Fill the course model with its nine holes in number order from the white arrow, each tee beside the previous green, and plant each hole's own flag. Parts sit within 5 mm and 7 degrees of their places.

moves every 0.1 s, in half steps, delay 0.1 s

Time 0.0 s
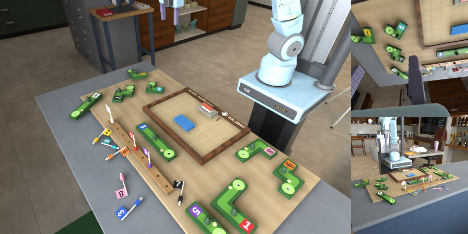C540 R501565473500600500562500422072e581494474

hold
R503506486500492500500
R510514466501482502495
R519526435499466503500
R526536409499452503496
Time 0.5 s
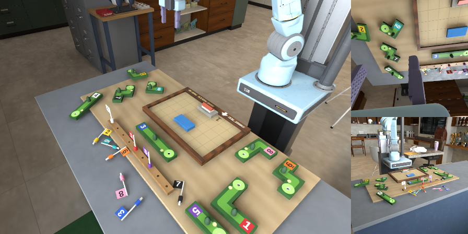C540 R503567467499600501569501428067e581494474

R530544392500444504500
R531548385500440504497
R534548383500440504500
R532546387501440506496
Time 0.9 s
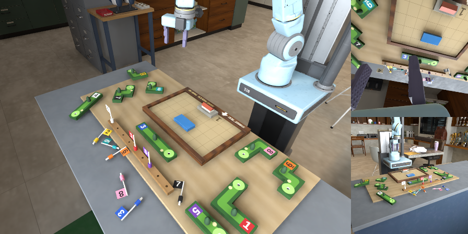C540 R510578440496600500595504470060e582494466

R532546387501440506500
R532546384501440506497
R532546387503440505500
R532546384503440505496
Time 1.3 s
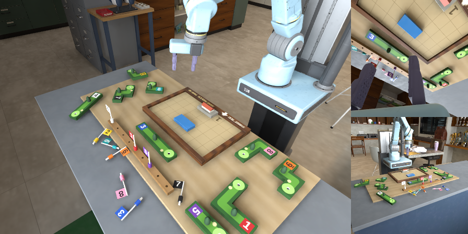C540 R516587418492600499599508510053e580497460

R531548385503440505500
R532546387504440507497
R532546384504440507500
R532548384504442507496
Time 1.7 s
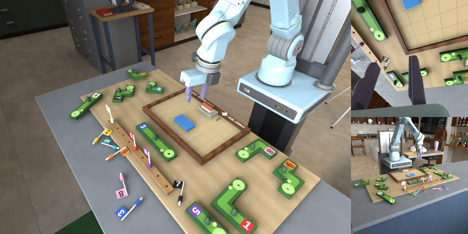C540 R522598392489599498583510554045e575503447

R532548387506442506500
R532546387506440506496
R529546386507440507500
R531546385507440507497
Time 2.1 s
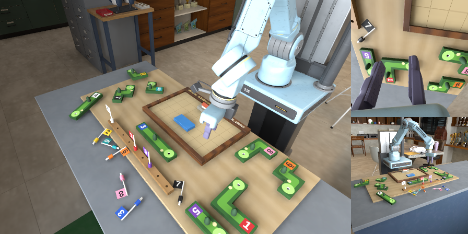C540 R530609363485599497545509589037e570518427

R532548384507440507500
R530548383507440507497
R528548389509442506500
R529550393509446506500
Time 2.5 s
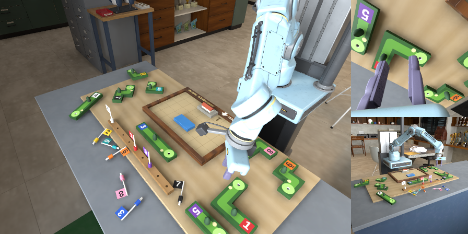C540 R536620338482598496501504600031e571536410

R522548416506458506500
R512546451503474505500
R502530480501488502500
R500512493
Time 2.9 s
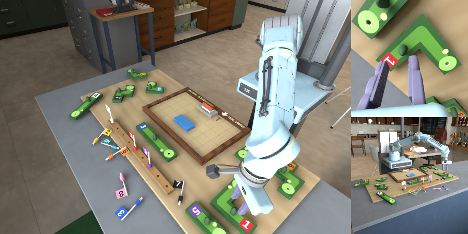C540 R540629326480598496479500598031e573549401

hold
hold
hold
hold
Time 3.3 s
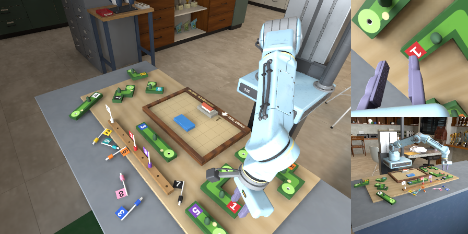C540 R540629325480598495478500598031e573550400

hold
hold
R490498518
R479494539
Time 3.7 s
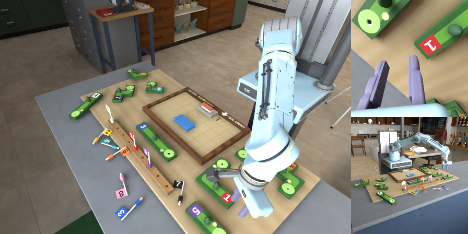C540 R540629326480598495478500598031e573550400

R467492565
R460498581500502500500
R465506569
R478512544
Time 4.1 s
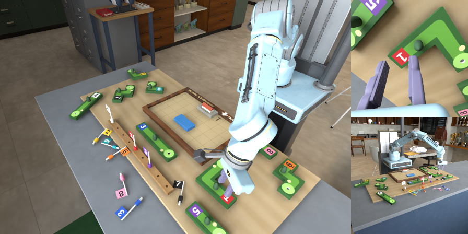C540 R531629342480598495479500598031e566539411

R491512520
R497504507
hold
hold
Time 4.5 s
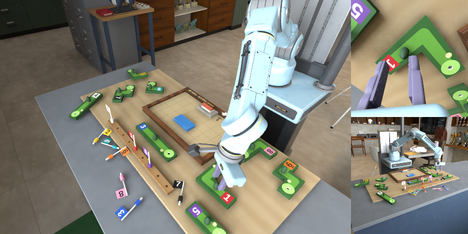C540 R530630344480598496479500598031e565538412

R500518500500500500497
R499538498500500500495
R501542497
R501534497
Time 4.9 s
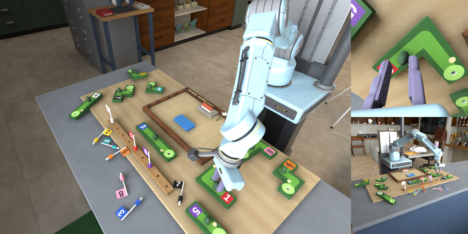C540 R530637344480598496479500598026e564542410

R501518497
hold
hold
R500498500500500500474
hold
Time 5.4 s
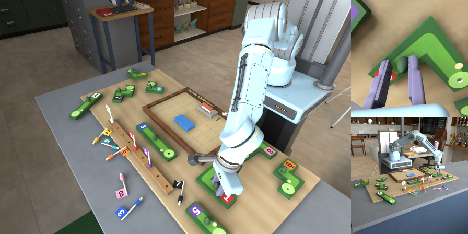C540 R530639344480598496479500598026e564544410

hold
R500500500
hold
hold
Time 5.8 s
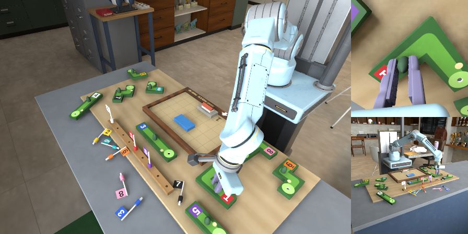C540 R530639344480598496479500598015e564544410

hold
hold
R500478500
R501458502
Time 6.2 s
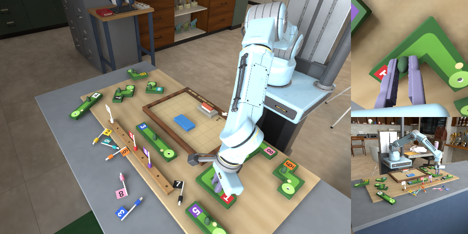C540 R530639344480598496479500598015e564543410

R502454508499510498500
R505468516498522497500
R509480530493542493500
R514490546491560489500
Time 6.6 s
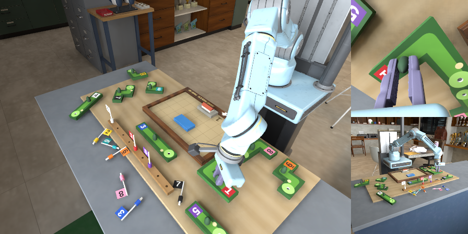C540 R531630346481598496491502600015e566536414

R515498552493568488500
R517498551493570488500
R517496551494572490500
R515496552495572489500
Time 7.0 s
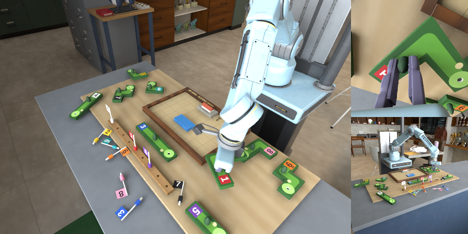C540 R534629356487599497536507593015e567530418

R514498550495572489500
R514498550498572489500
R517498551498572489500
R517498551500572488500
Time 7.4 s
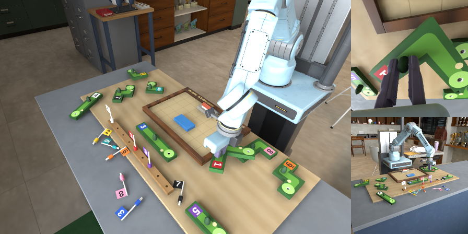C540 R538629368495600499585505553015e570522423

R515496552501572490500
R515498552504572491500
R517496551504570491500
R517498551505570490500e518480510
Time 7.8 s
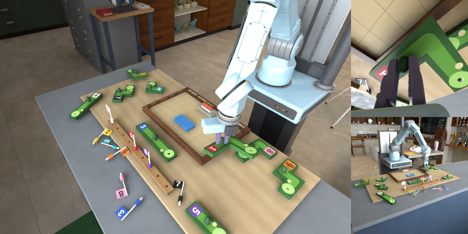C540 R542628380502600500600498500015e573517427

R515496552505570490500
R515498552508572490500
R514496550509570492500
R517498551511572491500
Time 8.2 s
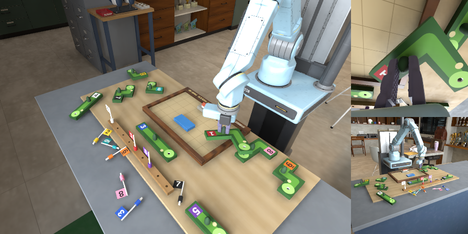C540 R546628391510600501585492448015e576513429

R515496552511572491500
R513498553512570493500
R514500550514568492500
R514504546514564492500
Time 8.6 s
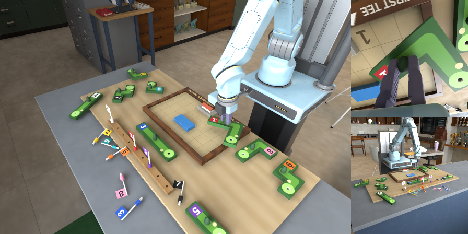C540 R549627403516599502544495411015e579510431

R509514534510548494500
R507522519505528497500
R504516510503512498500
hold
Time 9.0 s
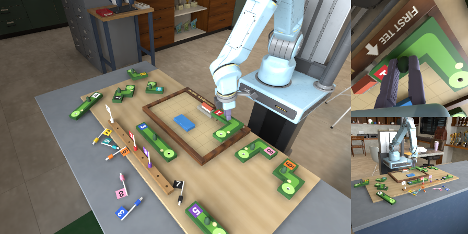C540 R551631409521598503514500401015e578511430

hold
R499500498
hold
hold
hold
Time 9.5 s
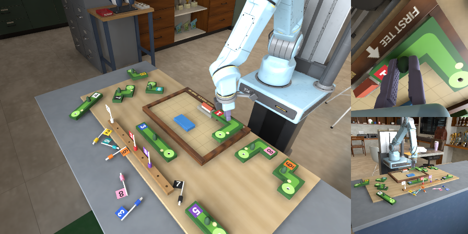C540 R551631409521598503514500401015e578511430

hold
hold
R500502500499502503500
R500504500500502504500
R500504500
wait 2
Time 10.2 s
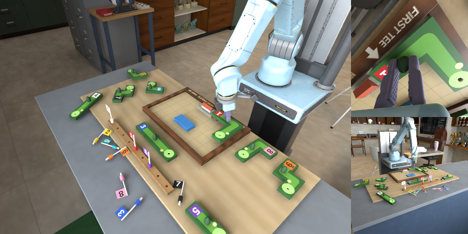C540 R551631409519598503513500401015e578512429

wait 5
R500504500
R500506500
R500506500
R500506500
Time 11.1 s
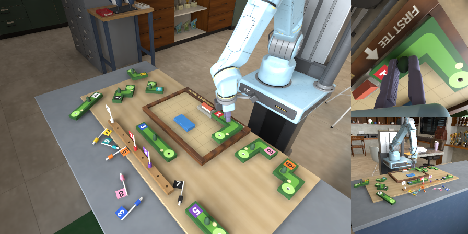C540 R551632409519598503513500401015e578512429

R500508500
R500508500
R501508502
R503508501
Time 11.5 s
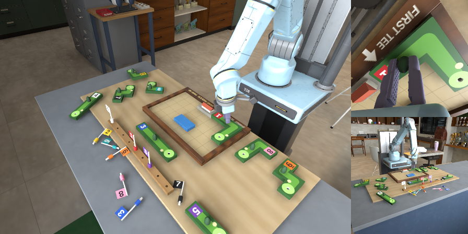C540 R551634409519598503513500401015e577513428

R503508501
R503506501
hold
hold
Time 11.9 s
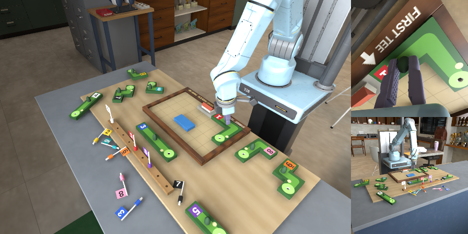C540 R552636409519598503513500401015e576514428

R501500502500500500510
hold
hold
hold
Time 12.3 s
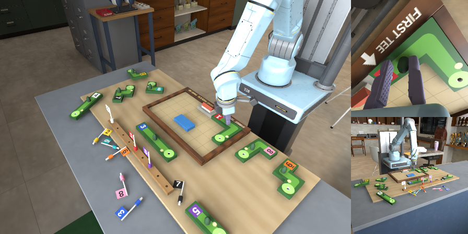C540 R552636409519598503513500401025e576514428

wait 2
R499482498500500500505
R500466496
R501468497
R501478497
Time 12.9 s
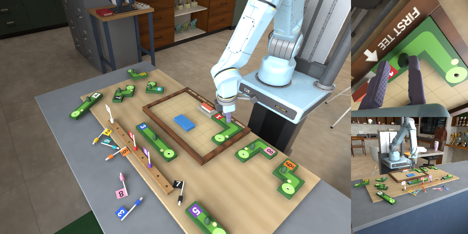C540 R552631409519598503513500401030e579511430

R499480498
R498480504
R481486519500498500500
R461490536498496501500
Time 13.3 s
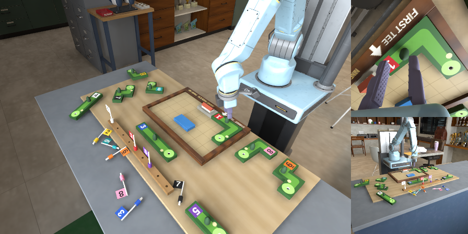C540 R551627410519598503513500401030e580509432

R437494557496496500500
R419498575494494501500
R410502583495492503500
R408500584496492505500
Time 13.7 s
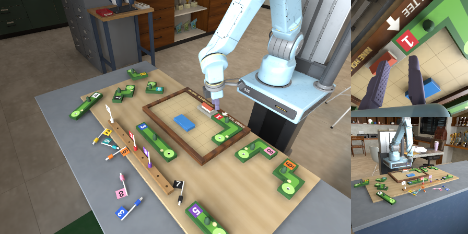C540 R537626423518598501518497402030e570509441

R408500584495494503500
R409500586495494503500
R408500587496494505500
R408500587496494505500e450524545
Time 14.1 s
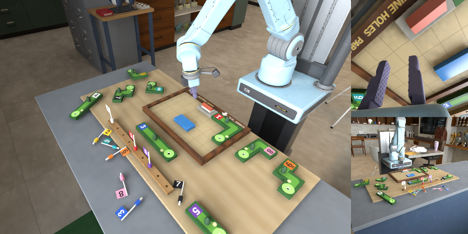C540 R519626440516599498522495403030e561511450

R410502583497494502500
R408500584495492503500
R408500587496492505500
R409500586496494505500
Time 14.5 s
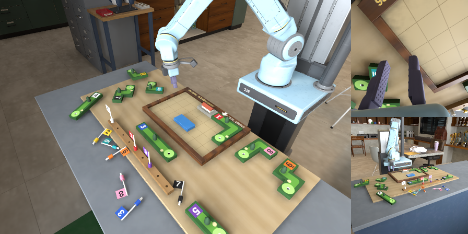C540 R497626462514599495529491405030e547519464

R408500584495494503500
R409500586495494503500
R410500583496494505500
R410500583496494505500
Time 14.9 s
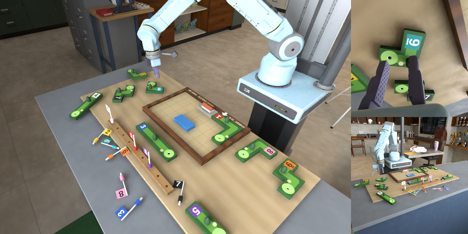C540 R477626481512599493534489406030e536530477

R414500581496492505500
R416502577496494505500
R427502565496496505500
R443506553498496504500
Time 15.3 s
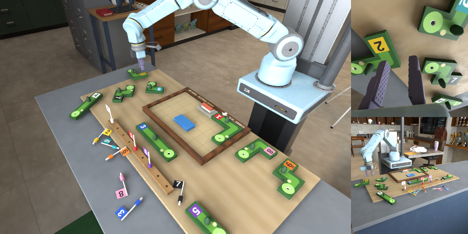C540 R458626499509599490539488409030e527546490

R451506546498496504500
R457512540497496502500
R468522529
R481524514
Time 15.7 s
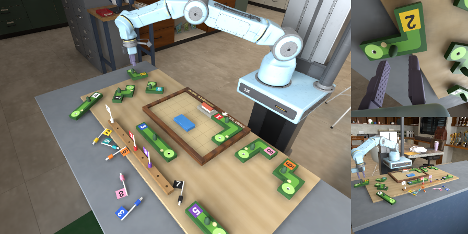C540 R449627508508599489542487410030e523559496

R493514507
hold
hold
hold
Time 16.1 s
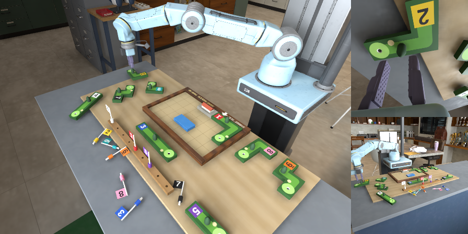C540 R447630510508599489542486410030e521566498

R500520500
R501540502501500502496
R501546502
R499536503
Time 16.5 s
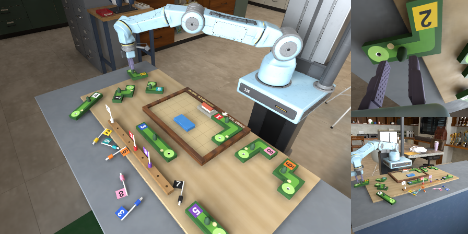C540 R447635510507599489542487410029e521567498

R499520503
hold
hold
R500500500500500500474
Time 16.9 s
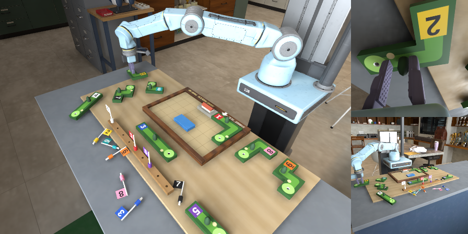C540 R447640511507599489542487410026e521570498

hold
hold
hold
hold
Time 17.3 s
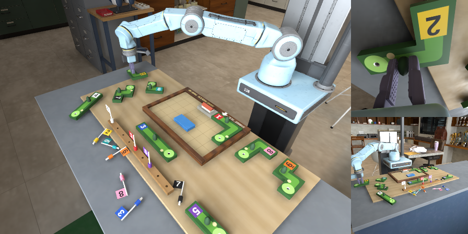C540 R447640511507599489542487410015e521570498

hold
hold
hold
R499480498
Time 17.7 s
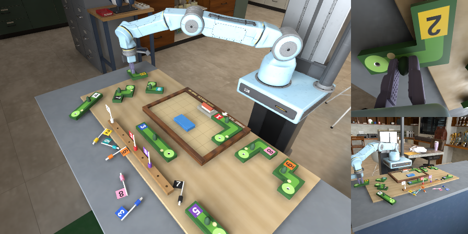C540 R447640511507599489542487410014e521570498

R501458497
R502440496
R506436491
R519452470502498499500
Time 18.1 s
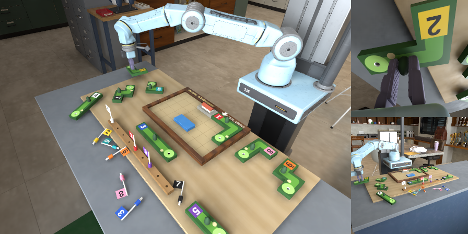C540 R447630510507599489542487410014e522562497

R531470448
R543484425501496502500
R552494412502494503500
R559498401503494501500
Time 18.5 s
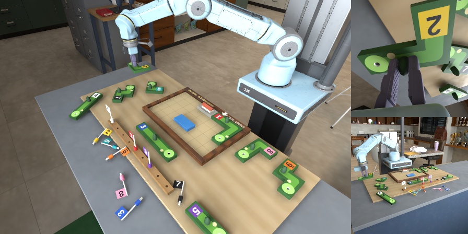C540 R455624497506599490544488411014e528543487

R560500395503496501500
R564500393504494502500e540440427
R565498392e541448428
R564498393501494502500e540456436
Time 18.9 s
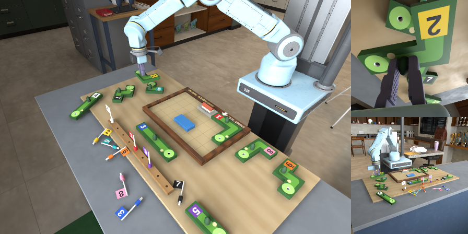C540 R468624474505600493548491413014e536530472

R564500393501494502500
R564500393503494501500
R562500394503494501500
R562498394504494502500
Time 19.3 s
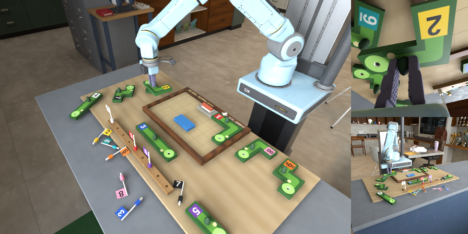C540 R480624453504600494551493414014e543524461

R564500393504494502500
R564500393503494501500
R564500393501494502500
R565498392501494502500
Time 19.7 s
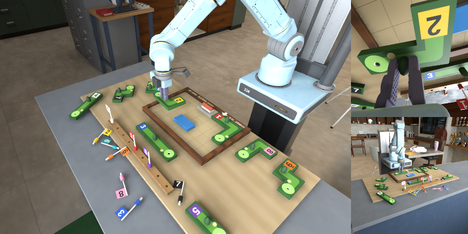C540 R495624426503600497555496417014e554520444

R564498393503494501500
R562500394503494501500
R564502393503494501500
R561506400502494503500
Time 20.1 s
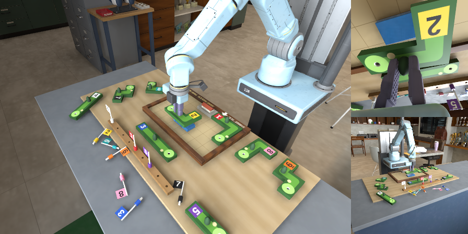C540 R509624402501600499559498419014e564520431

R554512408501496502500
R539522434501498502500
R520532464500498500500
R508528486
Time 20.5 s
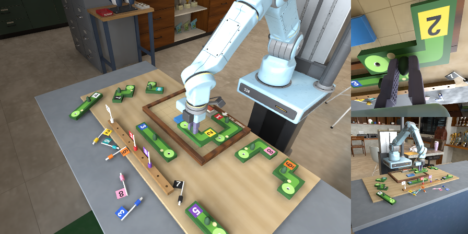C540 R519628385500600500561500421014e568524422

R502514496500500500500
hold
hold
hold
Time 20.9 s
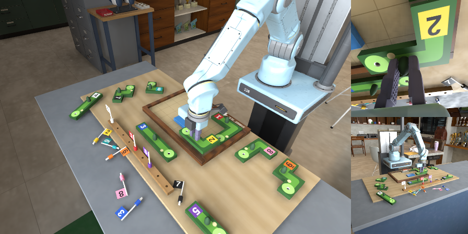C540 R519631384500600500562500421014e568525421

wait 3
R500502500
R500506500499498503500
R500508500
R501508502
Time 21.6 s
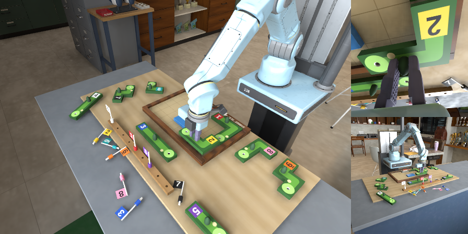C540 R519632384499600500562501422014e568526421

R500508500
R500508500
R500510500
R500510500
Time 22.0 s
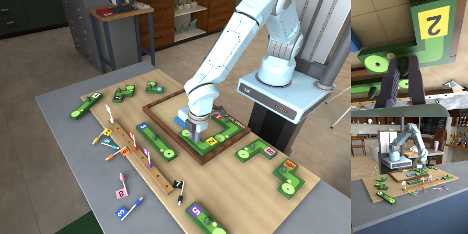C540 R519634384499600500562501422014e567527420

R500510500
R500510500
R500508500
hold
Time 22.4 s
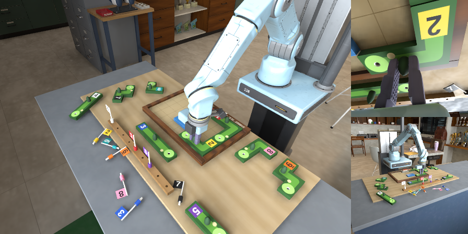C540 R519636384499600500562501422014e567528420

R500500500
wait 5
R500500500500500500510
hold
hold
hold
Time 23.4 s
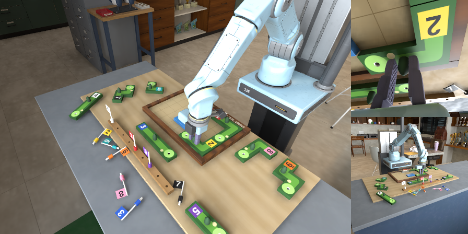C540 R519636384499600500562501422025e567528420

hold
hold
R501482497500500500505
R502466496
R503466498
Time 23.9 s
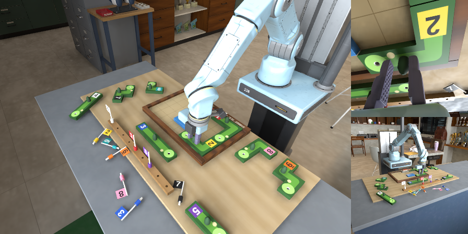C540 R519633384499600500562501422028e568526420

R502478499
R500482500
R496482500500498500500
R474486504500494500500
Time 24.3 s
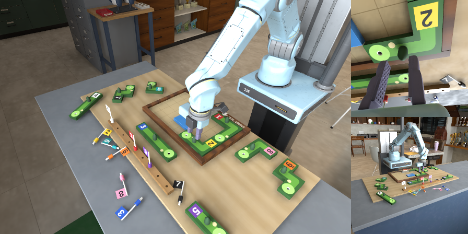C540 R520628384499600500562501422030e569523422

R447494509500490500500
R415498514500484500500
R394500518502478499500
R386504520501476497500
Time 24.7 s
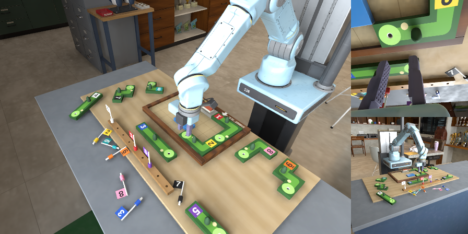C540 R505626386499600500570501429030e559530425

R396508517499478498500
R426516513500484500500
R459524506500492500500
R482518502
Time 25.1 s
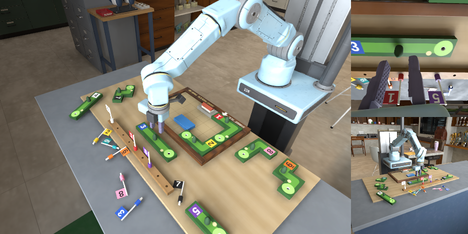C540 R486629390500600501580500439030e547542428

hold
hold
R500518500
R499536503498498501496
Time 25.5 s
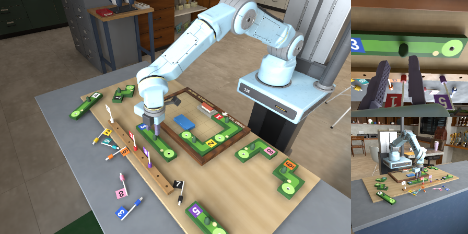C540 R485631390500600500580500440030e547543427

R499542503
R498532504
R498518501
R498508501
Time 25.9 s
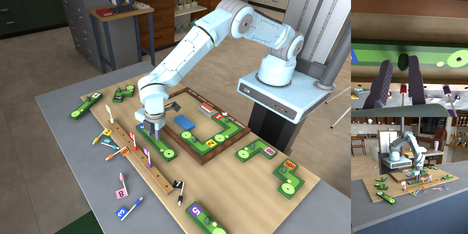C540 R485639390500600500580500440026e545547427

hold
R500500500500500500474
hold
hold
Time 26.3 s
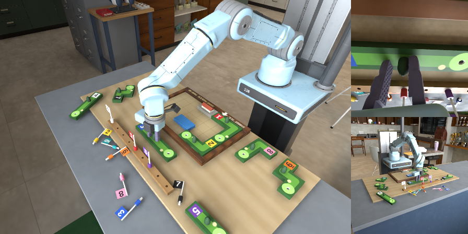C540 R484639390500600500580500440021e545547427

hold
hold
hold
hold
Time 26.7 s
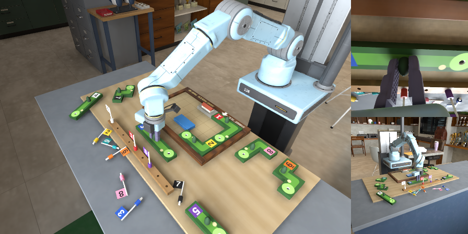C540 R484639390500600500580500440014e545547427

hold
R500480500
R500462500
R500464500501504502500
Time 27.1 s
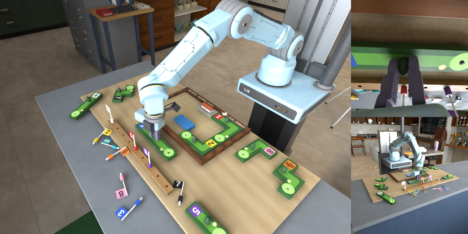C540 R484635390500600500580500440014e546544428

R499480503500510500500
R502488511500528500500
R503492520500550500500
R505496520502564499500
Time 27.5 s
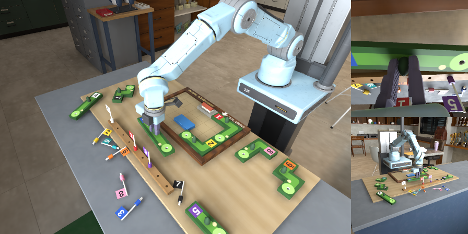C540 R485632393499600500565500424014e548541428

R504496521502570499500
R505496523500572500500
R505496523500572500500
R505496523499572498500
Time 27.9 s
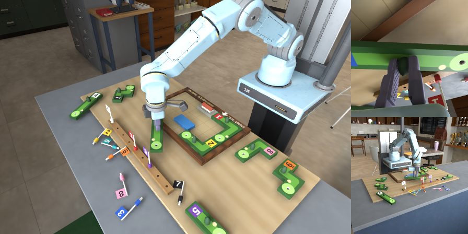C540 R486631398499600500516500401014e551539426

R506496525499572498500
R506496525500572500500
R505496523502572499500
R505496523502574499500
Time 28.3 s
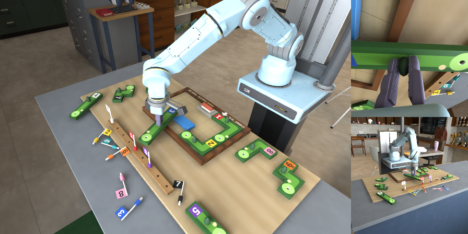C540 R487630402499600500468500405014e553537424

R505496523500574500500e519498481
R506496525500572500500e519500481
R506496525500570500500
R505496523499572498500
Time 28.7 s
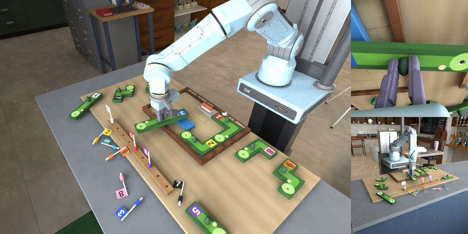C540 R488629408499600500418500443014e558537420

R505494523499574498500
R505496523502572499500
R506496525502572499500
R505496523500572500500
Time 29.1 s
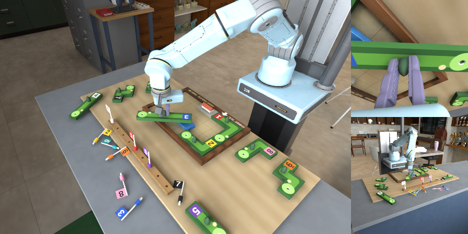C540 R490628413500600501400500496014e561537417

R504496526500572500500
R505500523500570500500
R504504521500566500500
R503512517500550500500
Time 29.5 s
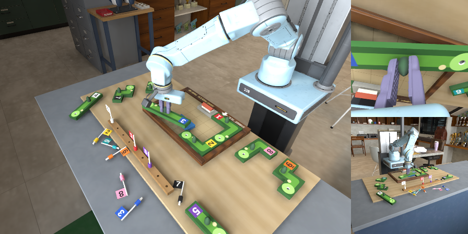C540 R490628418500600500412500548014e563539413

R502518511500530500500
R500514504500514500500
hold
hold
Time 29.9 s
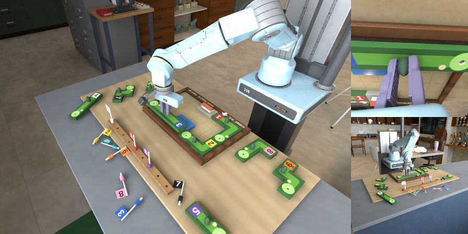C540 R491631420500600500420500560014e563542412

R500500500
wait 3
R500504500501500502500
R500508500
R500508500
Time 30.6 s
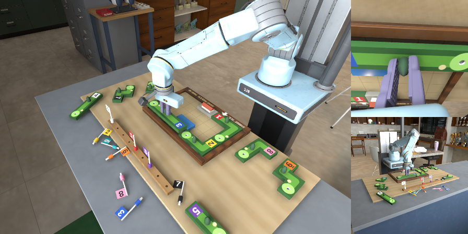C540 R491632420499600501420499560014e563542412

R501506502
R500508500
R500510500
R500510500
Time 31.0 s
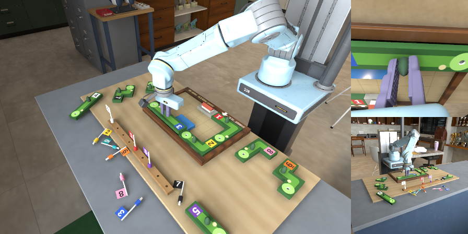C540 R491633420499600501420499560014e563543411

R500508500
R500510500
R500510500
hold
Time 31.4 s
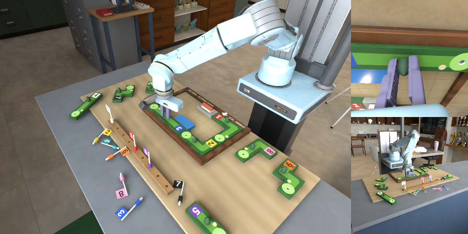C540 R491636420499600501420499560014e562544411

R500500500
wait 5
R500500500500500500510
R500500500500500500509
hold
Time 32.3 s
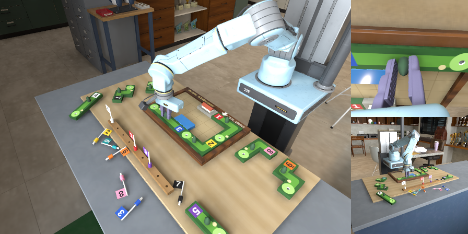C540 R491636420499600501420499560024e562544411

R500500500
hold
hold
R498482501500500500506
R497466502
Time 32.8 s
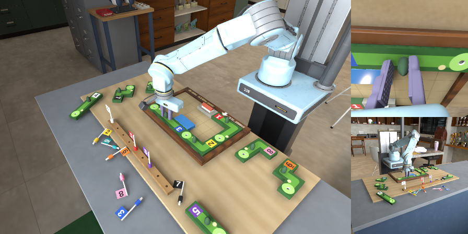C540 R491636420499600501420499560024e562544411

R497468502
R498478501
R500482500
R498480497498502501500
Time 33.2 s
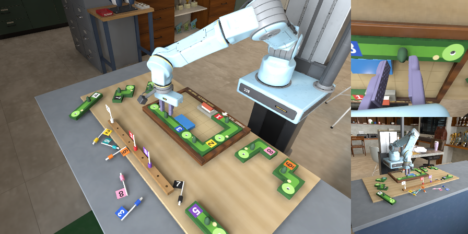C540 R490629420499600501420499560030e563541412

R482478485500508504500
R463476471500518507500
R439474450497530511500
R418470435495540515500
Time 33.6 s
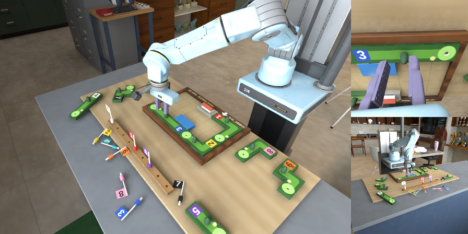C540 R484624416495600500427496568030e563541412

R413472431493542516500
R414470433492540517500
R420474439492538517500
R429480445491534515500
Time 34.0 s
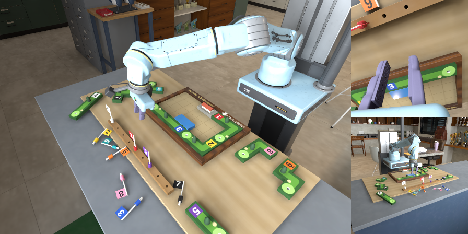C540 R463617400482598499455492589030e553557412

R440488452491528512500
R459502467494520509500
R473514479494512506500
R488512491
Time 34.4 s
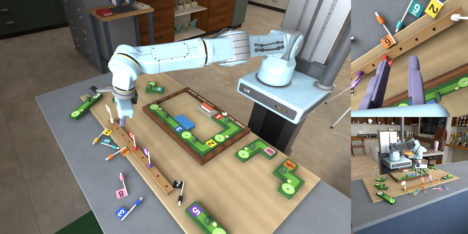C540 R454617392475597498470494595030e545567417

hold
hold
hold
B500499500
B500494500
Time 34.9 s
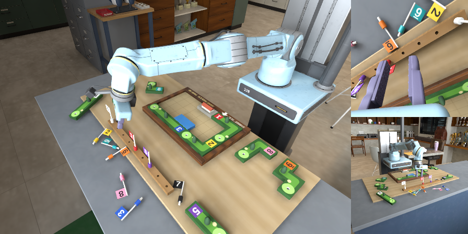C540 R453617392474597497470495595030e545567417

B500485500
R498500501 B500475499
B499466499
R498500501 B499457499
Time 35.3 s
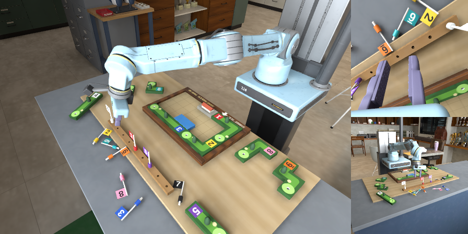C540 R448617398474597497470495595030e538567425

B500450500
B500445499
B500440499
B499437499
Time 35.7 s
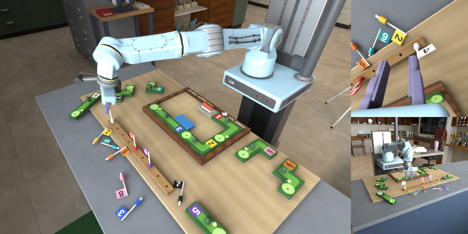C540 R434617416474597497471495595030e523567444

B499435499
B500435499
B500435499
B500438499
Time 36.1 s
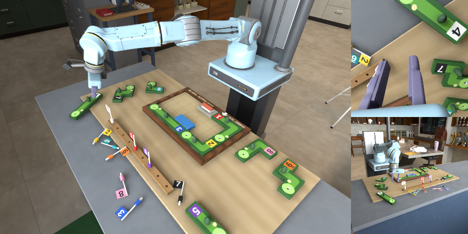C540 R416617439474597497471495596030e505567467

B500442499
B500447499
B500453499
B500460499
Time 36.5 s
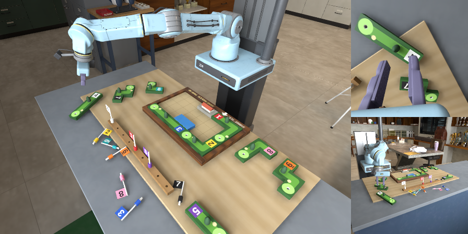C540 R400617460474597497471495596030e490567487

B500469500
B500478500
B500487500
hold
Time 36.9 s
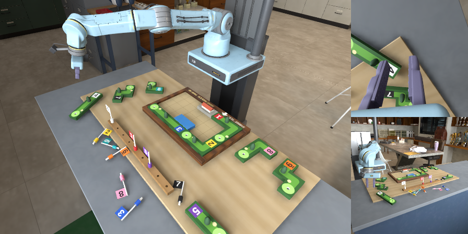C540 R393617469474597497471495596030e484567494

hold
R511506487 B500500500
R521514473
R535522453
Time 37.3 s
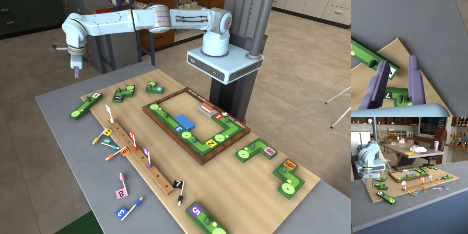C540 R393618468474597497471495596030e485567493

R545528440
R549534435
R544534442500498500500
R532532460
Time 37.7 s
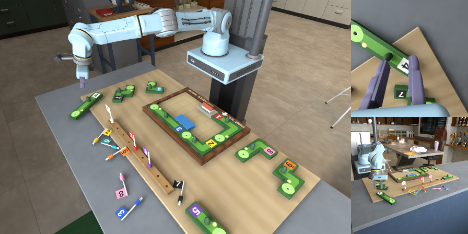C540 R401623457474597497471495596030e491569486

R519526477
R506514491
hold
R500500500
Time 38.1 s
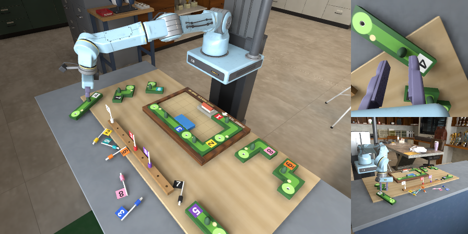C540 R406629451474597497470495595030e495571482

hold
R500504500
R499520498
R497538495502502499496
R497540495
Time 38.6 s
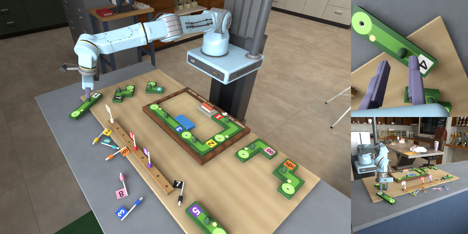C540 R406632450474597497471495595030e494575483

R500532496
R502516496
R499506498
hold
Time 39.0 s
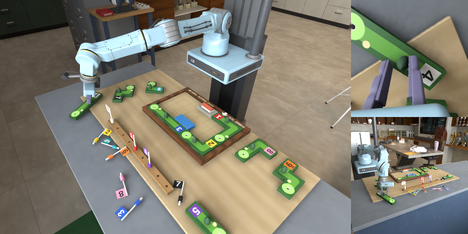C540 R406637450475597498471494596026e493577483

R500500500500500500474
hold
hold
hold
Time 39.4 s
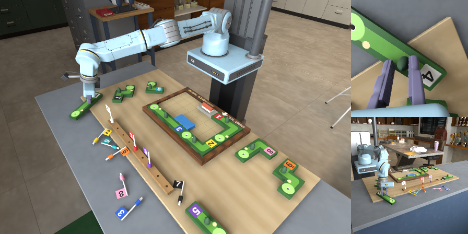C540 R406637450474597498471494596015e493578483

hold
hold
hold
hold
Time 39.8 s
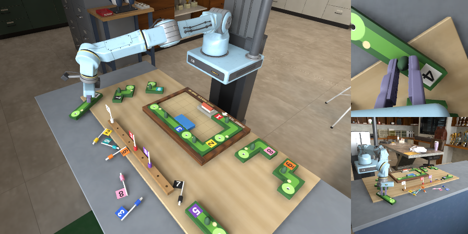C540 R406638450475597498471494596014e493578483

R500480500
R501458502
R507440500500494500500
R516440500503486498500
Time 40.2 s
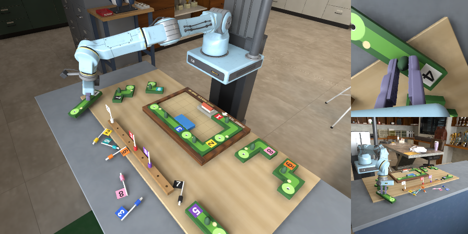C540 R406633450474597498471494596014e493575483

R538458498509468495500
R560482498511448491500
R575496496512438485500e548456478
R581498498512432485500
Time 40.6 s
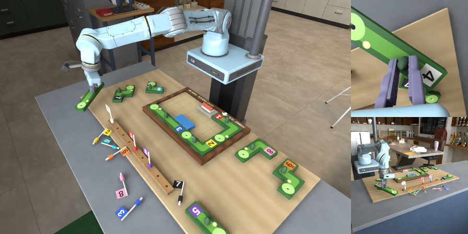C540 R416624449480598497443491582014e503562479

R579500499509432485500
R581500498508430486500
R581502498505430485500
R582500497502430485500
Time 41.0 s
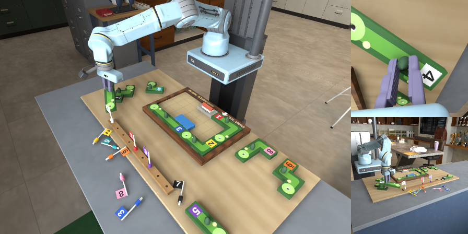C540 R431624449491600497413494548014e510553477

R581498498501430486500
R581500498501430486500
R581500498498430485500
R581500498493430485500
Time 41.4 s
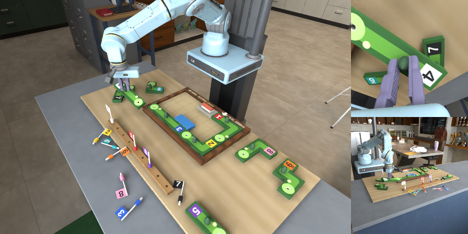C540 R451624448505600497401505490014e518540480

R581498498492432486500
R581498498492430486500
R581500498489430486500
R581500498486432485500
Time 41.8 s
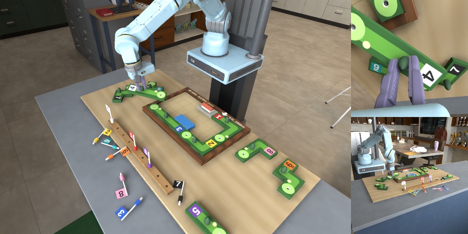C540 R469624447518598496421512440014e521531485

R581498498482434485500
R576498498482436485500
R576504498480436486500e502482515
R571512497481442488500
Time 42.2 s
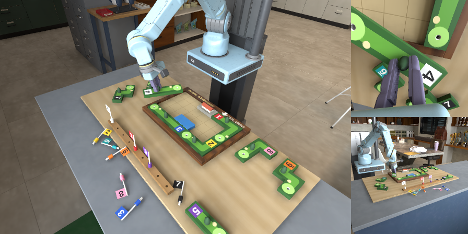C540 R484624446529596495456509411014e521526489

R548524499486460492500
R524530502492478495500
R510522501
R504508500499498498500
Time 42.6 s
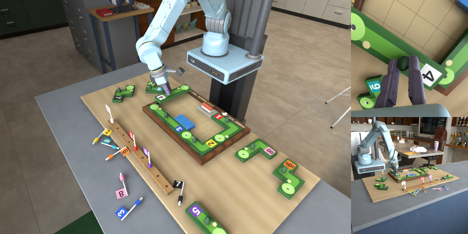C540 R495630446537593496487500401014e520526489

R500500500
hold
hold
hold
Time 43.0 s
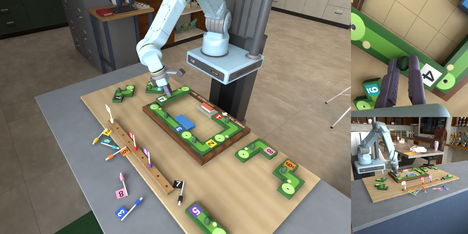C540 R495630446537593495487500401014e520526489

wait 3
R500502500
R500506500
R500508500497500499500
R500508500
R501508502
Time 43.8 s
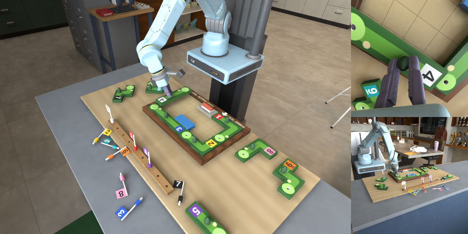C540 R496631446537593495487499401014e519527489

R502508499
R500506500
R500506500
R500508500
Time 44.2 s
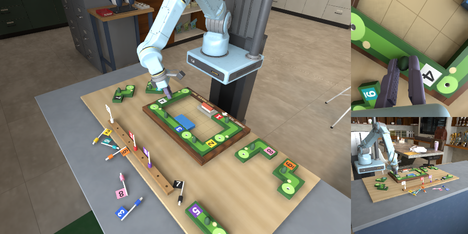C540 R496633446537593494487499401014e519528488

R500510500
R498510501
R500498500500500500500
hold
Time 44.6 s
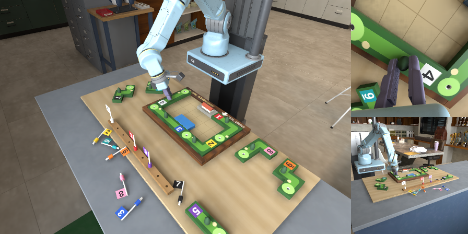C540 R495634446538593495487500401014e518529488

hold
hold
hold
hold
R500490500
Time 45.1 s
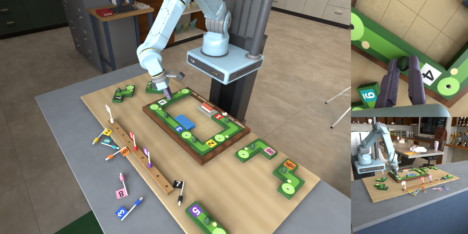C540 R496634446537593495487499401014e518528488

R500480500
R500484500
R500494500
hold
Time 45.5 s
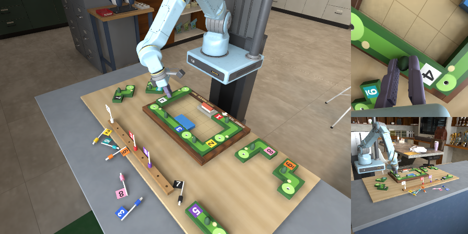C540 R496631446537593495487499401014e519527489

hold
hold
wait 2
R500502500498500504500
R500504500497500507500
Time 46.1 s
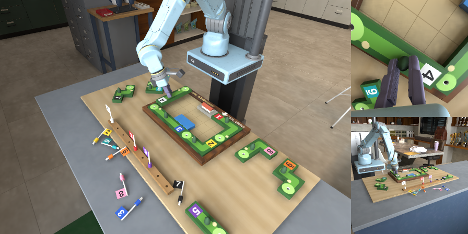C540 R496631446536593494487499401014e519526489

R500502500499500505500
R500500500
hold
hold
hold
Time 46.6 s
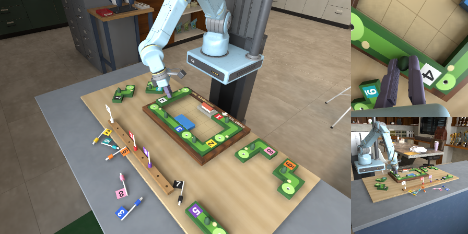C540 R496631446534594494487498401014e520526489

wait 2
R500502500
R500504500
R500508500
R500510500
R500510500
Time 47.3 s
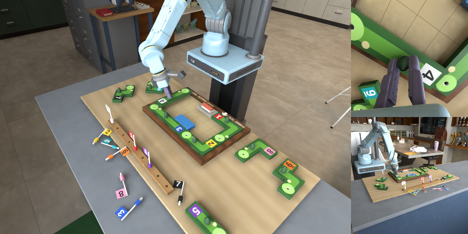C540 R496633446534594494487498401014e520527489

R500510500
R498510501
R500500500500500500500
hold
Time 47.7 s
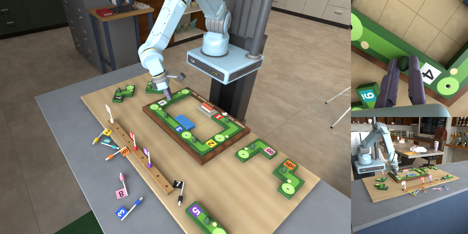C540 R496634446535594494487498401015e519528488

R502496499498500501500
hold
hold
hold
R500488500
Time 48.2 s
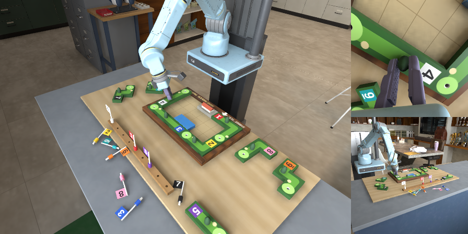C540 R496634446534594493487498401014e520527488

R500478500
R501484502
hold
R500500500
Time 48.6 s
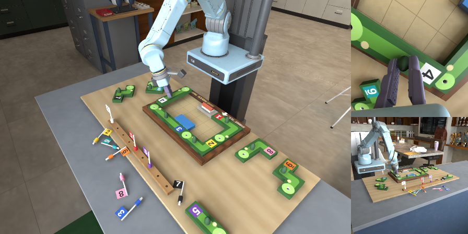C540 R496631446534594493487498401014e520525489

hold
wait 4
R500502500499500503500
R499504498501500509500
R499504498501500509500
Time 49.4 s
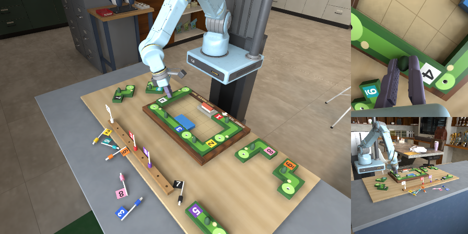C540 R496631446531595493487497401014e522525489

R500506500
R498508501
R500508500
R500508500
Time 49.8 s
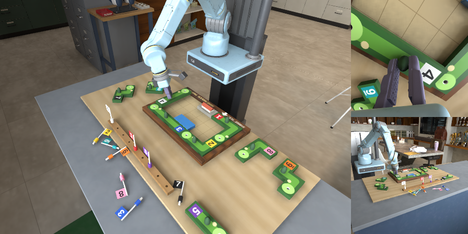C540 R496633446530595494487497401014e522526488

R500510500
R498510501
R499510503
R499508503
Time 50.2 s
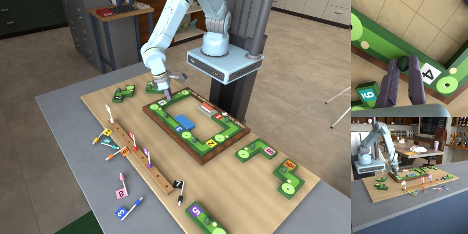C540 R495635446530595493487497401014e521527488

R498504501
R500500500
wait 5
R500500500500500500510
hold
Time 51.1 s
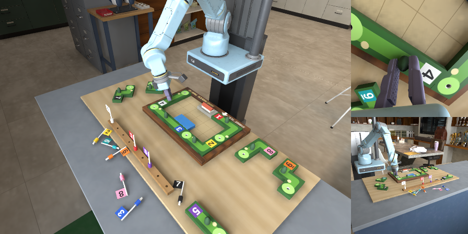C540 R495635446530595494487497401014e521527488

hold
hold
hold
hold
R499482498501500502505
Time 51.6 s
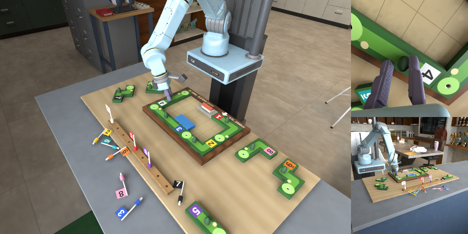C540 R495635446530595494487497401025e521527488

R500466496
R501466497
R499476498
R499480498
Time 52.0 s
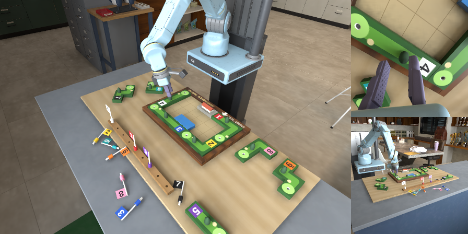C540 R495629445529595494487498401030e523524489

R498480497500498500500
R483478487498488504500
R463476474494474509500
R439476458491456515500
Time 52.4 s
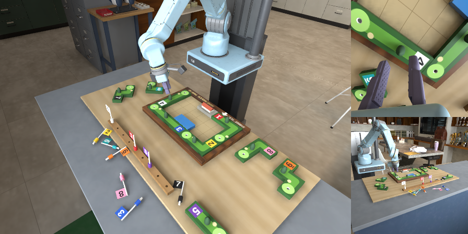C540 R491624442527596495497495400030e523523490

R422476445490442518500
R414476436491436520500
R412478437492436521500
R420478441493440519500
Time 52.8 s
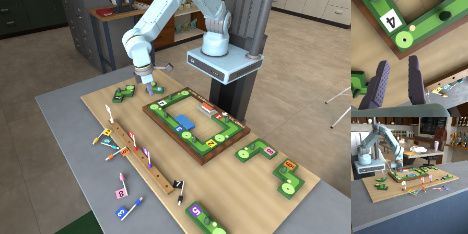C540 R475619431516599498538492408030e517530487

R424480445496446516500
R436486452498454515500
R455494464499468510500
R467498473500478507500
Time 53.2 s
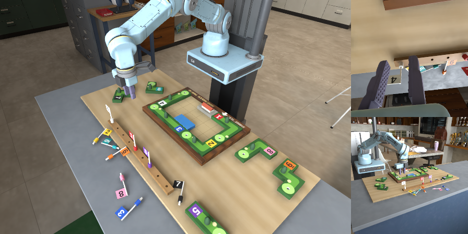C540 R460615420505600500570497429030e508545483

R468500475499480505500
R468500475499480505500
R474504481500484504500
R487512489500488504500
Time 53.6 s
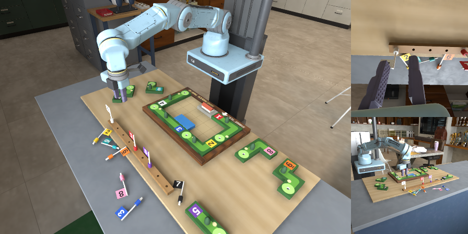C540 R452615415500600501581500442030e502564479

R496514498
hold
hold
hold
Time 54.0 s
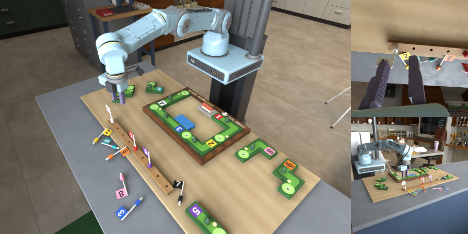C540 R452617414499600501583501444030e502564479

hold
B500501500
B500506500
B500513500
B500520500
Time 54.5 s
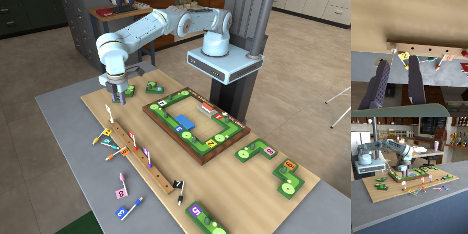C540 R453617412499600500583501444030e504564477

B500526500
B500532500
B500538500
B500544500
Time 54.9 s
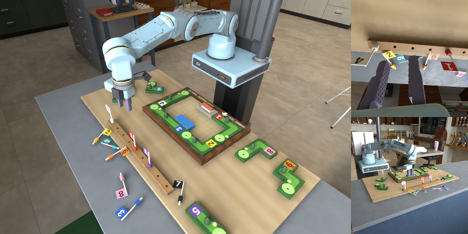C540 R462617402499600500583501444030e512564466

B500549499
B500553499
B500556500
B499560500
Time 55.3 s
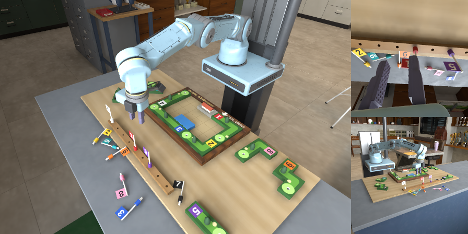C540 R474617386499600500583501444030e523564453

B499564500
B500567500
B500568499
B500570499
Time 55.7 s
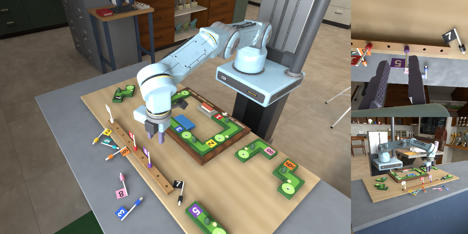C540 R494617361499600500583501444030e544564425

B500570500
B500568500
B500568499
B499567499
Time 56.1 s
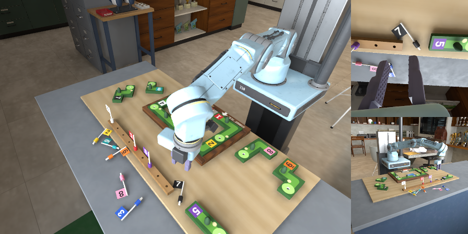C540 R512617337499600500583501444030e563564401

B499565500
B500562500
B500558500
B500555500
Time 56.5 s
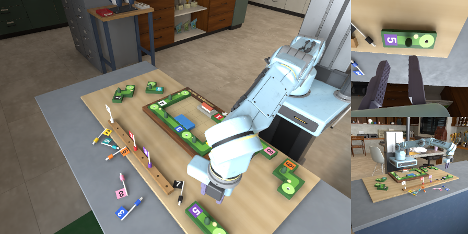C540 R529617315499600501583501444030e580564379

B500551500
B500545500
B500540499
B499535499
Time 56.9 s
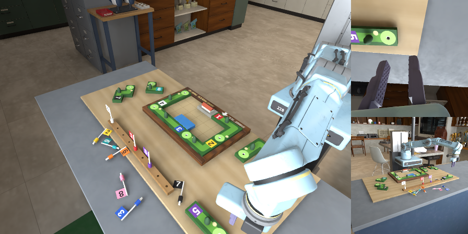C540 R542617299499600501582501443030e593564363

B499529500
B500522500
B501515500
R498500501 B500509500
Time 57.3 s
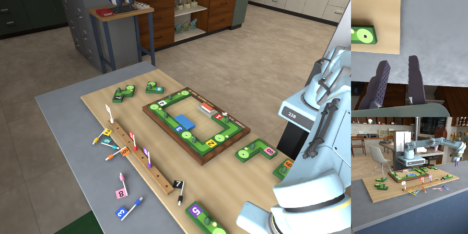C540 R548617291499600501582501443030e599564355

hold
hold
hold
hold
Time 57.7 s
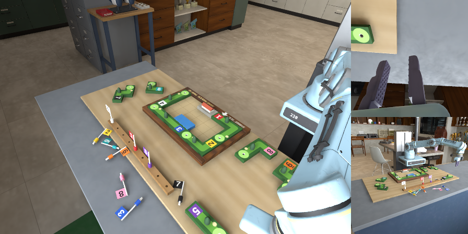C540 R549617290499600500582501443030e600565354

hold
hold
R486506516
R467514534
R441522557
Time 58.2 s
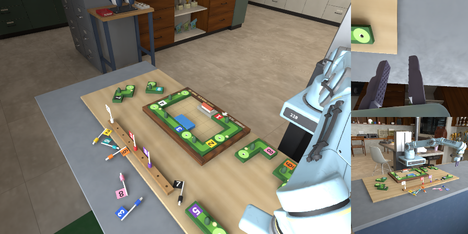C540 R547618293499600501582501443030e598562356

R422528571
R414536581500498500500
R419540575
R442540554
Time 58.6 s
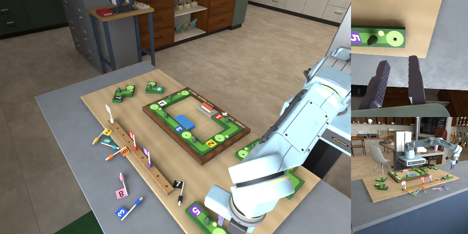C540 R530625309499600501583501444030e588562365

R465534531
R487520513500500500500
hold
hold
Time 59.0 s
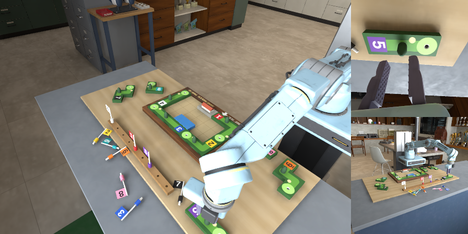C540 R524631315500600500583500444030e585565367

hold
R499518503
R499536505498500501496
R498540504
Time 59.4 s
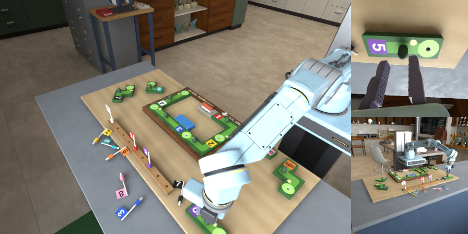C540 R524635316499600500583501444029e585565367

R497530502
R498518501
hold
hold
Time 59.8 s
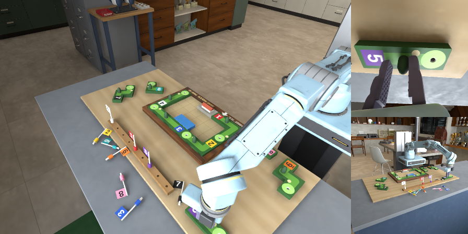C540 R523639316499600500583500444026e584568367

R500500500500500500474
hold
hold
hold
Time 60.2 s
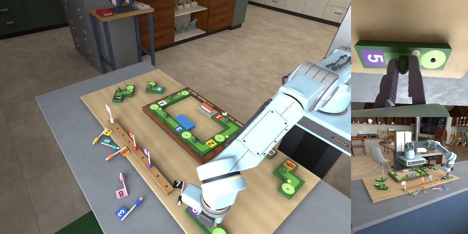C540 R523639316499600500583500444015e584568367

hold
hold
hold
hold
R500482500
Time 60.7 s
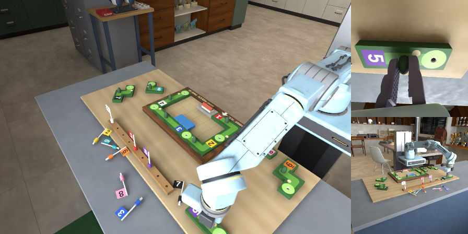C540 R523639316499600500583501444014e584568367

R501460502
R500442504
R497436511500504500500
R495450538500514500500
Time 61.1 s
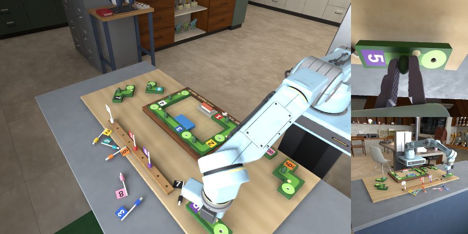C540 R523630316499600500583501444014e585561368

R492468571500524500500
R488484599502534499500
R485494614501542497500
R484500620500544500500
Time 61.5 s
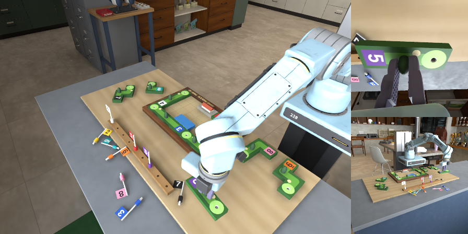C540 R521624334499600500569500428014e586543378

R483500623500544500500
R487498621500544500500
R486498623502544499500
R484500620502544499500
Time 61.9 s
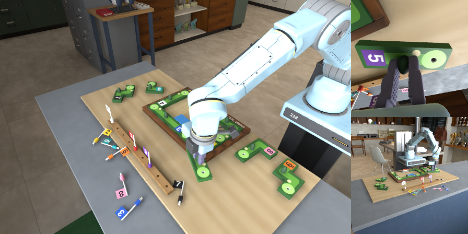C540 R519624361499600500541500409014e585532389

R483500623500544500500
R485500624500544500500
R485498622500544500500
R484500620502544499500
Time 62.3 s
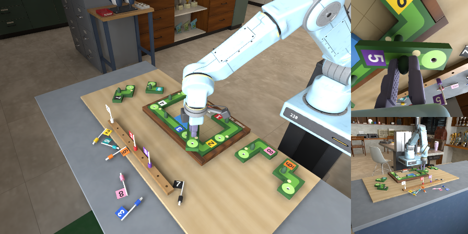C540 R516624385499600500512500401014e584528398

R484500620500544500500
R483500623500544500500
R485500624500544500500
R485500622500544500500e481506542
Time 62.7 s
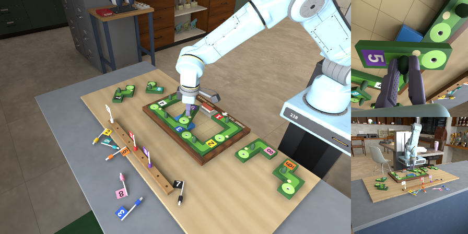C540 R513624412499600500478500403014e581526408

R486502619502542499500
R486512604502538499500
R487520590500532500500
R492528556500520500500
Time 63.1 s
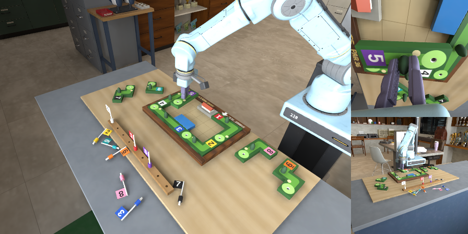C540 R510625440500600501445500416014e575530420

R497532525500510500500
R499522505
hold
hold
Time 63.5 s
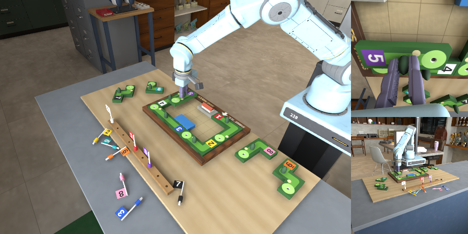C540 R509631445500600500440500420014e573533422

R502500499
R502504499
R502508499
R500510500498500501500
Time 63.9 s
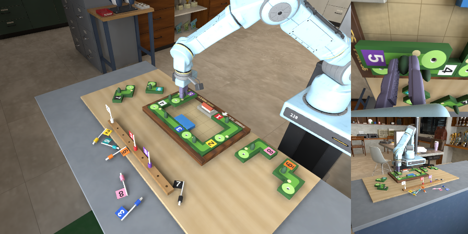C540 R510631445500600500440500420014e573533422

R500510500
R500510500
R499510498
R500510500
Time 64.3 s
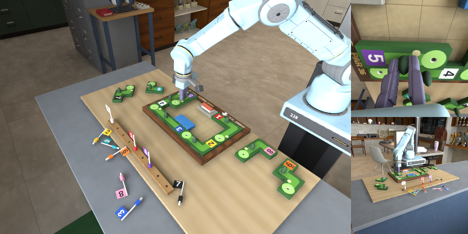C540 R510634445499600500440499420014e572534422

R501510502
R502510503
R502508503
R501504502
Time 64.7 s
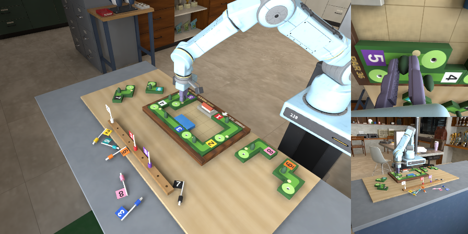C540 R510636445499600500440499420014e571535423

R500500500
hold
hold
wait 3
R500500500500500500510
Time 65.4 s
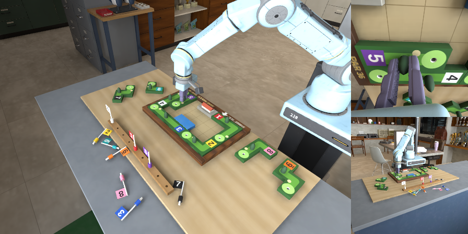C540 R510636445499600500440499420014e571535423

hold
hold
hold
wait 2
R499482498500500500505
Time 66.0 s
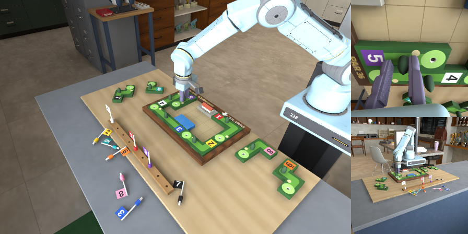C540 R510636445499600500440499420024e571535423

R496466498
R498466497
R499478498
R500482500
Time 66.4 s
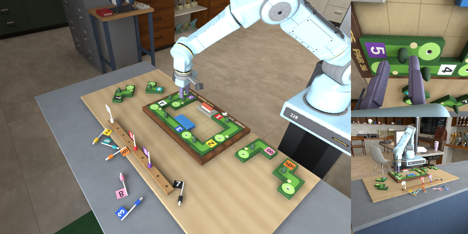C540 R510630445499600500440499420029e573532422

R503482498
R518486480
R536492459500502500500
R555496433500506500500
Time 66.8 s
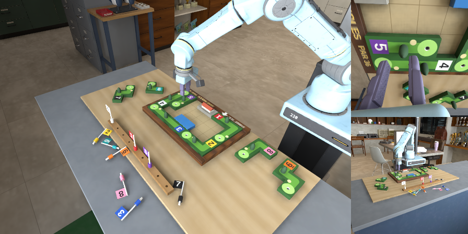C540 R512626442499600500440499420029e577527419

R569498418500506500500
R577500408500506500500
R581500406502508499500
R581500406501508497500
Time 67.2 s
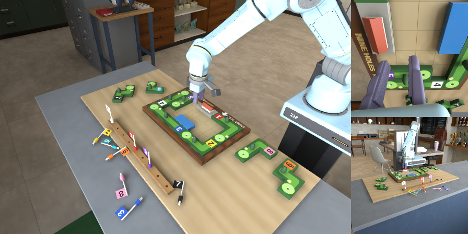C540 R527626423499600500436499424029e588519407

R581500406499508498500
R582500408500506500500
R581500406500506500500
R581500406500508500500
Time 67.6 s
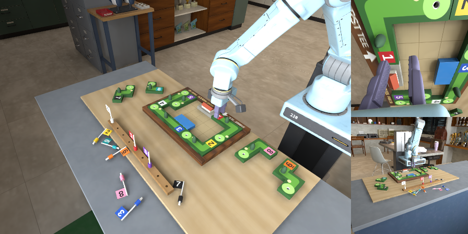C540 R545626403499600500431499427029e601513395

R581500406501508497500
R579500407501506497500
R580500409500506500500
R581500406500508500500
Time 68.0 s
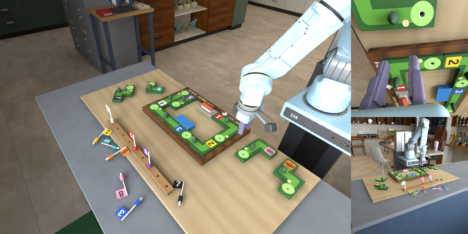C540 R562626382500600501427500431029e615511384

R581500406499508498500
R575504412499506498500
R570510420500506500500
R552520443
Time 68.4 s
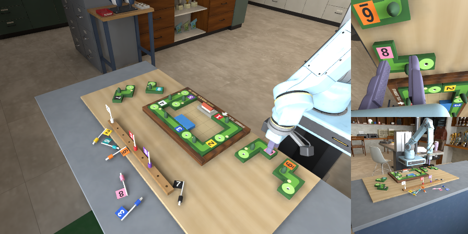C540 R577626364500600500424500435029e626511376

R528526469500502500500
R509518488
hold
hold
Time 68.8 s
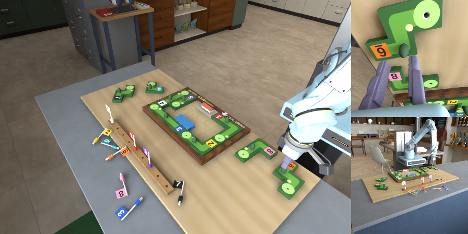C540 R584631355499600501422500437029e631514371

hold
R499518503
R499536503500502500497
R501540502
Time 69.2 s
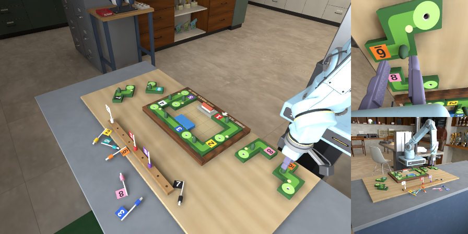C540 R584633355499600500422500437029e628516369

R502530503
R502516503e495510491
hold
R502500499
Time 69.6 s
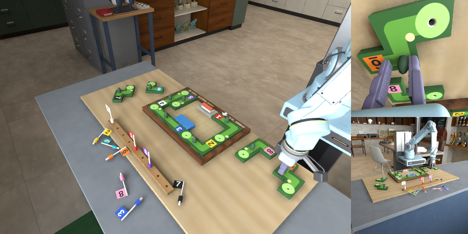C540 R585639356499600500422500437026e627518367

R500500500500500500474
hold
hold
hold
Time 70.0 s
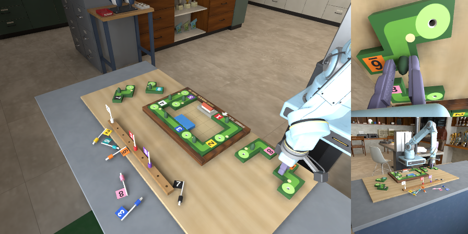C540 R585639356499600500422500437015e627518367

hold
hold
hold
hold
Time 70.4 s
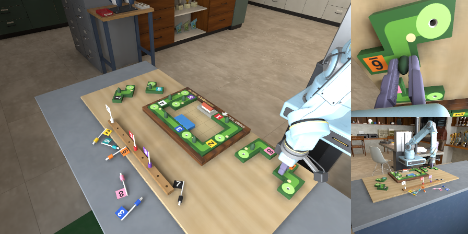C540 R585639356499600500422500437014e627518367

R500480500
R500460500
R497446502499498498500
R486444508500492500500
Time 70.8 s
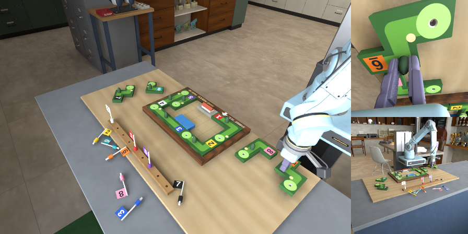C540 R584631356500600500422500437014e630514370

R462458530500480500500
R437478550500466500500
R414492567500456500500
R405496575500450500500
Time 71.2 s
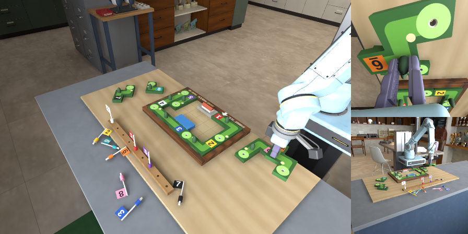C540 R572625366500600500439500420014e622511379

R404500577500450500500
R403500578500450500500
R404500577501448502500
R403500578501448502500
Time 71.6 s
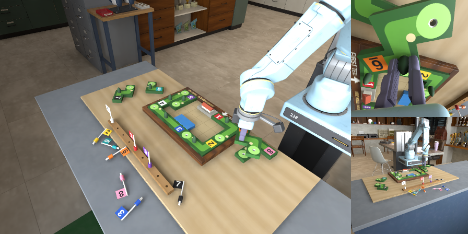C540 R551625384500600501475501403014e604513391

R404500577500450500500
R404498577500448500500
R403500578500448500500
R404500577498450501500
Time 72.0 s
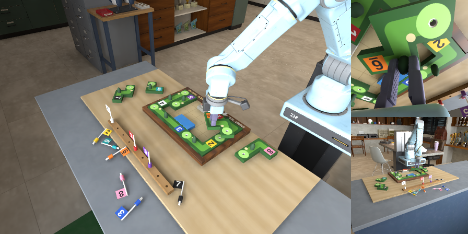C540 R530625401500600501514501401014e589518405

R404500577499450503500
R406500576501450502500
R412506570500452500500
R422514564500458500500
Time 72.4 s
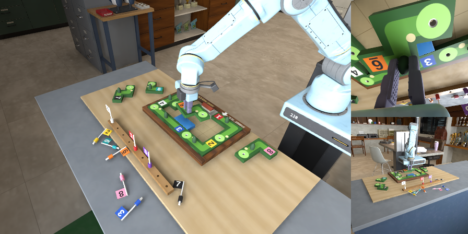C540 R512626416500600501546501411014e579525416

R449524543501472502500
R475530517499486503500
R490520504
R497506502500500500500
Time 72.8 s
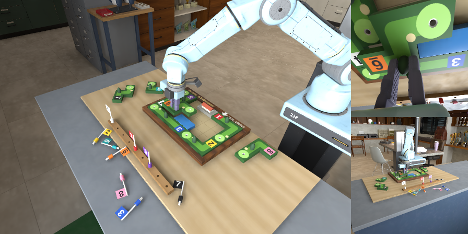C540 R502631424499600501562501421014e571535425

hold
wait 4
R502502499
R501506497501500497500
R501508497
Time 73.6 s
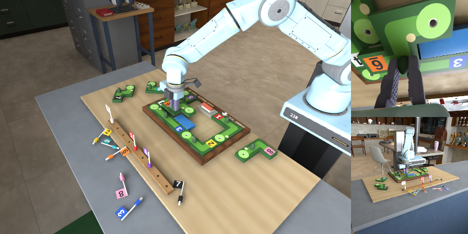C540 R502631424500600501562501421014e570536424

R500508500
R500506500
R500508500
R500510500
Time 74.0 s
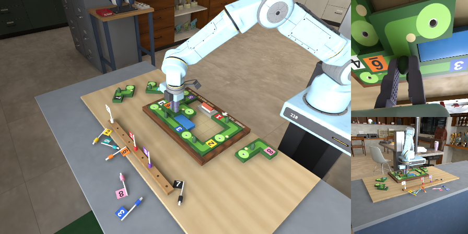C540 R502633424501600501562500421014e570537424

R500510500
R500510500
R500510500
R500508500
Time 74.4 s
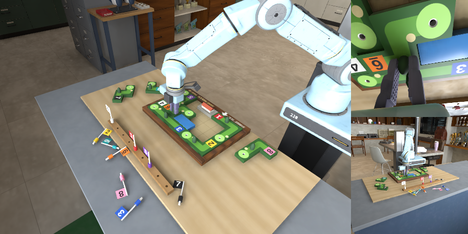C540 R502635424501600501562500421014e569538424

hold
R500500500
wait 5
R500500500500500500510
hold
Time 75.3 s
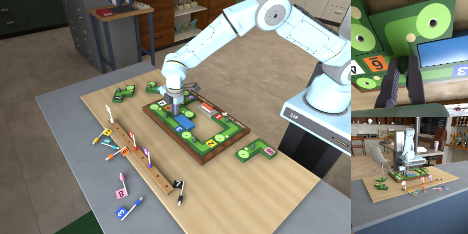C540 R502636424501600501562500421015e569538424

hold
hold
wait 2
R501482497500500500505
R502464496
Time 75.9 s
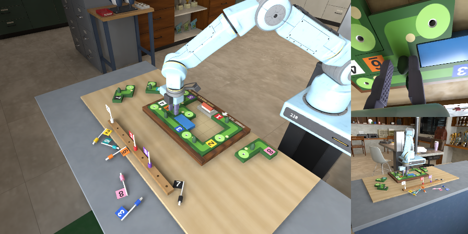C540 R502636424501600501562500421025e569537424

R503464498
R500478500
R497484499500496500500
R496486498500490500500
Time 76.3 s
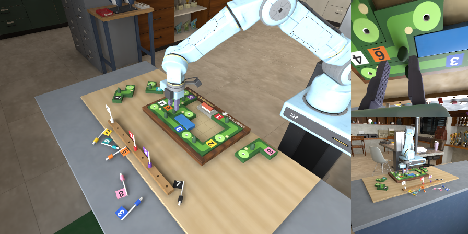C540 R502629423500600501562500421030e571534424

R493490493500472500500
R485494488500452500500
R481494484500440500500
R480494482500432500500
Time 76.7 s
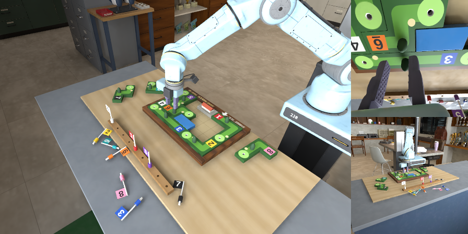C540 R500627421500600501580500441030e570536426

R478494483500430500500
R478494483500430500500
R480494482498428501500
R480494482498430501500
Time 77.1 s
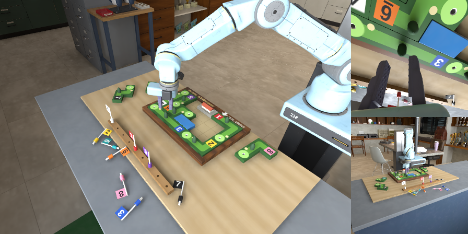C540 R496626418500600501599500484030e568539427

R478494483500430500500
R477496481500430500500
R478494483498430501500
R478494483500430500500
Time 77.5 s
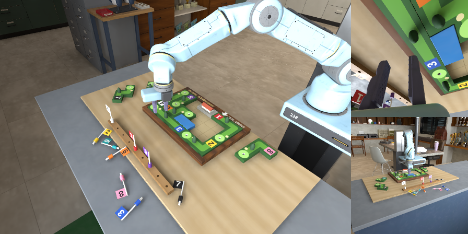C540 R490624413500600501590500543030e565545429

R480494482500432500500
R482498483500436500500
R485506491500452500500
R490514492500470500500
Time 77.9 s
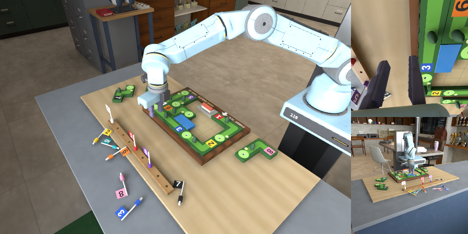C540 R486623410499600501559500581030e562551428

R495512496500486500500
hold
R500500500
hold
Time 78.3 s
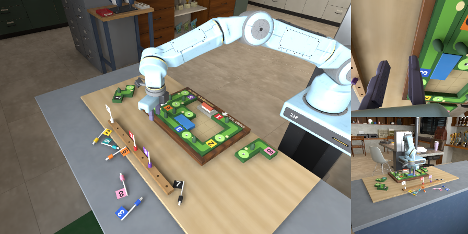C540 R485625409500600501550499586030e562553428

hold
B500495500
B500487500
B501477500
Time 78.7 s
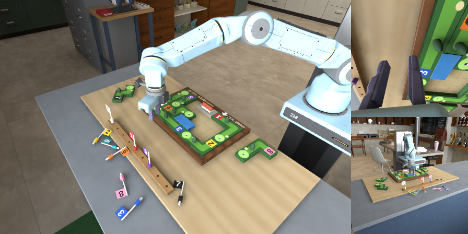C540 R484625410499600501551500586030e560553430

B501467500
B500459500
B500452500
B500446500
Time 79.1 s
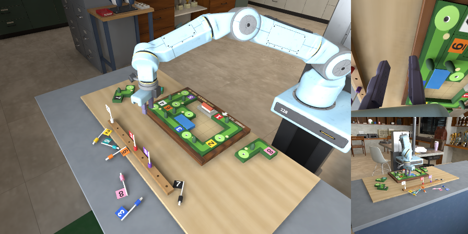C540 R475625422499600501551500586030e550553443

B500441500
B501438501
B501436501
B500434500
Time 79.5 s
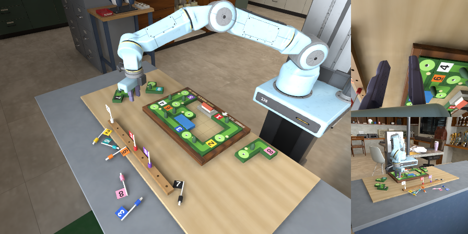C540 R461625440499600501551500586030e537553458

B500435500
B500437500
B500441500
B501445500
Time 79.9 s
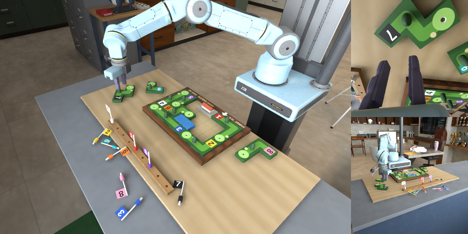C540 R441625465500600501551500586030e516553486

B501451500
B500459500
B500467500
B500475500
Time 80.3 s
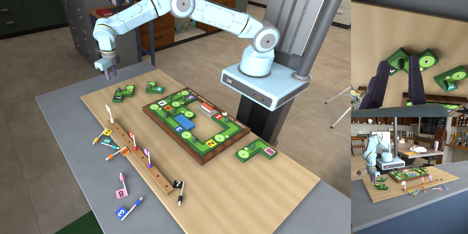C540 R428625482500600501550500586030e504553501

B500483500
hold
hold
hold
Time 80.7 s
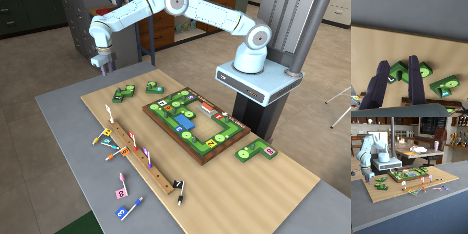C540 R424625486500600501551500586030e501553505

hold
hold
hold
R515502482
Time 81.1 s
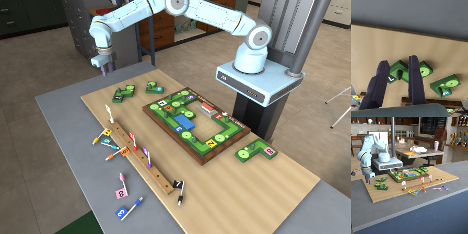C540 R425625486499600501550500586030e501553504

R533506461
R550510439
R557516428
R546520441
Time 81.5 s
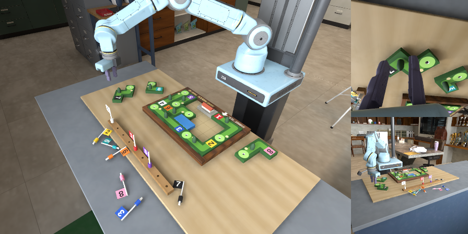C540 R434628474499600501550500586030e505545500

R531520462500502500500
R514514484
hold
hold
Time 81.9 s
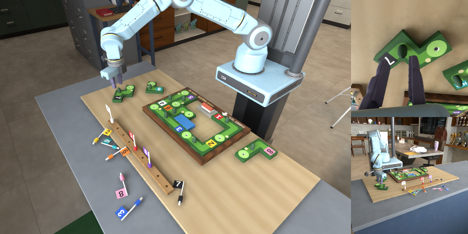C540 R438631469499600501551500586030e506544497

hold
R499520498501498497500
R500538496501498497496
R499542494
R498532497
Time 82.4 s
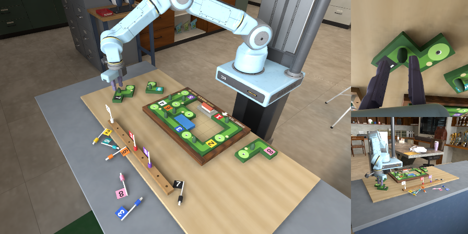C540 R438636468501600501550499586025e504548496

R497520499
hold
hold
R500500500500500500474
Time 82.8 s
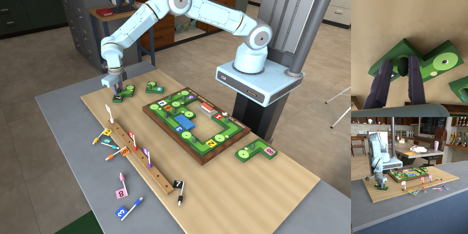C540 R438639468501600501550499586026e503550496

hold
hold
hold
hold
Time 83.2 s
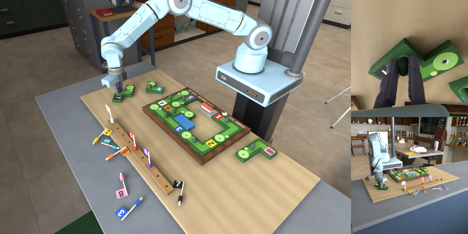C540 R438639468501600501550499586015e503550496

hold
hold
hold
R502478499
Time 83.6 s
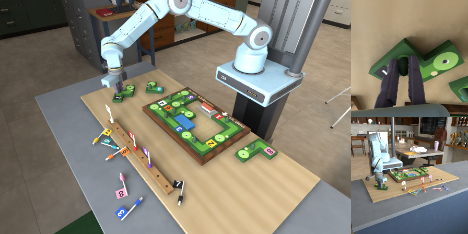C540 R438639468501600501550499586014e503550496

R502456499
R505438497498502501500
R512436493500510500500
R538450474500530500500
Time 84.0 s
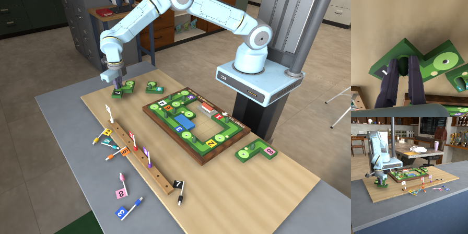C540 R438629467500600500552500585014e507542496

R567470452500552500500
R586488441500564500500
R591496438500570500500
R593500438500572500500
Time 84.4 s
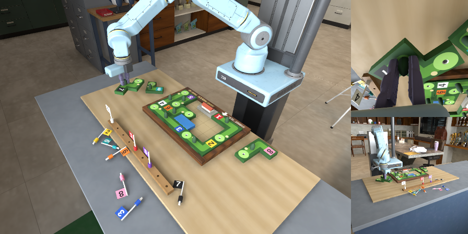C540 R451624459500600500577500564014e514532491

R595500437502572499500
R592500436502572499500
R594500435500574500500
R593500438500572500500
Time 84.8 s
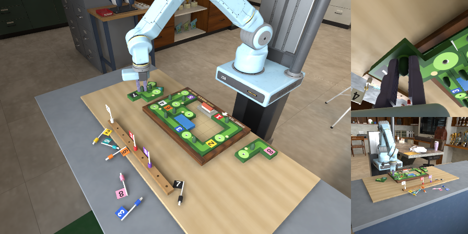C540 R474624442500600501600500506014e529521476

R593498438500572500500
R594498435500574500500
R594500435500572500500
R592500436500572500500
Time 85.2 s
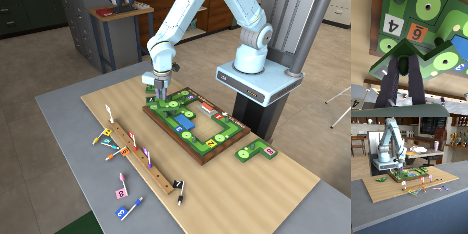C540 R494624428499600500588501452014e544516463

R592500436500572500500
R593500438499572498500
R593502438499572498500
R588510441500568500500
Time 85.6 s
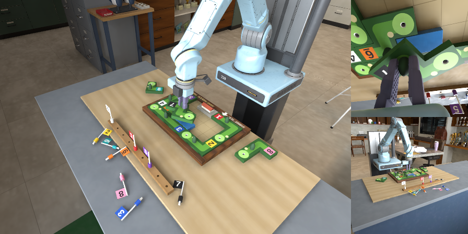C540 R512624416499600500556500417014e555515454

R575522450502558499500
R546532467502536499500
R521536485500518500500
R507524496
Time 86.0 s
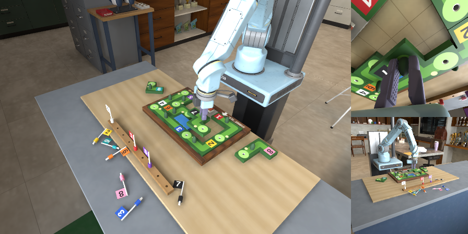C540 R528629405499600501516501401014e568519443

hold
hold
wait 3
R500502500
R500506500497500499500
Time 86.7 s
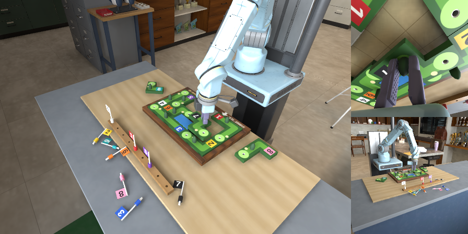C540 R528631405499600500514500401014e568519443

R501508502
R501506502
R500506500
R500508500
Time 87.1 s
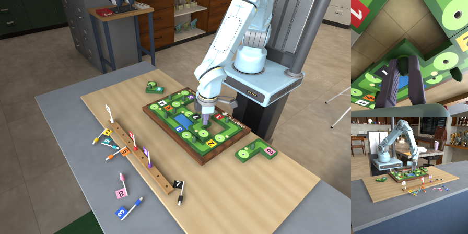C540 R529633405500600499514499401014e567520443

R500510500
R499510498
R499510498
R498510501
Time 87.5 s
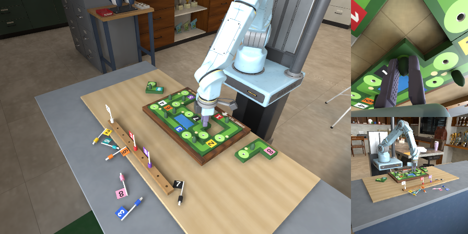C540 R528635405500600499514499401014e566521442

R500508500
hold
R500500500
hold
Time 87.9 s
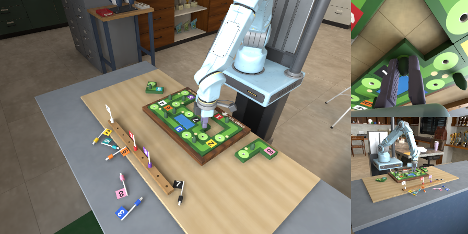C540 R528636405499600499514500401014e566522441

hold
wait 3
R500500500500500500510
hold
hold
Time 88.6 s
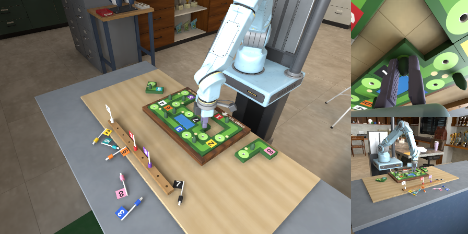C540 R528636405500600499514499401014e565522441

hold
hold
hold
R501480497500500500505
R501464495
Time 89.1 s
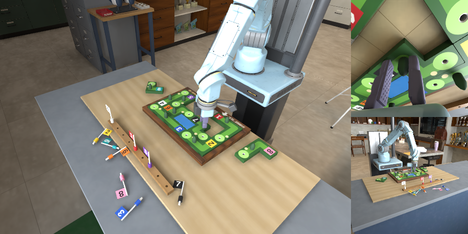C540 R528636405500600499514499401027e566521442

R501464497
R502476499
R505486497500494500500
R512490493500486500500
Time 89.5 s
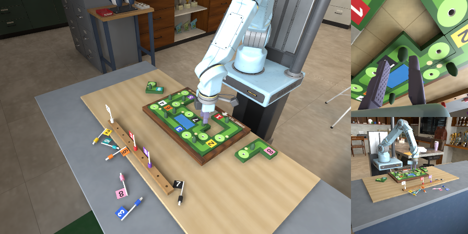C540 R529629404500600499515499401030e568518444

R526494484500466500500
R544496476500446500500
R555498471501436502500
R560498468501430502500
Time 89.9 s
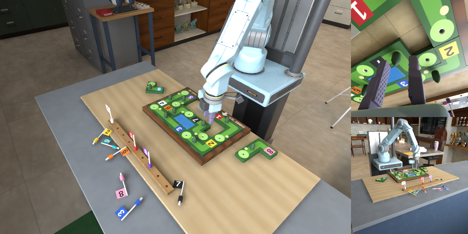C540 R536628400500600499544500410030e570517444

R562498467500426500500
R562498467500426500500
R560498468500428500500
R563500469500426500500
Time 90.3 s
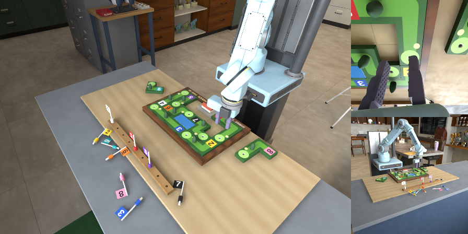C540 R549627392499600500585500448030e573517443

R561500470500428500500
R560498468500428500500
R560500468500428500500
R555506471500434500500
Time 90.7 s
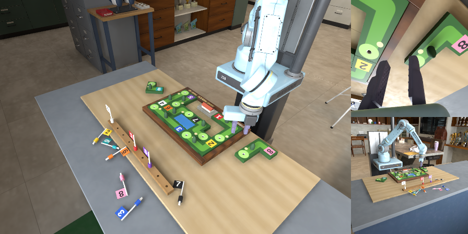C540 R563627385500600500600500502030e575518441

R542516477500450500500
R527524486500470500500
R510516494500486500500
R503504498
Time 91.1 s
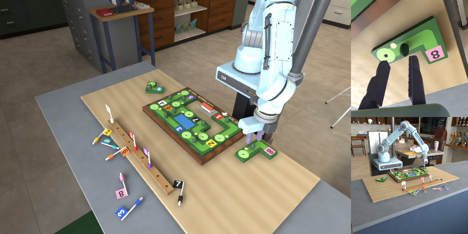C540 R570630381500600500594500533030e575521438

hold
hold
R497518502
R494536501500502500496
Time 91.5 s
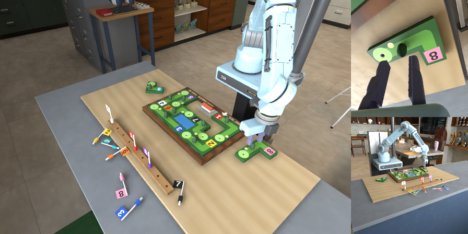C540 R571632381500600500594500535030e575522437

R495542499
R496532498
R497518499
hold
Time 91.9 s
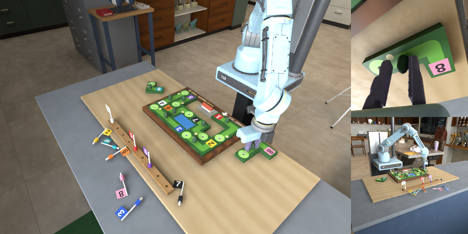C540 R570639380500600500594500534026e574526434

R500500500500500500474
hold
hold
hold
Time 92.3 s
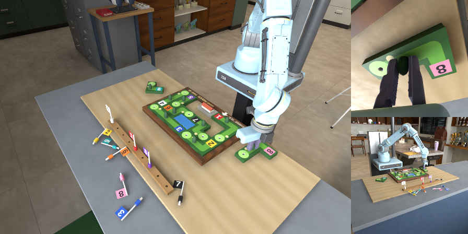C540 R570639380500600500594500534015e574526434

hold
hold
hold
hold
R500480500
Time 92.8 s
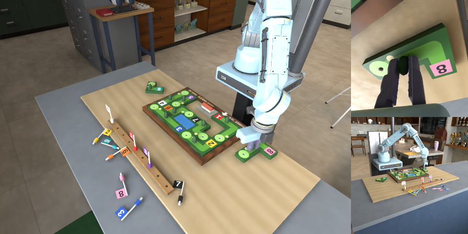C540 R570639380500600500594500534014e574526434

R500460500
R498440501498502501500
R493436504500508500500
R481448519500526500500
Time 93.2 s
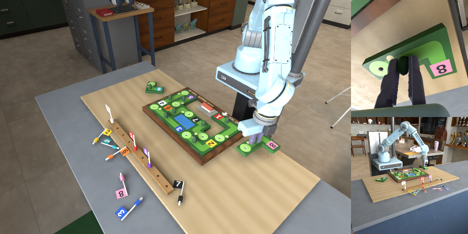C540 R569628381499600500595501532014e575520439

R466468533499546498500
R455486542499558498500
R448496546500564500500
R447500547502568499500
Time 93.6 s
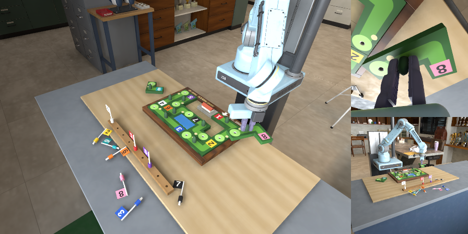C540 R560623390500600499600500490014e574514446

R448500546502568499500
R449500547501566502500
R449500547501566502500
R449500547500566500500
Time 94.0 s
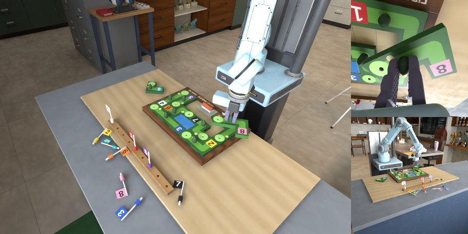C540 R549623400499600500581501442014e573511449

R448502546500566500500
R452510544500562500500
R457522538500554500500
R473532526500534500500
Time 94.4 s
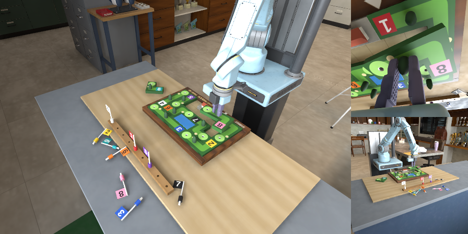C540 R538626410499600500546500411014e570511450

R488534512500516500500
R497524502
hold
hold
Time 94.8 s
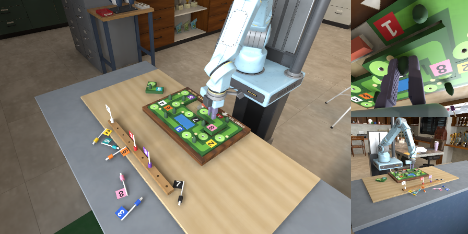C540 R537631411499600500540500408014e568514448

hold
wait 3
R500502500
R500506500502500499500
R500508500
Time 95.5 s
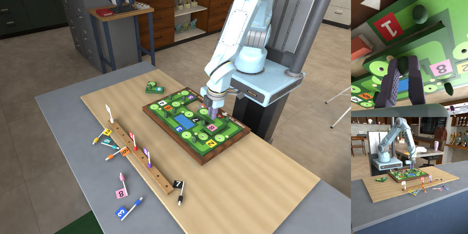C540 R537631411499600500540500408014e568514448

R500508500
R500508500
R500508500
R500508500
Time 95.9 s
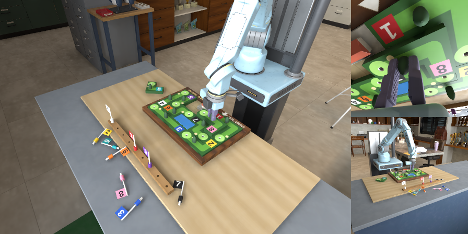C540 R537633411500600501540501408014e567515447

R500510500
R500510500500502500500
R500510500
R500508500
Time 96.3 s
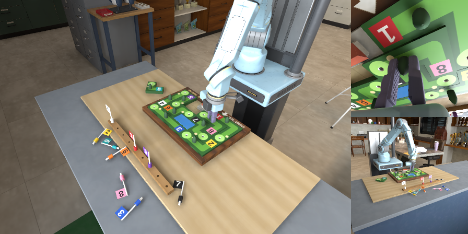C540 R537636411500600501539501408014e567517446

hold
R500500500
hold
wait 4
R500500500500500500510
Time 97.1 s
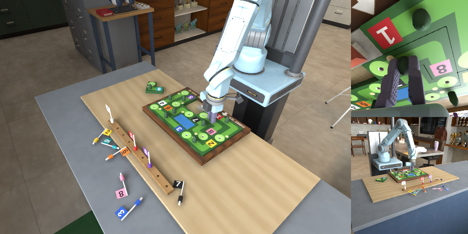C540 R537636411500600501539501408014e566517446

hold
hold
hold
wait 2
R501482497500500500505
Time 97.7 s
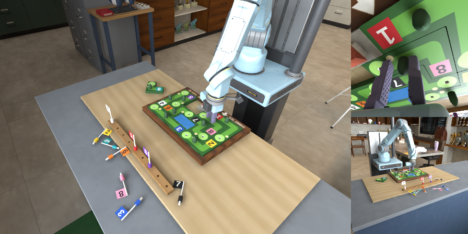C540 R537636411500600500539501408025e566517446

R502466496
R501466497
R499476498
R500482500
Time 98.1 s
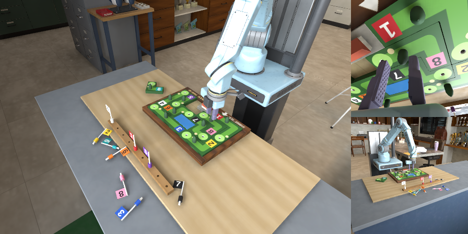C540 R537631411500600500539501408030e568514448

R499482503
R483484515500502500500
R463490532500504500500
R438494556500506500500
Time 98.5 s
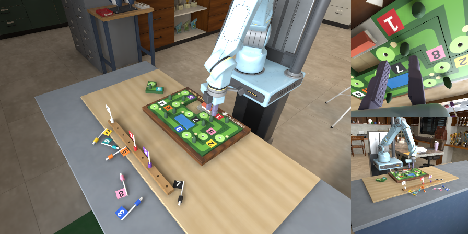C540 R535626413500600500538501408030e567511452

R420498572500508500500
R411500580500508500500
R407500582500508500500
R408500584500508500500
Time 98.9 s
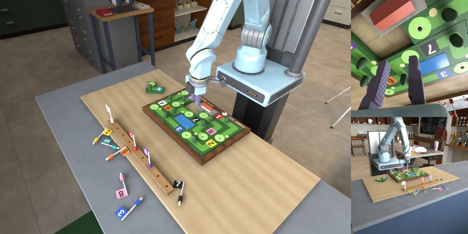C540 R517626429500600500533501406030e556510461

R410500583500510500500
R409500581500510500500
R407500582500508500500
R409500581501508502500
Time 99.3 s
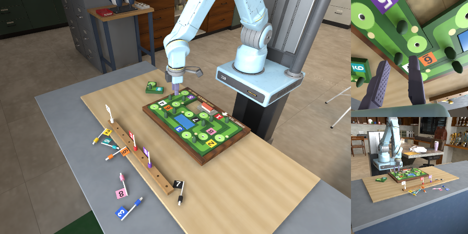C540 R497626448500600500526500403030e543512470

R410500583501510502500
R415504580500510500500
R422510571500508500500
R442520552
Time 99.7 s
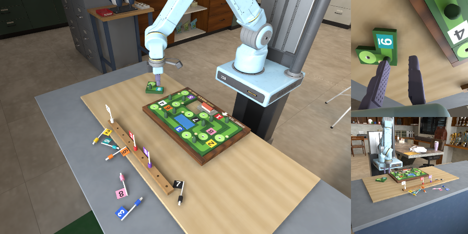C540 R478627466500600501519501402030e532517479

R468526529500502500500
R487516510
hold
R502500499
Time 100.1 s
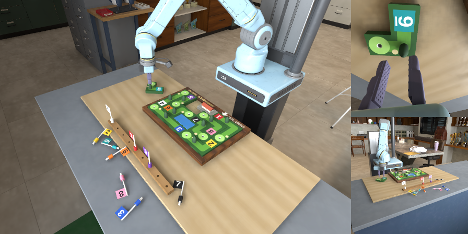C540 R472631472500600501518501402030e527520481

hold
hold
hold
R500518500501502502500
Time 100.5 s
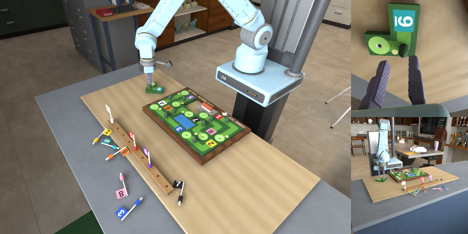C540 R472631472500600501518501402030e528520481

R501536502499502503496
R499540503
R499534505
R498518501
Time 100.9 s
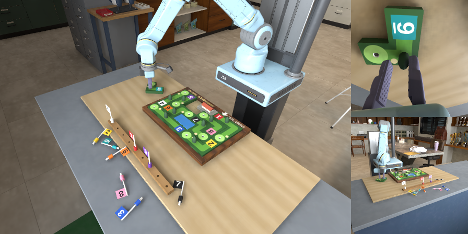C540 R472638472499600500517500402026e524524480

R500506500
hold
R500500500500500500474
hold
hold
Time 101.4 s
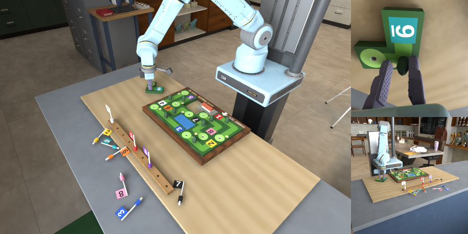C540 R472639472499600500517501402021e524524480

hold
hold
hold
hold
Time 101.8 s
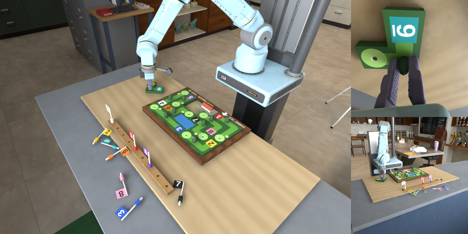C540 R472639472499600500517501401014e524524480

hold
R500480500
R500456500
R503434501
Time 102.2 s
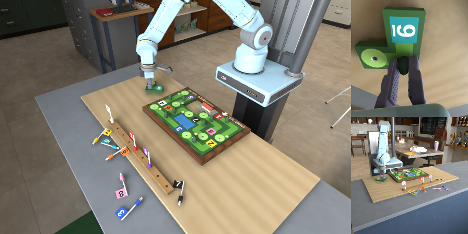C540 R472636472499600500517500401014e524523480

R507424496502504499500
R525432480502514499500
R547450462500524500500
R572472442500538500500
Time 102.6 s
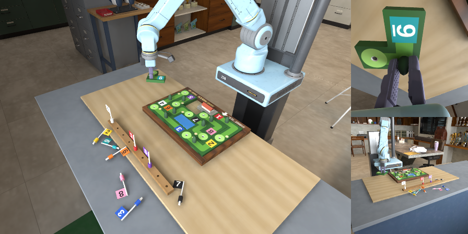C540 R478620468499600501507501400014e537513479

R590488429499548498500
R599498421499552498500
R604502420500554500500
R603504419500554500500
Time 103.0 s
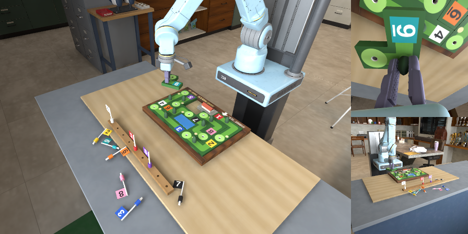C540 R499619451499600500469500405014e552508468

R596510423499552498500
R572528442499540498500
R546546465500526500500
R525552483
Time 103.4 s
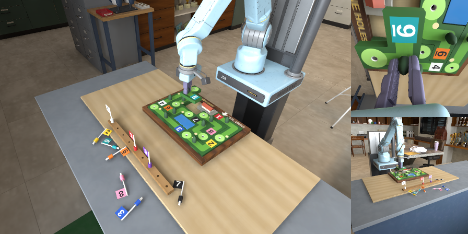C540 R515625438499600501441500419014e562509457

R509544492500504500500
R500524500
R500508500
hold
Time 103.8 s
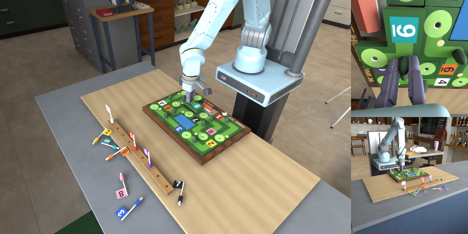C540 R516631437499600501440500420014e560513454

hold
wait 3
R500502500
R500506500
R500508500502502499500
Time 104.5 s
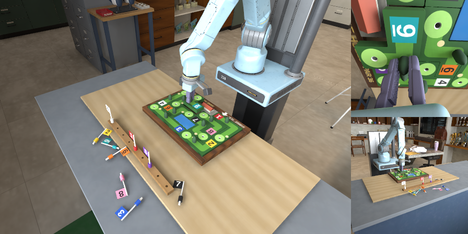C540 R516631437499600501440500420014e560513454

R498508501
R500508500
R500508500
R500510500
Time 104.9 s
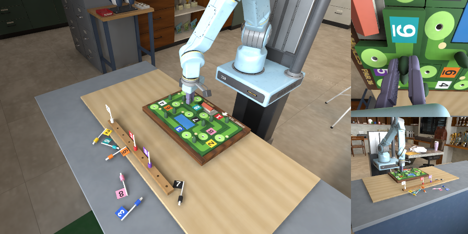C540 R516633437499600501439501421014e559514453

R500510500
R500510500
R500510500
R500508500
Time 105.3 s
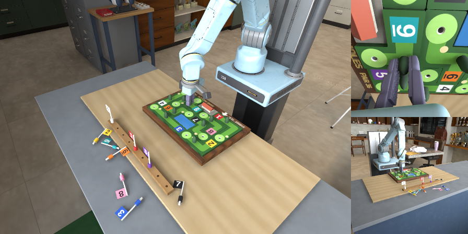C540 R516635437499600501439501421014e557516452

hold
R500500500
hold
hold
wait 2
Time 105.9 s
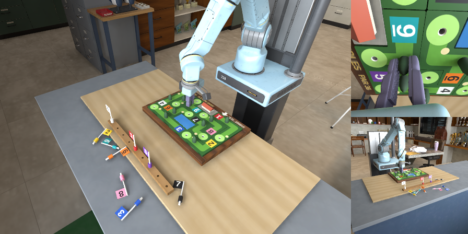C540 R516636437499600501439501421014e557516452

hold
R500500500500500500510
hold
hold
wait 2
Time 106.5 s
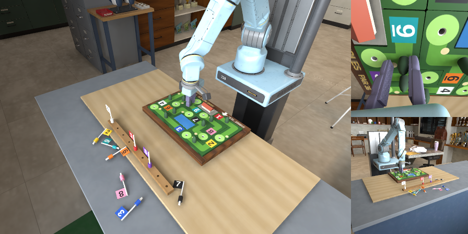C540 R516636437499600501439501421024e557516452

hold
R499482498500500500505
R498464497
R499466498
R499476498
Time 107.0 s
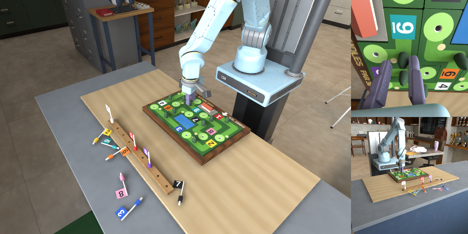C540 R515632436499600501439500421030e559514453

R499480498
R497480499498502501496
R478482495497516502500
R453484489493532504500
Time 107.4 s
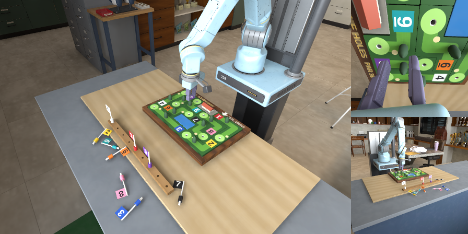C540 R515626436499600500437499422025e562511455

R429492483490548506500
R410498480488562507500
R403500475486568508500
R404500474484568508500
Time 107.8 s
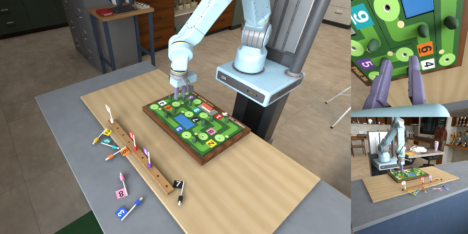C540 R500625433494600495415492448025e558515452

R403500475480566505500
R398500475479568504500
R401500476479566504500
R403500475476566503500
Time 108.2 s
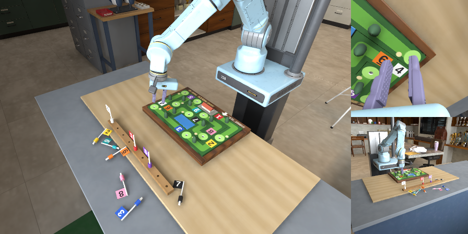C540 R476625427484598487401484504025e548527446

R401500476474566500500
R401500476473566498500
R403502475473564498500
R408508476473562498500
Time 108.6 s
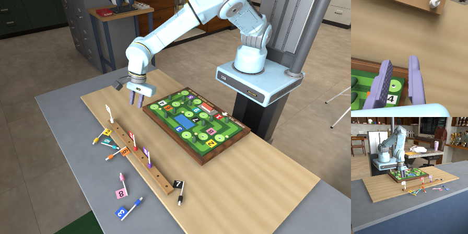C540 R457624423476595480413489549025e541537444

R433518482478544499500
R459526490486526499500
R481518495493512500500
hold
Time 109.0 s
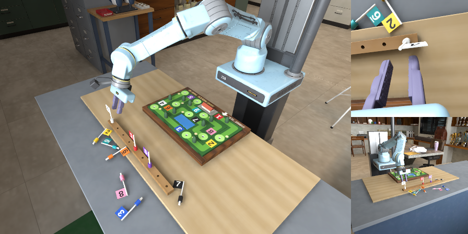C540 R442629419470592474436500577025e532550443

hold
hold
R495514496500502500500
R490528492502504499500
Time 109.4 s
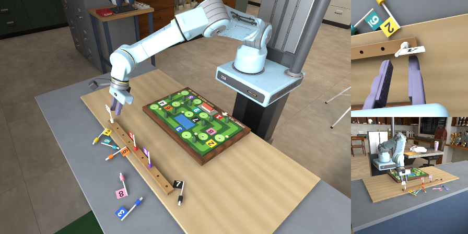C540 R441629419469591474436500577025e531551443

R488536491503506498500
R490534492502504499497
R492528491
R495522491
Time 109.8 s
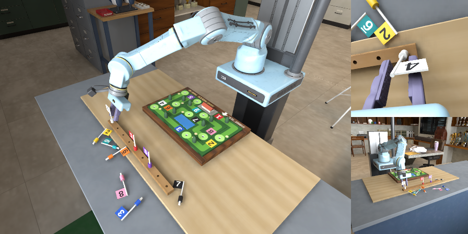C540 R439636417469592476439500579022e529559442

hold
R500502500
hold
R500500500500500500478
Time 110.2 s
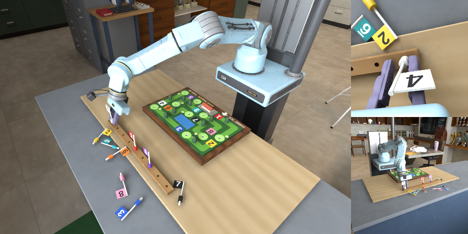C540 R438638416469592476439500579022e529560442

hold
hold
hold
hold
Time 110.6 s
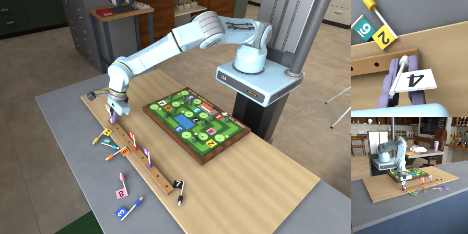C540 R438638416469592476439500579012e529560442

hold
hold
R498500501
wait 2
R498482501
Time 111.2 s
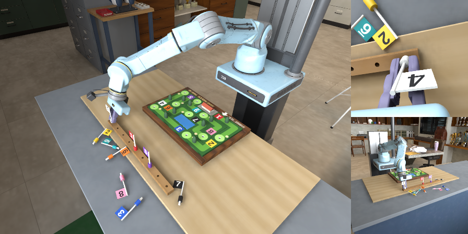C540 R438638416469592476439500579011e529560442

R498462501501502502500
R502444503
R509440504
R530450519
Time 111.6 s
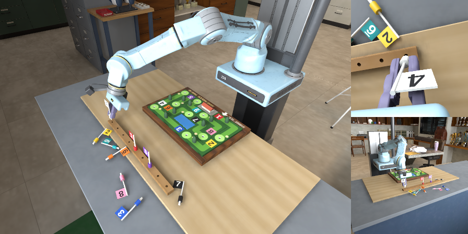C540 R438631416468592477440499580011e530556442

R555468537
R576484547
R588496556
R596500561
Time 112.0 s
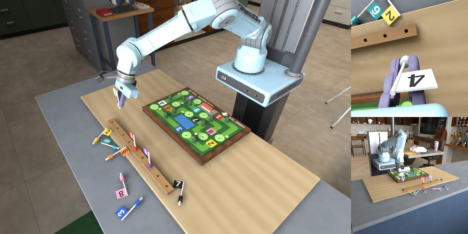C540 R452623425468592476439499580011e542536444

R601500565
R603502566502498499500e547426535
R603502566e541432540
R603500566e536434548
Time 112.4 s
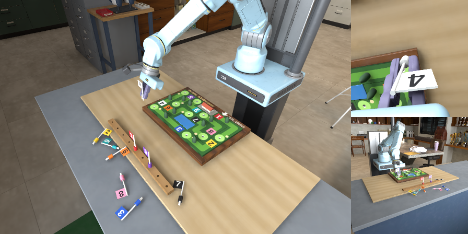C540 R474623439468592476439499579011e552519452

R603500568e534440552
R602502567500500500500e534450545
R602504567e539460533
R590512560e531478509
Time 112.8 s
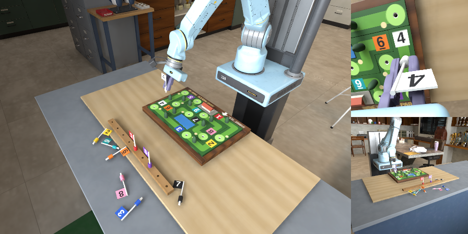C540 R497623453468592476439499579011e560508461

R577524549e522500486
R549534534
R522536517
R506524506
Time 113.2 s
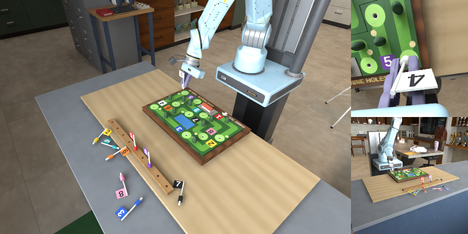C540 R511628462469592477439499579011e562510456

R501508502
hold
hold
hold
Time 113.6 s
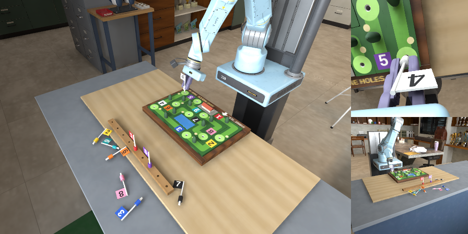C540 R512630462469592477439499579011e561511455

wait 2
R502502499
R504508500
R504510500
R503510501
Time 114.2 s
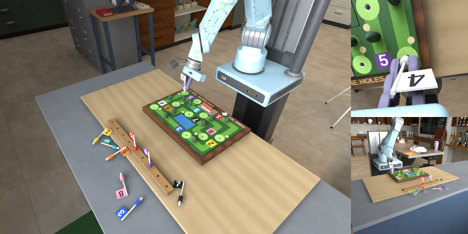C540 R512631462469592477439499579011e561512454

R501510502
R500512500
R500512500
R500512500
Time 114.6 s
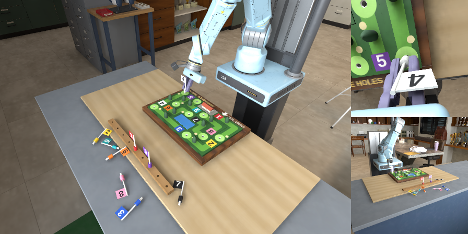C540 R512634462469592477439499579011e560515451

R498510501
hold
hold
R500502500500500500510
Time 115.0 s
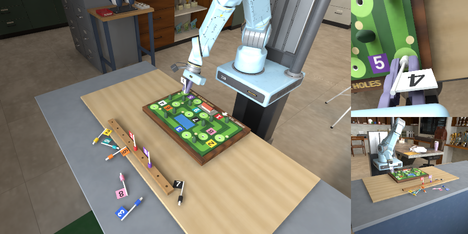C540 R512635462469592476439499579011e559516450

hold
hold
hold
hold
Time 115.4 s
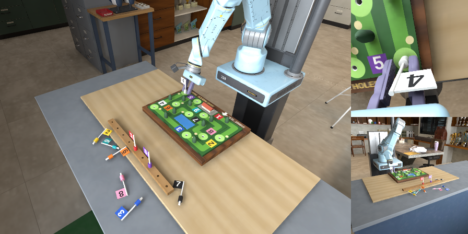C540 R512636463469592476439499579021e559517450

hold
hold
R498500501
hold
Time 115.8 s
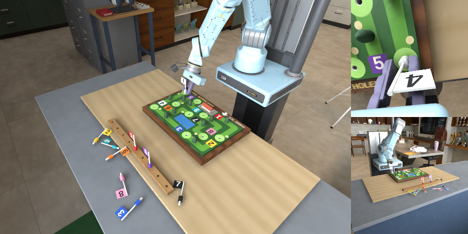C540 R512635462469592476439499579021e559517450

R498500501
R499496503500500500503
R504480507500500500503
R512462512
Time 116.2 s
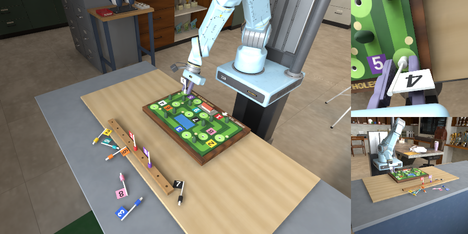C540 R512635463469592476439499579021e559515452

R516440514
R515424512
R510420505499500498500
R504424495
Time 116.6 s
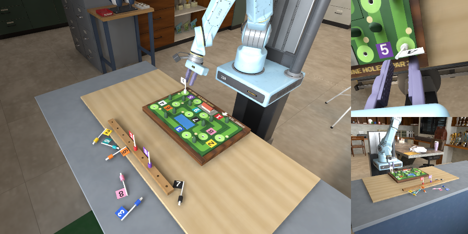C540 R515621465469592476439500579024e569499470

R493436476e540462565
R486450457e539484514
R479468431e530506468
R471484407e520524434
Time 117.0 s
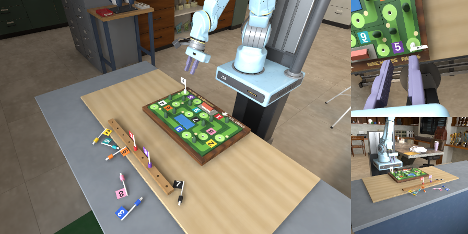C540 R513608459469592476438500579024e577495475

R467496389
R465500381
R465500381
R465500381
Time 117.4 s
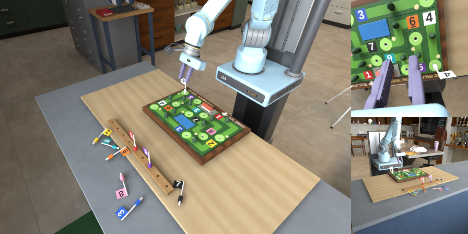C540 R505606434469592476439500579024e580505455

R466500383
R466500383
R465502381498498501500
R463502382
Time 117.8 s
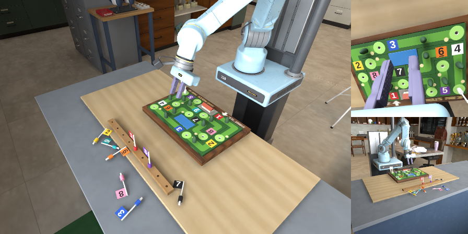C540 R497606408469592476438500579024e580519439

R461500383e484582435
R463500382
R465506385
R464516391
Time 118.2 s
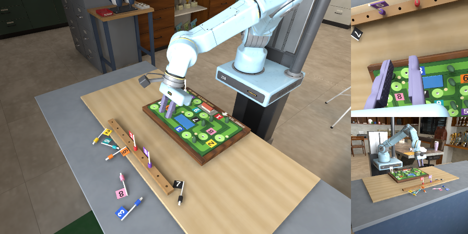C540 R489606382469592476438499578024e575538426

R470534413
R481552446
R489562474
R494566490
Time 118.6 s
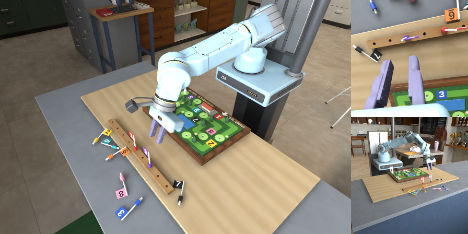C540 R483615366468592476438499579024e567553421

R496562498
R498554501
R498536501
hold
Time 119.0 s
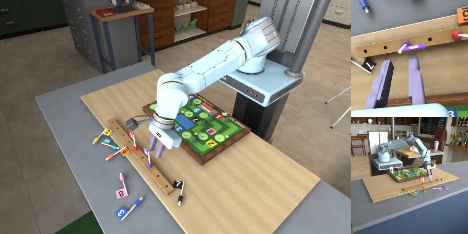C540 R483628365468592475438500578024e566559419

hold
hold
R500502500
R497508499
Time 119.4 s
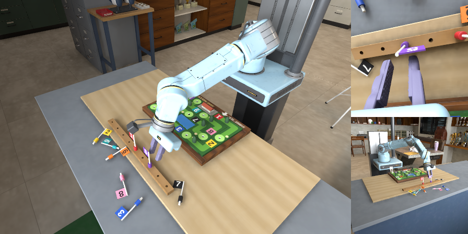C540 R483629365468592475438500578024e566559419

R492520495502502499500
R488532491502504499500
R487536489502504499500
R489530490
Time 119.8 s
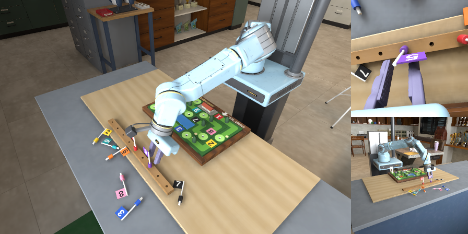C540 R481634364468592476439500580024e563566419

R493524493499502498500
R497516495
hold
hold
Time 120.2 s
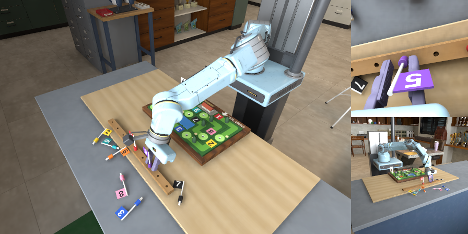C540 R479638363469592477440500580024e561569419

R500500500500500500476
hold
hold
hold
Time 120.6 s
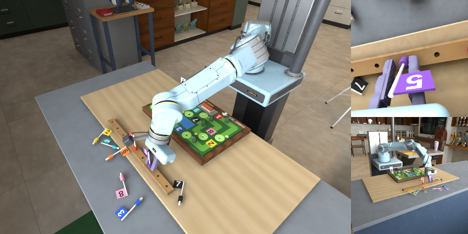C540 R479638363469592477440500580016e561569419

hold
hold
hold
hold
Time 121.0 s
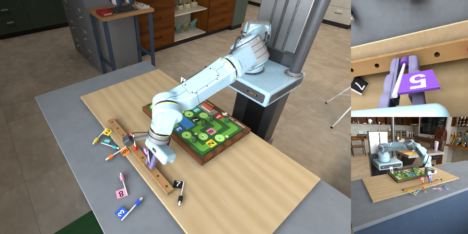C540 R479638362469592477440500580011e561569419

R498482501
R498462501
R499442503
R501436506
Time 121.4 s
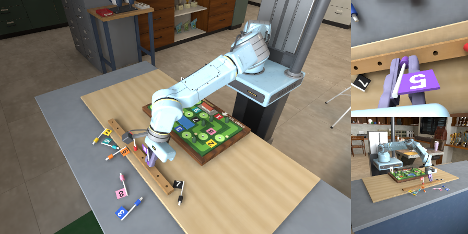C540 R479633363469592477440500580011e561565419

R508442528
R516456553
R521476576501498502500
R523492591e541428517
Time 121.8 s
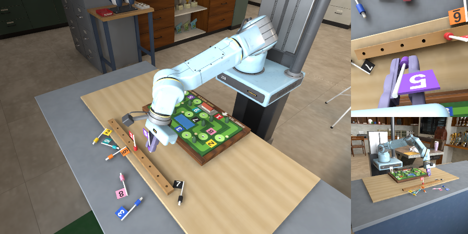C540 R481622369469592476440500580011e565554421

R529500604
R531500612
R529500616
R529500616
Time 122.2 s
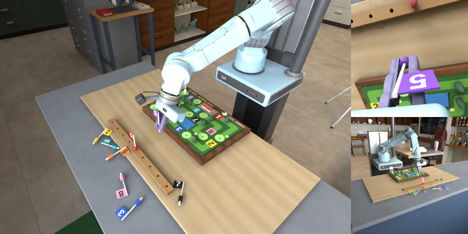C540 R487621391468592476440500580011e573537427

R531500619500498500500
R530500618
R529502616
R528504614
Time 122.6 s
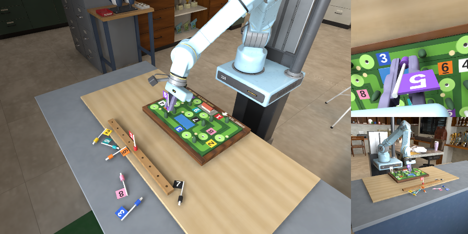C540 R495621420468592476439500579011e570517444

R524514600
R519530577
R511540545
R505540520
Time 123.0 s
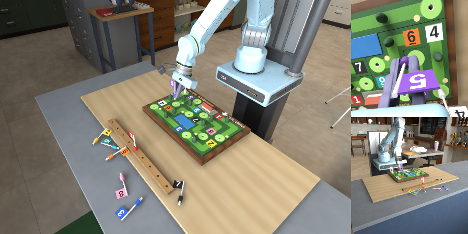C540 R501626440469592476439500579011e564513451

R500528507
hold
R500502500
hold
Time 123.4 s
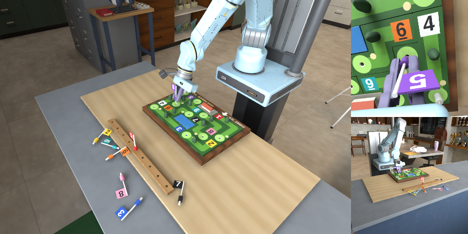C540 R501630441469592476439500579011e563516448

hold
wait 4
R500502500501498502500
R500506500
R503510501503500501500
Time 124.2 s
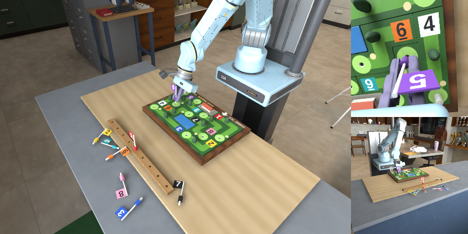C540 R501631441468592477438499578011e563517447

R501510502
R500508500503500501500
R500510500
R500510500
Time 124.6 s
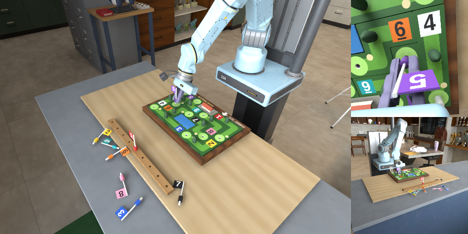C540 R501633441468592478438497579011e563518446

R500508500
R500508500
R500510500
hold
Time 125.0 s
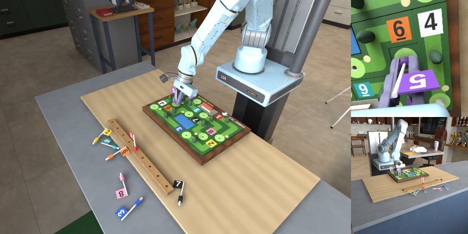C540 R501635441468592478438497579011e563520444

R500502500
hold
hold
R500502500500500500510
hold
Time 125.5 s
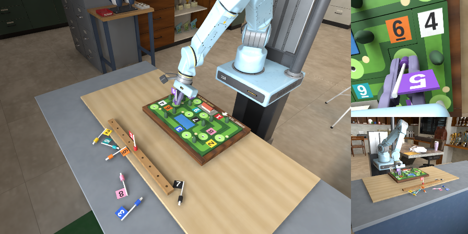C540 R502636441468592478438497579013e563521443

hold
hold
hold
hold
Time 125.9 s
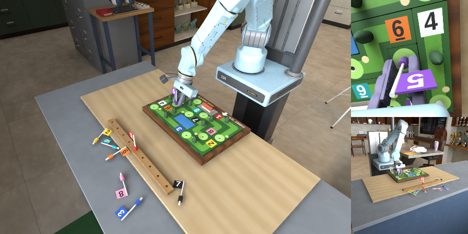C540 R502636441468592478438497579021e563520443

hold
R498500501
hold
R498500501
R499498503500500500503
R504482507
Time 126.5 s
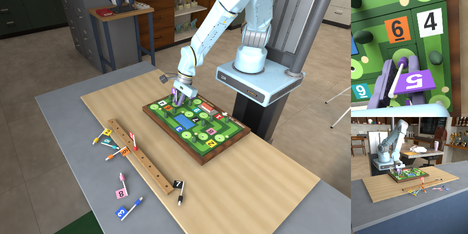C540 R501635442468592478438497579022e562520444

R511460510500500500497
R516436511
R515420509500500500492
R509418506500498500500e542442561
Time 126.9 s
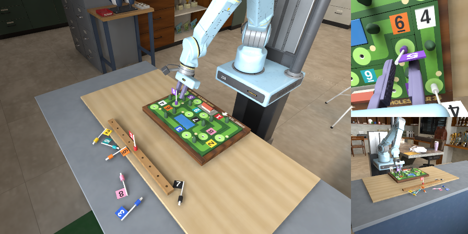C540 R504622444468592478438497578016e567508455

R497426499503492501500e542464535
R481452488508476505500
R467480480511458510500
R458496474515446512500
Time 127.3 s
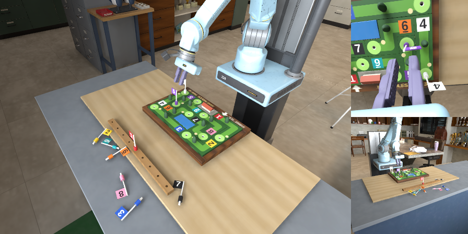C540 R501611442469592476425491566016e571504460

R454498472517438516500
R452500471516434518500
R449500470516434518500
R451500469515436517500
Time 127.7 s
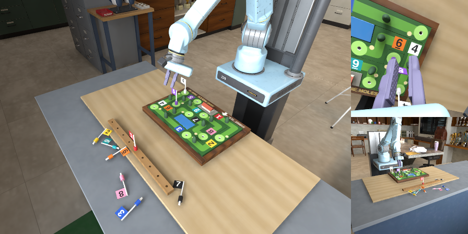C540 R491611436470592474407477527016e565506460

R451500469516434518500
R452500471514434519500
R453498470514436519500
R452498471515436521500
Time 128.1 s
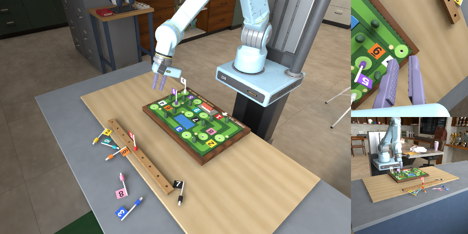C540 R479611429472591470412462470016e553511461

R451498469515436521500
R452500471514436522500
R451500469514434522500
R452500471514436522500
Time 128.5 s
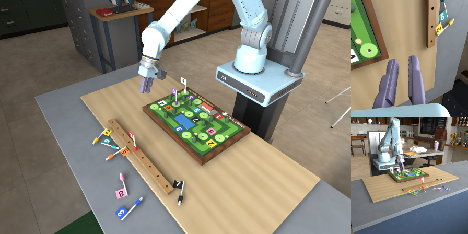C540 R468611422473590466446457428016e543516462

R452500471512436523500
R451498469513436525500
R451498469513438525500
R452500468511436526500
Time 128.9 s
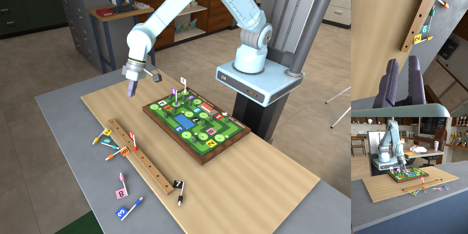C540 R457611416474589463494460408016e534523464

R452500471511436526500
R450498472512438528500
R451500469511438529500
R451500469511436529500
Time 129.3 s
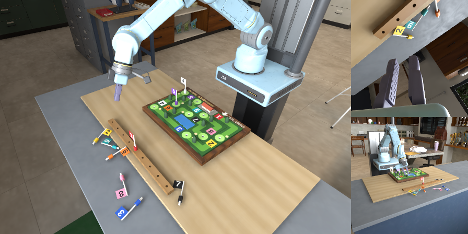C540 R446611409476588459546473415016e524533466

R452500471511438529500
R452500471511440529500
R453502473509442527500
R463514478507454524500
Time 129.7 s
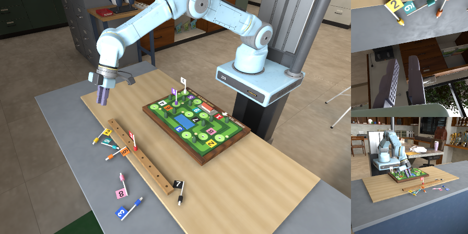C540 R435611403478587456583493445016e515548466

R474530485503468517500
R488548491501482509500
R495564496
R500570500
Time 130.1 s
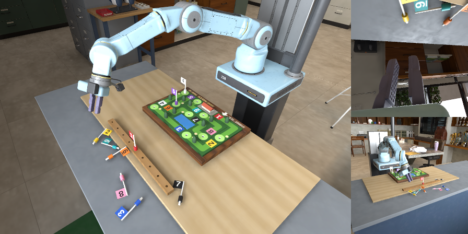C540 R432621401478586454591501458016e511558465

R500568500
R500560500
R500548500
R500528500
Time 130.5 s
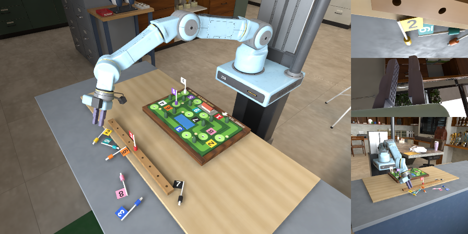C540 R432634401478586454591501458016e509565465

hold
R500498500
hold
R500502500
R499514494
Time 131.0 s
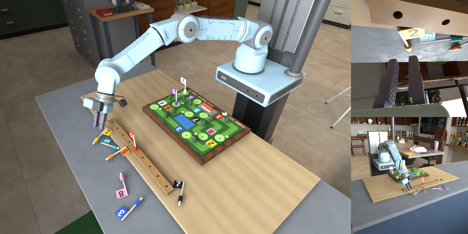C540 R432635401478586454591501458016e509565465

R495528489
R495534489
R495528491499502503497
R495524491
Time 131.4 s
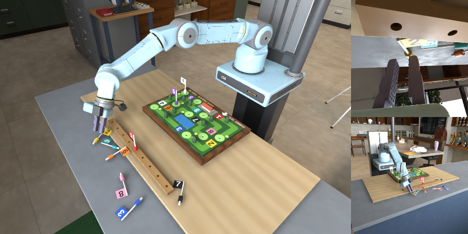C540 R431641399478586454591501458016e509573463

R495520491500500500500
hold
hold
hold
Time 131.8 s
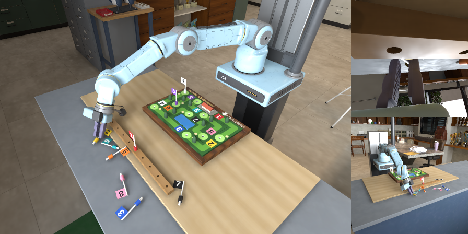C540 R430644398477586454590501457013e509577462

R500502500500500500487
hold
hold
hold
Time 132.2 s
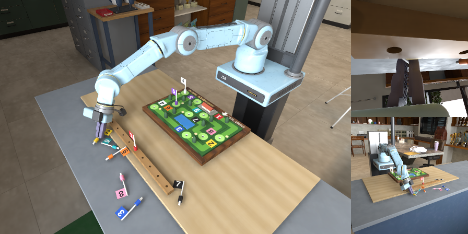C540 R430644398477586454590502457003e509577462

hold
hold
hold
hold
R498480501
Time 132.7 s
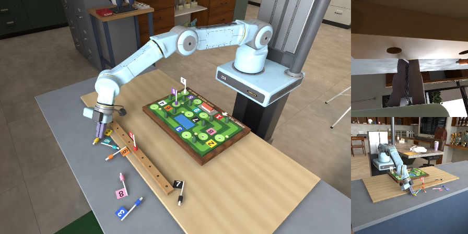C540 R430644398477586454590501457002e509577462

R502460503504500500500
R519454512517496494500
R534462517530492491500
R541474513526482500500
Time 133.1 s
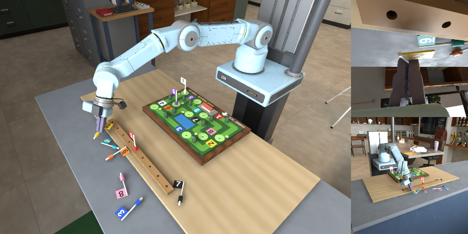C540 R434636400481591464592503460002e511570460

R542486503515470512500
R542492500508462521500
R552492496507456526500
R561490496508448533500
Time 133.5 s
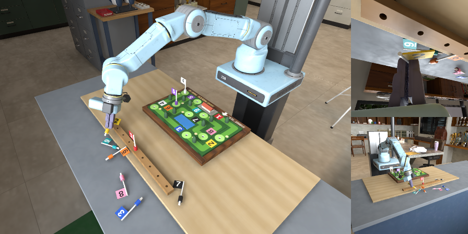C540 R444633400477591466597519488002e516553461

R565488495510444536500
R567490494511442538500
R567490494513442537500
R568490496516442537500
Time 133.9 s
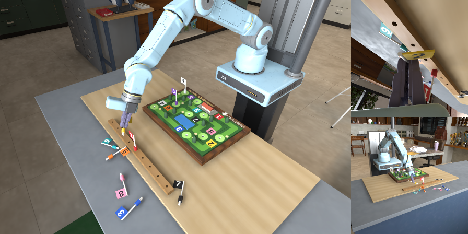C540 R456631399469587463587542526002e521541463

R569488493517444539500
R567490494518446541500
R565490495519446542500
R565490495521446541500
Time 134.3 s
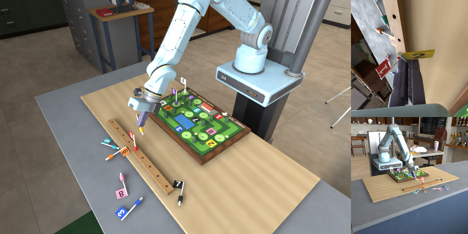C540 R473628397459581458545558568002e534528458

R568490496523448542500
R567490494524450544500e602478437
R567488494524452544500e605488438
R567490494527454544500e609496440
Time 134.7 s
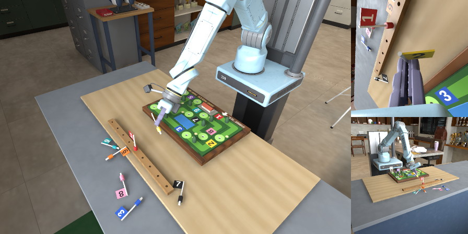C540 R488626396451574455496550586002e555523445

R567490494528454546500
R562490495529456543500
R562492495529458543500
R562496495530460545500
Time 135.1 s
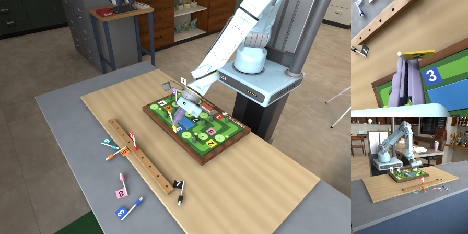C540 R503624395443567452453522585002e580525434

R551506495524470535500
R533518496516482523500
R513518499507492512500
R504508500502496503500
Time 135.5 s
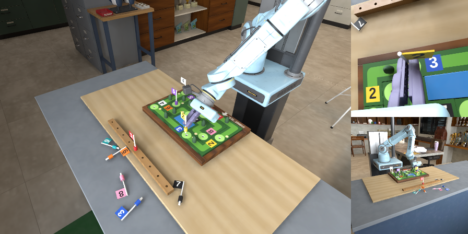C540 R510625394439562451438500578002e594531427

R501502502
hold
hold
hold
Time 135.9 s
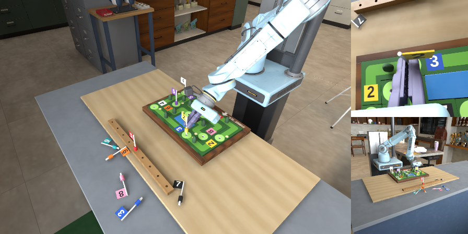C540 R511626394439562450437500577002e595533427

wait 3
R500502500499498503500
R501506497498490504500
R502508496498488501500
R502508499498494501500
R500510500
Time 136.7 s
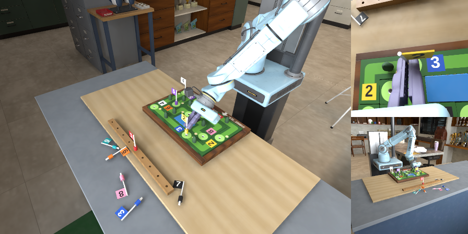C540 R511627394441560446432500574002e594534425

R499512498
R499510498
R500510500
R499508503
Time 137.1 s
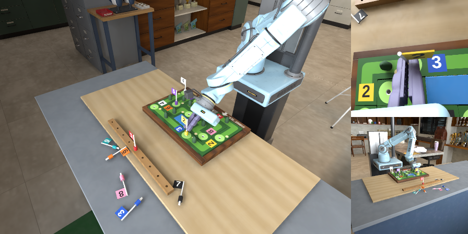C540 R511629393441560446432500574002e594537424

hold
R500502500
R500502500
hold
R500502500502500499510
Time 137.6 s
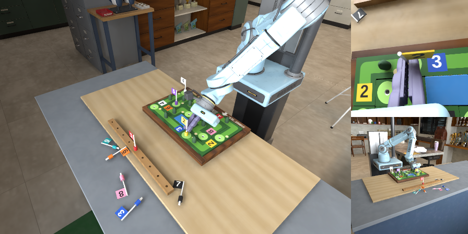C540 R511630394441560446432500574002e594537424

R500502500502500499508
hold
hold
hold
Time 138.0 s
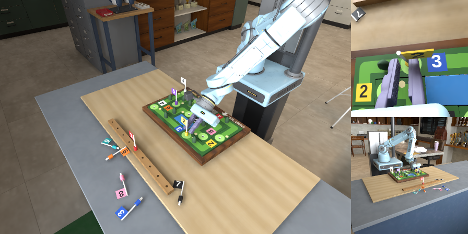C540 R511630394441560446432500574014e594537424

hold
R498500501
hold
R498500501
R500498504500500500503
R511488514500500500503
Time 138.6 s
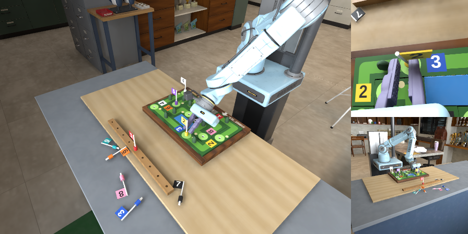C540 R511630394441560446432500574014e593536424

R522472521500500500506
R520450518
R509434511500500500504
R486436499502506492500
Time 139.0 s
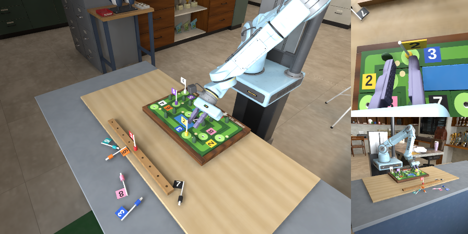C540 R514622398441560446432500574022e597527431

R464448487504512484500
R448470480507516481500
R447488478509518480500
R444498478508520479500
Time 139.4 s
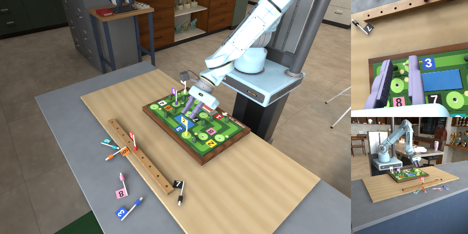C540 R508613395443567452438504579024e589518438

R443498479508520479500
R442498477507520481500
R442500477508522483500
R442502477510522482500e413526515
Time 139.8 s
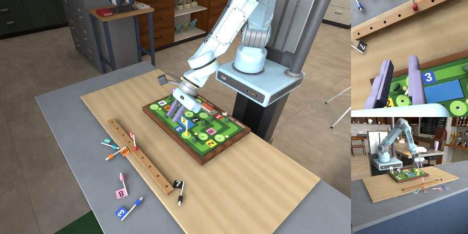C540 R493613390448579467454507589024e562518447

R440504478509524480500e423540505
R439512476512524481500e433556490
R436516476512526481500
R442528477511524484500
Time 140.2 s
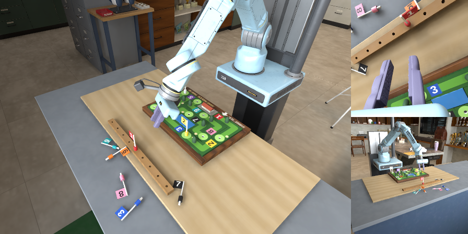C540 R479615385455588483472504596024e547529445

R457546484508520490500
R474558488506512494500
R487554494
R496540500500502500500
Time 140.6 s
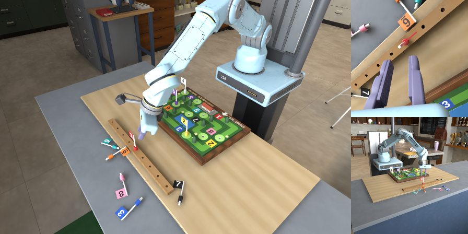C540 R471625382461592494485500599024e540544440

hold
R502504499
R500500500
hold
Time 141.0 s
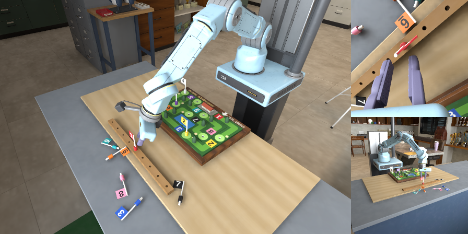C540 R471629382461592494485500599024e540545439

R497506499
R492520498
R486534497501502497500
R485538495
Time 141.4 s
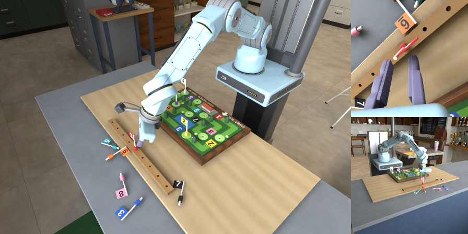C540 R470632382461592494485500599024e538549439

R488532496
R491526496
R493518497
R496508498
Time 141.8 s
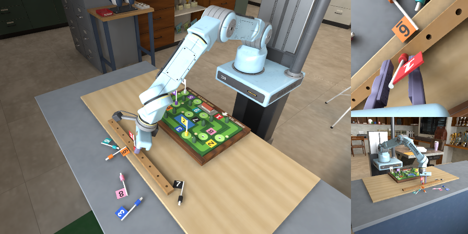C540 R467638381462592494486500599024e536555437

hold
hold
R500500500500502500476
hold
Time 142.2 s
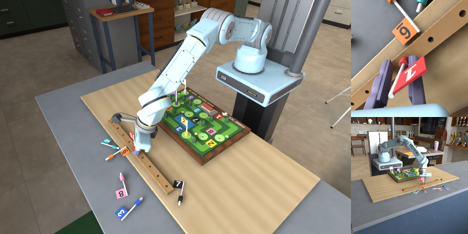C540 R467639380462592494486500599024e536555437

hold
hold
hold
hold
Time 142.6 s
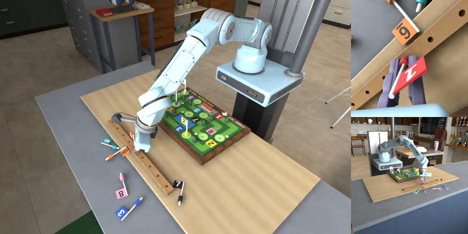C540 R467639380462592495487500599012e536555437

hold
hold
R500482500
R500460500
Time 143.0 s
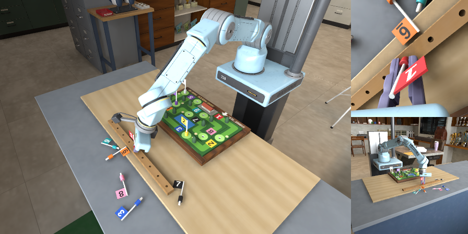C540 R467639380462592495487500599011e536555437

R500440500
R503430501
R521430504
R545438508
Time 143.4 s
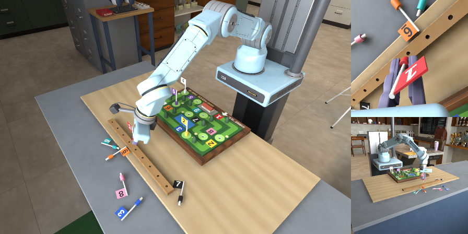C540 R467625381461592494487500599011e539545440

R573462512
R598482515
R612494518e578430501
R619498521
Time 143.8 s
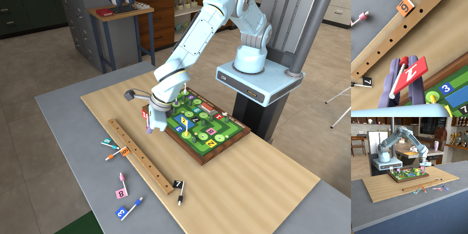C540 R485618383461592494487501599011e552529442

R625500520501498502500
R623502521
R623502521502500499500
R619502519
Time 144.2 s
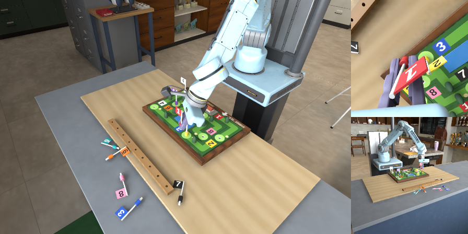C540 R509618387461592494486501599011e566520442

R616510518
R609520518
R578536513
R542548507
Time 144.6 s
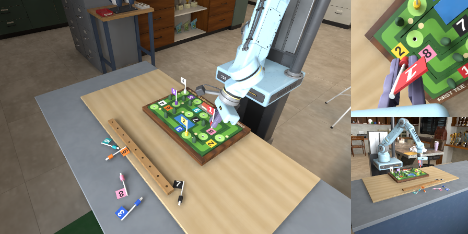C540 R537621391461592494486500599011e585515442

R518550503
R507540500
R503524501
R500508500
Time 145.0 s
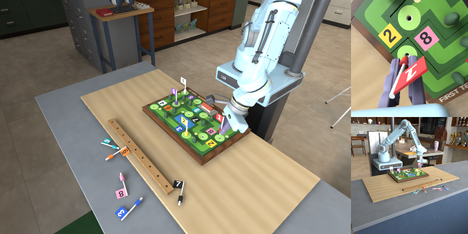C540 R541630391461592495486500599011e587519437

hold
hold
hold
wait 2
R500504500
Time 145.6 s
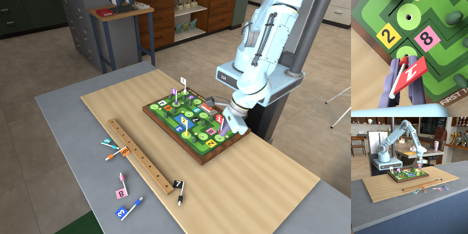C540 R541631392461592494486500599011e587519437

R501508497500504500500
R501510497499506498500
R500510500
R500510500
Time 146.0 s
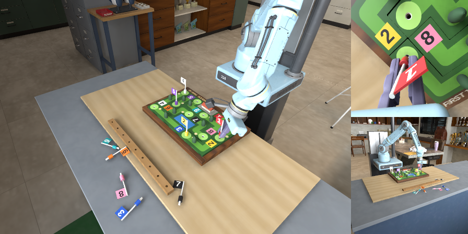C540 R541633391462592495489501599011e586520436

R500512500
R500512500
R498512501
R500508500
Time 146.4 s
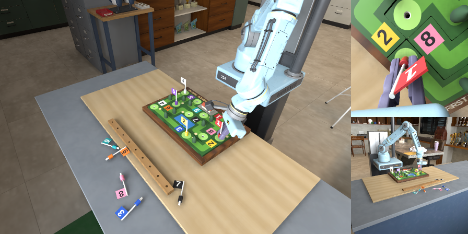C540 R541635391462592495489501599011e586522435

hold
hold
R500500500500500500510
hold
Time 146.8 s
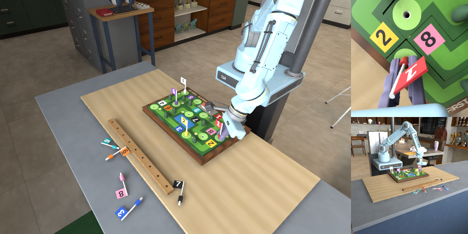C540 R541636391462592495489501599011e587522434

hold
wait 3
R501500502
R499500503
R499500503
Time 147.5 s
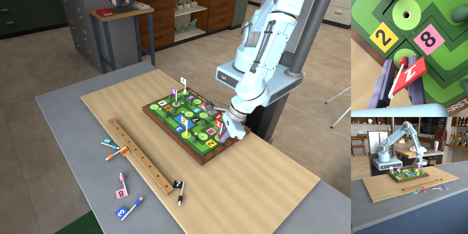C540 R541636392462592495489501599021e587522434

R499498503500500500503
R508482502e515488509
R515460502e519474524
R519438505500500500497
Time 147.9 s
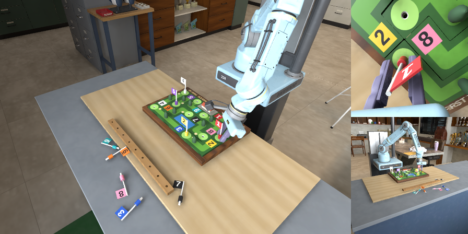C540 R542633392462592495488501599024e589520437

R516422504500500500493
R511416503
R499420498498504501500
R476442496490518499500
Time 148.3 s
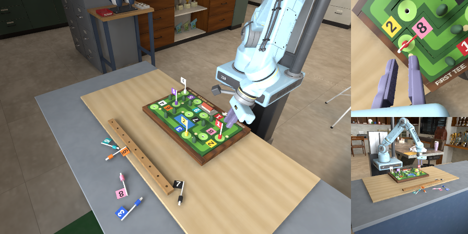C540 R545616393462592495489501599017e590509447

R455466492483532499500
R434486489475546497500
R422496487469556495500
R414500487466562495500
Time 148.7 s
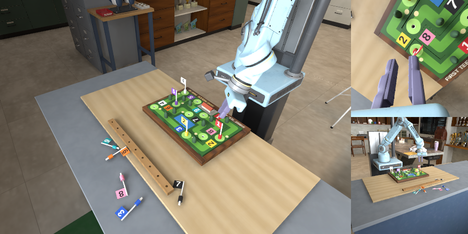C540 R533609391461592491517517597017e585510448

R414500487465562493500
R416500486465560493500
R412500486465560493500
R413500485464560491500
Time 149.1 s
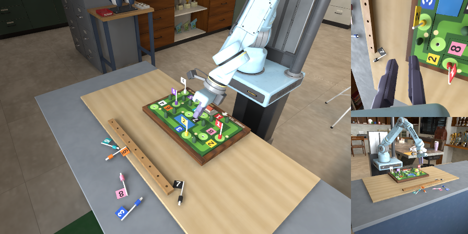C540 R514609388460591486560538571017e576514445

R414500487463560490500
R414498487463560490500e460528485
R414500487465560489500
R416500486464558487500
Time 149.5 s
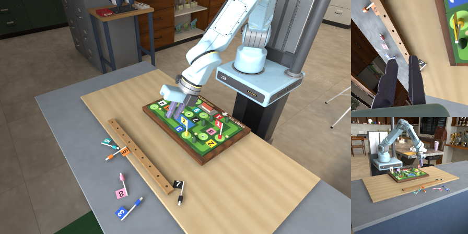C540 R495609385459589480585546525017e566521442

R414500487463558485500
R414498487463558485500
R415498484463558485500
R416500486462556484500
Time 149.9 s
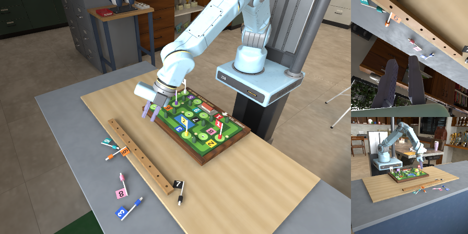C540 R476609382458587474589535472017e555529440

R416500486463556482500
R420500488465554481500
R427504488468548482500
R444522492476536487500
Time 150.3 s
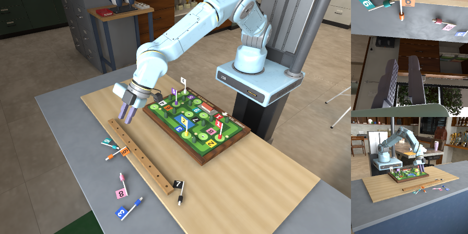C540 R458609380457584468571510431017e543541439

R471544494487520494500
R489558497495508499500
R497566499497502499500
R498570501
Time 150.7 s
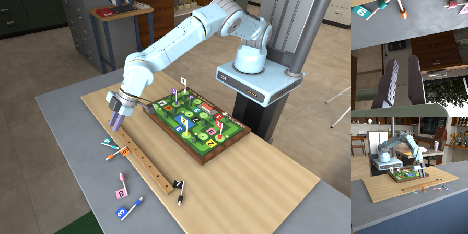C540 R452619379456583466561500421017e539550437

R500568500
R500560500
R500546500
R500526500
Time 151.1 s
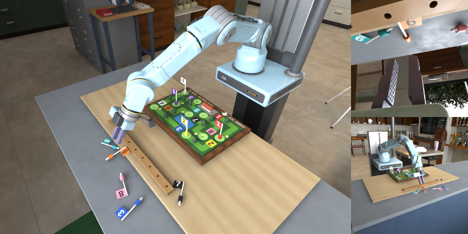C540 R452632379456583466561500421017e537555437

hold
hold
R495514496
R490530492499500503497
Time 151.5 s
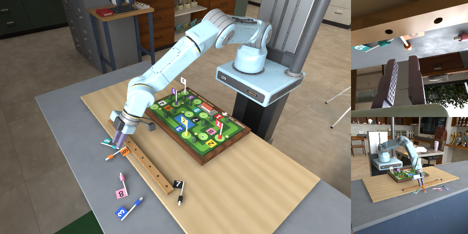C540 R452635379456583466561500421017e536557436

R489534493
R490526495
R491522496
R491520496
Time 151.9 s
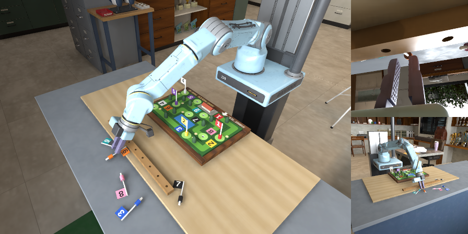C540 R450642377455583466562501421014e534565435

hold
hold
R500500500
R500502500500500500485
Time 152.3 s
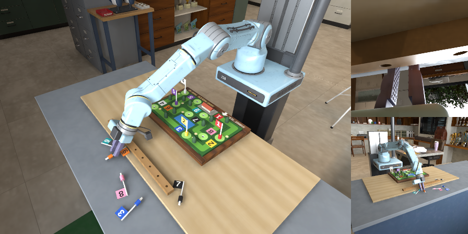C540 R449644377455583466561501421014e533567435

hold
hold
hold
hold
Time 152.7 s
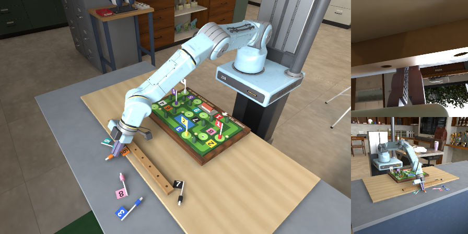C540 R449644377455583466561501421003e533567435

hold
hold
hold
R502480499
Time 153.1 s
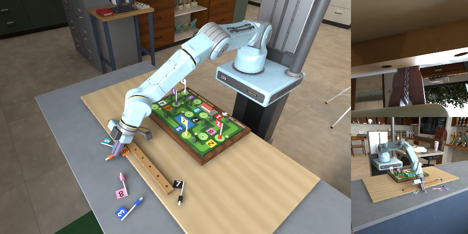C540 R449644377455583466561501421002e533567435

R504462502502500496500e510482494
R512464512513500483500e507494496
R523478519524498471500e488508507
R531482528530494465500e475514517
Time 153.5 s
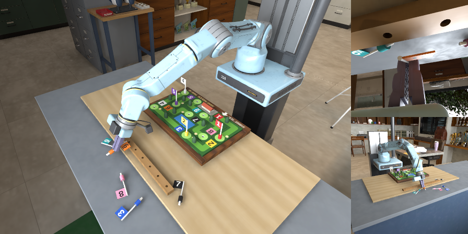C540 R452638379466590474562501422002e533565436

R535480535533490466500e473518521
R534484533526480477500e483496515
R531492528516468495500e509454511
R531494523508458509500
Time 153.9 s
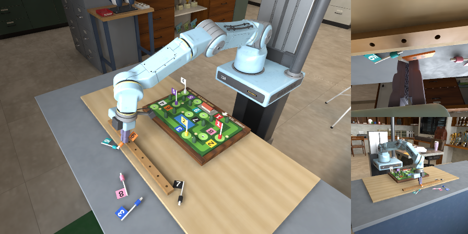C540 R459634386483598487573504432002e531562439

R535492523505452516500
R540492527505442520500
R545490531507436524500
R546490533508434525500
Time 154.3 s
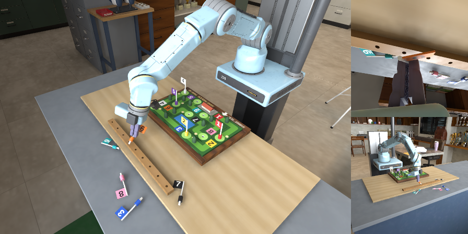C540 R467633391475595483593519469002e537543442

R546488533510434524500
R544490534513436525500
R545490531514436527500
R545490531515438528500
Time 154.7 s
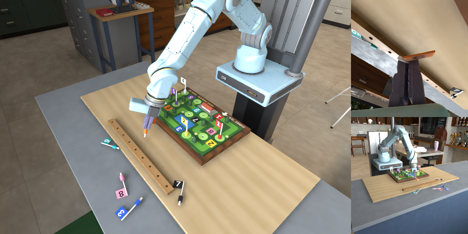C540 R478630398467591477590538521002e542529449

R543490532515440528500
R545492531518438529500
R546490533520438532500
R545490531520442532500
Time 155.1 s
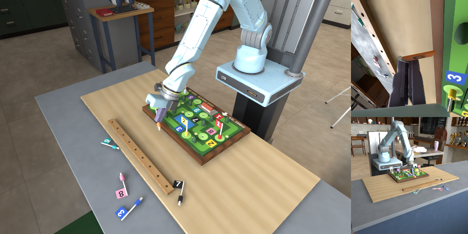C540 R488628405458586471559550563002e550520452

R545492531523442533500
R546492533524442535500
R545490531524444535500
R545490531526446535500e581498467
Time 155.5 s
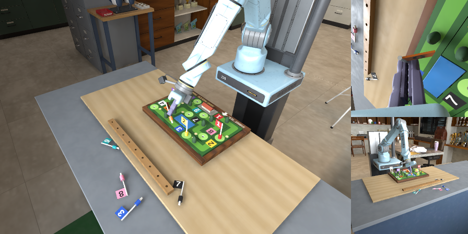C540 R498626412451580465512545588002e565516446

R545490531527448537500e583506463
R544490534528448539500e586512461
R543492532528450539500
R542496531530452538500
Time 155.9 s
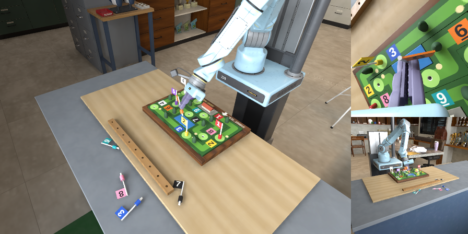C540 R509623419444573461465522591002e584519438

R536504525527460533500
R525516518518474522500
R511520510510486513500
R503512505
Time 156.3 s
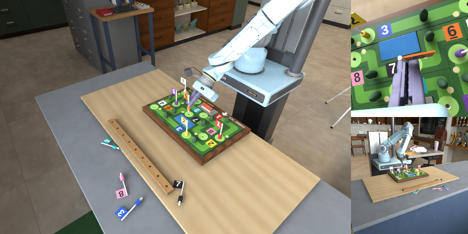C540 R514625423440568458443500582002e594526431

hold
hold
R502500499500500500500
hold
R500500500
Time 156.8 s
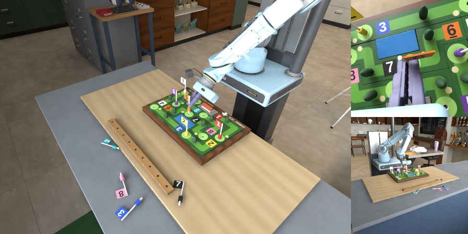C540 R515626423440568458443499582002e595527430

hold
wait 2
R502502499498498501500
R501506497499496503500
R501510497499496503500
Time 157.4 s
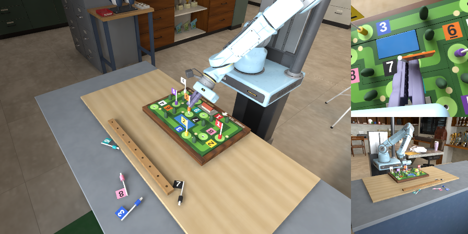C540 R515626423440568457442500581002e594528429

R501512497
R500512500500498500500
R500510500
R500510500
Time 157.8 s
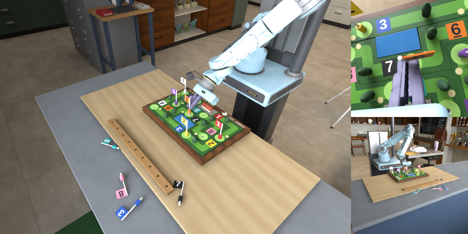C540 R515629423440567456440499580002e594531428

R498510501
R498508501
hold
hold
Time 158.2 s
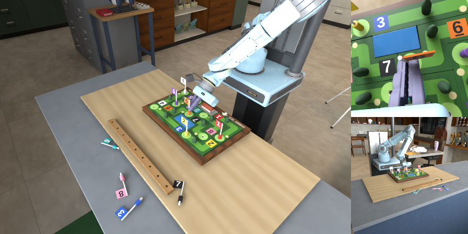C540 R515630423440567456440499580002e593532427

hold
R500502500500500500510
R500502500500500500508
hold
hold
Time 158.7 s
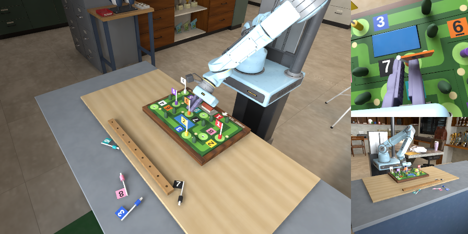C540 R515631423440567456440499580014e593533426

hold
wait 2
R499500503
hold
R500498504500500500503
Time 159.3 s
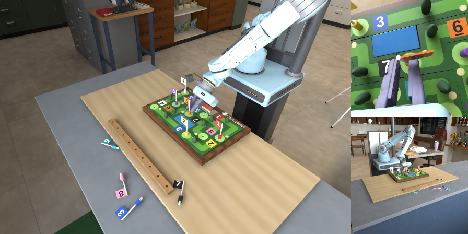C540 R515631423440567456440499580014e593533426

R511486510
R519472516500500500506
R519450516
R513434511500500500507
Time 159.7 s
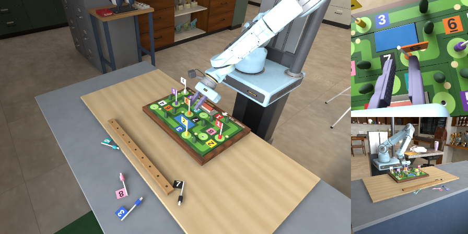C540 R518624426440567456440499580021e596526431

R500426500502502499500
R485428488502502499503
R461446467502504499500
R439468450502506496500
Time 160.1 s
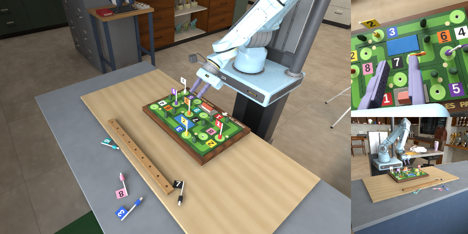C540 R514610423440568458441499581030e598513443

R425490438504506495500
R422502438505508497500
R443516453503506498500
R467522473
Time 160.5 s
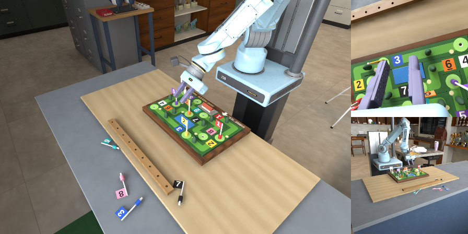C540 R499610411440571463446498584030e586515441

R488516491
hold
hold
hold
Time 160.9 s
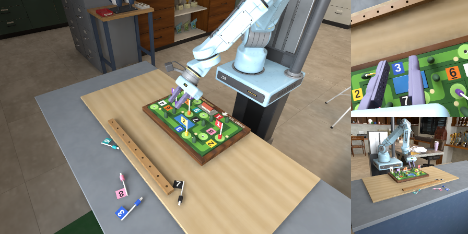C540 R497612410440571463446498584030e584517440

hold
B500505500
B500514500
B500525500
B500535500
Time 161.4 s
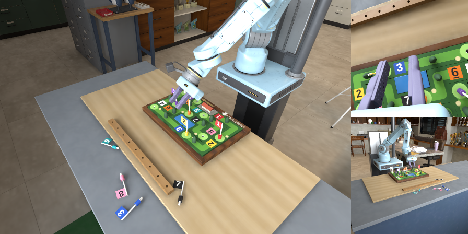C540 R500612407440571463445498584030e588517435

B499543500
B499550500
B500556500
B500561500
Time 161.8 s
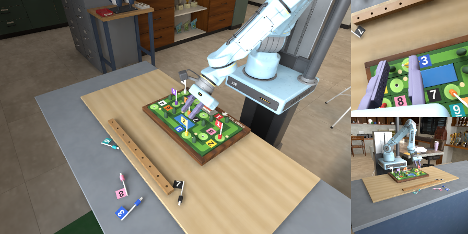C540 R512612392440571463445498584030e601517418

B500563500
B500565501
R499502498 B499564501
B499561500
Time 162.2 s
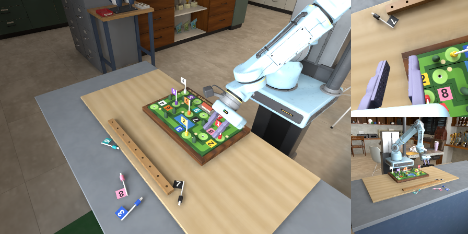C540 R530612369440571463445498584030e619517396

B500558500
B500553500
B500546500
B500539500
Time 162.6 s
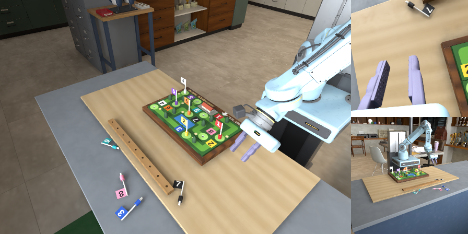C540 R545612349440571463445498584030e633517377

B500530500
B500520500
B500510500
hold
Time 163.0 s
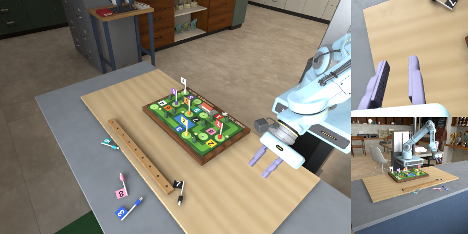C540 R552612340440571463445498584030e639517369

hold
hold
hold
R500498500502500499500
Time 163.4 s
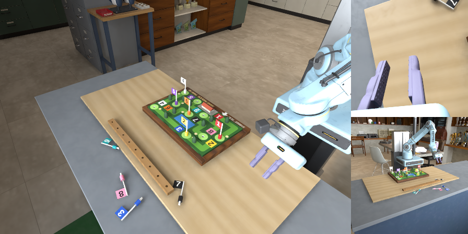C540 R552612340440571463445498584030e639517370

R501484502505500492500
R503470501508500486497
R502470503508500486500
R501474502505500490500
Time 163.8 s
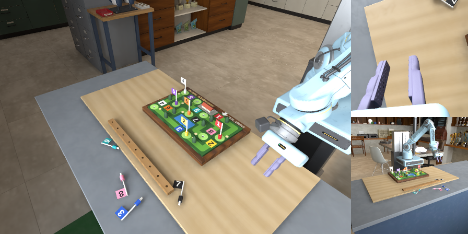C540 R552609340444575465445498584029e634511377

R500478500505500492500
R501480502505500492500
R501476502505500492500
R500476500505500492500
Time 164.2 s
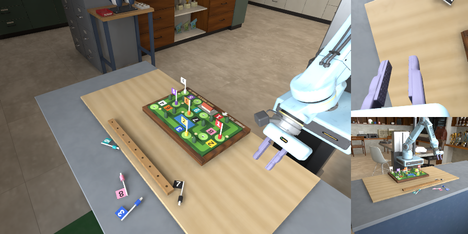C540 R553604340450581469445498584027e621503394

R502476499506500491500
R503474501507500489500
R503468501506500487500
R504474502505500490500
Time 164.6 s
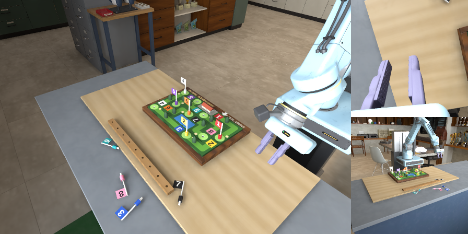C540 R553597341455585473445498584027e613501405

hold
hold
hold
hold
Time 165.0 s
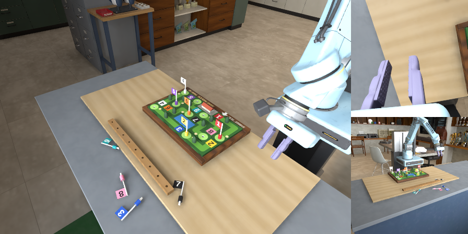C540 R553595341458587474445499584027e613501406

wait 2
R496500498
R486498497498502501500e488504503
R475496497495504503500
R462494495491506505500
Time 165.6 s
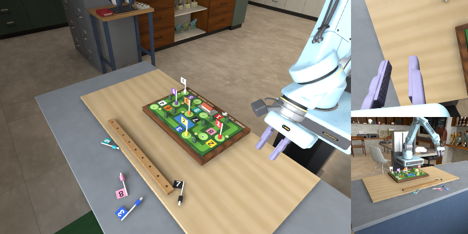C540 R550595340457586473447499585027e611501407

R451492493489508509500
R436492492487510510500
R428490493486512511500e478516490
R419486493484512512500
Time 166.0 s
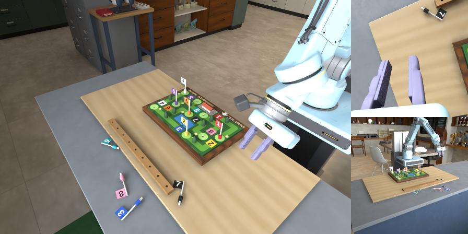C540 R539593339450581470452503588027e608503405

R411484496482512513500
R405482497482510516500
R402480501482510516500e472526484
R399478503480508517500e468528487
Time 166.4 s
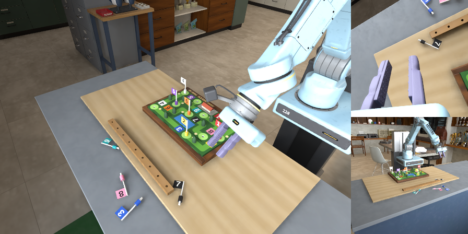C540 R519590338439571465459510591027e603508402

R398478506480506517500
R404478507483504515500
R409478509485502514500
R411480512487500513500e469538479
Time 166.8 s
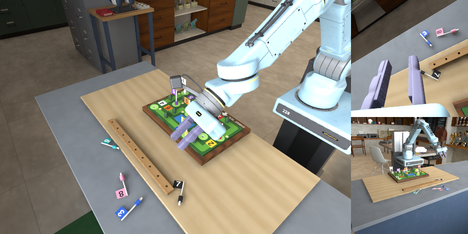C540 R495585341429557458461519590027e593517398

R419482510489496509500e474540476
R428486509493494507500e472542477
R435492512496492505500e470542481
R442496512499492503500e470542485
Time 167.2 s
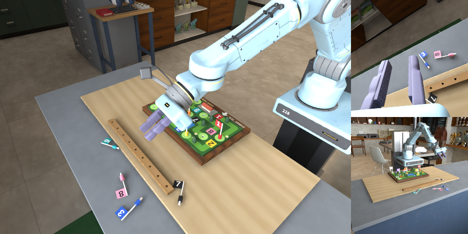C540 R479582343429551452457522588027e587526394

R451502511503492501500e473542486
R459508513505494497500e474542488
R464512515510494494500e477542489
R470516516515496493500
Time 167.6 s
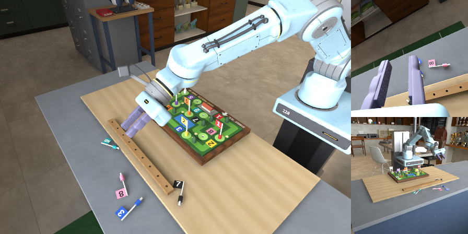C540 R471583346432554451453519586027e582533392

R477520516516498492500
R483522518516500492500
R485522521518502491500
R488520519518502491500
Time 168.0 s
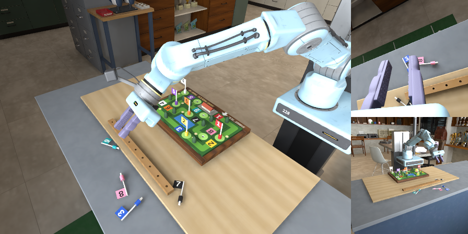C540 R465588351437565459453510588027e577543389

R490520518518504491500
R493518519517506494500
R494516518517506494500
R495514515516506495500
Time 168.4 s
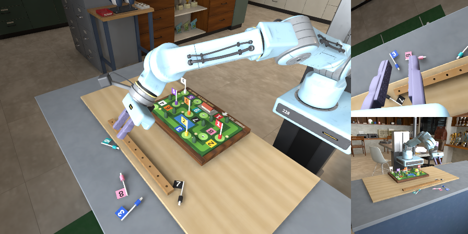C540 R464592355439574471457501590027e574549388

R496512512512504497500
R499508510510504496500
R498506508508504498500
R498506504
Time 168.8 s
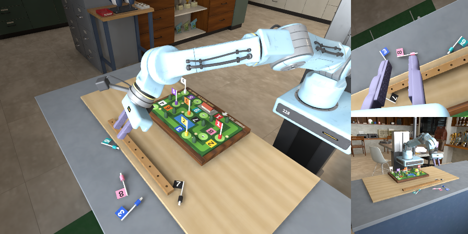C540 R463594357440577478460495591027e573552387

R499502503
hold
hold
hold
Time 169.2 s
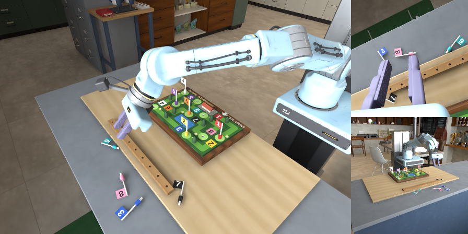C540 R463594357440577479460494592027e573553387

R500526500
R500558500
R499592498
R500616500
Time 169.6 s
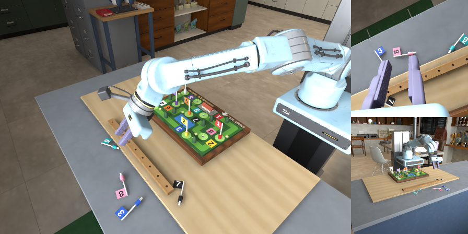C540 R463606357440578479460494592027e573557385

R500626500
R500620500
R500594500502500499500
R498562501
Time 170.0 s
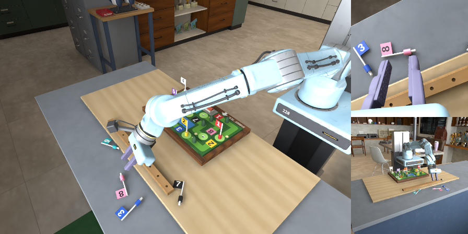C540 R463631357441578479460494591027e571569383

R500530500
R501510502
hold
hold
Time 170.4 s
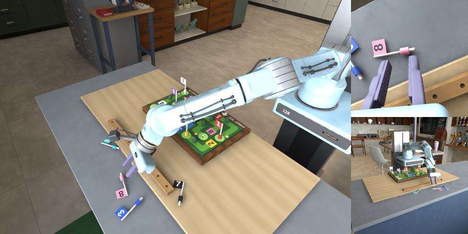C540 R463635358441578480460494591027e570572383

R496514498500500507500
R491528496500500512500
R490532495501500509500
R488528496500500504497
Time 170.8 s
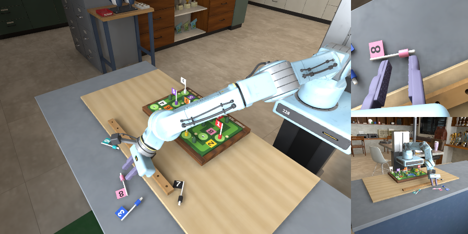C540 R462640357436574480460491591027e570575382

R490522495499500503500
R491518494
R495510496
hold
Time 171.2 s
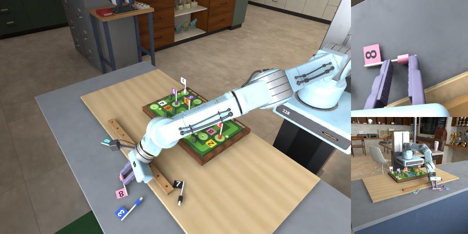C540 R460644356435574480461491591024e569580383

hold
R500498500500500500476
hold
hold
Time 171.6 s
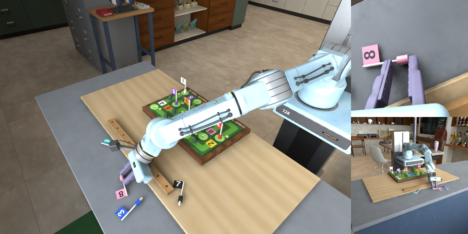C540 R460644356435574480461491591016e569581384

hold
hold
hold
hold
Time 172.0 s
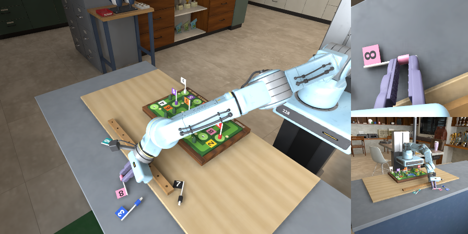C540 R460644356435574480461491591015e569581384

hold
R500482500
R502462499
R507450500501502497500
R519454500500508496500
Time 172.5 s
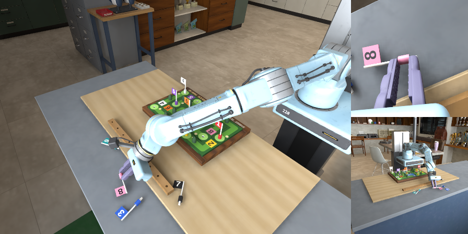C540 R460638356436574480461491592015e570576383

R551472499497522488500
R584490500497536480500
R607500498498548478500
R617504499501554478500
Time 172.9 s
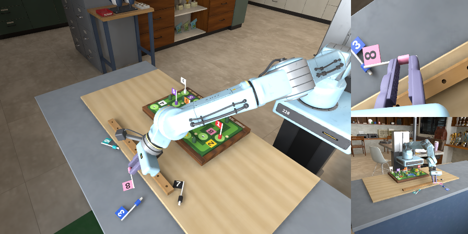C540 R473633356441580490479496598015e583565370

R622504500502558480500
R623502502502560485500
R621502503505560490500
R623504502508562490500
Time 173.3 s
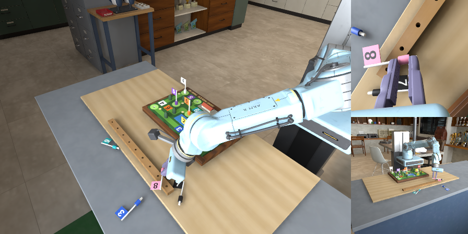C540 R500633356452587514521496598015e604564355

R624502499510562494500
R620502501512560500500
R623502502514560503500
R622500500515558505500
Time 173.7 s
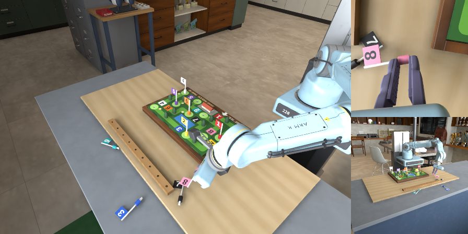C540 R527634355466586539562490578015e625568346

R622500500517558508500
R620500501520556514500
R612508499521550515500
R596518500518542515500
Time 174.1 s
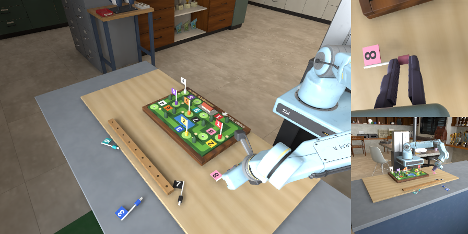C540 R553633355480577560589489544015e642573342

R561528500512528509500
R529532501507514503500
R512524500503506501500
hold
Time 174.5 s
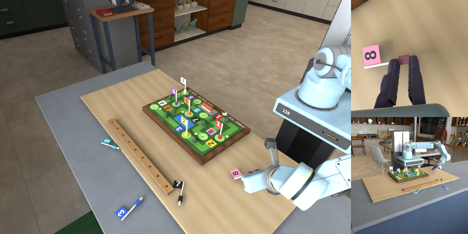C540 R564638355487571569596492527015e646578341

hold
hold
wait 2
R500504500
R500508500
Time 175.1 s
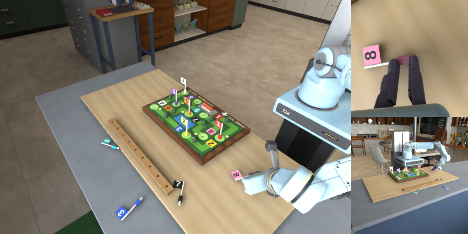C540 R565639355487571569596492527015e647579341

R500510500
R500500500
hold
hold
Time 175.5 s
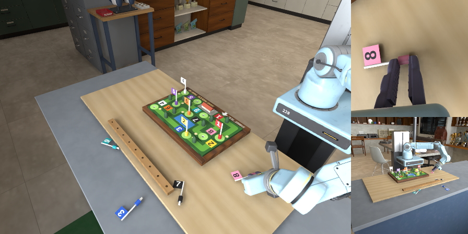C540 R565640355487571569596492527015e647579341

hold
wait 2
R498500501500500500510
hold
hold
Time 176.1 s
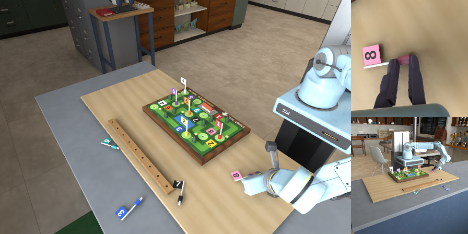C540 R564640355487571569596492527023e646579341

hold
hold
hold
R502498499
R504484491500500500503
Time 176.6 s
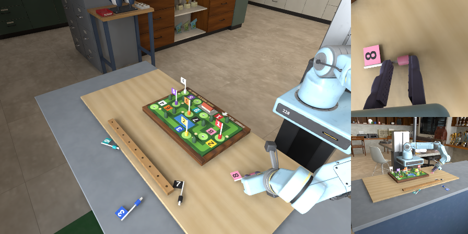C540 R564640355487571569596492527025e646579341

R507468481
R507462477
R506466480500500500497
R502480487498494489500
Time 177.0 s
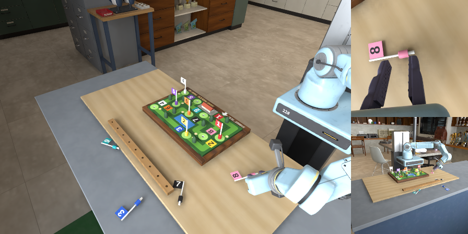C540 R566633351487571569596492527028e647574341

R497494499494488478500
R493502507490478461500
R491500508484468447500
R488500507480462440500
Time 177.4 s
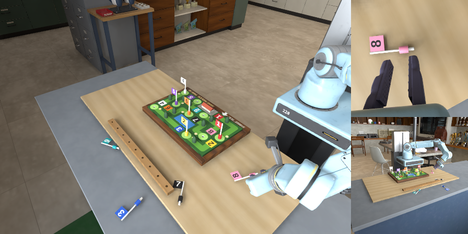C540 R565632351495577563588473540025e640566343

R488500507477460439500
R489500509472458442500
R489500509468456444500
R489500509467456445500
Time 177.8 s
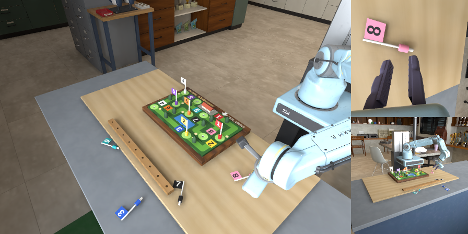C540 R563632353515586548552452570025e626555349

R490500506463456447500
R488498507461456451500
R488496507457456453500
R488498507455456457500
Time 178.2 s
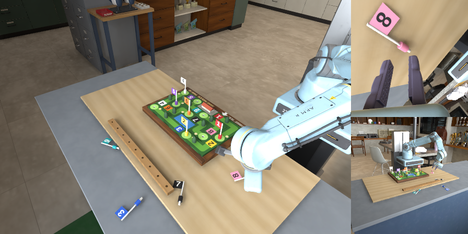C540 R560632354535588532506464593025e610548358

R489500509457458461500
R491504505465468470500
R495510503477482481500
R498508501488492491500
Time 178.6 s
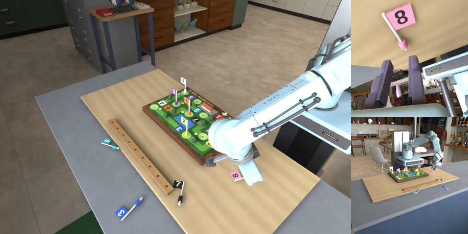C540 R558632356551584518474495597025e599547365

hold
hold
hold
R508514502501500497500
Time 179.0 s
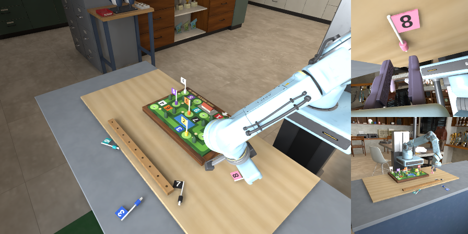C540 R558633356553583516472499596025e598547365

R515528505
R516532504501500497500
R515526502499500498497
R512522500
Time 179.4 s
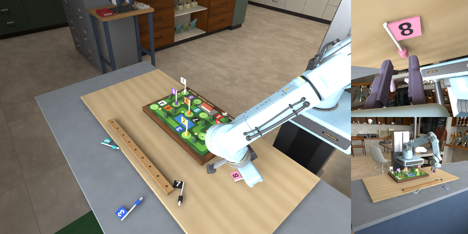C540 R561638356554582516472500596025e599550364

R510518501
R504510500
hold
R500500500
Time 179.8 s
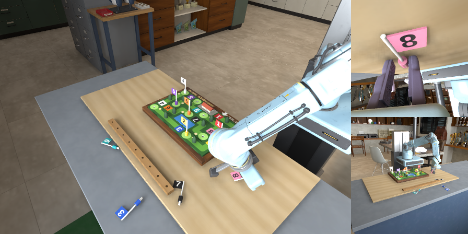C540 R563642356555582516472500596022e599551363

R500500500500500500478
hold
hold
hold
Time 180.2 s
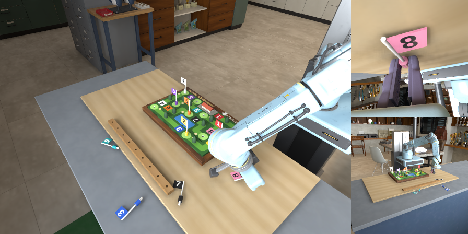C540 R563642356555582516472500596012e599551363

hold
hold
hold
hold
R500480500
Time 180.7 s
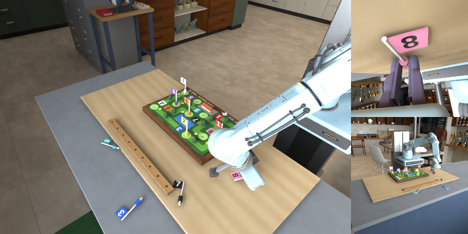C540 R563642356555582516472500596011e599551363

R500458500
R500440500
R498430501e517458513
R499422505499498503500
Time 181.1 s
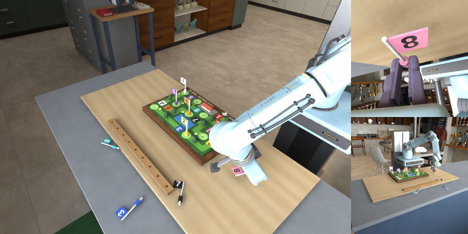C540 R563632356554582516472500596011e602543365

R494420513495498508500
R483434534486496520500
R471454555479496534500
R464478571473494544500
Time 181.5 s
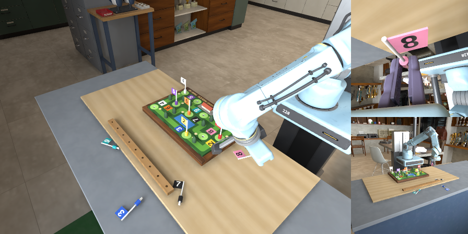C540 R560616362544589510470504595011e609529370

R457494580469492549500
R456500581470492551500
R458500577474494549500
R461500571475494548500
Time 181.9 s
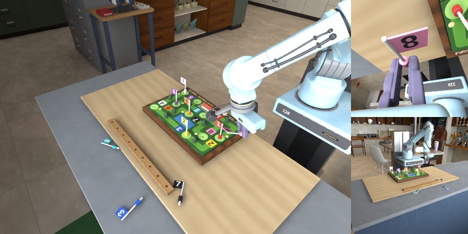C540 R551615379510599491462513592011e614517379

R466498563478494541500
R473496552483494534500
R474498546487496532500
R476498550487496532500
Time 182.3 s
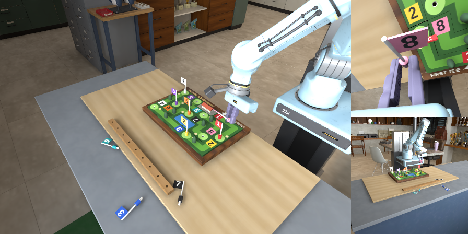C540 R545614391481595476454513588011e612509390

R476498550487496532500e477486542
R475498551485496533500e473494533
R475496548485494533500e466504525
R473496552484494535500
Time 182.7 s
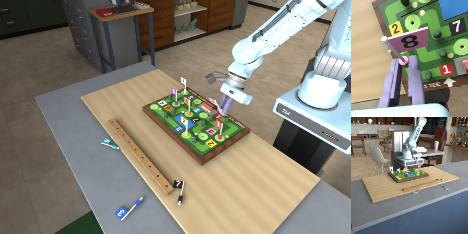C540 R540614403460585465449511585011e606508398

R470498558483496541500
R467500565482496544500
R469510564484496543500
R473530556485498537500
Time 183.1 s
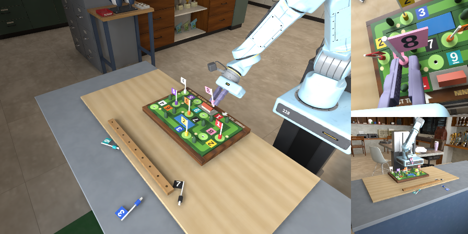C540 R533614416438564454444505582011e591514405

R480546540489500528500
R490554522493500516500
R496552509
R498546501
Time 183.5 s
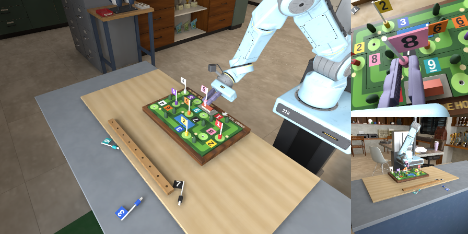C540 R530624423428549450443500582011e575528412

R500534500500500500500
R502518499
hold
hold
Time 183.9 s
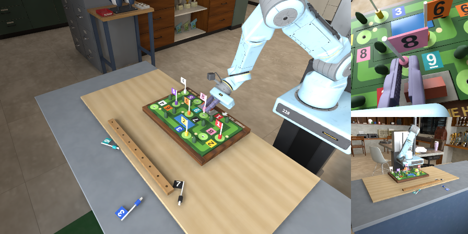C540 R530630423428549450443500582011e572532412

hold
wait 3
R499502498502500499500
R498506497503500498500
R497508495505500497500
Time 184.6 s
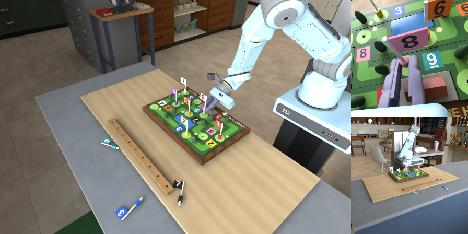C540 R530630423429550451443499582011e572532411

R497508495507500496500
R498508497
R499510498
R500512500
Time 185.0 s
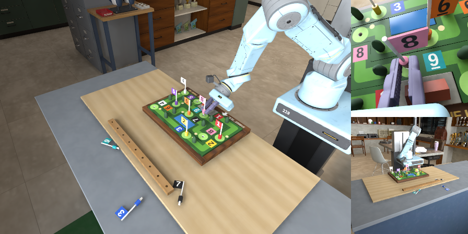C540 R529632422430553452443498582011e572533409

R502510499
R500510500
R498512501
hold
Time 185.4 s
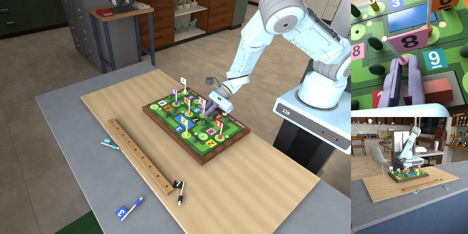C540 R529635422430553452443498582011e571535409

R500504500
hold
hold
R500502500
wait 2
R500502500501500497510
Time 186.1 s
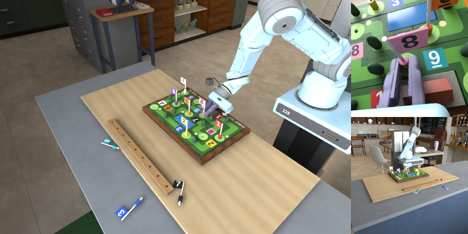C540 R529635422430553452443498582011e571535409

hold
R502502499500500500500
R502502499
hold
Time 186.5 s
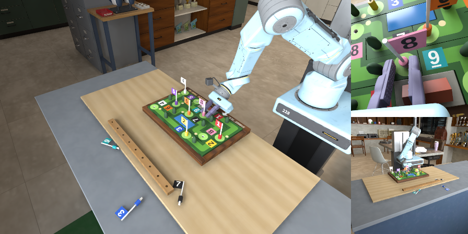C540 R529635422430553452443499582021e571535409

hold
hold
hold
hold
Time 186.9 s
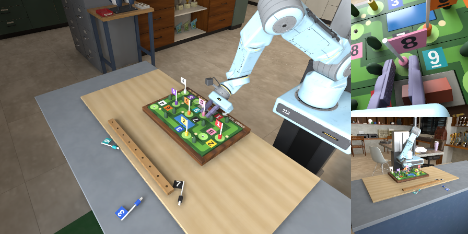C540 R529635422430553452443499582021e571535409

R500502500
R498502501
hold
R500500504502500499503
R513490513
R524478520500500500504
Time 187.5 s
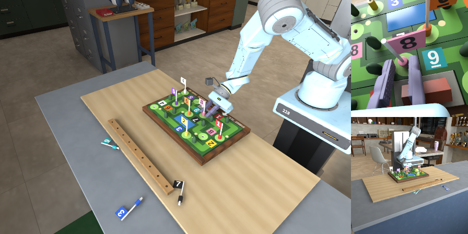C540 R529634423430553452443499582024e571534410

R525454518
R516436511500500500503
R505422501499502498500
R493422493493504493500
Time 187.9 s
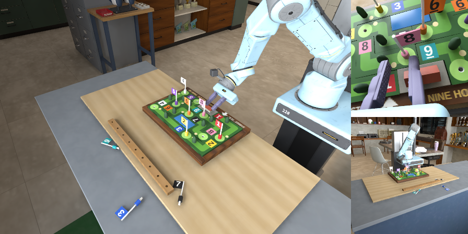C540 R534623426430553452443499582029e580522412

R474436476482514478500
R458456462469524465500
R449478451464532456500e529478498
R445494449461536451500e511492498
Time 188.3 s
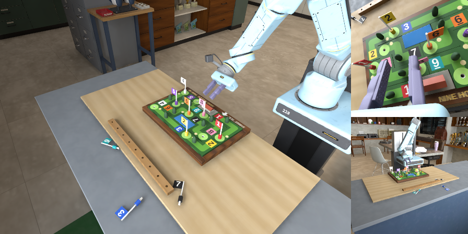C540 R527611420435558451457524587029e590512412

R444502447461536451500e498502504
R446502451464536452500e490504511
R450500453467536454500e487504517
R451500455469536458500e484506517
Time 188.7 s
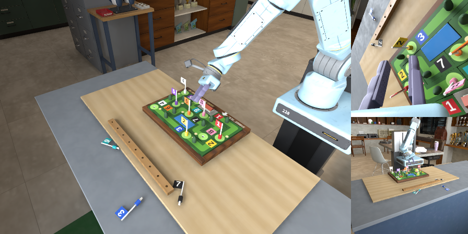C540 R515611409444567450496557582029e589513414

R455500457472534461500e482512509
R456500459474534462500
R460502461477534462500
R461500463478532464500
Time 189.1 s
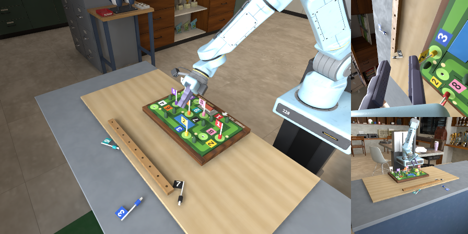C540 R505611400452572450534568565029e584516415

R460500461480532463500
R460502461480534463500
R461500463481534465500
R462500465482534467500
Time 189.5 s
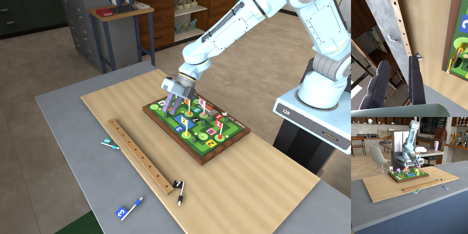C540 R496612392460576449566562542029e579522413

R461500463483534464500
R461500463484534463500
R461500463485536464500
R463500462485536464500
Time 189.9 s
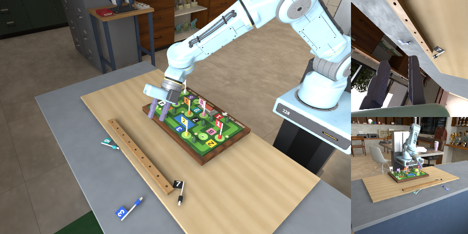C540 R488612385468580449586547518029e575529410

R460500461487536463500
R458502462487536463500
R462504465489534467500
R465508470492530472500
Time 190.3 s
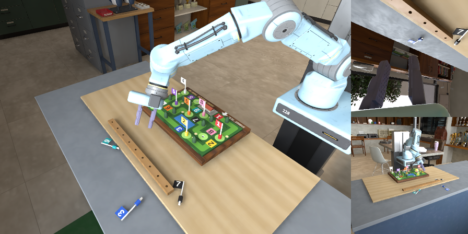C540 R478612376477583449597519486029e566545407

R467510473494526475500
R468512475493524476500
R472520477494522478500
R479548480496518482500
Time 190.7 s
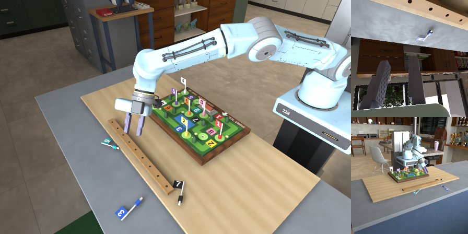C540 R471615370483584449594499467029e559562409

R484570486496514486500
R490564492
R496542498
R500518500500502500500
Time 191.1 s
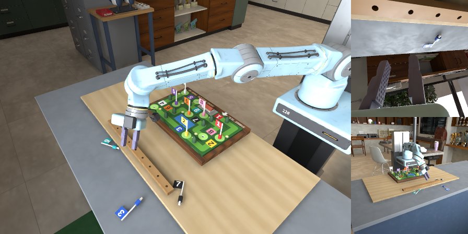C540 R468627367486585449591491460029e555577411

hold
hold
hold
B500499500
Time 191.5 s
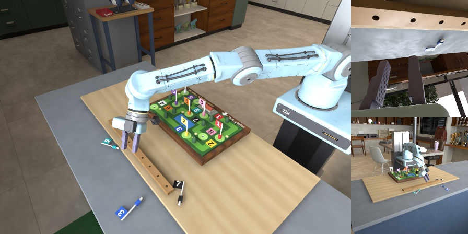C540 R468629367485585449591491459029e555577411

B500492500
B500480500
B500467500
B500457500
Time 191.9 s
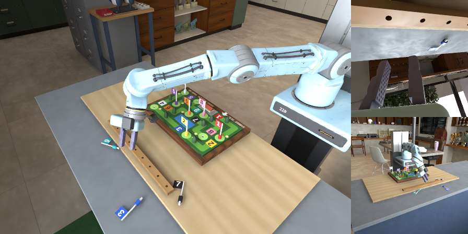C540 R464629374485585449591491459029e550577417

B500449500
B500443500
B500439500
B501440500
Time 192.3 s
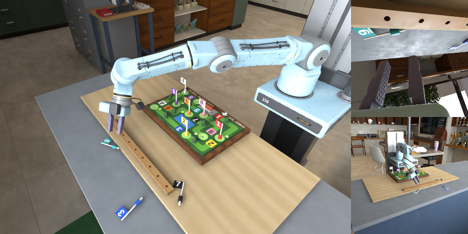C540 R448629393485585449591491459029e535577436

B501442500
B500446500
B500453500
B500462500
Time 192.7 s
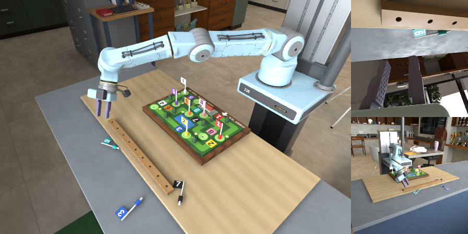C540 R433629412485585449591491459029e520577455

B500473501
B500486500
hold
hold
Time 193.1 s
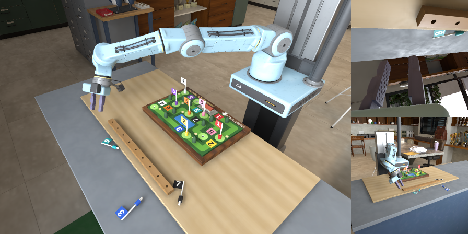C540 R429629418485585449591491459029e516577461

hold
hold
hold
R515502482500500500497
R531502458500500500497
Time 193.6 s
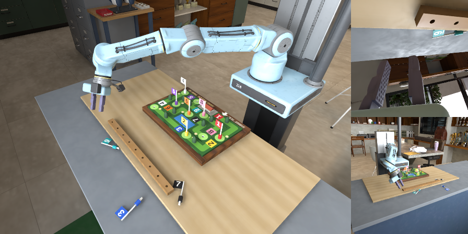C540 R429629417485585449591491459029e516577461

R549502428
R560506407
R567510396
R563512403501500502500
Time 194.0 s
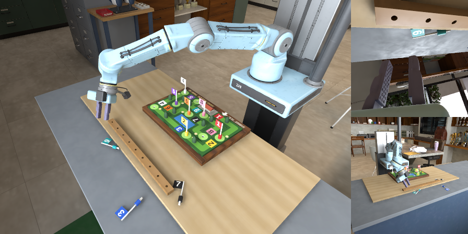C540 R440630400485584448591491459026e526565444

R548520429
R528526457
R509520485
R503506493
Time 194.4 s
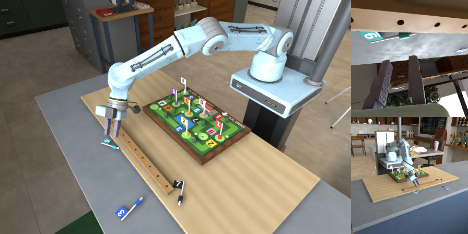C540 R449635387485585449591492459026e530565436

hold
hold
R500514496498500501500
R498530489495500503500
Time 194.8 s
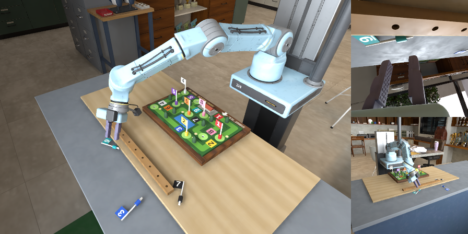C540 R449635386485584449591492459026e530565436

R499536487
R497530488498500501500
R495524489498500501500
R494522494
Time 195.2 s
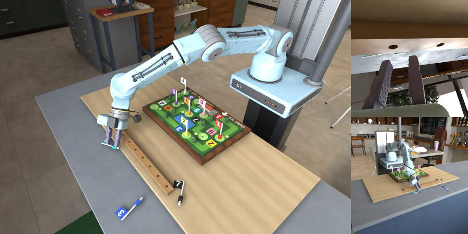C540 R449642383484583447591492460026e529571436

R496510498
R499502498
hold
R500500500500500500474
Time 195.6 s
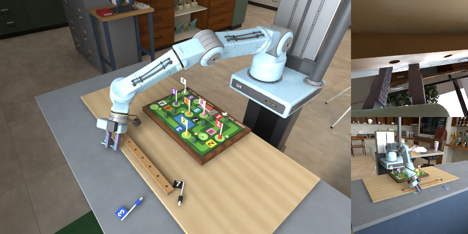C540 R448644383483583446591492460026e529573436

R500500500
hold
hold
hold
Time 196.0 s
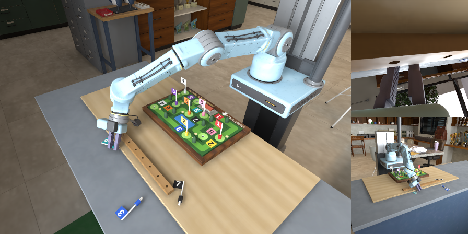C540 R448644383483583446591492460015e529573436

hold
hold
hold
R500480500
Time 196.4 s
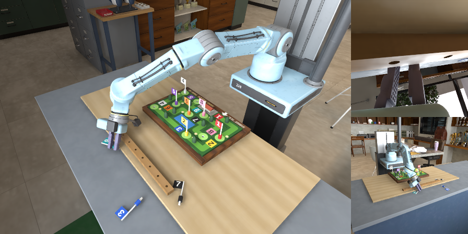C540 R448644383483583446591492460014e529573436

R500456500
R500434500
R501426502
R506420510500502500500
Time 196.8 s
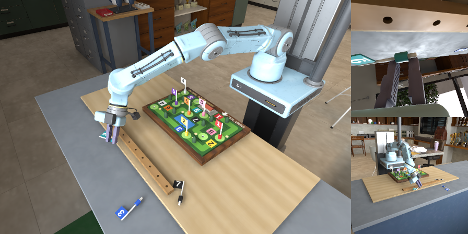C540 R448631383483583446591492459014e530565436

R513424525502506499500
R522446548503512498500
R531472566505516497500
R539486579505522497500e539412514
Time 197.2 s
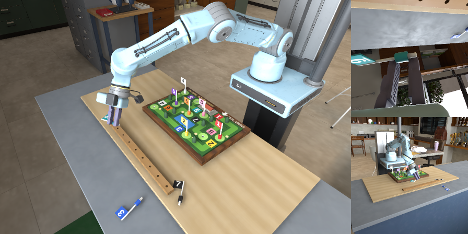C540 R453619392480584449587492451014e537547437

R544494591505524497500e539416518
R550500601505526497500
R553504610505530497500
R556502618505532497500
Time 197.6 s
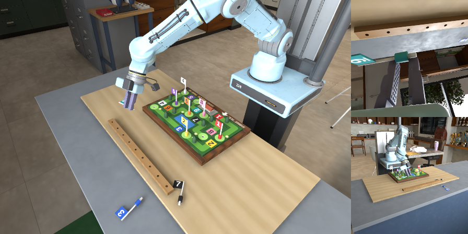C540 R464618414471586457575492434014e546529441

R554502619503532498500
R556502618502532499500
R557502620502532499500
R554502619502532499500
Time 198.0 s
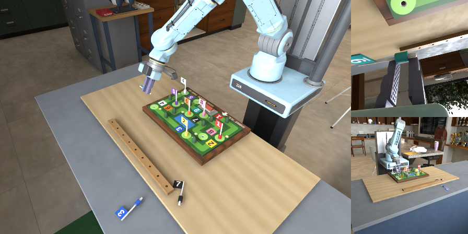C540 R477618440463586466557492418014e553516450

R555502621501532502500e522462540
R555506617499532503500e518472533
R554516612499532503500e506484525
R545528597499526503500e489500513
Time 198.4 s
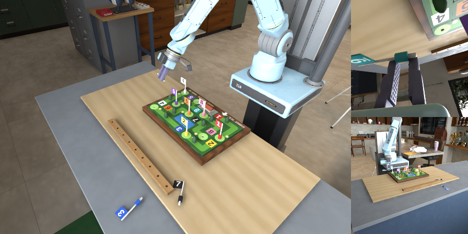C540 R489620465454585476535493407014e557510458

R529544567498518501500e470522497
R515554536498510501500e459540483
R506558513
R503558505
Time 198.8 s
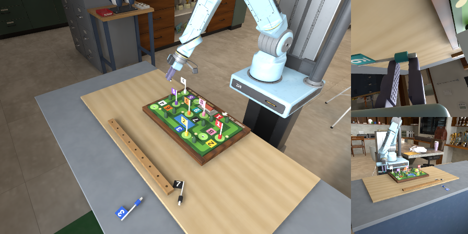C540 R494630474451585479527492404014e549517456

R500552500
R499540498
R500520500
hold
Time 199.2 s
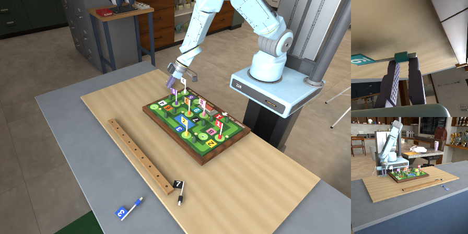C540 R494639474451585479527492404014e543523453

hold
R500500500
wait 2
R501500497
hold
R500500500
hold
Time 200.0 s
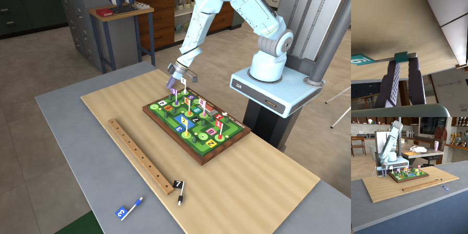C540 R494639474451585479527492404014e543524453

hold
R500504500
R500506500
R500508500
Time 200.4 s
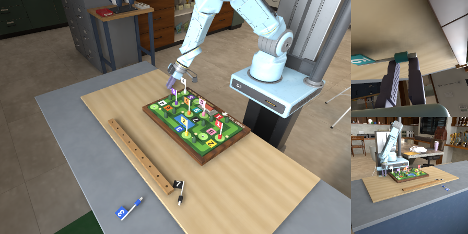C540 R494639474451584479527492404014e542525453

R500508500
R500506500
hold
R500500500
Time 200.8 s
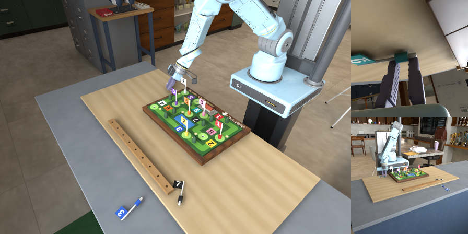C540 R494640474451585479527492404014e542526453

hold
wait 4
R502500499500500500510
hold
hold
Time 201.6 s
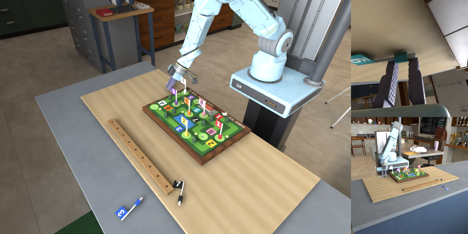C540 R494640474451585479527492404025e542526453

hold
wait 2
R507482500
R515464502500500500503
R519458505
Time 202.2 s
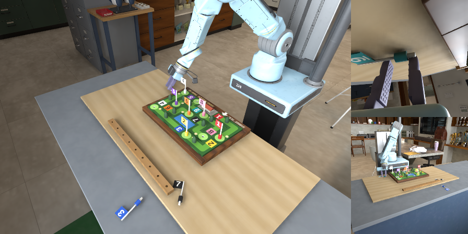C540 R494639474451585479527492404025e543524453

R515464505502498499505
R509476504503492498500
R504484500504482495500
R501486497506466494500e504488518
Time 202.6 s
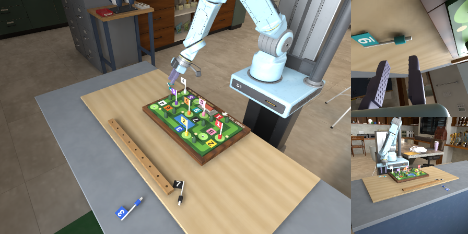C540 R498631475453585478531493405030e549515458

R503482498507450493500e504488521
R503478498508442490500e501486525
R503476498505440492500e498490524
R505476497502438496500
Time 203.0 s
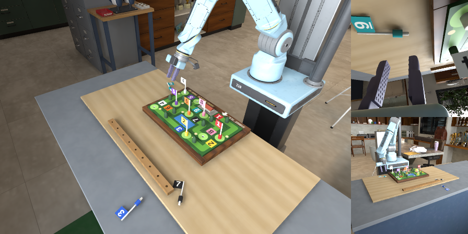C540 R498627474468589468564495423030e550513462

R505476497501436497500
R505474497496436498500
R505476497491438501500
R505476497488440503500
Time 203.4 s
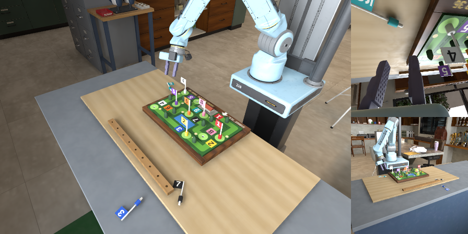C540 R500622474486589457590493457030e549513466

R505474497486440504500
R505474497483442506500
R505476497481444507500
R503482498484458505500
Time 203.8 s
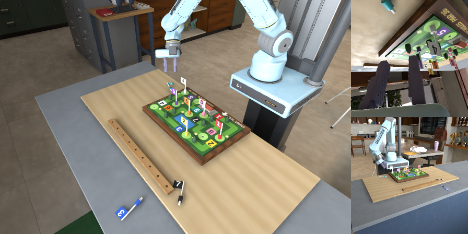C540 R501616473508583445600496508030e545514474

R502488499488474503500
hold
R500500500498498501500
hold
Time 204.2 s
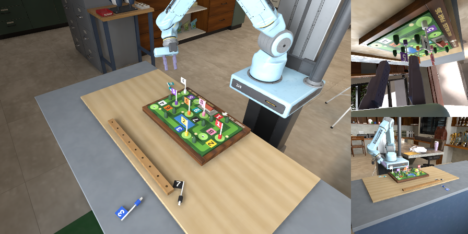C540 R501613473516579441597499525030e544514476

hold
hold
hold
B500503500
B500513500
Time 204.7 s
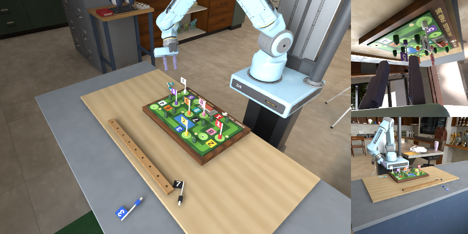C540 R501614473515579441597499525030e544514476

B500526500
B500540499
B500549499
B500555499
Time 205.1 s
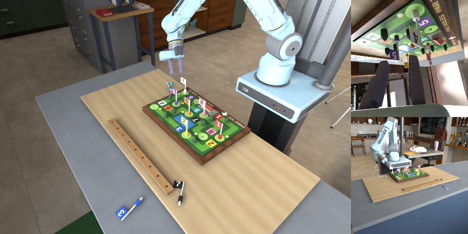C540 R511614460515579441597499524030e554514463

B499557500
B499556500
R500498500 B500551499
B500543499
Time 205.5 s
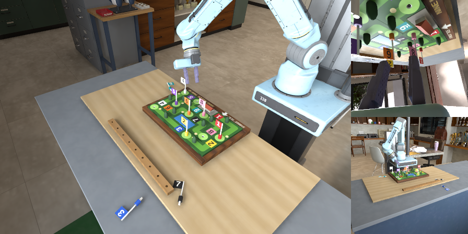C540 R525613443515579441597499524030e565514448

B500532500
B500519500
hold
hold
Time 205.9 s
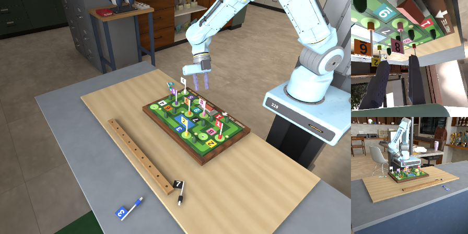C540 R532613433515579441597499524030e575514436

hold
hold
hold
hold
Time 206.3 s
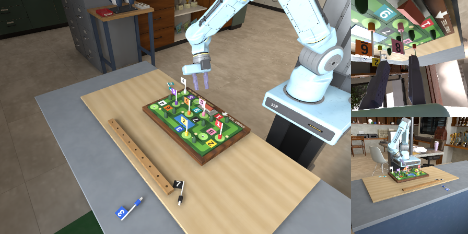C540 R532613434515579441597499524030e574514437

R485500518
R469502542
R448504569
R436506586500500500497
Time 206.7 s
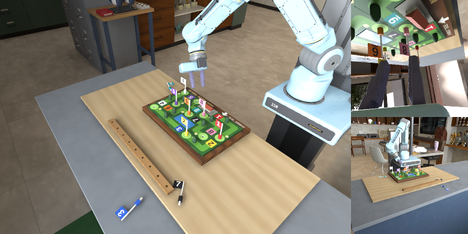C540 R526614442515579441597499524030e570518442

R427506596
R423506601
R423506601
R425508600
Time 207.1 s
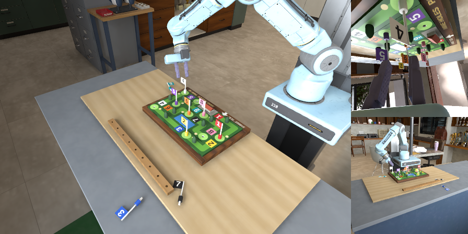C540 R509615464515579441597499524027e559530457

R433524590500498500500
R444542574
R463558546
R483564522
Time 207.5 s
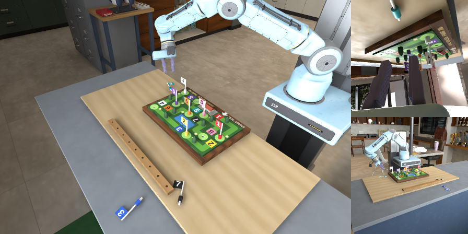C540 R498623481516579441597499526027e551547471

R494558506
R498548501
R499528498
hold
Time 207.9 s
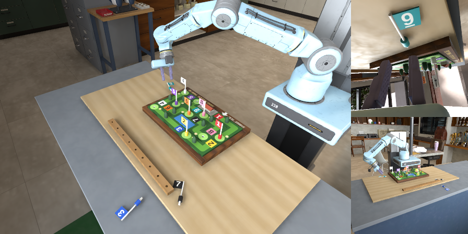C540 R497633482516579441597499525027e549554472

hold
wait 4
R499500503
hold
R500500500
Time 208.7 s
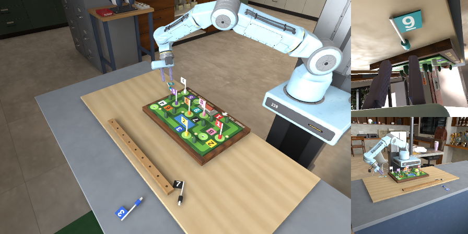C540 R497633482516580442597499525027e549554472

hold
R501502497
R505514492499498498500
R508524486499498498497
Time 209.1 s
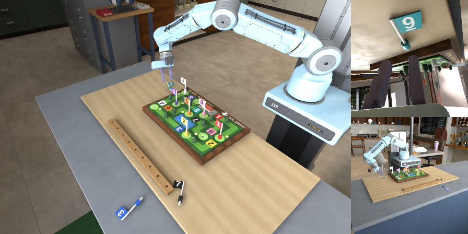C540 R497634481517579441597499526027e549555472

R507528484499498498500
R505524485499498498496
R504522488
R501518490
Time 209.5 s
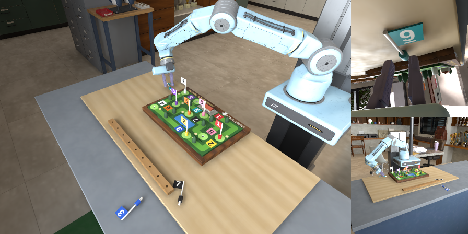C540 R498640478518579441596498527023e547557470

R500512496
R499504498
hold
R500498500500500500477
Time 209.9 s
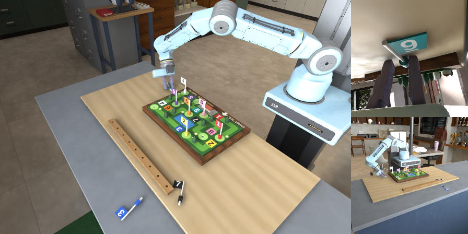C540 R498642477518579441596498527023e547558470

R500500500
hold
hold
hold
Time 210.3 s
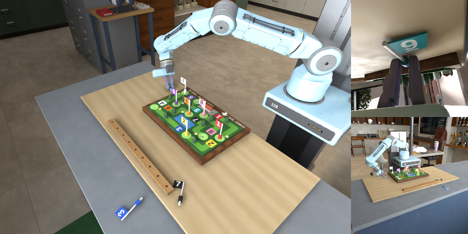C540 R498641477518579441596498527012e547558470

hold
hold
hold
R502478499
R502454499
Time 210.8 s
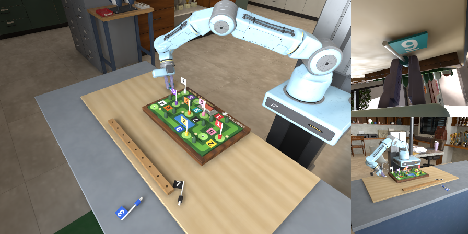C540 R498641477518579441596498527011e547558470

R500434500
R500424500500498500500
R502416496499496505500
R507416493498492513500
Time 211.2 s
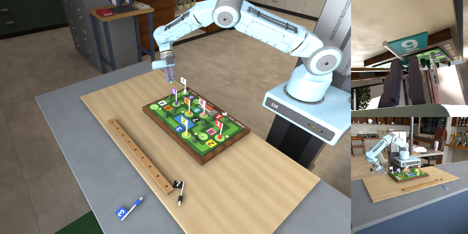C540 R498628477518579441596498527011e550549469

R514436484497482530500
R520460476497474544500
R523480472499468552500
R524492474502468553500
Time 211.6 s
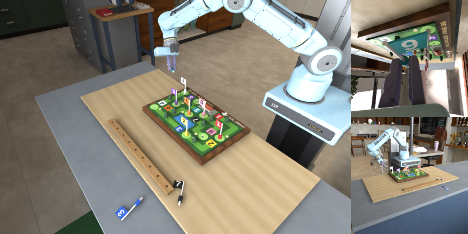C540 R502614473506581441588523542011e559531462

R524500474502468553500
R524500471505466553500
R524500471507466554500
R524498471509466553500
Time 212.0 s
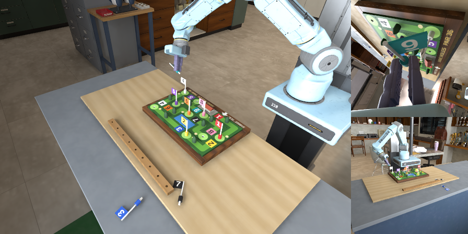C540 R506614467490581443563550559011e564523456

R524498474511466552500e529468475
R524498474513468553500
R524500471515468552500e523476469
R526500473517470551500e515488451
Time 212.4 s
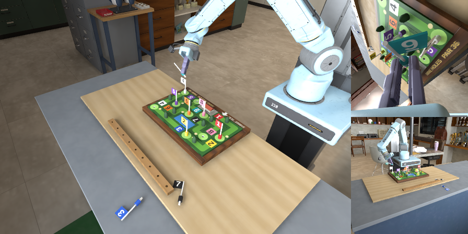C540 R512613461471578445523562575011e571516451

R526500470519470554500e509500434
R528498469523468556500e506510421
R528498469526468557500e504514422
R525500468530470557500e506510440
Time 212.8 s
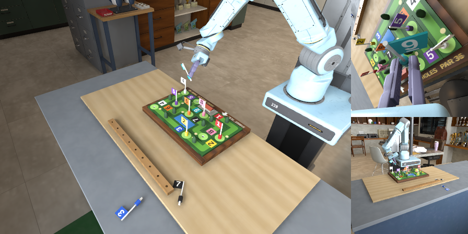C540 R518613454451570448476547585011e573516434

R526502470531472558500e504508457
R526520473529476551500
R522542475526480543500
R513552483519488528500
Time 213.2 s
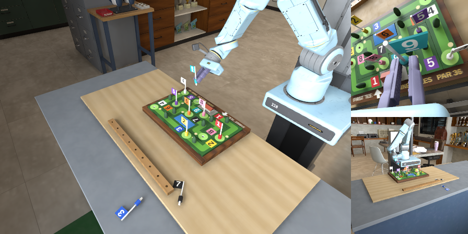C540 R524616447435558451447511584011e571521426

R506554494508494514500
R502554499
R500548500
R502528499
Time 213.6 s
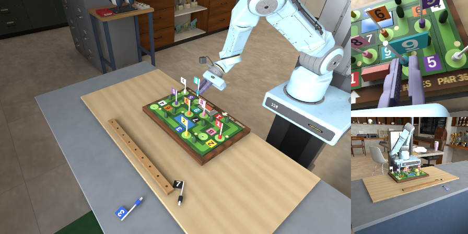C540 R525627446431554452443500582011e562531427

hold
hold
hold
hold
hold
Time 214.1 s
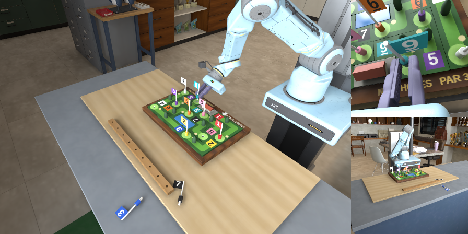C540 R525629446432554452442500582011e562532427

hold
R500502500502500499500
R499508498503500498500
R499512498504500495500
R499512498
R500510500
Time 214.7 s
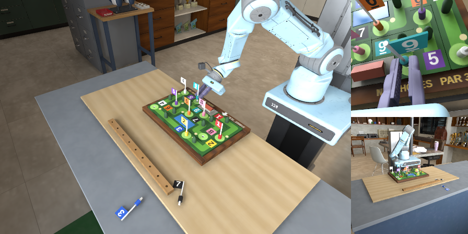C540 R525631445433557453442500582011e561534425

R500510500
R500510500
R500510500
R500508500
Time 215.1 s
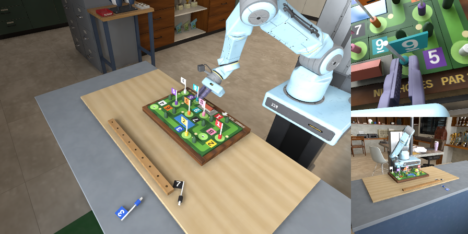C540 R525633445433557453442500582011e560535425

R500504500
hold
hold
R500500500500500500510
hold
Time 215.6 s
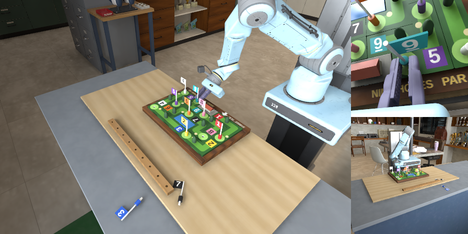C540 R525634445433557453442500582011e560536425

hold
hold
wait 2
R498500501
hold
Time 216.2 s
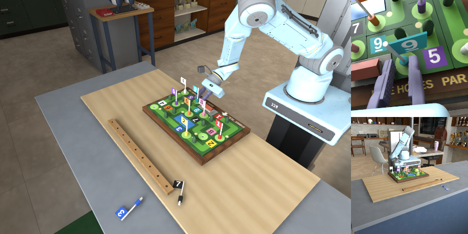C540 R525634445433557453442500582021e560536426

R499500503
R500498504500500500503
R512490512
R523476519500500500504
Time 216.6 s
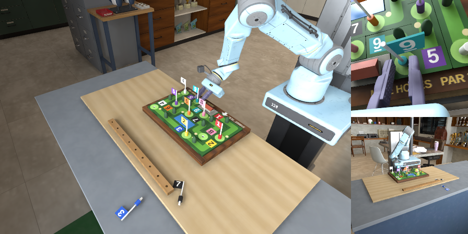C540 R525634446433557453442500582024e560535427

R523454519
R515436509500500500503
R503426498
R485424488502500499500
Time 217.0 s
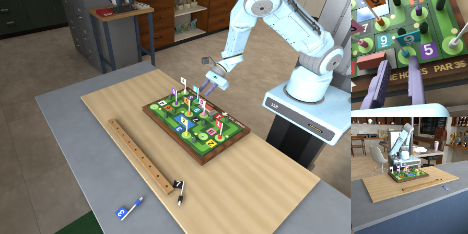C540 R529623449433557453443500582029e568523427

R461444467504500495500e556460454
R440466448506500494500
R422486430506500494500
R413496422505500492500
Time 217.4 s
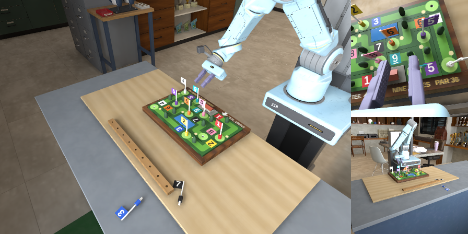C540 R519612441435561454442499582029e578518416

R409502417506500491500
R408502418508500490500e500536446
R408502418506500491500e492540453
R408504418506500491500e487544463
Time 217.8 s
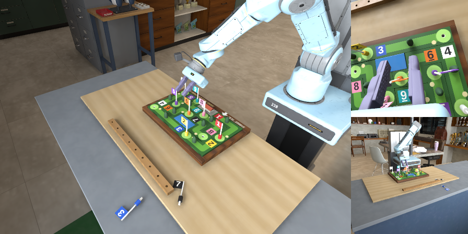C540 R502612425439567457442500581029e579523407

R408502418506498491500e481548469
R409502417506498491500
R412504420506500491500
R413504422506500491500
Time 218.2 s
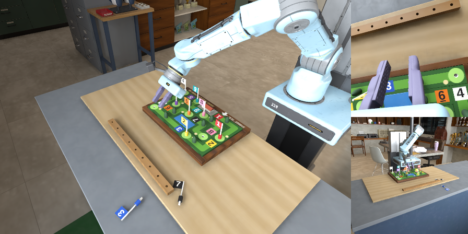C540 R479612406445574460441500581029e573537400

R420502430505500492500
R430502440503500493500
R436504445503500493500
R448508457504500495500
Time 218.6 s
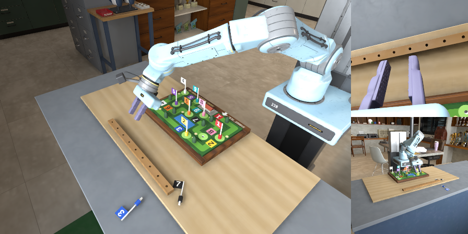C540 R463612392449578463441500581029e566547400

R457512468502498496500
R462512472501498497500
R462512472501500497500
R466516471501500497500
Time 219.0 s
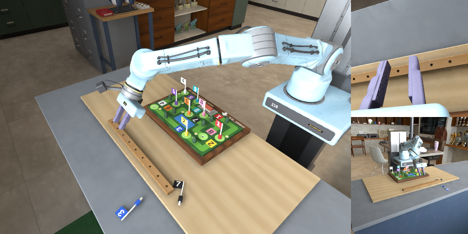C540 R452614383452581465441500581029e556563406

R472540477501500497500
R478560483502500499500
R489560490
R498542497
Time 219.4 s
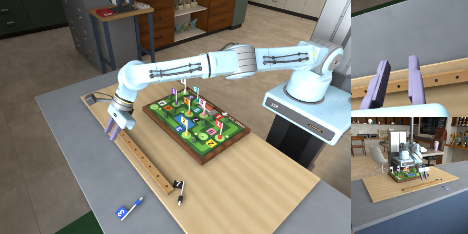C540 R447622379454582467441500581029e551576412

R499518498
hold
hold
hold
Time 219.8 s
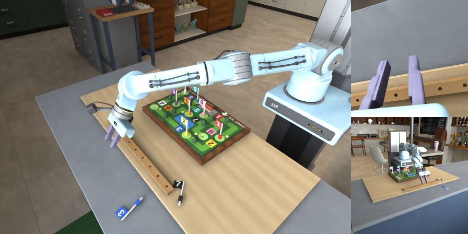C540 R446628379453582466441500581029e550580413

B500498500
B500489500
B500474500
B500460501
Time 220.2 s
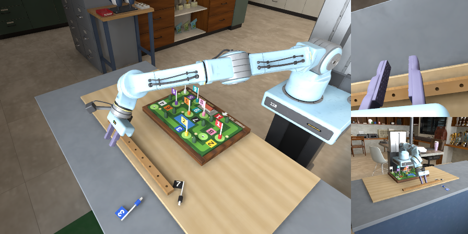C540 R443628382453582466441499581029e547580417

B500453501
B501455501
B501465500
B500480500
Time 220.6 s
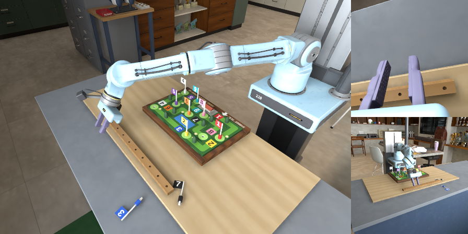C540 R431628397454582466441500581029e535580431

hold
R502500496
hold
hold
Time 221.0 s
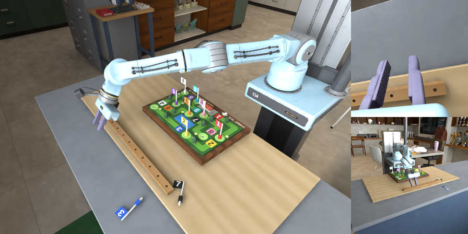C540 R431628398453582466441500581029e534580432

hold
hold
R512502485500500500503
R527502464
R549502435
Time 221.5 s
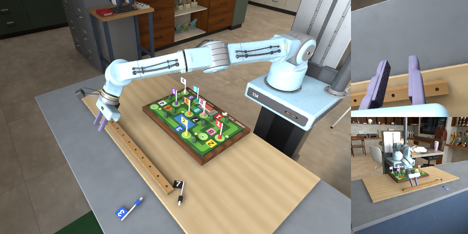C540 R434628394453582466441500581032e537577427

R562504418
R571506405
R575506400
R575506400
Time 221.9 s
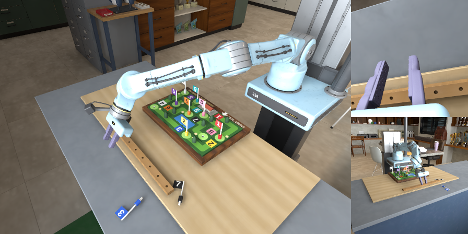C540 R448629374453582466441500581032e550571408

R574506399
R574508399
R574508399
R573508401
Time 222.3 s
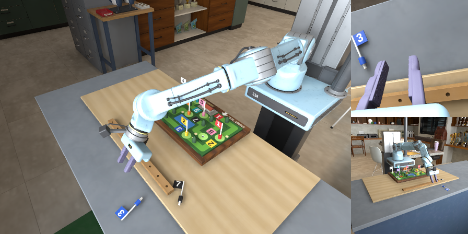C540 R462630355453582466441500581032e560570398

R565514411
R545524440
R526530465
R511518487
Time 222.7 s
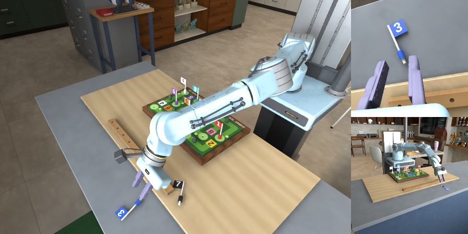C540 R474634338453582466441499581032e570574390

hold
hold
hold
R495514496501500497500
R490528492
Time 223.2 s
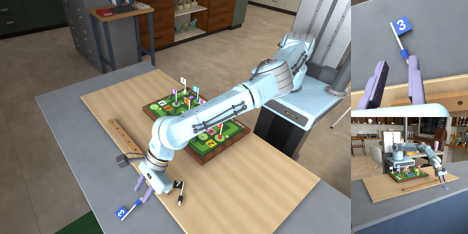C540 R475636337453582466441499581032e571576389

R488534491
R492528491500498500497
R491522494
R493518493
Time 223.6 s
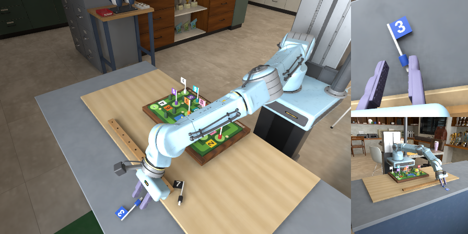C540 R472643335454582466441500580029e565585393

R497510495
R499504498
hold
R502500499500500500471
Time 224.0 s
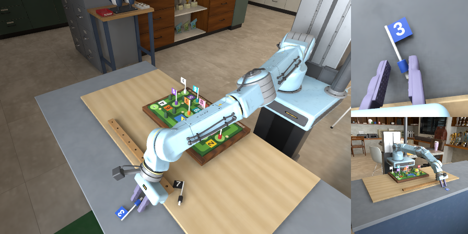C540 R472645334454582466440500580029e564587393

R500500500
hold
hold
hold
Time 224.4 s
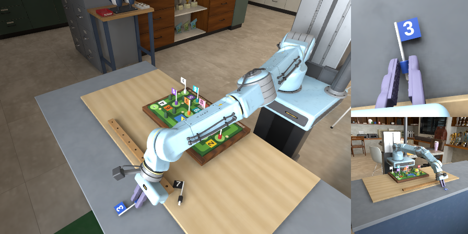C540 R472645334454582466441500580012e564587393

hold
hold
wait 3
R502500499
hold
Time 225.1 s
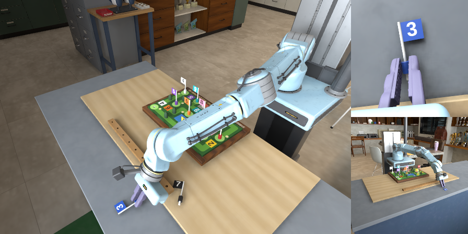C540 R472645334454582466441500580011e564587393

hold
hold
R500482500
R500462500
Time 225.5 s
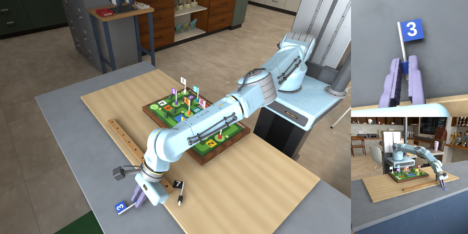C540 R472644334454582466440500580011e564586393

R505454504499504498500
R511462510501512497500
R527476521500528493500
R544492534499542491500
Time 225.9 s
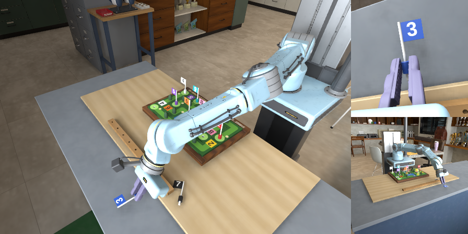C540 R473636335454583468444501583011e567580391

R553498540500552493500
R558500544500558493500
R560502548501558495500
R560502548499558498500
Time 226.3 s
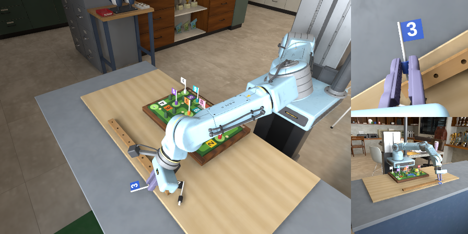C540 R486635345450586488483504598011e587573380

R560502548499560503500
R559502546499560505500
R559504546498558508500
R554510542499552510500
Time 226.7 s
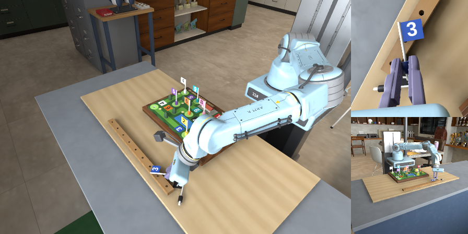C540 R497635354447585507522506597011e600574376

R538520531499538510500
R521526520500522507500
R510518508499510503500
R503506501500504500500
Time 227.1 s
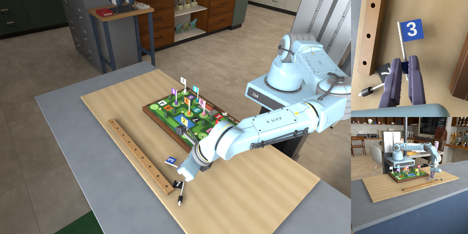C540 R506639361446581521549510587011e611581372

R500502500
hold
R500500500
hold
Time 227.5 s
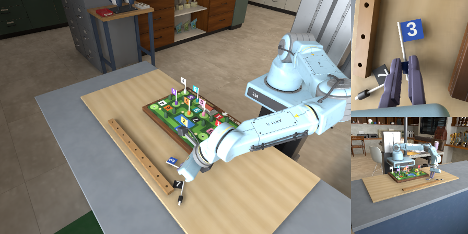C540 R506639361446581522550510586011e611581372

R500502500
R500508500
R500508500
hold
R500502500
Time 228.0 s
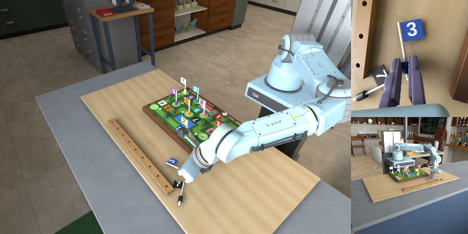C540 R506640361446581522550510586011e611582372

hold
hold
R500500500500500500510
R500500500500500500509
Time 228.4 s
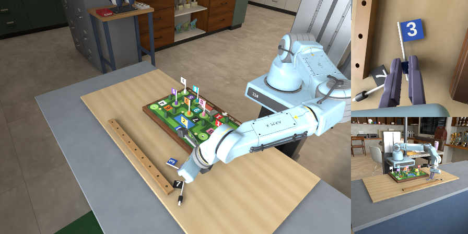C540 R506641361446581522550510586011e611582372

hold
hold
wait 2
R511482498500500500503
R520460497
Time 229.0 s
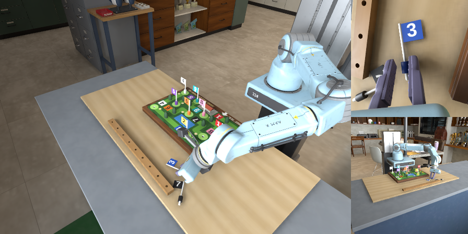C540 R507640361446581522550510586020e612581372

R520438495
R516422495
R510414496
R504414500
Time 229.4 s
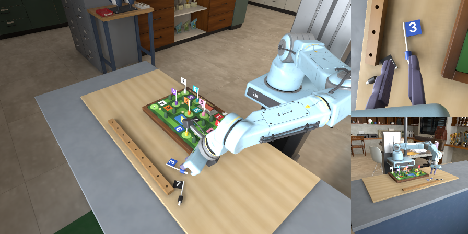C540 R510628360446581522550510586023e615574373

R501422509502496499500
R503436524502490496503
R508460559504478491500e511420522
R512488589507466484500e505388539
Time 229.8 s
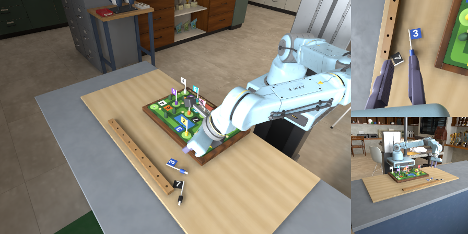C540 R511610364446582519545508589026e618557376

R518498602507460484500e497380549
R519500601506460487500e488392554
R518502599506460487500e476400561
R515500597504460488500e465404569
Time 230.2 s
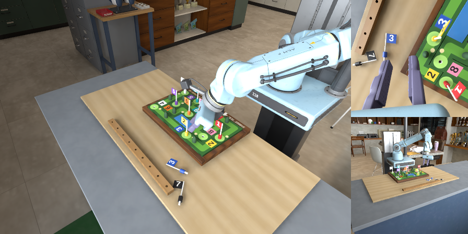C540 R516610385452587508517500599026e615533388

R515500597503460489500e456402581
R516500596504460491500e449408592
R515500594505460492500
R516500591503460493500
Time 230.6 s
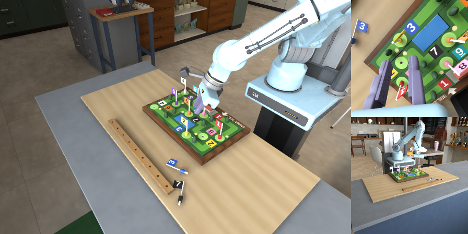C540 R519610406458591496487498599026e605513408

R515500589501462495500
R513498586500464496500
R514500585501462497500
R515500589501460497500
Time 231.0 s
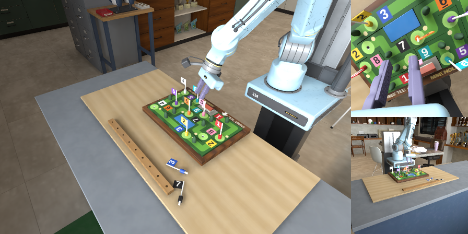C540 R523610425464592485459499591026e595501431

R516500591499460498500
R514506585497464499500
R513516574498468501500e464502536
R508536551500476500500e454518509
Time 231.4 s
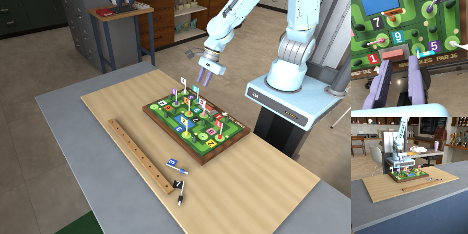C540 R527611444470592475435500576026e588498444

R503556524e442532489
R501562506e443538479
R500556500500500500500e451538478
R500538500
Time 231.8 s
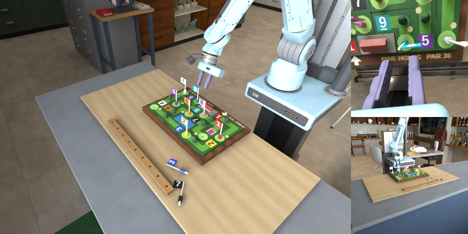C540 R528621449472592472430500571026e578504442

hold
hold
hold
R500502500
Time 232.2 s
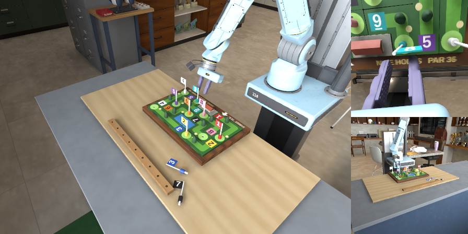C540 R528626449472592472430500571026e574507440

R497514495499506498500
R493528488501510497500
R491534485501512497500
R491534485499510498497
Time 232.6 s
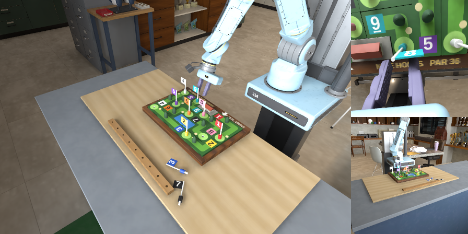C540 R526630448472592474433501574026e571511437

R493528488500506500500
R495520491
R500512496
R499504498
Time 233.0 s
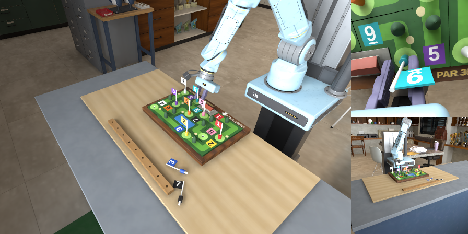C540 R525635445471592475436501577023e568515434

hold
R500498500500500500477
hold
hold
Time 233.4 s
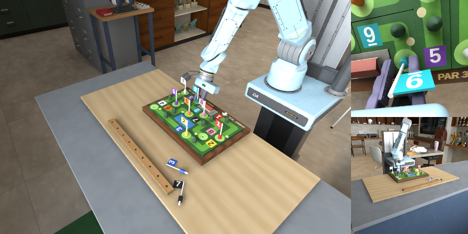C540 R525635445471592475436501577017e568515434

hold
hold
hold
hold
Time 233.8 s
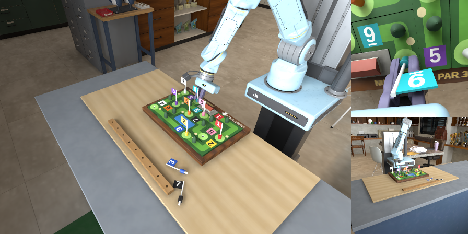C540 R525635445471592475436501577011e568515434

hold
R500484500
R500468500
R501468502
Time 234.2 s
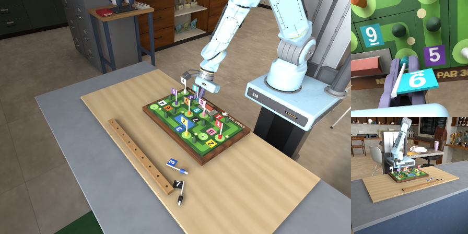C540 R525632445471592475436501577011e570512436

R500482500500502500500
R501498502501504502500
R502506503501504502500
R501506502
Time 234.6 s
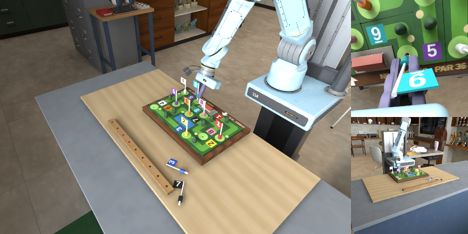C540 R525630446470592476438500578011e572511436

hold
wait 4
R499502498
R498506497
R498510497
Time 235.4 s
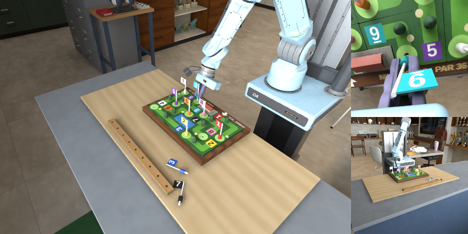C540 R525631445470592476438500578011e571511436

R499512498
R502512499
R500510500
R500510500
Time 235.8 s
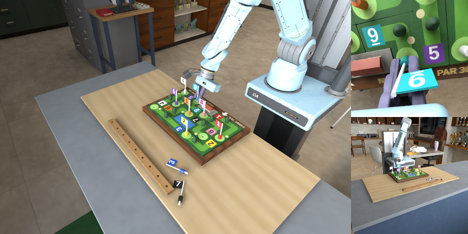C540 R525633445470592476438500579011e570513434

R500512500
R500510500
hold
hold
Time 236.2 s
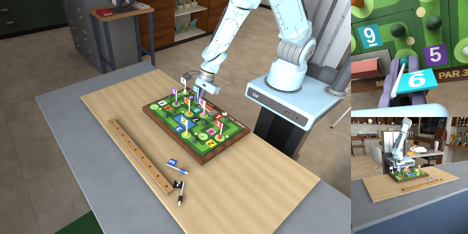C540 R525635445470592476438500578011e568515433

R500500500500500500510
hold
hold
hold
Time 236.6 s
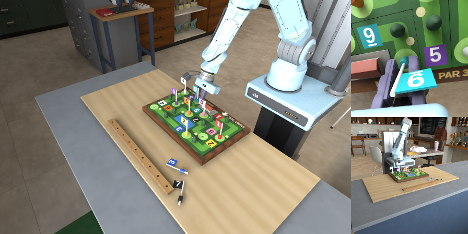C540 R525635445470592476438500578021e568515433

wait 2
R498500501
hold
R499500503
R500498504500500500503
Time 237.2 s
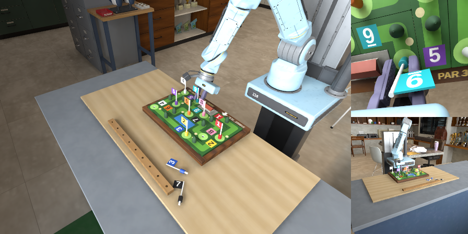C540 R525635445470592476438500578021e568515434

R504482507500500500503
R511460510
R515436512
R513420511
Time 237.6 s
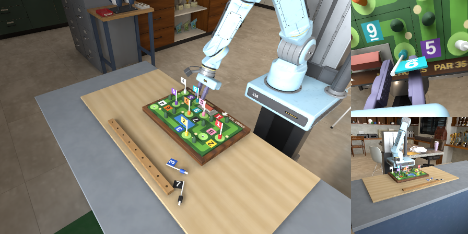C540 R527627447470592476438500578024e575508439

R507418503499502498500
R499428491500504496500e563458527
R491454470498510489500e540484489
R488480449496516482500e514506461
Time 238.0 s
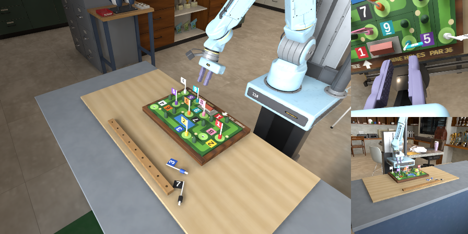C540 R527613447471593476440502580024e586499445

R485496441494520478500e499518452
R483498433493524476500
R481500427493526474500
R480502421494526471500
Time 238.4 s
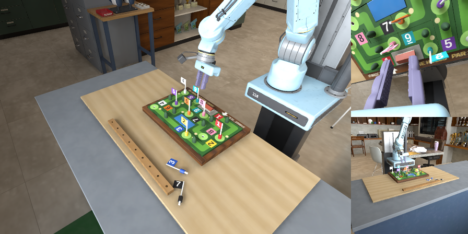C540 R523611431486596475457517589024e586503433

R480502418496528470500
R479500412496532467500
R478500406498534466500
R476500402499534463500
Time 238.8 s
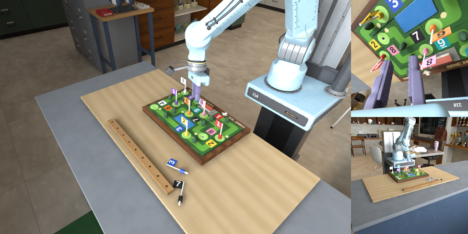C540 R519611414501597474480526595024e583510425

R476500400500534462500
R475500398503536463500
R475500398505536462500
R475498401507534461500
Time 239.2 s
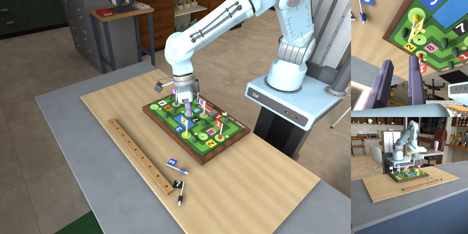C540 R512611389524593473517523596024e571525415

R475498410507532465500e448572480
R477498413508530467500
R482502420509526469500
R481506430509524473500
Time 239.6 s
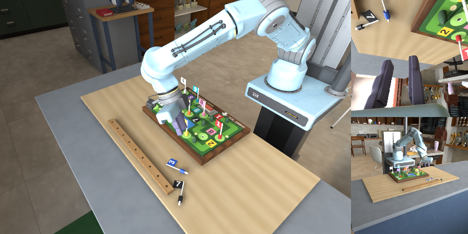C540 R507611370541587472542509591024e559542413

R485514441508520479500
R491536463505512485500
R495558484
R498568497
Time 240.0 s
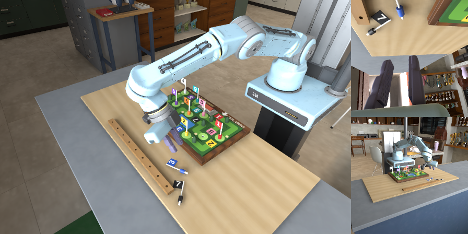C540 R505619362548583472550500586024e551558412

R500570500
R500562500500502500500
R500548500
R500526500
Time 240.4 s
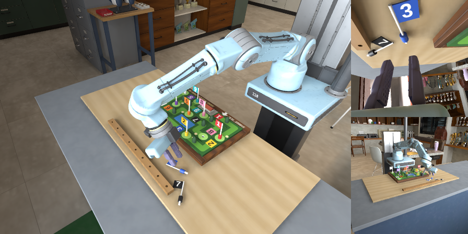C540 R505632362548583472551500586024e550565411

hold
R500500500
hold
R500502500
R508514498
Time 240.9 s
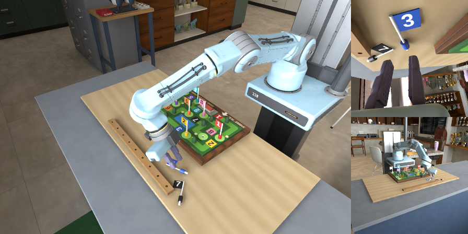C540 R505633362548583472551500586024e550565410

R513528494500498500500
R514530492
R510528494
R509524495
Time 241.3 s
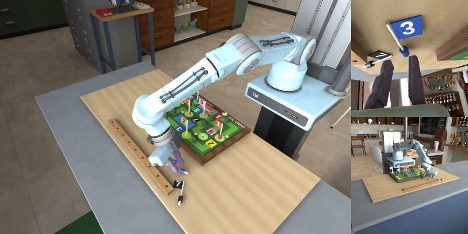C540 R507638361548583472550500586024e551567408

R506520494
R504510495
hold
hold
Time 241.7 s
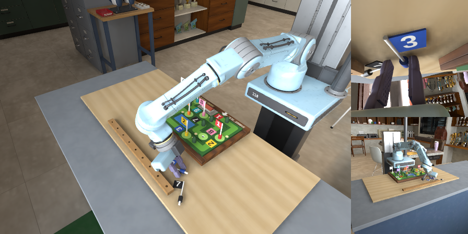C540 R508642360548583472550500586024e552569407

R500500500500500500476
hold
hold
hold
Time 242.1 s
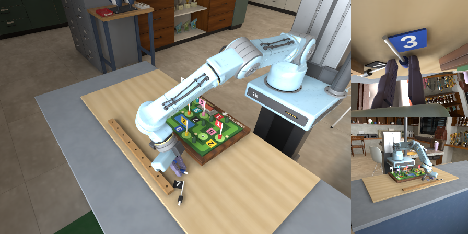C540 R508642360548583472550500586012e552569407

hold
hold
hold
hold
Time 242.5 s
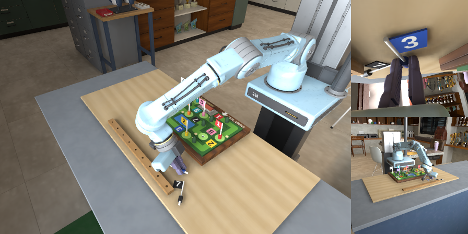C540 R508642360548583472550500586011e552569407

R500480500
R500462500
R499448505503502501500
R495452515510504501500
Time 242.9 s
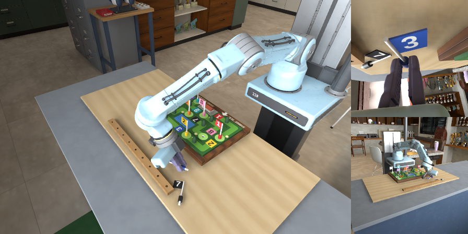C540 R508635360548583472551499586011e553564408

R485466540529512501500
R476486568550520502500
R469496587561526505500
R466498594566528509500
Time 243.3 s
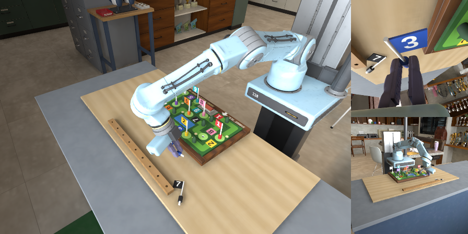C540 R504630373544590494563474573011e553562409

R464498595567530513500
R464500595564530517500
R467498595564530520500
R465496596564528524500
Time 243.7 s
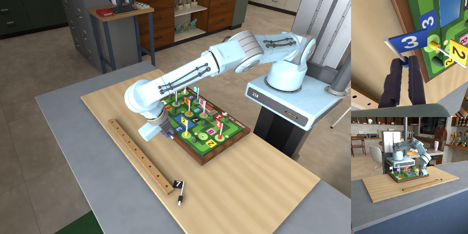C540 R497629392537589525578455543011e552564408

R465498596564526529500
R464496595562526532500
R464496595560526533500
R466494594560522536500
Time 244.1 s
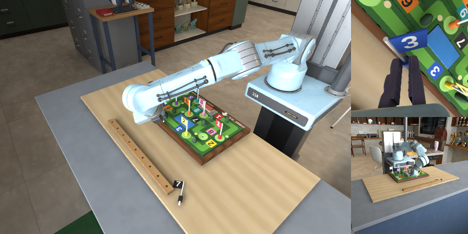C540 R489628415527574562594466500011e551573407

R465498592559518539500
R468500585555516539500
R474512565539512530500
R485520537523506519500
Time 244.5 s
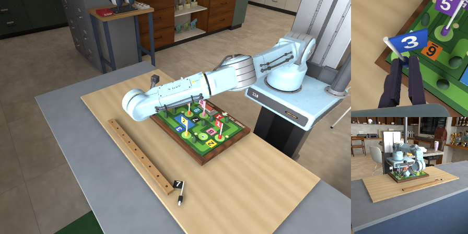C540 R482628433520552583598495480011e550583406

R494516518512502509500
R499506505
hold
hold
hold
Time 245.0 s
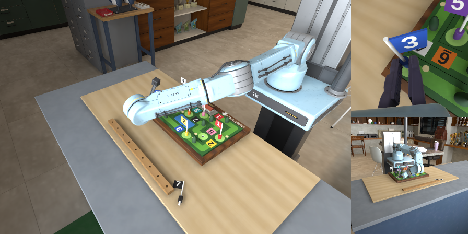C540 R482630435518548586598500479011e550586406

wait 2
R498502501498500501500
R498506501495500503500
R498510501
R500510500
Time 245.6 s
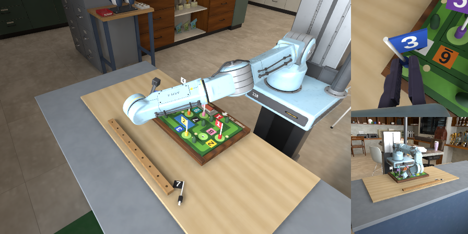C540 R481631435518550585598501479011e550586406

R501512502
R500510500
R500510500
R500510500
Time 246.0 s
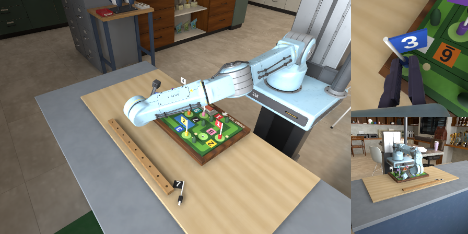C540 R481633435518550585598501479011e550587406

R500508500
R500504500498500501500
hold
hold
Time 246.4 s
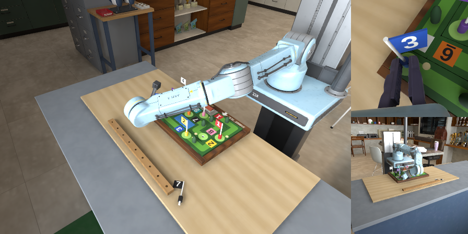C540 R481634435517551585598501479011e550588406

R500500500500500500500
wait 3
R500500500500500500510
hold
hold
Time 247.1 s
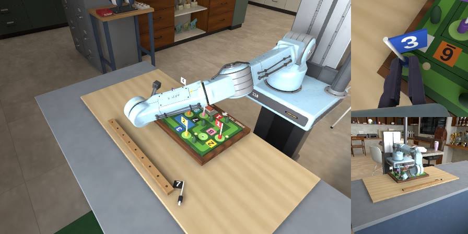C540 R481634435517551584598501479019e550588406

hold
hold
hold
R502502499
R502504499
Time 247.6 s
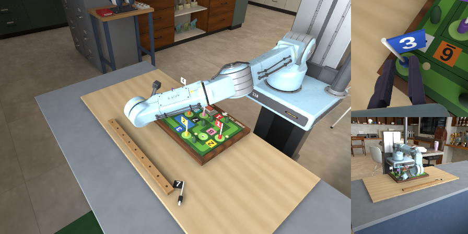C540 R481634435517551584598501479021e551588406

R504502500
R503500498499500498503
R498492482499500498503
R494482466
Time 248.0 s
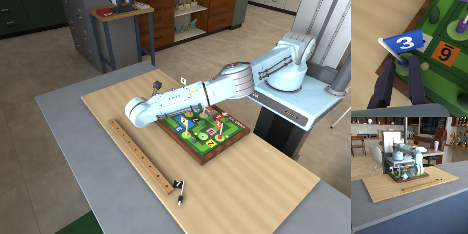C540 R482634435518551584598501479024e550587406

R496480470
R496484482497502502500
R496488493485510509500
R496490500472516515500
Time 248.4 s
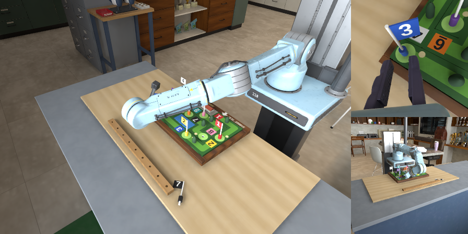C540 R481631429518552584598501479024e549587408

R496486505459526521500
R496484505451532523500
R494482506450536521500
R494482501452538518500
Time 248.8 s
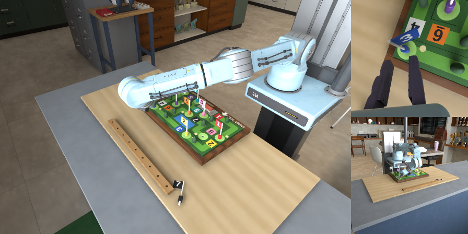C540 R480628430522579557590507456024e548570411

R494488501462530511500
R497494502475520506500
R500500500488510503500
hold
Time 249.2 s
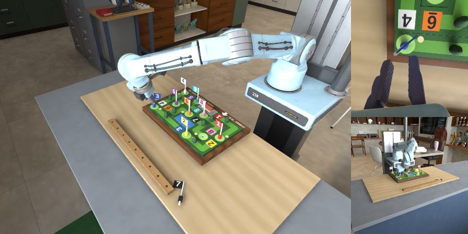C540 R479626430524592532579500438024e547562415

R500500500
hold
hold
hold
R504514507
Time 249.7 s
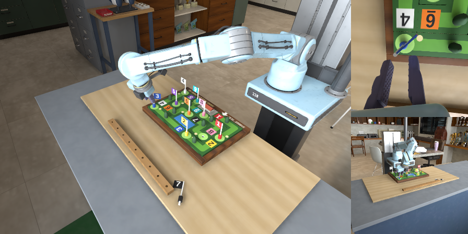C540 R479626430524592531579501438024e547562415

R507528512
R508536514503498501500
R508534514
R507528512
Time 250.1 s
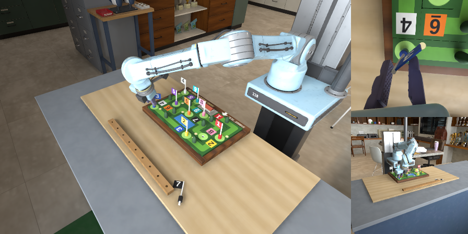C540 R481632433523592532579501439024e548565413

R504520510
R500512504
hold
hold
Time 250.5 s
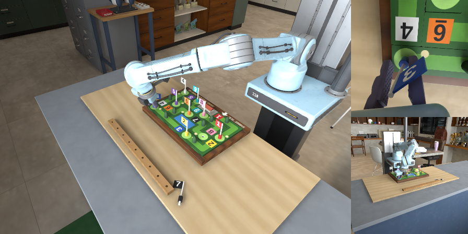C540 R481635434523592532579501439024e548566413

R500500500500500500476
hold
hold
hold
hold
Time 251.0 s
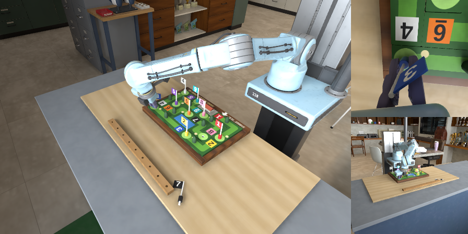C540 R481635434523592532579501439012e548566413

hold
hold
hold
R500480500
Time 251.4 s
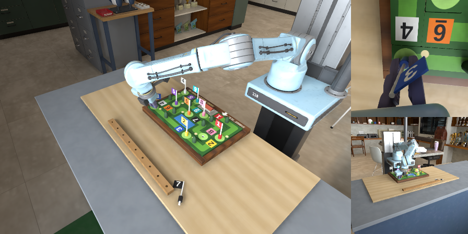C540 R481635434523592532579501439011e548566413

R500464500
R501466502500498500500
R500480500497492499500
R500490500492476498500
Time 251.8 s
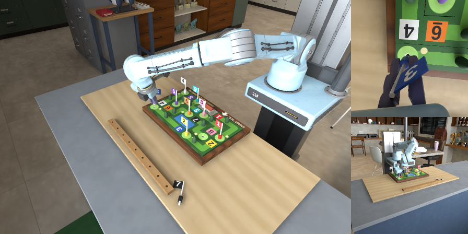C540 R481629435523592532580501440011e549563413

R499496503485460498500
R498500501481444500500
R498500501479436501500
R498500501482434502500e518464496
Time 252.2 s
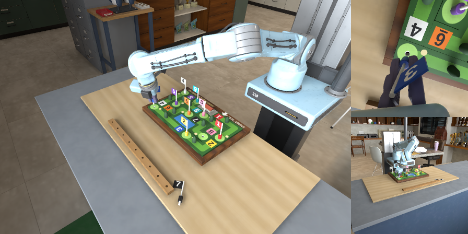C540 R481629435512596526597494477011e553557411

R498500504485432502500
R499500503486430504500
R498500501487430506500
R498498504490430506500
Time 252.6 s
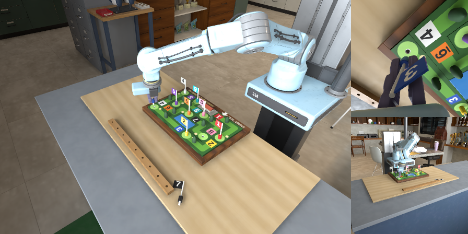C540 R481629435500598519597496523011e556551411

R498500501494430509500
R498500501496430509500
R499498503499432510500
R499498503500432512500
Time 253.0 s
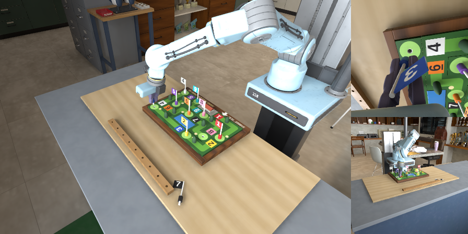C540 R480629436486598510572503569011e559544412

R499500503501434513500
R498500504505434516500e501456537
R498498504508434516500e495446557
R498496501510436517500
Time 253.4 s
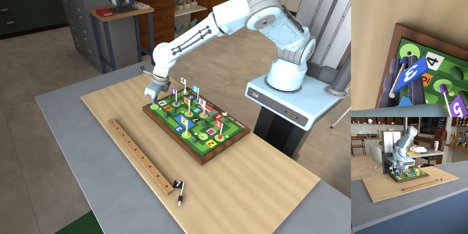C540 R480629436471596501523506597011e560532421

R498496501510440517500e494458560
R500504500508452514500
R499512503505472509500
R500512500503486505500
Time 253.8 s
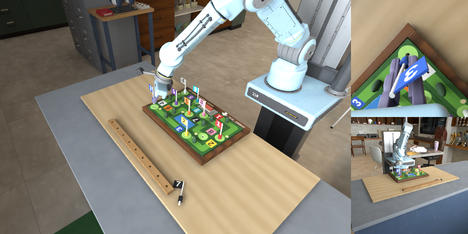C540 R480630437462592495488500599011e558526431

hold
hold
hold
hold
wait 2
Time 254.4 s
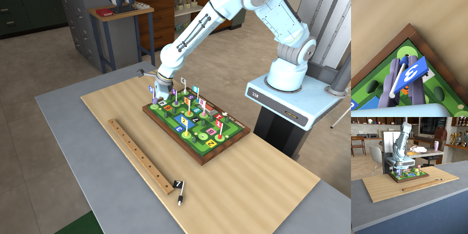C540 R480630437461592495486500599011e557526432

R500504500
R500508500499500498500
R500510500
R500510500
R501508497
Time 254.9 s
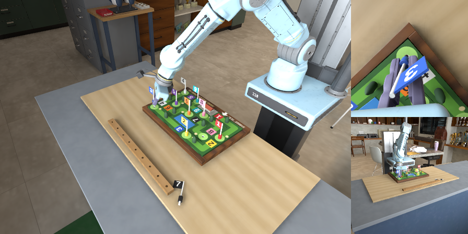C540 R480632437462592495486500599011e556527433

R500508500
R500510500
R500510500
R500510500
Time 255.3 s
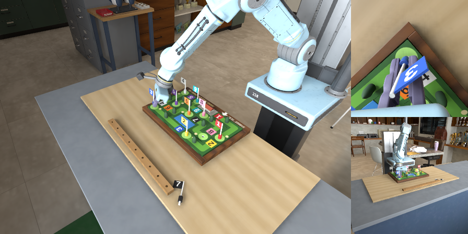C540 R480634437462592495486500599011e555528433

R500508500
R499506503
R501504502
R500502500
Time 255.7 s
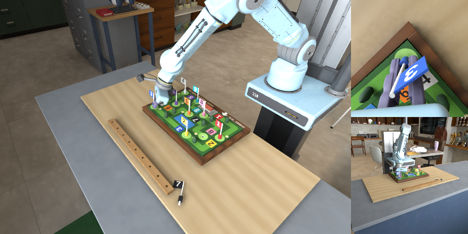C540 R480636437462592495486500599011e554528434

hold
hold
hold
R500500500500500500510
hold
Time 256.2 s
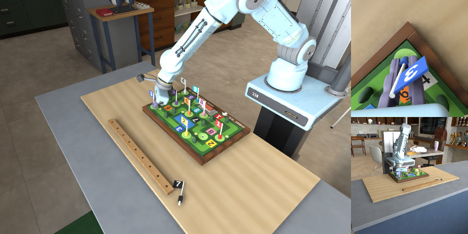C540 R480636437462592495486500599014e554528434

hold
hold
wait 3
R499500503
hold
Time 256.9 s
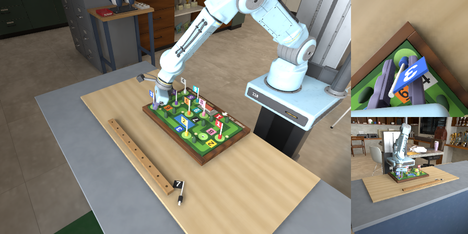C540 R480636437462592494486500599021e554528434

R502498503500500500503
R507484503
R514466503
R518444503
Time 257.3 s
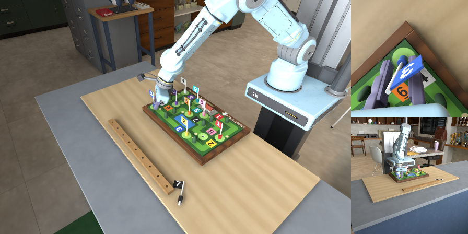C540 R480634437462592495486500599024e555527434

R518428503
R513410502
R504398500
R500396500
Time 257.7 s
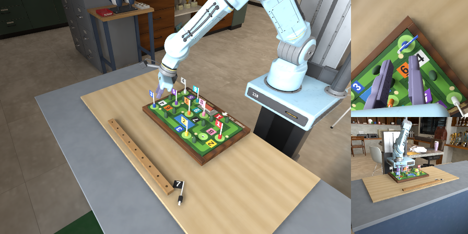C540 R484616438462592494486500599024e568516432

R500404500
R500428500
R499452498
R497476499
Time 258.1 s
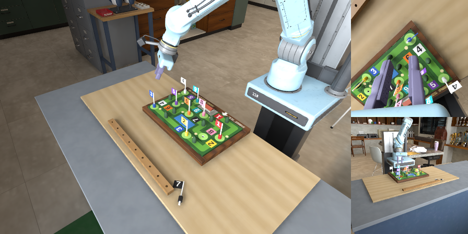C540 R484597438462592494486500599024e575510432

hold
hold
hold
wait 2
R500500496497502499500
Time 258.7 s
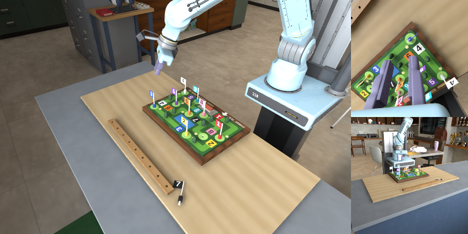C540 R484596438462592495486500599024e575510432

R498498492496504500500
R494498490495506503500
R492498486491508505500
R490496483489510505500
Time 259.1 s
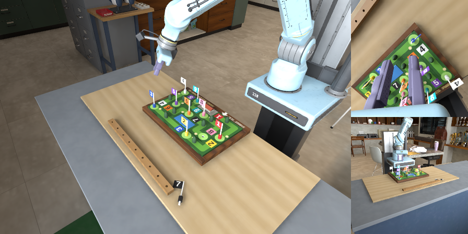C540 R483595436460591492491505599024e575510432

R489494481487514506500
R486494478485516507500
R485494476481518507500
R482492474478520506500e499502498
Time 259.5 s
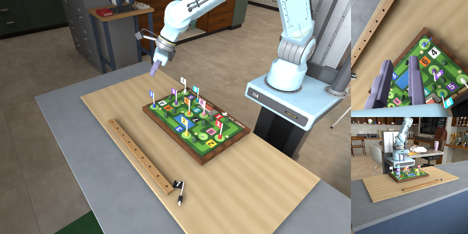C540 R480594431455589488501514599024e575510432

R481488472476522507500e500504493
R481488469475522508500e501502495
R480488470475526508500
R478486471472528508500
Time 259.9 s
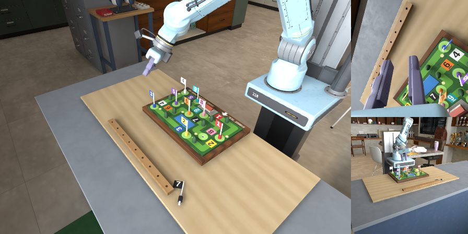C540 R475591425446582480518535592024e575511430

R478484469469530507500
R476482472466532506500e500504493
R475482471465534507500e501506490
R476482472464536506500e500504493
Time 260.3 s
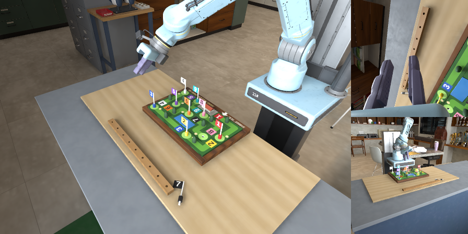C540 R471588419438574476535554577024e575512430

R478482476463538504500e501502495
R479484478460540503500e499504494
R480484479457540503500e500504493
R482484483456540501500e500504493
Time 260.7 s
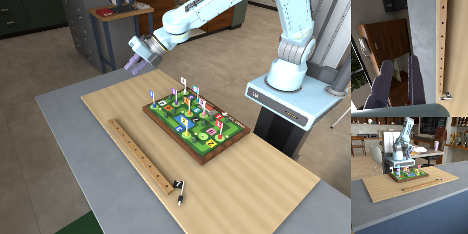C540 R465584413427563475552576539024e575513428

R483486484455542499500
R485490488456544497500
R489494490455546495500
R490498492452546494500
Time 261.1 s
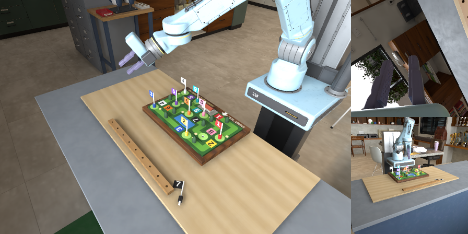C540 R462582411420557481559580491024e574514427

R494502490451546493500
R498504492450548491500
R503508493449548489500
R508514490449546486500
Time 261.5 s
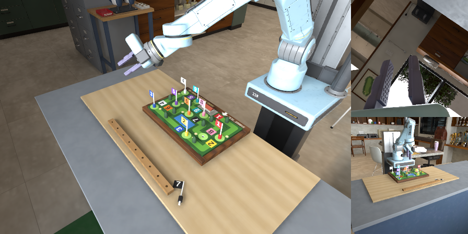C540 R461583409418556489551563442024e575515424

R512520488449546486500
R513522487448548485500
R518526480449546482500e499506491
R521528480450546479500e499506491
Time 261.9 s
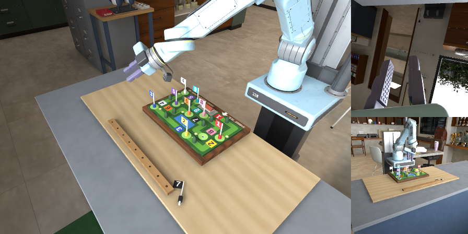C540 R464587406421560494532533411024e575516423

R527530474450546476500e499506491
R529532471449544475500e500506493
R531532467449544475500
R533530461451542474500
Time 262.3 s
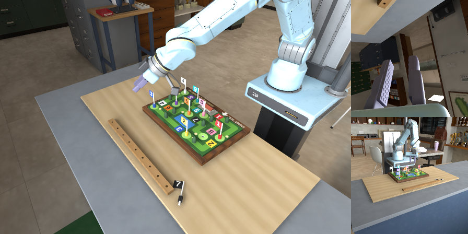C540 R469594400430571495500492400024e575517421

R537528456453540473500e500504493
R537528454452540471500e501506490
R539524448454538472500e500506493
R539520448455538469500e500506496
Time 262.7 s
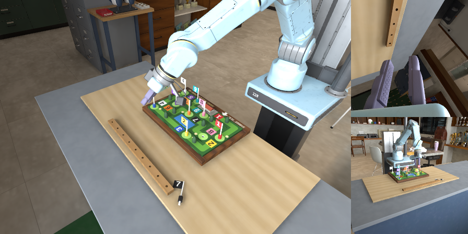C540 R478600389444582485461458418024e575519419

R539516445455536469500e500504496
R539514441458532469500e500504496
R539510441460530468500e500504496
R537504442460530468500e500504496
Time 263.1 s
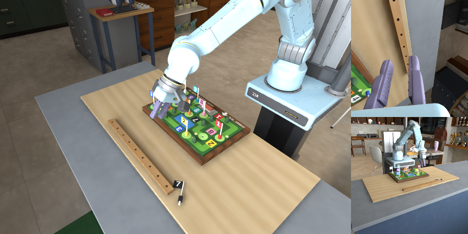C540 R487604376458586470432448448024e575520417

R535500441462528469500e500504496
R533498442465524470500e500506496
R532494445465522470500e500504496
R530490449466522471500e500504496
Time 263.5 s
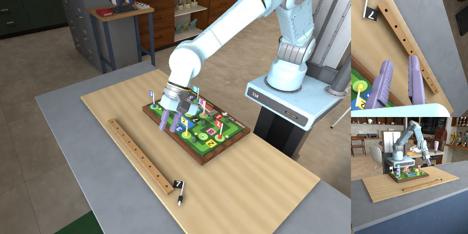C540 R493603365468584455415454475024e575521416

R525488449469520472500e500504496
R523488453473518474500e500504496
R521486457474516476500e501502497
R520484460475514478500e499502498
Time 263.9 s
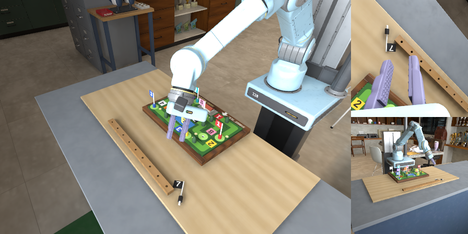C540 R499600353477576439404472501024e575522415

R516484465476512480500e499502498
R513484468479512480500e499502498
R513484471482510483500e501502497
R510486475483508484500e501502497
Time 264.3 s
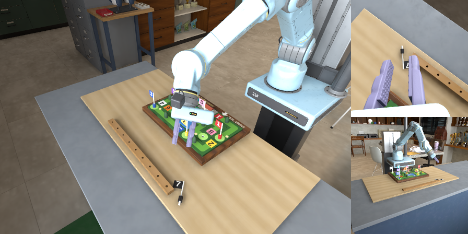C540 R502597345482568429402487513024e576523414

R510488478484506486500
R507488481488506488500
R506490487490506492500
R504492491492504495500
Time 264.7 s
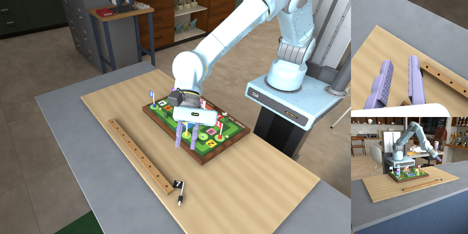C540 R504594341484563424402497518024e575523414

R501496495495502496500
hold
hold
R500526500
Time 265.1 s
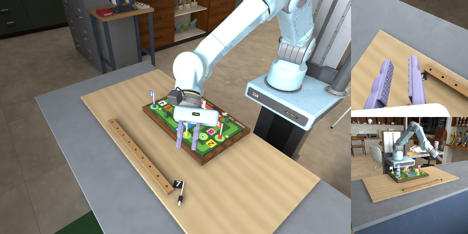C540 R504594340484561423402500520024e575523414

R500556500
R499592498
R499614498e468558475
R500624500e466568471
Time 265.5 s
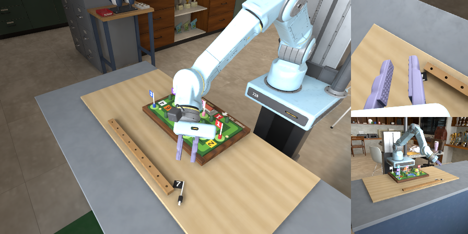C540 R504612340485562423402500519024e570532410

R500618500497500499500e467568476
R501592502
R500560500500500500500
R500528500
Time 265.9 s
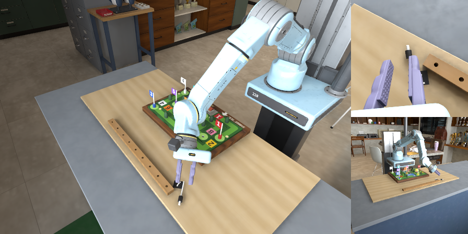C540 R504633340485561422402500519024e564544406

hold
R500500500
hold
R500502500
R498512492
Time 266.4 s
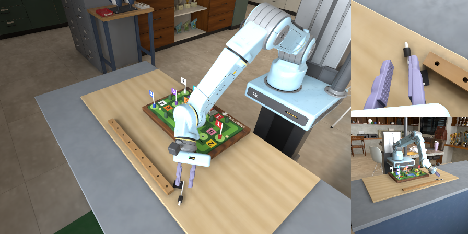C540 R504634340485561422402500519024e564545406

R495524484499500498500
R496528482
R497524483
R500520484
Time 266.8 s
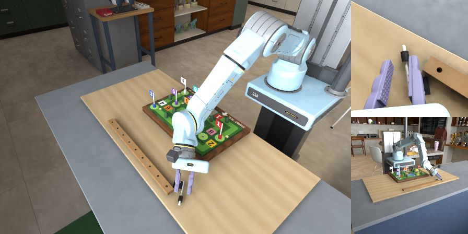C540 R503639337485561422402501519024e562549404

R499516487
R500508493
hold
hold
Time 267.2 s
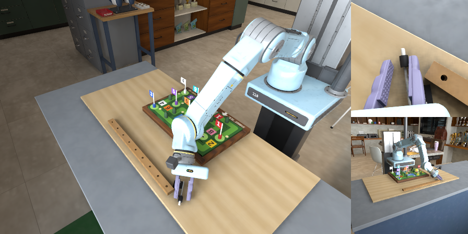C540 R503642335485561422402501519024e562553403

R500500500500500500475
hold
hold
hold
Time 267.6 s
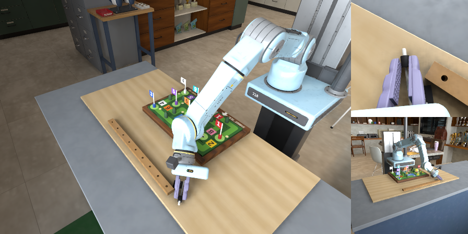C540 R503641335485561422402501519012e562553403

hold
hold
hold
hold
R500480500
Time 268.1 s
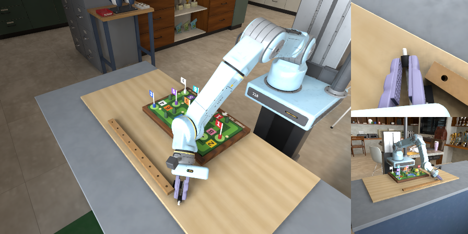C540 R503641335485561422402501519011e562553403

R500456500
R502436503502500499500
R504434510506502494500
R512452528518504484500e531456500
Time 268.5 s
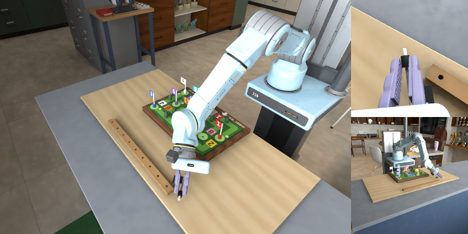C540 R503633335485561422402501519011e564547404

R519476547533504473500e538468489
R522492559543508467500e536480485
R524500570548512464500e531492481
R528506577553514460500
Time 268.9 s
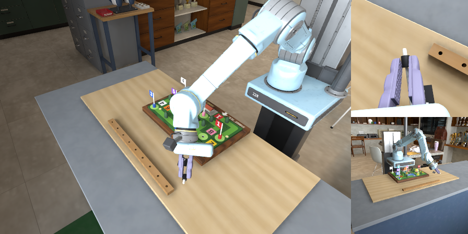C540 R508626346497580441405516527011e572539402

R531508582560516461500
R533508588565516460500
R532504591566518462500
R532502591568518465500
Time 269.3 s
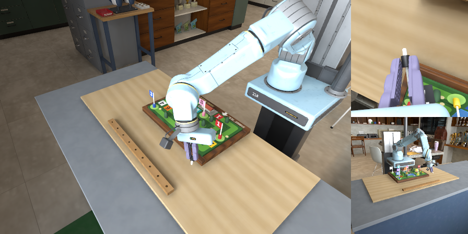C540 R515627364519596479416527548011e575542398

R534502590570518469500
R532502586569518472500
R529502586569516474500
R527508575562512479500
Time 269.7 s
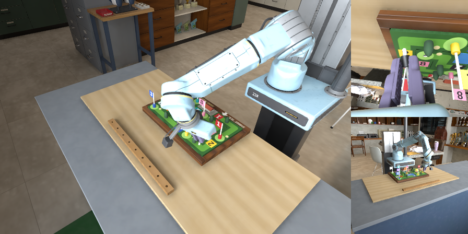C540 R522626383540589523430514570010e573551395

R520520551544508485500
R511524529525506492500
R504516514
hold
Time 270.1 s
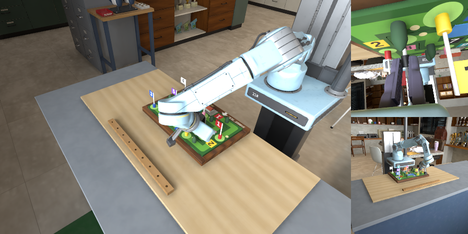C540 R526630393550575544435500576010e571557394

hold
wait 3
R500504500
R499508498499500503500
R499510498
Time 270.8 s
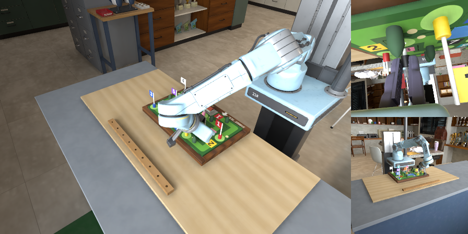C540 R526631393550575543435500576010e571558393

R502510499498500501500
R502512499498500501500
R500510500
R500512500
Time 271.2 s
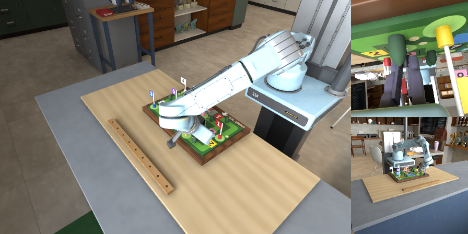C540 R526632393549576543435499576010e571559393

R501516502
R501510502
hold
hold
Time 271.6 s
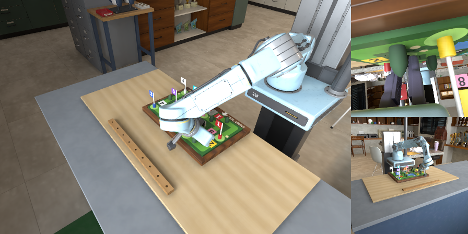C540 R526635393549576543435499576010e571560393

R500500500
hold
hold
hold
R500500500500500500510
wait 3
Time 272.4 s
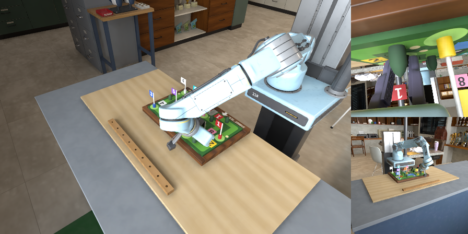C540 R526635393549576543435499576020e571560393

hold
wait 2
R498502501
R497502502
R497498502500500500503
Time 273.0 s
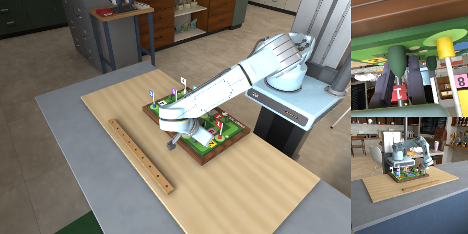C540 R525635393549576543435499576020e571560393

R490484495
R482472485500500500513
R482470485
R490472487500500500514
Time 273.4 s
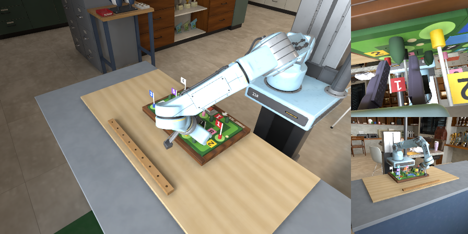C540 R522630391549576543435499576034e568560395

R502472485497500502500
R514470477494500506500
R532456457491500512500
R547442439487500517500
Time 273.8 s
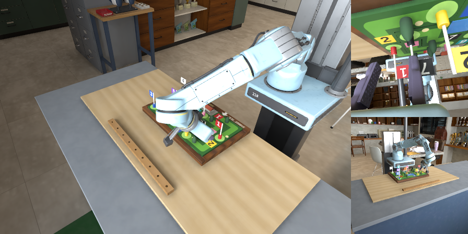C540 R525622385545580540435499576044e573553393

R558432427482500520500
R557432425482500520500
R554438427483500518500
R548452436484500517500
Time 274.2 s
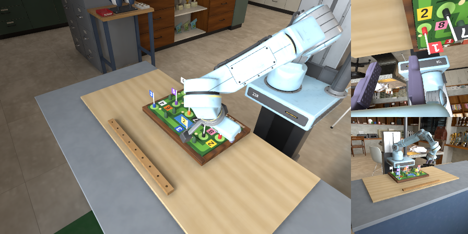C540 R537608369532590528435499576044e591540390

R533476454488500512500
R521498473493500507500
R505506490
hold
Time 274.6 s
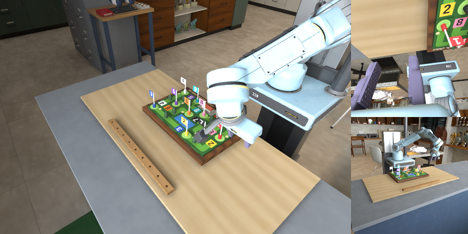C540 R542605362526594523435500576044e598537389

R500502500
hold
hold
hold
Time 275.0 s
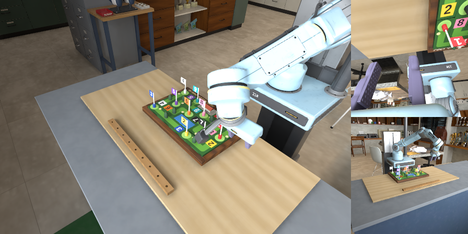C540 R542606362526594523435500576044e598537389

hold
hold
hold
hold
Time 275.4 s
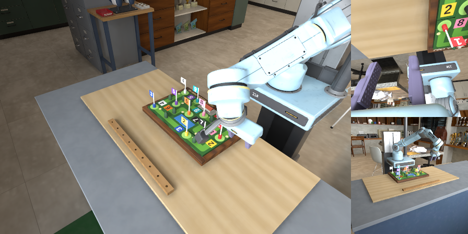C540 R542606362526594523435500576044e598537389

hold
hold
hold
hold
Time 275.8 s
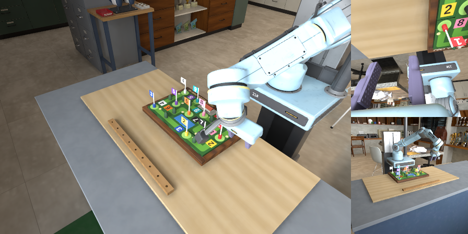C540 R542606362526594523435500576044e598537389

done
